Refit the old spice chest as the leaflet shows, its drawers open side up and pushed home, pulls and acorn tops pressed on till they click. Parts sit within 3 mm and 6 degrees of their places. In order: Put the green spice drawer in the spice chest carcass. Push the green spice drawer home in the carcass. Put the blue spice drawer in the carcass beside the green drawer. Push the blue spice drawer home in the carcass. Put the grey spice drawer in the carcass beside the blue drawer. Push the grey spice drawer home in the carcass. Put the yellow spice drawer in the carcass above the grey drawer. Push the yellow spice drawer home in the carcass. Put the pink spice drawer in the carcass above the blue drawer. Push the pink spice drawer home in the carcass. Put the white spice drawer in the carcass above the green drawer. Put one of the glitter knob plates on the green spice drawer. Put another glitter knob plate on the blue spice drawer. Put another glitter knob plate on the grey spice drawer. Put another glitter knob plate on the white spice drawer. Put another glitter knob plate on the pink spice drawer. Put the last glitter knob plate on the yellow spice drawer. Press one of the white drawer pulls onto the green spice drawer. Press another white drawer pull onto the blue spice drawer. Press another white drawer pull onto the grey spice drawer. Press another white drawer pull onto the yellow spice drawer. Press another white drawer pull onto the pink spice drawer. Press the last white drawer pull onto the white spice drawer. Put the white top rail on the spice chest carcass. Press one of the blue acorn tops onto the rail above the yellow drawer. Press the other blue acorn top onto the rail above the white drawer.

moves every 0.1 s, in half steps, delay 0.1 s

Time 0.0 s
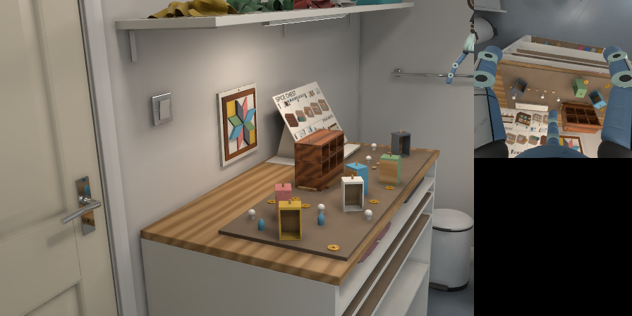C516 R693564663500600500420500440142t500418647i571541647m429541647e753499601

hold
B502498505
B508494518
B515488534
B522482549
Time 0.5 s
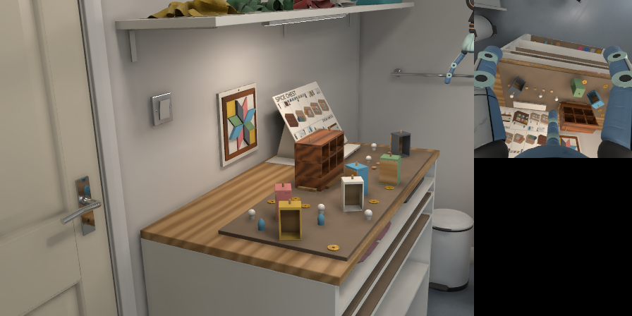C516 R689564663500600501423500436142t500418647i571541647m429541647e753499605

B527478561
B530476567
B530476568
B529478563
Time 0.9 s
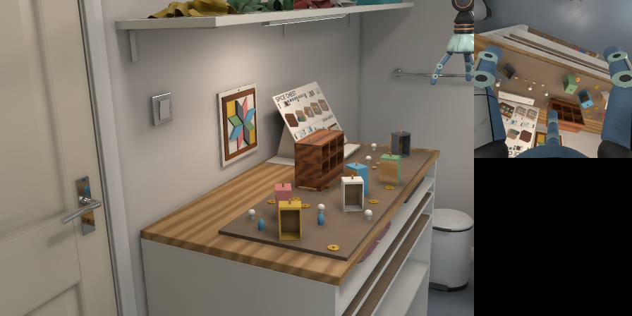C516 R679564665500600500435500424142t500418647i571541647m429541647e751499615

B524482554
B518486541
B511491525
B504497509
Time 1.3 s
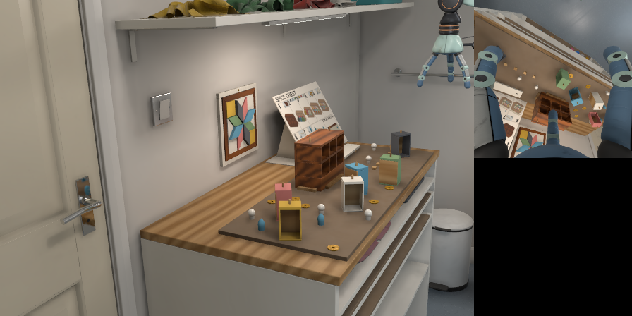C516 R668565664500600500448500415142t500418647i571541647m429541647e747499627

hold
hold
hold
hold
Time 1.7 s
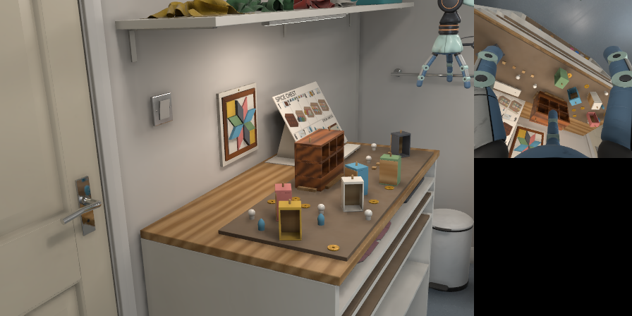C516 R668564663500600500448500415142t500418647i571541647m429541647e747499628

hold
hold
R484512501t500502500i498499500m502499500
R466524501498500502500t500512500i490494500m510494500
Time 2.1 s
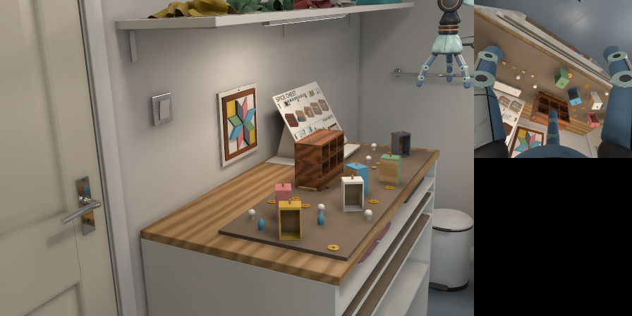C516 R667565664500600500448500415142t500418647i571541647m429541647e747499628

R446540501i490494500m510494500
R430554500498498502500t500510499i491495499m509495499
R418568498496498504500t500507499i491495499m509495499
R414576496496500504500t500506500i490495500m510495500
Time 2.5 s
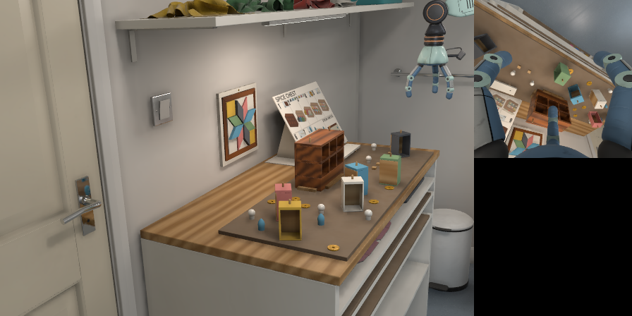C516 R655574664499600498449498414120t500432646i559534647m441534647e737502632

R415582490496500504500t500505500i489494500m511494500
R419584487496500504500t500506500i489494500m511494500
R423588485496500504500t500507500i491495500m509495500
R427590483496500504500t500508500i496497500m504497500
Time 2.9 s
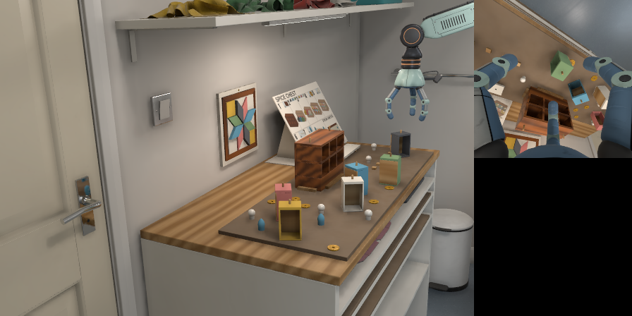C516 R636592662498600495449494414095t500439646i546527647m454527647e720510637

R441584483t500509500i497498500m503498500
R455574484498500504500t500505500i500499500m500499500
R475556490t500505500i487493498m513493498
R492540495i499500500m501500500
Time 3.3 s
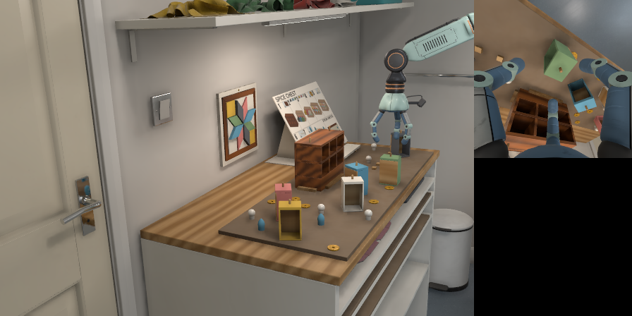C516 R625609658496600493449492414084t500448646i542524647m458524647e706519639

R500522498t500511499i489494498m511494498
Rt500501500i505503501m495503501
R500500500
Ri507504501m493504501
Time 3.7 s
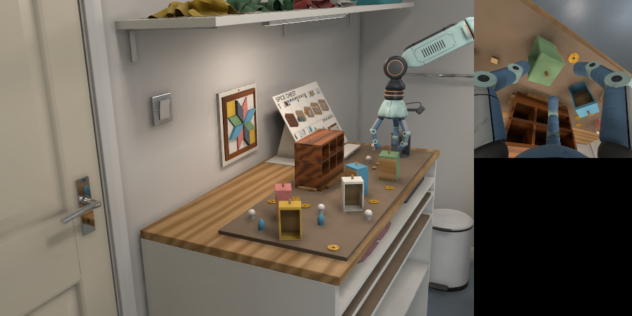C516 R624613658496600493449491414075t500453646i539523647m461523647e705520639

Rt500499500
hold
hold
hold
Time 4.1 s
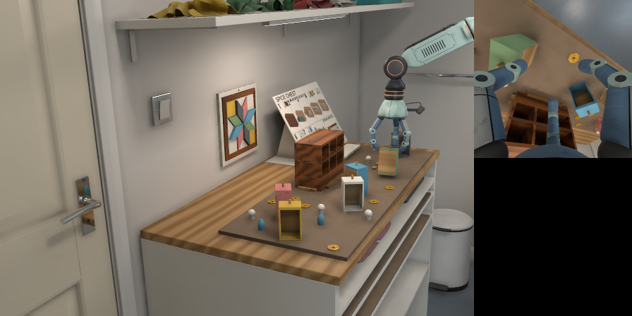C516 R624613658495600493449491414080t500452646i542524647m458524647e705520639

hold
R502496518
R504490541500498500500
R510484565500496500500
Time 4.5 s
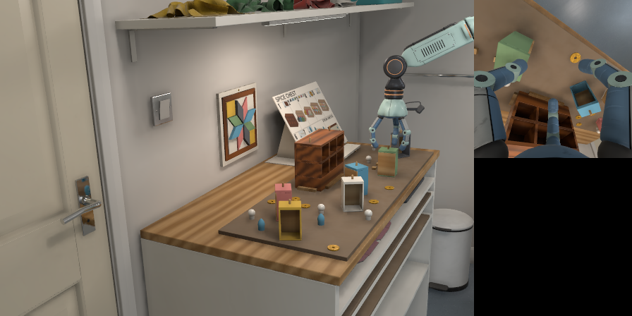C516 R625613661495600493449491414081t500452646i542524647m458524647e705521640

R513482579500494500500
R516486584500494500500
R517496574500494500500
R510514541
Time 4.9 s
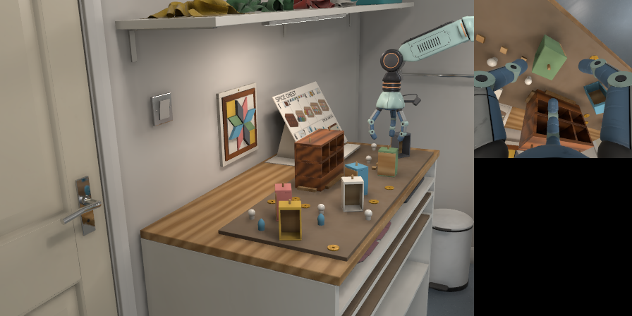C516 R628609677496600492453491412081t500452646i542524647m458524647e705522646

R501526512
R498520498
R500508498
hold
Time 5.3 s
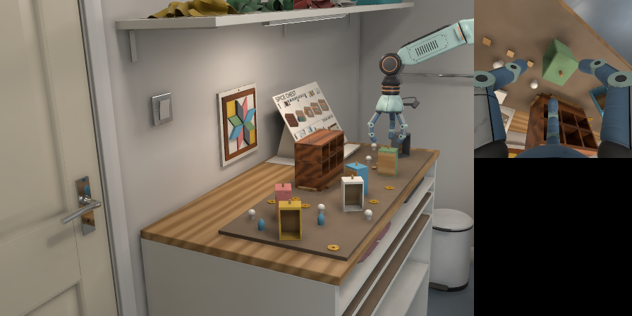C516 R628613680496600492454491412081t500452646i542524647m458524647e705524649

hold
R502508498
R504518496500502500500
R504528496
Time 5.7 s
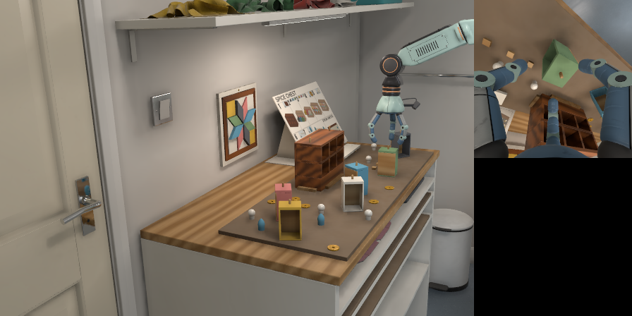C516 R629615680496600492454491412081t500452646i542524647m458524647e705524649

R504534496
R502530496
R500520498t500506500i495497500m505497500
R500514498t500512500i490494500m510494500
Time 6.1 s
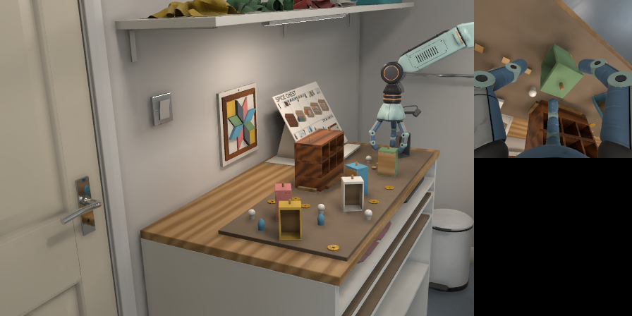C516 R629621679496600492453491412079t500453646i541524647m459524647e704525649

R500510498t500512500i490494500m510494500
R500506500t500512500i490494500m510494500
Rt500512500i501501500m500501500
Rt500512500
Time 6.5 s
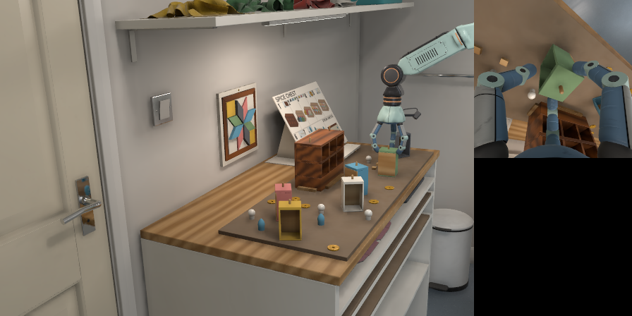C516 R629622679496600492453491412058t500469647i535519647m464519647e703525649

Rt500512500
Rt500502500i496498499m504498499
Rt500503497i487493497m512493497
Rt500508494i479488493m521488493
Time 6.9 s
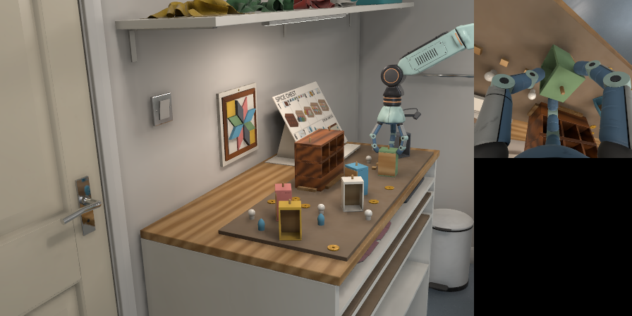C516 R629623679496600492453491412052t500477646i535519646m465519647e703525649

Rt500514492i473486490m527486490
Rt500511495
Rt500509496
hold
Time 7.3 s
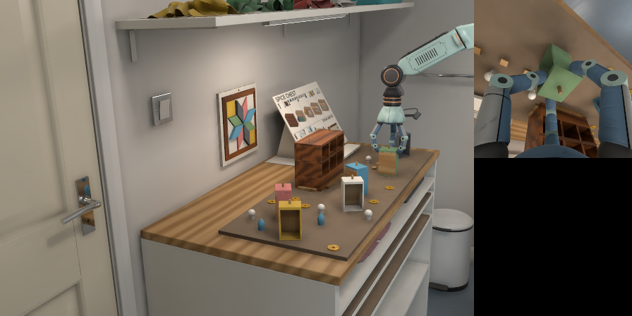C516 R629623679496600492453491412046t500482643i534515646m466515646e703525649

hold
R500484500i474491491
R504472500502500498500
R524472506511500491500
R549480513522498480500
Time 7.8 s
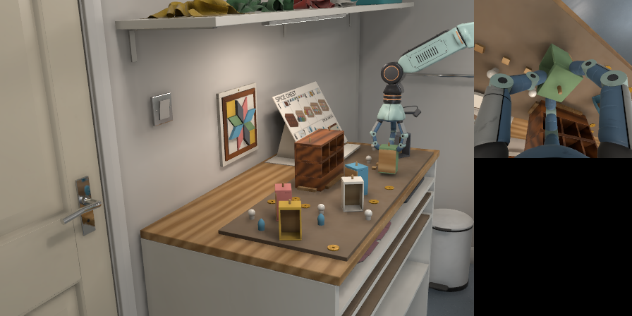C516 R630620679496600493453492412046t500482643i534515646m466515646e704524649

R576488525537494471500
R595490537549490464500m527491491
R596478547562486463500
R585462554569480468500
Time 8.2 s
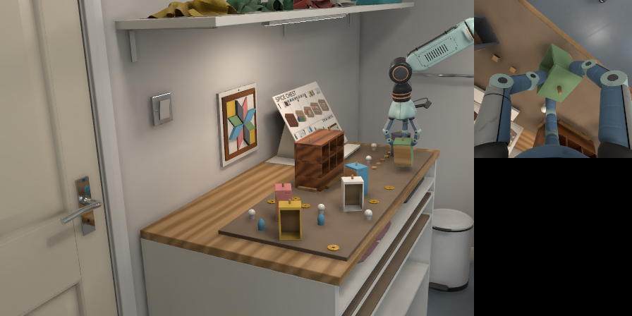C516 R645616685515597518458523412046t500482643i534515646m466515646e708519644

R564446552572474477500
R540434546572468484500
R513426533569462492500
R492422521568454498500
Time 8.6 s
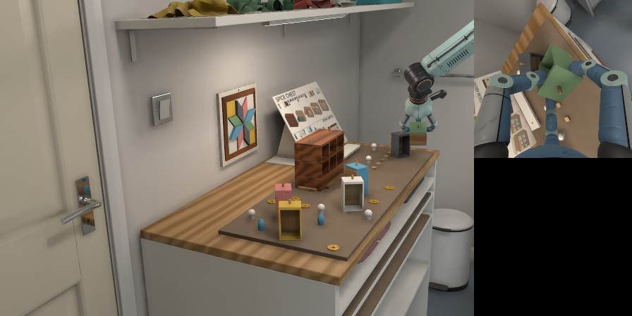C516 R660603699520567571483574435046t500482643i534515646m466515646e717511635

R468426499562448504500i473492491
R450434477555442509500
R436450454547438512500
R426468435541434514500t500508497m527492491
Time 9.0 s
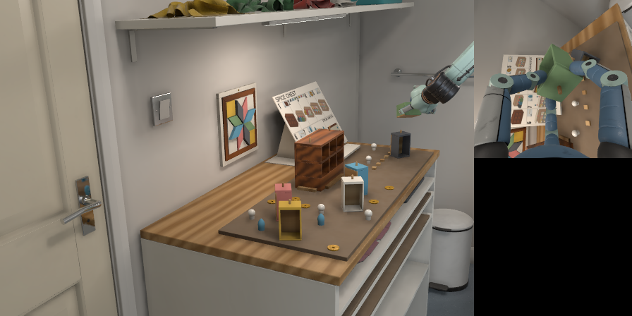C516 R651587698484530594498595469046t500482643i533515646m466515646e722507630

R423490419531434511500
R424510411523436508500
R428534413516444505500i473492490
R431558423510452503500
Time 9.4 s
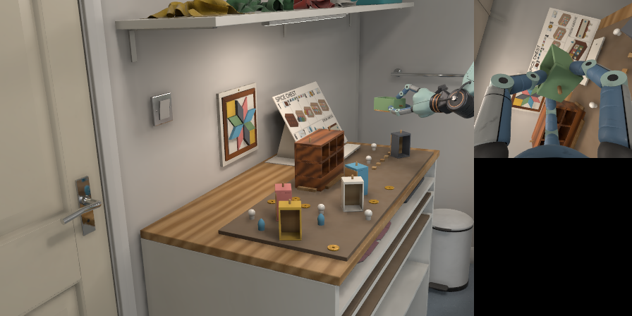C516 R634585680441508580500600490046t500482643i533515646m466515646e718509629

R435582440506460499500
R444600459504470496500m528492490
R451610467503476494500
R458610472503480494500
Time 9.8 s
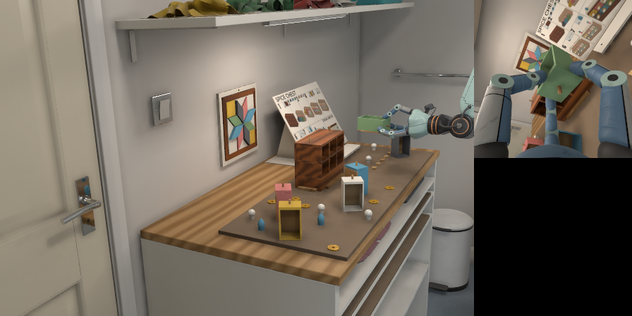C516 R621600668423505564502600494046t500482643i533515646m466516646e705518629

R468602477501482494500
R474586482498484496500i472492490
R472554495
R473522510
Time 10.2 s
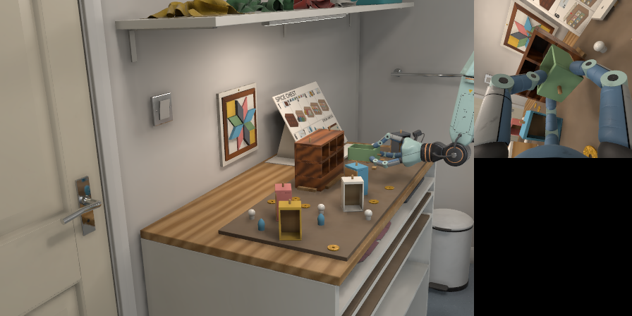C516 R613622662416508553507600496046t500482643i533515646m466516646e690534631

R481504510500498498500
R494500503
Ri472493490
Rm528492490
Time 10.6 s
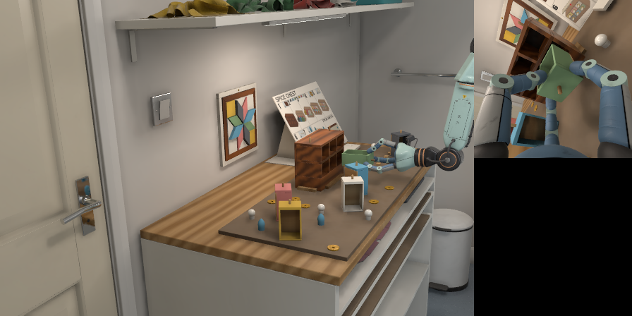C516 R609624664415509551507600496046t500482643i533515646m466516646e688536633

hold
R494502503500500502500
R489504507m528493490
R487504509500502502500
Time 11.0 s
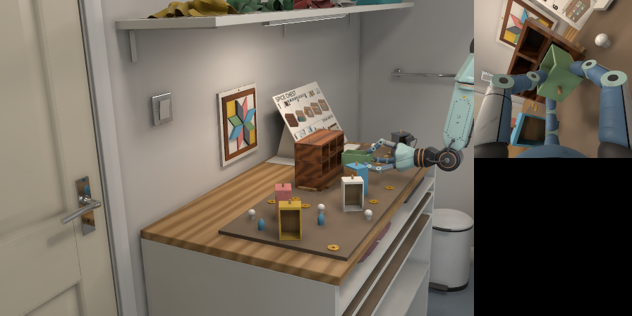C516 R608625664415508551507600495046t500482643i533516646m466516646e687537633

R489500509502502504500
R489502507
R489502507500500500500
R489502507
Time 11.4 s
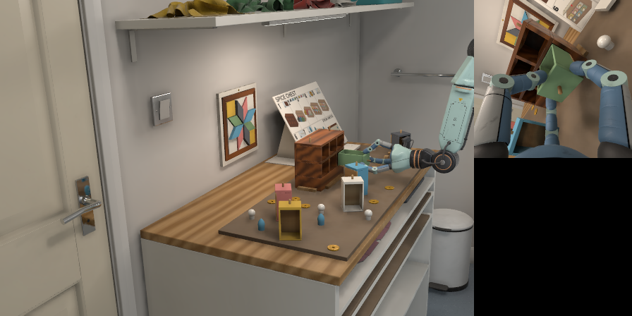C516 R606625666415506552505600496046t500482643i533516646m466516646e686539633

R491502505
R494502503t500507497
hold
hold
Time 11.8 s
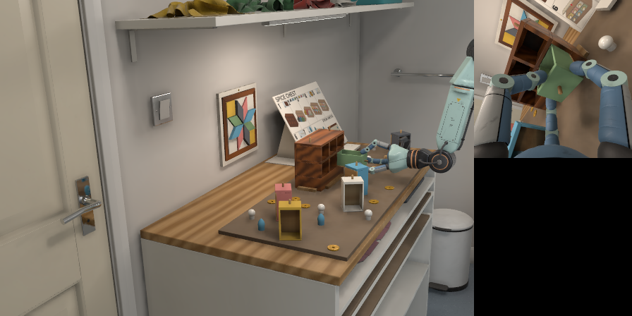C516 R604626667415507552505600496046t500482643i533516646m466516646e686540634

hold
R487500507
R472500518
R457500526
R451498528
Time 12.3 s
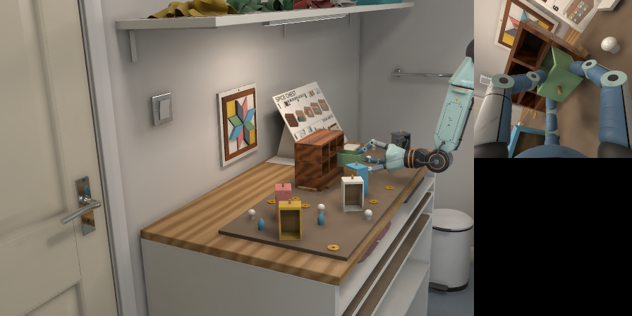C516 R601626669415507552505600496046t500482643i533516646m466516646e685541635

R458498524498500498500
R470498519t500505498i478494494m522494494
R485500511t500502500i492498499m508498499
Rt500499500i501500500m499501500
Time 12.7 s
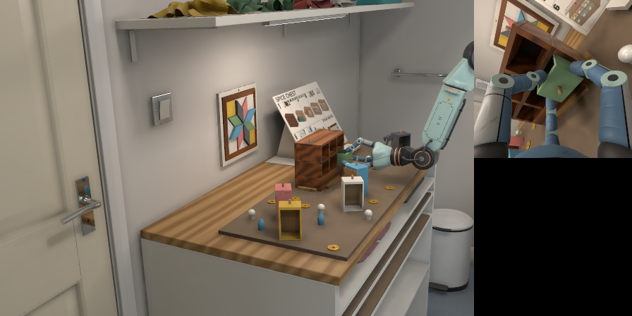C516 R592625674415508552506600495046t500482643i533516646m466516646e684543637

Rt500497500i502501500m498501500
Rt500495500i504502500m496502500
Rt500476502i511509500m489509500
Ri510509500m490509500
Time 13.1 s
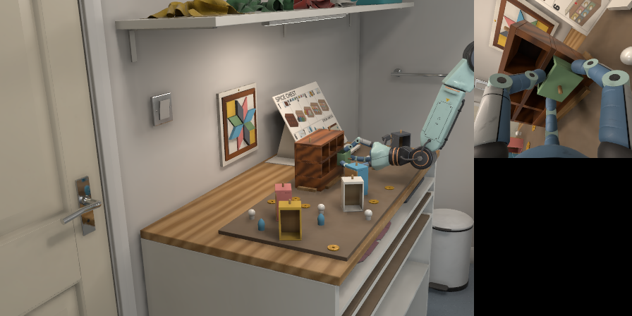C516 R592625674415508552506600495055t500477644i537517646m462518646e684544637

Rt500483502i504505500m496505500
Rt500493501i497500500m503500500
Rm505498500
R502500498t500498500i496499500
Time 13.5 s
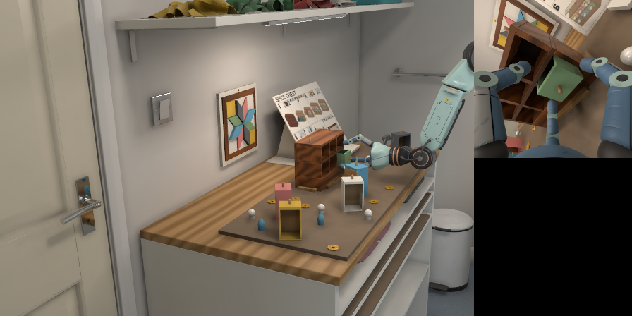C516 R592625674415508552506600495080t500456646i544524647m456525646e684544637

R511500493
R519500486
R520500484m501500500
R513498485
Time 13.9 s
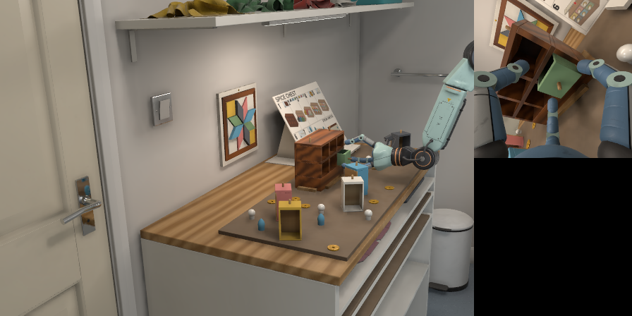C516 R594626673415508552506600495077t500454646i540523647m459523646e685543637

R500500480
R486500477
R475500490
R471500507
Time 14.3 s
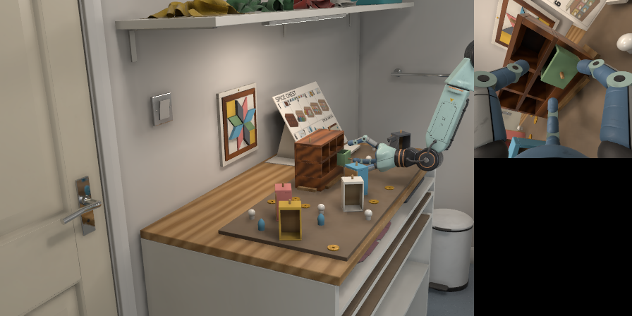C516 R594625668415508552506600495076t500454646i540523647m460523646e684543634

R474500516
R481500512
R489500507
R494500503
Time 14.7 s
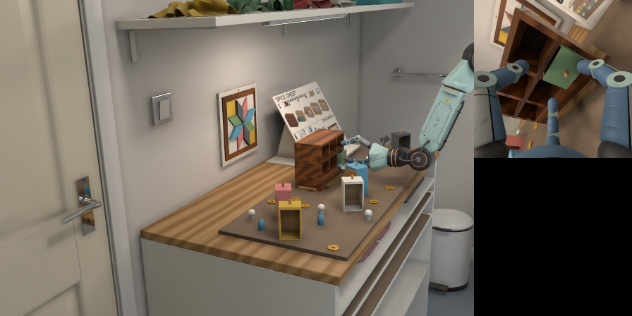C516 R589625671415508552506600495076t500454646i540523647m460523646e683544635

hold
hold
R517500490
R538496483500502500500t500497500i503501500m498501500
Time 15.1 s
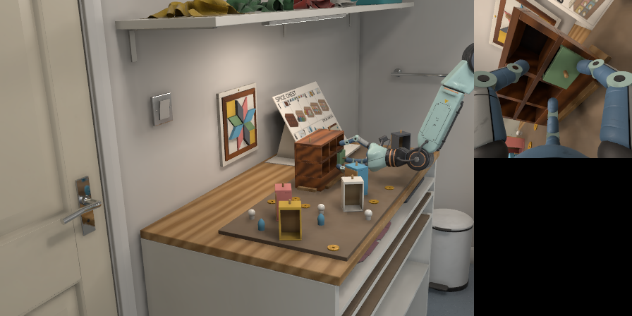C516 R589625671415508552506600495076t500454646i540523646m460523646e683544635

R553482509500516504500
R562468542497534508500t500498500i502501500
R564456570495552512500
R561452584491564515500
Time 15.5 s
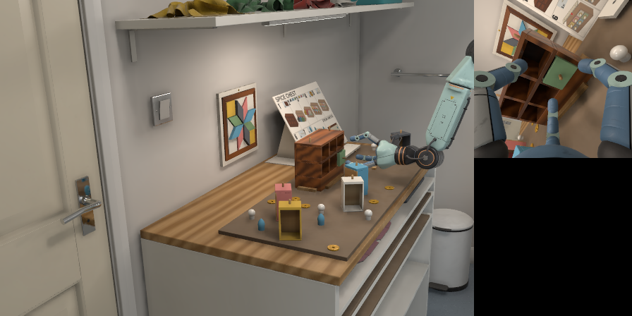C516 R599622673422506562503600494080t500452646i542524646m458524646e686540633

R557456584484570519500
R555464575480574520500
R553476557472574522500
R551488537466570523500
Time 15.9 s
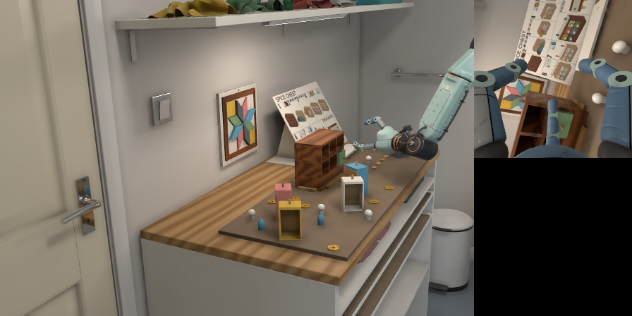C516 R615612693465508593482597484081t500452646i542524646m458524646e687537632

R543502512460566524500
R533512491453562526500
R517520467447558525500
R501522448443552527500
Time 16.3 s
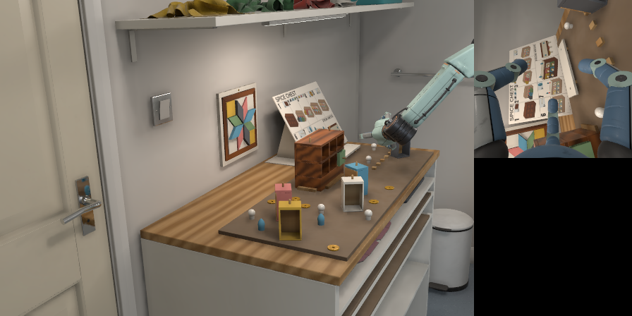C516 R624613695502532595457586472081t500452646i542524646m458524646e687537631

R483522426439544529500
R468516411437538530500
R455506401437532528500
R445496395439526529500
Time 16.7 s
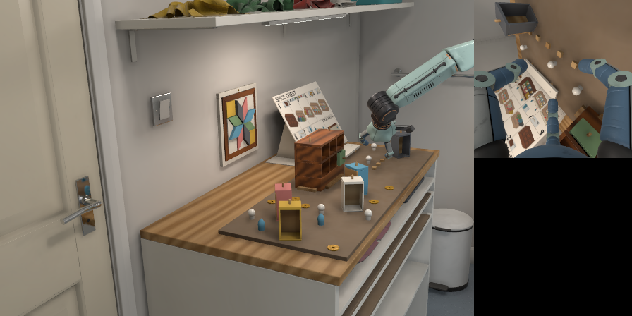C516 R621619680519570568430559459081t500452646i542524646m458524646e687537630

R441486396443520529500
R439476398445516527500
R439466404447512525500
R438460408451508526500
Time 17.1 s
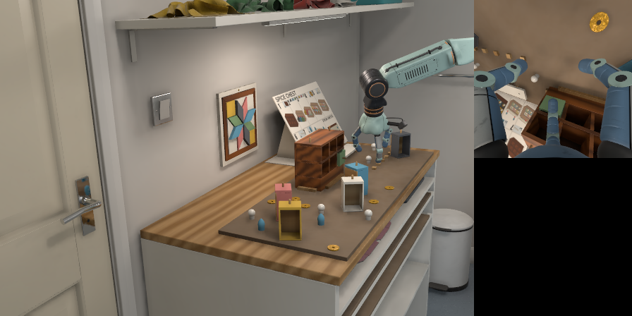C516 R609617656510595530414524454081t500452646i542524646m458524646e686538630

R445460419458506524500
R456468434466504519500
R471496461479502512500
R487522487
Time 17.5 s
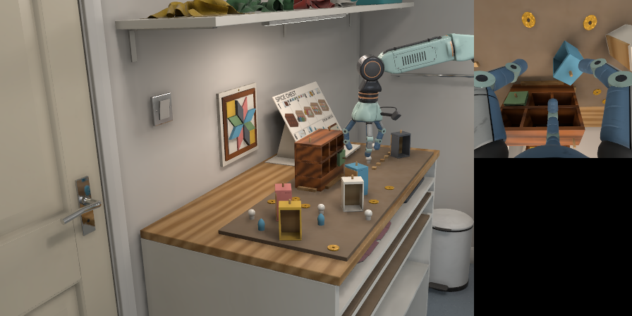C516 R597609637495600500411495455081t500452646i542524646m458524646e686538629

R496522498
hold
hold
R500500502
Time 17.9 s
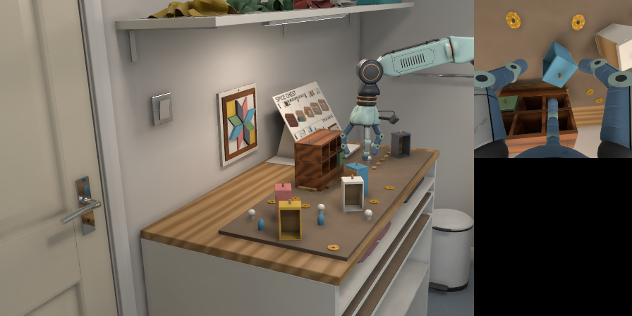C516 R595612635493600496411492456081t500452646i542524646m458524646e685539630

R500502502
R498510502
R498520500
R496532500
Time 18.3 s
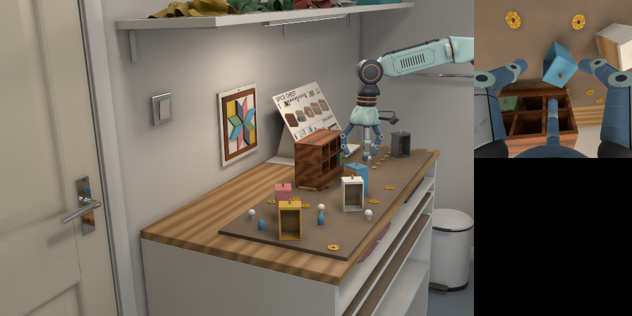C516 R595613635492600496411492456081t500452646i542524646m458524646e685540630

R496538500
R496534500
R498524500t500506500i495497500m505497500
R500516500t500512500i489494500m511494500
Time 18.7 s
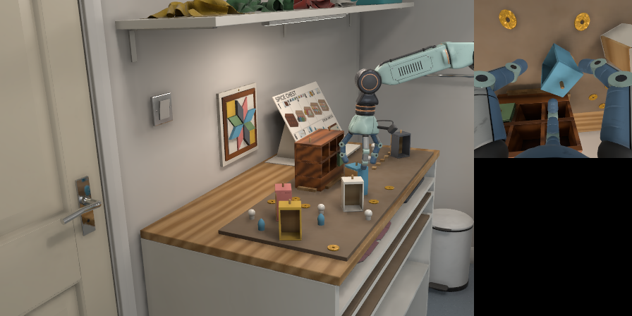C516 R594620635493600496411492456081t500452646i542524646m458524646e684542630

R500510500t500512500
Rt500512500i490494500m510494500
Rt500512500i501501500m499501500
Rt500512500
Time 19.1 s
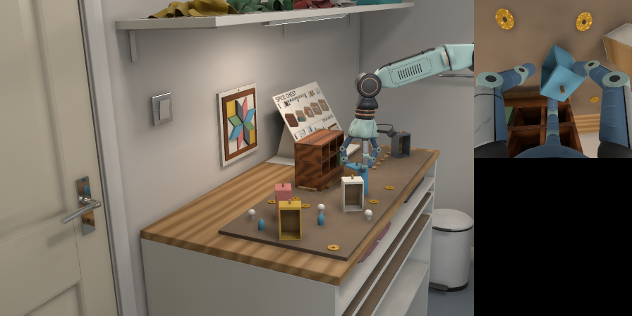C516 R594622635492600496411492456061t500465647i535519647m465519647e683543630

Rt500512500
Rt500502499i496499499m504499499
Rt500503497i488493497m512493497
Rt500508495i479488494m521488494
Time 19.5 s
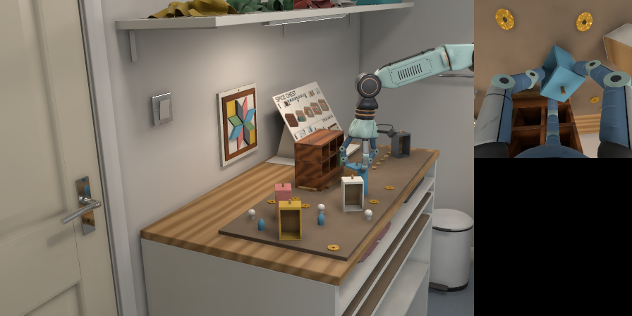C516 R594622635492600496411492456054t500478646i536520647m464521647e683543630

Rt500514493i473486490m527486490
Rm526489491
hold
Rt500508496
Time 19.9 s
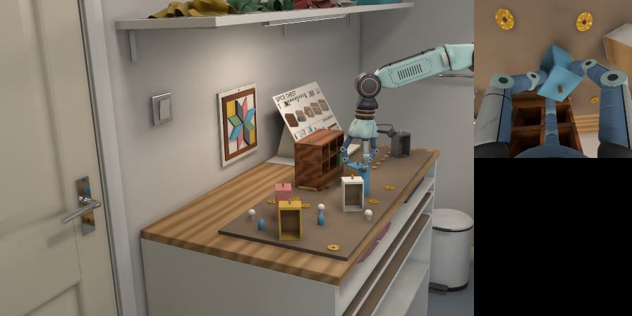C516 R594622635493600496411492456045t500482643i534515646m466515646e683543630

Rm526491491
R500498500
R500484500
R502468502i474491491
R511460511506498497500
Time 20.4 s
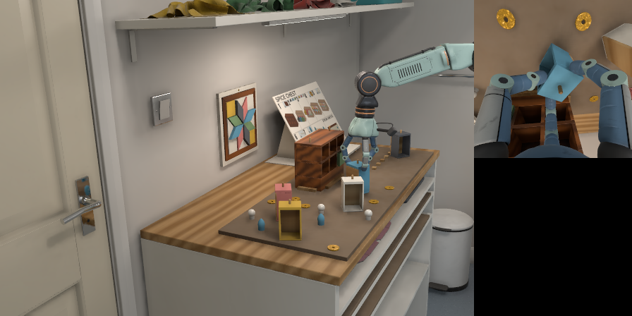C516 R594620635493600496411492456045t500482643i534515646m466515646e683543630

R528462527517496492500
R552484551536492483500
R575502575552486477500i473491491
R582504588561482473500m527492491
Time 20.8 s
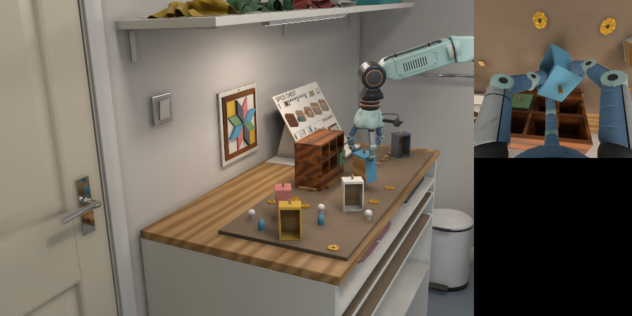C516 R605615647503598520414513451045t500482643i534515646m466515646e688536628

R582492592565476472500
R574478589569470472500
R567464584571464474500t500508497i473492491
R550450571570458476500
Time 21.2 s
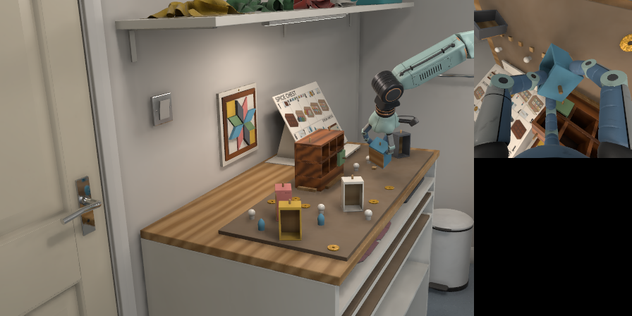C516 R620612665511579560428548450045t500482643i534515646m466515646e692530626

R535444555568454478500i473492490
R517444536566448480500
R503446514562442482500
R489456491556438483500m527492490
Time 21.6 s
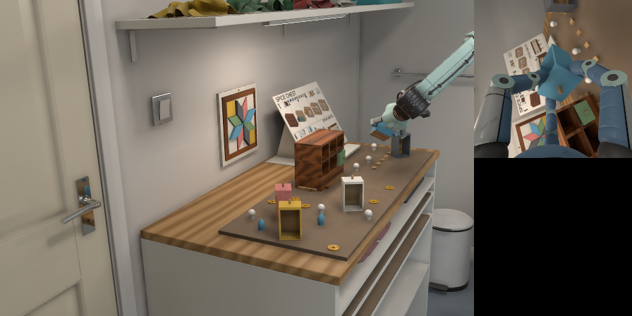C516 R625597677488536593458583462045t500482643i534515646m466515646e701521623

R481470468552434485500
R473492443546432484500
R467512427540430482500i472493490
R463544418532434483500
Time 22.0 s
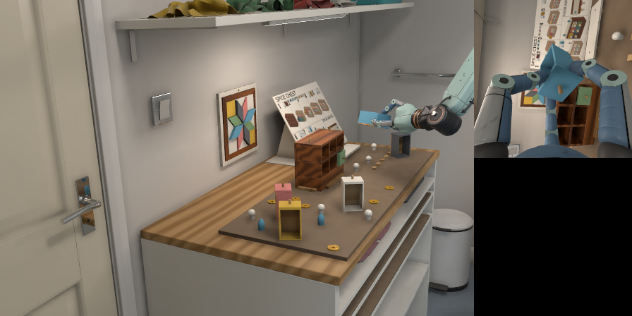C516 R620593668450511586482596477045t500483643i534515646m466515646e704518622

R461574418526440482500
R458598432520452484500
R458610450513466485500m528492490
R459604468509474487500
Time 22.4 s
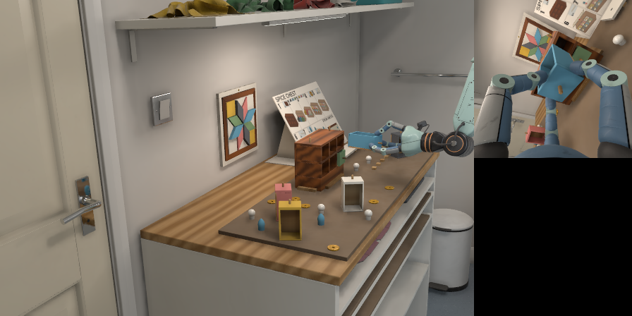C516 R609613650420506560502600492045t500483643i534515646m466515646e693529621

R462586480507478491500
R462550501503488494500
R464518517500496498500m528493490
R479502514
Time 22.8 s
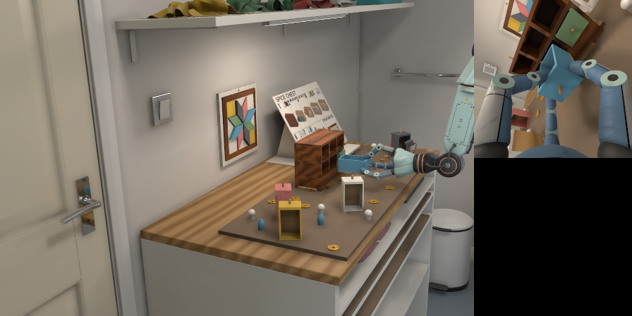C516 R601624649415509552507600496045t500483643i534515646m466515646e685539623

Rt500507497
R500498502
Ri472493490
hold
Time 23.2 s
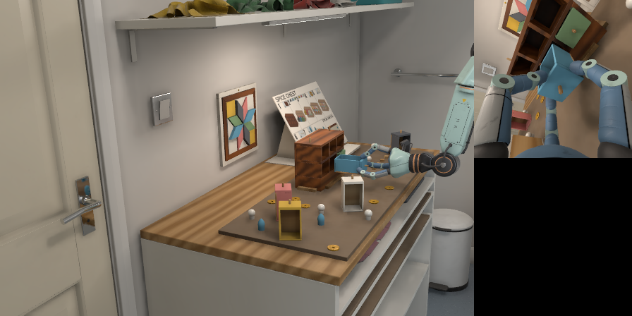C516 R600624650415509551507600496045t500483643i534515646m466515646e685539623

hold
R494500503500500502500
R489502505
R489502507500500502500
R491502505500500502500
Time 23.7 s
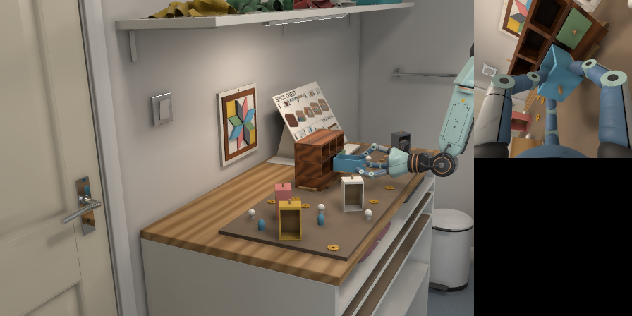C516 R599625650415508552507600495045t500483643i534515646m466515646e684540624

R489502505
R489504507
R489504507t500506497m528494490
R489502507
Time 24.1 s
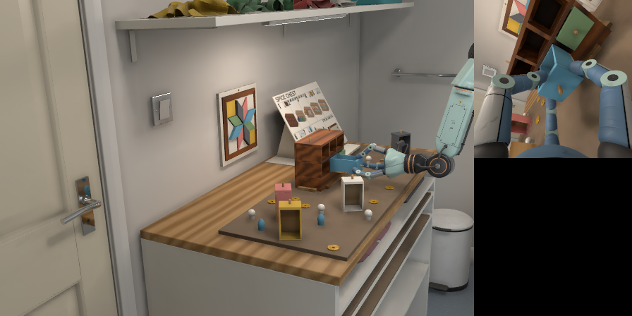C516 R596625652415507552506600495045t500483643i534515646m466515646e684541624

hold
R498500502
Ri472494490
hold
R498500502
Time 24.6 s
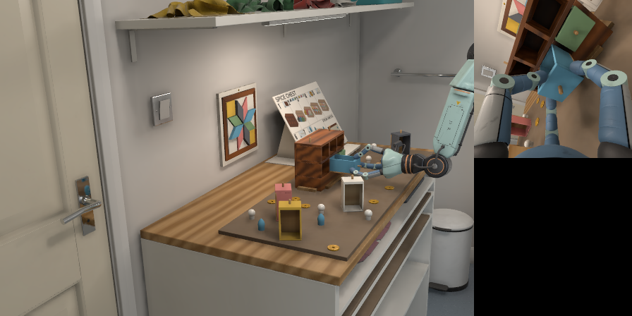C516 R595625653415507552506600495045t500483643i534515646m466516646e683542625

R487500507
R474500516
R460500524
R453500528
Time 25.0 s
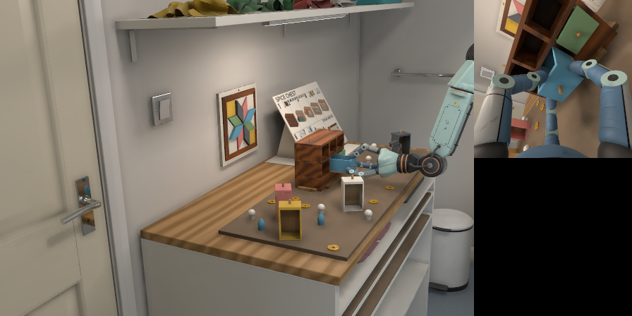C516 R591625655415507552506600495045t500483643i534516646m466516646e683543626

R460500522
R470498517500502500500t500504498i478495493m522495493
R485498509t500501500i492498499m508498499
R496500504t500499500i501500500m499500500
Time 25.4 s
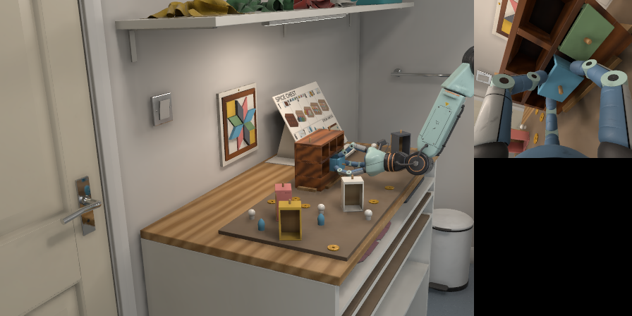C516 R583625660415507552506600495046t500483643i534516646m466516646e681546628

R500500500t500497500i502502500m498502500
Rt500495500i504502500m496502500
Rt500476502i511509500m489509500
Rt500477503i510509500m490509500
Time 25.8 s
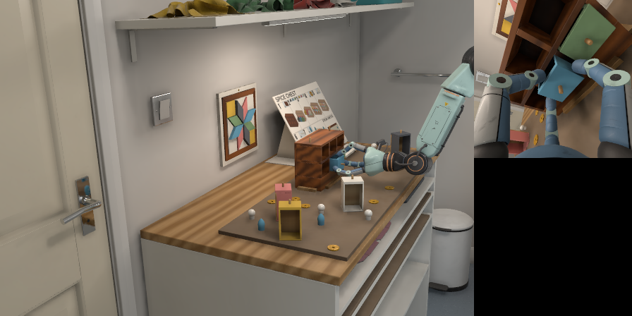C516 R583625660415507552506600495054t500478644i538518646m462518646e681547628

Rt500482502i504505500m496505500
Rt500492501i496500500m504500500
hold
R502500498
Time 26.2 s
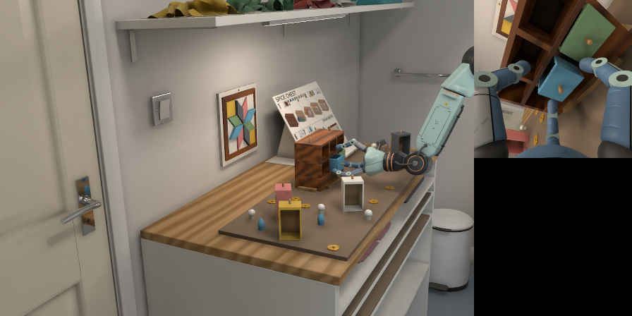C516 R583625660415507552506600495079t500455646i542524646m457524646e681547628

R511500493
R519500488
R519500486
R513500485
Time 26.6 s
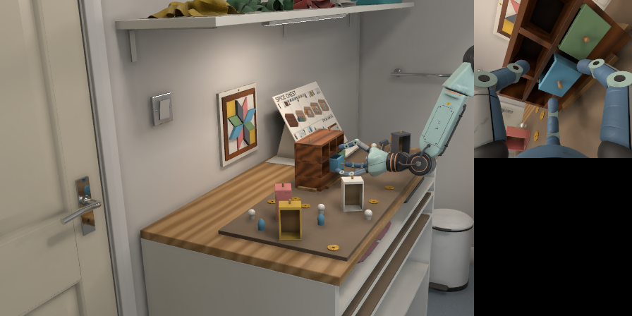C516 R586625658415507552506600495076t500455647i540523647m460523646e681546627

R500500480
R486500477
R475500490
R471500509
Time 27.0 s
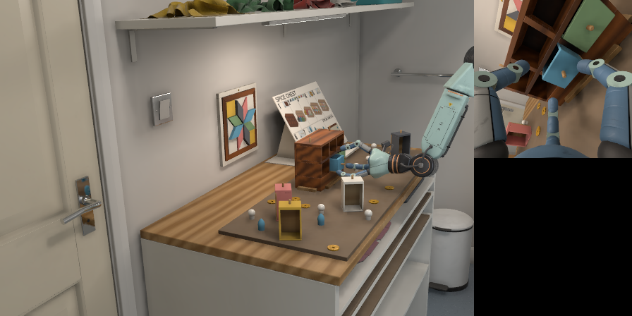C516 R585625654415507552506600495076t500455647i540523647m460523646e681545625

R474500516
R481500512
R489500507
R494500503
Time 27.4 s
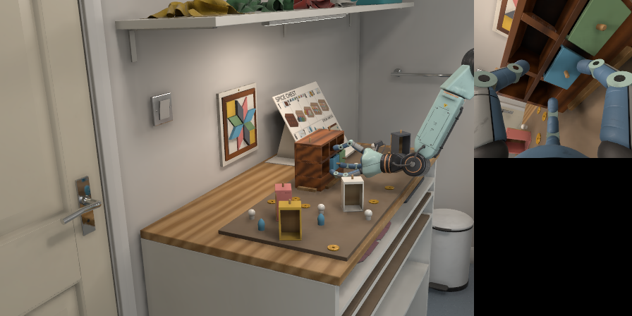C516 R580625656415507553506600495076t500455647i540523647m460523646e680548626

hold
hold
R519500490
R538492483498500502500t500497500i502501500m498501500
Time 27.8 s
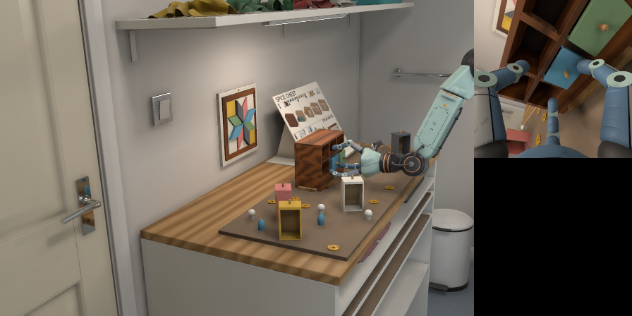C516 R581625656415507552506600495076t500455647i540523646m460523646e680547626

R548462504493510505500
R547430534489520509500
R549412553483524510500
R554406563481528514500
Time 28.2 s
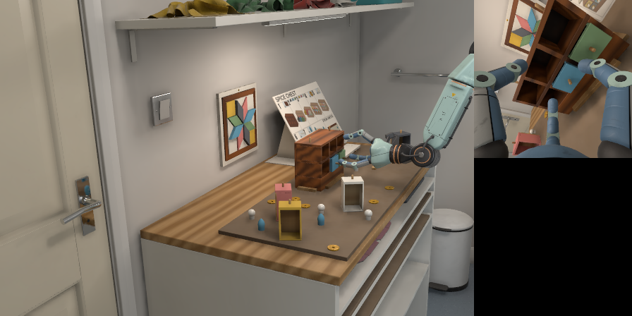C516 R590615660420507559500599489080t500452647i541524646m458524646e685540625

R560416572478534516500
R565430582476538518500
R568446593474542520500
R571462599472546520500
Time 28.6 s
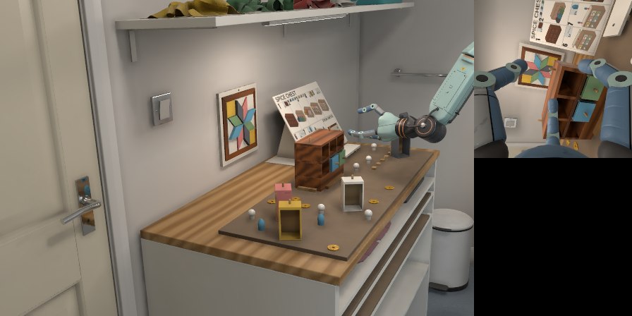C516 R604598676436509576483595474080t500452647i542524646m458524646e696525628

R575476599472550522500
R579486598470554525500
R584496594469558527500
R588502590467560529500
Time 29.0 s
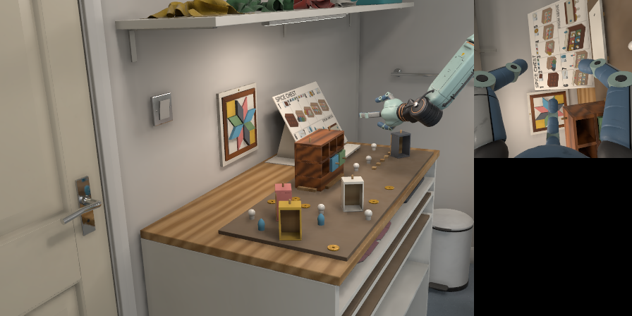C516 R624594700469521593452581466080t500452647i542524646m458524646e704520634

R593510585467564533500
R595518577467566535500
R591524563466568537500
R586526552466568539500
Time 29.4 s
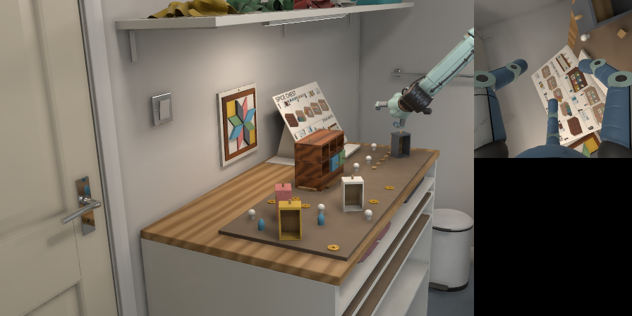C516 R643597715500538593424560476080t500452647i542524646m458524646e706519638

R577530539468568541500
R566530530470566541500
R554530521470566543500
R543528514470564543500
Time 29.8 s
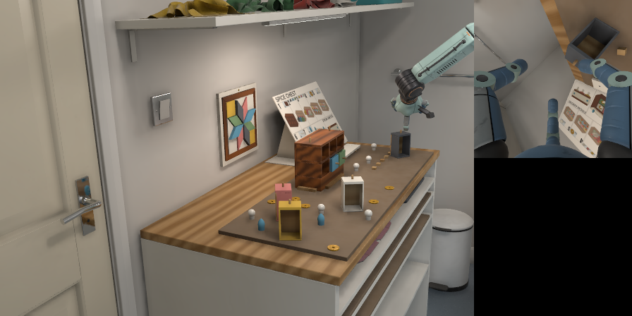C516 R659604722527562574405530509080t500452647i542524646m458524646e709519644

R531526509472564544500
R520520506472564544500
R506514505472564546500
R493508505474562548500
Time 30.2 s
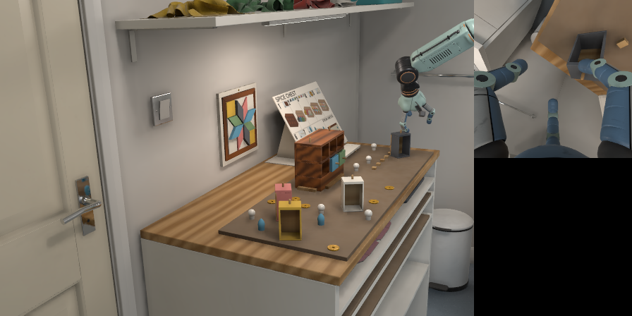C516 R665610723530585543414505550080t500452647i542524646m458524646e711520651

R483498507473562550500
R475488510473560550500
R470484515476554546500
R470486517480544540500
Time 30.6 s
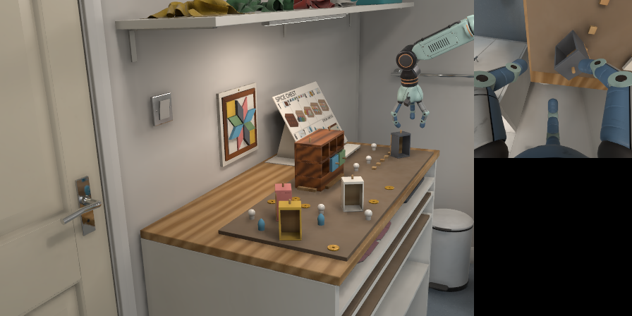C516 R661609724510598516446492584080t500452647i542524646m458524646e715521658

R479506512488526525500
R491526505495510510500
R498524502
hold
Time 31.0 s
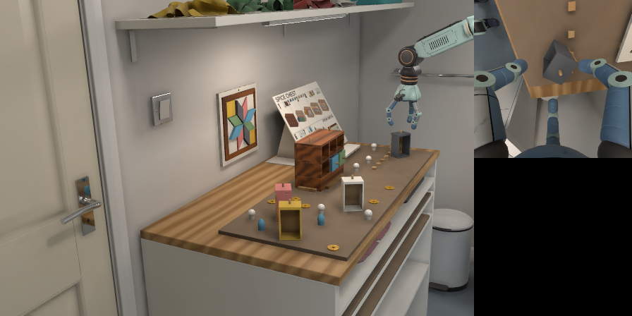C516 R657612726497600508462492592080t500452647i542524646m458524646e716522662

R502502500
hold
hold
hold
R498510500
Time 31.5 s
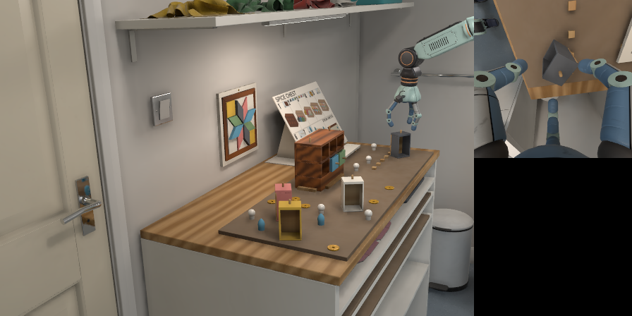C516 R657612726497600508462491592080t500452647i542524646m458524646e716522662

R498522500
R498532502500502500500
R498538502
R498534502
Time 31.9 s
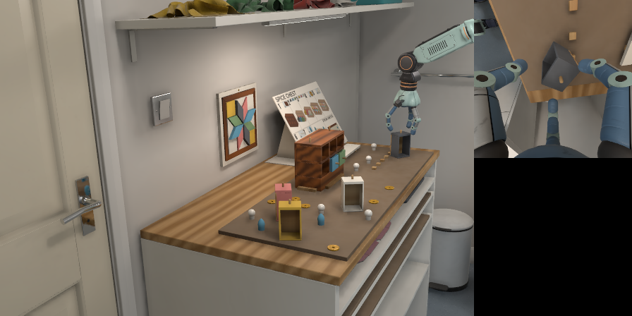C516 R656617726497600508463492592080t500452647i542524646m458524646e715524663

R500524502t500506500i495497500m505497500
R500514500t500512500i490494500m510494500
R500510500t500512500i490494500m510494500
R500506500t500512500i490494500m510494500
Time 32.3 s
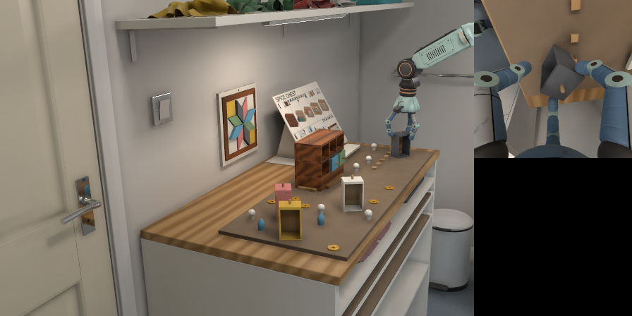C516 R656622726497600508463491592066t500460647i536521647m464521647e714526664

Rt500512500i501501500m500501500
Rt500512500i501502500
Rt500512500
Rt500501499i496498499m504498499
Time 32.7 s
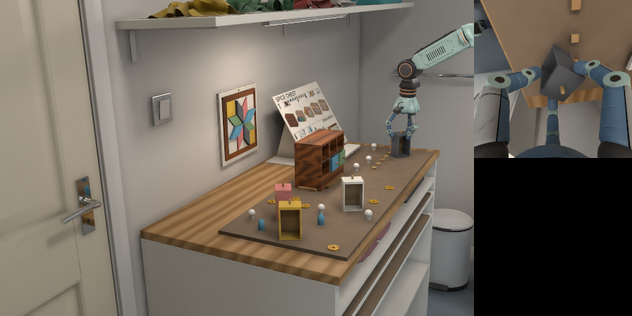C516 R656622726497600508463491592056t500475647i536520647m464520647e714526664

Rt500503497i487493497m513493497
Rt500509494i479488493m521488493
Rt500515493i473486490m527486490
Rt500511495
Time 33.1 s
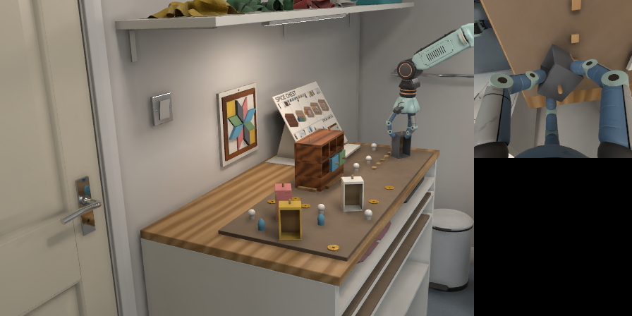C516 R656623726497600508463491592046t500481643i534515646m466515646e713526665

Rt500509496
hold
Ri474491491
R500496500
R500484500m526491491
R500472498502498498500
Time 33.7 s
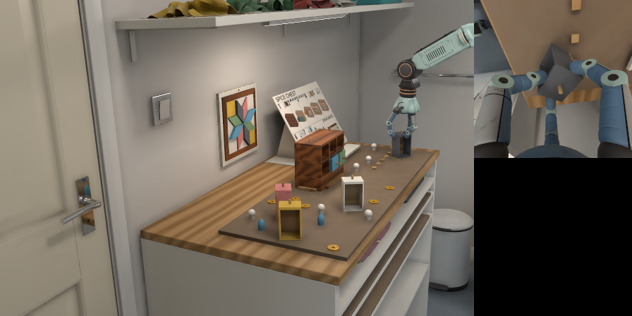C516 R656622726497600508463491592045t500482643i534515646m466515646e714526664

R507476487505484488500
R513490471508468477500
R518504459513454465500
R520510456518442455500
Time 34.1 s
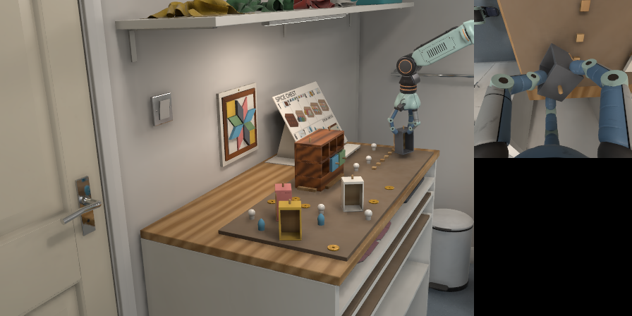C516 R658618722507599513447493585045t500482643i534515646m466515646e713523659

R518506459520436454500
R513500463520434454500
R505492466522434454500i473492491
R495486469522434456500
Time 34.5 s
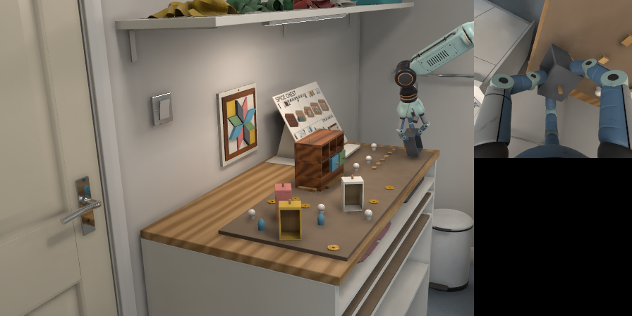C516 R662619715526591533417504555045t500482643i534515646m466515646e710522653

R482480472524434458500
R474474472526432458500m527492491
R465470467528432458500
R455468464528434460500
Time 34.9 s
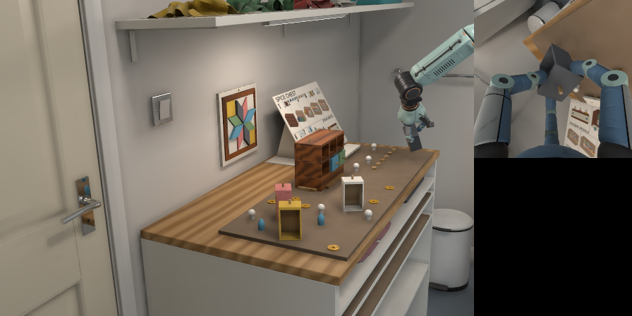C516 R659614710529573562405528511045t500482643i534515646m466515646e707520644

R444466457530432461500t500508496
R436466448532432463500
R431468439531434465500
R424470429533432467500
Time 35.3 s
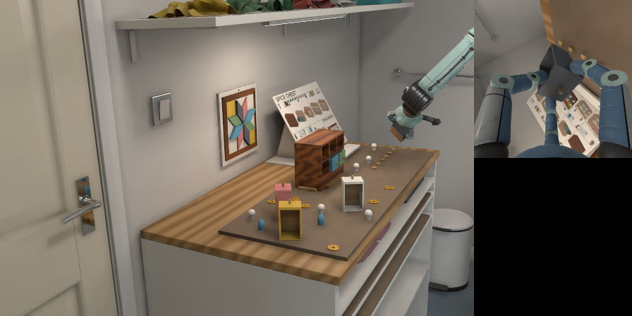C516 R647607701509550586421556476045t500482643i534515646m466515646e706518635

R419474418535432469500
R420480410535434471500
R423486401534438475500i472492490
R427494397532442479500
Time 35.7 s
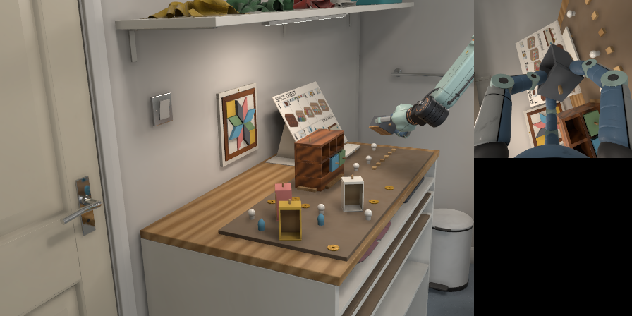C516 R629600684473529592455580461045t500482643i534515646m466515646e704518627

R431502393532444479500
R437512394532446481500
R439528396530450485500m528492490
R441546400528454484500
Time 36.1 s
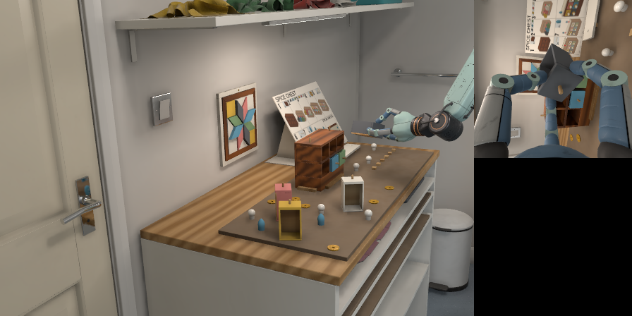C516 R613600661440515579484594469045t500482643i534515646m466515646e701521621

R444568413526462484500
R448584427523468486500
R456588438521472488500i472492490
R462578452517476492500m528493490
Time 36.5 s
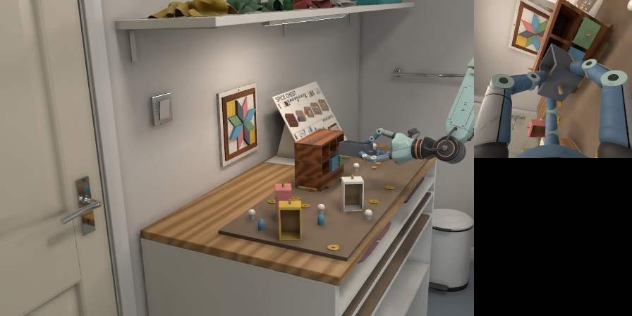C516 R600613641421510561502599487045t500483643i534515646m466515646e690532615

R466552479509484495500
R468522503502494498500t500507497i472493490
R481504510500498500500
R493502505
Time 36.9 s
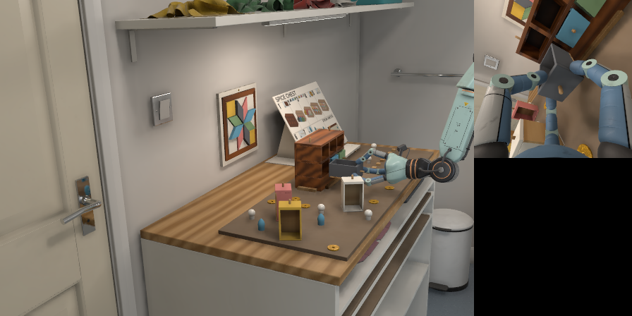C516 R591624635415509552507600495045t500483643i534515646m466516646e683542614

hold
hold
R495502506
R489504509
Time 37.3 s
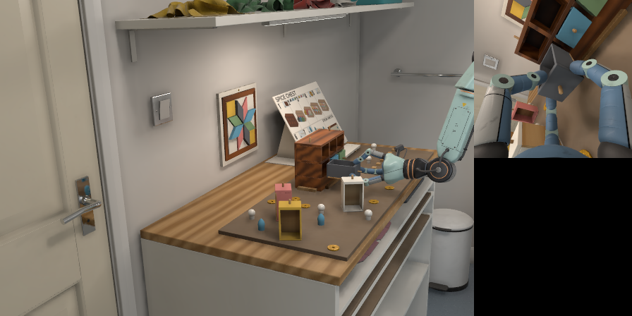C516 R591624635415509551507600495045t500483643i534515646m466516646e683542614

R489504507500500502500
R491502507
R491500507
R489502507
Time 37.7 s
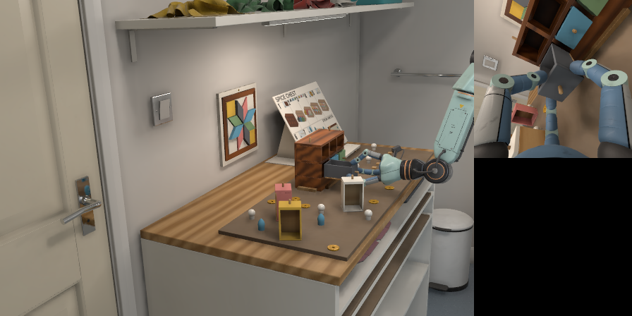C516 R589625636415508551507600495045t500483643i534515646m466516646e682544615

R487502507
R489502505i471493490
R494502503
hold
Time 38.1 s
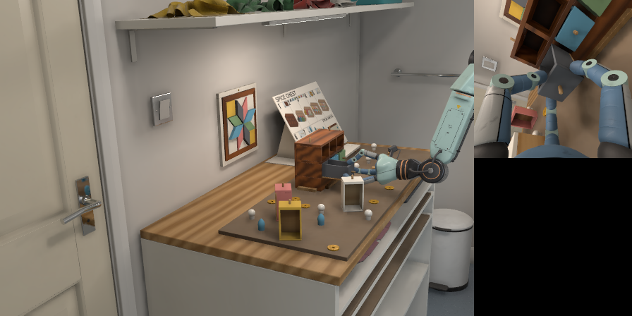C516 R586625638415508551507600495045t500483643i534515646m466516646e681545616

hold
hold
R487500507i472494490
R472498516t500506497
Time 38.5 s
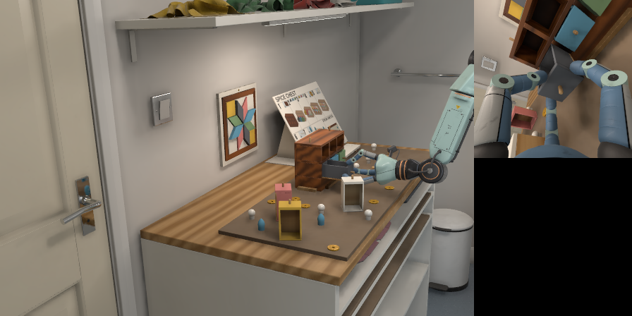C516 R586626638415508551507600495045t500483643i534516646m466516646e681545616

R460498524
R453498530498500498500m528493490
R459500526
R472500518t500505498i478494493m522494493
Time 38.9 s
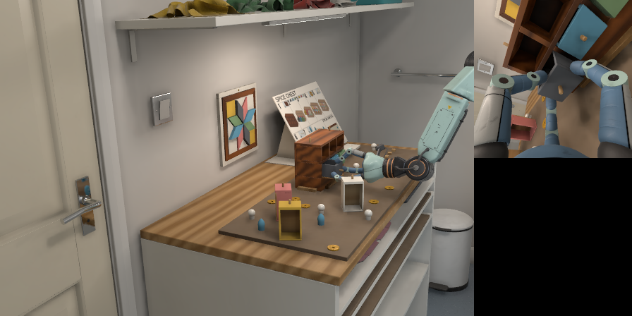C516 R576625644415509551507600495045t500483643i534516646m466516646e679549619

R485498509t500502500i492498499m508498499
Rt500499500i501501500m499500500
R500500500t500497500i502502500m498501500
Rt500495500i504502500m496502500
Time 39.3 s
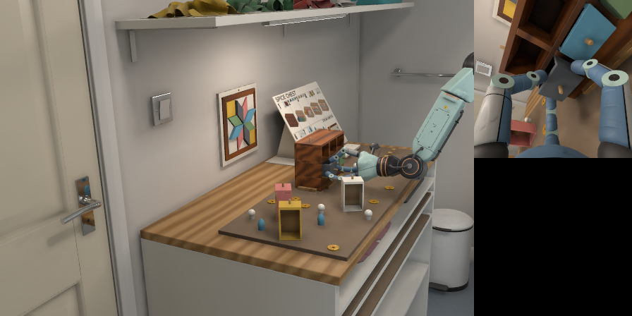C516 R574625645415509551507600495049t500482643i536517646m464516646e679550620

Rt500477502i511508500m489509500
Rt500477503i509508500m490509500
Rt500482502i503505500m497505500
Rt500492501i496500500m504500500
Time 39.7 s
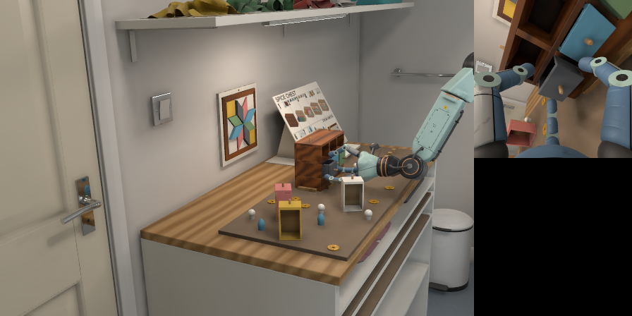C516 R574625645415509551507600495078t500460646i545524646m455524646e679550620

hold
R502500498t500498500
R511500493
R519500488
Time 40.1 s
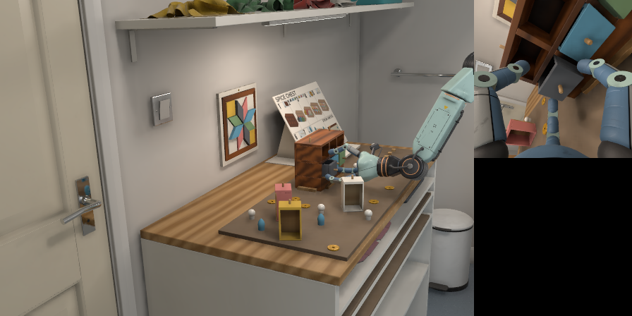C516 R575625645415509551507600495076t500455646i540523646m460523646e679550620

R519500486
R511500485
R498500480
R486500477
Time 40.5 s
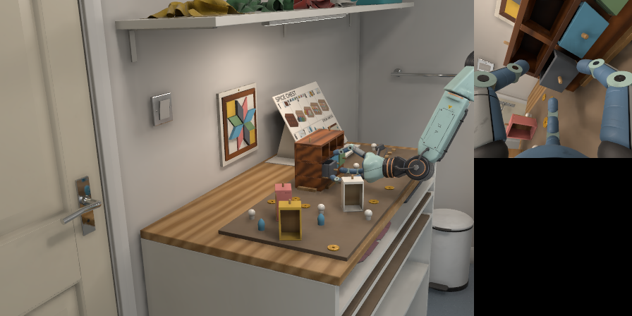C516 R578625641415509551507600494076t500454646i540523646m460523646e680548617

R477500492
R471500509
R474500516
R481500512
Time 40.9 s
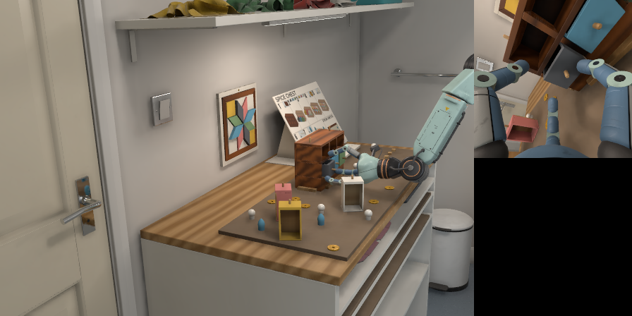C516 R573625641415509551507600494076t500454646i540523646m460523646e678550617

R489500507
R494500503
hold
hold
R513494491
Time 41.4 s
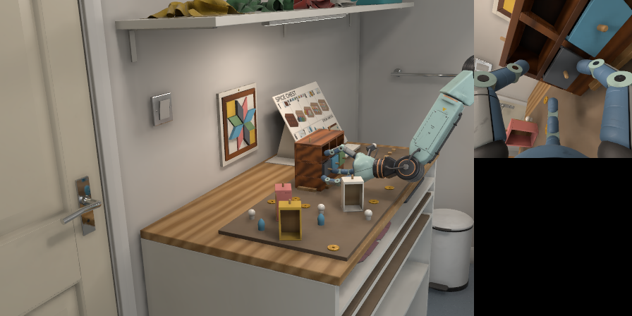C516 R571625642415509551508600495076t500454646i540523646m460523646e678552618

R528484482
R524452484
R515418489500502500500
R509406495
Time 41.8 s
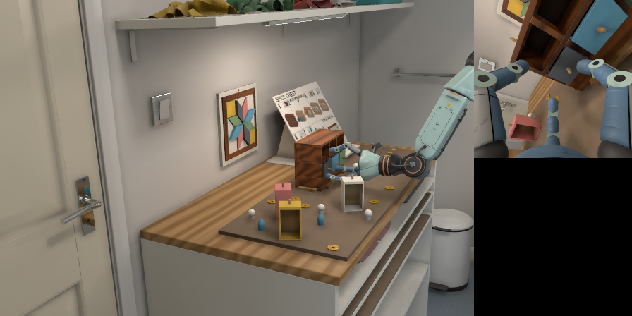C516 R575618640415509551507600495076t500454646i540523646m460523646e683543617

R509410495
R506430497
R506454499
R502476500
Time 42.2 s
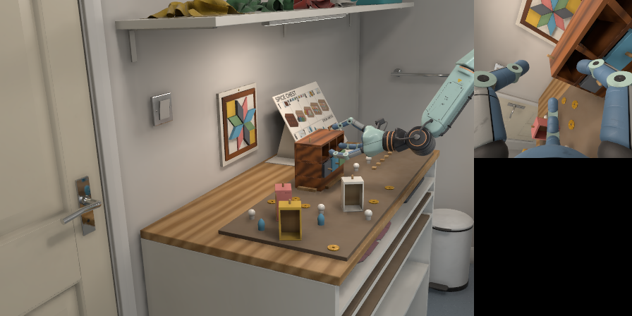C516 R577601639415509552508600494076t500454646i540523646m460523646e690532617

hold
hold
hold
B500501500
B500502500
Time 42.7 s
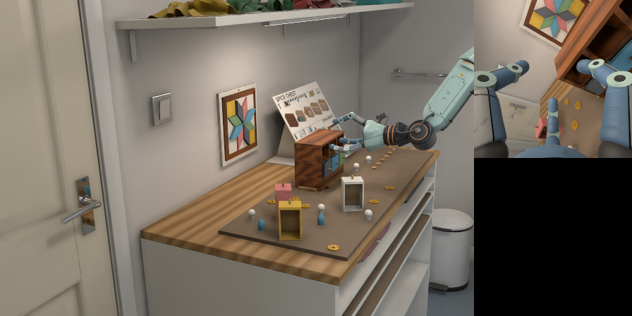C516 R577599639415509552507600494076t500454646i540523646m460523646e690532617

B501505500
B502508500
B503510500
B503512500
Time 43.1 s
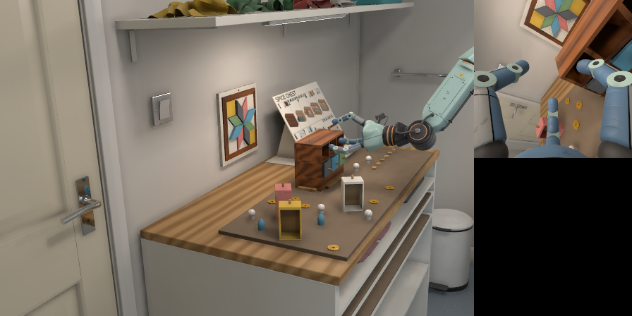C516 R575599637415509552507600494076t500454646i540523646m460523646e688532615

B503515500
R500500498 B504518500
B505520500
B506522500
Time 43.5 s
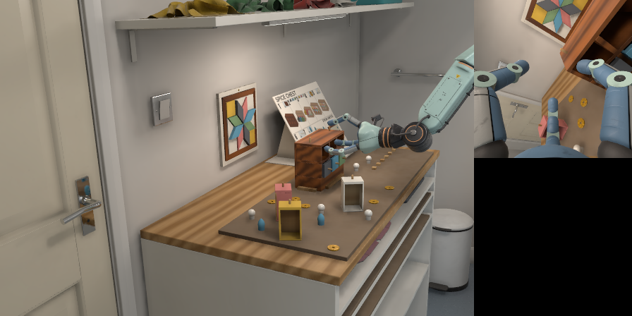C516 R571599632415509552507600494076t500454646i540523646m460523646e683532609

B506524500
B506526500
B506528500
B507530500
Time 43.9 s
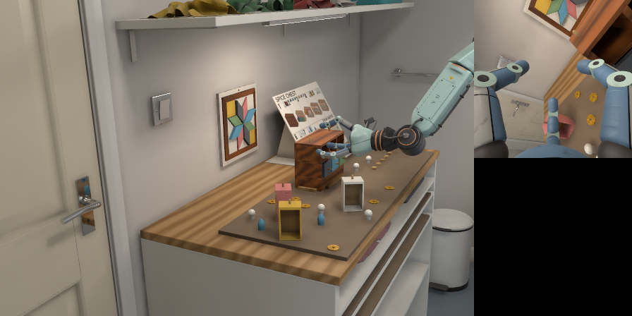C516 R564599625415509552507600494076t500454646i540523646m460523646e677532603

B508532500
B508533499
B508534499
B509536500
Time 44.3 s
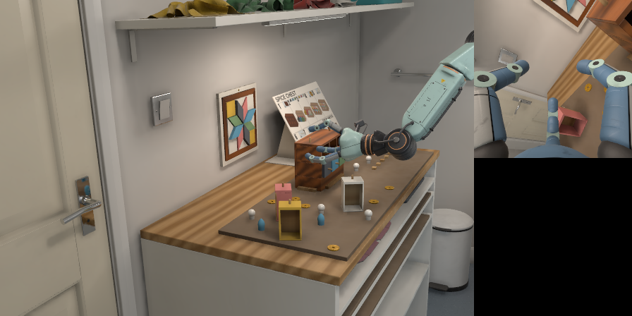C516 R553599614415509552507600494076t500454646i540523646m460523646e665532591

B509537500
B509538500
B509539500
B509539500
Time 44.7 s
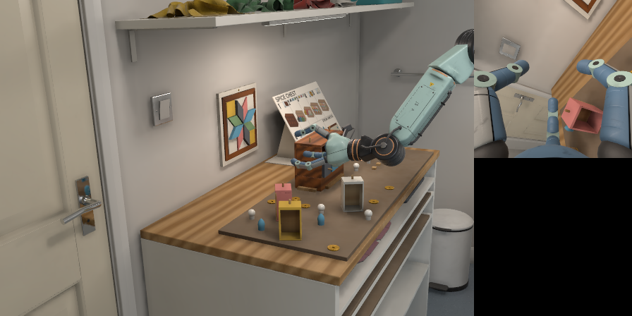C516 R541599602415509552507600494076t500454646i540523646m460523646e653532578

B509539500
B510540500
B510541500
B510540500
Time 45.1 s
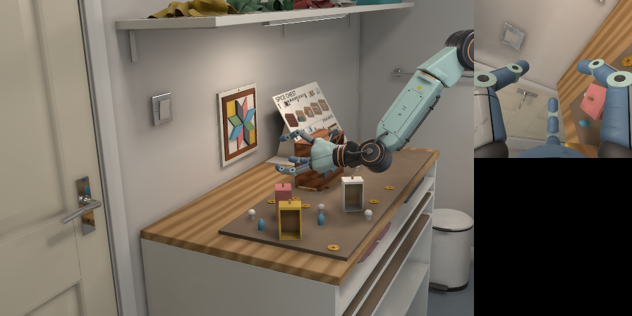C516 R529599589415509552507600494076t500454646i540523646m460523646e640532566

B510540500
B509540500
B509540500
B509539500
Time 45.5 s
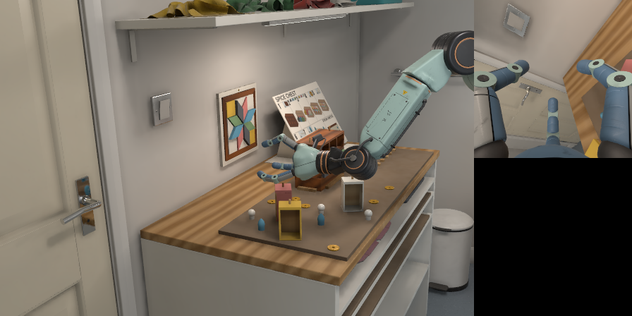C516 R518599578415509552507600494076t500454646i540523646m460523646e631532556

B509537500
B509536500
B509535500
B508534500
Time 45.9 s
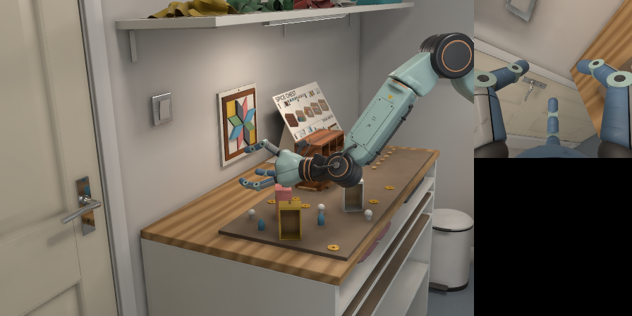C516 R504599564415509552507600494076t500454646i540523646m460523646e616532541

B508532500
B507531500
B507529499
B507528499
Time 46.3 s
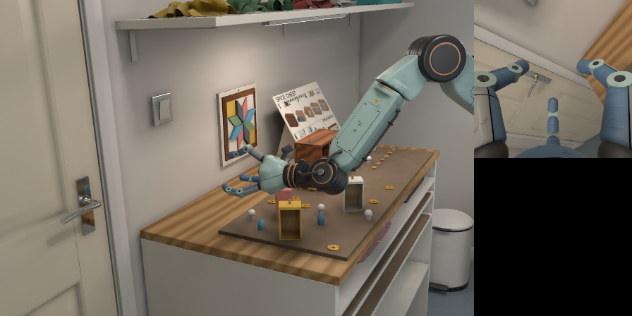C516 R495599555415509552507600494076t500454646i540523646m460523646e609532533

B506526500
B505524500
B505521500
B505519500
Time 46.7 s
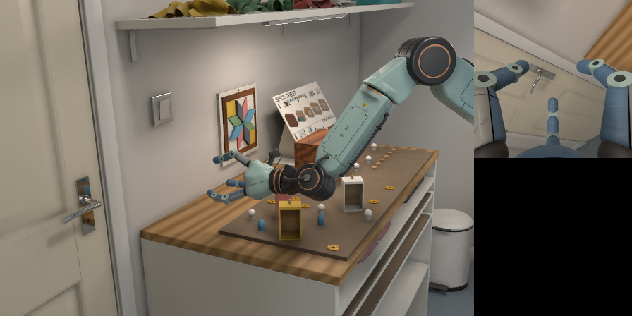C516 R486599546415509552507600494076t500454646i540523646m460523646e599532523

B504517500
B503514500
B503511500
B502509500
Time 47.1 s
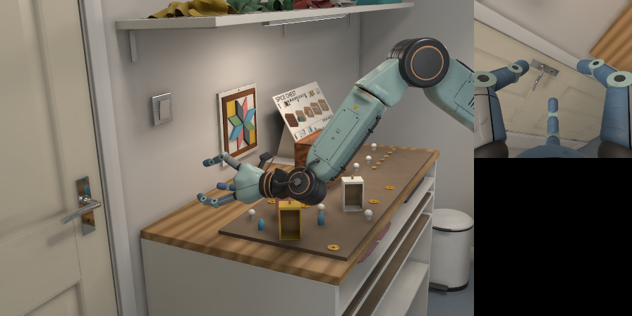C516 R481599541415509552507600494076t500454646i540523646m460523646e594532519

B502507500
B501504500
hold
hold
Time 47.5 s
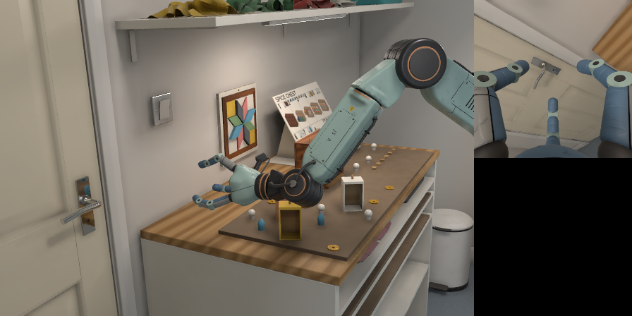C516 R479599539415509552507600494076t500454646i540523646m460523646e593532517

R508494521494508501500t500497500i502502500m498501500
R514488543488520503500
R526480569481532506500i502501500
R540478586475542508500
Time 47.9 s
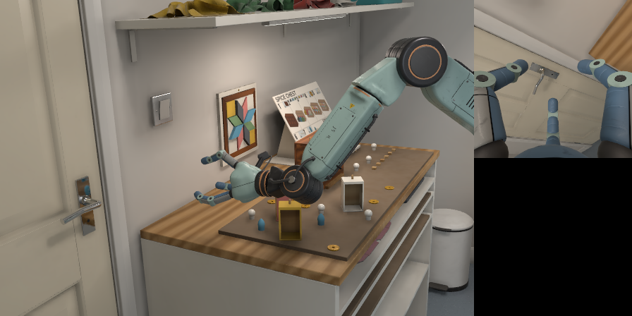C516 R482597546421511560505599488080t500452646i541524646m459524646e594530519

R555482597467552509500
R567486599461558510500
R580494592455562512500
R589502580451564514500
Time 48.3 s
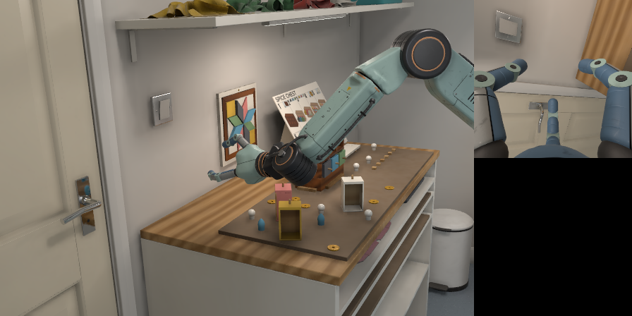C516 R494594565443522579491594467081t500451646i542524646m458524646e597527522

R591512559449564513500
R589518538445562511500
R581524513441560511500
R575528495439558512500
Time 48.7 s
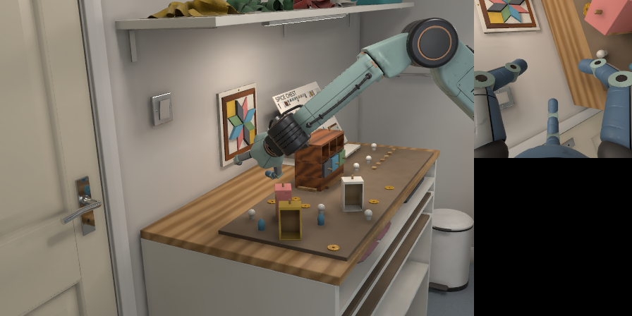C516 R516598579481555582457570443081t500451646i542524646m458524646e604521527

R565530472439556512500
R554530455437554512500
R538524437432552514500
R523516428432550514500
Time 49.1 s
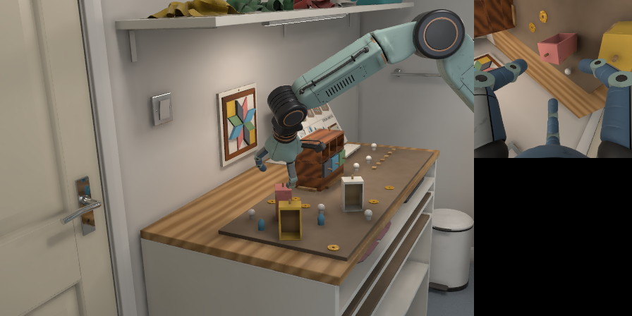C516 R529604572500582557430541441081t500451646i542524646m458524646e608518530

R509508424436544514500
R498504434445536513500
R496518459465522509500
R497532486
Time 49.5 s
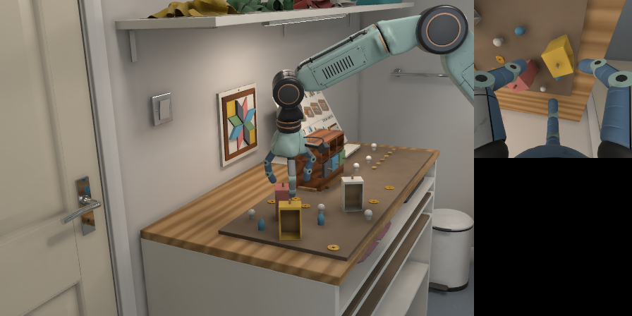C516 R531607555501599512410506458081t500451646i542524646m458524646e611516534

R500526498
R500510500498500500500
hold
hold
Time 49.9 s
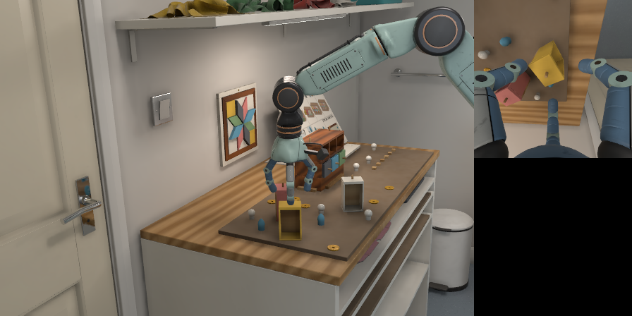C516 R531612554501600508409504459081t500451646i542524646m458524646e610517534

R500510500
R500522502
R500534502
R500540502
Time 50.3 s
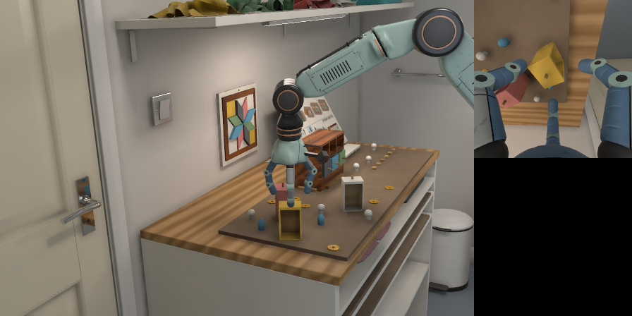C516 R531614554501600508409504459081t500451646i542524646m458524646e609518534

R500534502
R500524502t500506500i495497500m505497500
R500514502t500512500i489494500m510494500
R500510502t500512500m510494500
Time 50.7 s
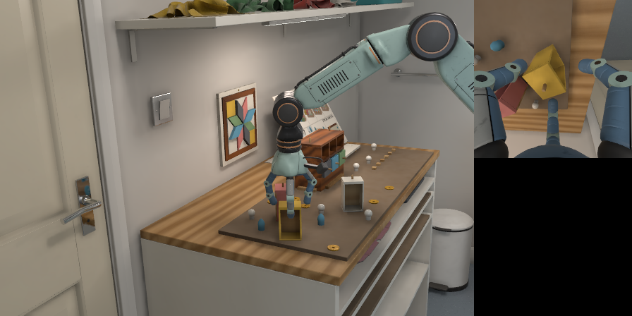C516 R531621555501600508409504459079t500453646i541524646m459524646e606520535

R500506500t500512500i490494500m510494500
Rt500498500i490494500m499500500
Ri490494501
Ri490494500
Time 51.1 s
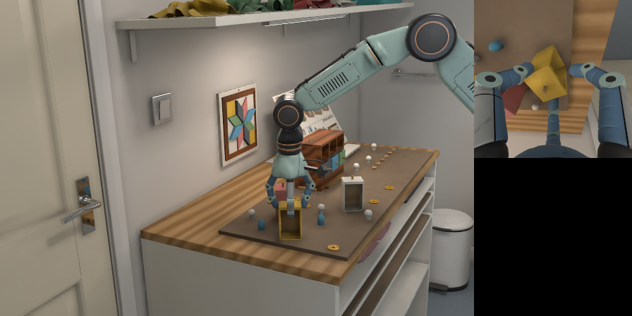C516 R531622555501600508409504459060t500461647i528516646m465522647e606520535

Ri489494500
Rt500508499i493496497m510494498
Rt500516496i487493492m519488494
Rt500522493i483490487m526484490
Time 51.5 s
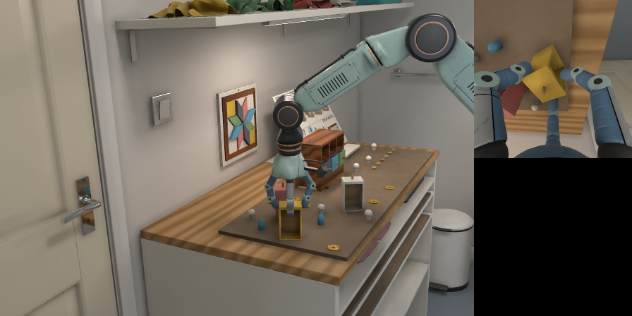C516 R531623555501600508409504459051t500459647i517510646m465521647e606520535

Rt500520494i486492491m523483491
Ri488493493m522482491
hold
Ri489494493m521481491
R500498500
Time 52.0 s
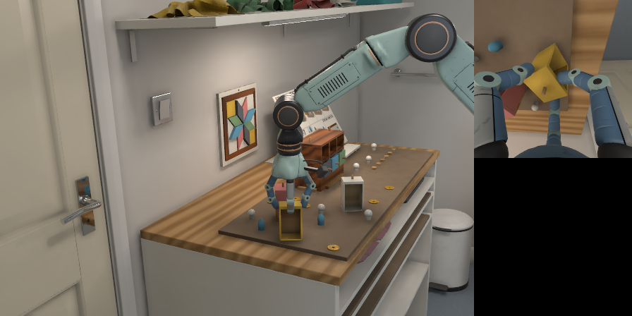C516 R531623555501600508409504459045t500462646i513507643m468522646e606520535

R500484500
R504472502498502500500
R527470509488508497500i489494494m521480491
R555478517474516496500
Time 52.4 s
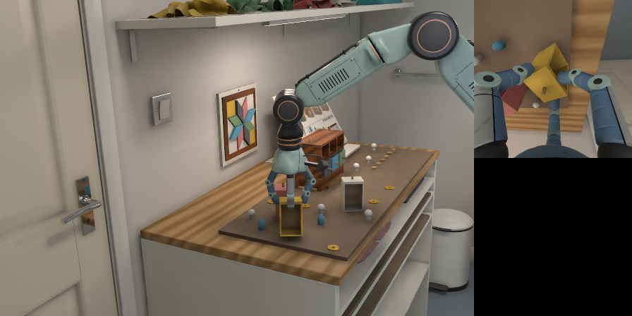C516 R533618555502600505408503461045t500462646i513508642m468522646e609518536

R584484522456528498500
R604484524442538501500
R596474521437544512500i490495495m520479491
R579462519440548523500
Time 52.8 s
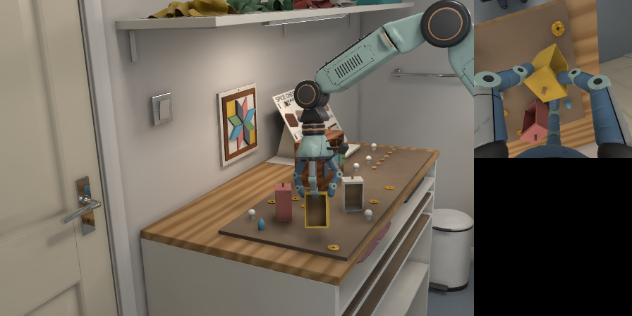C516 R550615558498596472402493482045t500462646i513508642m468521646e618514542

R560448526445552533500
R545438534452552540500
R534434549464554545500
R528430565472558548500t500520494m520478490
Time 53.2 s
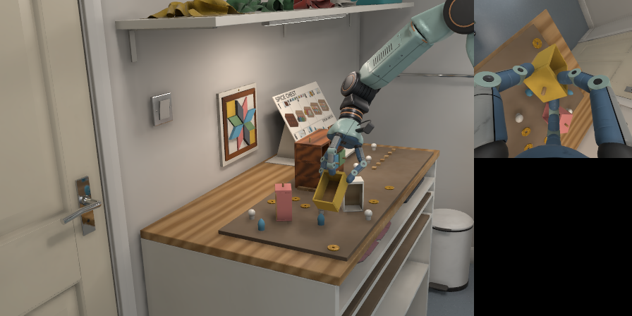C516 R562601565452570447412465532045t500462646i513508642m467521646e637505545

R529432579481560549500
R532436589487562549500
R539442596494562546500
R547450601498560542500i491496496
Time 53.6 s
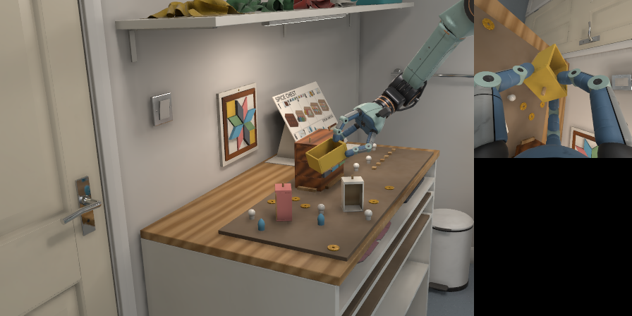C516 R567587582416544468447446565045t500462646i513508642m467521646e645502543

R555460601503558538500
R561474600505556533500
R567488599503556528500
R569504597502554524500
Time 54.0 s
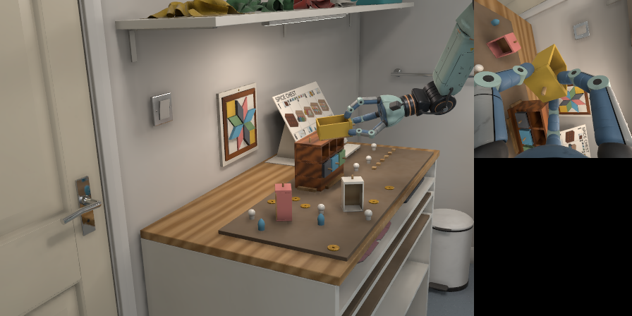C516 R581579608402517514500436577045t500462646i513508643m467521646e650502544

R562534590498548520500
R549564581493540515500i492496496m520477490
R530594567487530513500
R513612551483522510500
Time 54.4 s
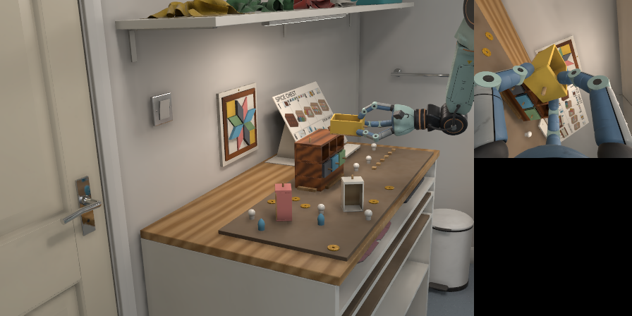C516 R593587625409507540528440575046t500462646i513508643m467520646e649506555

R507612537483518507500
R504594526488516503500
R490558521492510501500
R478524518496504500500i493496497m520477490
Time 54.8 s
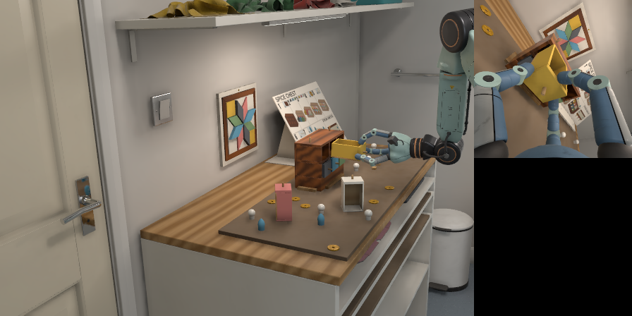C516 R594609633414508551541449576046t500462646i513508643m467520646e645520576

R481506510
hold
hold
hold
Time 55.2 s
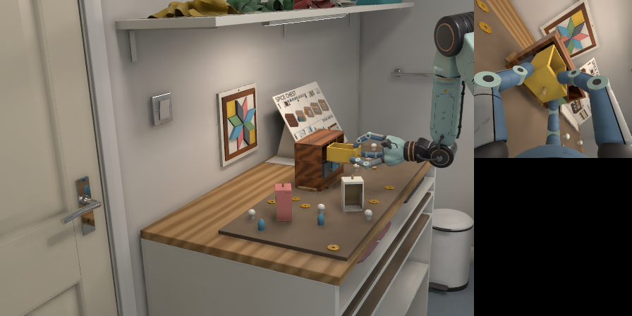C516 R591610635415508552541450576046t500462646i513508643m467520646e642522578

R494500501
R489502505
R487502507500500502500
R489502505i494497497
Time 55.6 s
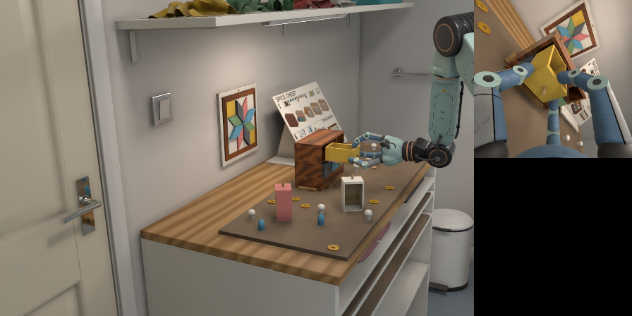C516 R590611636415508552541450576046t500462646i513508643m467520646e642522579

R489502505
R489502505
R489502507
R489504507
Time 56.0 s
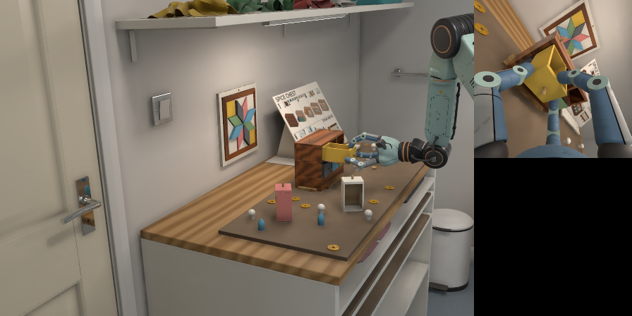C516 R588611637415508552542451576046t500462646i513508643m467520646e640523579

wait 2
Ri495497498m519476490
hold
R498500502
R487498509
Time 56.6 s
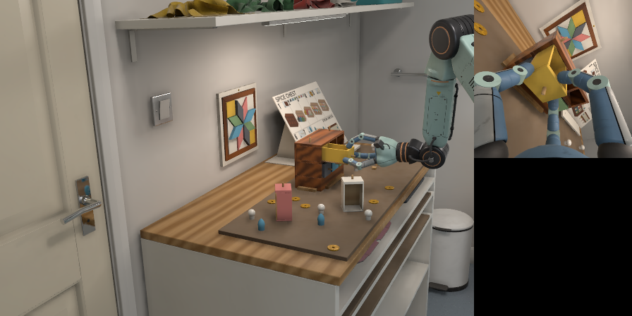C516 R586611638415508552542451576046t500462646i513508644m466520646e639524579

R472498516498500498500
R460496524
R453496528498500498500
R458498524498500498500
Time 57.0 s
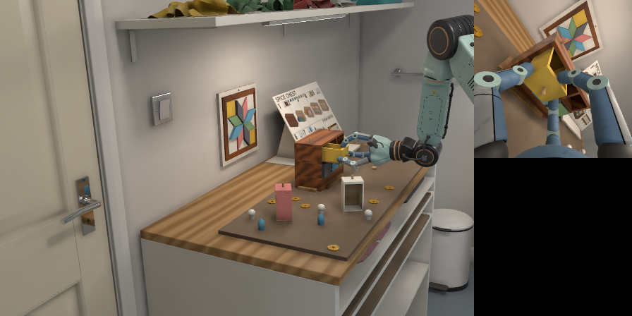C516 R581611641415509551541451577046t500462646i513508644m466520646e637524579

R468498517498500498500t500516495i497498498m518485493
R485498509t500505499i499499500m505493499
Rt500499500i501501500m499500500
Rt500497500i502502500m497501500
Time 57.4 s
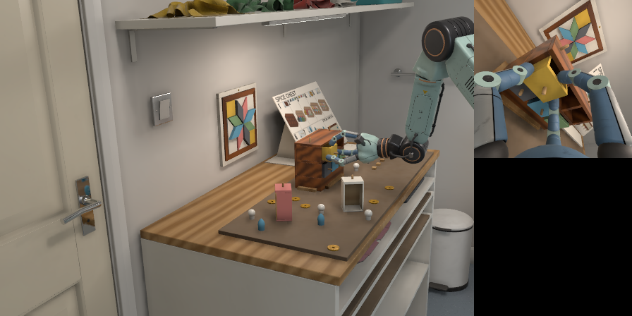C516 R574611645415511551540451577047t500461646i514508644m467521646e635525578

R500500500t500495500i504503500m496502500
Rt500489500i521512502m491504500
Rt500491500i523512502
Rt500498500i519510501m498500500
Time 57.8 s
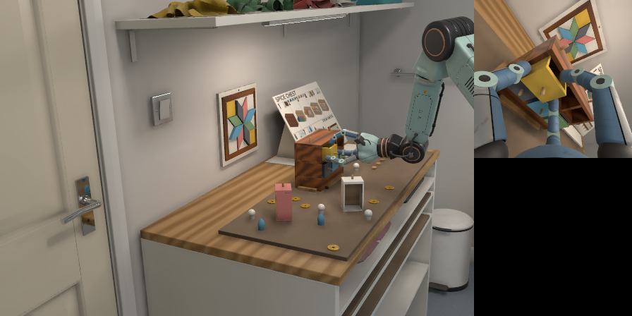C516 R574610645415511551540451577067t500452646i525515645m460524646e635525578

R502500498t500504500m502498500
R511500493i505503500
R519500488
R521500486i501501501
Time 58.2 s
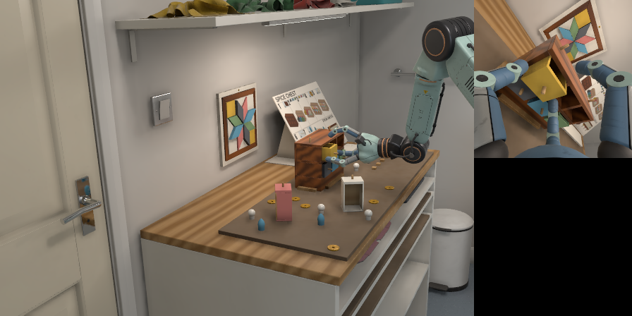C516 R575611644415511551540451577076t500454646i538522646m459523646e635525578

R513500485
R500500482
R486500477
R477500492
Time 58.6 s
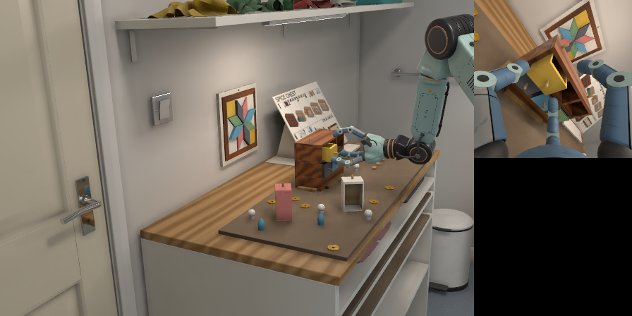C516 R577611640415511551540451577076t500454646i540523647m460523646e635523576

R471500509
R474500516
R481502512
R487500507
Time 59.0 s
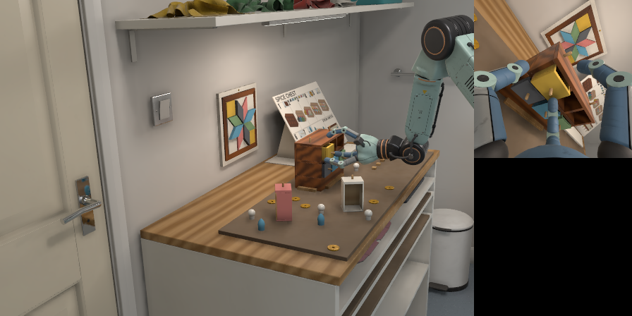C516 R573610641415511551540451577076t500454646i540523647m460523646e633524576

hold
hold
hold
R517500490
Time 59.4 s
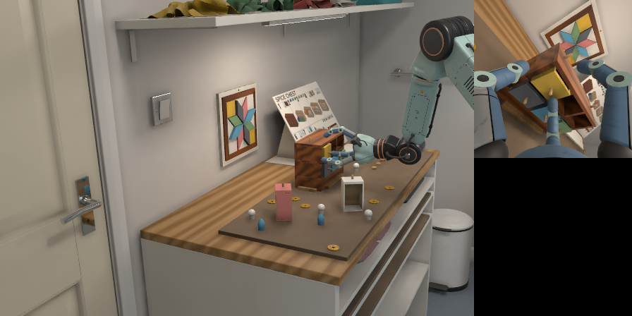C516 R571610642415510551540451577076t500454646i540523647m460523646e633525576

R532494477502498498500t500497500i503501500m498502500
R521462464511490495500
R498428456519480492500i502501500m498501500
R483408446527474490500
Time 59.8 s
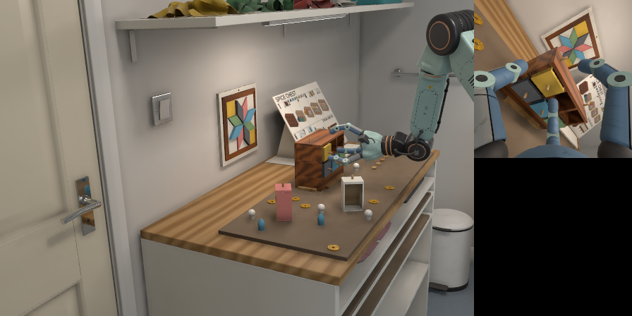C516 R574603635412510546533444576080t500452646i542524647m458524646e637518570

R473402439533470487500
R459418426538462483500
R445440417540452480500
R438464412542444478500
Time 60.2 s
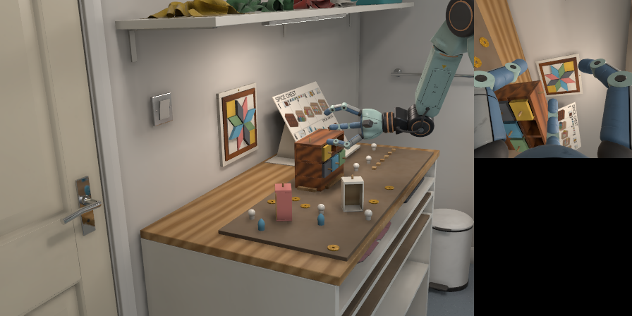C516 R567586621404511527510425566081t500451646i542524647m458524646e641509558

R436484410544440478500
R442502412544438478500
R448512413546436478500
R457522420546434478500
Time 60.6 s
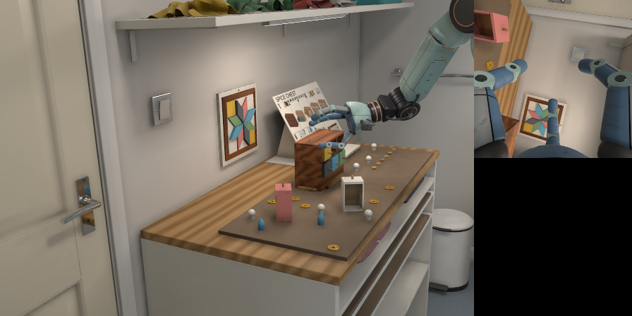C516 R553585598405528485469409527081t500451646i542524647m458524646e640507552

R467530427546436480500
R474534437546438482500
R479536446548436484500
R486538457548436484500
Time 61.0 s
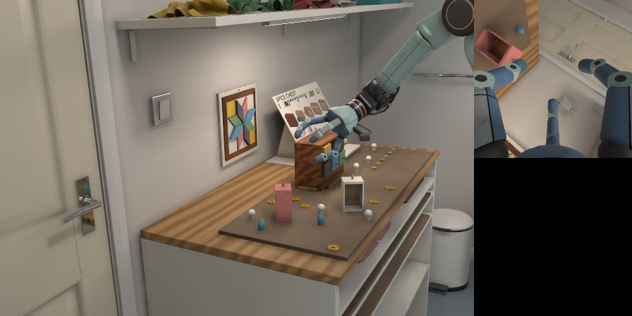C516 R548591584421547461456412483081t500451646i542524647m458524646e636508552

R489540465547438486500
R490540477549438486500
R491538487549438486500
R490534499549438488500
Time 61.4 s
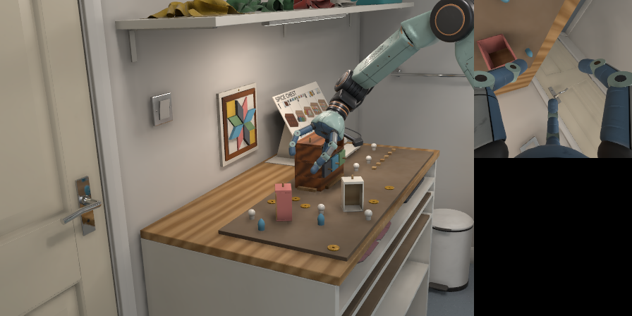C516 R546601577453574452471436429081t500451646i542524647m458524646e628512553

R487530509549440490500
R482524518551440491500
R478518526551440491500
R471510533553440491500
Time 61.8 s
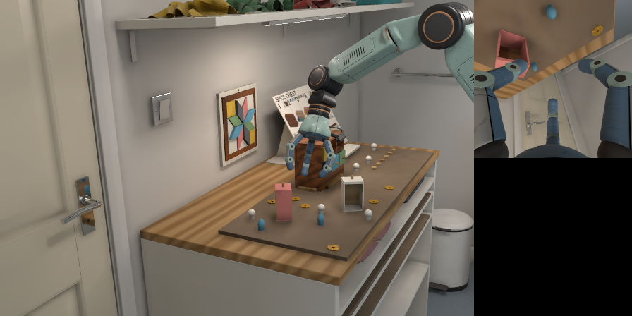C516 R543607582478592468506468405081t500451646i542524647m458524646e620516553

R464504537553442491500
R460498537549448492500
R463498533543458494500
R476514520526476496500
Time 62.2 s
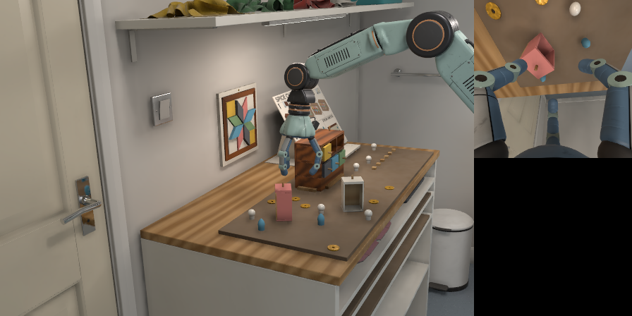C516 R537608589490599493539498408081t500451646i542524647m458524646e614519551

R489530507
R500524502
hold
hold
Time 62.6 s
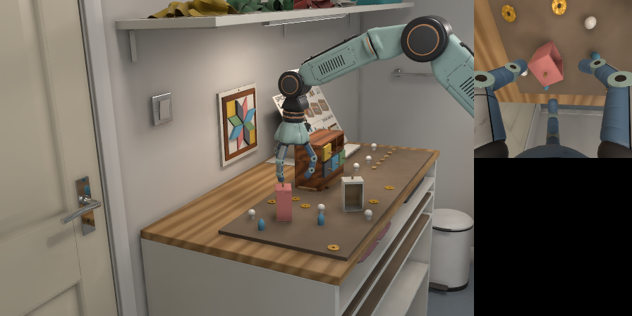C516 R534612591492600500545504411081t500451646i542524647m458524646e611522551

hold
R498512500
R496524500
R496534498
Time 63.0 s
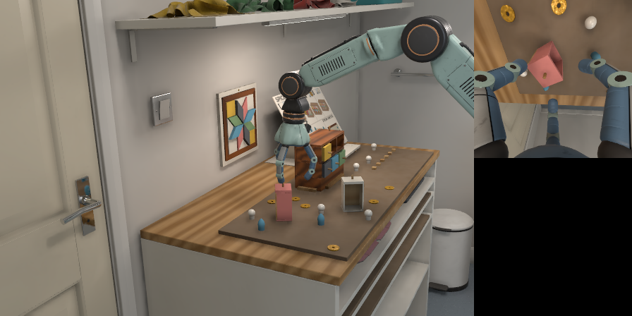C516 R534614591492600500545504411081t500451646i542524647m458524646e610523551

R496536498
R498534500
R498526500t500506500i495497500m505497500
R498516500t500512500i490494500m511494500
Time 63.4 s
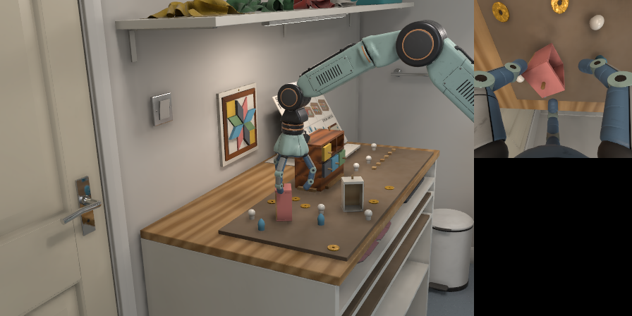C516 R534621591492600500545504411079t500453646i541524647m459524646e608525552

R500510500t500512500i490494500
Rt500512500i489494500m510494500
Rt500498500i489494500m499500500
Ri489494500
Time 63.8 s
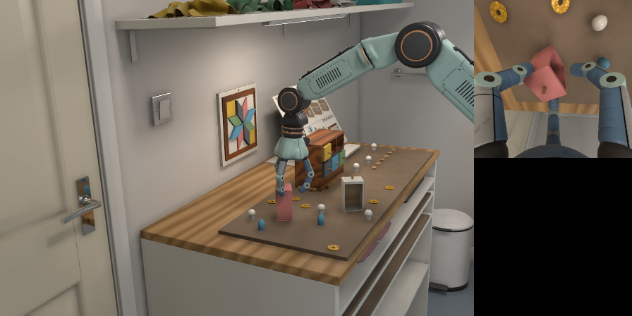C516 R533622591491600500545504411060t500461647i530517647m465521647e608525552

R500502500500500500500i489493500
Rt500502499i497498499m502498499
R500500500t500511498i493496495m512493497
Rt500518496i485492491m521487494
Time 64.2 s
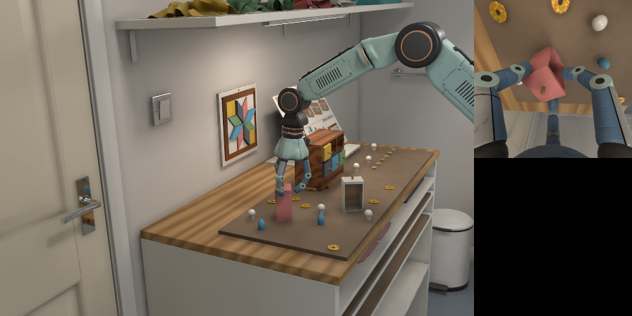C516 R533623591491600500545504411052t500460646i519511645m466521646e608525552

Rt500522494i481489488m526484490
Ri486492492m523481490
Ri488494494m521480491
hold
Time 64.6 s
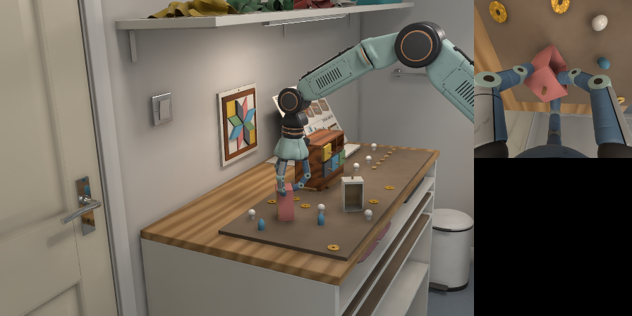C516 R533623591491600500545504411045t500462646i513507642m469522646e608525552

Rm520479491
R500498500
R500484500
R504470500498502500500
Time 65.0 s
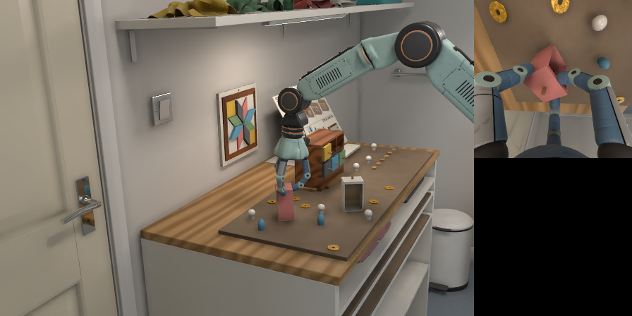C516 R533622591491600500545504411045t500462646i513507642m469522646e608525552

R522468502490516501500i489495494m520478490
R542474506478532502500
R564482508466550503500
R574486507459560504500
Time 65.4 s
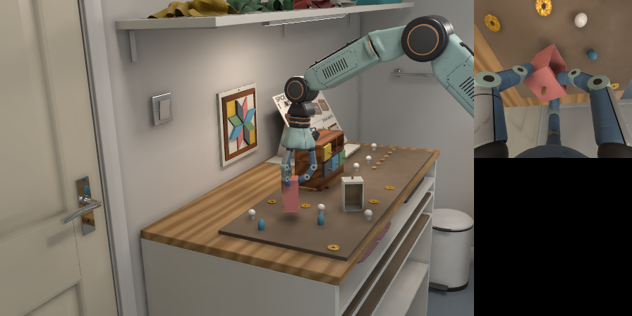C516 R540616591489599491529494404045t500461646i512507642m468521646e612522553

R572482505455566508500m520477490
R566476504455568508500
R560468507455570510500
R553464511455568512500
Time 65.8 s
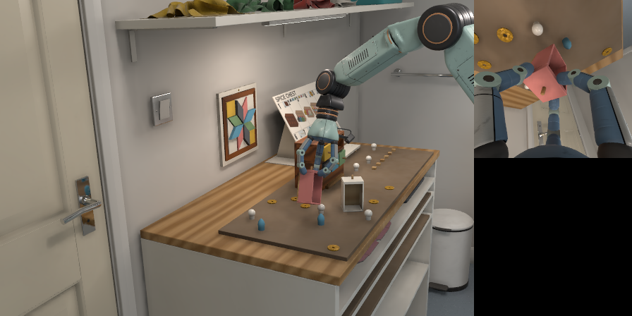C516 R554611592473591468482463409045t500461646i512507642m468521646e623516556

R549460515455568514500i491495495m520477490
R544456520456568516500
R542450528456568518500
R541448534458566520500
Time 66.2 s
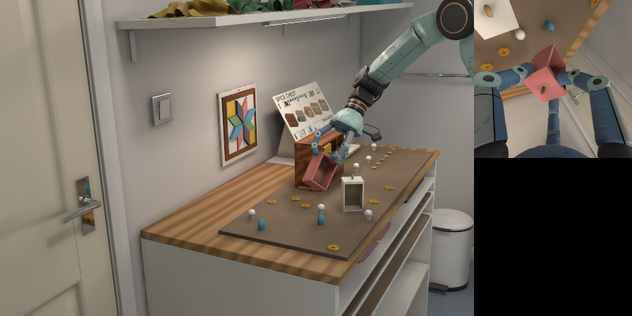C516 R564602595444574462450434445045t500461646i512507642m467520646e635510556

R542448542458568522500
R544450546460566524500i492496496m520476490
R549450555459566526500
R555452561459566528500
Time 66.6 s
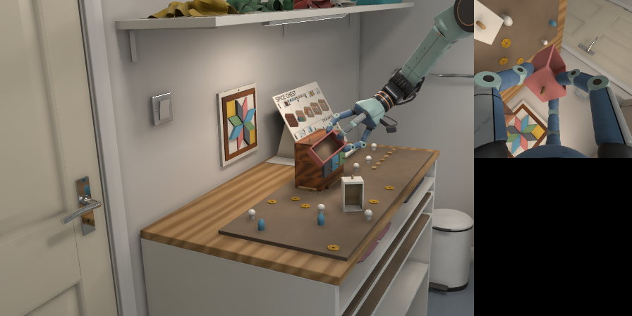C516 R572590605417551478448415496045t500461646i512507642m467520646e644506553

R562458568461564533500
R568464572463564535500
R575476577463564535500
R579492580460562537500i494496497
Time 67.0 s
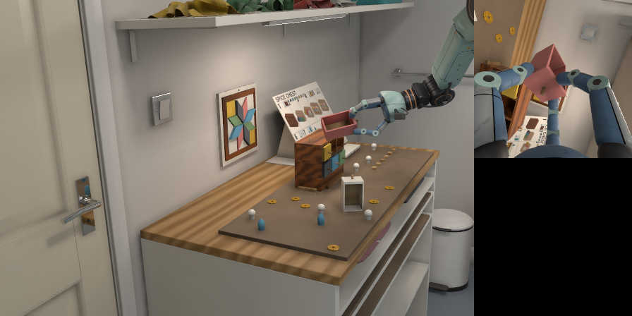C516 R586580621404527511480411541045t500461646i511508642m466520646e650504551

R575524579460554539500
R563556578459548536500
R540590568459536530500
R517610552464524525500
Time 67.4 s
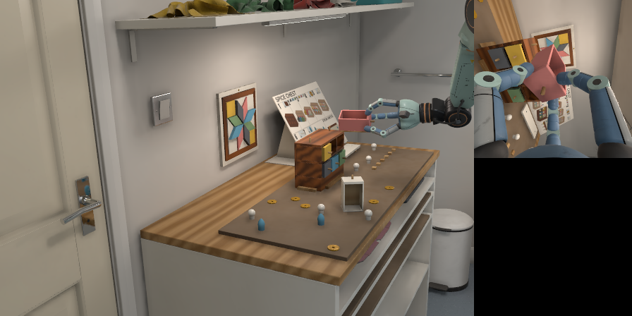C516 R602590640411509544526432568045t500461646i512508642m467520646e652511567

R505612537468518517500
R499598528473514514500
R488560521483508508500
R478526518494504503500i495497497m520476489
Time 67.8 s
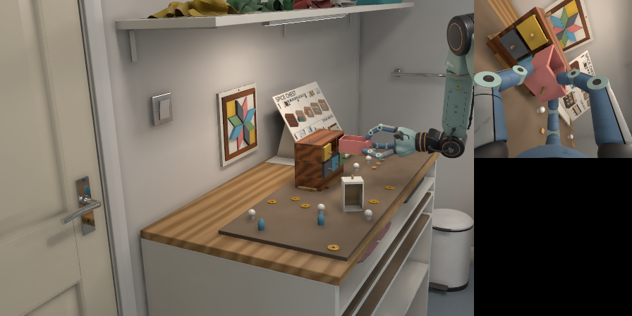C516 R603609647414509551540449576045t500461646i512508642m467520646e651522581

R481506510
hold
hold
hold
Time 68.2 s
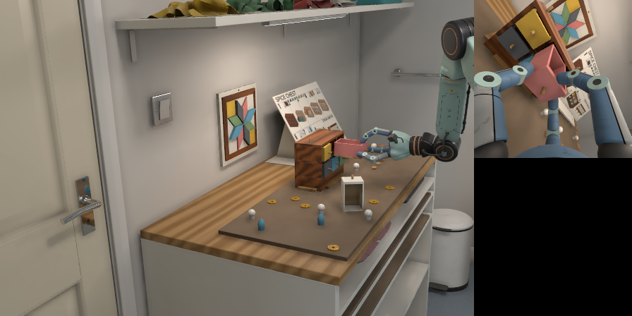C516 R600610649415509551541450576045t500461646i512508642m466520646e649525584

R496500504
R489500507i496497498m520475489
R489500507
R489500505500502500500
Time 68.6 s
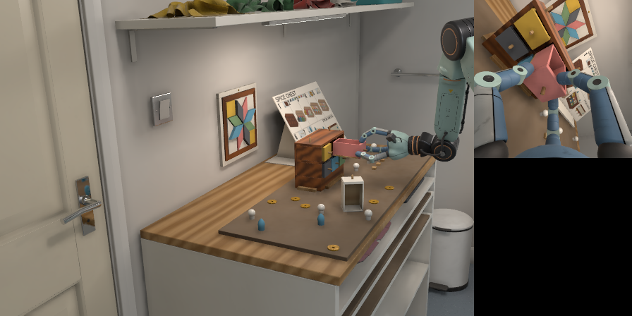C516 R598610650415509551541450576045t500461646i512508642m466520646e648526584

R491500505
R489502505
R489502505
R489502505
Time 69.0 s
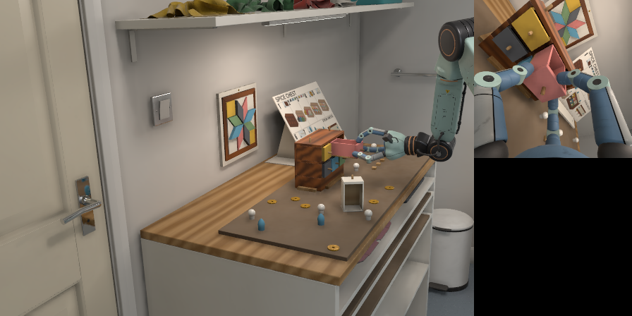C516 R596611651415509552542450576045t500461646i512508642m466520646e647526584

R494502503
hold
Ri497497498m520476489
R500500500
R498500502
R487500509
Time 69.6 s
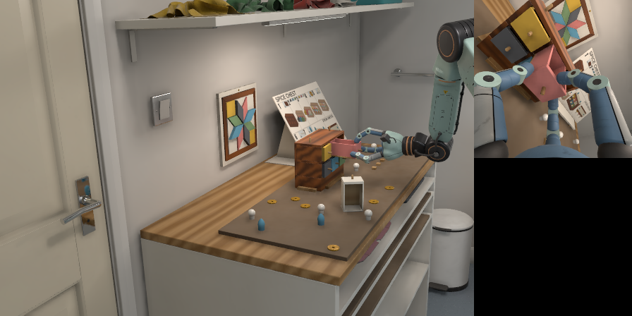C516 R595611652415509552542450576045t500461646i512507642m466520646e646527584

R472498516
R460498524500500498500
R453498528
R460498524500500498500i498498499
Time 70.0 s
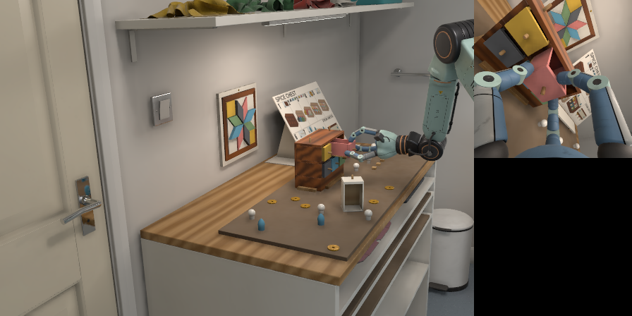C516 R589611656415509552541450576045t500461646i512507642m466520646e642528585

R468498517498500498500t499516496m518485493
R483498508t500505499i499499500m506493499
Rt500499500i501500500m499500500
Rt500497500i502501500m496500500
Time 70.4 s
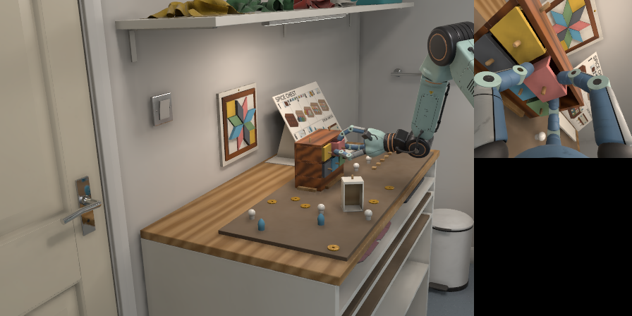C516 R583610659415510552541450576047t500460646i513508643m467521647e640529584

Rt500495500i504503500m495502500
Rt500489500i522513503m491504500
Rt500491500i523513503
Rt500499500i519511503m498501500
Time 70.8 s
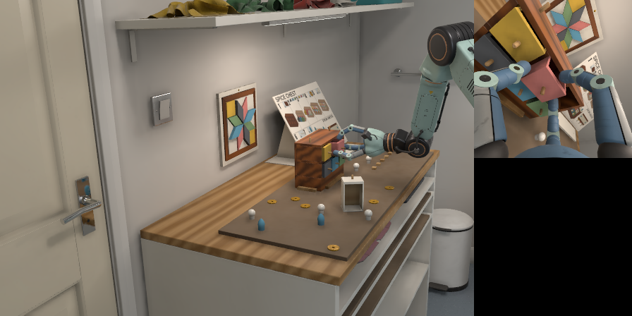C516 R583610659415510552541450576060t500454647i519512644m461523647e640529584

R502500500t500504500i510505501m502499500
R512500495i505502501
R521500488i503501500
R521500488
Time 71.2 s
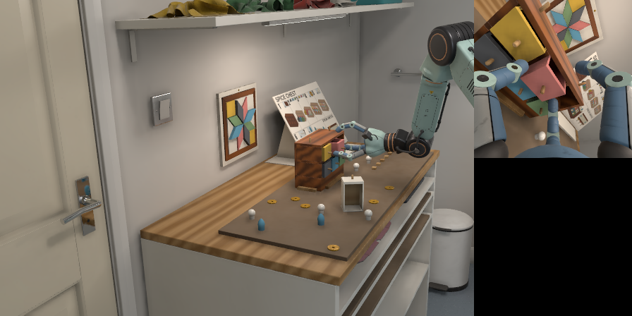C516 R585610658415510552541450576076t500454647i538522647m459524647e641528584

R518500496
R519500512
R516500526
R498502526
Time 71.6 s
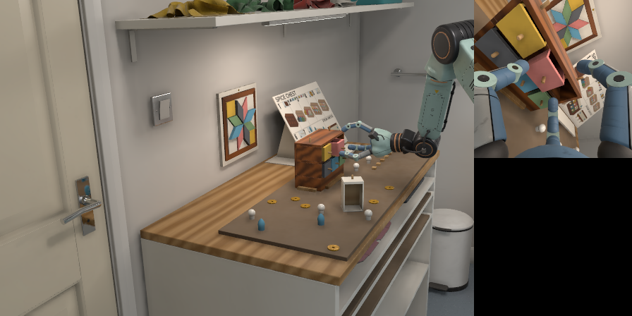C516 R589610658415510552541450576076t500454647i540523647m459523647e643528585

R478500522
R474500516
R481500510
R487500507
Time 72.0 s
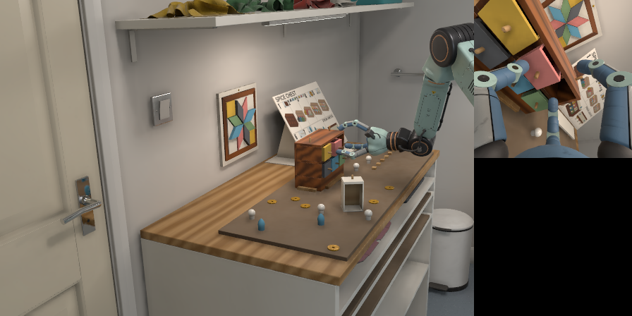C516 R585610663415510552541450577076t500454647i540523647m459523647e642530586

R494500503
R498500502
hold
R500500500
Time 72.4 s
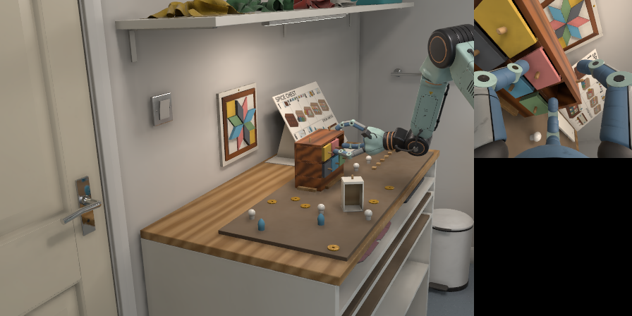C516 R584610664415510552541450576076t500454647i540523647m459523647e641530586

hold
R502500498
R519498488
R530492477502498500500t500497500i502502500m499501500
R507462465509488495500
R470430457513476491500t500498500i502501500
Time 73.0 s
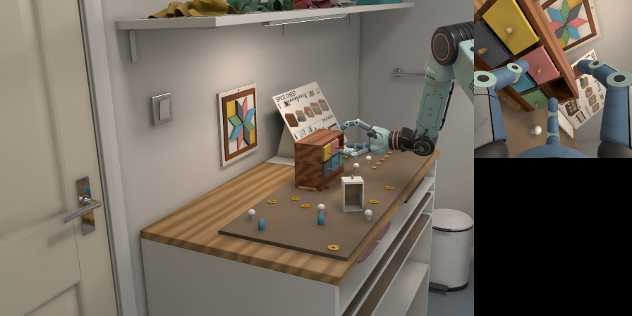C516 R588609660414510551539449576078t500453647i540524647m459524647e643529586

R447412447515470485500
R437414438518466482500
R435438422516460479500
R434464406512454475500
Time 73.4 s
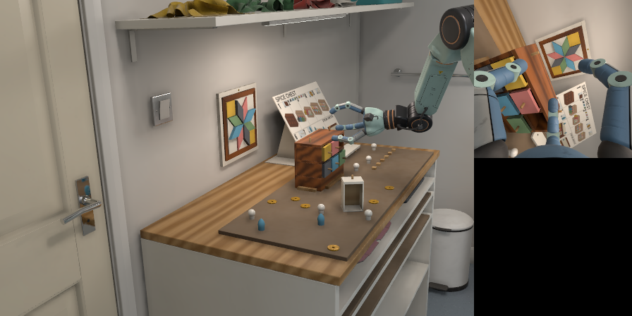C516 R576591648406516532515436576080t500452647i542524647m459524647e643518573

R440490392511450469500
R450510385509448465500
R463524382510448461500
R477534383512446459500
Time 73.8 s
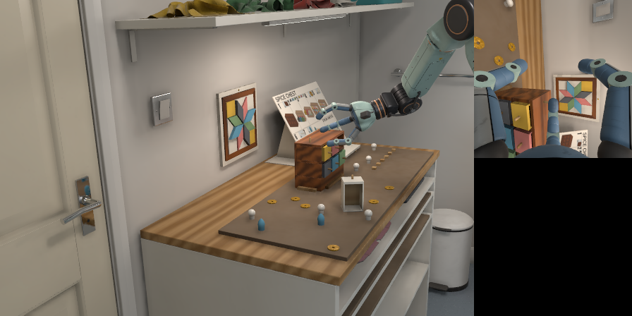C516 R563592620409540496467432566080t500452647i542524647m459524647e641510560

R495544383516442453500
R512550391521440450500
R527550406527440446500
R537546425531442447500
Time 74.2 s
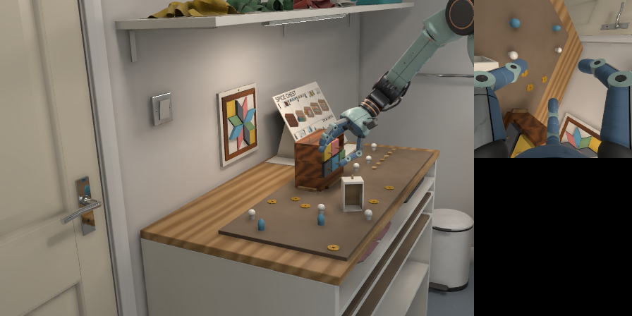C516 R566603596437572471422445531080t500452647i542524647m459524647e639507552

R545538450535444449500
R549528474541446452500
R544516498546446454500
R537502515552448457500
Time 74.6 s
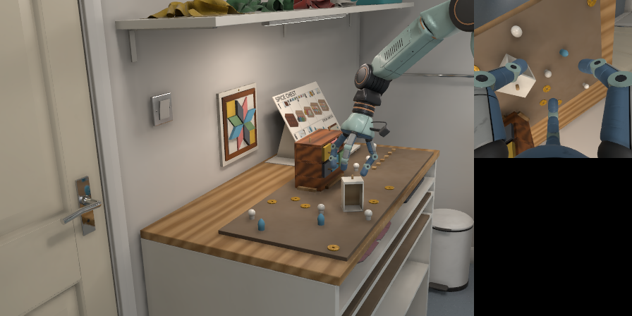C516 R577609590478596480405475483080t500452647i542524647m459524647e638505545

R522492528551454465500
R511488533547460474500
R504508524528476484500
R501530512
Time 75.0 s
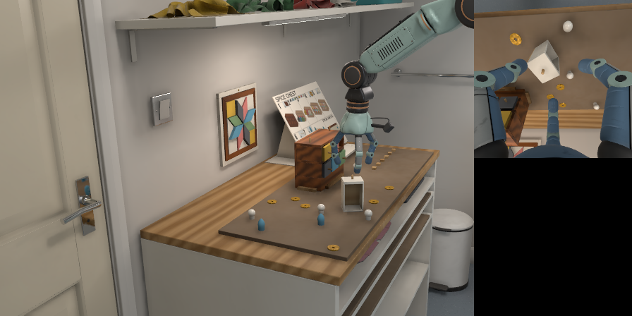C516 R581608596498600507411502455080t500452647i542524647m459524647e638504541

R500526504502498498500
hold
R502500498
hold
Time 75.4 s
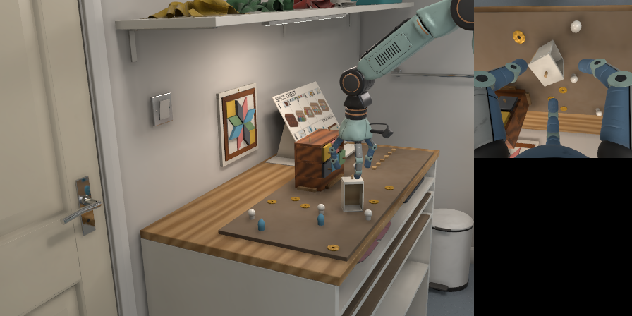C516 R581612597500600509412504453080t500452647i542524647m459524647e636505542

R500504500
R500512502
R500522502
R500532502
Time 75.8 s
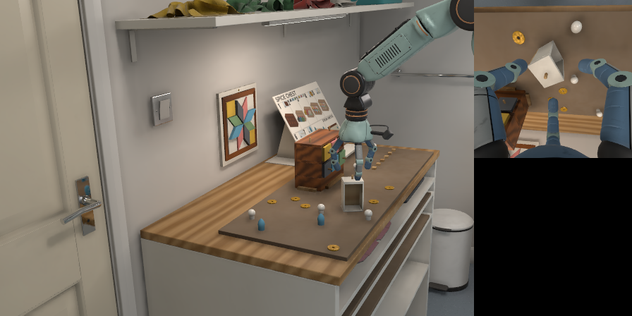C516 R581614597500600509412504453080t500452647i542524647m459524647e635505543

R500538502
R500532502
R500524502t500506500i495497500m505497500
R502516502t500512500i490494500m510494500
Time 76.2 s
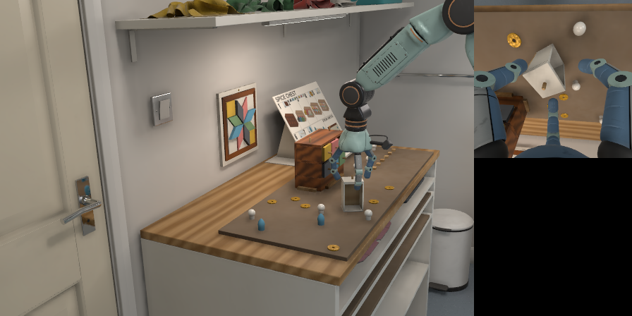C516 R581621597500600509412504453080t500452647i542524647m459524647e633507545

R500510502t500512500i490494500m510494500
R500506500t500512500i490494500m511493500
Rt500499500i489494500m499499499
Ri489494500
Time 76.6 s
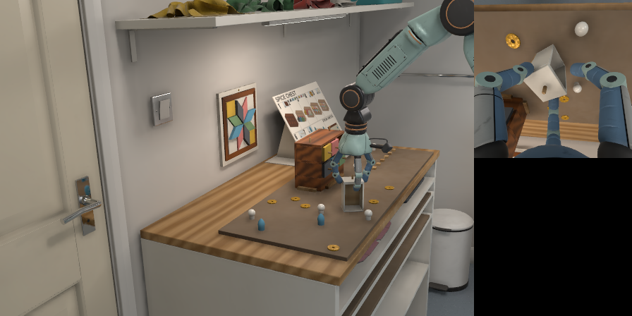C516 R581622598500600509412504453059t500461647i528516647m465522648e632508546

Ri489494500
Rt500502500m501499500
Rt500510498i493496496m511494498
Rt500517495i487492491m520488494
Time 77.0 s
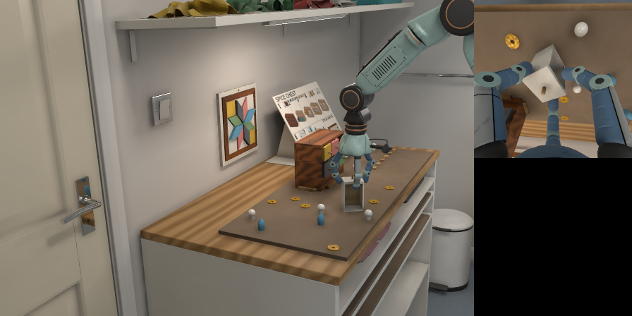C516 R581623598500600509412504453053t500460647i519511647m464522647e632508546

Rt500522493i482490488m526484490
Ri487492492m524482491
Ri488494494m522480491
hold
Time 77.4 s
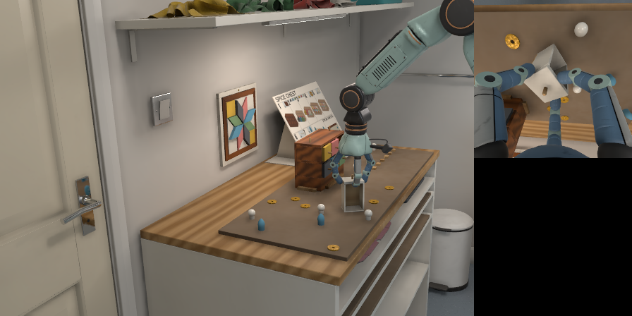C516 R581623598500600509412504453045t500463646i514507642m469523646e632508546

Rm521479491
R500498500
R500484500
R502468500498502500500
R506456499492510501500i488495494m520478491
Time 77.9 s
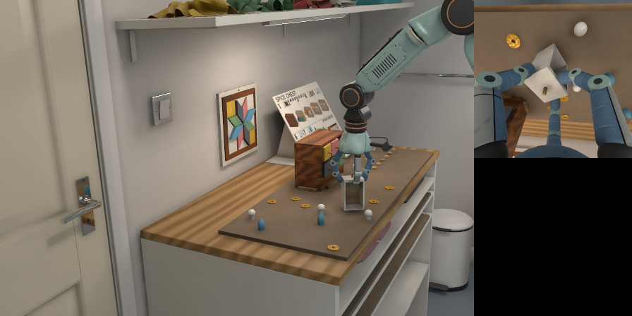C516 R581619598500600508411504454045t500463646i513507642m468523646e633507545

R511452495483518507500
R513468491470534517500
R515482491457548526500
R506482501453554534500
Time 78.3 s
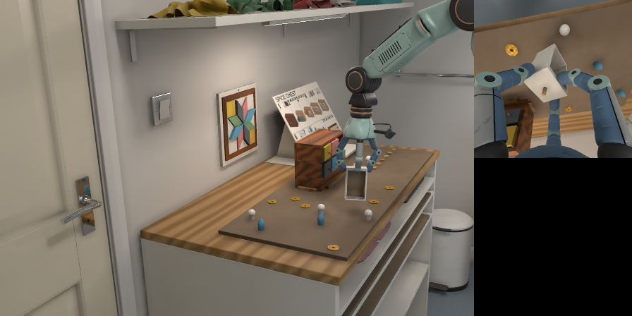C516 R583613596491599493405490472045t500463646i513508642m467522646e637505544

R493474513454556542500
R485460533459556548500i490496495m521478490
R485446553465556553500
R491436576473556556500
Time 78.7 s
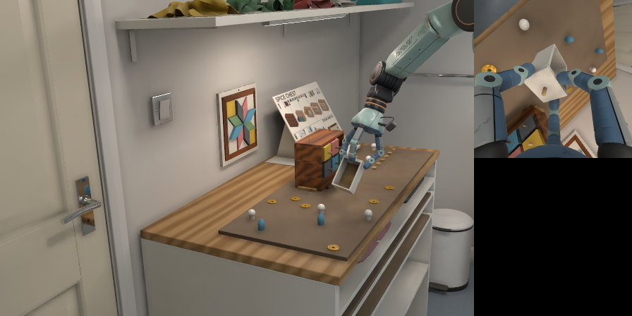C516 R580603601448581474415453526045t500463646i512508642m467522646e642506551

R498434590479556556500
R511434599485554555500m520477490
R525438603489550553500
R540448606491548549500
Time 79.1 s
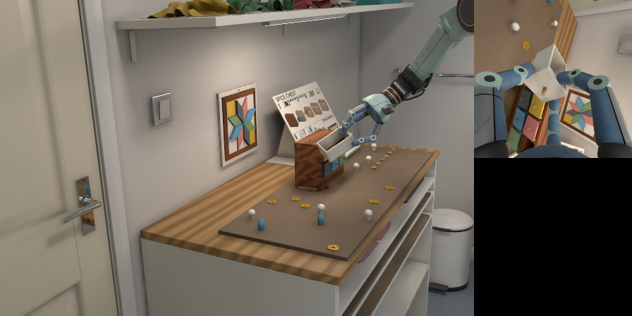C516 R580590620416554491451434556045t500463646i512508642m466521646e646507555

R553460605494548546500
R565478602494546542500
R575498597495546538500
R577532585489542533500i492496496
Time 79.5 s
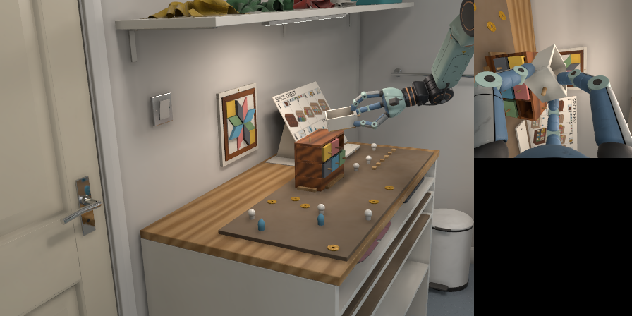C516 R592581643405524520496428569045t500463646i512508642m466521646e651509563

R572566567483538529500
R566594546478532524500
R555606531476528520500
R540602524479524514500
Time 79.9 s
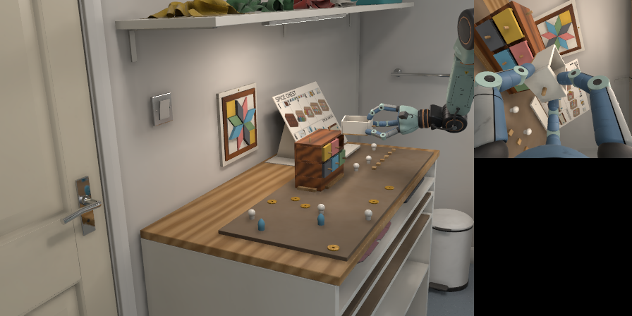C516 R609599658411509544532442575045t500463646i512508642m466521646e656522582

R522584522483518510500
R496548522491510505500
R474516520i493496497
R477500512
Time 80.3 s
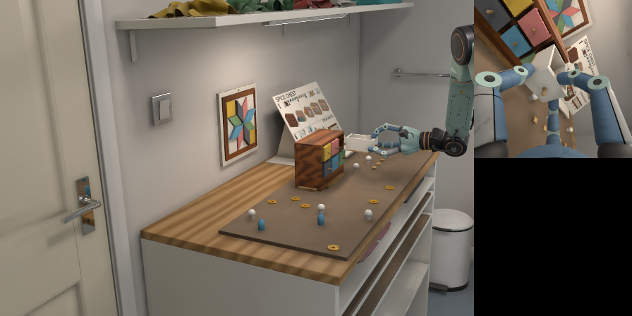C516 R610611663414508551541450576045t500463646i512508642m466521646e655530590

hold
hold
hold
R494500501500502500500
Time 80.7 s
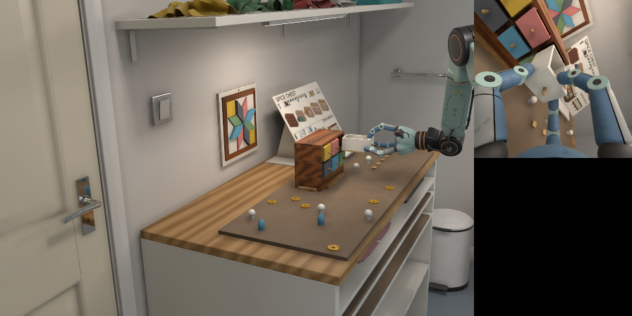C516 R609610664415509551541450576045t500463646i512508643m466521646e655530590

R488500503
R488500505502502500500
R489500505502502500500
R489502505i494497497
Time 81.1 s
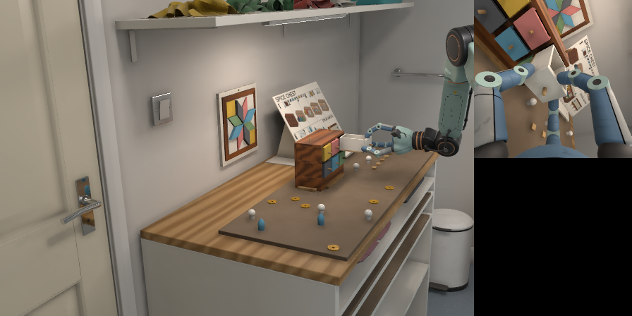C516 R607610664415508552542449575045t500463646i512508643m466521646e654530589

R489502505
R489502507
R489502505
R492502503
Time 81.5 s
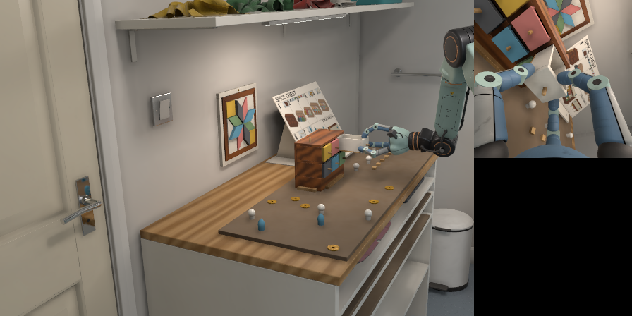C516 R604611666415508553542449575045t500463646i512508643m466521646e652531590

hold
hold
hold
R487498507
R472498516i495497497m521477489
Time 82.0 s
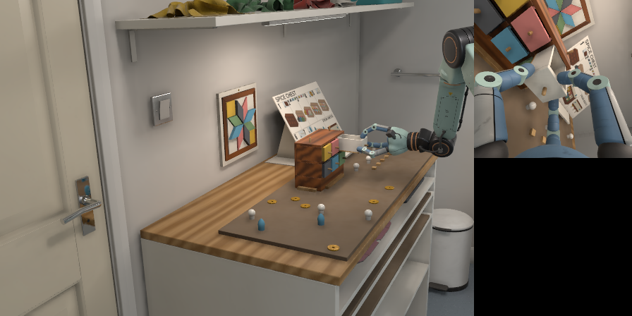C516 R604611666415508553542449575045t500463646i512508643m466521646e652531590

R460498524498500498500
R453498530
R457498526
R470498517500500498500t500515495i497498498m519486493
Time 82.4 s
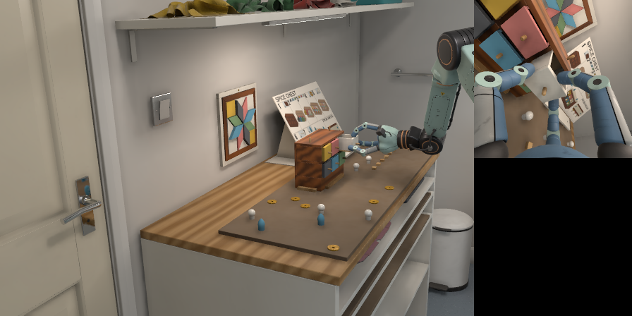C516 R596611671415509552541449576045t500463646i512508643m466521646e648533591

R485498509t500505499i499499500m506494499
Rt500499500i501500500m499500500
Rt500497500i502502500m497501500
Rt500495500i504503500m495501500
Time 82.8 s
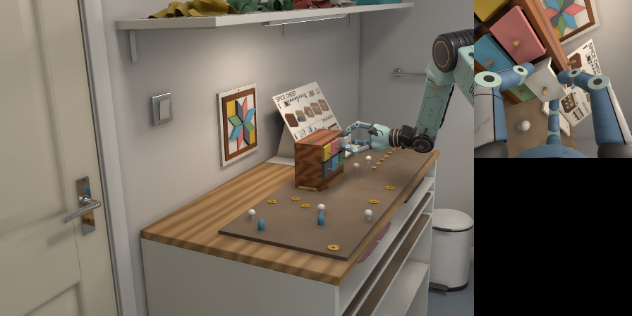C516 R592610673415510552541449576048t500461646i513508643m465522646e646534591

Rt500489500i522513503m490504500
Rt500491500i523512503m492503500
Rt500498500i519510502m498500500
R502500498i510505501m503498500
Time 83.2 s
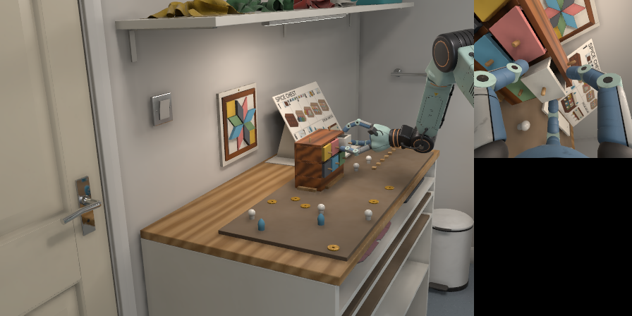C516 R592610673415510552541449576073t500452646i529518646m457525647e646534591

R513500493
R521500488
R521500490
R518500498
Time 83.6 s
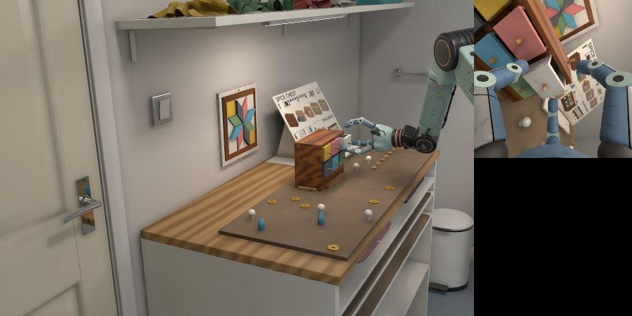C516 R595610672415510553541449576076t500453646i539523647m459523647e647533590

R519500512
R516500526
R497500528
R480500522
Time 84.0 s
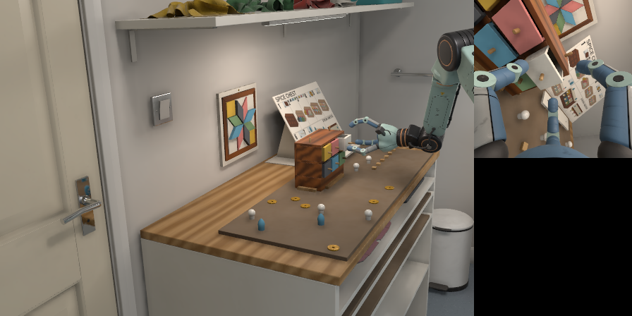C516 R598610674415510552541449576076t500453646i539523647m460523647e649534591

R475500514
R481500510
R487500507
R494500503
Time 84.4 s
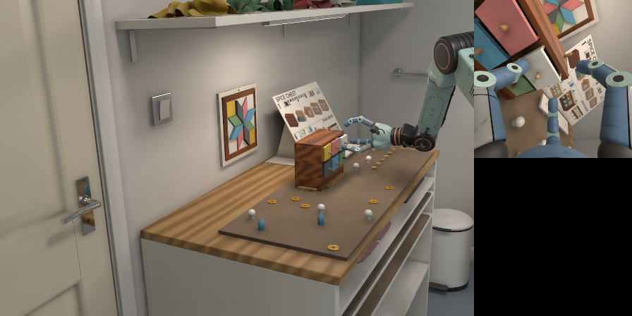C516 R594610678415510552541449576076t500453646i539523647m460523647e647536593

hold
hold
R513500493
R528500484
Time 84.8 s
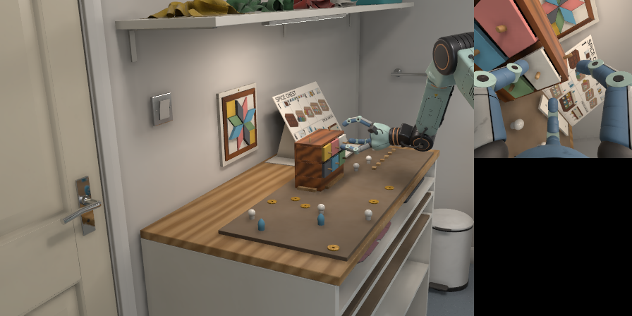C516 R593610678415510552541449576076t500453646i539523647m460523647e647536593

R532500483
R526500484
R515500491
hold
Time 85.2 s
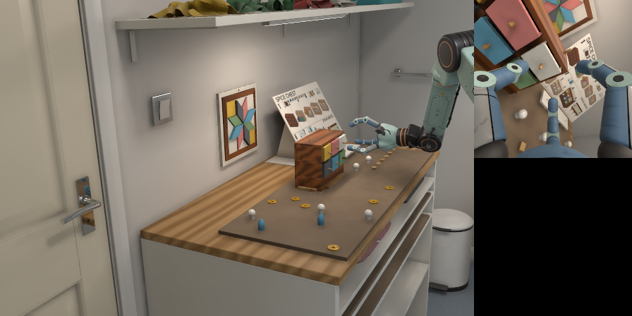C516 R599610675416510553541449576076t500453646i539523647m460523647e649534592

hold
hold
Rt500499501i502501501m499501501
Rt500490503i510506502m492505502
Rt500479503i521512502m481511502
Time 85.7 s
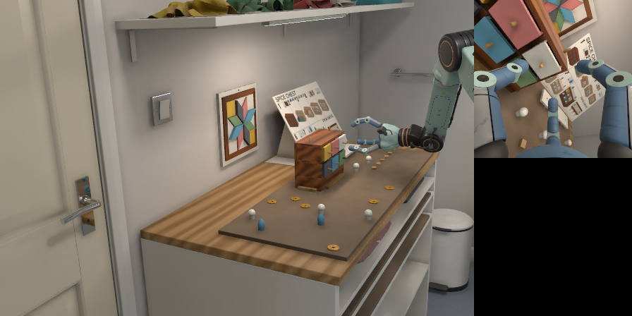C516 R599610675415510552541449576079t500452647i540523647m459524647e650534592

Rt500473501i526515500m474515500
Rt500477498i522512498m478513498
Rt500484497m487507497
Ri505503498
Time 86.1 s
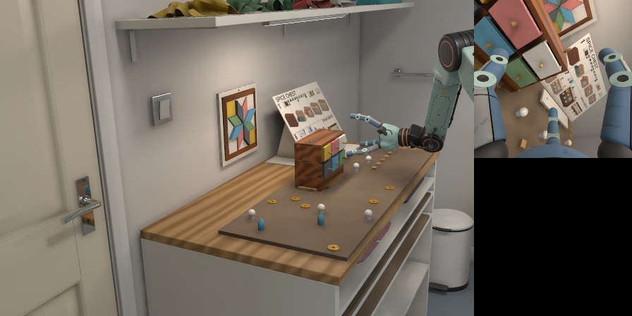C516 R599610675415510552541449576141t500423648i568539648m432540648e650534592

hold
Rt500500499
R495500491498496498500t500513500i490494500m510494500
R484500474499488492500m511494500
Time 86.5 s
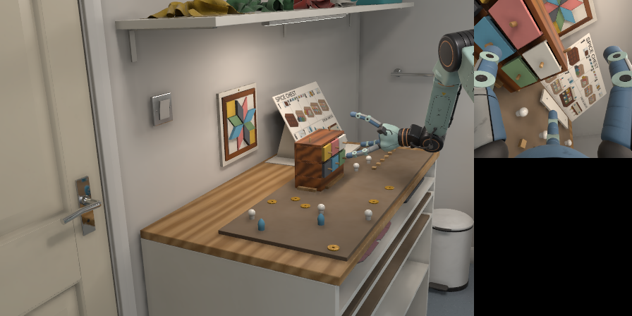C516 R599611674415511551540449576141t500421647i568539647m432539647e650533592

R472502453499478484500t500511500i491495500m510494500
R462506432500468478500t500507499i491495499m509495499
R463510416501458470500t500506500i491495500m510494500
R467516399501450462500t500505500i491495500m510494500
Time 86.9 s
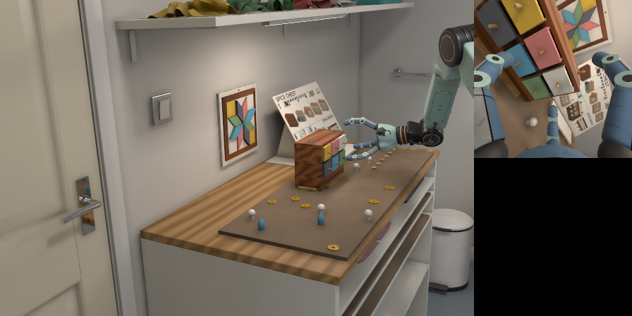C516 R592612660409525532514445582111t500435647i555532647m446531646e648528587

R480522392504446456500t500506500i490494500m511494500
R494528391508444453500t500507500i491495500m511494500
R513530401511442451500t500508500i490495500m510494500
R530532412513442447500t500508500i490494497m510494495
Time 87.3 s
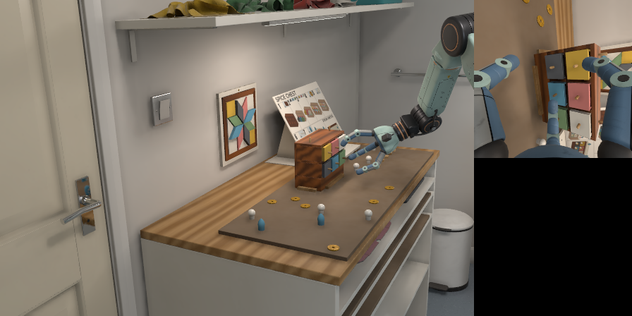C516 R589618638414551502469443576091t500441647i545526647m457525647e647523581

R544532434517444447500t500508500i490494494m510494491
R555530453521444446500t500508500i490494490m512493487
R560528479525446446500t500509498i489494488m510494490
R564524506527448448500t500512493i490494492m505497495
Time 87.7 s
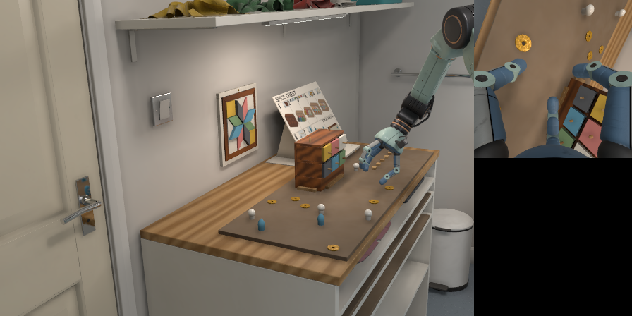C516 R602626625448584482419459542059t500453646i530517637m473516634e644517572

R564520530529448448500t500512490i497498496m503499499
R560512552533448451500t500512489i498499499m503499500
R551506561534452455500t500511492i498499499
R540502564532458461500t500505499i496498498m503498498
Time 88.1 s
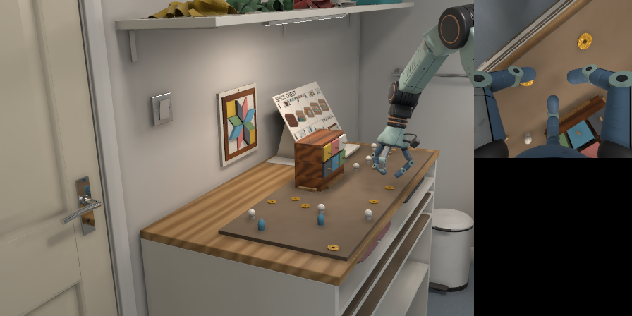C516 R615630632482598488402483505044t500468635i525515633m476514633e642517572

R525510551523470472500t500501503i491495496m508495496
R510526525511488487500t500497501i499500500m500499500
R501528506t500500497m498501501
Rt500504496i502501502m497502502
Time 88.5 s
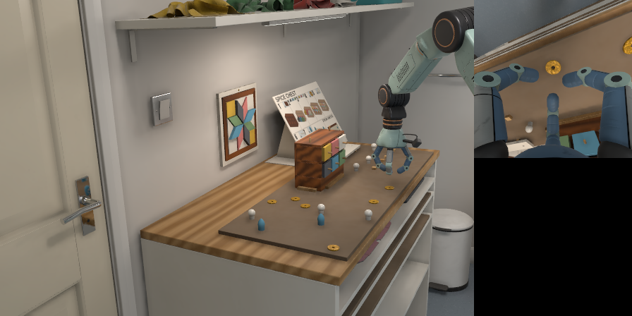C516 R620633641499600500401499487036t500469635i520512631m480511631e639519573

Rt500504498i502501501m498501501
R500500500
hold
R500508500
R500518500
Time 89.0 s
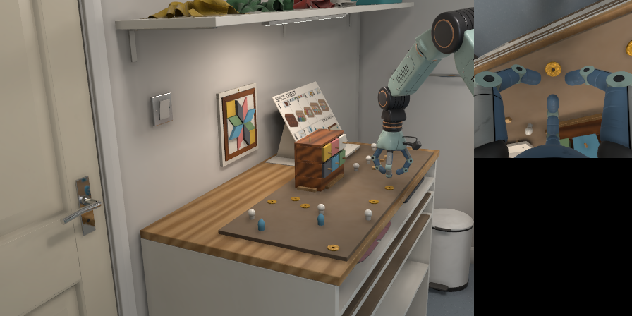C516 R620634641500600500401500487037t500473633i523513632m477513632e639520574

R500530502500498498500
R500542502
R500542500500500500500
R500534500
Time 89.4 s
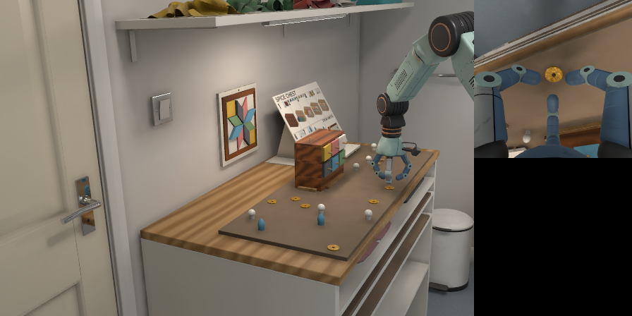C516 R620642641501600500401501486037t500473633i523514632m477513632e637524578

R500522500t500505500i496497500m504498500
R500512500
R500506500i496497500m504498500
Rt500503500i496498500m504498500
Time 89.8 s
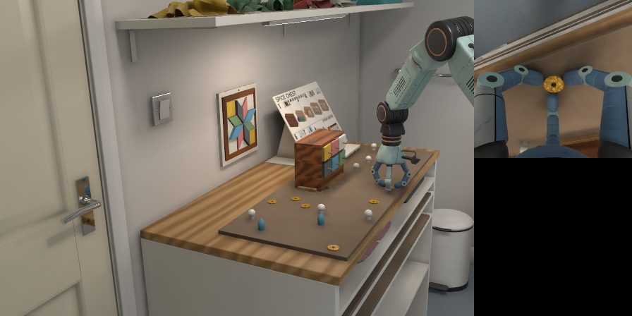C516 R620646641500600500401500487031t500477633i520512633m480512633e637525579

Rt500503500i496498500m504498500
Rt500503500i496498500m504498500
Rt500504500i500501500m500501500
Rt500500499i498500499m502499499
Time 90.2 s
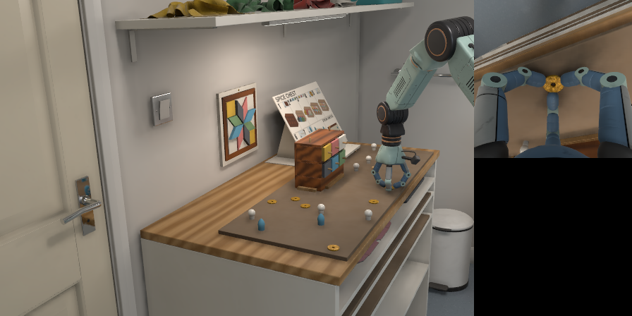C516 R620646641500600500401500487024t500481632i518510633m482510633e637525579

Rt500501498i496498497m505498497
Rt500501498i494497497m506497497
Rt500502499
R500494500
R500480500m505498498
R495472491496506504500i495497497m505497497
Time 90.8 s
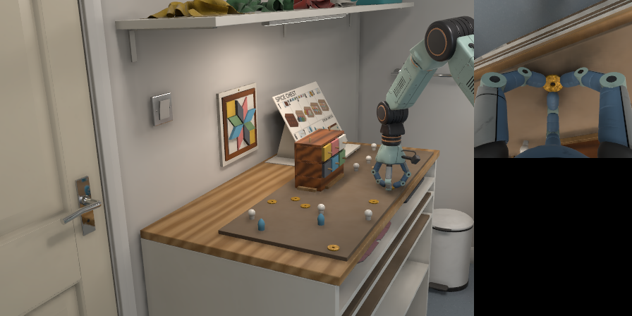C516 R620645641500600500401500487023t500480632i517510632m483510632e637525579

R486472479489518511500t500503498i494497497m506497497
R471478465478530522500t500504498i493496496m507496496
R452484455469542533500
R438484458464550541500
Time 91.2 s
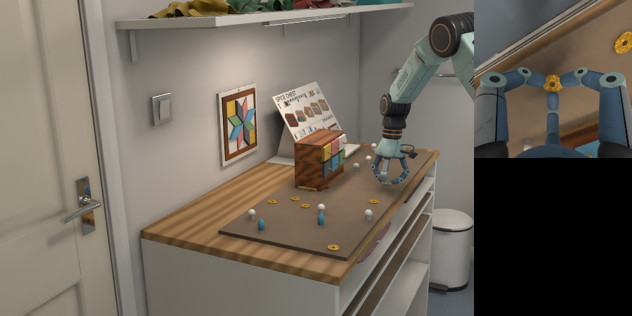C516 R613639634484598487402485509023t500480632i517509632m483510632e639522577

R431478468464552545500t500505497
R428470479463552549500
R426466493463552551500
R431464512465552553500
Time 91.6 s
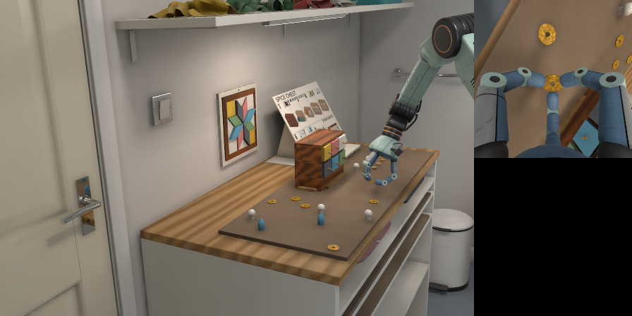C516 R596633629446581477422462551023t500480632i517509632m483510632e642524580

R437464528467552553500
R452470546469554553500
R464476559471554552500
R483486571473556550500
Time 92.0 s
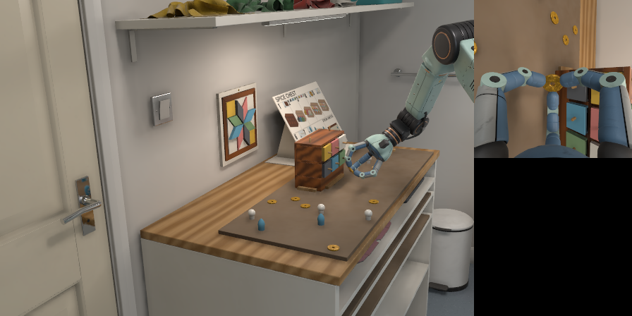C516 R585626636417554487459456580023t500480632i517509632m483510632e643528585

R500498582474560548500
R520508590476560546500
R539518596480562544500
R550524591482560539500
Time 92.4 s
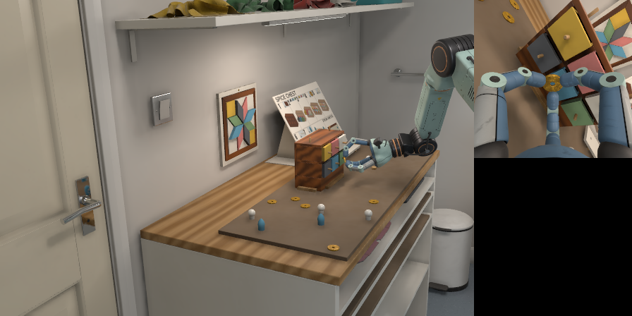C516 R588625658405519524517469594023t500480632i517509632m483510632e647540596

R553526581487554533500
R537520562492540521500
R504512541497522510500
R486504521500508504500
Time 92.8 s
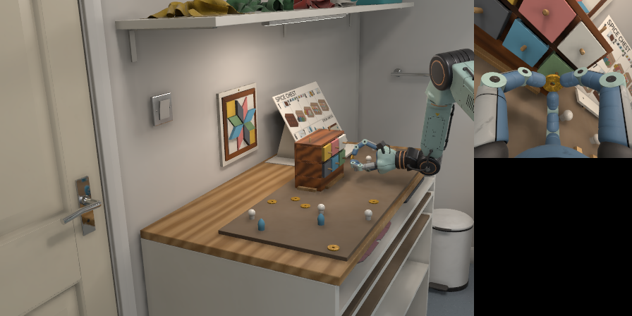C516 R595628671413507548546481587023t500480632i517509632m483510632e648547600

R489502507
hold
hold
R496500502
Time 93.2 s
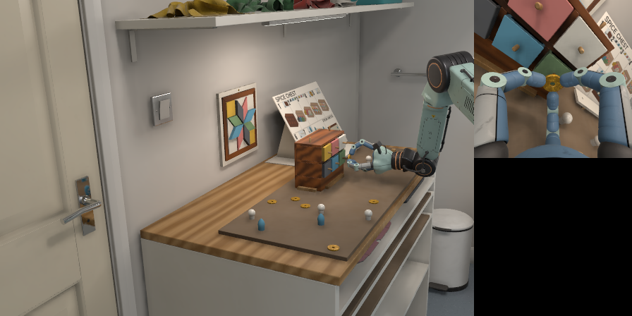C516 R593628673413506550548481586023t500480632i517509632m483510632e646549601

R493502505
R489502509
R487500509
R487500509
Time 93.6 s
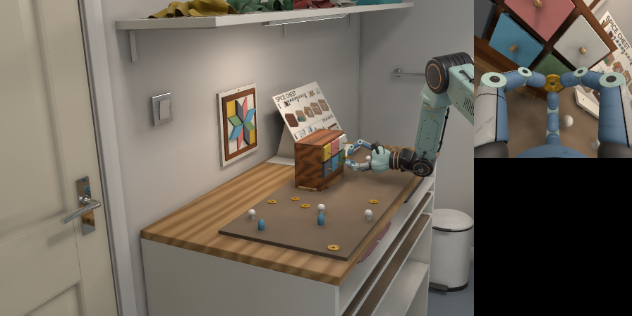C516 R591628674413506550548481586023t500480632i517509632m483510632e645549601

R489500507
R491500507
R491500505
hold
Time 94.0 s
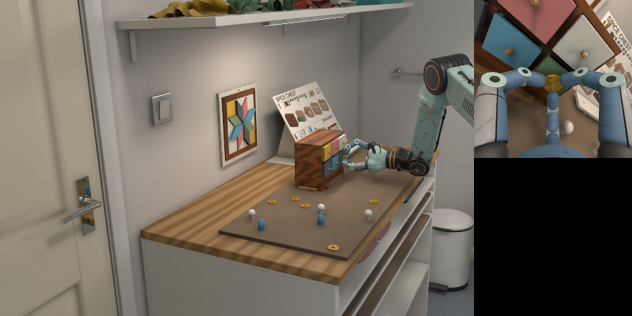C516 R589628676413506550548481586023t500480632i517509632m483510632e644550601

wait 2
Rt500502499i497498498m504498498
Rt500499500i499500500m501500500
Rt500498500i502501500m498501500
Rt500495500i504502500m496502500
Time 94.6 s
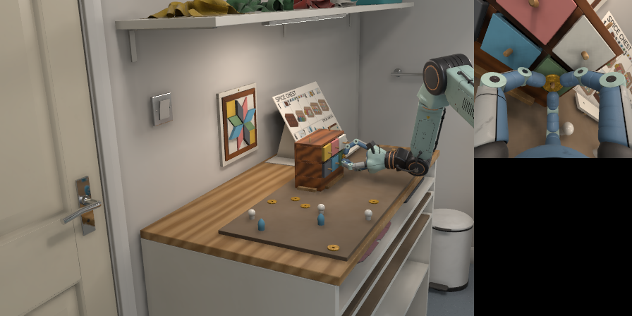C516 R589628676413506550548481586024t500480632i517509632m483510633e644550601

Rt500495500i505503500m495503500
hold
hold
hold
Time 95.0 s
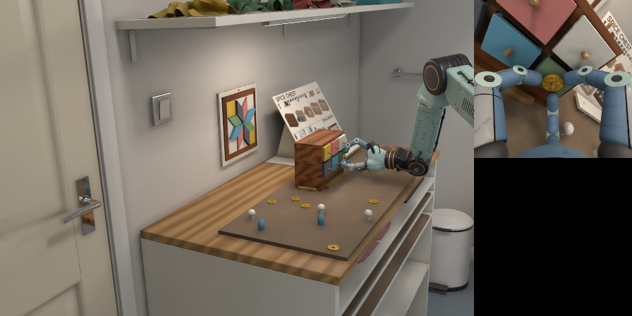C516 R589628676413506550548481586034t500475632i522512632m478512633e644550601

R511500495
R530498483
R534482461507490491500t500499500i501501500m499501500
R522456436520472474500
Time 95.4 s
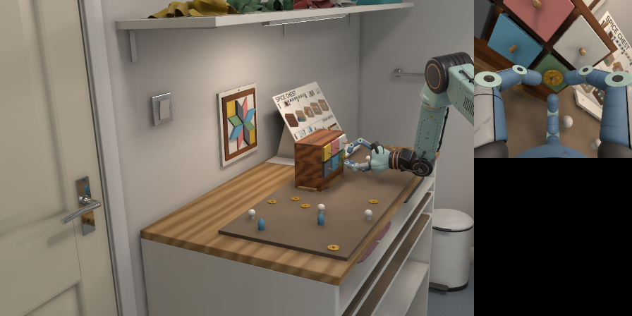C516 R593627672412507548545478586035t500474632i522513633m478513633e647547600

R514444411532456461500
R518452393536444457500
R519472385536436461500
R511492384531430465500
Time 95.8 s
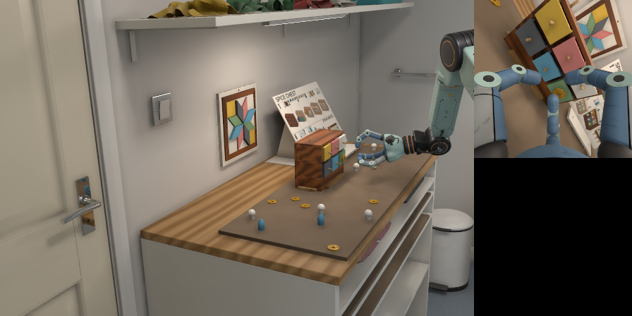C516 R596618652405523522508452587037t500473632i523513633m477513633e651534592

R490506391527426466500
R459516400525424466500
R434522412525424464500
R419524422527424464500
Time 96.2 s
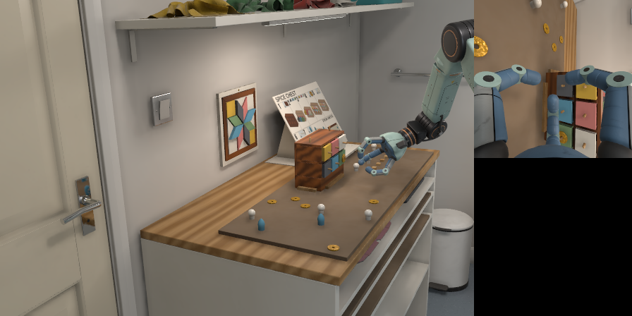C516 R590622626417550475447440560037t500473632i523513633m477513633e646526584

R412522434531426465500
R405518445535428467500
R395512458541430472500
R386506469546434476500
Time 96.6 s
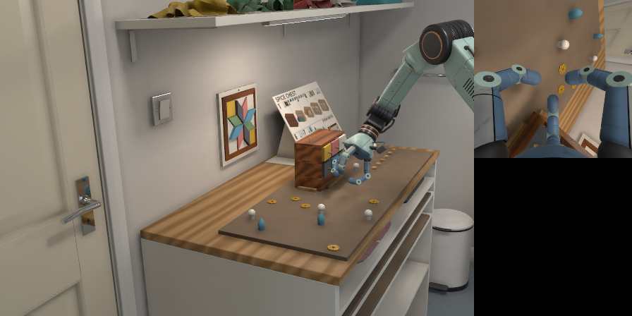C516 R573626615448573456416448514037t500473632i523513633m477513633e633527580

R381504487548438478500
R377508509546444482500
R377516531544450482500
R381524545542456482500
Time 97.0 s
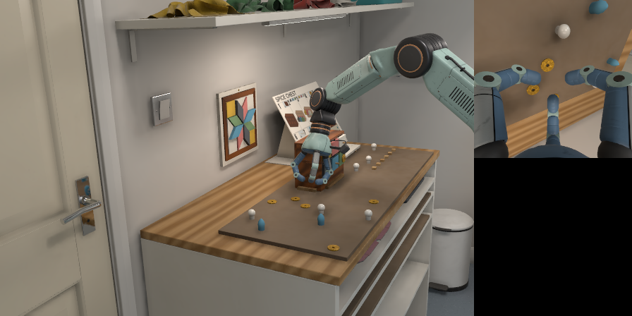C516 R548628614479592468415466459037t500473632i523513633m477513633e616534574

R390518540542460482500
R400498521544460482500
R423498505537468487500
R464522499521486494500
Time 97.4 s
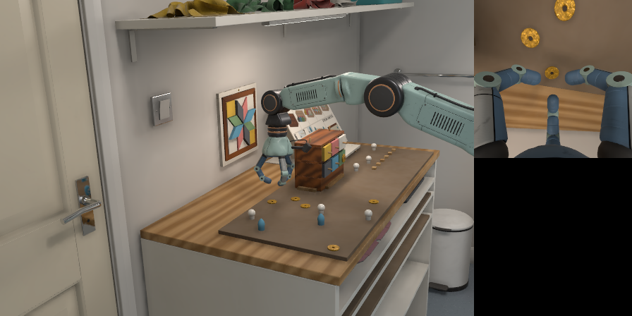C516 R525630621498600495430495428037t500473632i523513633m477513633e597557573

R494532501
hold
R502504502
hold
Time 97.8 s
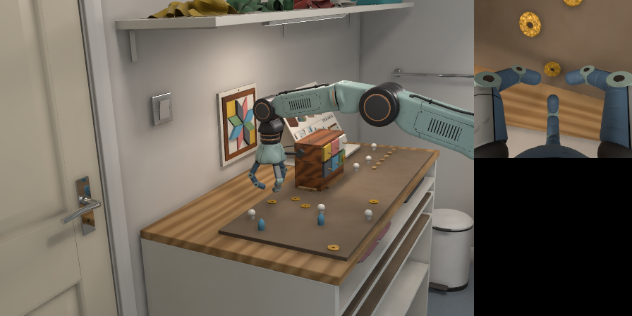C516 R523634622500600500432500426037t500473632i523513633m477513633e593563571

hold
R500512502
R500526502
R502540500
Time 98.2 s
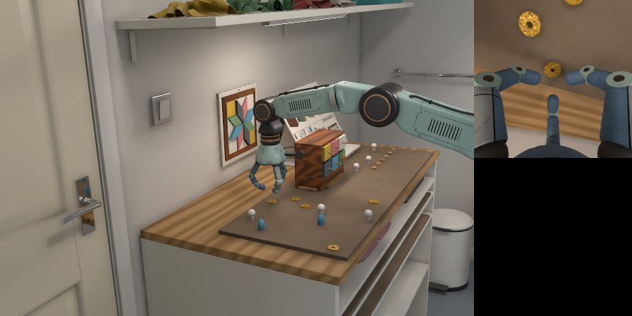C516 R523636622500600500432500426037t500473632i523513633m477513633e593563571

R502544500
R500538500
R500528502t500506500i496497500m504497500
R500518500
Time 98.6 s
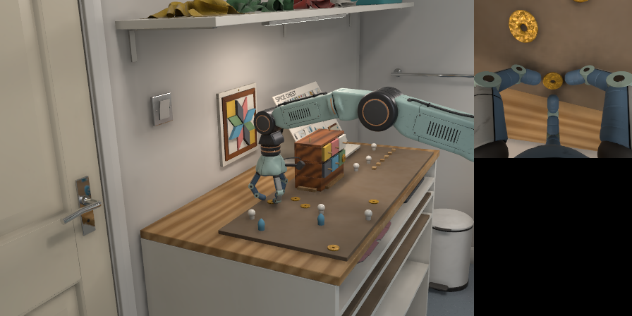C516 R523645622500600500432500426035t500475632i522513633m478513633e592567572

R500510500i496498500m504497500
Rt500503500i495498500m504498500
Rt500502500m504498500
Rt500503500i496498500m504498500
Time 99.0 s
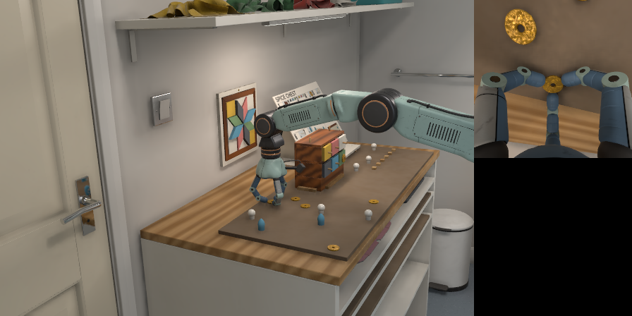C516 R523645622500600500432500426026t500480632i518510632m481510632e592567572

Rt500499500i499500500m501500500
Rt500500499i497498498m503499498
Rt500501498i495498497m505498497
hold
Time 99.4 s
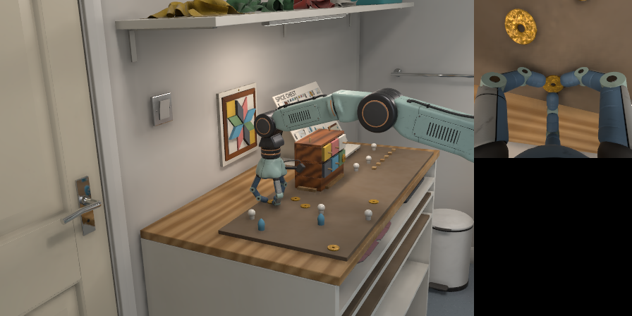C516 R523645622500600500432500426024t500480632i518509632m482509632e592567572

hold
R502488500i495498498
R504474500496500500500t500502499i494498497m506498497
R519468492486508503500t500503499i493497497
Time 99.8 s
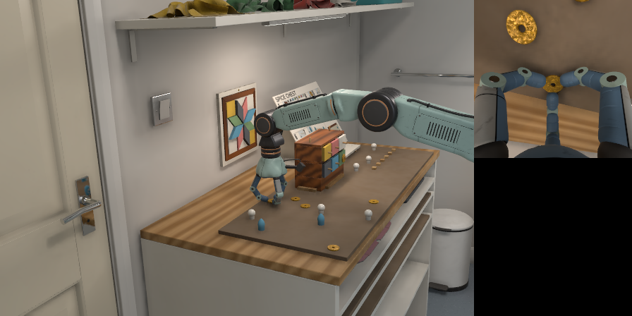C516 R523644622500600500432500426024t500480631i518509632m482509632e592566572

R538472483471518507500i493497496m507497496
R555470473455530512500i492497496
R565468466442540517500
R566458464440548521500t500504498
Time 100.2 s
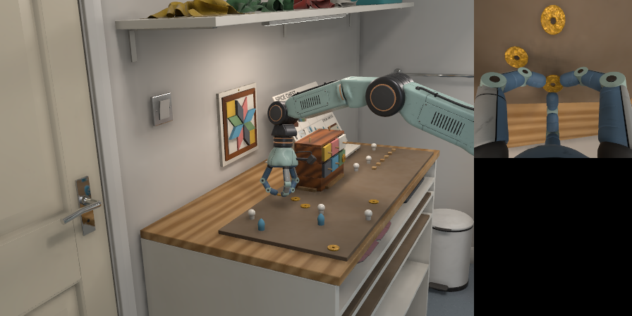C516 R534637615488595471420474446024t500480632i517509632m482509632e602554576

R561446467440552523500m508497496
R554436477441554525500
R547430486445556527500
R544424498449558527500
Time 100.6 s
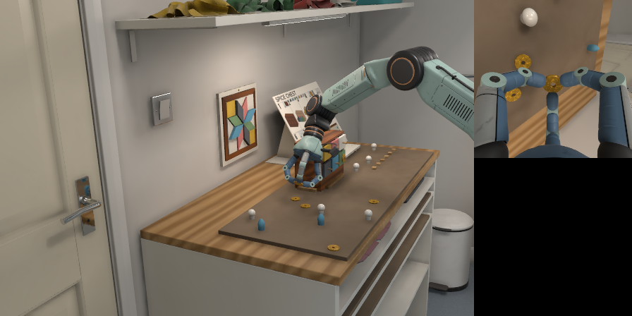C516 R543625610460575448415448490023t500481632i517509632m482509632e613542579

R543420510451558528500
R546422522455562530500
R549428535459564530500
R554436545461566529500
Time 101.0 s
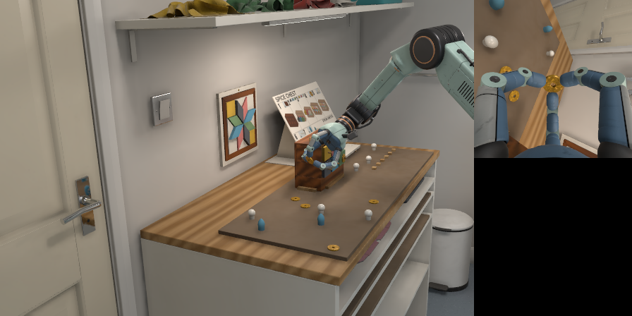C516 R552608613423545455437437545023t500481632i517509632m482509632e627529579

R559446554463566529500
R569458563467566529500
R578470571469568527500
R583492576470566523500
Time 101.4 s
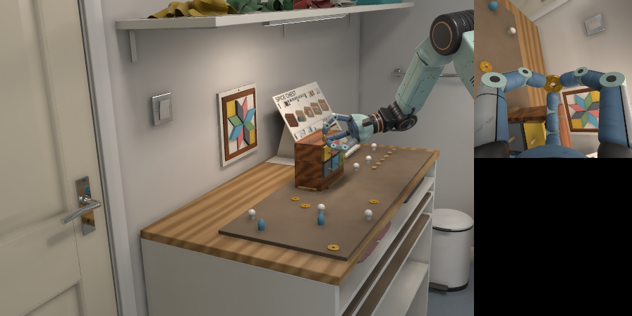C516 R568595628401515497489447584023t500481632i517509632m482509632e640520575

R585514580472564524500
R571548577474554520500
R556576571477544514500
R534598563479532510500
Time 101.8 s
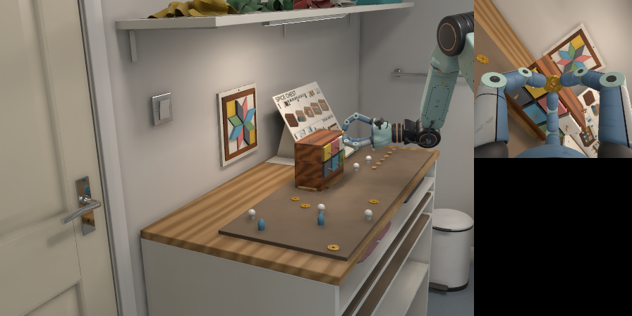C516 R583601644405505531528464589023t500481632i517509632m482509632e644522579

R521610554481526508500
R512606541483520507500
R505592533486516503500
R490558525492510501500
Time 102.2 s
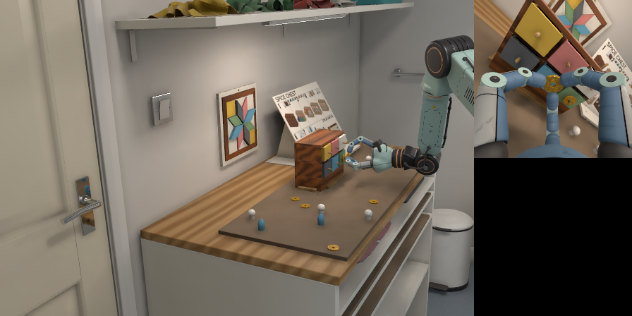C516 R588623655412505547545479587023t500481632i517509632m482509632e642538593

R478522520498506500500
R483506510
hold
R498500500
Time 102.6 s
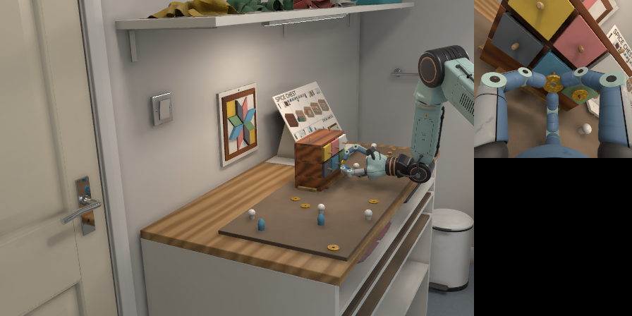C516 R585628659414506551549480585023t500481632i517509632m482509632e639544596

hold
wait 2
R496500502
R492500503
R489500507
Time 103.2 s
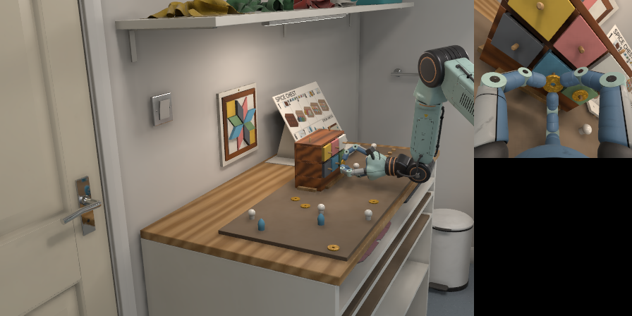C516 R584628659414506551549480585023t500481632i517509632m482509632e639544596

R487500509
R485500509
R487500507
R489500507
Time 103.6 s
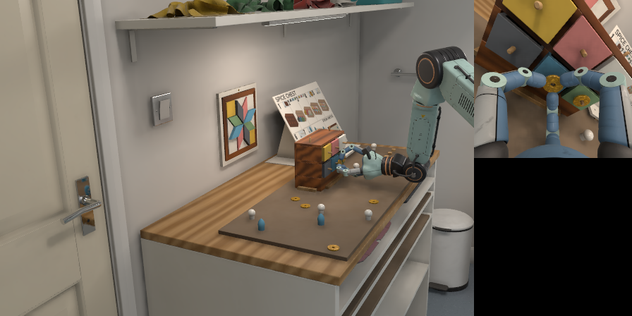C516 R581628661414506550549480585023t500481632i517509632m482509632e637545596

R491500505t500503498i491497495
hold
hold
R500500500
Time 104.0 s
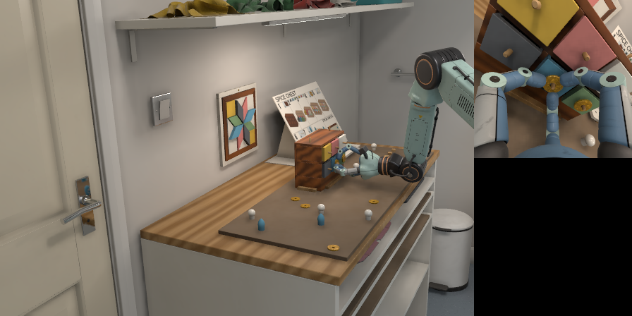C516 R580628662414506550549480585023t500481632i517509632m482509632e636545596

hold
hold
Rt500502499i493498496m506498497
Rt500501500i498499499m502499499
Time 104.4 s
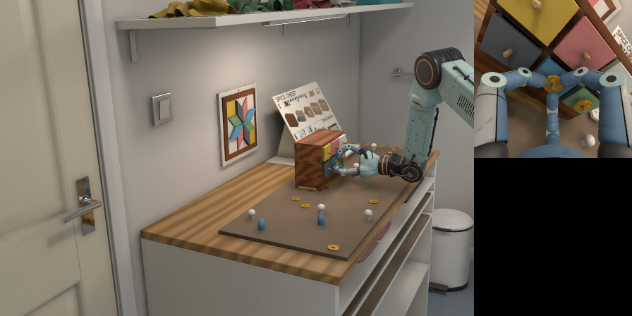C516 R580628662414506551549480585024t500481632i517509632m482509632e636545596

Rt500499500i501501500m499501500
Rt500497500i503502500m497502500
Rt500495500i505503500m495503500
Rt500495500m496502500
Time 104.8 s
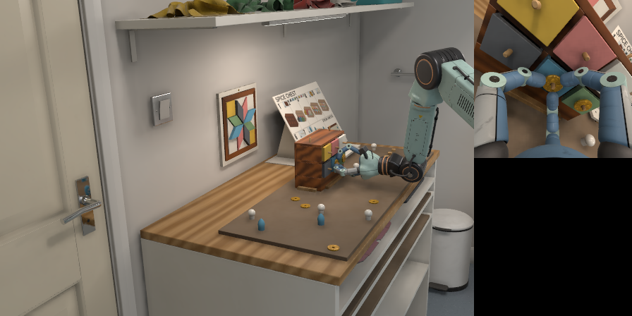C516 R580628662414506551549480585026t500479632i518510632m481510632e636545596

Rm498502500
Ri501501500
R502500498
R519500490
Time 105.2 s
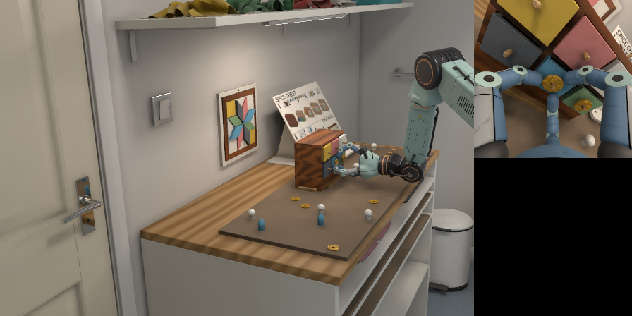C516 R580628662414506551549480585035t500475632i522512632m478512632e636545596

R532494477502498498500t500499500i501501500m499501500
R520464462513484487500
R501434448526470474500
R490416435540462463500
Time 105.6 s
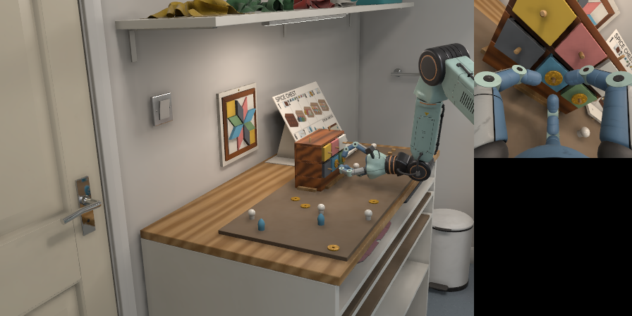C516 R584623655411509544540472587037t500474632i523513632m477513632e641536591

R489412425546458458500
R492416415550454456500
R494426407552452459500
R497434401554452461500
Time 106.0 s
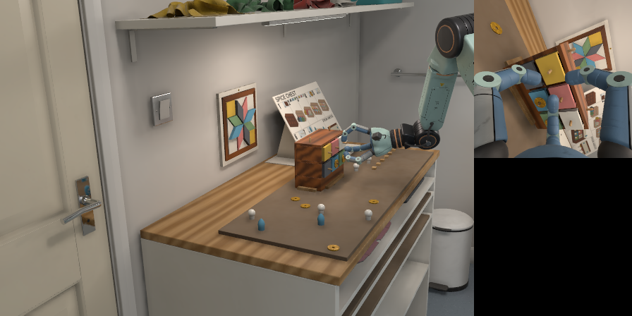C516 R582608640406523525506440580037t500474632i523513632m477513632e644521578

R498442393554450463500
R496458387549446464500
R490476385547444466500
R482496386541438466500
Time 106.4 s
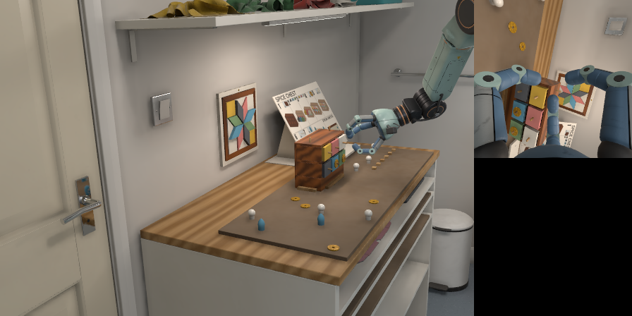C516 R581596614411546501458419540037t500474632i523513632m477513632e647504551

R476514389536436463500
R469528399534434463500
R463538404531432465500
R460544412529432465500
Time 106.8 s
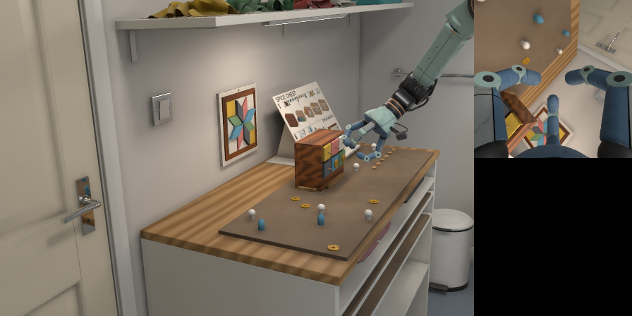C516 R577600592428567482432427498037t500474632i523513632m477513632e646502542

R460546416529434467500
R460548414531434469500
R462550412531432471500
R464552408531432473500
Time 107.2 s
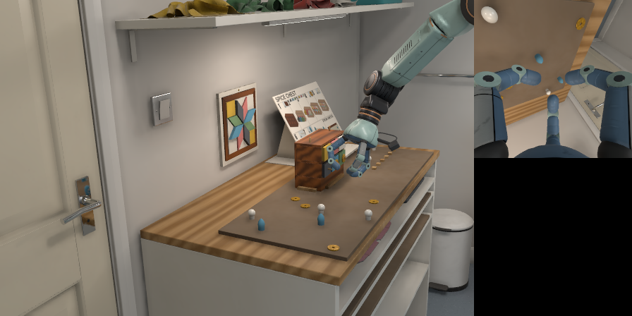C516 R569610573460587472430451448037t500474632i523513632m477513632e640503540

R466552407532432475500
R467550405534432479500
R465546404534434483500
R464544410531438489500
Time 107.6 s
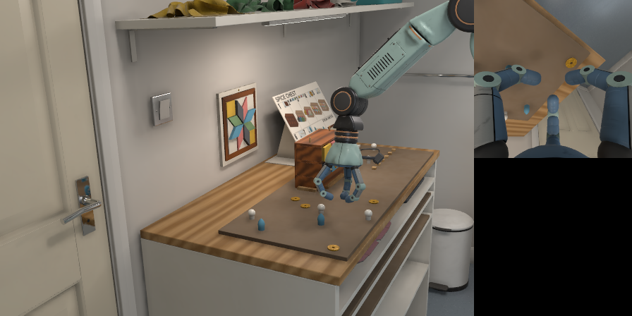C516 R561623551493599485466484407037t500474632i523513632m477513632e626507535

R467540425527448494500
R482540456514470497500
R495538486504490500500
R500524502
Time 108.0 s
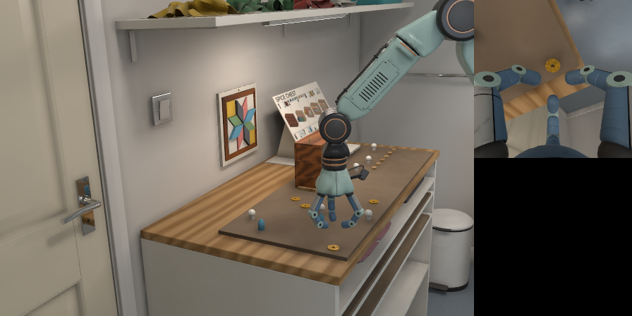C516 R556632538501600500496500400037t500474632i523513632m477513632e618511531

R502508502
R502500500500500500500
hold
R500500500
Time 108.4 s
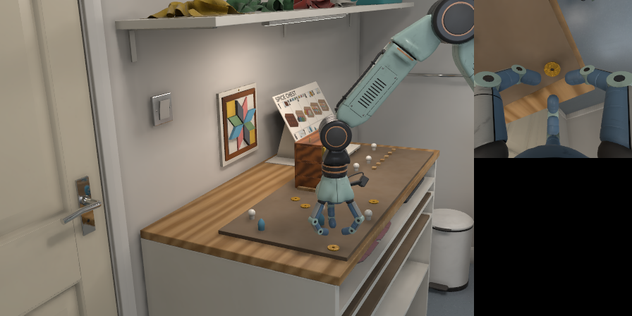C516 R556634539500600500496500400037t500474632i523513632m477513632e618511531

R500510500
R500524500
R500536500
R500542502
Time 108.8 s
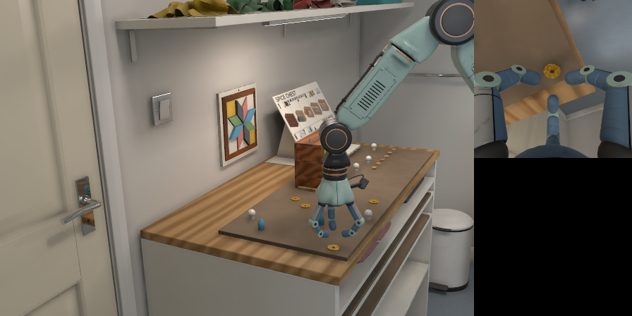C516 R556638539500600500496500400037t500474632i523513632m477513632e615513532

R500536502
R500526500t500505500i496498500m504498500
R500516498
R502510498i496498500m504498500
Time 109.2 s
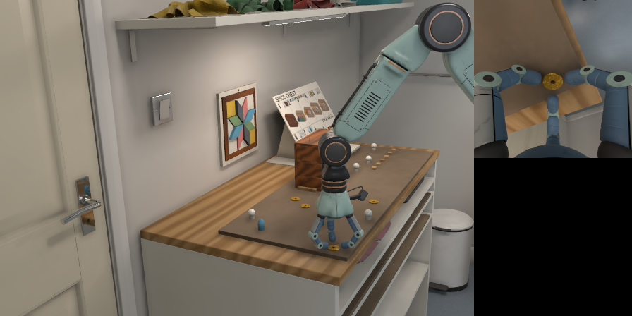C516 R556644539500600500496500400036t500475632i523513632m477513632e611516533

R500504500t500503500i496498500m504498500
Ri496498500m504498500
Rt500503500i496498500m504497500
Rt500503500i496497500m504497500
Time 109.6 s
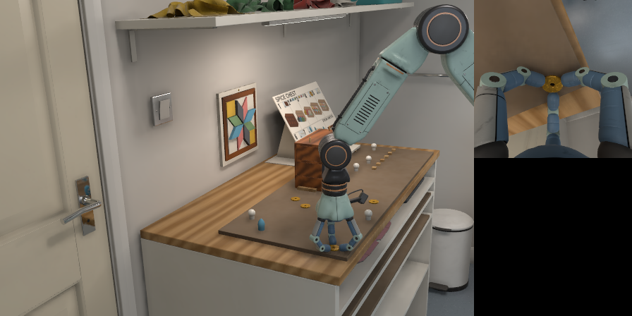C516 R556646539500600500496500400024t500480632i517510633m483510632e611516533

Rt500500499i498499499m501499499
Rt500502498i496497497m504497497
hold
Rt500503498m505497497
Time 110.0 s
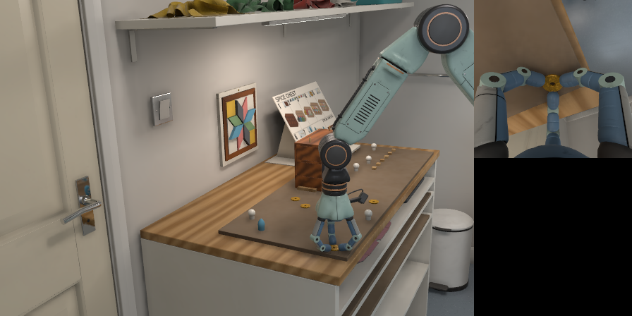C516 R556645539500600500496500400023t500479632i516509632m483510633e611516533

R500498500
R500484500
R502472500498502500500
R518476502491516493500
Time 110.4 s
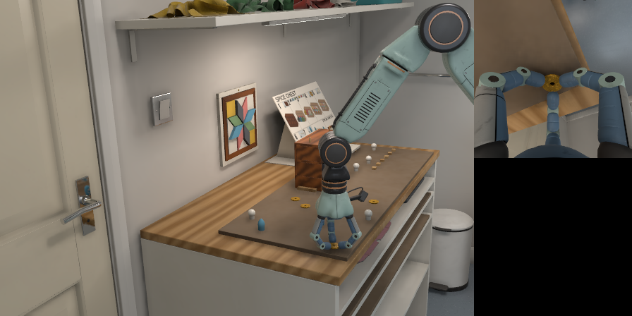C516 R556643539500600500496500400023t500479632i516509632m483510633e612515533

R534488505481534488500
R542500504471554483500
R544508498464566481500
R537506495459568482500
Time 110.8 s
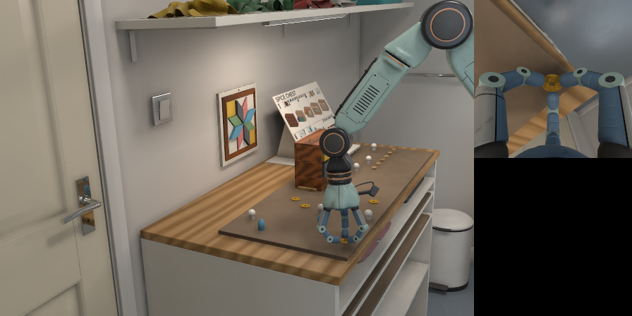C516 R564641539506598483466486407023t500479632i516509632m483510633e615514536

R525500494457570484500
R508492497457570488500t500504498i495497497m505496496
R494486501457570492500t500505497i494497496m506496495
R481480512456572496500
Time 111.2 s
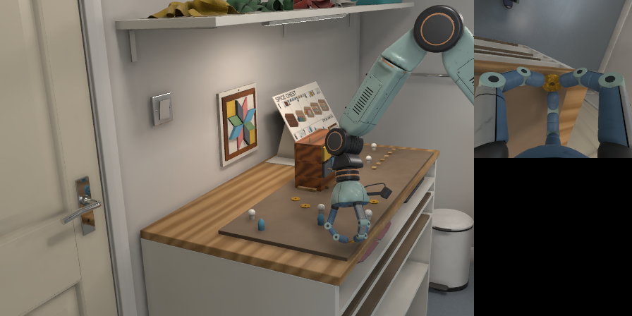C516 R567640537496585448420466451023t500479632i516509632m483510632e615517546

R470474525456574500500
R462470541457572504500m507495496
R459466556459572508500
R457464574461572512500
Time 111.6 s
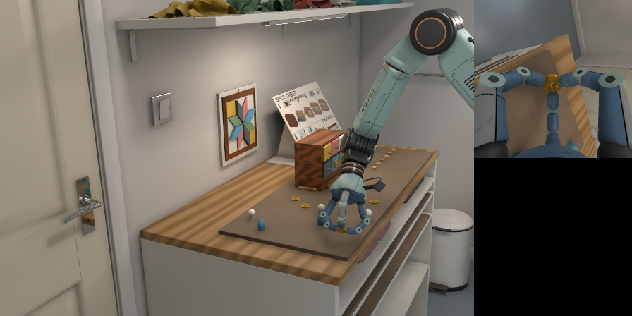C516 R559634543465568435409458505023t500479632i516509632m483510632e617518553

R460464591463572515500
R466466607466572517500
R475468616470568519500
R489470623474564520500
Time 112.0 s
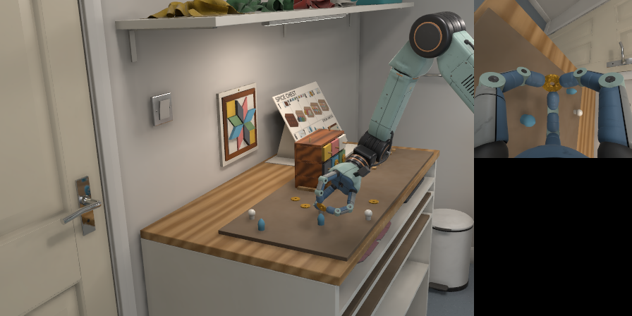C516 R550625564427545449432458560023t500479632i516509632m483510632e621521562

R501474625478562520500
R511478623482558520500
R521484620484554519500
R531488619486552517500
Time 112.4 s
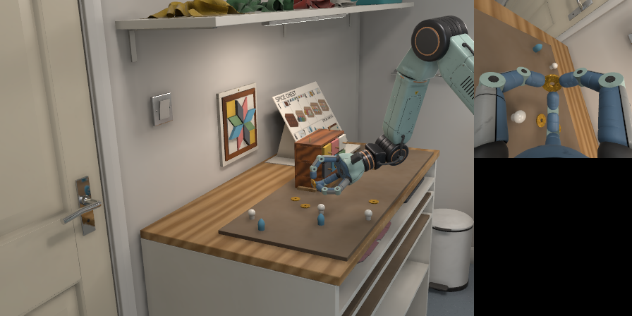C516 R551619592406527480471463588023t500479632i516509632m483510632e625524570

R541492618488552517500
R552500613490552517500
R558510610490550517500
R565526602491548515500
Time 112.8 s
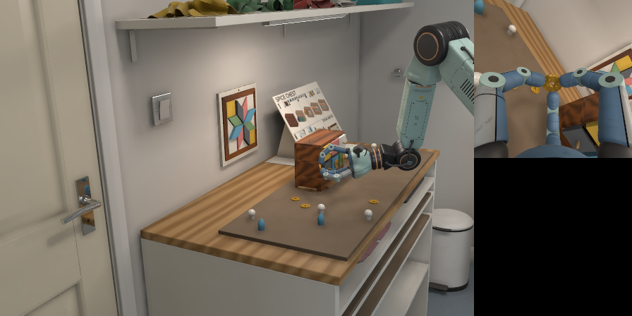C516 R563618622403513520515471595023t500479632i516509632m483510632e630529580

R570540593491544513500
R569546579491540511500
R556542565493534509500
R524528546497522506500
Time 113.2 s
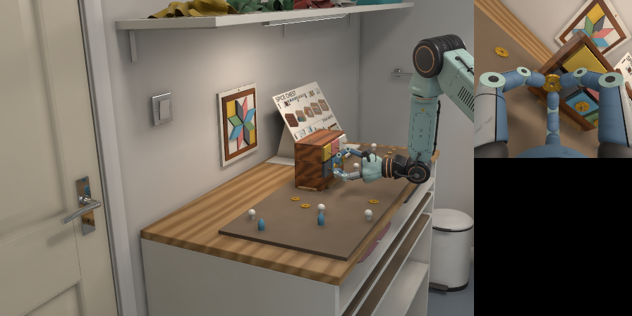C516 R577626641412506547545480587023t500479632i516509632m483510632e633539590

R491514529500510502500
R483504512i496497498m505495496
R492502503t500504498i497498498m504496497
hold
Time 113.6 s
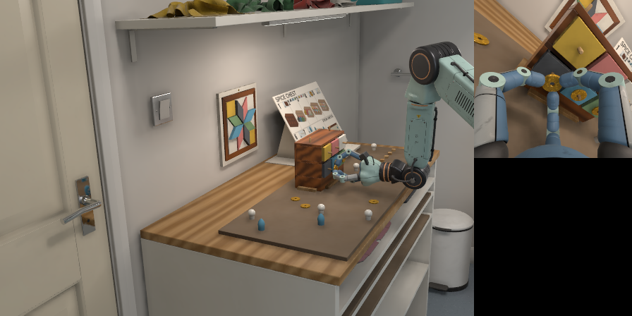C516 R576628645414505550548480585023t500479632i516509632m483510632e631541591

R500500500
hold
R496500502
R492500503
R488500505
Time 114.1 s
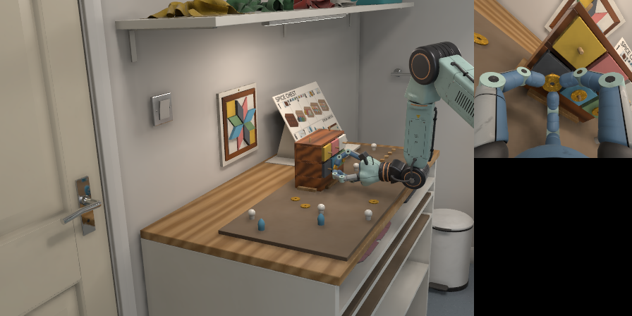C516 R576628645414506550549480585023t500479632i516509632m483510632e631541591

R488500505
R487500507
R487500507
R489500507
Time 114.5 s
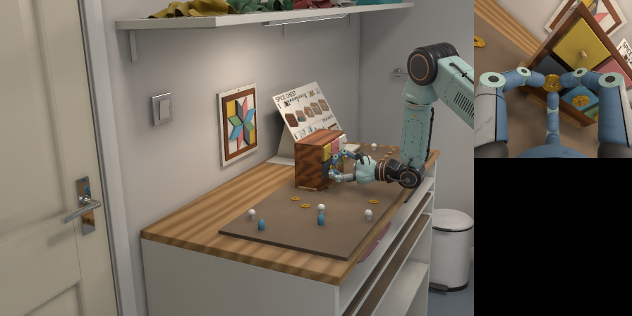C516 R572628647414506550548480585023t500479632i516509632m483510632e629542590

R491502505
hold
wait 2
Rt500502499i499499499m502498498
Rt500501500i499500500m501500500
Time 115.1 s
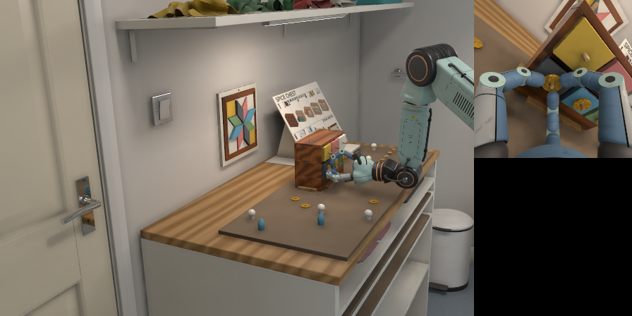C516 R571628647414506550548480585023t500479632i516509632m483510632e629542590

Rt500498500i502501500m498501500
Rt500495500i504502500m496502500
Rt500494500i506504500m494503500
Rt500497500
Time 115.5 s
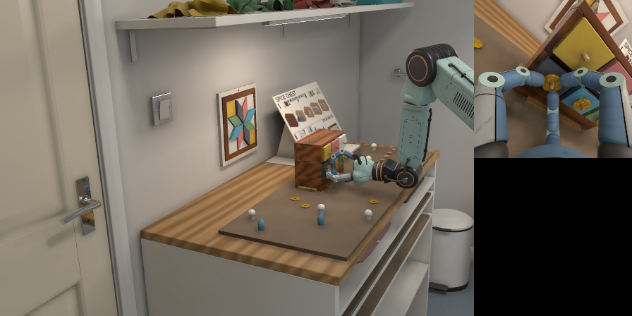C516 R571628647414506550548480585029t500476632i519510632m481511632e629542590

hold
hold
R511498493
R530498483
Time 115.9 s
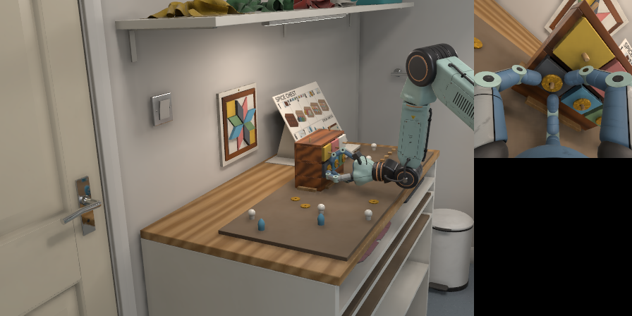C516 R571628647414506550548480585036t500474632i522513633m477513633e629542590

R539476473511492491500t500499500i501500500
R531438467528474476500
R524418458543462466500
R523418450550456458500
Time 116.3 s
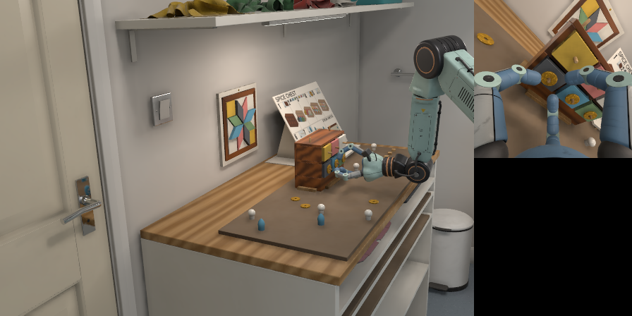C516 R578622642410508544539468586037t500473632i523513633m477513633e635534587

R516436435548450454500
R508458416544442454500
R501486404538438453500
R497508397532436453500
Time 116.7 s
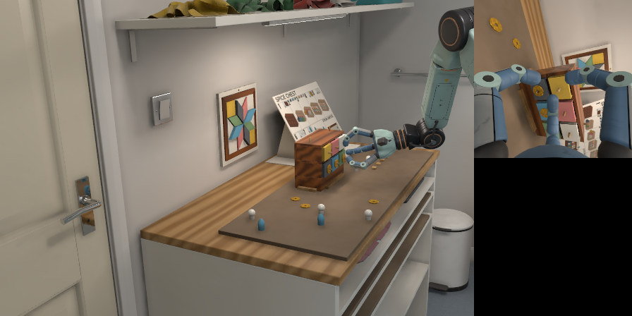C516 R581609624406531512487432572037t500473632i523513633m477513633e644515569

R507524400531434451500
R526538414531436449500
R546546436531438447500
R558548455533438447500
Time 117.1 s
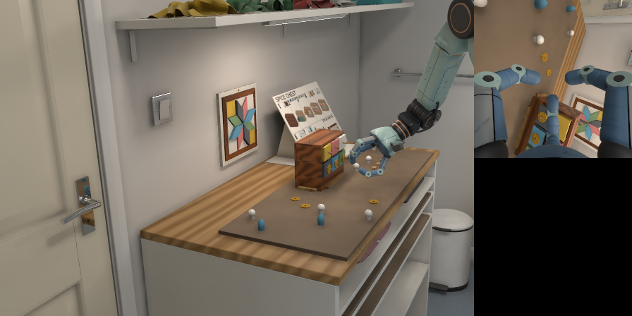C516 R584615605421560485441432542037t500473632i523513633m477513633e644510561

R558544477535438449500
R553538497535438449500
R538530520537438451500
R525522538540436453500
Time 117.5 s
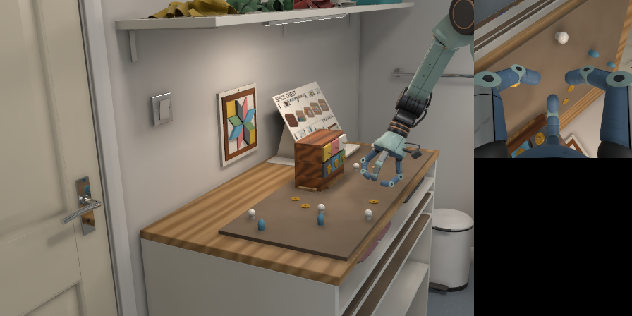C516 R597625598458588476411456493037t500473632i523513633m477513633e642508556

R507516553540440459500
R493510560539446465500
R487516549530460475500
R492530525515480487500
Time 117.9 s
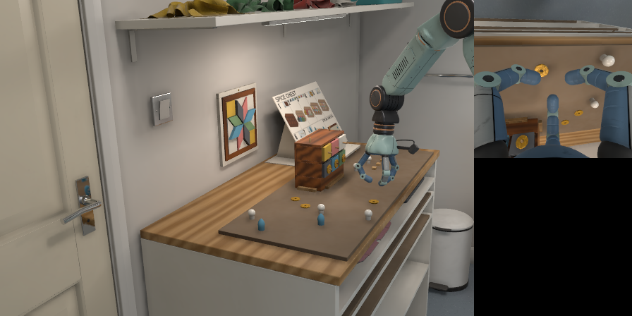C516 R601629609494600493416491447037t500473632i523513633m477513633e636510556

R497532508
R500516502
R500504500502500500500
hold
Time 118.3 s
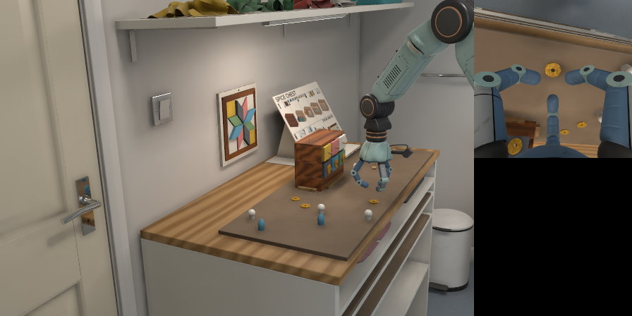C516 R600634613500600499421500439037t500473632i523513633m477513633e633513559

hold
R498510500
R498524500
R498536502
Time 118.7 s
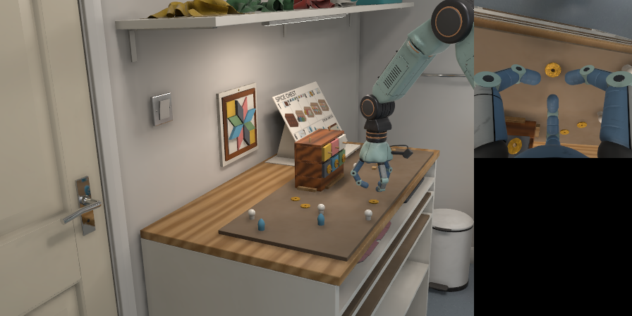C516 R600635612500600500421500439037t500473632i523513633m477513633e632513559

R498544500
R498538500
R500528500t500505500i495498500m504498500
R500516500
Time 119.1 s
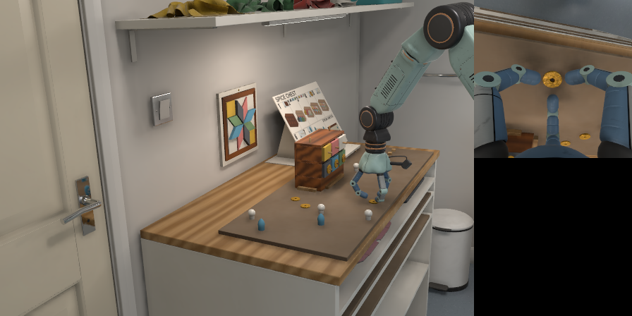C516 R599644613500600500421500439037t500473632i523513633m477513633e629517564

R500510500t500505500i496498500m504498500
Rt500503500i496497500m504498500
Rt500503500i496497500m504498500
Rt500503500i496497500m504498500
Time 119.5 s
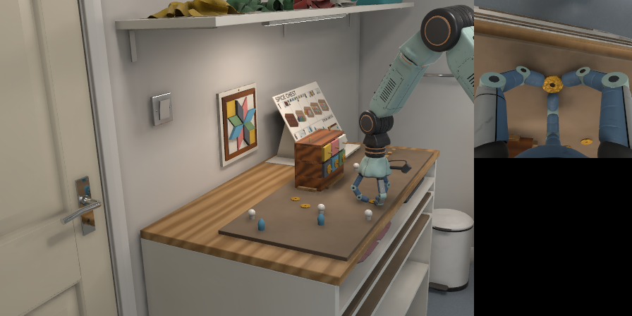C516 R599646613500600500421500439026t500479633i518510633m482510633e629517564

Rt500499499i499499499m501499499
Rt500501498i496498497m504498497
Rt500502498i495498497
hold
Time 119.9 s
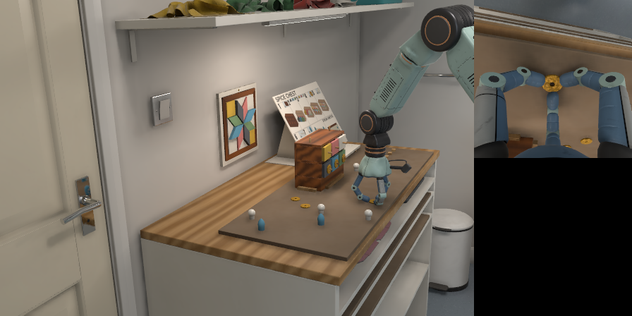C516 R599646613500600500421500439024t500479632i517509632m483509632e629517564

Ri495498497m505498497
R500498500t500504498i495497497m505497497
R500486500i494496497m506496497
R500472498498502500500i494495496m506496496
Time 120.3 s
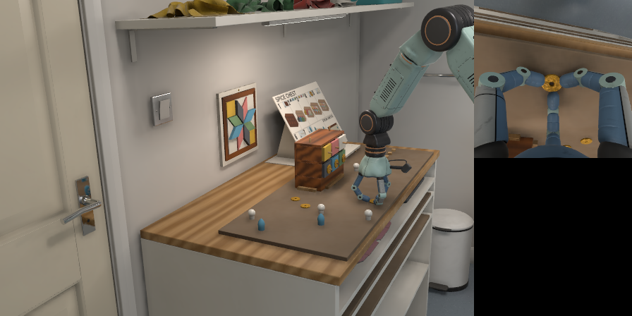C516 R600645613500600500421500439024t500479632i516510632m483510632e629517564

R499472492491514505500t500505497
R495478484483530510500
R486486479472546518500
R476492478466558525500
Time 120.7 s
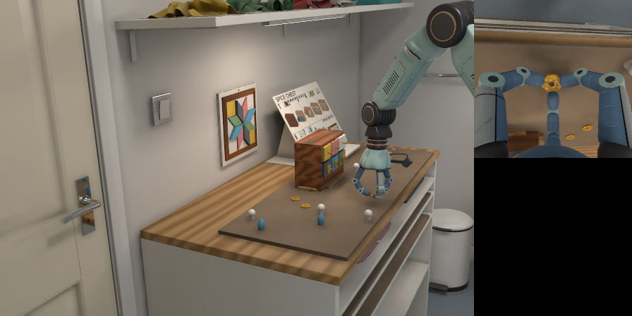C516 R599640610494599492413491452023t500479632i516509632m483510632e631515562

R465490487463562531500
R458482496463562535500
R453472514464562537500
R451464530466562541500
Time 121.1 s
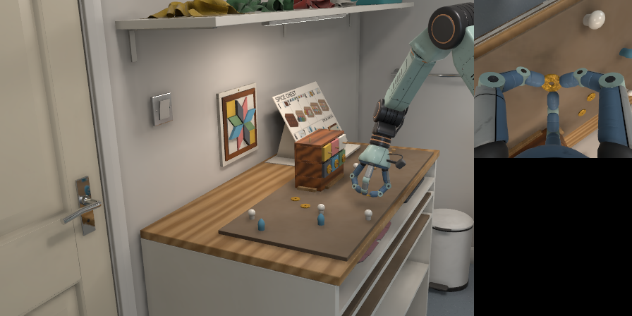C516 R588635608460588475409460508023t500479632i516509632m483510632e635517568

R453456548470562545500
R460450563472562546500
R469442579476562548500i495495496m505495497
R479440593479560550500
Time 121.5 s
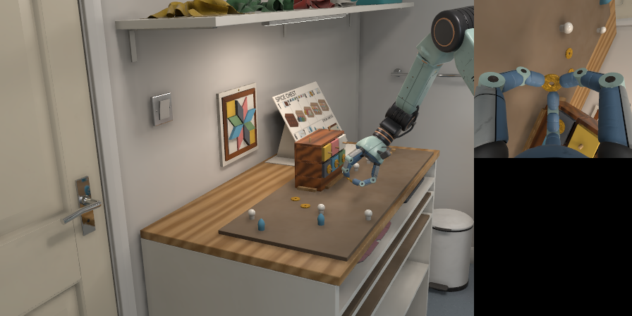C516 R579625618428567483435443549023t500479632i516509632m483510632e638519572

R496442604481558551500
R510446607486556547500
R526452607488554545500
R540462606490552543500
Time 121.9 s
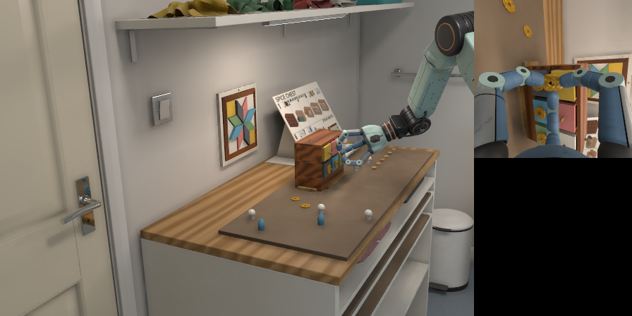C516 R579611644407534515489436576023t500478632i516509632m484509632e644523580

R553482603490550541500
R563504598490548539500
R563528582491544533500
R550542563491534527500
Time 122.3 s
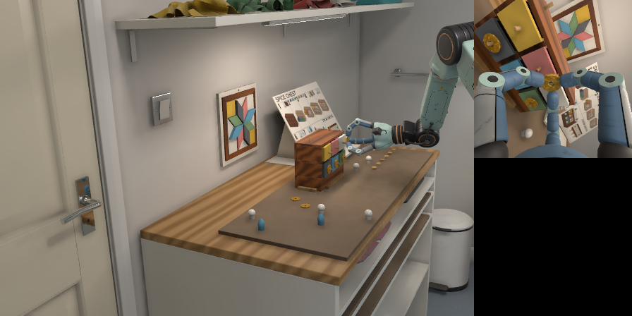C516 R590609663410512542528444578023t500478632i516509632m484509632e646529587

R520534546494522518500
R491516529497510506500
R485504515
R494500503500502500500
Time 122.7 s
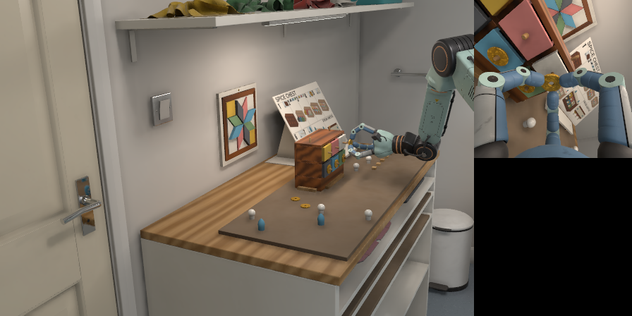C516 R593614673415505553544450575023t500478632i516509632m484509632e646537594

hold
hold
R496500502
R494502503
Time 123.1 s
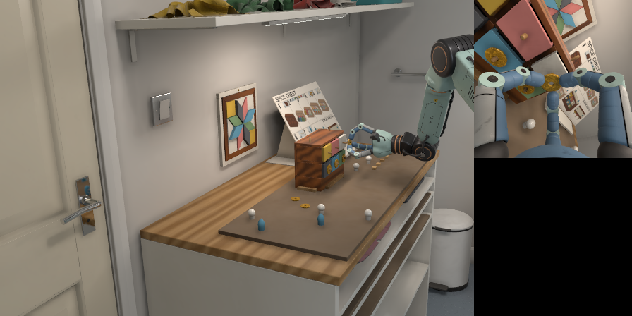C516 R593614673416505553544450575023t500478632i516509632m484509632e646537593

R491502507
R489500509t500507496i496495497m504495497
R487500509
R489500507
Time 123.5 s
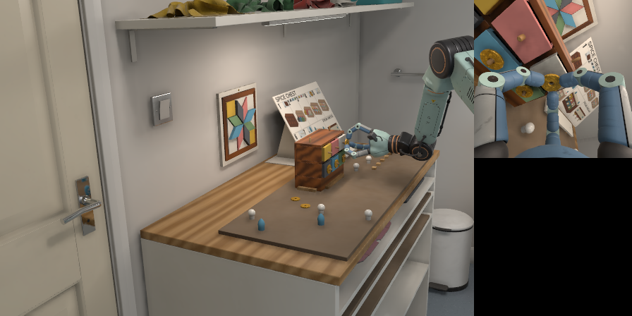C516 R590614675416505553544450575023t500479632i517508632m483508632e645538594

R491500505
R494500503
R496500502
R498500502
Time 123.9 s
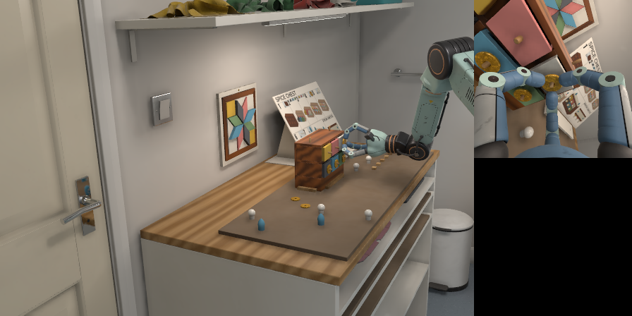C516 R589614676416505553544450575023t500479632i517508632m482508632e644539594

hold
hold
Rt500504497i495497497m505497497
Rt500501499i498499499m502499499
Rt500499500i501501500m499501500
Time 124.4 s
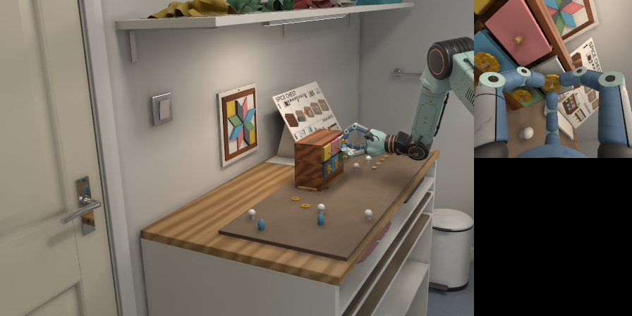C516 R589614676416505553544450575024t500479632i517508632m482508633e644539594

Rt500497500i503502500m497502500
Rt500495500i505503500m495503500
Ri505503500m496503500
Ri503503500
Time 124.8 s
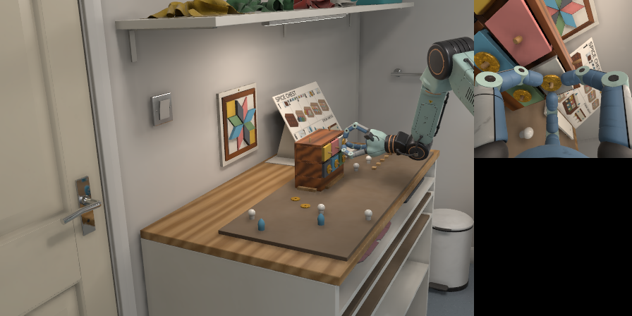C516 R589614676416505553544450575031t500475632i520510632m479510633e644539594

Rt500500501m499502500
R502500498t500500501
R519500488i500501500
R533492473502498498500t500499500i501501500m499501500
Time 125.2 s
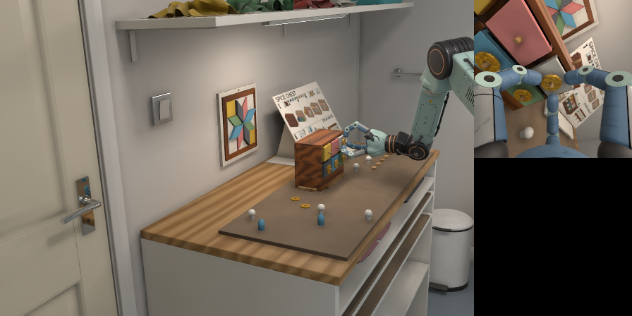C516 R589614675416505553544450575035t500474633i522512632m478512633e644539594

R516460457509488495500
R487428445515478487500
R464414432520472484500
R453414421524466480500
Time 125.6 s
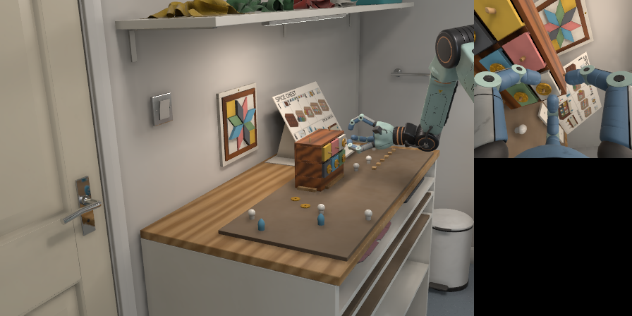C516 R590604665411507545533442574037t500473633i523513633m477513633e647531589

R437444416526456474500
R420472410529444471500
R414502408533436469500
R418522408533434467500
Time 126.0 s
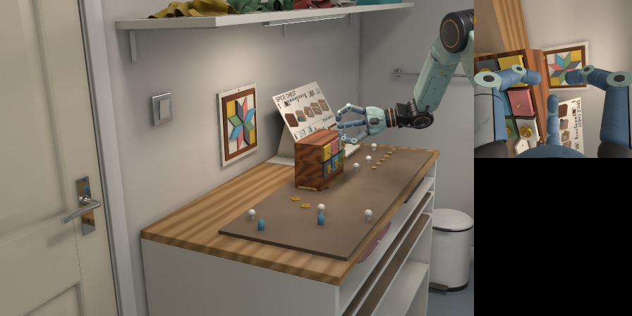C516 R573595643403522510489423562038t500473633i523513633m477513633e643520576

R428536413535432467500
R437544420537430467500
R448554429539432467500
R459558438539432467500
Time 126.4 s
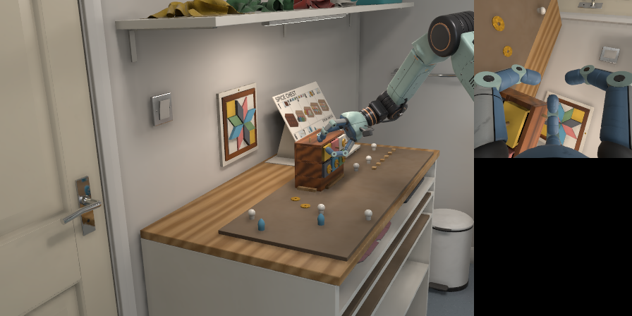C516 R561603626413544476451418529038t500473633i523513633m477513633e637522576

R466560451541432468500
R471560463543434470500
R476558478545434472500
R479554488547434472500
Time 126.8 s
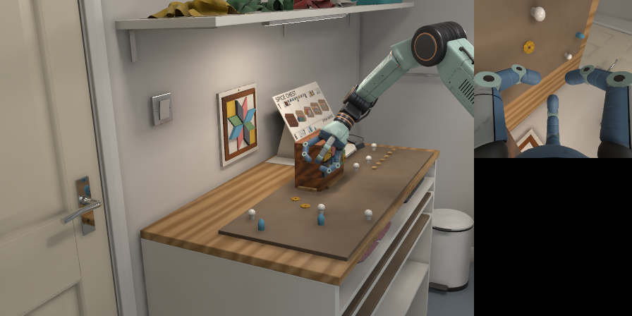C516 R555618615448575458432434468038t500473633i523513633m477513633e625529577

R476546502549436472500
R473538512549436474500
R468532523551438475500
R461522531552440477500
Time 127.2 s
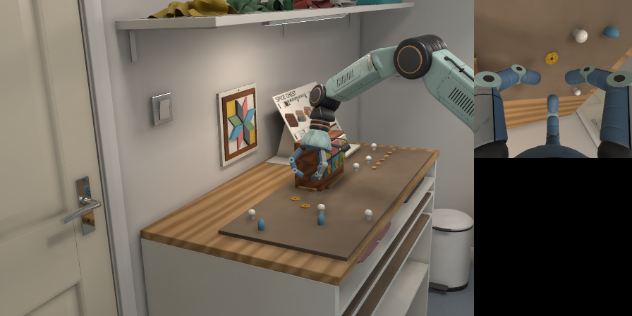C516 R551627617479593469446463424038t500473633i523513633m477513633e616535575

R457512534550444480500
R459508532544454484500
R474520522527474490500
R489534507511490495500
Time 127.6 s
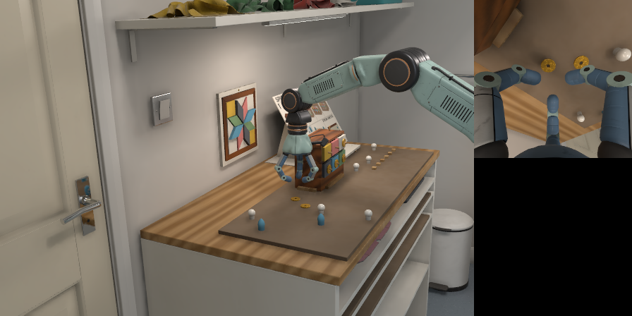C516 R542630625499600498477498403038t500473633i523513633m477513633e605542571

R500526502
hold
hold
hold
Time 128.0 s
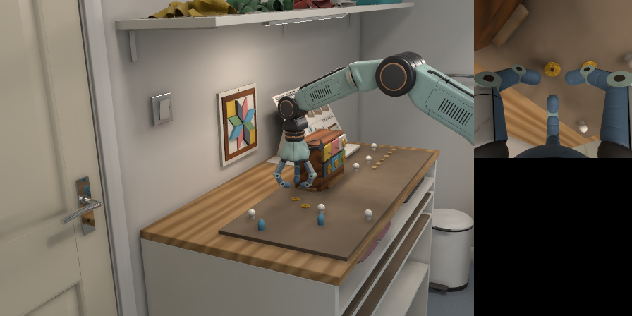C516 R542634626500600500479500402038t500473633i523513633m477513633e603544571

R500512500
R500526500
R500538500
R500542500
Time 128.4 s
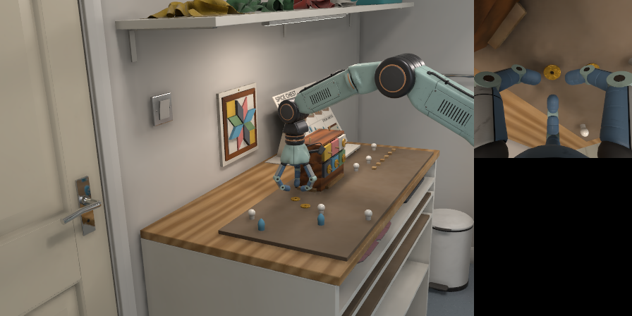C516 R542639626500600500479500402038t500473633i523513633m477513633e603546572

R500538500
R500528500t500506500i496498500m504498500
R500516500502500502500
R500510500i496498500m504498500
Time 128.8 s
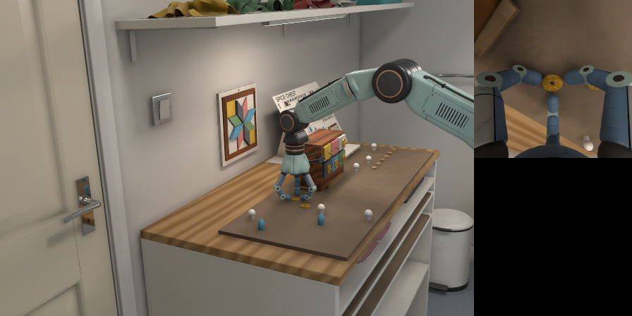C516 R542645626500600500479500402033t500476633i522512633m478512633e602549573

Rt500503500i496498500m504498500
Ri496498500m504498500
Rt500503500i496498500m504498500
Rt500498500i496498500m499500500
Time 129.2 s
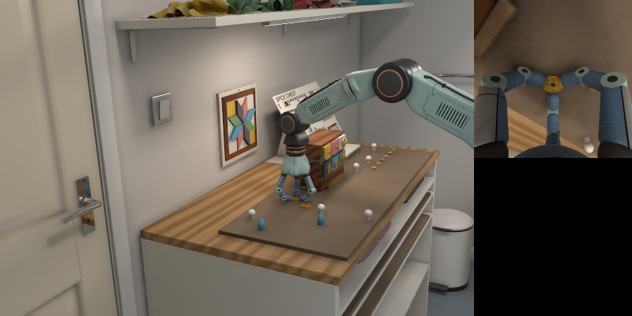C516 R542645626499600500479500402025t500480633i517510633m482511633e602548573

Rt500500499i499499499m501499499
R500504500t500502498i496498497m504497497
Rt500503498i496498497m506497497
Rm505497498
R500500500
R500486500
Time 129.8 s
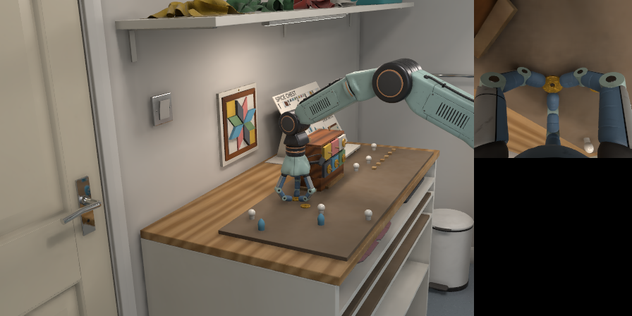C516 R542646626499600500479500402024t500480632i517509632m482510632e602549573

R498474498498502500500t500503499
R488468481489508509500t500504498i495497497m505497497
R475474462478518518500i494497497m506497497
R463480444465530527500t500505497m507496496
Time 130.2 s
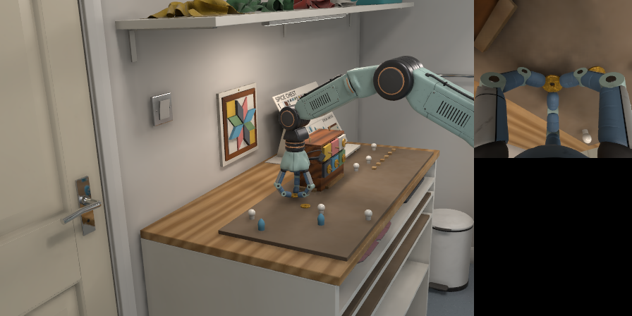C516 R540640622495600495475494403024t500480632i516509632m482510632e603545572

R456480434455540534500
R473468447451548536500i493496496
R497454470449554531500
R527438494449558527500
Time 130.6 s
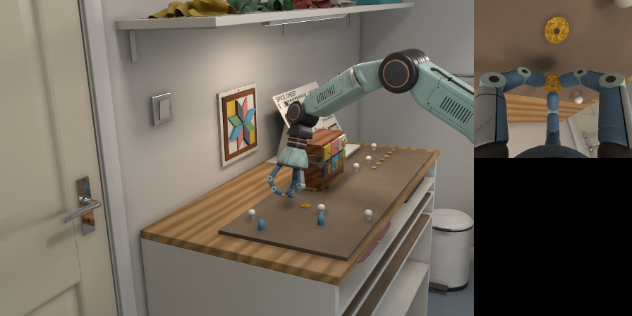C516 R532636611471592473456462419024t500480632i516509632m482510632e607542573

R547428510451558526500
R564420522454560524500
R576416529454562524500
R581418534456562524500
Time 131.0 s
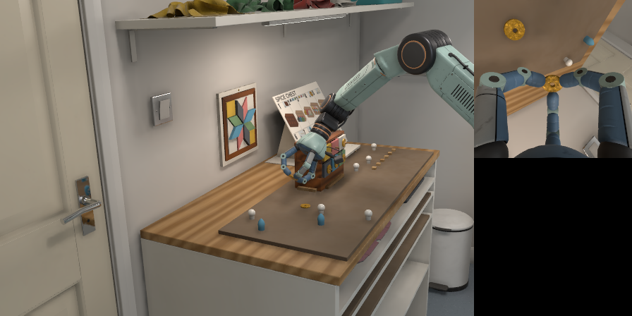C516 R542618612436568465439427469024t500480632i516509632m482510632e624527573

R585424536457560526500
R587436540459560526500
R590450544459560528500
R592472549457562528500
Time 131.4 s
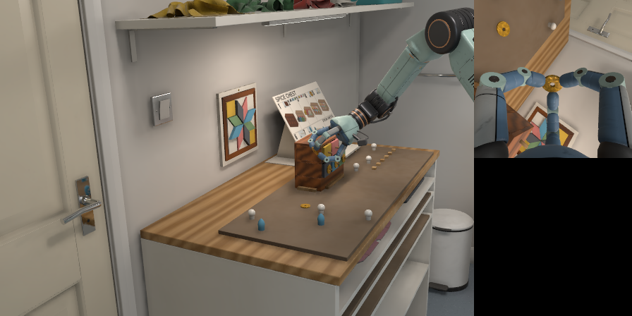C516 R558603620414547479449415514024t500480632i516509632m482510632e635518570

R592498553457560528500
R589528558457558528500
R582548566455558530500
R564554574457558532500
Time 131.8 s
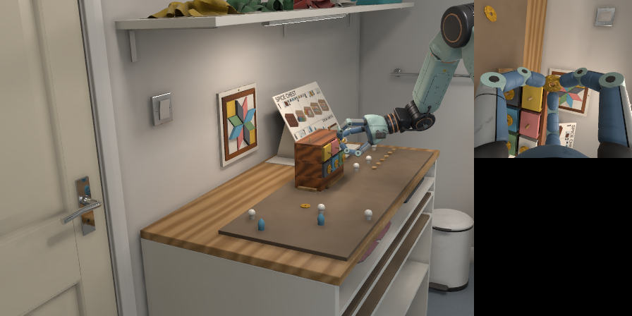C516 R578601632404525510485419557024t500480632i516509632m482510632e644517573

R545552580461558535500
R519544580467552533500
R497536574473542530500
R479520552486526519500
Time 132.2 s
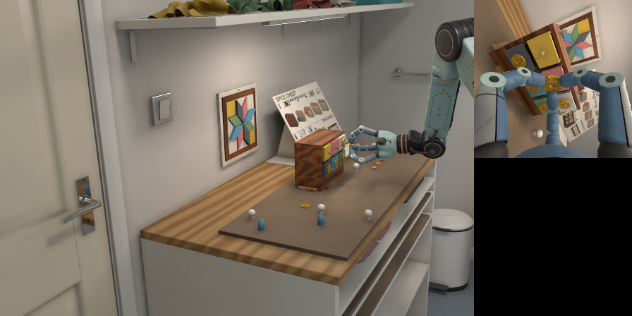C516 R588612652412508547535445576024t500480632i516509632m482510632e642530587

R471508531495512508500
R477500514
hold
hold
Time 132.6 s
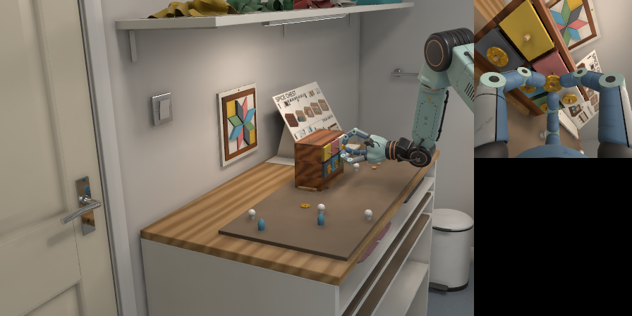C516 R584614658416505554544450575024t500480632i516509632m482510632e639533588

hold
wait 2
R496500504
R493502507
R491502509
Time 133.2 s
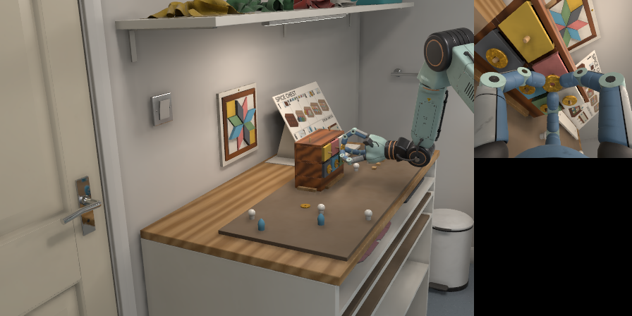C516 R584614658416505554544450574024t500480632i516509632m482510632e639533588

R489502509
R487500509
R485500507i494495496
R488500505
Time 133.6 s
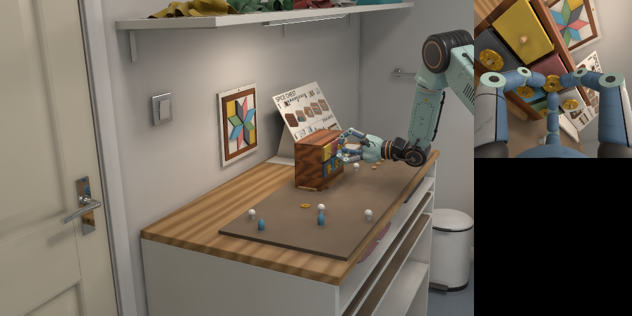C516 R582614660416505554544450575024t500480632i516509632m482510632e638534588

R491500505
Rt500504498i495496497m506497497
Ri496497497m505497497
hold
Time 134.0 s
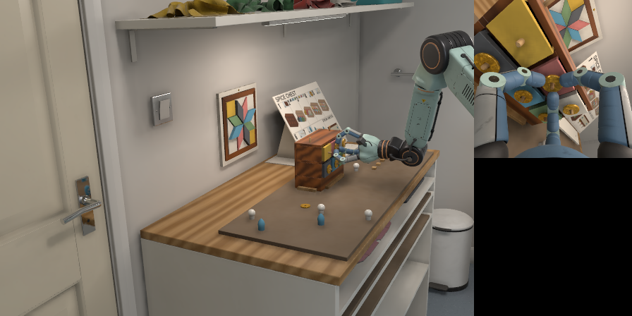C516 R580614661416505554544450575024t500480632i517509632m483510632e637534588

hold
Rt500502499i498499499m502499499
Rt500499500i500500501m501500500
Rt500498500i502501500m498501500
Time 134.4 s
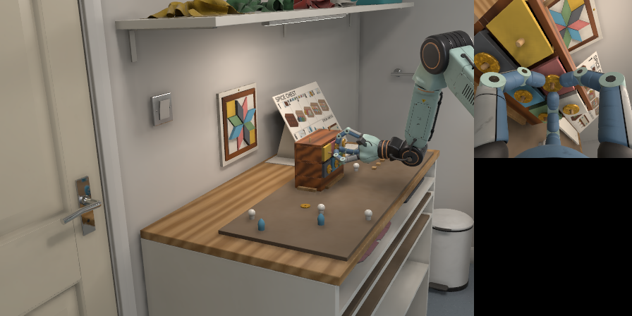C516 R580614661416505554544450575024t500479632i517509632m483510632e637534588

Rt500495500i504502500m496502500
Ri505503500m495503500
Ri504503500
hold
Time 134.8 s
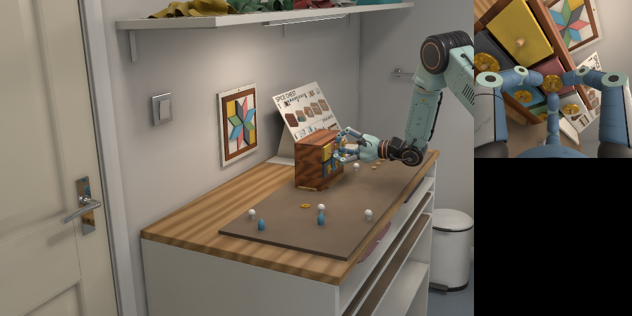C516 R580614661416505554544450575033t500475632i521511633m479512632e637534588

hold
R509500495
R526500482
R525488464502492498500t500499500i501501500m499500500
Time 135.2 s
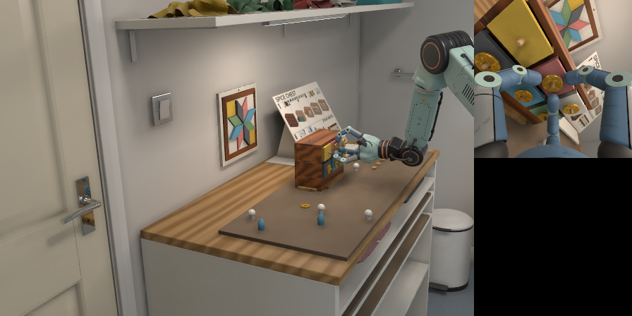C516 R581614660416505554544450574035t500474632i522512633m478513632e638533588

R501466442509480493500
R475450421513470487500
R456448410518462482500
R445460403520452480500
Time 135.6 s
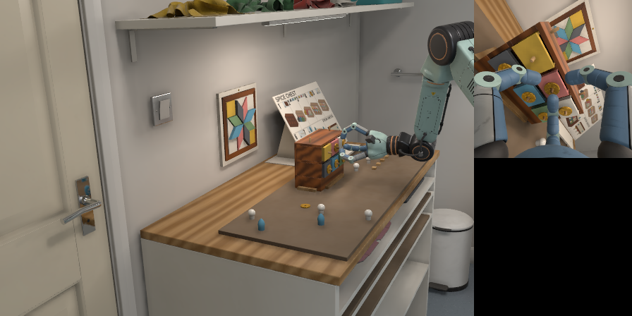C516 R581608649410507543532444576037t500474632i523513633m477513632e640527583

R437482402522446478500
R433500401524440476500
R435514400528436474500
R443524400533432473500
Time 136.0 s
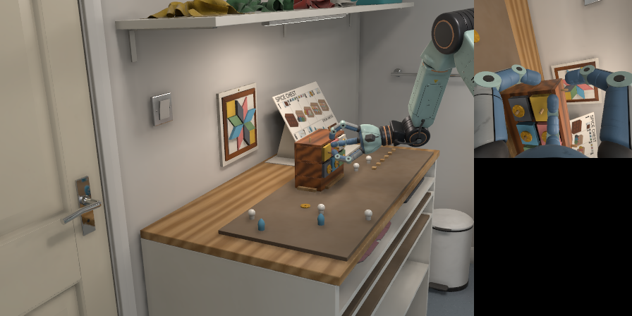C516 R568604627402518510494430571037t500473632i523513633m477513632e639520574

R454532405535432473500
R466538415536432475500
R477542424538432475500
R486542438538434475500
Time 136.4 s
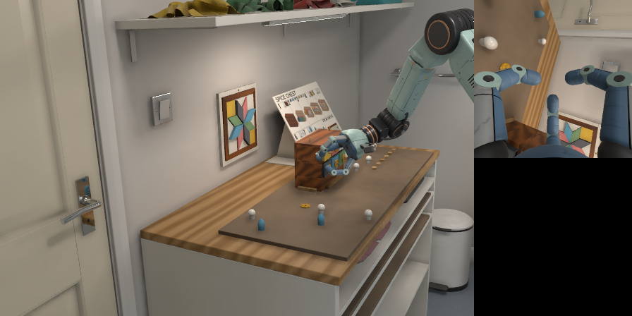C516 R558611605413540470451421537037t500473632i523513633m477513632e633520571

R490542453540436478500
R495544465542436480500
R498542478544436482500
R499538492546436482500
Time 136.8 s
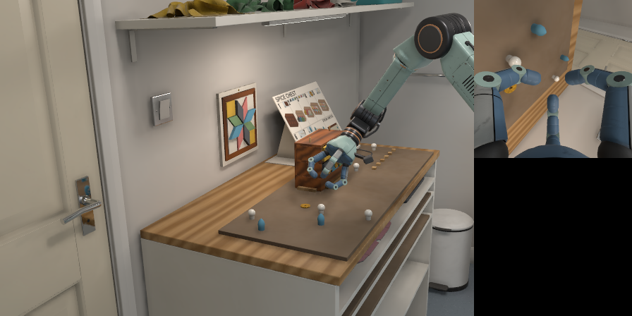C516 R557621594442565451433428484037t500473632i523513633m477513632e626523570

R498532504548436482500
R492526517548438484500
R487520529548440484500
R480514538549440486500
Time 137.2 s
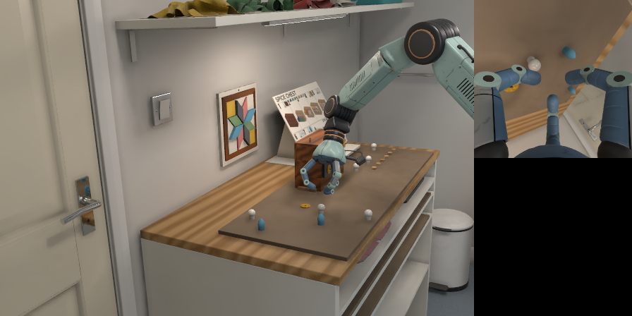C516 R557629595474587457446450432037t500473632i523513633m477513632e619525567

R472504546551440489500
R465496549549444490500
R462492545543452492500
R469504533533466493500
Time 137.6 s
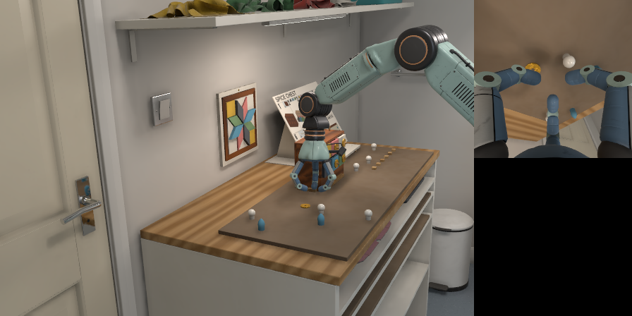C516 R552630605496599486481485403037t500473632i523513633m477513632e612528563

R484524517
R498528504504496500500
R502514500
hold
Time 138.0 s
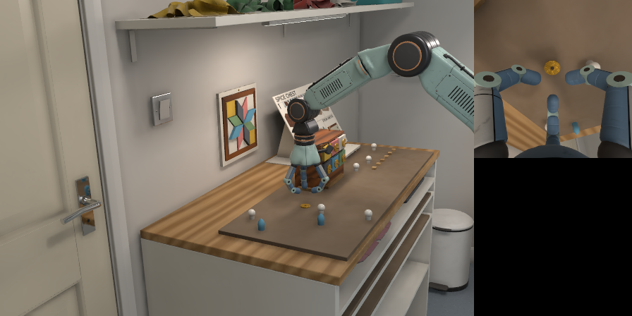C516 R548634610500600500496500400037t500473632i523513633m477513632e608531563

hold
hold
R500512500
R500526500
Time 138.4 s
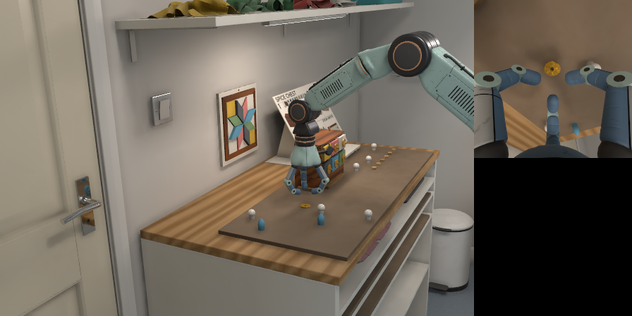C516 R548634610500600500496500400037t500473632i523513633m477513632e608531562

R500538500
R500544500
R500538500
R500526500502500500500t500505500i496498500m504498500
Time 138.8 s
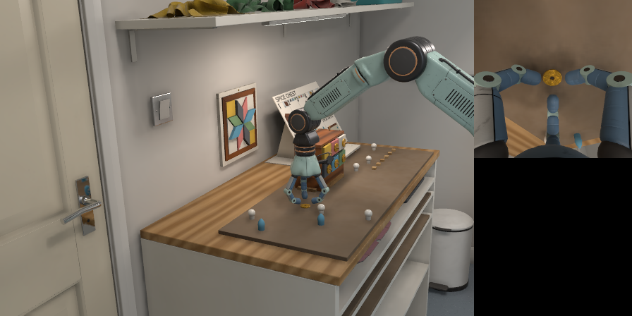C516 R548643610500600500496500400037t500473632i523513633m477513632e605535564

R500516500
R500508500t500505500i496498500m504498500
Rt500503500i496497500m504498500
Rt500502500i496497500m504498500
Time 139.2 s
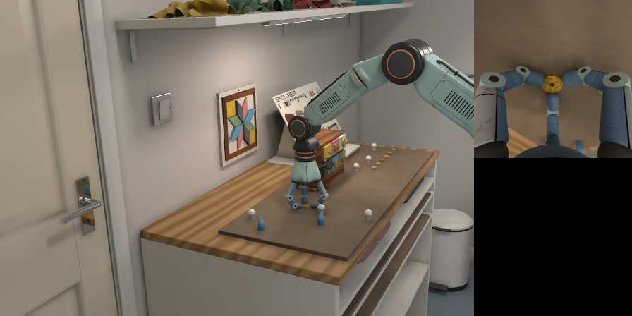C516 R548645610500600500496500400028t500479632i520511633m481511632e605536565

R500502500t500503500i496497500m504498500
Rt500498500i499500500m500499500
Rt500500499i497499498m503498498
Rt500502498i495498497m505497497
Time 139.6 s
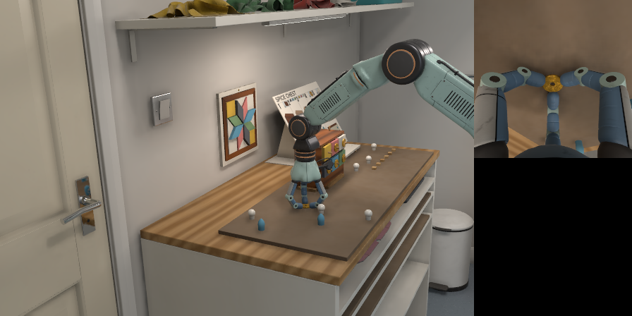C516 R548645610500600500496500400025t500479632i517510633m482510633e605536565

hold
hold
R500486502
R502470498498502500500t500503498i495497497m505498497
R515456485490514501500t500504498m506497496
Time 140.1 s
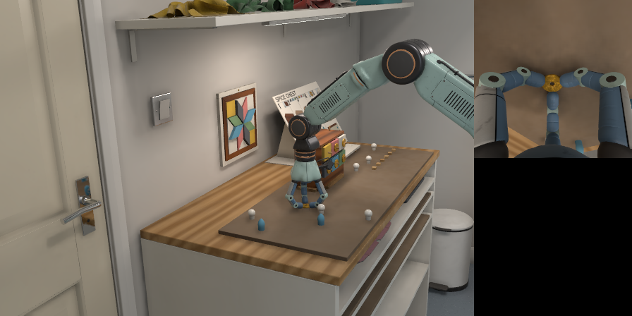C516 R548644610500600500496500400024t500479632i517510632m483509632e605536564

R533450467478526504500i494496496m507497496
R547440444465540509500i493496496
R553432427453552512500
R547424420446558515500
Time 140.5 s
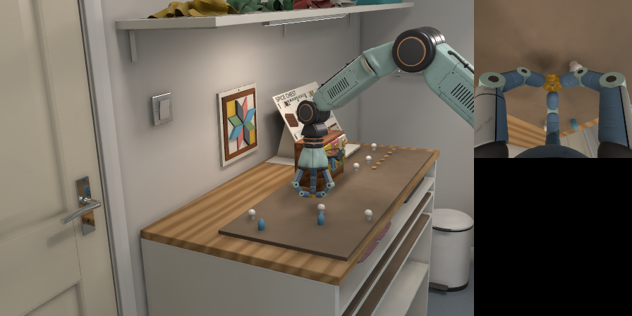C516 R554634603495599486478485404024t500479632i517509632m483509632e612527562

R537418423446558517500
R526414430446558519500
R518412437444560523500
R506420454446558523500
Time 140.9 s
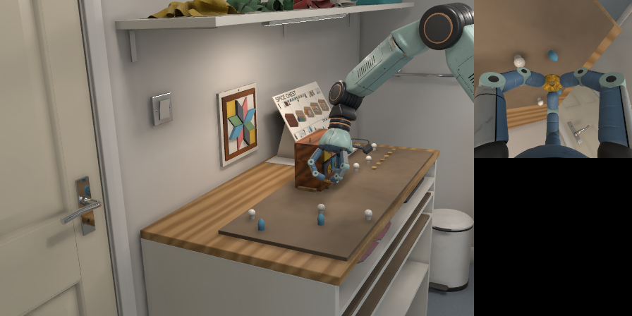C516 R561616585470585457446448434023t500479632i517509632m483509632e627515557

R497426472445558525500
R488436495445558525500
R486448517447556525500
R486460541447558527500
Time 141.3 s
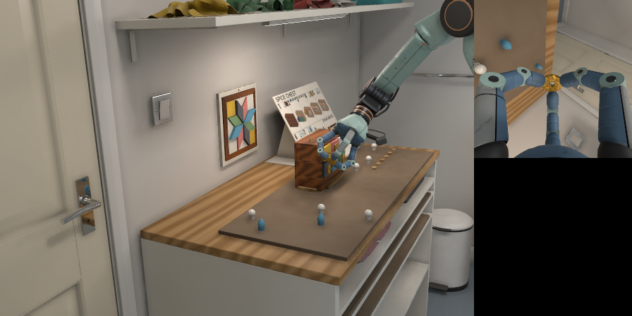C516 R560599579435558450440421486023t500479632i517509632m483509632e636509553

R488474561449560527500
R496492586451562526500
R505508601454562522500
R514526610456560520500
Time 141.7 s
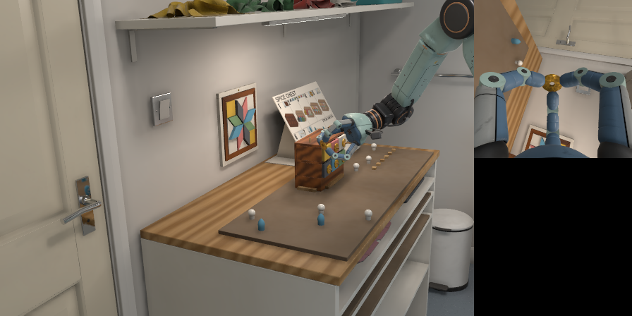C516 R557592592408526470463416540023t500479632i517509632m483509632e637511559

R524540613460558518500
R536548610466558517500
R545552603471554513500
R553556597473552512500
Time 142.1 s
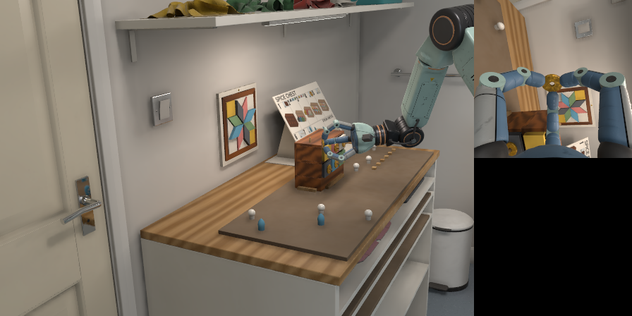C516 R563600620401508511503432574023t500479632i517509632m483509632e636521574

R558556590475550512500
R557554576479546510500
R550548563483538507500
R520530546490524503500
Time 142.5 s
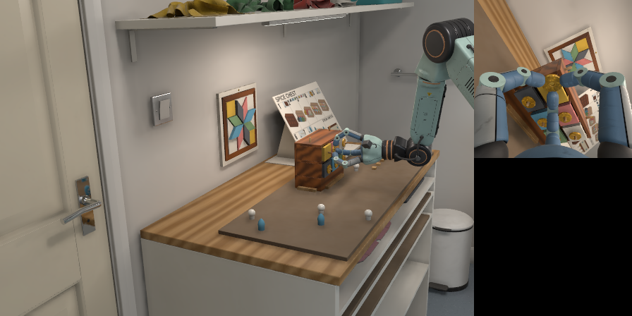C516 R576611639410504543535448578023t500479632i517509632m483509632e636528582

R491514529
R485504513500504500500i495496497m506497497
Rt500503499i496497498m505498498
hold
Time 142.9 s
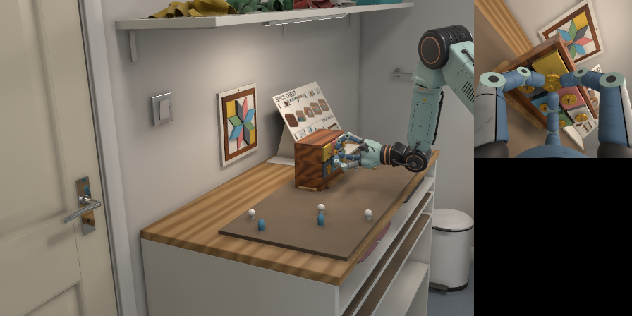C516 R576614645414505550542450576023t500479632i517509632m483509632e634530583

Rt500503498
R498500500
R496500502
R494500503
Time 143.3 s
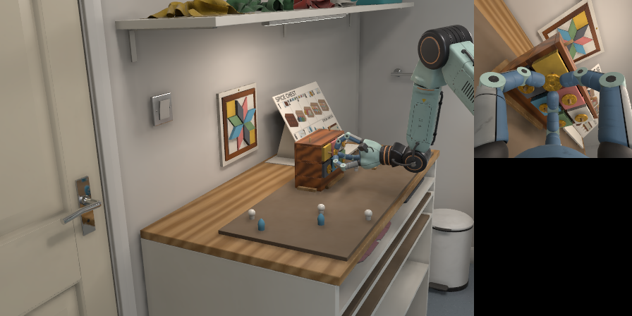C516 R576614645414505550542450576023t500479632i517509632m483509633e634530583

R489500505
R487500507
R487500509
R487500507
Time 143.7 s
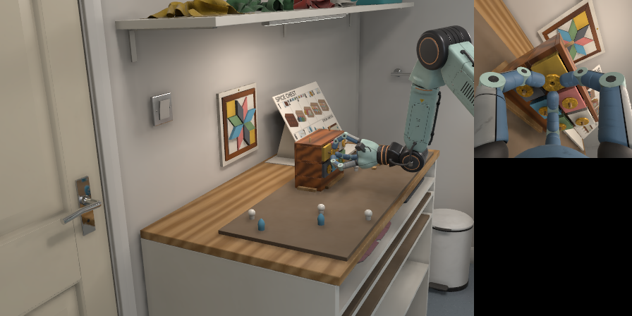C516 R574614646414505550542450576023t500479632i517509633m483509633e633531583

R489500505
R492500503
hold
R500498502
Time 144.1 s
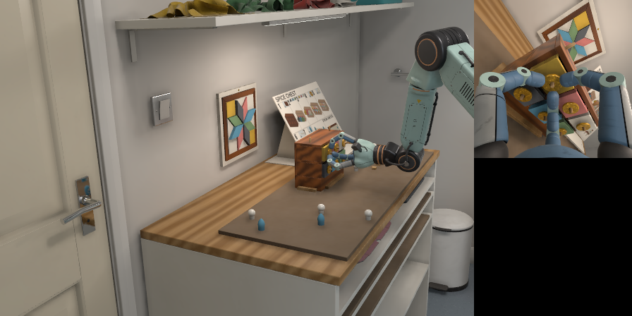C516 R571614647414505550542450576023t500479632i517509633m483509633e632531583

hold
R500500500
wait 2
Rt500502499i498498499m502499499
Rt500499500i499500500m501500500
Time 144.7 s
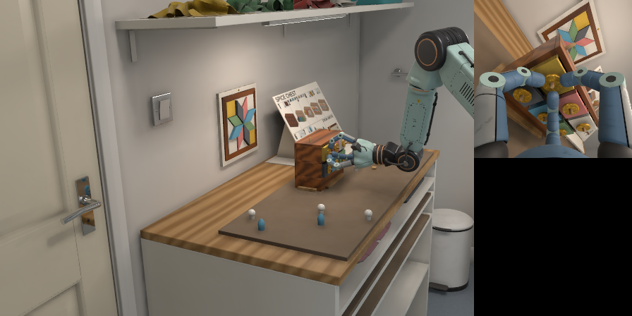C516 R571614647414505550542450576023t500479632i517509633m483509633e632531583

Rt500498500i502501500m498501500
Rt500495500i504502500m496502500
Ri505503500m494503500
hold
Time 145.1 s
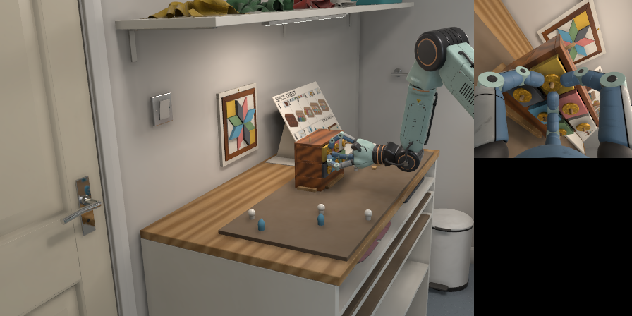C516 R571614647414505550542450576027t500477632i519510633m482510633e632531583

Ri502502500
Rm499501500
R508500497
R521500488
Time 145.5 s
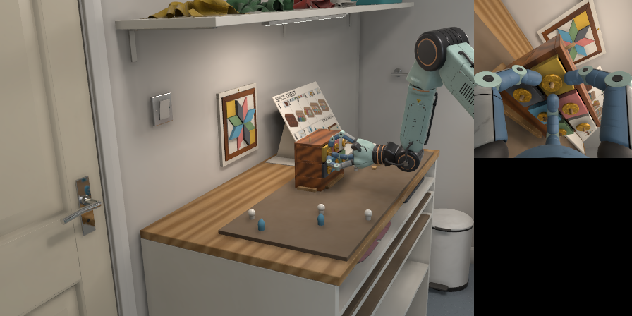C516 R572614647414505550542450576035t500474632i522513633m478513633e632531583

R530500483
R528500482
R519500488
R509502495
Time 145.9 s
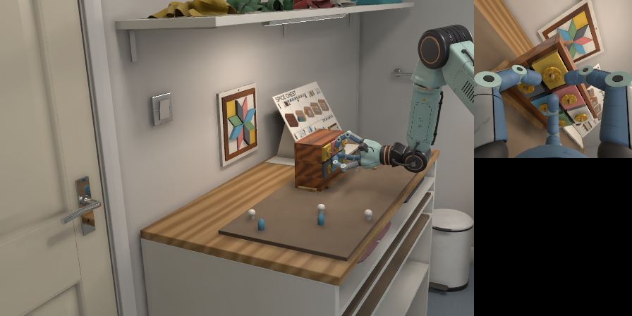C516 R577614644414505550542450576035t500474632i522513633m478513633e635530583

hold
R500500500
hold
Rt500498503i502501502m498501502
Rt500487510i512507510m488507510
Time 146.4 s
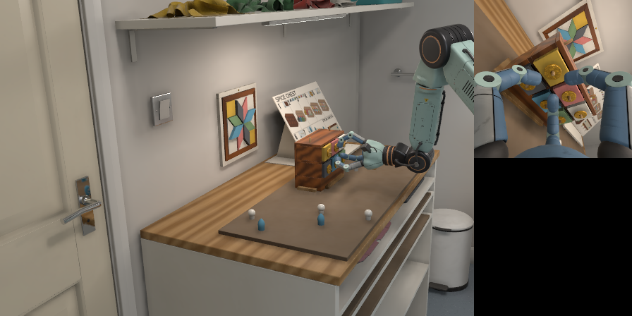C516 R578614643414505550542450576036t500474632i522513633m478513633e635530583

Rt500466516i530517516m470517516
Rt500455512i540523512m461523512
Rt500459503i535520503m465520503
Ri521513498m478513498
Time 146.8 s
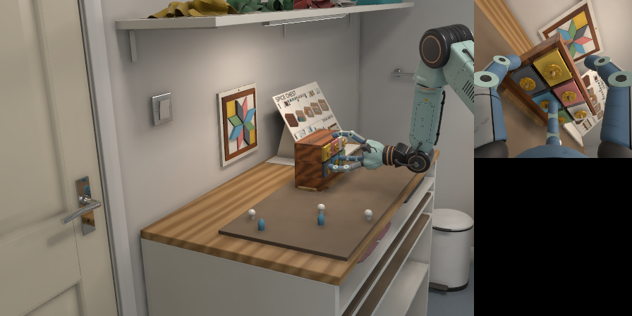C516 R578614643414505550542450576126t500428649i561535649m439535649e635530583

hold
hold
hold
R519506494505492488500t500513500i490494500m511494500
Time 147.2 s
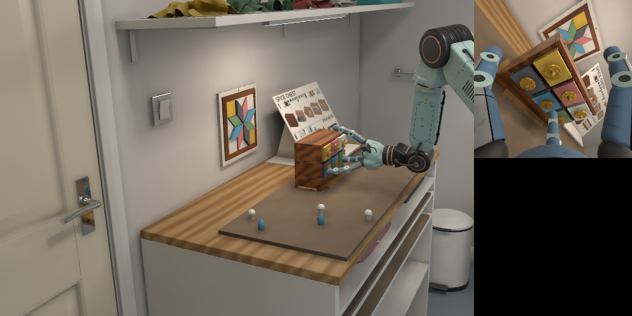C516 R578614643414505550542450576142t500418646i571541647m428541647e635530583

R541510488512486475500
R569506492524482462500t500511500i492495499m509495499
R580500499534476453500t500506500i492495499m508495499
R565492516541464452500t500505500i491494500m509495500
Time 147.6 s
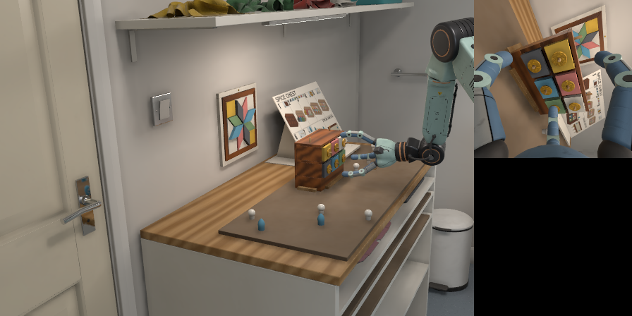C516 R588616641411517542521434572122t500432647i560535647m440535647e641526582

R543488536543454450500t500505500i490494500m510494500
R537490554541450448500t500506500i490494500m510494500
R543494562541452446500t500507500i490494500m510494500
R556496573542456442500t500507500i490494500m510494500
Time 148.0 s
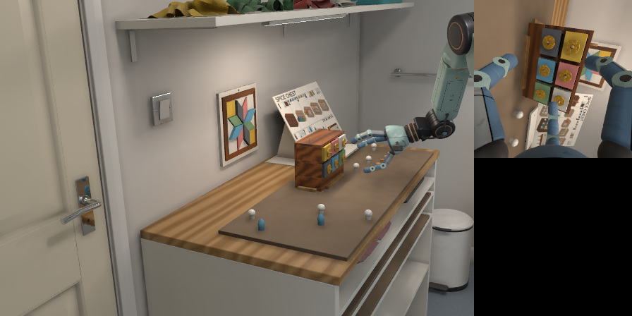C516 R599615649412542521472416546098t500439647i548528647m452528647e651522581

R565498582542460440500t500508500i490494500m510494500
R568502593540462439500t500508500i490494500m510494500
R563506600540464437500t500509500i489494500m510494500
R544524608538460435500t500509500i489494500m511494500
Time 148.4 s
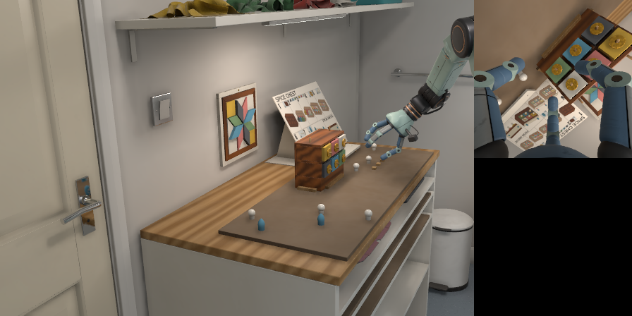C516 R614615668432572515428431505073t500449647i536520647m464521647e654524584

R522540608534458437500t500511500i489494500m511494500
R510544611534458437500t500512500i494497500m510495500
R506538611534456439500t500513500i495497500m505497500
R505528601533462445500t500513500i496498500m503498500
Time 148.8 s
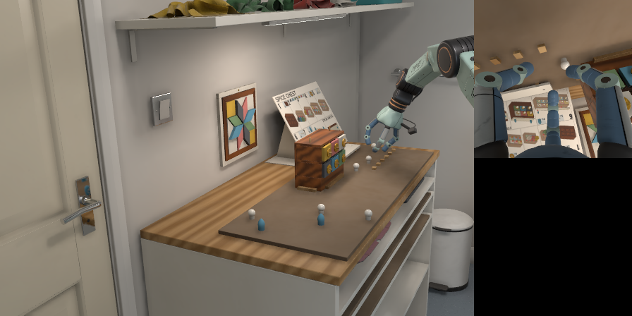C516 R620623692466592520410475466047t500463647i525515647m476514647e650538595

R504522585530470455500t500503499i495497499m504497499
R499528554518482474500t500505498i491495497m508495497
R494538526507492491500t500503499i498499499m502499499
R493530507t500507499i496498498m504498498
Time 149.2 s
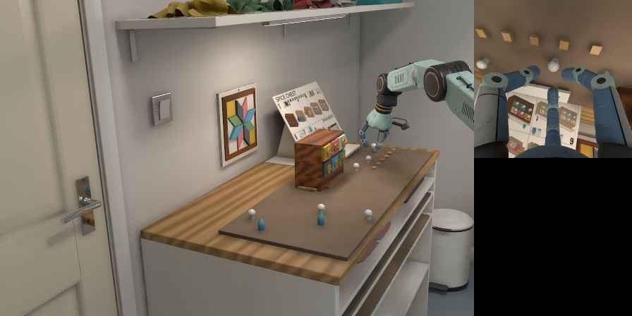C516 R622628708487594531415506447031t500472646i518511645m482510645e645555603

Rt500508498i494496497m506497497
Rt500499501i502501501m498501501
Rt500498502i506503503m494503503
Rt500497502i507504503m493504503
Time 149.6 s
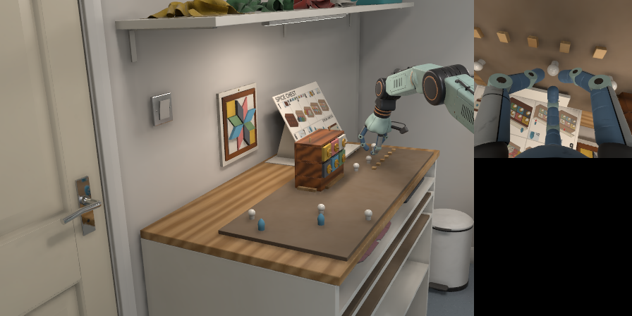C516 R622631708487594532415506447028t500475646i518510645m482510646e645558604

hold
R498504502
R497512506
R495524510
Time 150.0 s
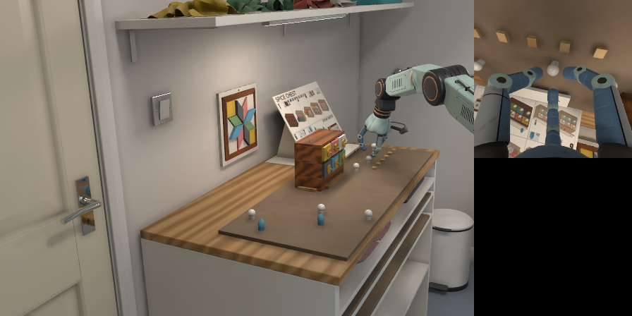C516 R621632709487594532415506447034t500475647i522512647m478512647e645559605

R493532509
R493532509
R495526508
R497518506t500506500i495497500m505497500
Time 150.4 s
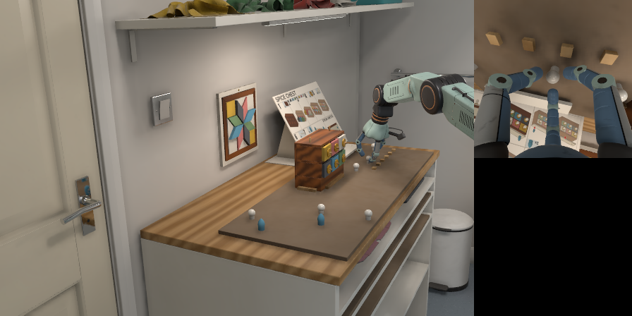C516 R620638711487594532415506447034t500475647i522512647m478513647e644565607

R497510506
R500508502t500506500m505497500
R500504500t500506500i495497500m505497500
Rt500506500i495497500m505497500
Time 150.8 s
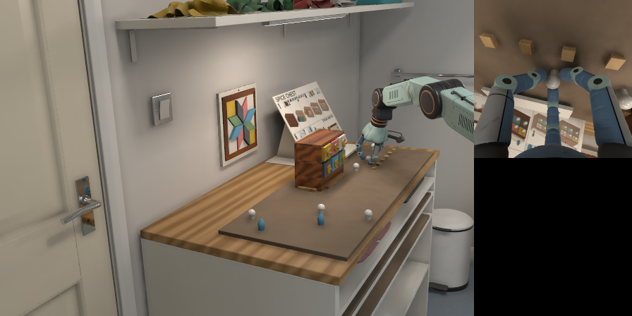C516 R620640712487594532415506447023t500481647i517510647m483510647e644568608

Rt500506500i495497500m505497500
Rt500506497i493496496m508495496
Rt500518489i478487485m523487484
Rt500529480i466480470m535480469
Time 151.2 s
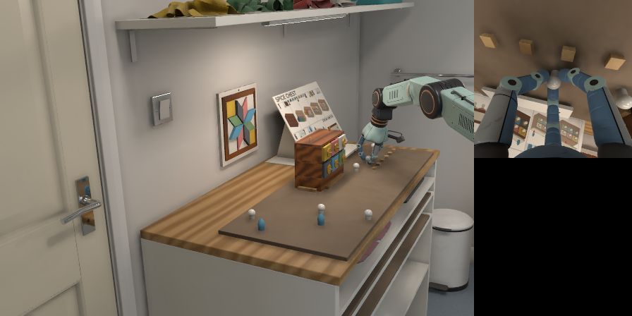C516 R620640712487594532415506447016t500485647i514508647m486508647e644568608

Rt500531478i463479466m537478465
Ri464479467
R500492498
R503476492t500529480
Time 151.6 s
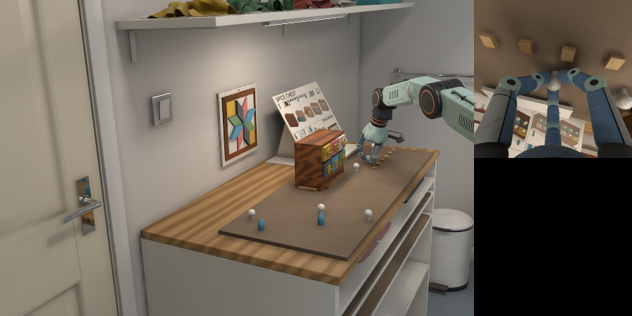C516 R620640712487594532415506447013t500487645i513507645m487508646e644568608

R500468476493508507500
R488472451484518519500
R477480426473530532500
R467484405462542545500
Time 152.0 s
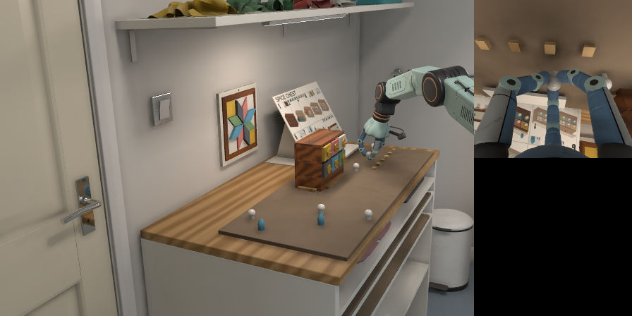C516 R617634701478595524410489458013t500487645i513507645m487508646e645555603

R461482396455550550500
R460478394453552550500
R461474402453552548500
R462474410453556548500
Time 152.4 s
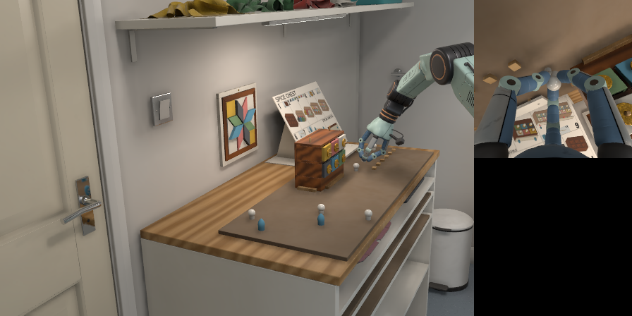C516 R609630681454588510411454497013t500487645i513507645m487508646e647543597

R465476422453556548500
R468478435452556546500
R472484451452556544500
R477490466452558544500
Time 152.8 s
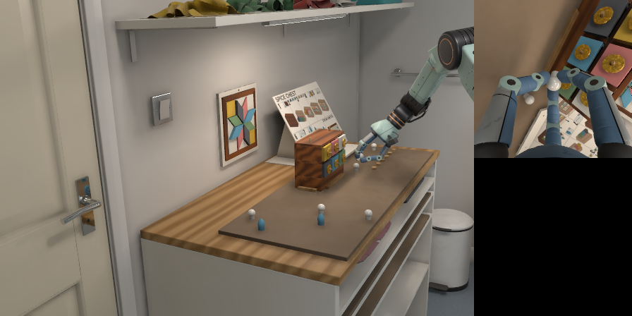C516 R601624666429570508441436549013t500487645i513507645m487508646e649532590

R484496480454556544500
R489502493454558542500
R497510506454558542500i464480468
R507516515456558540500
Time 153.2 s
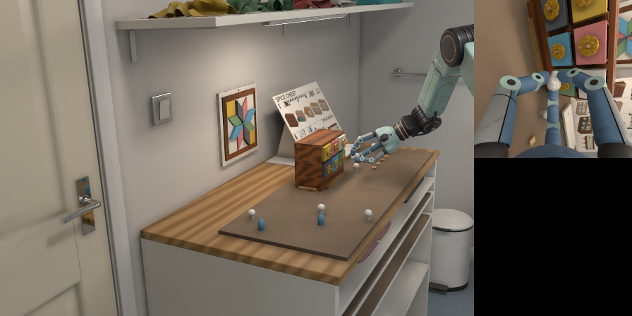C516 R597623663416550521491448585013t500487645i513507645m487508646e650530589

R516520520458558538500
R520520520463554535500
R510518519474540526500
R490510519487522513500
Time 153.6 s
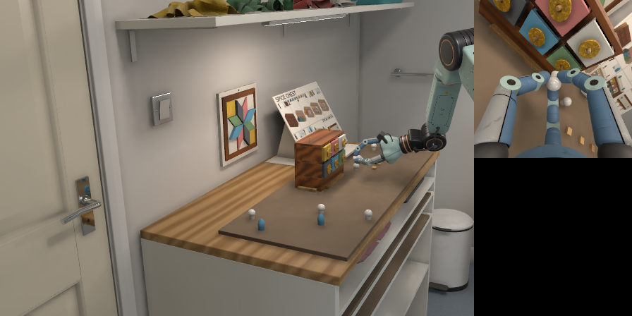C516 R600627667417536543538479590013t500487645i513508645m487508646e650533591

R480504516496508504500
hold
R498500502500500500500
hold
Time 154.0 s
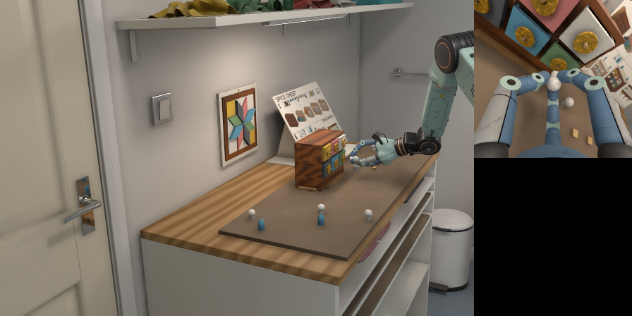C516 R598628670419535547544484588013t500487645i513508645m487508646e648535592

hold
R496500502500502500500
R492500503
R489502505500502500500
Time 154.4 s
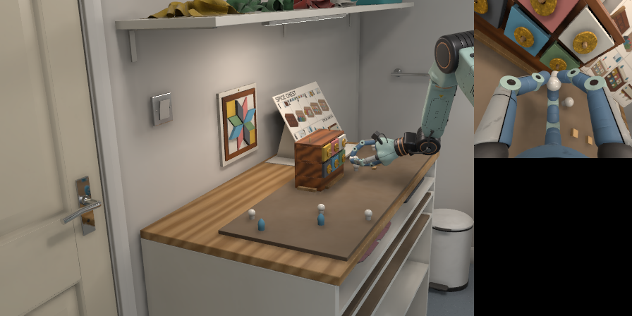C516 R597628670419535547545484588013t500487645i513508645m487508646e648535592

R487502509500504500500
R485502509
R485500507
R485500507
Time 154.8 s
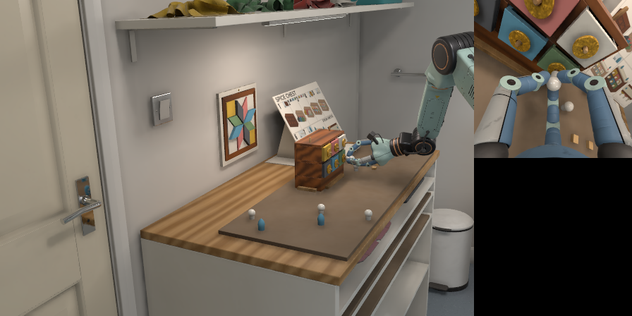C516 R595628672420535549546484587013t500487645i513508645m487508646e646535592

R487500509
R489500507
R491500505
hold
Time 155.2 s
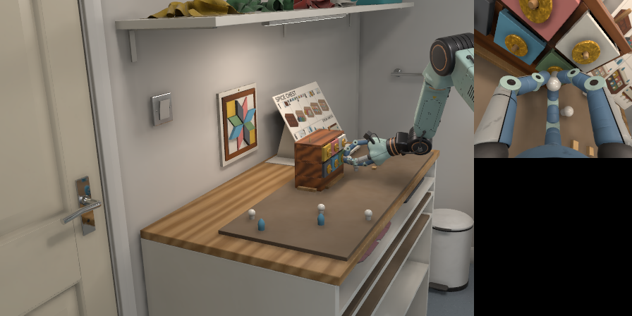C516 R592628673420535549546484587013t500487645i513508645m487508646e645536592

hold
hold
hold
R498500500
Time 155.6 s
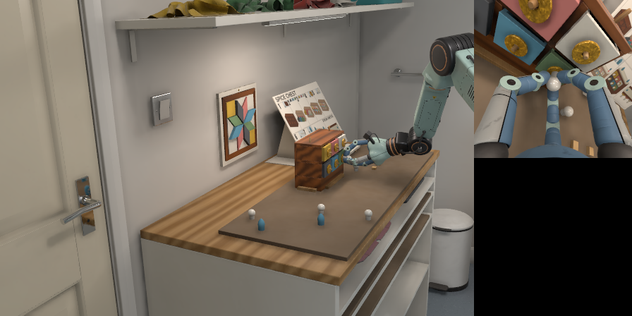C516 R592628673420535549547484587013t500487645i513508645m487508646e645536592

hold
R498502502
hold
hold
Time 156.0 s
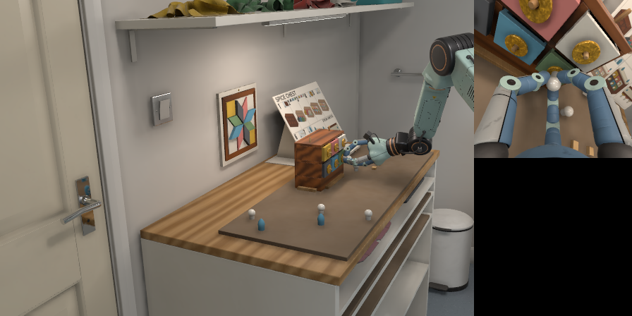C516 R593628673420535549547484587013t500487645i513508645m487508646e645536592

R500500500
hold
hold
Ri465480469m537479465
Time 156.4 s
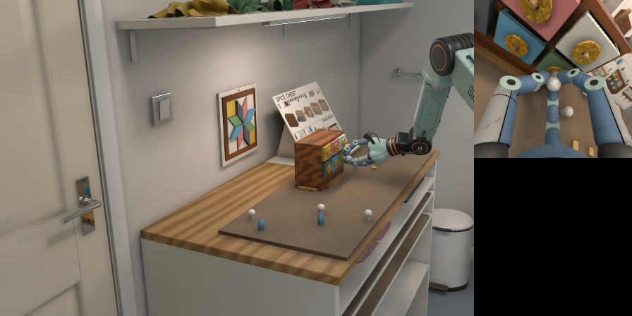C516 R593628673420535549546484587013t500487645i513508645m487508646e645536592

Rt500520488i475486482m527485480
Rt500505498i493496497m507496497
Rt500498500i501501500m499500500
Rt500497500i503501500m497501500
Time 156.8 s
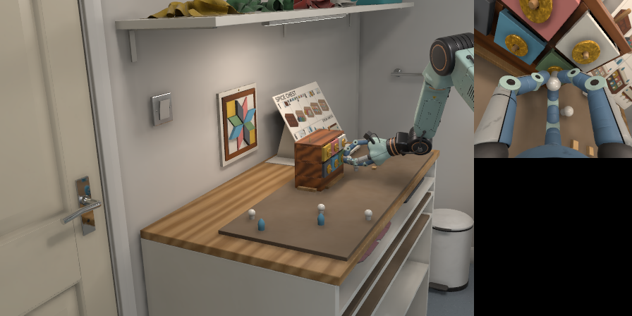C516 R593628673420535549546484587015t500486646i514508646m486508646e645536592

Rt500494500i505503500m495503500
Rt500492500i506504500m495504500
Ri507504501m496503500
Rt500497500i507504501m498501500
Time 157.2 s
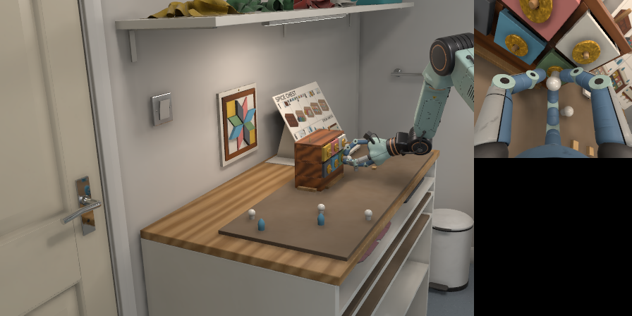C516 R593628673420535549546484587028t500477646i518511645m480512646e645536592

R502500498i507503502
R517500490i507503502
R528492480505494494500t500498500m499501500
R522470474514476481500i499500500
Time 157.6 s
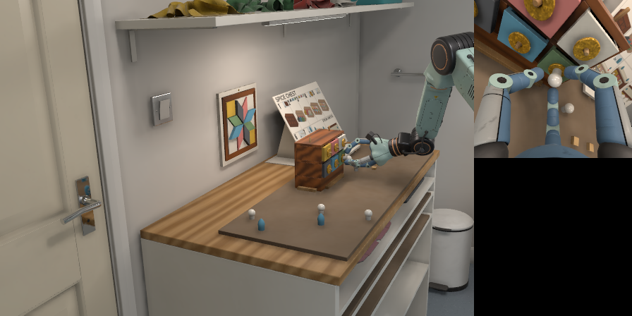C516 R596628671420535548545482588035t500476646i525514647m479512646e646534592

R509450471525458468500i498499500m499501500
R509444471532450459500i497499500
R513446471536446453500
R522452474539446451500
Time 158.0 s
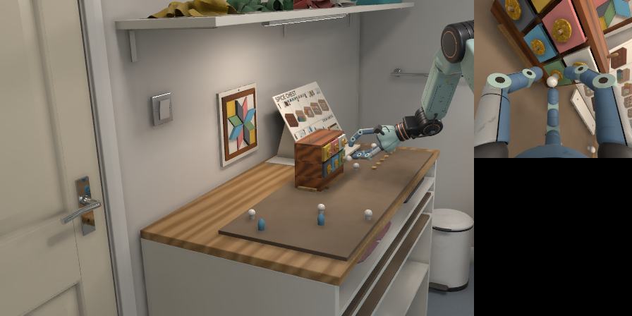C516 R598617664419550530504455589035t500474646i522513647m478513646e650525584

R528464484539446451500
R529488515536444453500
R528514545534444453500
R528538571534444453500
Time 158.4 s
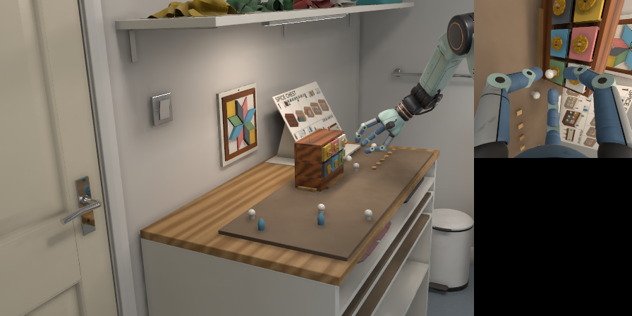C516 R604614664429569517458440569035t500474646i522513647m478513646e651522581

R525546583532442453500
R517542580531444451500
R506534571532446453500
R493526560530452457500
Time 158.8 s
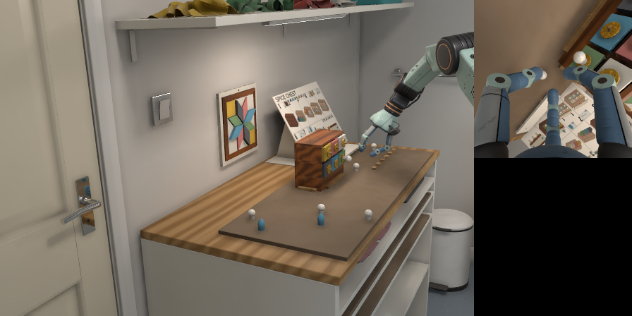C516 R610623681452587510417452528035t500474646i522513647m478513646e649536593

R486526545523462464500
R484532527512480481500
R487532511
R492520501
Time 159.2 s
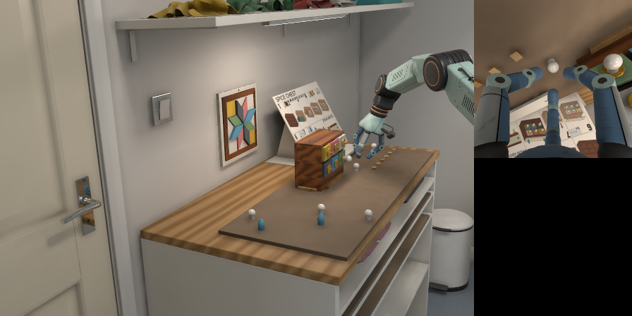C516 R608629689468594512405468502035t500474646i522513647m478513646e643547599

hold
hold
hold
R498508504
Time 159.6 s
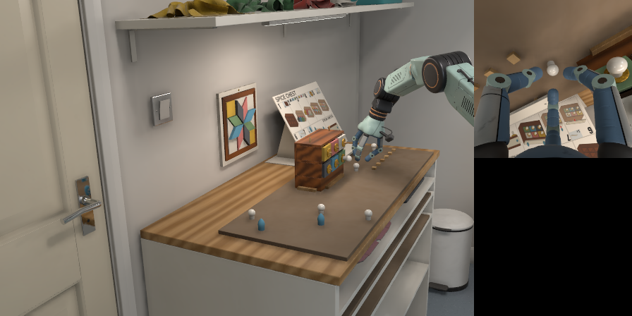C516 R607631689468594513405468502035t500474646i522513647m478513646e643549600

R493518505
R489528505
R489532505502500500500
R492528503
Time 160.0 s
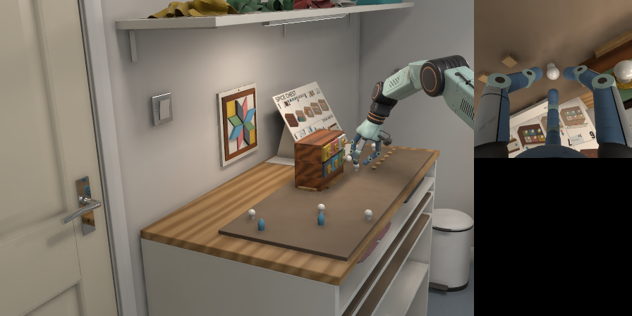C516 R605636690468594513405468502035t500474646i522513647m478513646e642552601

R492520501t500504500i496497500m504497500
R494514501
R496510502t500504501i495497500m504497500
Rt500504501i495497500m504498500
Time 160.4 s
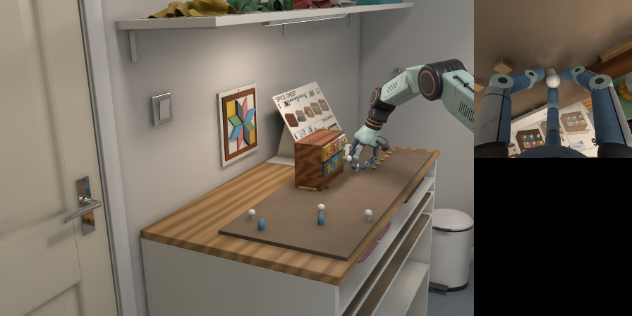C516 R604639691468594513405468502027t500478646i519511647m481510647e641554602

Rt500504500i495497500m504498500
Rt500506500i495497500m504498500
Rt500506500i495497500m505498500
Rt500501499i498499499m502499499
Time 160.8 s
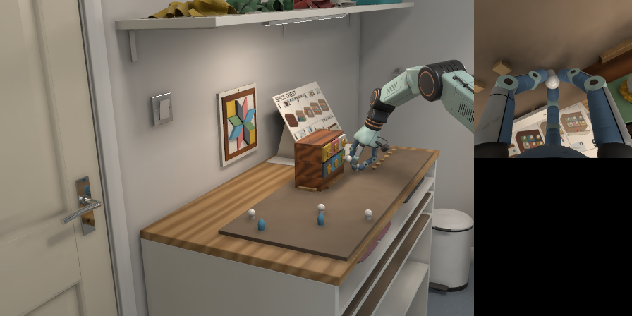C516 R604640691468594513405468502018t500483647i514508648m485509647e641554602

Rt500512493i482490489m517490490
R500502500t500524485i469482475m530482476
Rt500531478i462478464m537479465
R502498500t500530480i463479466m537479467
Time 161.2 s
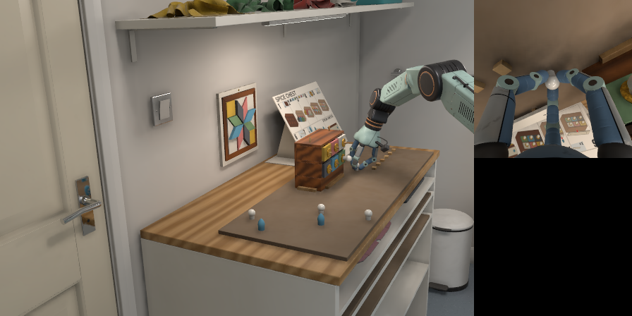C516 R604640691468594513405468502014t500485645i512507646m487507645e641554602

R504484498m536480468
R509472493498502500500
R511474469489514505500
R507482442479528514500
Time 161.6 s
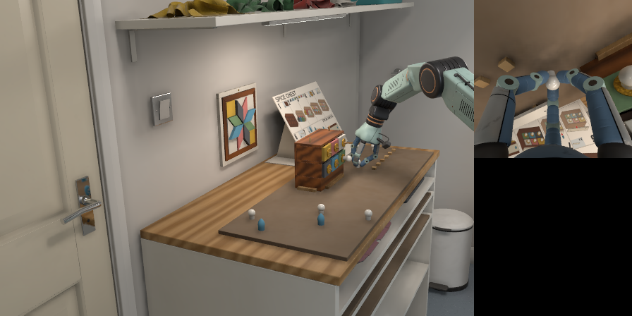C516 R605636689468594513406467504013t500485645i512507646m487508645e641552601

R499498420468546521500
R490510409460556524500
R478512414455560528500
R471508425453562530500
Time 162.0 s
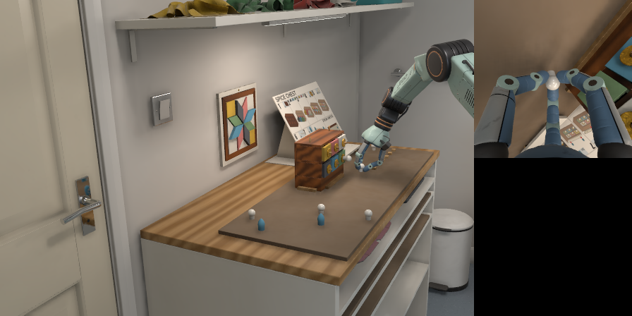C516 R604636672456590504421459545013t500485645i512507646m487508645e643540595

R466502435451562530500
R465498445449562529500
R466496455449560529500
R467492461449560529500
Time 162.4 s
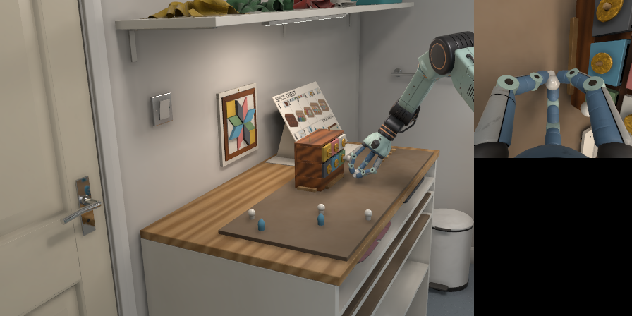C516 R595636657435576499467473591013t500485645i512507646m487508645e644535591

R473488469449558527500
R476488474449558527500
R480488482449558529500
R483486486449558529500
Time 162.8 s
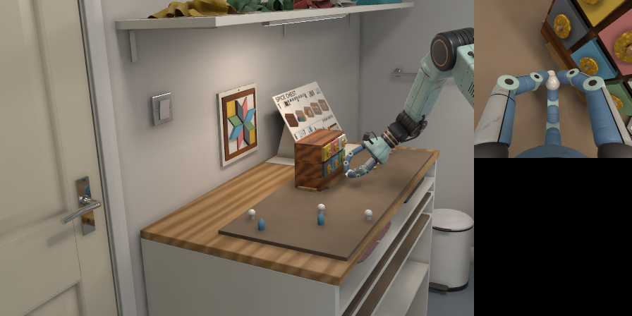C516 R589633652422563504507503600013t500485645i512507646m487508645e644533589

R489486491447556529500
R492486495449556529500
R500490500449556529500
R506490503449556531500
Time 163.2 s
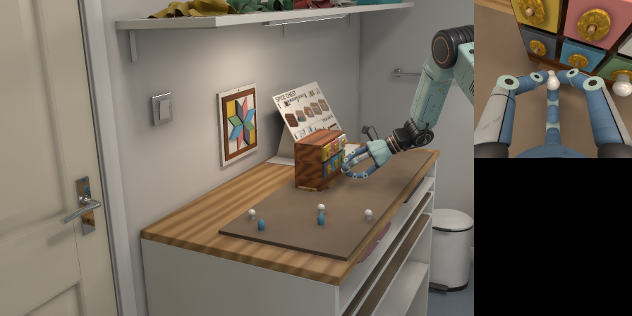C516 R587630651414548518542545579013t500485645i512507646m487508645e644531588

R513492507449556533500
R519494508451556532500
R521496508455552530500
R519498510463544527500
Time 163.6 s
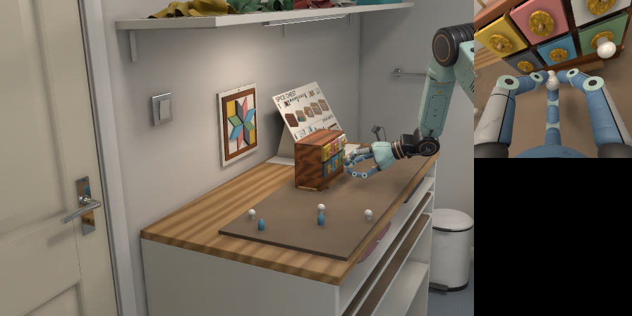C516 R590628653415538538551579535013t500485645i512507646m487508645e644530587

R501500514476528518500
R484500517489512507500
R485502511
R494500503500502500500
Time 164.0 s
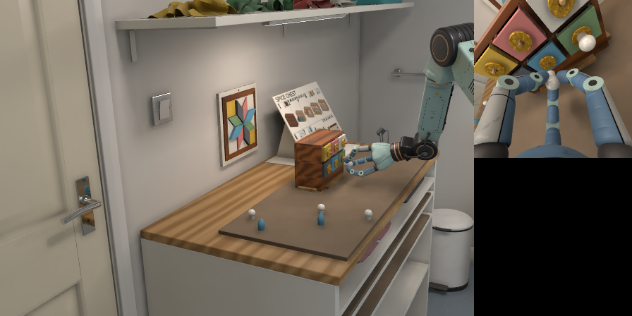C516 R590628656419535547545588513013t500485645i512507646m487508645e642530586

hold
hold
R496500502
R494502503500498500500
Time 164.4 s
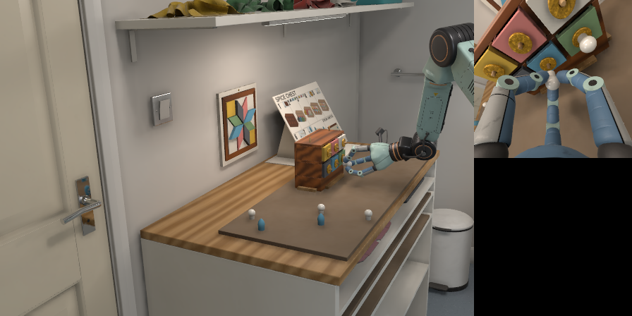C516 R590628656419535547545588513013t500485645i512507646m487508645e642530586

R489502505
R487502509502498502500
R485500509
R487500509
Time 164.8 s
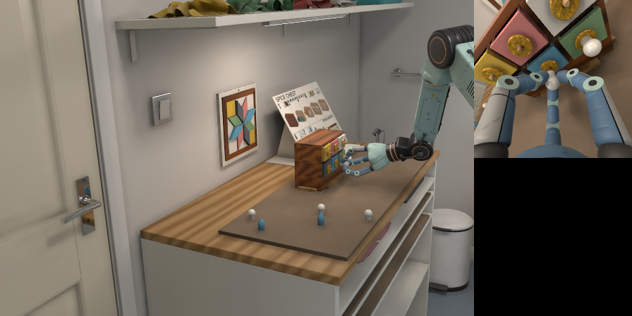C516 R587628658418534547544589514013t500485645i512507646m487508645e641531587

R487500509
R487500507
R489500505
R491500505
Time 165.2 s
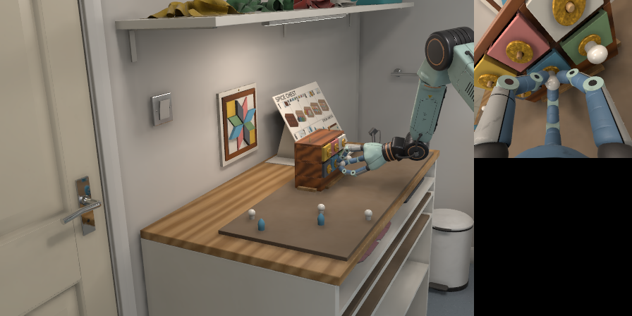C516 R584628659418534547544588514013t500485645i512507646m487508645e640532587

hold
R494500503
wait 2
R498500502
hold
R498502502
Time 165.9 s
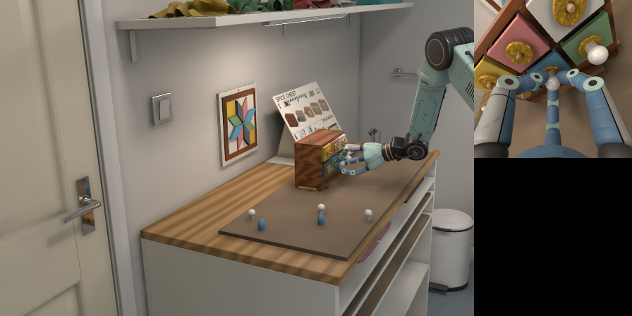C516 R584628659418534547544588514013t500485645i512507646m487508645e640532587

hold
R500500500t500528482i464478466m537481468
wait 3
Rt500521488i472484478m528485479
Rt500506497i491495495m509495495
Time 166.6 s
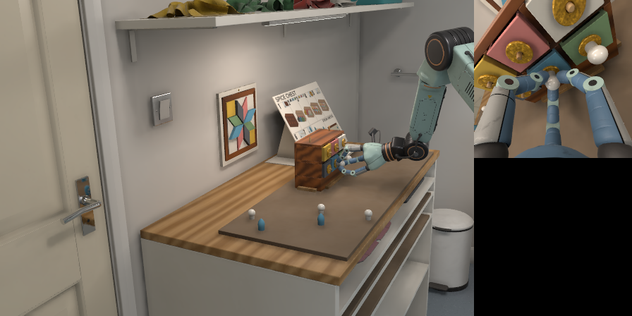C516 R584628659418534547544589514014t500485645i512508646m486508646e640532587

Rt500499500i501500500m499500500
Rt500497500i503501500m498501500
Rt500495500i505503500m496502500
Rt500493500i507504500m495503500
Rt500495501
hold
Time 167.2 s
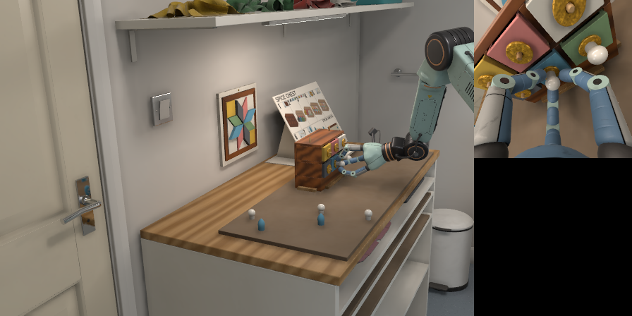C516 R584628659418534547544589514025t500479645i517510646m482510646e640532587

R502500498
R517500492
R528496478502496498500t500498500i501500500m499501500
R526488454509486491500
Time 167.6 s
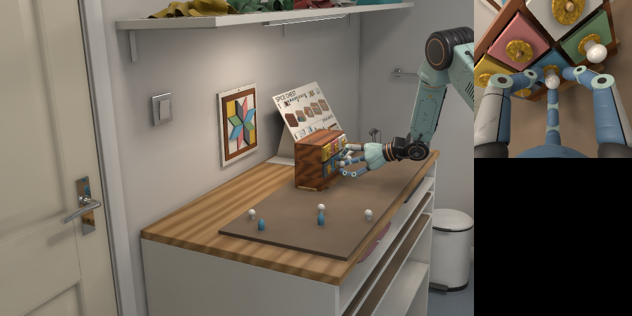C516 R587628658418534546544588514032t500476646i521512646m480512646e641531587

R512478435520472484500
R483468420530456475500
R460464414539446469500
R456464410543440468500
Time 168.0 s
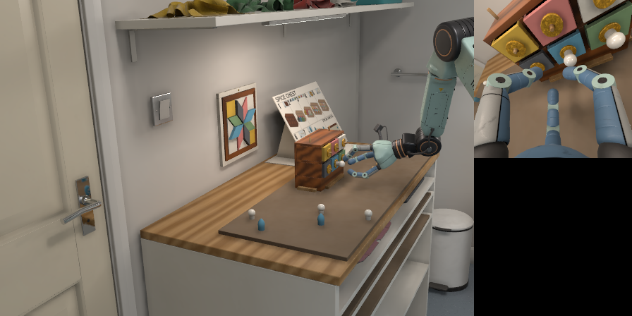C516 R588624645414538535550580535034t500475646i522512646m479513646e643525581

R464468410543440468500
R474472407545440466500
R484478408545440468500
R490484413545438470500
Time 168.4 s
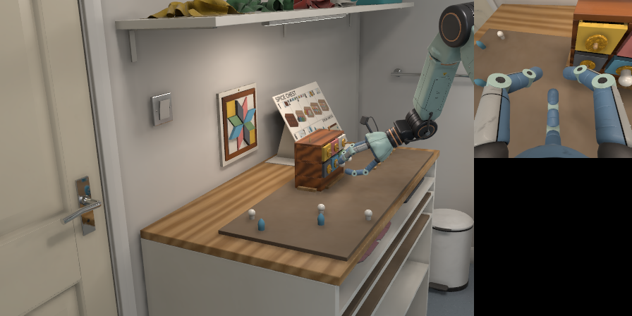C516 R580618625415551513542549576034t500475646i522512646m479513646e642515568

R493492423545440470500
R494502435543438472500
R491512443541436474500
R488520455540434476500
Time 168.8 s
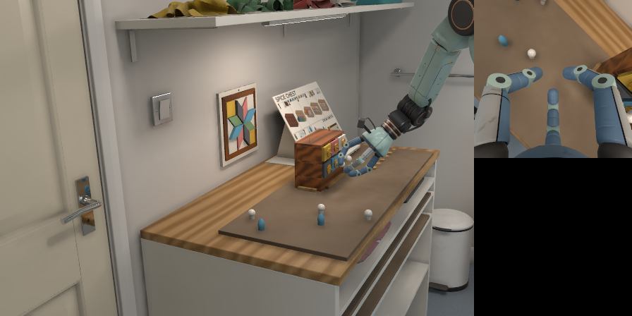C516 R578617606428570495502509600034t500474646i522512646m479513646e641508555

R483522466540434476500
R480522474540434478500
R478518480538434481500
R473512485538432483500
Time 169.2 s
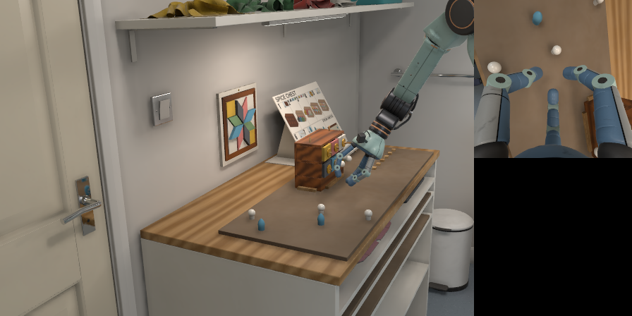C516 R575622599446583488454483587034t500474646i522512646m479513646e637508553

R467506489539432486500
R463500491541432488500
R458500494539436490500
R458514494531450493500
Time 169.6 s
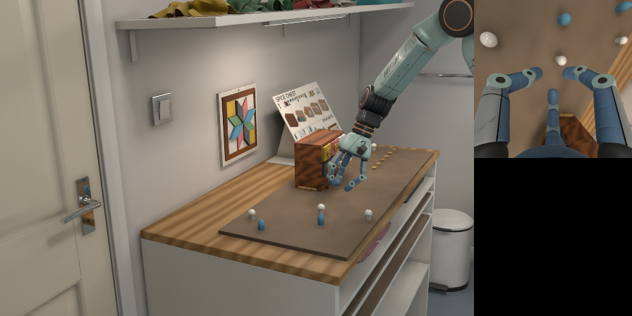C516 R569623597460591490420471552034t500474646i522512646m479513646e634509551

R460530496523466494500
R472536497512482497500
R484534497
R494520499
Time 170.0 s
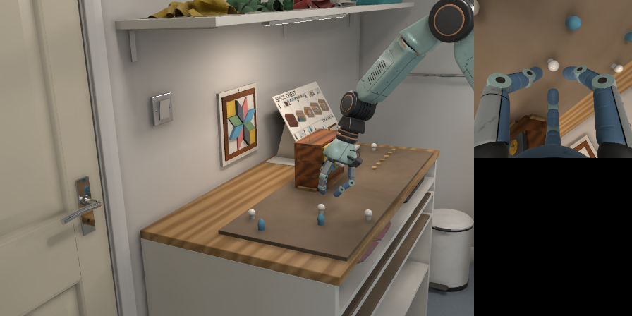C516 R561629596467594496408468522034t500474646i522512646m479513646e627513553

R498506500
hold
hold
R496508500
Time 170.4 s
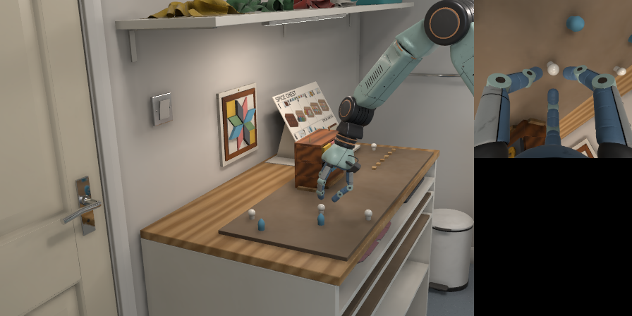C516 R561631596466594496408468522034t500474646i522512646m479513646e626513553

R494518499
R490528499
R488532499
R490526499
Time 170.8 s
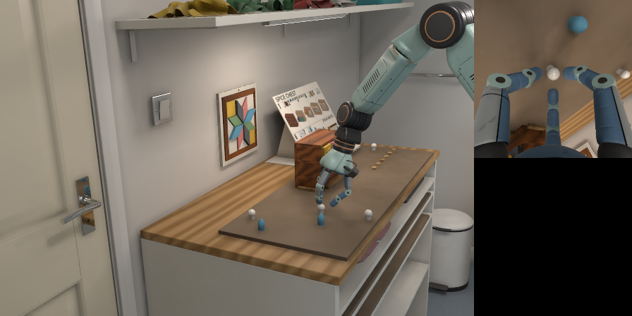C516 R559636596466594496408468522034t500474646i522512646m479513646e623516556

R494520497t500504500i496498500m503498500
R496514500
R496510500t500504500i496498500m503498500
Rt500504500i496498500m503498500
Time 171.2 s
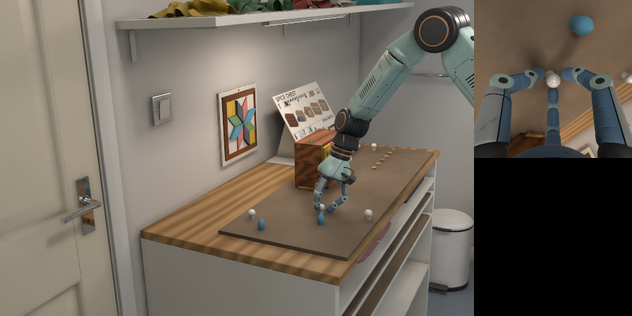C516 R557640596466594496408468522027t500478646i518510646m481511646e621518557

Rt500504500i496498500m503498500
Rt500504500i496498500m503498500
Rt500504500i496498500m503498500
Rt500504500i496497500m504498500
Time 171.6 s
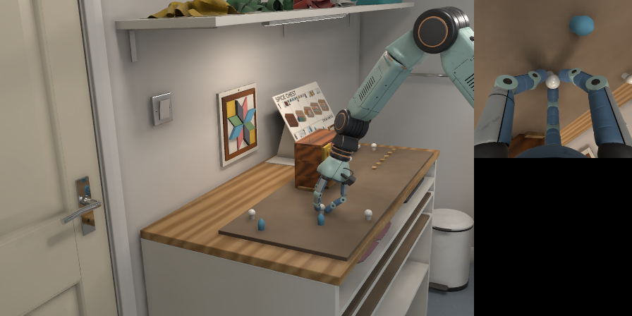C516 R557640596466594496408468522019t500483647i515509647m484509646e621518557

Rt500505498i492495496m507496497
Rt500517490i477487484m522487485
Rt500528481i466480469m534480471
R502498500t500530479i464479466m536480467
R506484501t500529480i465479468m536480469
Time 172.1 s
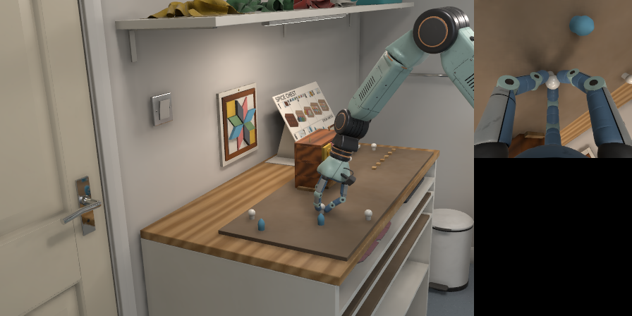C516 R557640596466594496408468522014t500485646i512507646m486508646e621518557

R510472501498502500500
R516476497488516501500t500528481m535480469
R519488494476536502500
R517502490464554503500
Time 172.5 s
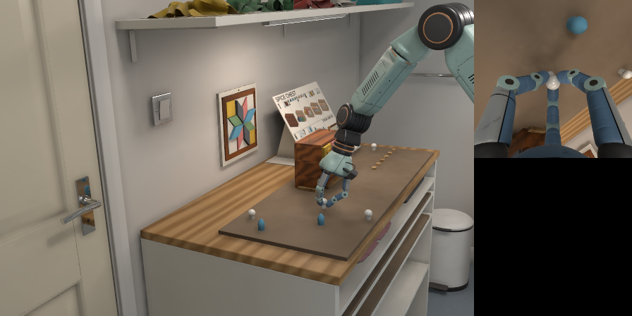C516 R560636595466594494409469528014t500486645i512508645m486508645e624515556

R515508487458564502500
R513510489453568504500
R511506493453568504500
R506504499451570504500
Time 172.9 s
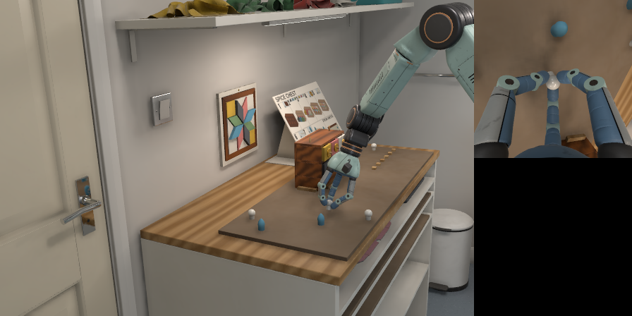C516 R563636593458589483433482572014t500486645i512508645m486508645e625516559

R504502502451570506500
R501500508451568506500
R501498512451566506500
R502494518451568508500
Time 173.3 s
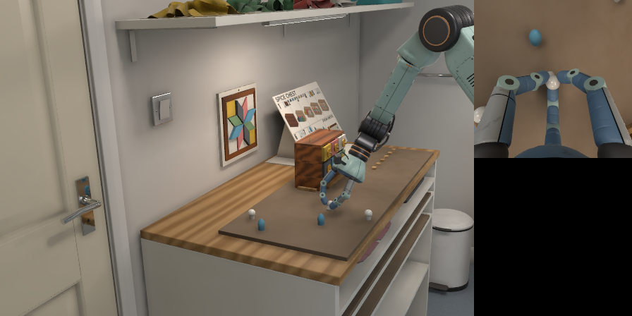C516 R563637593445580477478513597014t500486645i512508645m486508645e627518563

R502492524451570510500
R503492530451568510500
R504492539451566512500
R508490545451566514500
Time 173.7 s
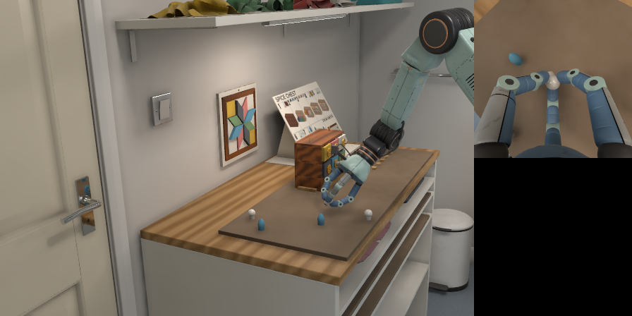C516 R563635598429568482525548584014t500486645i512508645m486508645e629519567

R511490551452566516500
R519490558452568518500
R523490560452566520500
R528488565454566522500
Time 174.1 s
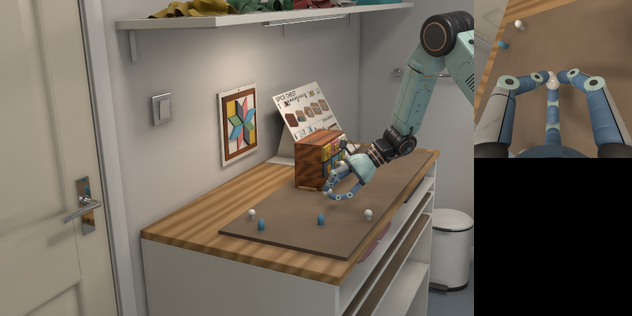C516 R566632610417555498550577540014t500486645i512508645m486508645e631521572

R536490572454566524500
R545490574455566528500
R551492575457566530500
R554494571463560529500
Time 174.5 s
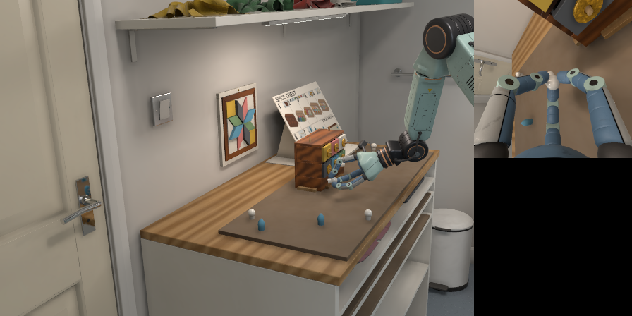C516 R573629626413543524541590486014t500486645i512508645m486508645e635523576

R548494565470552525500
R522496548480534516500
R493498532493516507500
R487500515498506502500
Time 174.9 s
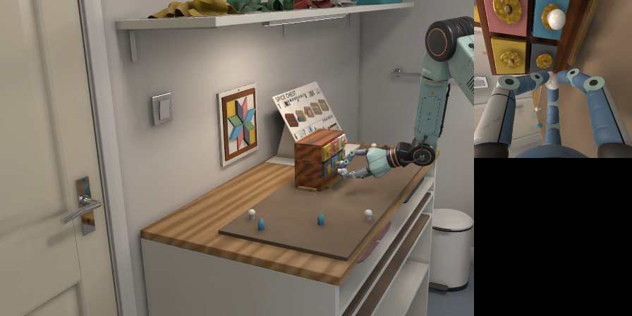C516 R582628641419535547512588455014t500486645i512508645m486508645e636526580

R494500503500502500500
hold
hold
R496502502
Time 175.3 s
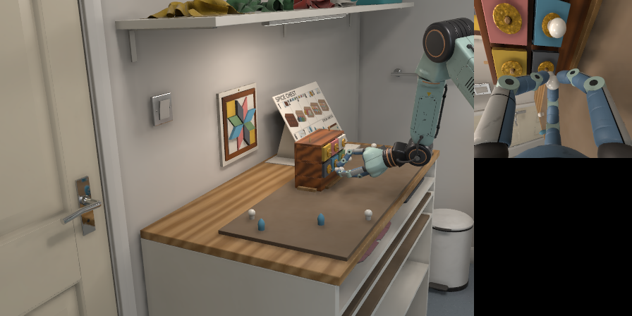C516 R581628642419535548511588454014t500486645i512508645m486508645e636526580

R494502503500498500500
R489502505502496502500
R487500507502496502500
R485500509i466479469m536481469
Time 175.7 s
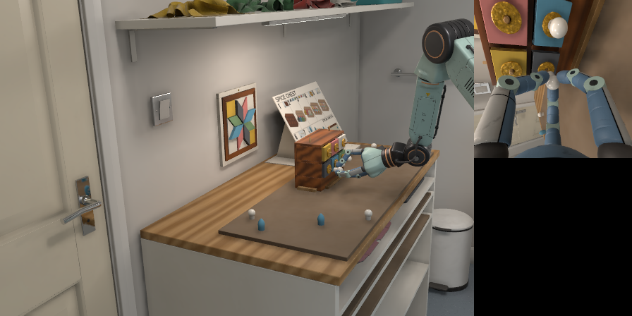C516 R580628642418534547511589455014t500486645i512508645m486508645e635527580

R487500509
R487500507
R487500507
R489500507
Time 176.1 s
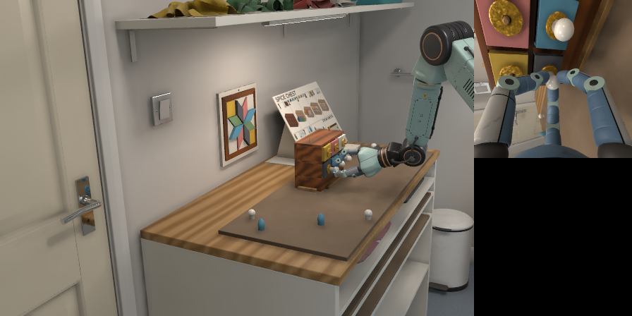C516 R577628644418534546511589455014t500486645i512508645m486508645e634528581

R491500505
hold
hold
hold
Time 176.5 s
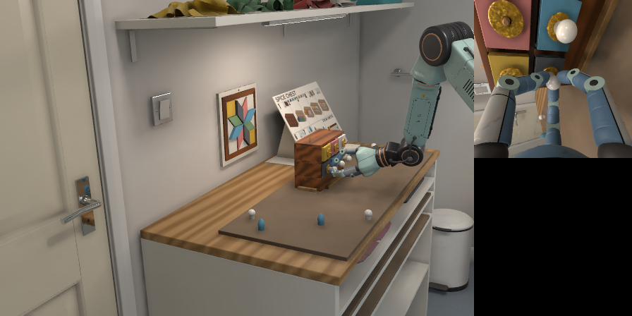C516 R576628645418534546511589455014t500486645i512508645m486509645e634528581

R498500502
hold
R498502502
hold
R500500500
hold
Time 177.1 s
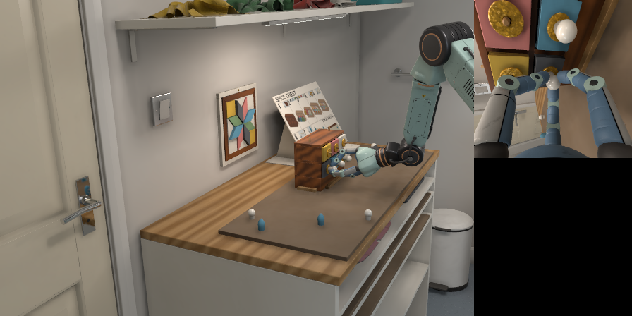C516 R576628645418533546511589455014t500486645i512508645m486509645e634528581

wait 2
Rt500526483i467479470m534480470
Rt500513493i482489488m519489488
Rt500499500i500500501m500500501
Rt500498500i502501500m498501500
Rt500496500i503502500m497502500
Ri503502499m497502499
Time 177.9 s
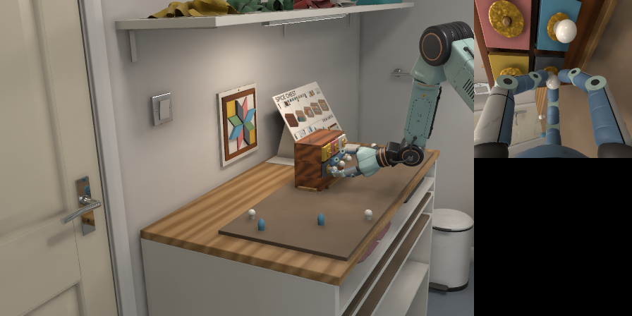C516 R576628645418533546511589455019t500483645i515509646m484510646e634528581

hold
Rt500498500i503502500
Rt500497501i503501501m498501501
R511500493t500497501i503501501
R526500484500498500500t500496501i503501501m497501501
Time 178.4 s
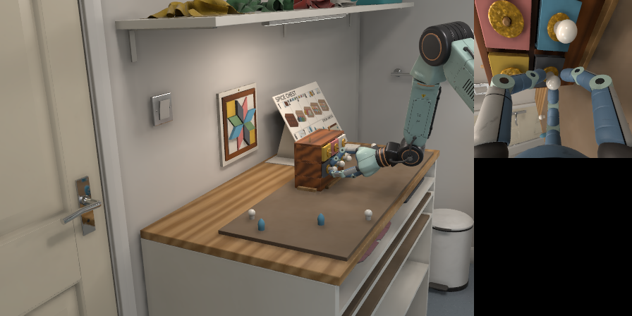C516 R576628645418534546511589455026t500480645i518511646m482511645e634528581

R535488471514488495500
R536470457537474487500t500497500i502501500
R535452443554464479500
R538442433560458475500t500499500
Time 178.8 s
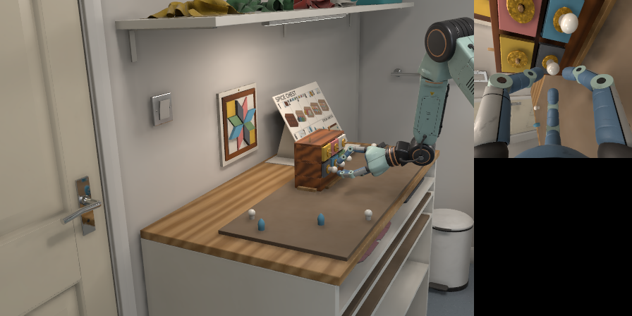C516 R582625638415532543519593468033t500476646i521512647m479512646e638525580

R512448435562452478500
R467464447558444479500
R430478457556438483500
R413488464553436487500
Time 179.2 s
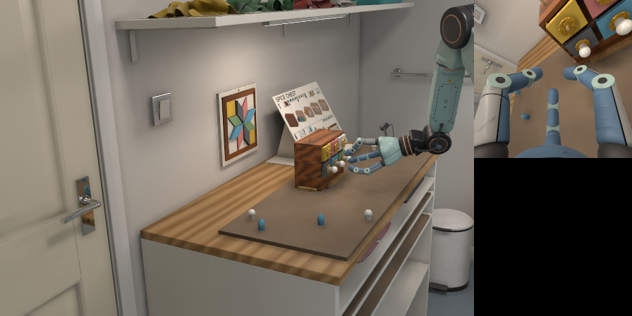C516 R583615624409531526537590521034t500475646i522513647m479512646e643517572

R409494464553436489500
R405496461555434491500
R407500461555436495500
R409502460555436497500
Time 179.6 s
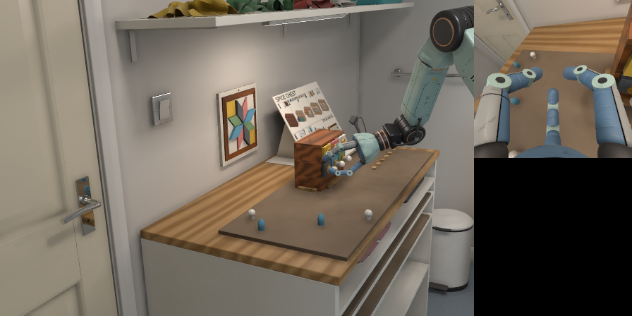C516 R564613615407536495522568569034t500475646i522513647m479512646e636519572

R415506458555436497500
R422508457556436499500
R430510457556436501500
R435512460554438503500
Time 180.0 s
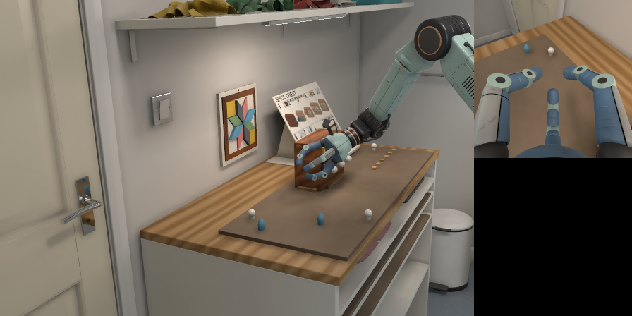C516 R546614606417546468483533593034t500475646i522513647m479512646e627524572

R439516462552438503500
R443516467552438503500
R446518471554436503500
R452520476554438503500
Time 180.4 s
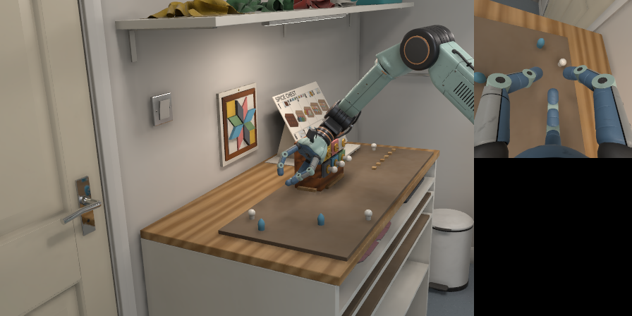C516 R531619596438563454435492576034t500475646i522513647m479512646e615531570

R453520482554438501500
R455520488554436501500
R454518494554436501500
R452516500554438501500
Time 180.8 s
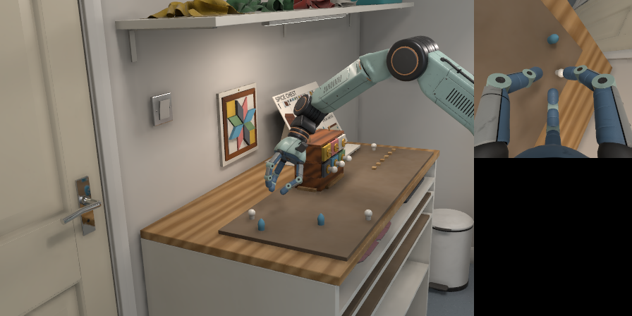C516 R523623593456579457411470536034t500475646i522513647m479512646e608536568

R449512503552442501500
R451508504548448500500
R462516501534464501500
R476530496516484501500
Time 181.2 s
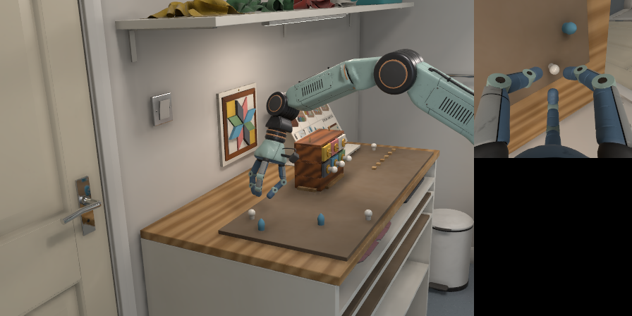C516 R513626594472592475407467482034t500475646i522513647m479512646e599542564

R490528495
R496514498
hold
R500500500500500500500
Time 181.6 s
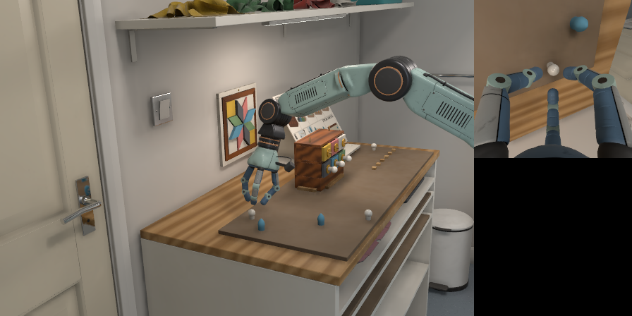C516 R510631594473594479409468473034t500475646i522513647m479512646e596546563

hold
R500506498
R496514496
R492522495
R490530495
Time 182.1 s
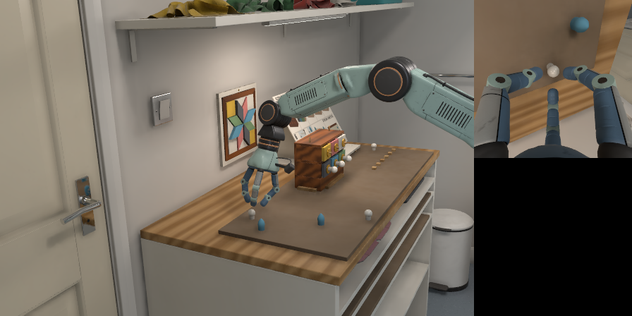C516 R509632593473594479409468473034t500475646i522513647m479512646e596546562

R491530493
R493524493i499499500
R494516495t500504500i496498500m504498500
R496512498
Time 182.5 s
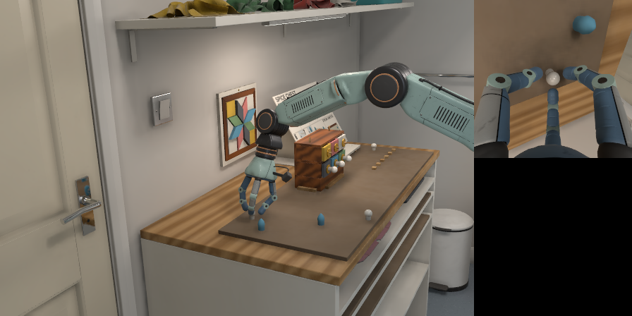C516 R507638592473594479409468473034t500475646i522512647m479512646e594550563

Rt500504500i496498500m504498500
R500502500t500504500i496497500m504498500
Rt500504500i496497500m504498500
Rt500504500i496497500m504498500
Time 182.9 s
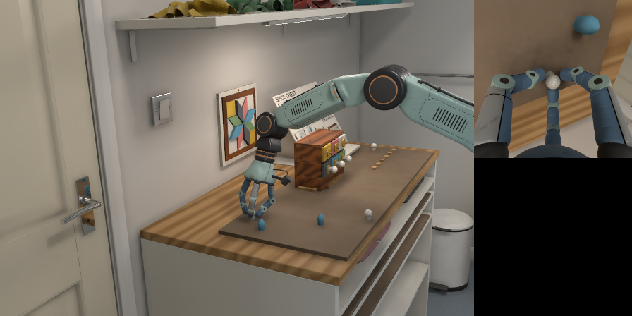C516 R507640592473594479409468473022t500480646i516509647m484510646e593551563

Rt500504500i495498500m504497500
Rt500501500i498499499m501499499
Rt500513493i482490489m517490489
Rt500524485i469482475m531482476
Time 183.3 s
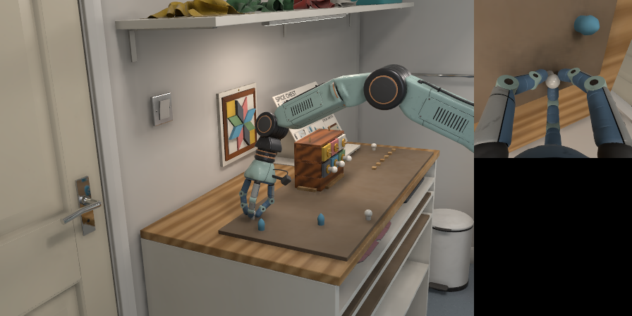C516 R507640592473594479409468473019t500483647i515508648m485509647e593551563

Rt500530479i463479466m537479467
R502492500t500529480i464479467
R508476505t500528481i465479468
R515462509496506500500
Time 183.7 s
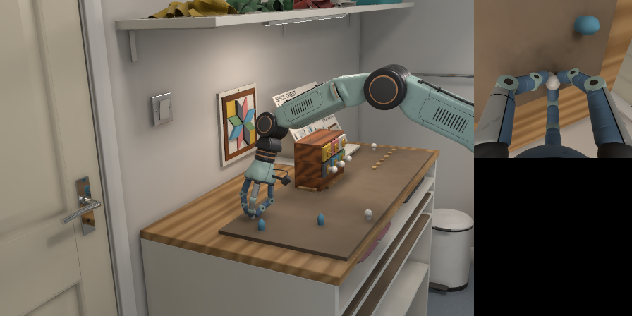C516 R507639592473594479409468473014t500485645i512508645m487507645e594549563

R523456510490514499500
R533462509478530498500
R542480504462550495500
R544490502454562494500
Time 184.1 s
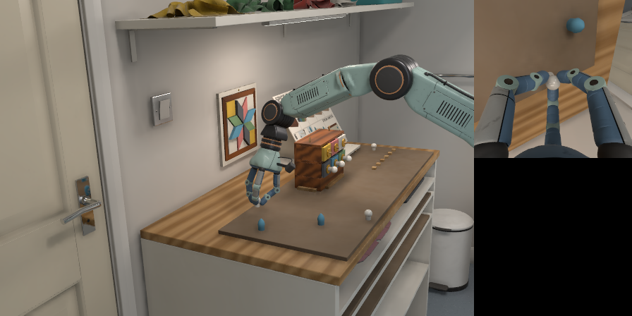C516 R512631593471592475407467487014t500485645i513508645m487507645e598544564

R542492504452564494500
R540490506450564493500
R537488509449564491500
R537486511451564491500
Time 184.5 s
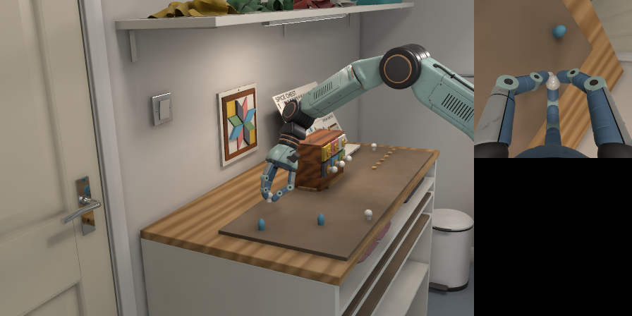C516 R521628594459582460412476542014t500485645i513508645m487507645e605539568

R537484515451564491500
R534482519450564493500
R534482523448564493500
R536482527448562493500
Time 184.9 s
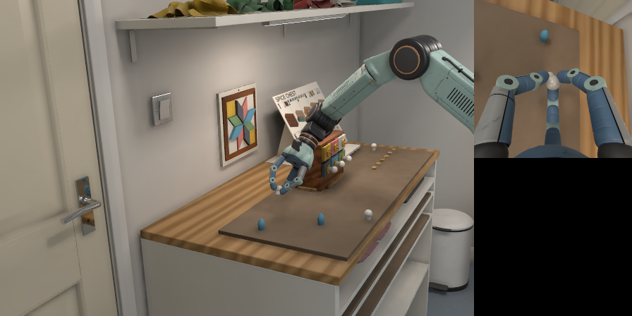C516 R529624597440567456448509585014t500485645i513508645m487507645e614533572

R537480532448562495500
R539482534448562497500m536481468
R543482538448562497500
R544484542448560497500
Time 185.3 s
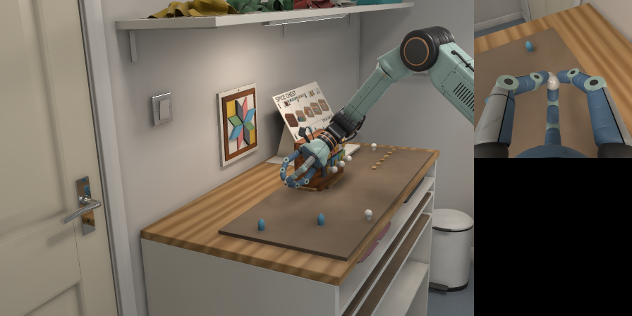C516 R535620603424554463486541590014t500485645i513508645m487508645e620529573

R548484547446562499500
R552486547446562501500
R556488547447562503500
R562490548447562507500
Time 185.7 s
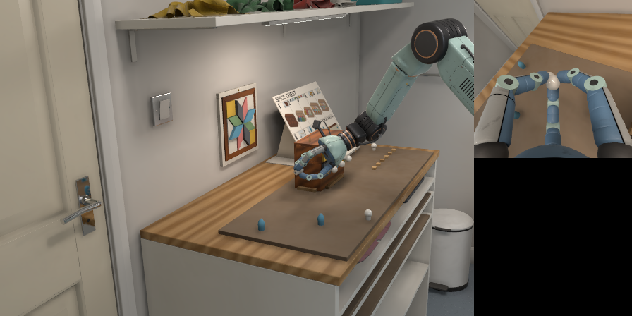C516 R547616615411542485526577558014t500485645i513507645m487508645e629524573

R566492550447562509500
R574492551447562509500
R578496547449562511500
R586498546451562514500
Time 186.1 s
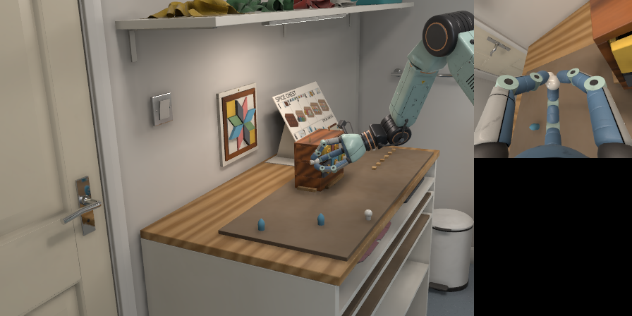C516 R560614625407536509537592515014t500485645i513507645m487508645e634521573

R590500544450564516500
R583502540456558516500
R569504534464550517500
R533504529477534510500
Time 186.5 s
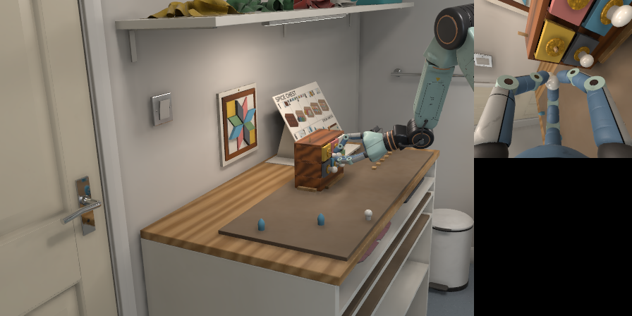C516 R581614636415533541518591463014t500485645i513507645m487508645e641517571

R492500525490516503500
R476500516
R485500507
hold
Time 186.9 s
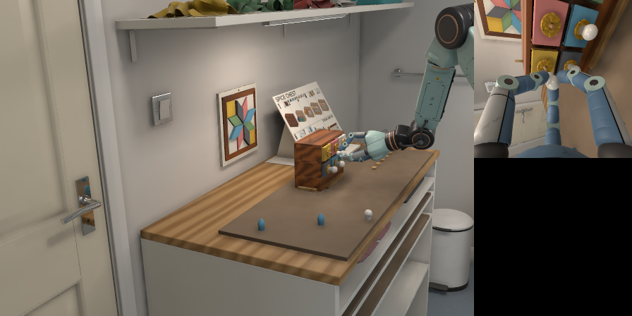C516 R581614641419534548510588454014t500485645i513507645m487508645e639517571

hold
R496500502
R491500505502500502500
R489500507502502502500
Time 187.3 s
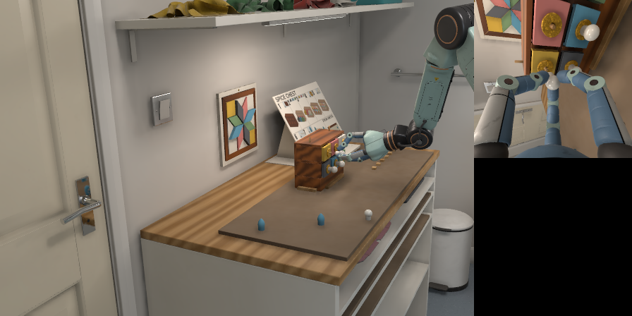C516 R580614642419534548510589455014t500485645i513507645m487508645e639518571

R487500509
R485502509
R485502509
R487500509
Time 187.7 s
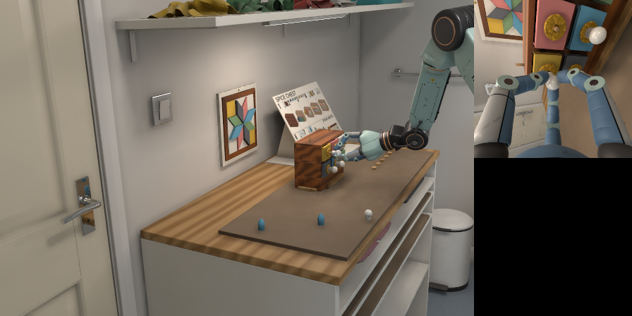C516 R578614643419533549509589455014t500485645i513507645m487508645e638518571

R487498507
R489500505
R491500505t500527482i465478468m536481469
hold
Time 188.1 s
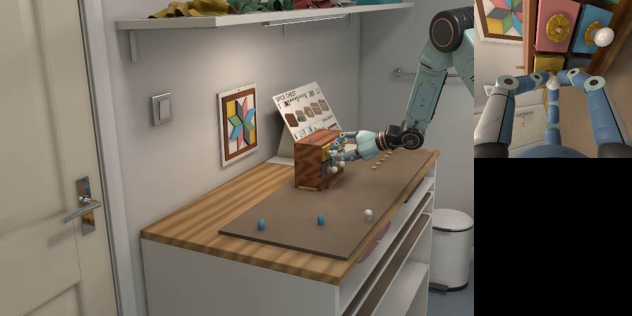C516 R575614645419533549509589455013t500486644i513508645m487508645e636519572

hold
R498502502
hold
hold
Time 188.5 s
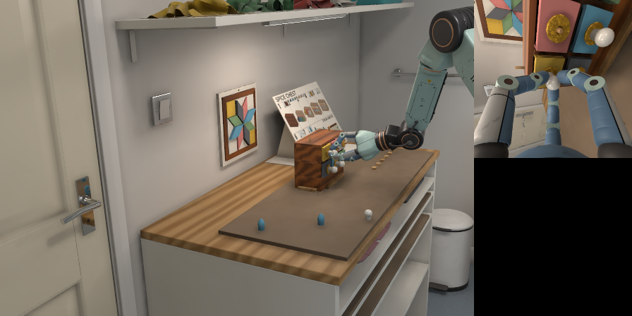C516 R575614645419533549509589455014t500486644i513508645m487508645e636519572

R498500502
R500500500
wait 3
Rt500520488i473483479m528486480
Rt500506498i491494496m509495496
Rt500499500i501500500m499500500
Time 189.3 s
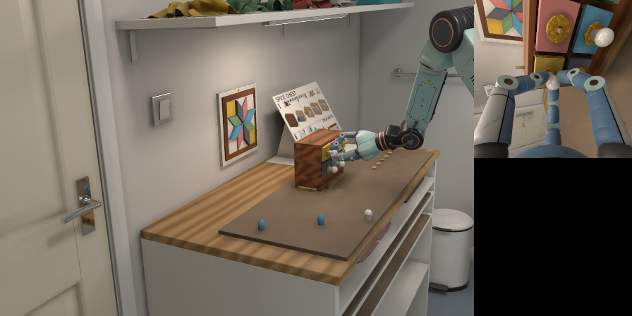C516 R575614645419533549509589455014t500485645i513508646m487508645e637519572

Rt500497500i503502500m498502500
Rt500496499i503502499m497502499
Ri502501500
Rt500499500
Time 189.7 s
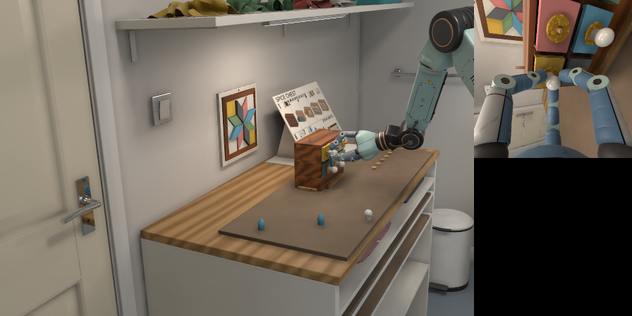C516 R575614645419533549509589455023t500480644i516510646m483510645e637519572

Rt500499501i503502501m498501501
R502500498t500498501i503502500m497501501
R517500490t500497501i503502500m497501501
R525496472504494498500t500496501i503502500m497502501
R503486444519474488500t500496501m497502501
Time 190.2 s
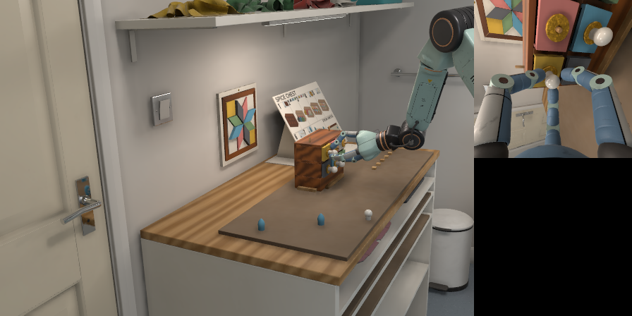C516 R578614643419533548509589455029t500478646i519512646m481511646e638518571

R475478419534454477500
R463472402545444474500
R465474398549440474500i501500500
R471478395551436475500
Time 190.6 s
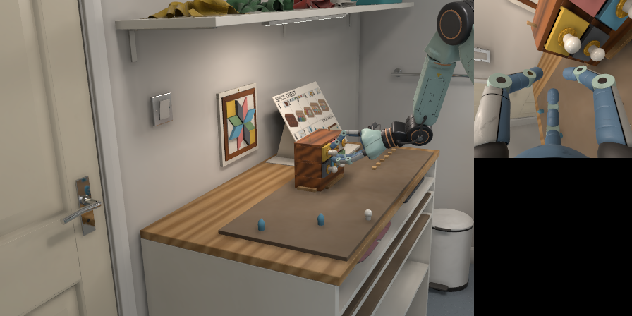C516 R574610628412535533531593481034t500475646i521513646m478513647e639513565

R479480396551434475500
R487486398552434477500
R495490399552434479500
R507496406552434481500
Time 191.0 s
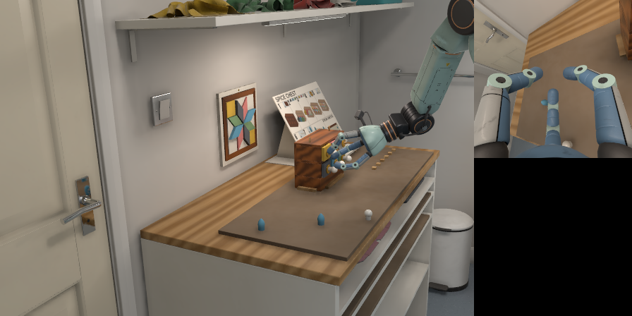C516 R569606602412546503544580541034t500475646i522513646m478513647e642506551

R514498411552434483500
R522502416552434485500
R527506420552434485500
R532508431552434485500
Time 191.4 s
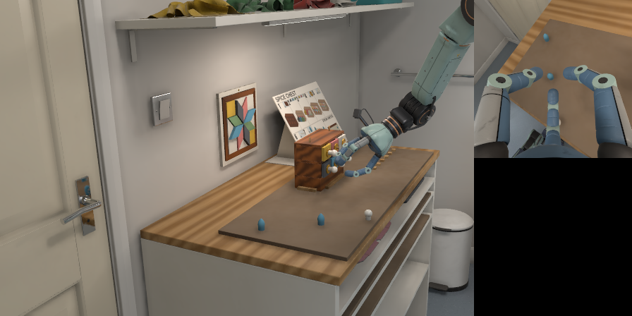C516 R572606584420558486526555580035t500475646i522513646m478513647e644503543

R536508437553434487500
R539510445551434489500
R543512452549432486500
R541516464547430486500
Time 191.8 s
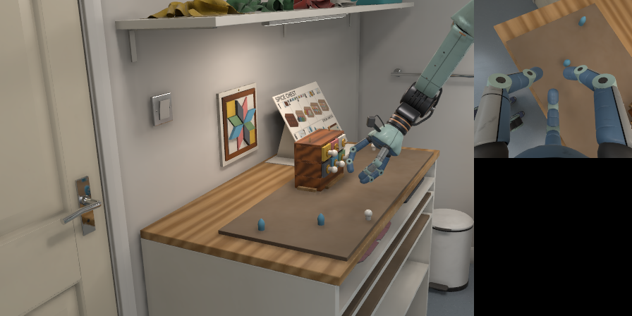C516 R580609570436573477485518597035t500475646i522513646m478513647e649500533

R541522474543430486500
R533538489540428482500
R523548508538430477500
R512550539540430478500
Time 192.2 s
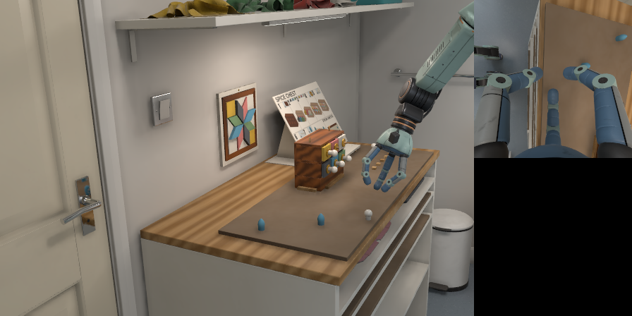C516 R590616564462589477433490573035t500475646i522513646m478513647e650499531

R504544565542434480500
R495532574541442486500
R490526565537452491500
R491532537522472496500
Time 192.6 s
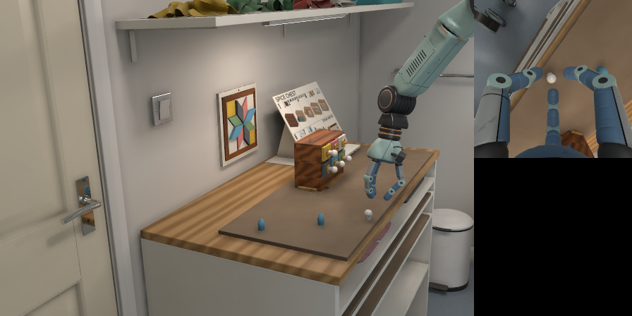C516 R591624576481598490408485535035t500475646i522513646m478513647e644501537

R491536511510490499500
R496522502
hold
hold
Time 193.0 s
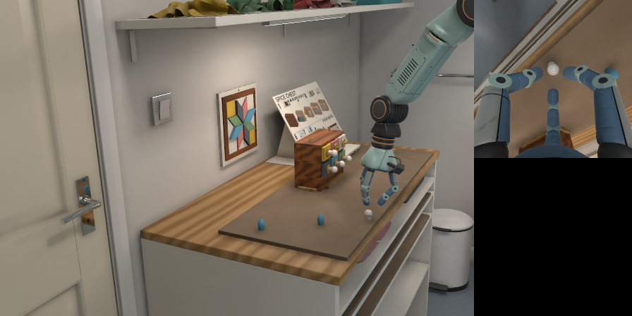C516 R590631581483599498403484521035t500475646i522513646m478513647e639504541

R500500500
R498502500
R498510500
R498520500
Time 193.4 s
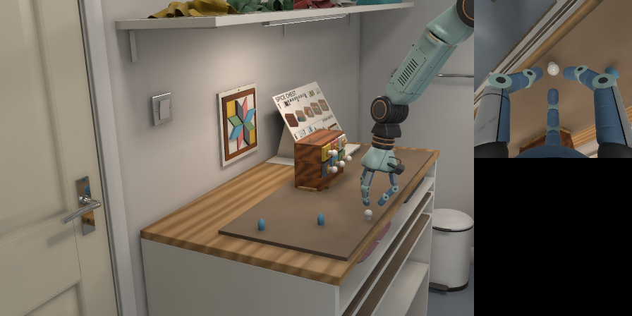C516 R590631581483599498404484521035t500475646i522513646m478513647e639504541

R496530500
R494532499
R494528499
R496520500t500505500i496498500m505497500
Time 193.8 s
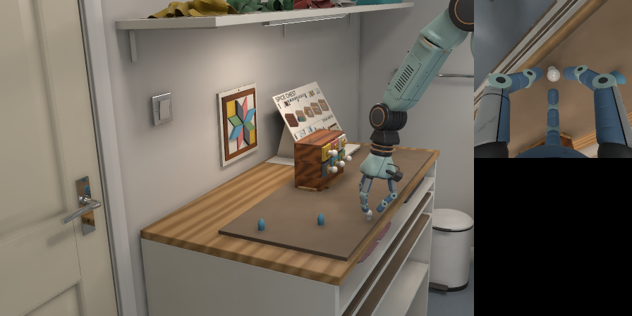C516 R589636581483599498404484521035t500475646i522513646m478513647e635506544

R498514500
R498510500t500505500
Rt500505500i496498500m505497499
Rt500504500i496498500m505497500
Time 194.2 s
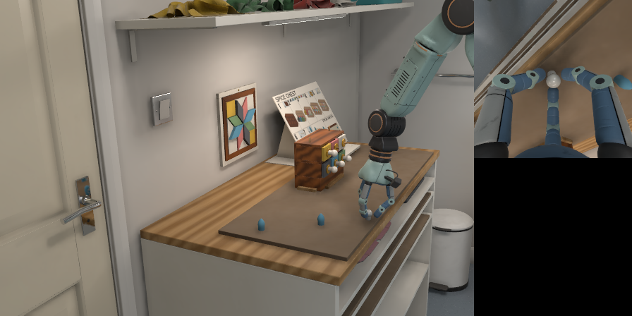C516 R588640581483599498404484521026t500480646i519511646m482510647e633507546

Rt500505500i496498500
Rt500502500i496498500m502499500
R500500500498502500500t500507497i492495496m509494495
Rt500519489i477486484m524486483
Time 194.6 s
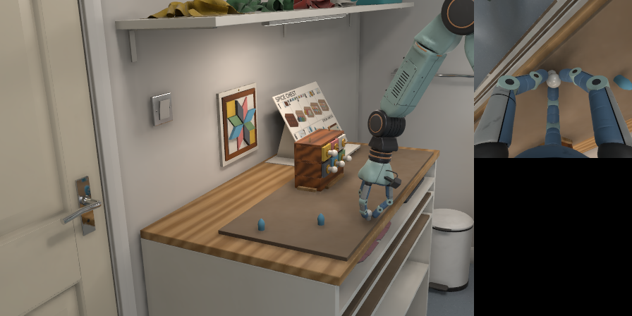C516 R588640581483599498404484521019t500483647i516509647m485509647e633507546

R500502500500500500500t500523486i472484479m529483478
hold
R500500498
Rt500521488
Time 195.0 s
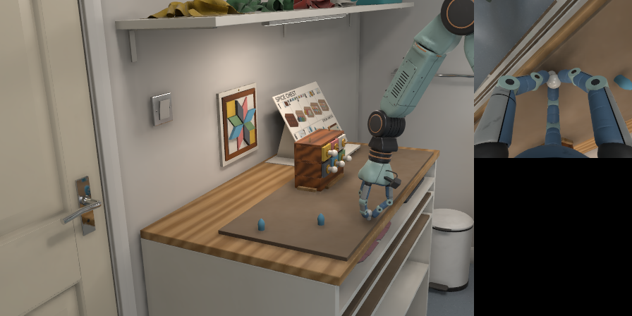C516 R588640581483599498404484522015t500485645i514508646m487508646e633507547

hold
R502490500
R504476502
R504462502496510504500
R497456506489526505500
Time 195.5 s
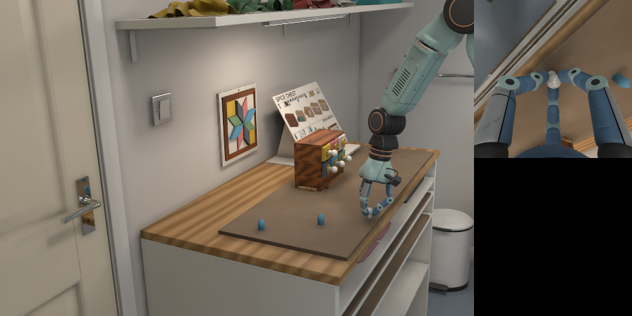C516 R588636581483598497404484523015t500485646i514508646m487508646e636505544

R489452509483544508500
R481448512475560514500
R472444516468568519500
R468440519466570521500t500524485i470483476m530482475
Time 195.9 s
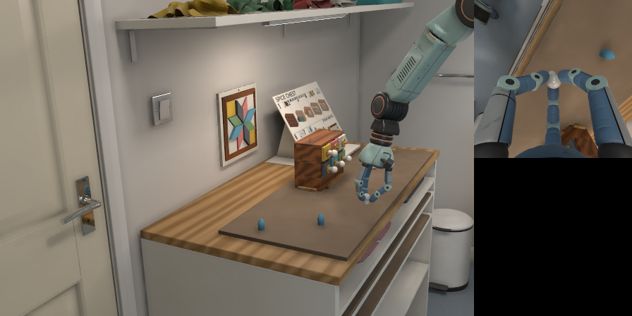C516 R586627583475596492416482552015t500485646i514508646m487508646e640504542

R464434523466568523500t500526482i467481472m533480471
R461428527463566527500t500529480i464480468m536479467
R461426531459564528500
R463428533457562528500t500528481
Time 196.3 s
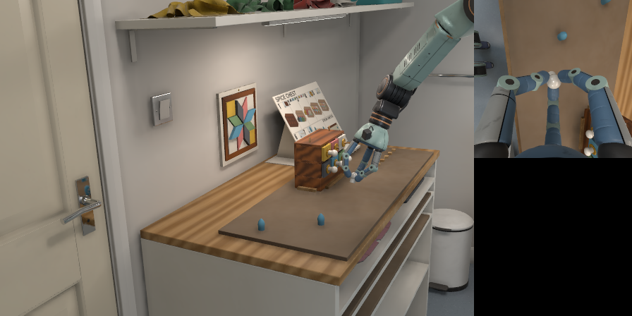C516 R578612587452587486457491590014t500486645i514508645m487508646e644502541

R466434537455560528500
R470442541453558530500
R476452548451554530500
R481460554447554529500
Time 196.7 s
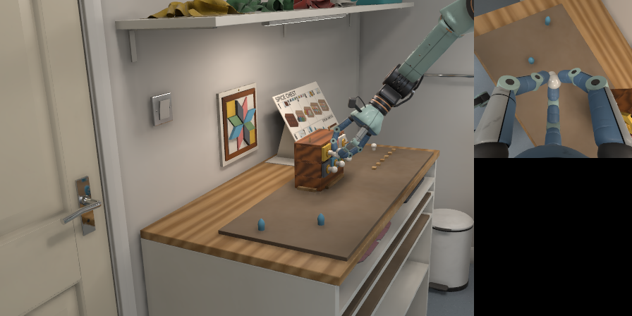C516 R570597595429570487500518598014t500486645i514509645m487508646e645502542

R489472559445552529500
R496482562445550529500
R504496569443550529500
R510510571443550527500
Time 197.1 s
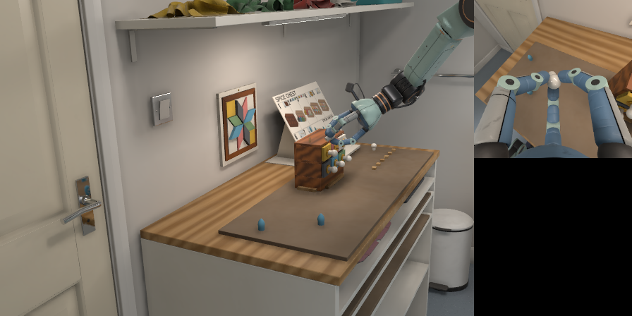C516 R566589610411545495528563572014t500486645i514509645m487508646e644506552

R519524574443550527500
R529536577443550527500
R539548580443550527500
R547554583443550527500
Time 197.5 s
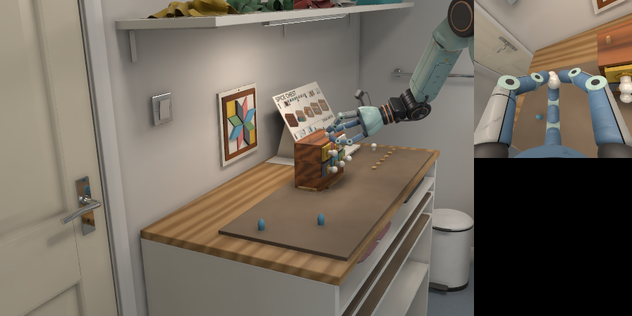C516 R571595627405528514531591526014t500486645i514509645m487508646e643512565

R557558582445550527500
R565562580447552529500
R564560572455548528500
R561554562462542525500
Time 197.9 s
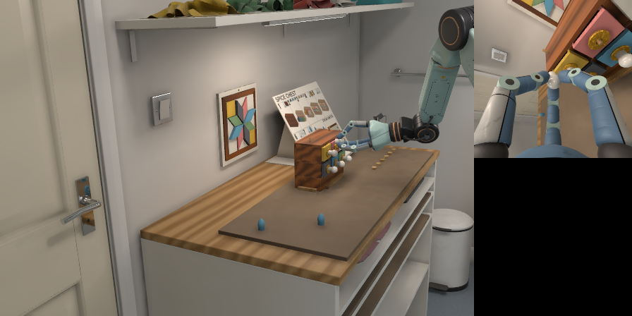C516 R582605643409519536514598483014t500486645i514509645m487508646e643520576

R536540545474530516500
R501520532487516507500
R484506519496506502500
Rt500523486i469483476m531482475
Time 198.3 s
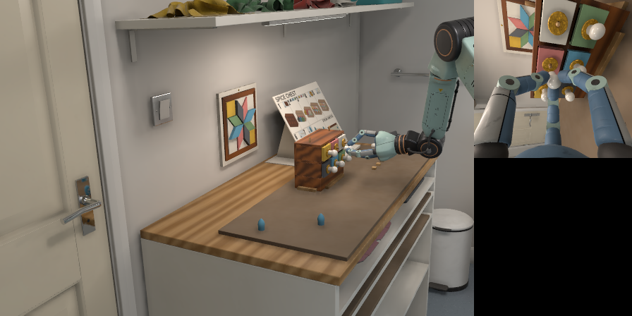C516 R590614655416517552495592462014t500486645i514509645m487508646e643526583

Rt500519489i473485480m527484480
hold
hold
R498500500
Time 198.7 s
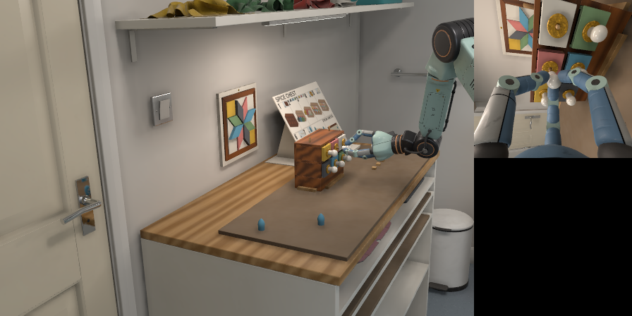C516 R589614655417517552495592462014t500486645i514509645m487508646e643526583

R496500504500502498500
R491500505498502498500
R487498507496502496500
R487500509
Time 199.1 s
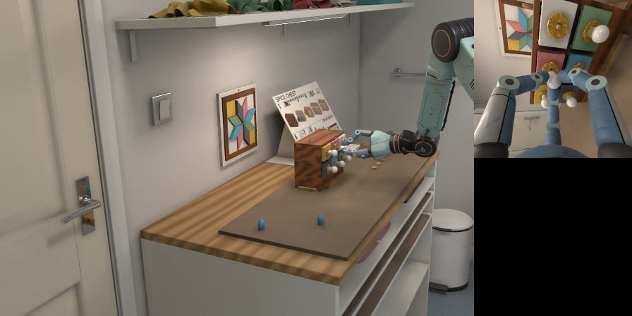C516 R588614656417519553496592461014t500486645i514509645m487508646e642526583

R487500509
R487500507
R487500507
R489500505
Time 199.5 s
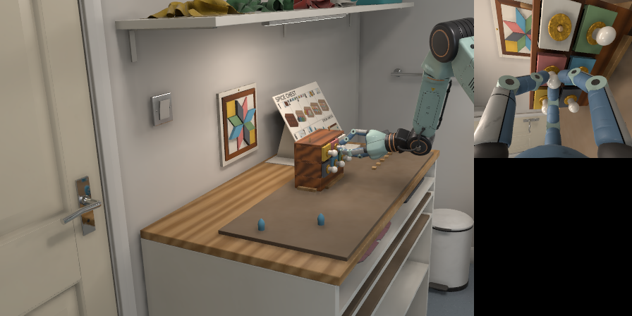C516 R585614658418520553497592461014t500486645i514509645m487508646e640526582

R491500505
R491500505t500523486i469484476m530482476
Rt500525484i466482472m533480472
Rt500528481i464480468m536479467
hold
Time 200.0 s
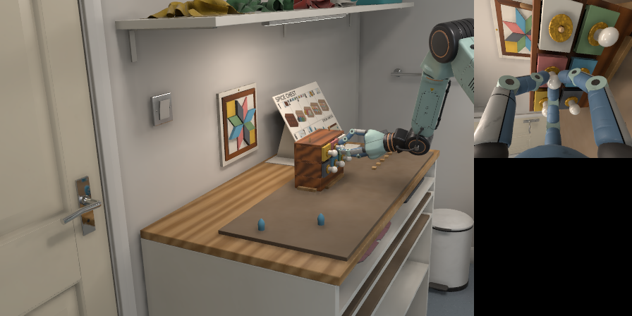C516 R584614659418520553497592461014t500486645i514509645m487508645e640527582

R498500500t500527482
hold
R498502502
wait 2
R500500500
hold
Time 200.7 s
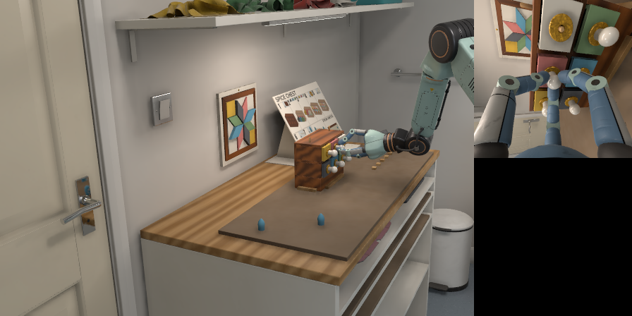C516 R584614658418520553497592461014t500486645i514509645m487508645e640527582

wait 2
Rt500519489i474486481m526485481
Rt500505498i493496497m507496497
Rt500498500i501501500m499501500
Rt500497500i503502500m497502500
Rt500495500i504502500m495503500
Rt500493500i505502500m494503500
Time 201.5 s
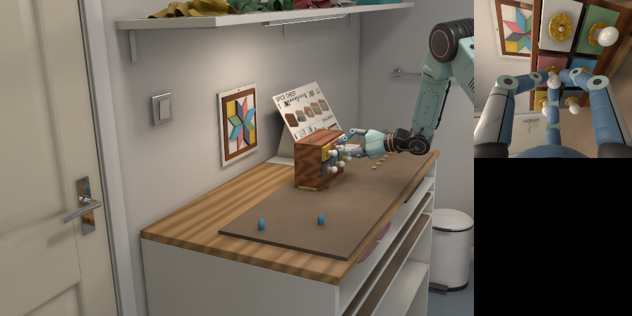C516 R584614658418520553497592461020t500483645i516510646m485510646e640526582

Rt500495501
Rt500497501i502501501
R502500498
R513500493
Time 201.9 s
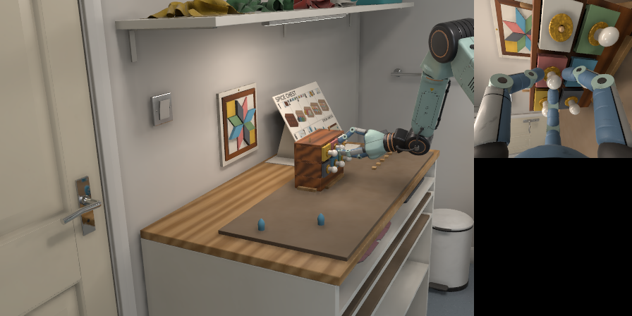C516 R584614658418520553497592461031t500477646i520512646m480512646e640526582

R526500484
R538500475
R543500474
R536500477
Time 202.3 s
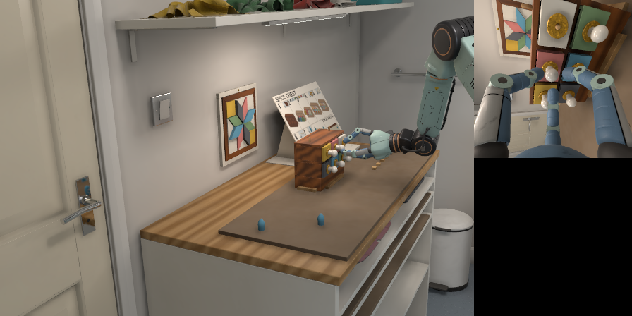C516 R591614654418520553497592461032t500477646i521512647m479512646e644524581

R526500484
R511500493
R502500498
hold
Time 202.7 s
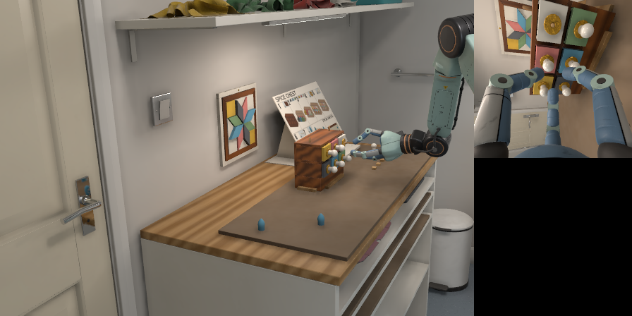C516 R595614652418520553497592461032t500477646i520512647m479512646e645523581

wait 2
B500498500
B499495500
B499491500
B499488500
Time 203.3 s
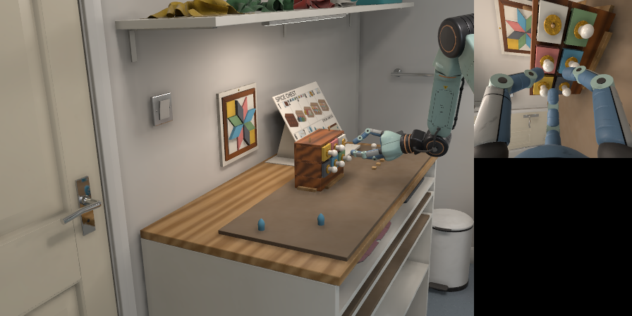C516 R595614652418520553497592461032t500477646i520512647m479512646e646523582

B498485500
B498481500
B497478500
B497476500
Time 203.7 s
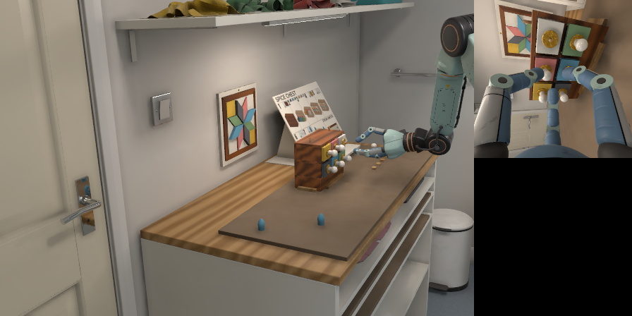C516 R600614658418520553497592461032t500477646i520512647m479512646e651523589

B497474500
B497472500
R500500500 B496469500
B496467500
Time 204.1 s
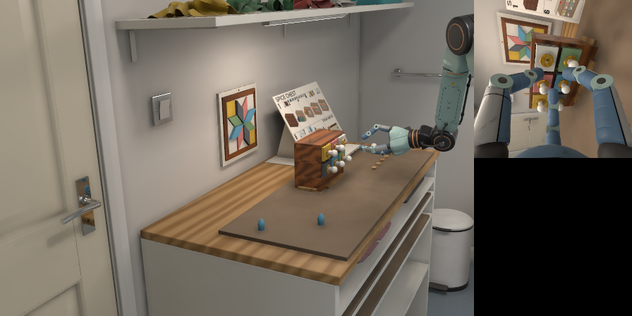C516 R607614668418520553497592461032t500477646i520512647m479512646e659523598

B496465500
B496464500
B495462500
B495462500
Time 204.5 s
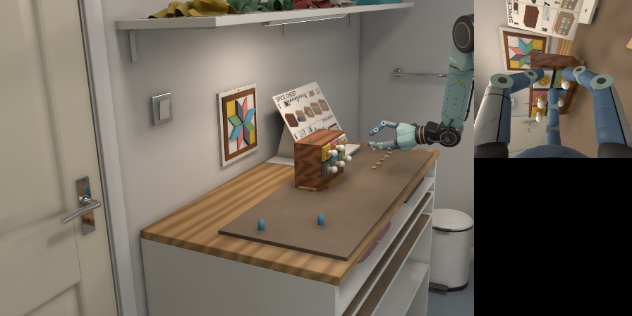C516 R616614678418520553497592461032t500477646i520512647m479512646e666523608

B495461500
B496460500
B496460500
B495461500
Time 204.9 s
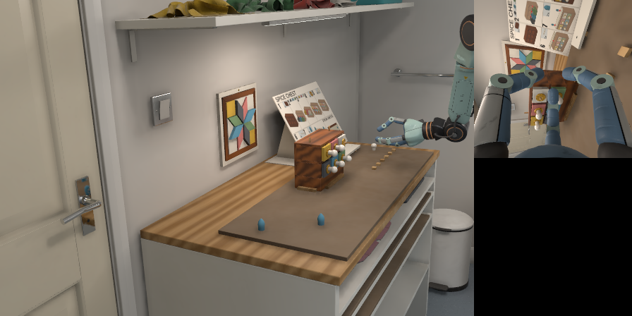C516 R627614694418520553497592461032t500477646i520512647m479512646e679523625

B495462500
B495462500
B496463500
B496464500
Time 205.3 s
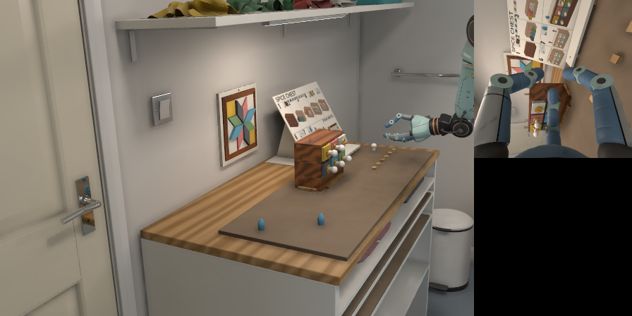C516 R637614705418520553497592461032t500477646i520512647m479512646e687523634

B496466500
B496468500
B496470500
B497473500
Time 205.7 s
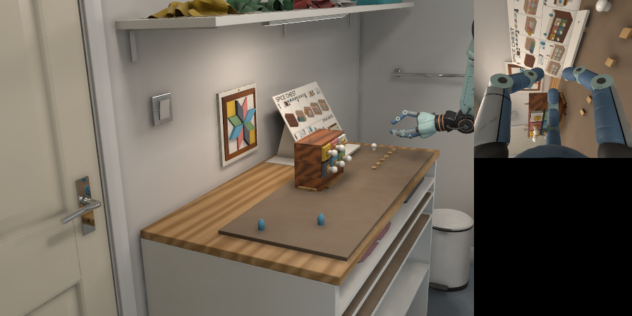C516 R646614717418520553497592461032t500477646i520512647m479512646e696523647

B497475500
B497477500
B498480500
B498483500
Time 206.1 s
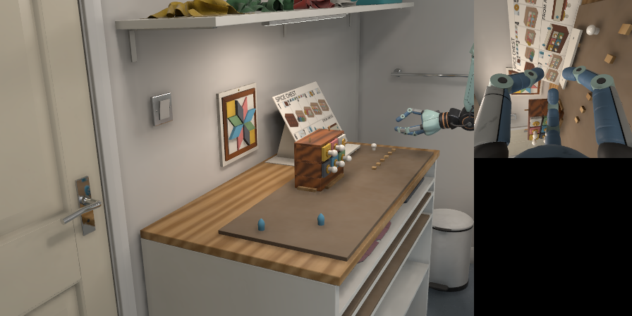C516 R653614726418520553497592461032t500477646i520512647m479512646e703523655

B498486500
B499489500
B499493500
B499496500
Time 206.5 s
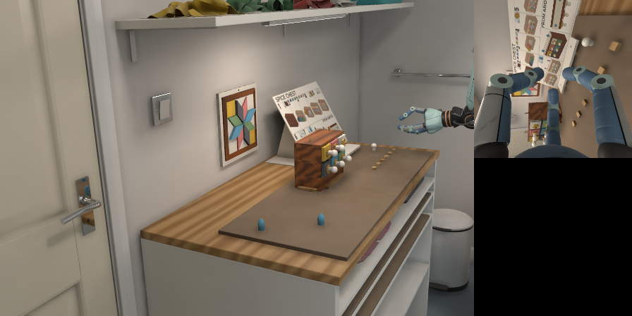C516 R657614731418520553497592461032t500477646i520512647m479512646e707523660

hold
hold
hold
R483502492505488494500t500498500i501500500m499500500
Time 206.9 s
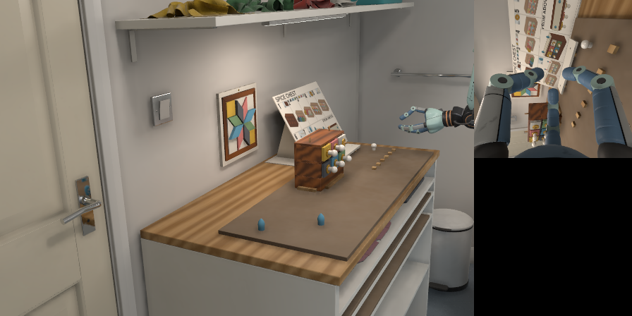C516 R657614732418520553497592461032t500477646i520512647m479512646e708523661

R465506483511476487500
R450510475518462480500
R441514466523452472500
R441520462529444469500
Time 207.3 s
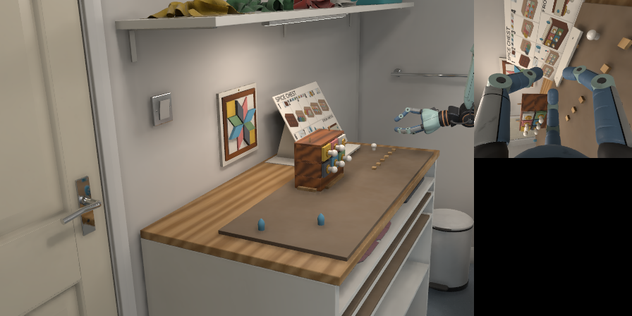C516 R650615728412524541511594469034t500475646i521512647m478512646e706524662

R447524461533440467500
R457528464538438463500
R471528471540440463500
R480530478543440466500
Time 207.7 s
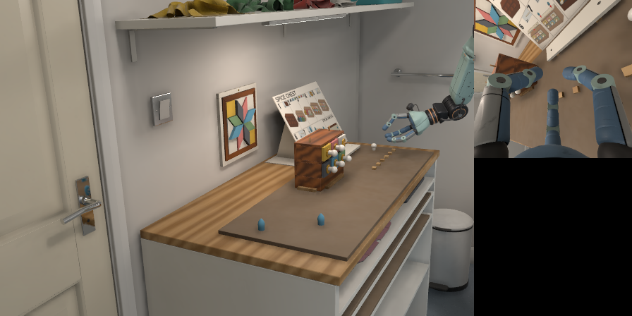C516 R638622718410544506544589510034t500475646i521512647m478512646e702526662

R489530489543442466500
R496528500545444466500
R503524510545446466500
R506520521547444466500
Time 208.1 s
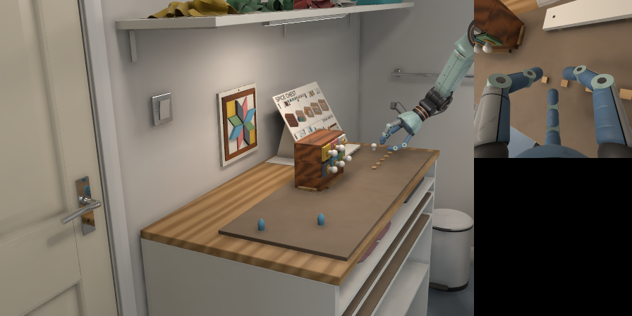C516 R636628716424564490551569552034t500475646i521512647m478512646e699528662

R509516533549446468500
R510510545549446468500
R509504553551446467500
R506494563551448469500
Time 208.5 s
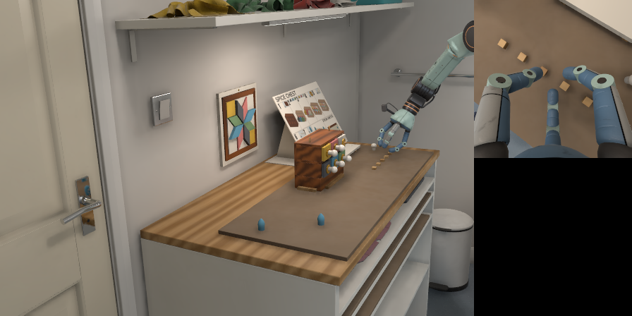C516 R639632723446584490534532589034t500475646i521512647m478512646e696530662

R506486571553450469500
R501476578553450469500
R495470580553452469500
R491480574545460474500
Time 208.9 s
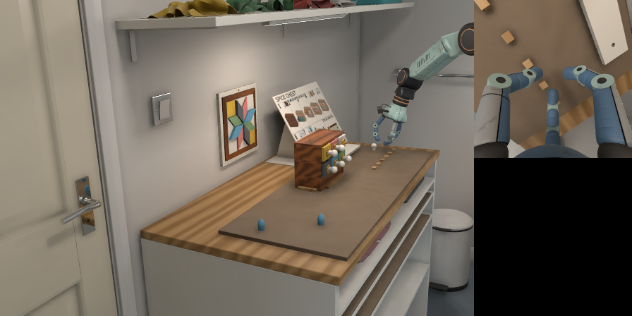C516 R641629738468594509499490600034t500475646i521512647m478512646e692532662

R487496559534470481500
R489518537519484488500
R490530517
R495524506
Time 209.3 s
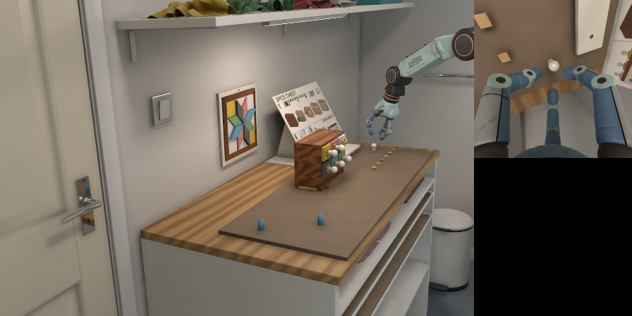C516 R638629752479594527473468591034t500475646i521512647m478512646e687537665

hold
hold
R500500500
R500502500
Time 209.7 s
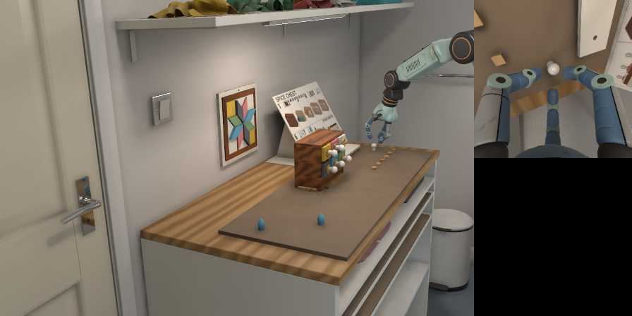C516 R638631753479594527473468591034t500475646i521512647m478512646e687538665

R498510504
R495518506
R493528509
R493530511
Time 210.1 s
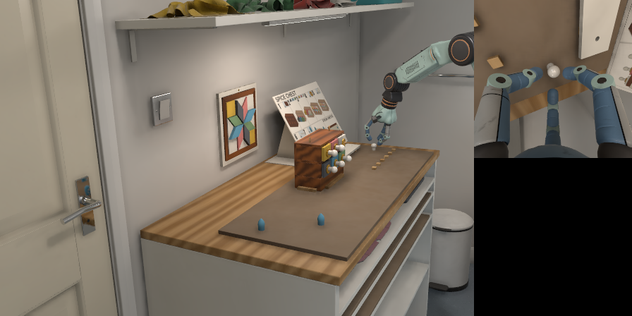C516 R637634754479594527473468591034t500475646i521512647m478512646e687540666

R495528508
R495520506t500504500i495497500m504498500
R496514504
R498510504t500504500i495497500
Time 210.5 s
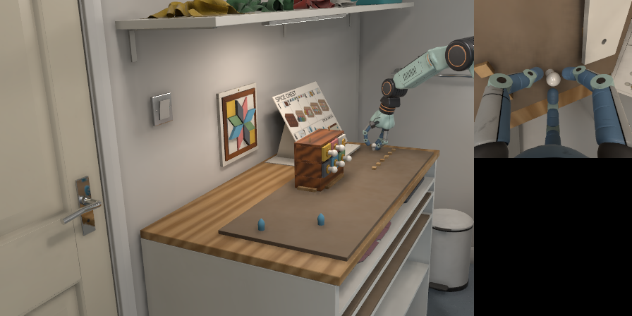C516 R636639755479594527473468591030t500477646i519511647m480512646e685544668

Rt500504500i495497500m504498500
Rt500504500i495497500m504498500
Rt500504500i495497499m504498500
Rt500505500m504498500
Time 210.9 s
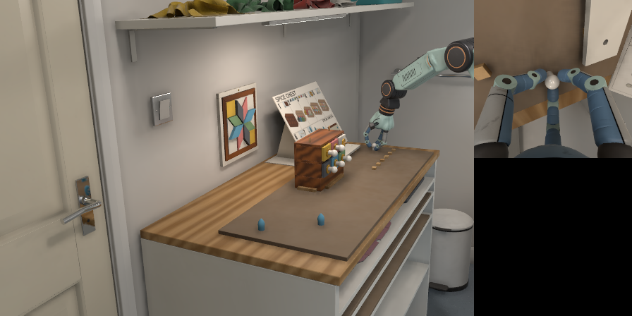C516 R636640756479594527473468591019t500481647i514508647m484509646e685545669

Rt500505498i492495496m507496497
Rt500517490i477487484m522487485
Rt500528482i465480470m533480472
Rt500524485i469482475m529483477
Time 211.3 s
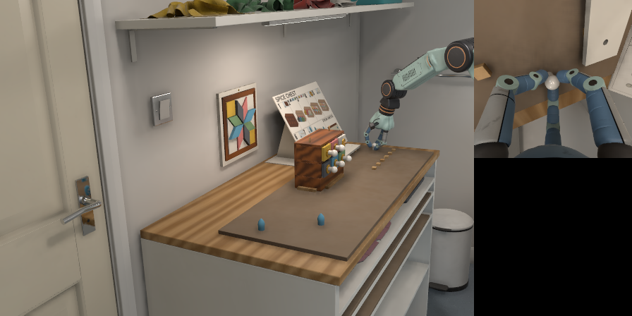C516 R636640756479594527473468591014t500484646i512507646m487508645e685545669

R500498498t500521488i473484479m526485481
R502486496
R507474491500498498500
R510472475503488488500
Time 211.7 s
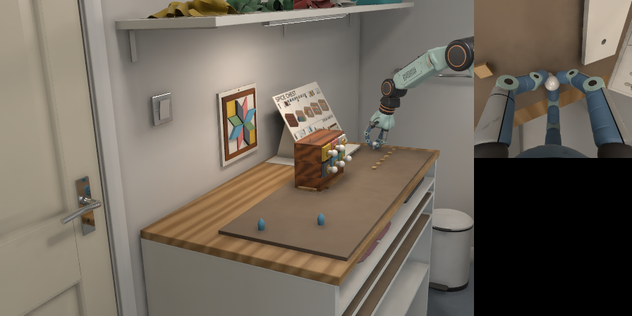C516 R637637755480594527472468591014t500484645i511507646m487508645e686543668

R514478461506474476500
R515484449509460463500
R517486441510448453500t500522487i472482478m527483480
R517484443513442449500t500525484i469481474m530481476
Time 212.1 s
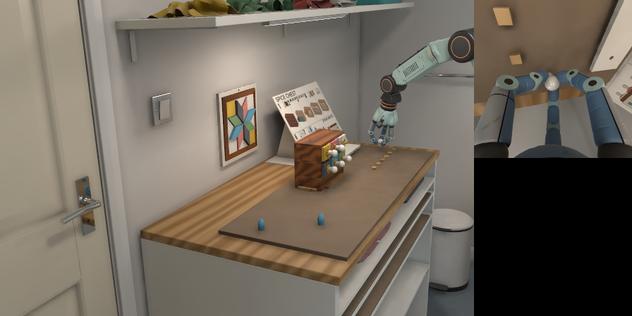C516 R641633744495595530441473576014t500484645i511507646m487508645e684535660

R519480448515442447500t500528481i466479469m533480471
R514472453517440447500t500529480i465478467m534479469
R510466461517440447500
R505462466517440447500m534479470
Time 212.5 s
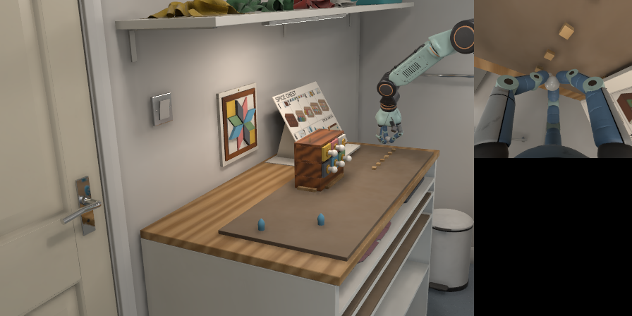C516 R644628736513590541411492545013t500485645i511507646m487508645e682529652

R499456468519440449500
R491452471520440452500
R485448470520440452500t500526483i468480471m531480474
R476448472522440452500t500523486i471481476m528482478
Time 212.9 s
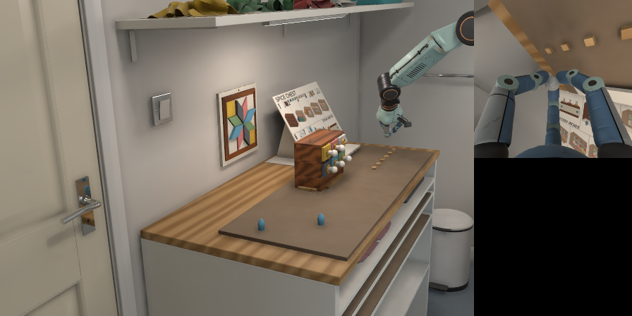C516 R644618729521576562403525503013t500485645i511507646m487508645e681522642

R469446469522438454500t500521488i473483479m525483481
R461446464524438454500t500520488i474483480m525484482
R455450460526440456500t500524486i471481476m528482478
R448454455528440456500t500523486i471482477m527483479
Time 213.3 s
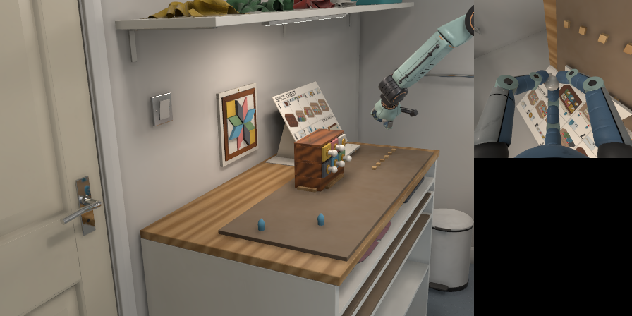C516 R634605721508555583429562466014t500484645i511507646m487508645e683515630

R444458449528440458500t500524485i471482476m528482478
R439464438528438458500t500527483i468480472m531481474
R438470430530438459500t500529480i465478467m534479470
R437480420532438461500
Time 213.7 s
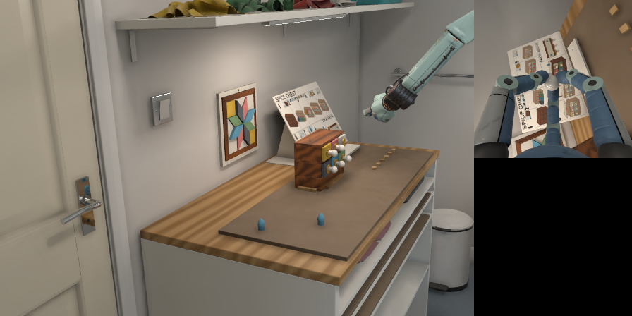C516 R623597711486539591466585459013t500484645i511507646m487508645e685512625

R438490412532438463500
R440508404529438465500
R449528401529442465500
R461554404527448466500
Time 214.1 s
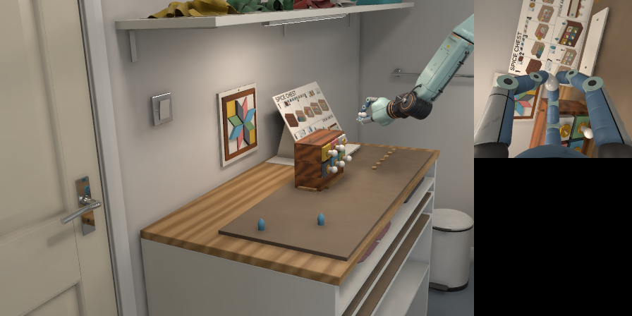C516 R608596691454527585509596474013t500485645i511507645m487508645e686510619

R472574411523454468500
R481578422516460473500
R484566438512466479500
R479542468507478487500
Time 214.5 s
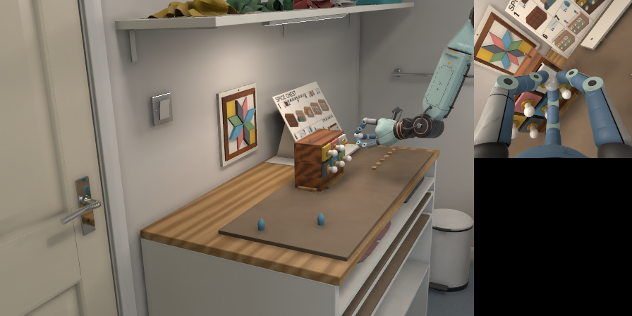C516 R602610672434527571535594497013t500485645i511507645m487508645e678514619

R474518500t500527483i468479471m531480474
R481506508t500524485i471481475m528481477
R496502504500500500500t500521488i475483480m524484482
hold
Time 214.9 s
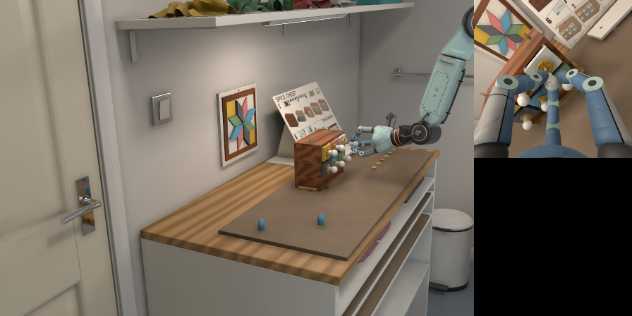C516 R598615670431528567539592502013t500484645i511507646m487508645e674517620

hold
R496500504
R493500507502500502500
R491500509504502504500
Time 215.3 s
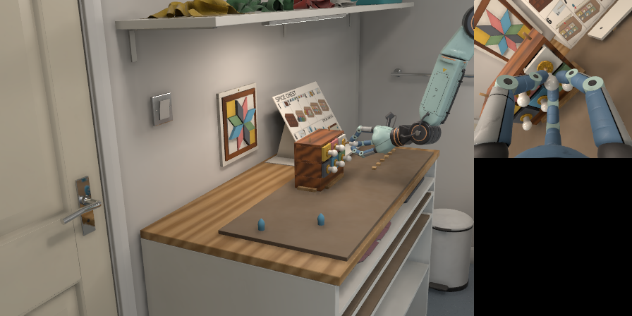C516 R597614671431527567538592502014t500484645i511507646m487508645e673518620

R489502511504502504500
R487500511
R485500509500500502500
R485500509
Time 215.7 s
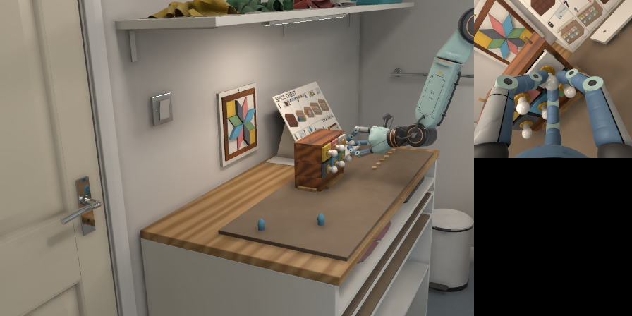C516 R595614673431525568536593503014t500484645i511507646m487508645e671520621

R487500509
R489498507
R491498505t500523486i473482478m525483480
Rt500526484i470480474m529481477
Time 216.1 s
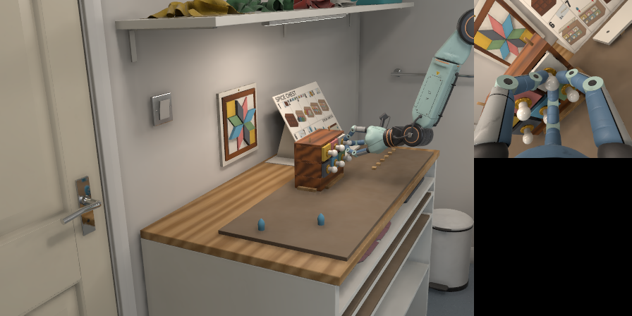C516 R593614674431525568536593503013t500484645i511507646m487508645e670520622

Rt500528482i467479470m532479473
Rt500529481i466478468m533478471
hold
R498500500
hold
R498502502
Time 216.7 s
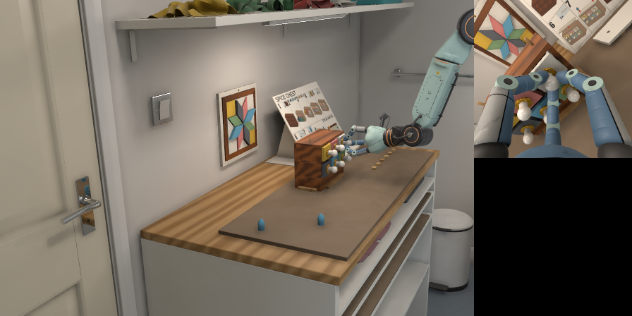C516 R593614674431524568536593503013t500484645i511507645m487508645e670520622

hold
R500500500
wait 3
Rt500528481i468479470m532479472
Rt500514493i483488489m517489490
Rt500499500i500500501m500500501
Rt500498500i502501500m498501500
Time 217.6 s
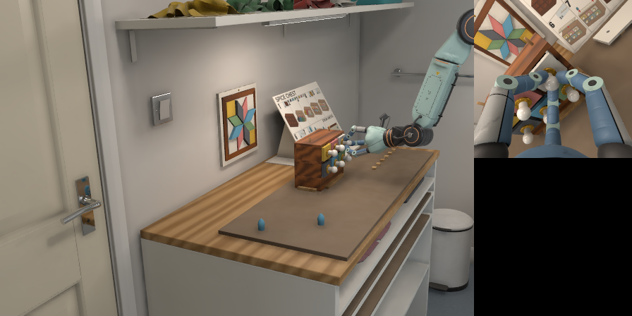C516 R593615674431524568536593503014t500484645i511507646m487508645e670520622

Rt500496500i503502500m497502500
Ri503502499m497501499
hold
Rt500501500
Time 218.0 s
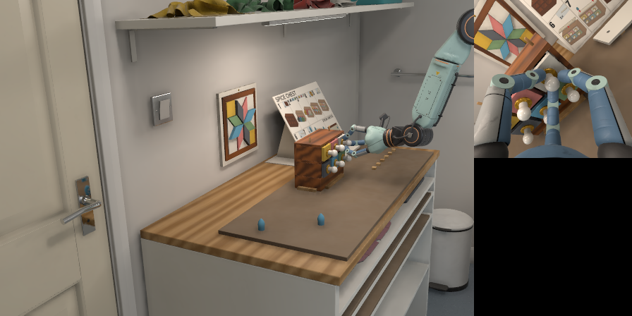C516 R593614674431524568536593503022t500479645i515509646m483510645e670520622

Rt500499501i504502501m498501501
R509500495t500498501i505502501m498502501
R519498488i504502501m498502501
R528478480m498501501
R532450477498500502500t500499500
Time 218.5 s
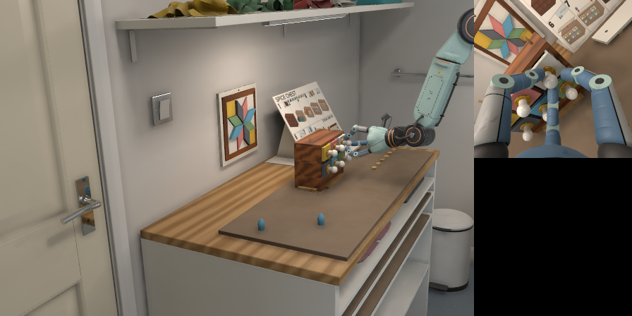C516 R595614673431524568536593503028t500478646i519511646m481511646e671520621

R539426473496500502500t500499500
R549414472494500499500
R527420486
R487434509504500498500
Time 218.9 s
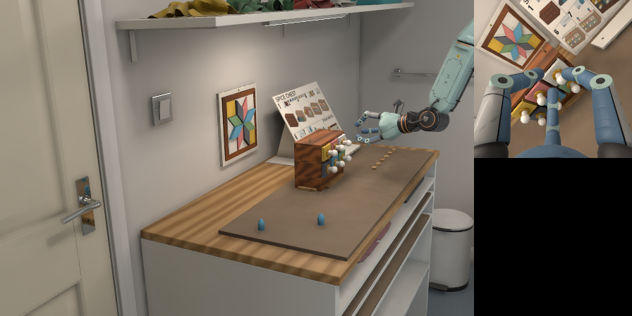C516 R603600667431526567535594501030t500477646i520511647m480511647e687508615

R464454521506500497500
R466470521504500498500
R481482512
hold
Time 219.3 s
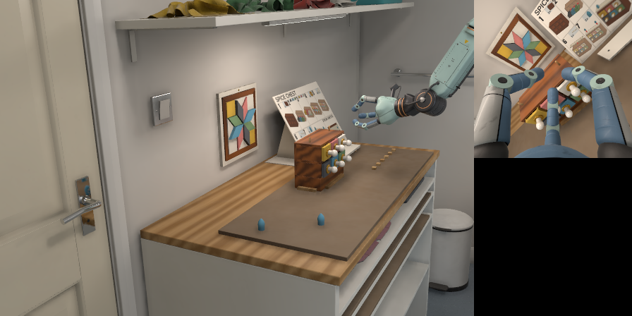C516 R599589670431525568537593503030t500477646i520511647m480511647e693505613

hold
hold
B502500500
B510503500
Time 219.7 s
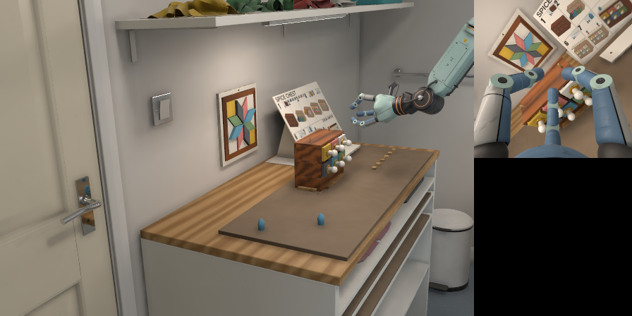C516 R598588670431525568537593503030t500477646i520511647m480511647e693505614

B524508500
B538514500
B548517500
B549517500
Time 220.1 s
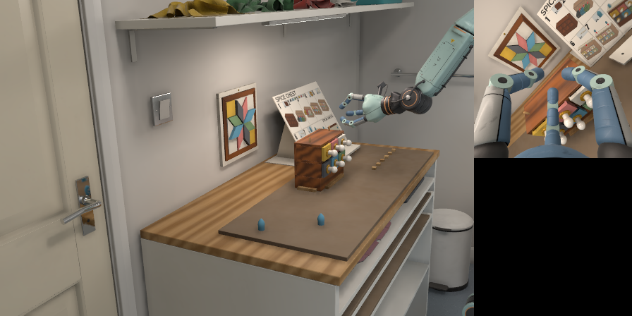C516 R583588673431525568537593503030t500477646i520511647m480511647e678505617

R500500502 B542514500
B530510500
B515505500
hold
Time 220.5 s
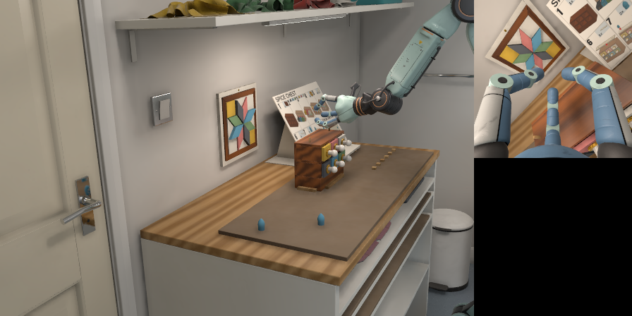C516 R568589677431525568537593503030t500477646i520511647m480511647e664505620

hold
hold
hold
hold
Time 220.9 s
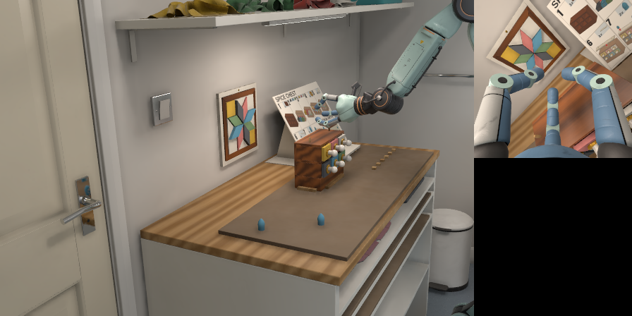C516 R570588677431525568536593503030t500477646i520511647m480511647e664505620

hold
hold
R502496520498510504500t500490500i509505500m492505500
R506492547495520510500t500478500i519511500m481511500
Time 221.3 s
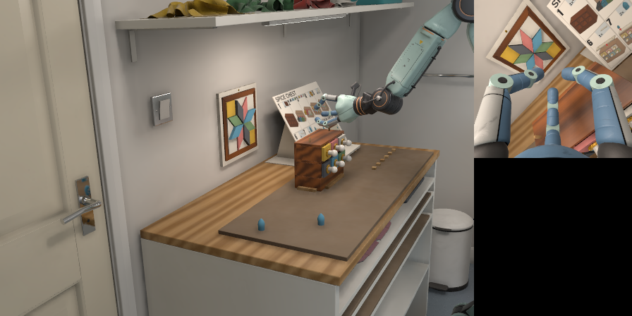C516 R570588678432524570536593502034t500475646i521512647m478512647e664505620

R511490573491532515500t500469500i528516500m472516500
R520488592488542521500t500476500
R531488605488552525500
R540492614485560529500
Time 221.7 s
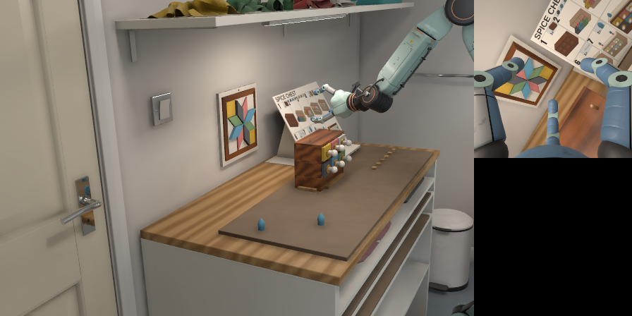C516 R573586694448523582523597488092t500445647i546527647m454527647e661507622

R552500613483564531500
R560506608483566533500m499501500
R567514599483568535500i501501500
R574522593480570538500
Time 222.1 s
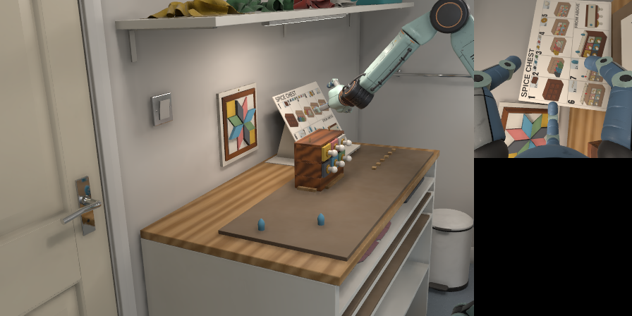C516 R586586719485526595490596472098t500443647i549528647m451528647e654512629

R575532579480570538500
R572538565478570538500
R568546552478570540500
R559552540478566540500
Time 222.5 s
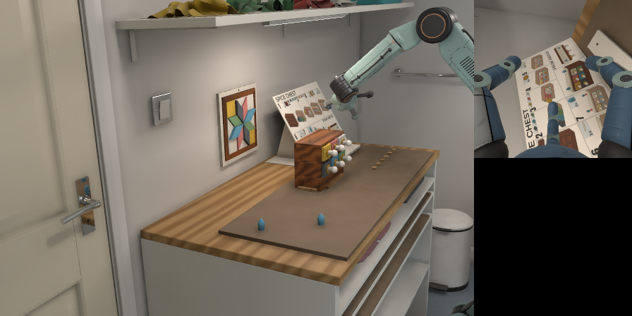C516 R605595736527545585444579476099t500443647i550529647m451529647e647521640

R550558529476566542500
R538560522474566544500
R525560514472564544500
R511560511472562546500
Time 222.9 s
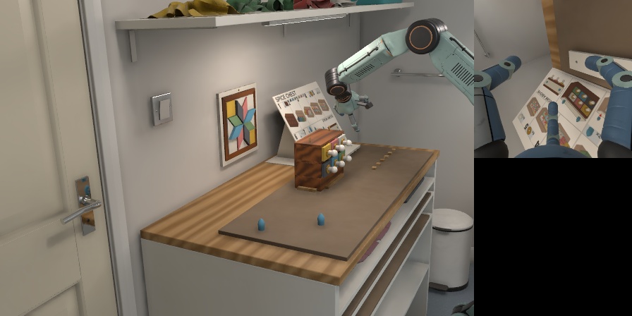C516 R613607740543567560418557496099t500443647i550529647m451529647e645527648

R495556508471558550500
R483552507471556552500
R469542509469554553500
R459534512469550553500
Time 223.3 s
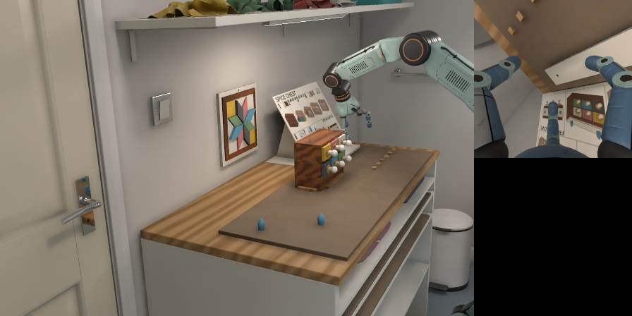C516 R610621740529593521407522530099t500443647i550529647m451529647e646540663

R455522514471544552500
R455514514476536548500
R473522510485520529500
R490534503495506512500
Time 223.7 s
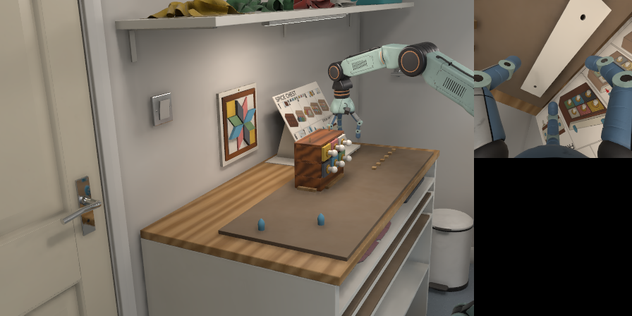C516 R601625743501600501414501552099t500443647i550529647m451529647e648548672

R496524500
R500508498
hold
R500500500
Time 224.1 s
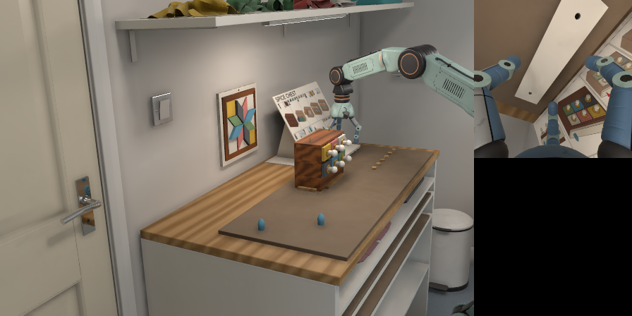C516 R600628743500600501414500551099t500443647i550529647m451529647e648549672

hold
hold
R500512500
R500524500500502500500
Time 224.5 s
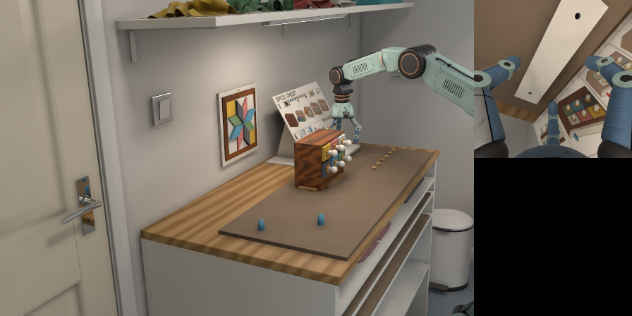C516 R600629743500600501414500551099t500443647i550529647m451529647e648549672

R500536500
R498542500
R498538500
R500526500t500505500i496497500m504498500
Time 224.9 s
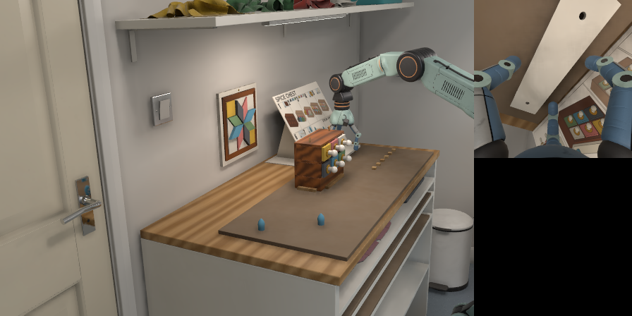C516 R600638743500600500415500552099t500443647i550529647m451529647e647552674

R500516500
R500508500i496497500m504498500
Rt500502500i496498500m504497500
Ri496498500m504497500
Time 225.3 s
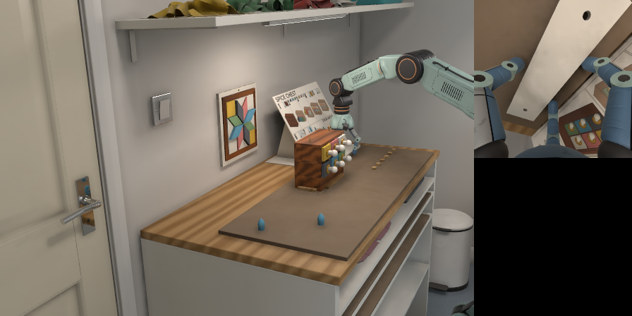C516 R600640743500600500415500552090t500447647i546526647m454527647e647553674

R500500500t500502500i496498500m504497500
Rt500504500i496498500m504498500
Rt500505500i496498500m504498500
Rt500505500i496498500m504498500
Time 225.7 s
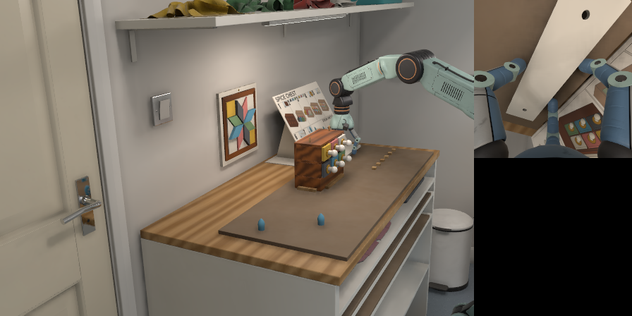C516 R600640743500600501415500552081t500450647i541524647m459524647e647553674

Rt500499500i496497500m504497500
Rt500499500i496497500m499500500
Ri496497500m499500500
Ri496497500
Rt500501500i499499500m502499500
Rt500507499i494496498m508495498
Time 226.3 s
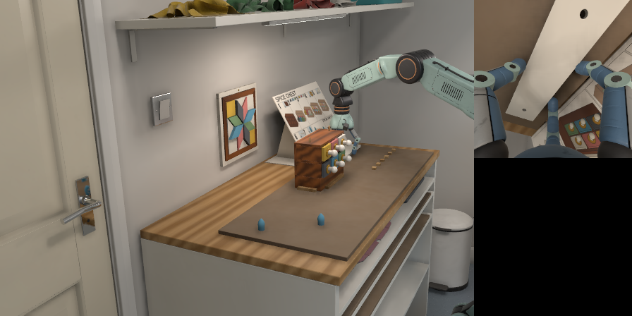C516 R600640743500600501415500552076t500450647i536522647m460523647e647553674

R500498500t500512498i488492497m514492497
R500484500t500514498i485490496m515491497
R498464500t500514498i488490497m510492498
R492440497t500517497i491490497m508490497
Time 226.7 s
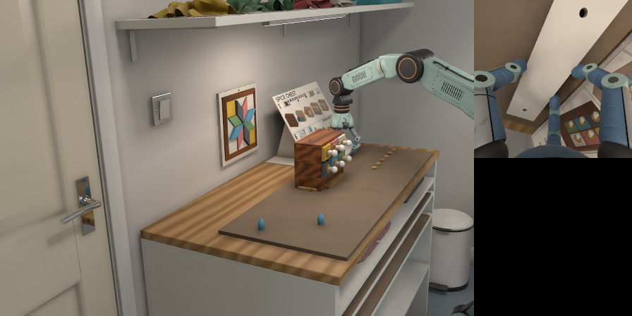C516 R600636743500600501415500552064t500451646i528520645m471521645e647552673

R485420493498500500500t500516498i494489497m505490498
R475398486i494488497
R468382477i495487497m504489498
R463384462
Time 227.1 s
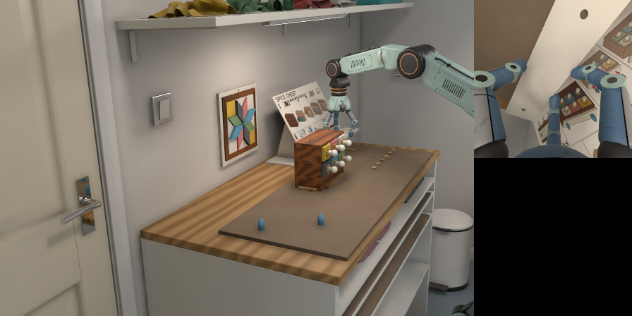C516 R596618740500600500415500552063t500451646i528520645m471520645e647549671

R457392446500498500500
R447412425i496487497m503489498
R440432408
R437454396i496487498m502489499
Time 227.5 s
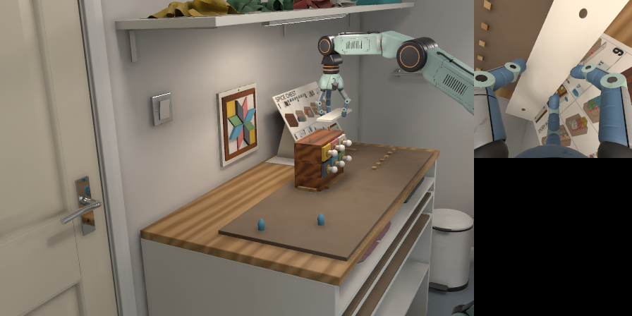C516 R584595724500600500414500551063t500450647i529519645m471519645e643540661

R440472388
R443484382i497487498m501489499
R447492379
R457496376i490492496m510493496
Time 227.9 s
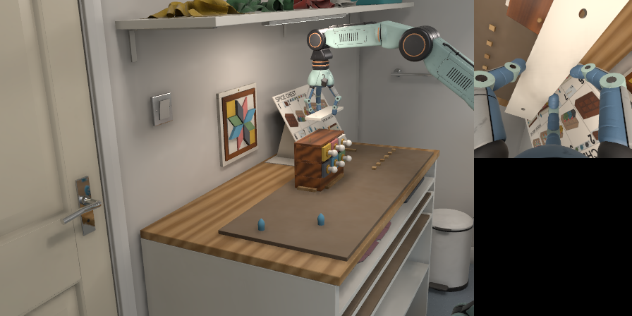C516 R571591699500600500414500551064t500450647i529519646m470519646e641530647

R467498376
R475502381
R483508398i492490497m506492498
R492518437
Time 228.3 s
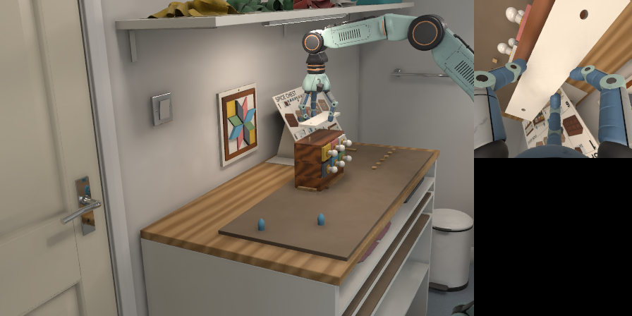C516 R566592676500600501414500551060t500451647i526520645m474520645e642524637

R496528474i494489497m504490498
R499522494
hold
hold
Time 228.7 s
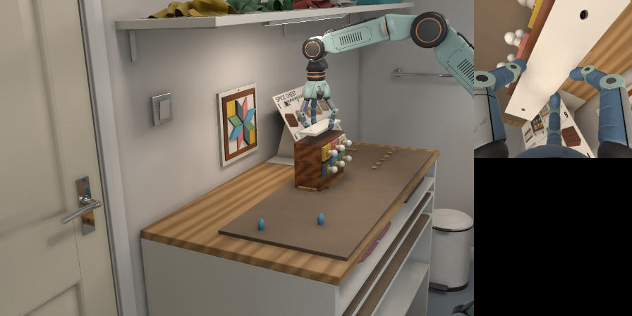C516 R565596670500600500414500551060t500451647i526520645m473520645e642522634

Ri495488497m504490498
R500500500
R498502500500500498500
R498506500
R496508502500502496500
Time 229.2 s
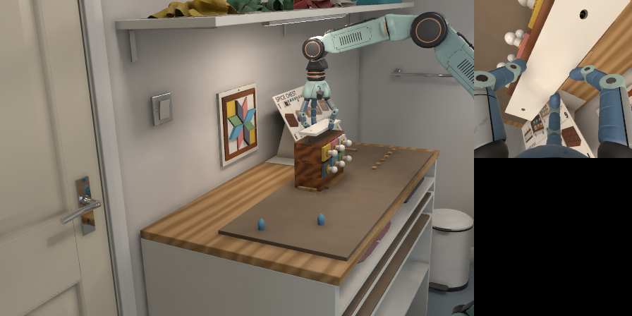C516 R565596670501600500414500551060t500451647i526520645m473519645e642522634

R496506502
R498504500500500498500
Ri496488497m503489498
hold
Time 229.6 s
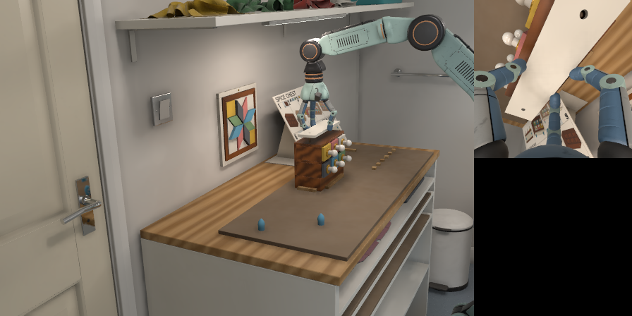C516 R564598671503600500415502552061t500451647i526520645m473519645e640524634

hold
R500502500
R500506502
R500512502i497487498m502490498
R500514500
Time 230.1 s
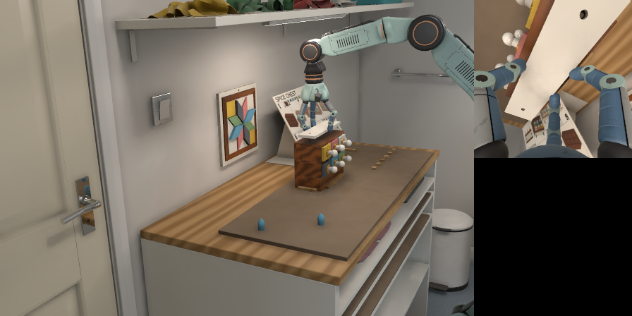C516 R564599671503600500415502552061t500451647i526519645m473519645e640524634

R500514500
R500514500
R500512500
R500508500
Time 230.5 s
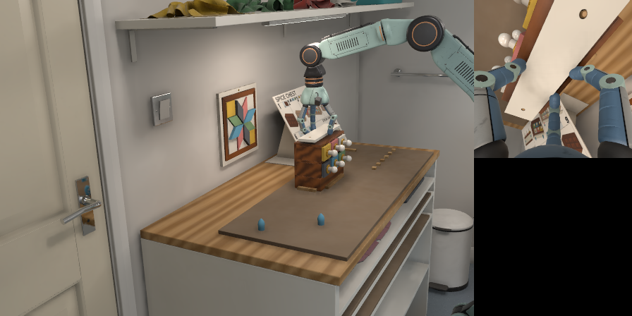C516 R564602671503600500415502552061t500451647i527519645m473519645e640524634

hold
Rm501490498
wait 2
R500500500t500509499i498495499m501496500
Rt500501500i500500501m501500500
Rt500498500i502501500m498501500
Rt500496500i504502500m496502500
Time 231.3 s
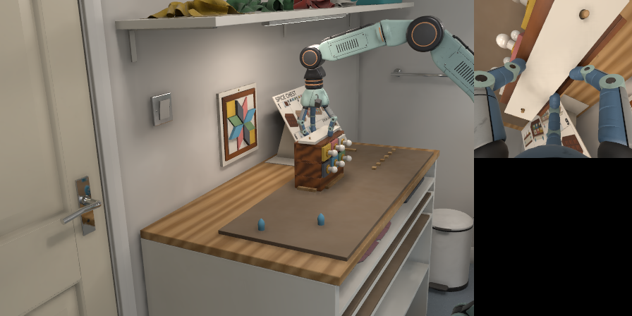C516 R564603671503600500415502552062t500450647i526520645m473520645e640524635

Rt500490500i516507501m484507501
Rt500489500i523509501m480508501
Rt500496500i524509500m485506501
Rt500504500i520507499m493502500
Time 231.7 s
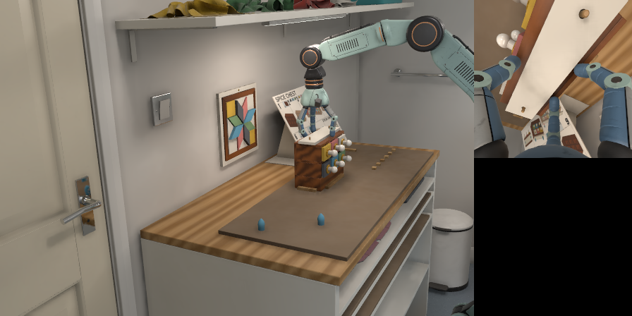C516 R564602671502600500415502552091t500439647i541526646m457527646e640524635

Rt500507500i514505499
hold
R500490498i503501500
R498468498i499499500
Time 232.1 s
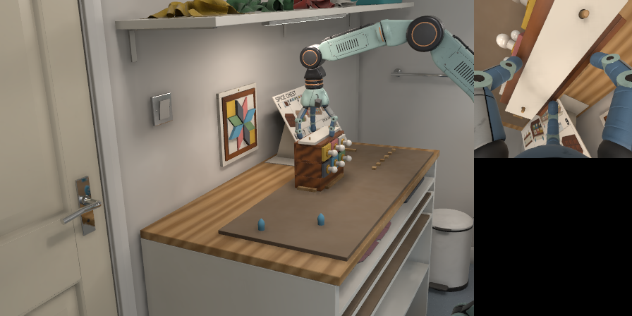C516 R564603671502600500415502552101t500445647i557531646m453527646e640524635

R496460476500496500500t500510500i489495501m510494500
R492468437500488500500t500509500i487494501
R491480403500480500500i487494501m510494500
R495488383498476500500t500508499i489494500m510494500
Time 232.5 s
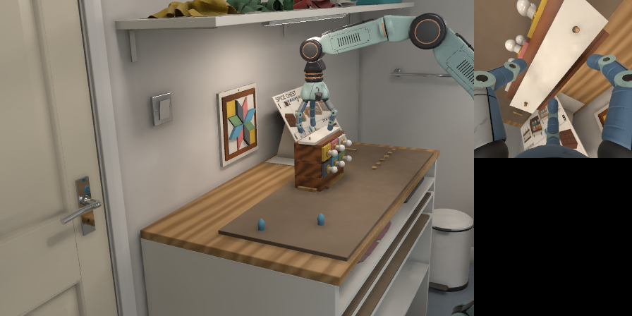C516 R563596665502600500413502548085t500453647i550528646m460524646e641522631

R497496375498474500500t500511500i489494500m510494500
R499502375500474500500t500511500i489494500m510494500
R497512375500474500500t500512500i490494500m510494500
R491524377498474500500t500512500i490494500m504497500
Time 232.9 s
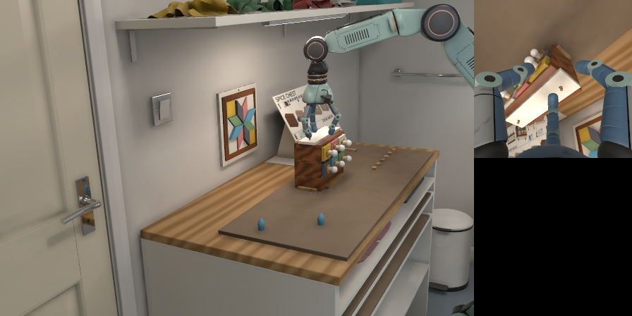C516 R562595635502600501404502529055t500465647i535520647m472516647e644516618

R487536380498474500500t500505500i489494500m504497500
R482546386498476502500t500505500i490495500m503498500
R480552390498476502500t500504499i496498499m506497499
R478560394498478502500t500502500i497498500m502499500
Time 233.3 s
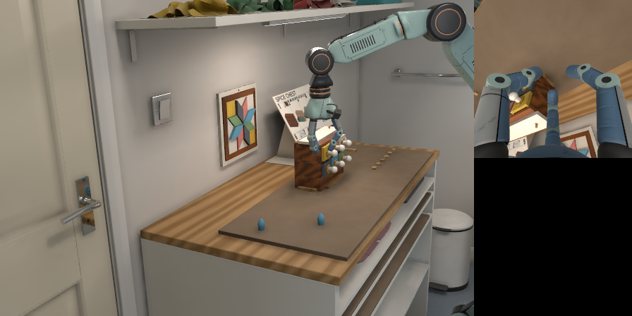C516 R559602612502600501401501512038t500474647i524514647m477513647e642517612

R477564396498478502500t500504499i495497498m505497498
R483566396498478502500t500499500i498499500m499501500
R489566403498480502500
R494562415498484502500t500498501
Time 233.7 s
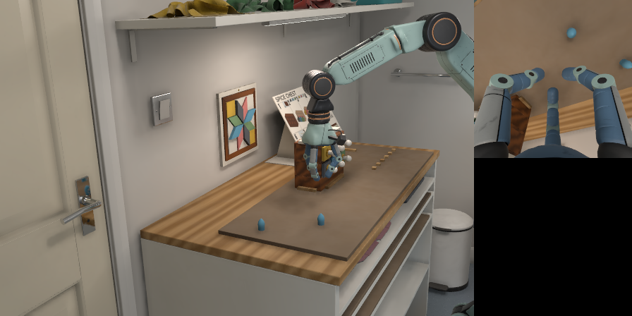C516 R555617587501600501400501494030t500477646i520512646m481511646e633525600

R498556440498488502500
R500548474
R501534494
hold
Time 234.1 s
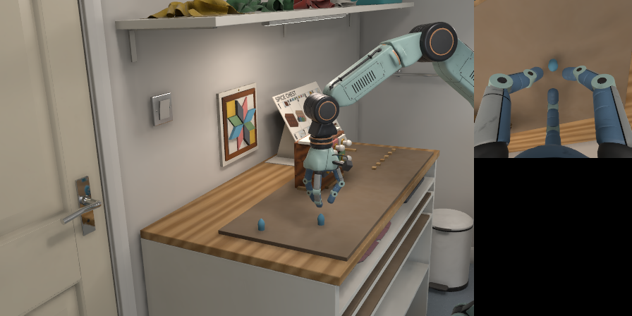C516 R554629576500600500401500487032t500475647i521512646m479512646e629529596

R500502502
hold
hold
R500510500
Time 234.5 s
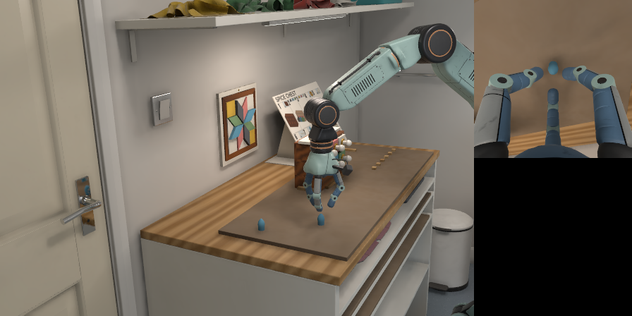C516 R554630576500600500401500487032t500475647i521512646m479512646e629529597

R500522500
R500534502
R498538502
R500532500
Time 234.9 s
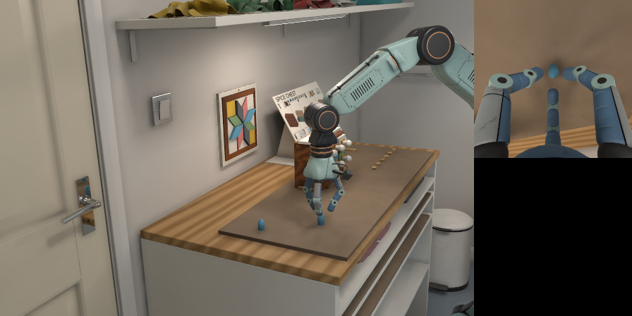C516 R554634576500600500401500487032t500475647i521512646m479512646e628531596

R500524500t500506500i497498501m503498501
R500516500
R500510500t500506499i496498500m504498500
R500506500t500506500i495497500m505497500
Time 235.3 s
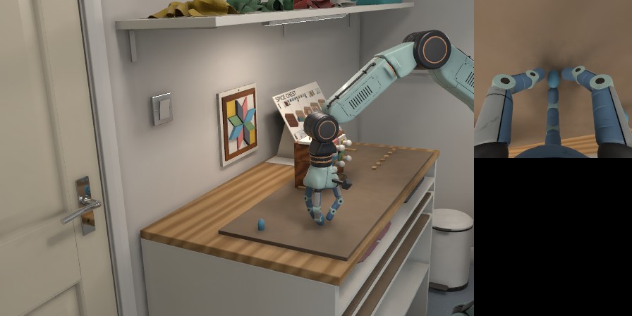C516 R554640577500600500401500487026t500481647i518511647m481511647e626533596

Rt500505500i495497500m505497500
Rt500505500i495497500m505497500
Rt500505500i495497500m505497500
Rt500507497i491495495m509495495
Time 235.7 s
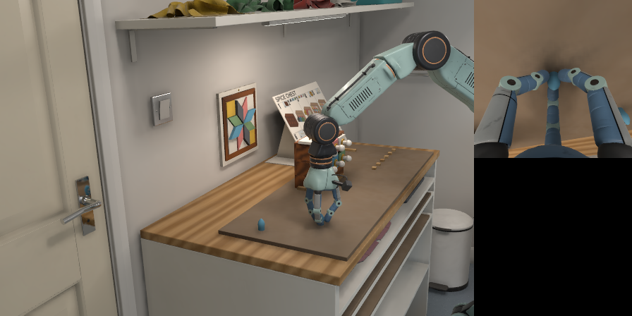C516 R554640577500600500401500487016t500485647i515508647m485509647e626533596

Rt500519489i476486483m524486483
Rt500529479i465480468m535479468
Rt500530477i463479465m537479465
Rt500529478m536479466
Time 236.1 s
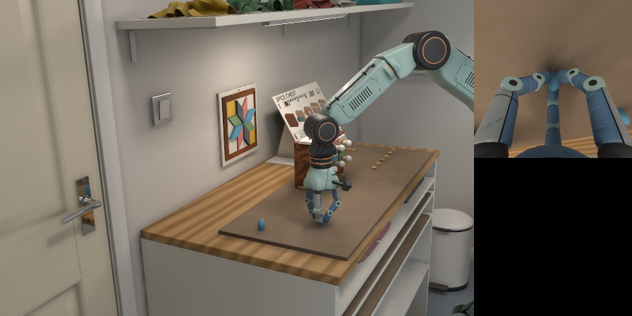C516 R554640577500600500401500487012t500488646i513507646m487508646e626533596

Rt500529479
Rt500528480
hold
hold
R500484500
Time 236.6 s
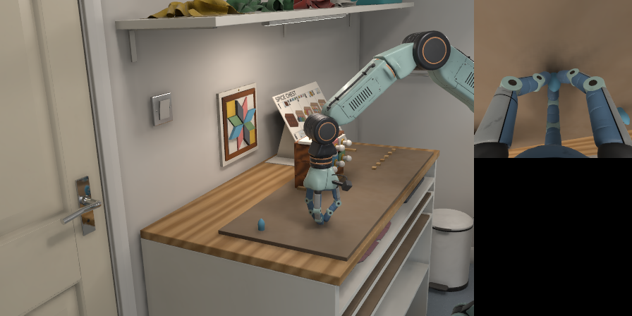C516 R554640577500600500401500487011t500489645i512507646m487508646e626533596

R500466502
R500450518500504500500
R502440542500510498500
R504430569500518498500
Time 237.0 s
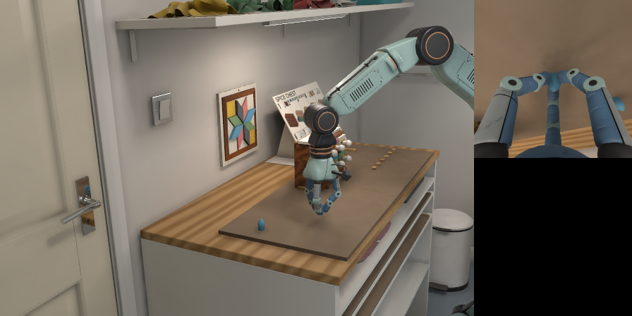C516 R554632579500600500401500489011t500489645i512507646m487508646e628530597

R506426587502522500500
R513424596502524500500
R517422602500526498500
R515426604500528498500
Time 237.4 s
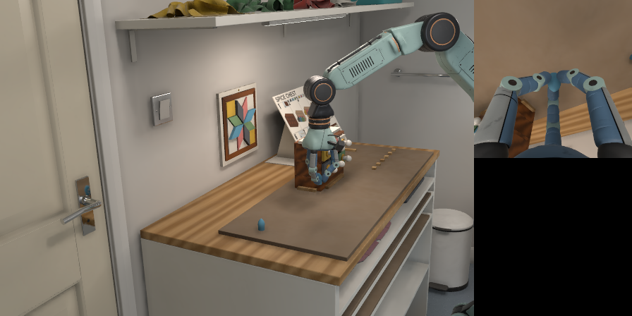C516 R556616598500600500400500506011t500489645i512507646m487508646e635522606

R508430605500530500500
R504434609502530500500
R500440612502530498500
R493446616500532498500
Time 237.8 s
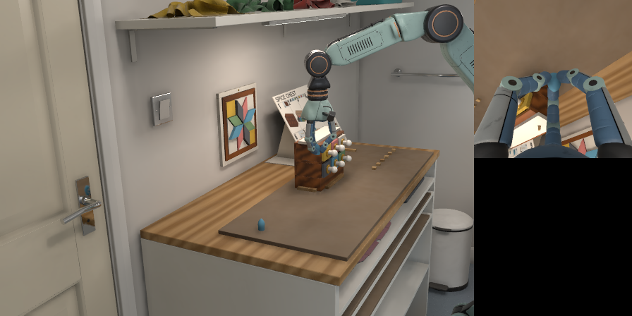C516 R558601621500600500404500527011t500489645i512507646m487508646e641517614

R491454616500532500500
R494462606502528500500
R498472592502522500500
R501500556502514500500
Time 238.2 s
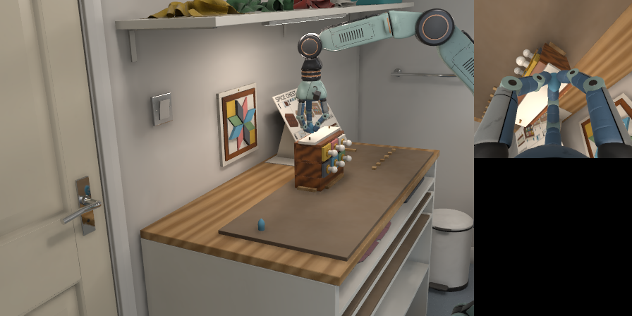C516 R557591647500600499413500549011t500489645i512507646m487508646e640521625

R500522524
R499520506
hold
hold
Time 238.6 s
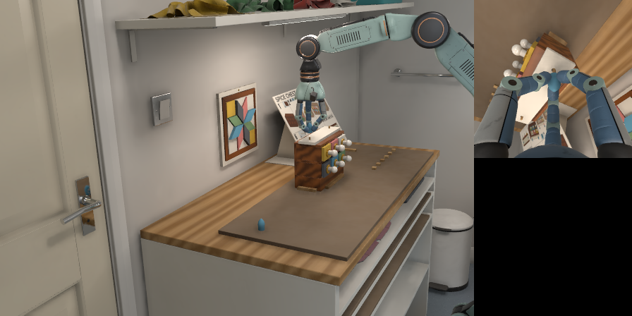C516 R557594651500600500414500551011t500489645i512507646m487508646e639522626

R500504498
R500510498
R500514500
R500516502498500500500
R500516502
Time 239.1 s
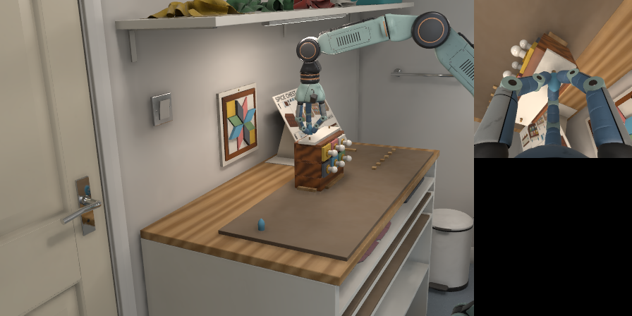C516 R557596650500600500414500551011t500489645i512507646m487508646e639522626

R500516500
R500514498
R500514498
R500512500
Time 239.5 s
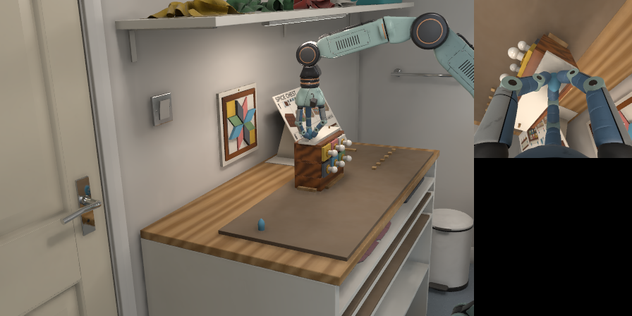C516 R557599650500600499414501551011t500489645i512507646m487508646e639522626

R500512500
hold
hold
hold
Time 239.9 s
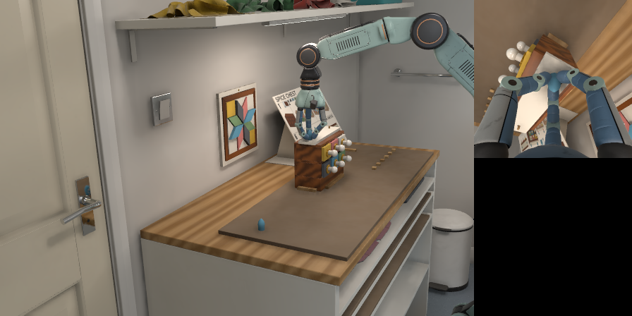C516 R557600651500600500414500551011t500489645i512507646m487508646e638522626

R498500500500500500500
hold
R500502500
hold
R500500500
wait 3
Rt500521488i472484479m528484479
Rt500506497i491495495m509495495
Rt500499500i501500500m499500500
Rt500497500i502501500m498501500
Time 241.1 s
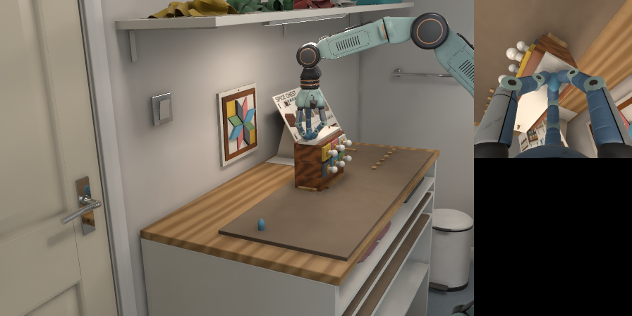C516 R557600651500600500414500551014t500487646i514508646m486508646e639522626

Rt500495500i504502500m496502500
Rt500491500i506503500m494503500
hold
Rm497502500
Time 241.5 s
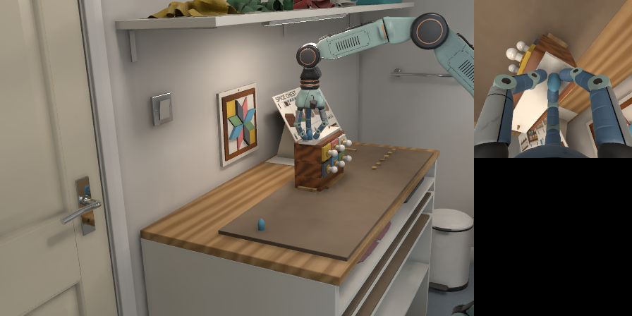C516 R557600651500600500414500551025t500480646i518510646m482511646e639522626

R500496500i501501500
R500482500t500500501
R496468498t500499501i501501500m499500500
R477470488496498504500
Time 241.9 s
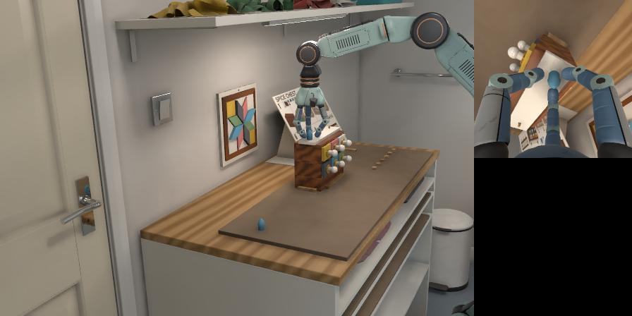C516 R557597651500600500414500551030t500477646i520511646m480512646e639522626

R456484474491496507500
R438518452487496511500
R432548430481496510500
R438560414477496508500
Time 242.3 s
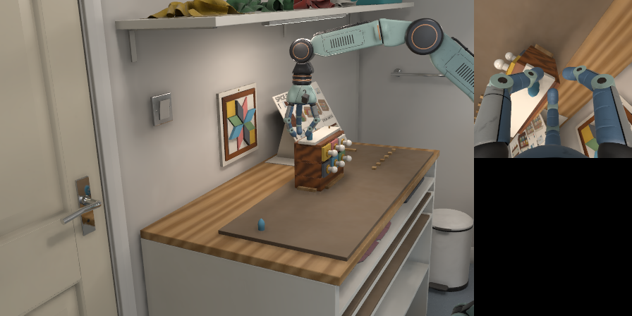C516 R547597643494600492413499549032t500476647i521512646m479512646e635526626

R446558405475498506500
R453554399476500504500
R455550395478500502500
R458548392480498502500
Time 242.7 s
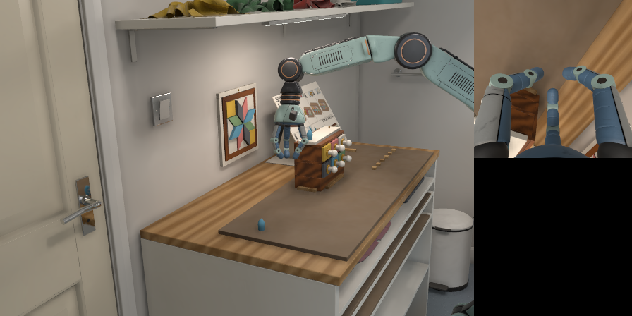C516 R534610619491596473412505548032t500476647i521512646m479512646e623538621

R460546390482498500500
R464542388488496501500
R464538384498494504500
R460528384515492511500
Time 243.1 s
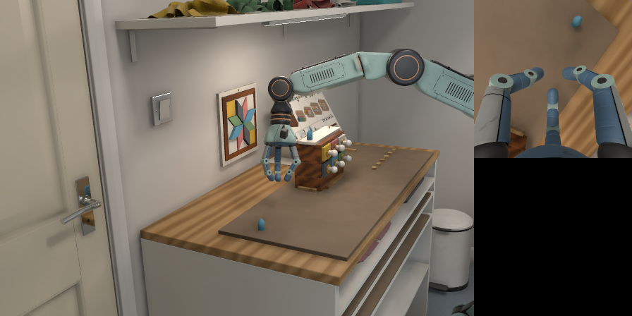C516 R526618597492593465411509545032t500476647i521512646m479512646e618546615

R458520392529492517500
R462524410528494519500
R468534435523496516500
R477538468511498509500
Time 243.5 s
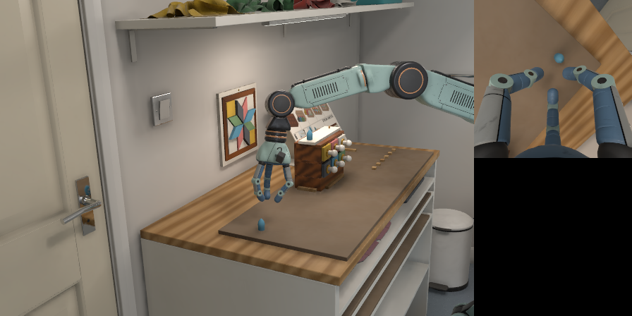C516 R517625575482597484409490540032t500476647i521512646m479512646e613554597

R487536489
R496522498
hold
hold
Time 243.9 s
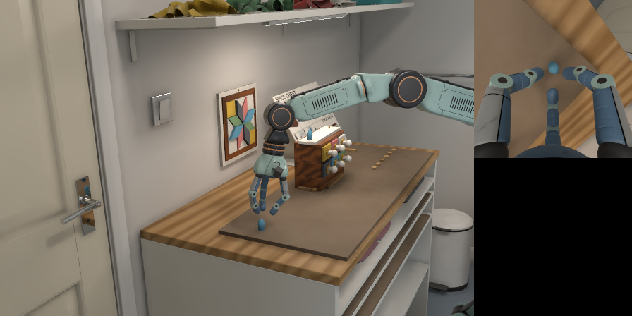C516 R515630574481597485409488539032t500476647i521512646m479512646e612558596

R500500500
R498504500
R496512500502500500500
R494522497
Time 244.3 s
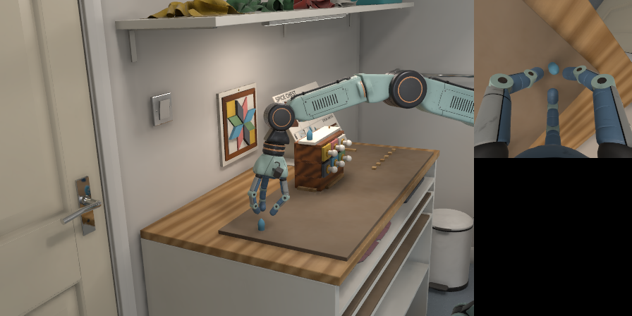C516 R515631574481597485409488539032t500476647i521512646m479512646e611559596

R492532495
R492536495
R494532497
R496522498t500505500i496498500m504498500
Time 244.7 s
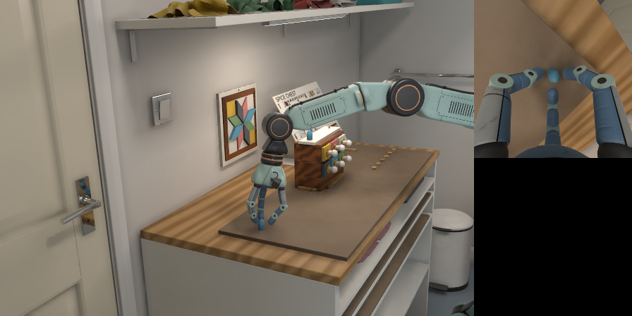C516 R513638573481597486409488539032t500476647i521512646m479512646e610564595

R496516498
R498510498t500506500i496498500
Rt500505500i496497500m504498500
Rt500505500i496497500m504498500
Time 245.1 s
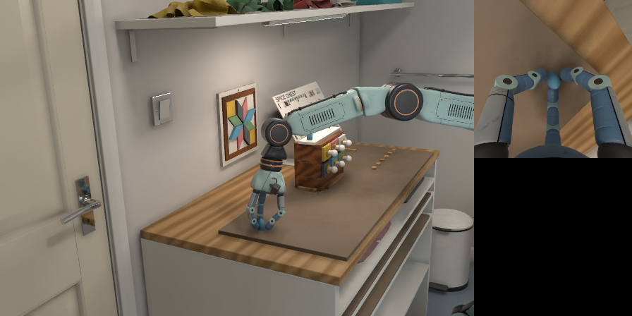C516 R513641572481597486409488539021t500483647i517510647m483510646e609566595

Rt500505500i496497500m504498500
Rt500505500i495498500m504498500
Rt500507497i491495496m508495496
Rt500519488i476486483m523487484
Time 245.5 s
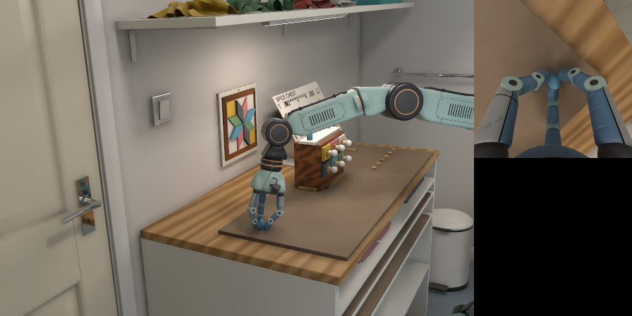C516 R513640572481597486409488539016t500486648i514508648m485509647e609566595

Rt500529480i465480469m534480470
Rt500530477i463478465m536479466
R500496500t500529479i464479467m536479468
R502484502m535479468
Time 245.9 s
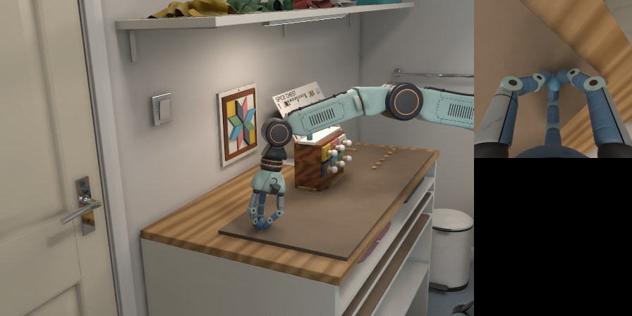C516 R513640572481597486409488539011t500489645i512508646m487508645e609566595

R505468511500502500500
R507454531500512498500
R507446555499526494500
R508440583499542492500
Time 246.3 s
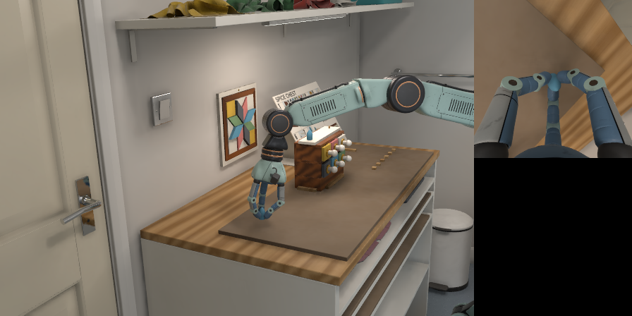C516 R514633577481597487411489545011t500489645i512508646m487508645e611561596

R513440602501552492500
R518436608501556492500
R522436610501558492500
R524436611501560492500
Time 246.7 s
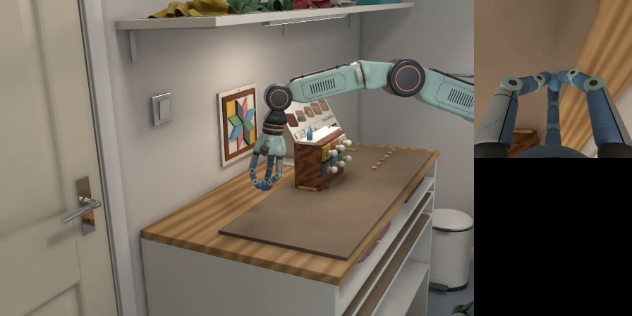C516 R517619599482598493435494575011t500489645i512508646m487508645e614552605

R530440607503560492500
R536440610503562492500
R542444608503564494500
R546448607502564496500
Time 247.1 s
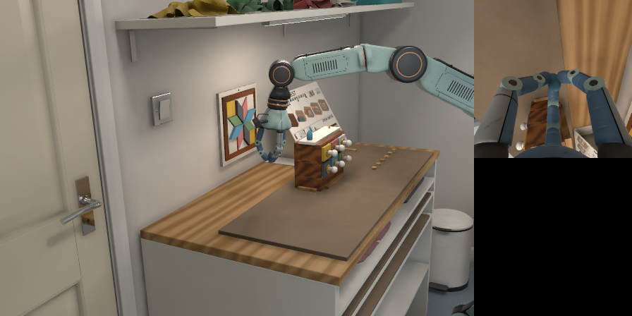C516 R524606623486599501475495597011t500489645i512508646m487508645e619543614

R552452607504566496500
R559460604504568496500
R565464602504570496500
R569468601506572497500
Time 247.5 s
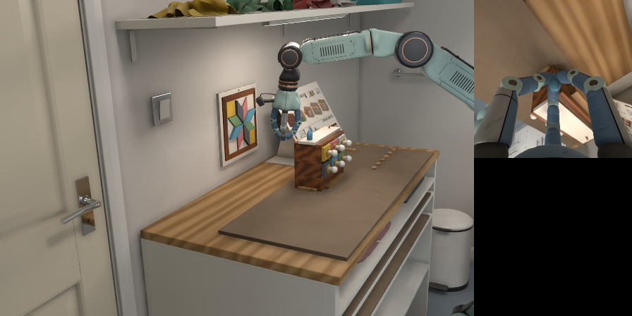C516 R537597646491599509525493597011t500489645i512508646m487508645e626534622

R575474599506572499500
R581482598508574501500
R588486592508574501500
R590490587510572501500
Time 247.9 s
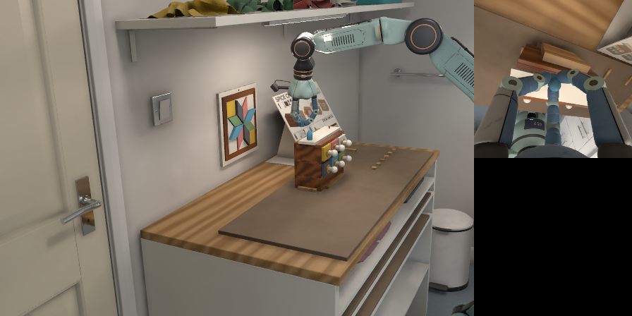C516 R554592667498599516571490569011t500489645i512508646m487508645e635526628

R593492581510572501500
R588494568510566501500
R577502555508556501500
R547518532506534501500
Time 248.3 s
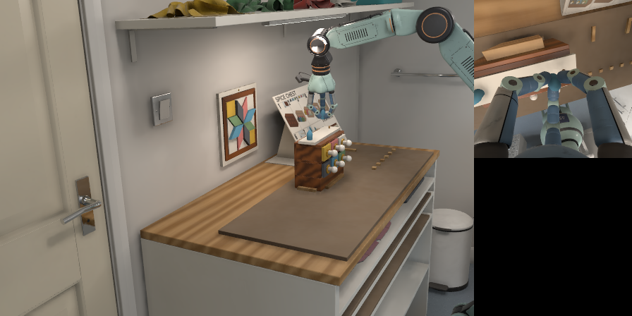C516 R574590684506597521596488525011t500489645i512508646m487508645e646518632

R519528514
R504520502502502498500t500528481i465478467m536479468
hold
R498500498500500500500
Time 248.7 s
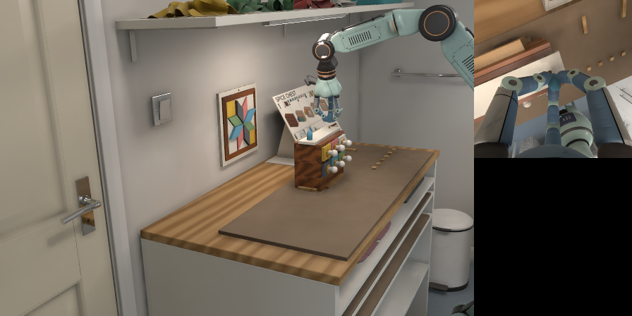C516 R578594687509597523598488514011t500489645i512508646m487508645e648517633

hold
R500500500
R500504500
R500508502498500500500
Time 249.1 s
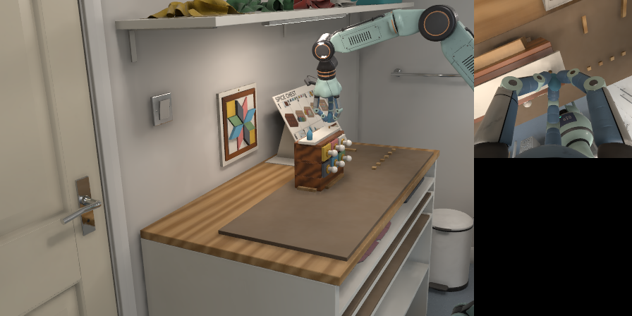C516 R578594687509597523598488514011t500489645i513508646m487508645e648517633

R498512502
R498514502498500500500
R500516500
R500516500
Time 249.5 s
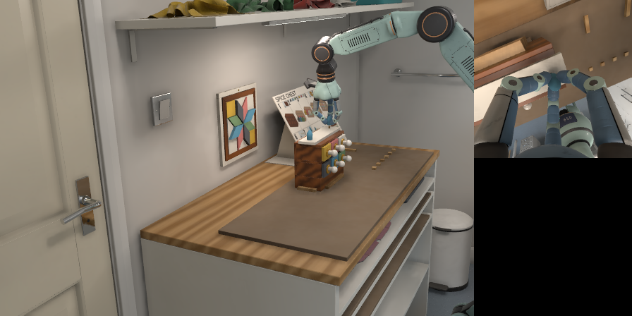C516 R578598687509597521598488514011t500489645i513508646m487508645e647518634

R500514500
R500514500
R500512500
R500510500
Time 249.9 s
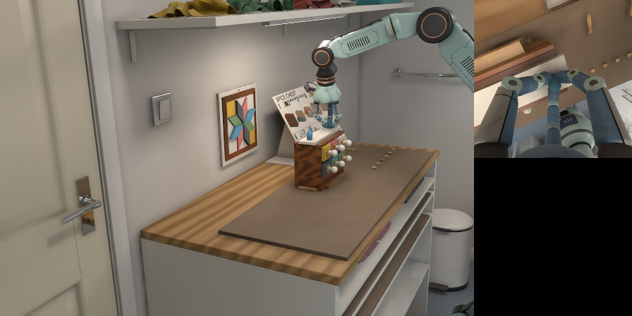C516 R578600687509597521598488514011t500489645i513508646m487508645e647519634

hold
R500508500498500500500
Rt500527481i464479466m535479468
hold
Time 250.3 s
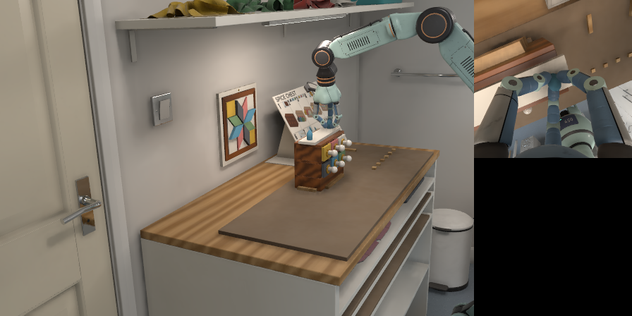C516 R578600687509597521598488514011t500489645i513508646m488508645e646519634

R500500500
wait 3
Rt500523485i469482474m530482476
Rt500509495i487492492m513492493
Rt500499500i501500500m499500500
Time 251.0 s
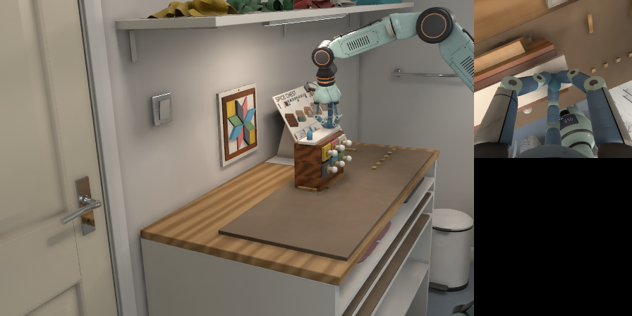C516 R578600687509597520598488514012t500488645i513508646m487508645e647519634

Rt500497500i502501500m498502500
Rt500496500i503502500m496502500
Rt500491500i505503500m494504500
Ri506503500m494503501
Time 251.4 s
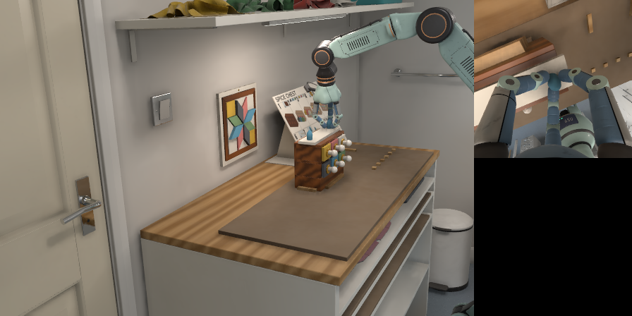C516 R578600687509597520598488514018t500485646i516509646m485510646e646519634

Rt500492501i503502500m497501501
Rt500494501
R500486498t500495502
R505470494t500496501
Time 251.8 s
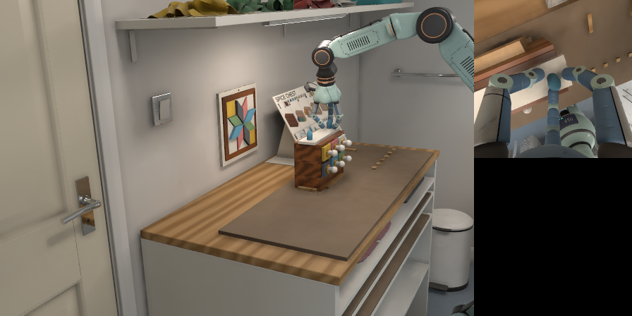C516 R578600687509597520598488514031t500476646i520512646m480512646e647518634

R530462479500504504500t500494501i504502501m496502501
R560460461501508506500t500486500i514508501m486508501
R588458464501506508500t500480500i520512500m480512500
R600462479501500506500t500483499i518510499m482510499
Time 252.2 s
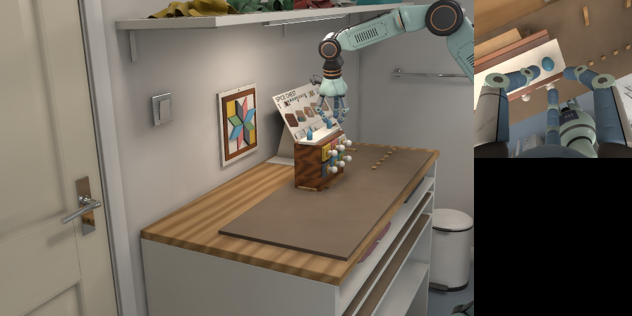C516 R587592681506598521599491511050t500465647i528516647m472516648e660509627

R596470509502496502500i511506499
R579478533502494496500
R552486541499496492500i502501500
R531490533497498490500
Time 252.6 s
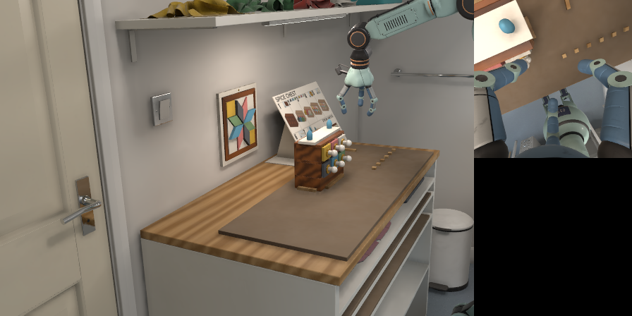C516 R604586683504597523599493513080t500451646i541524646m459524646e671503623

R514496519497500492500
R505500507
hold
hold
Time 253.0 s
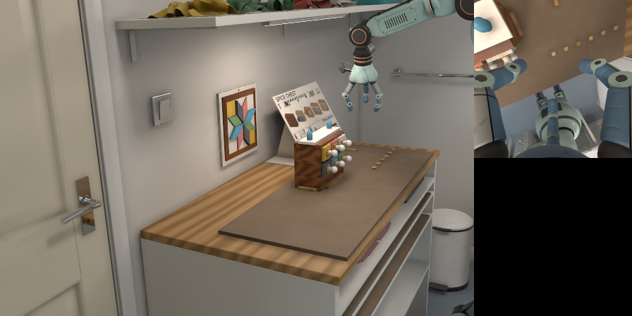C516 R609585687508598520598488514081t500451646i542524646m458524646e671503625

hold
hold
hold
hold
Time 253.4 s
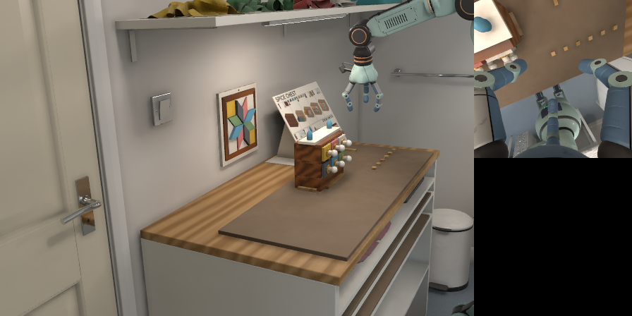C516 R609585687509597521598488514081t500451646i542524646m458524646e671503625

hold
hold
hold
hold
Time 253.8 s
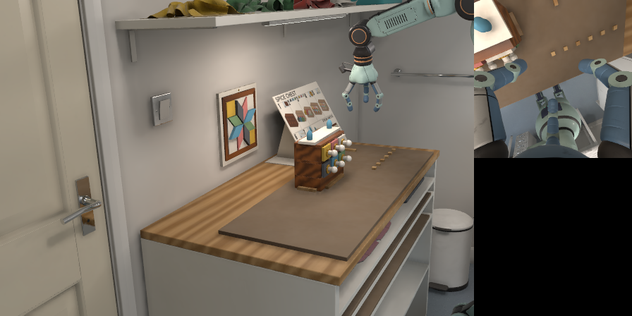C516 R609585687509597521598488514081t500451646i542524646m458524646e671503625

done
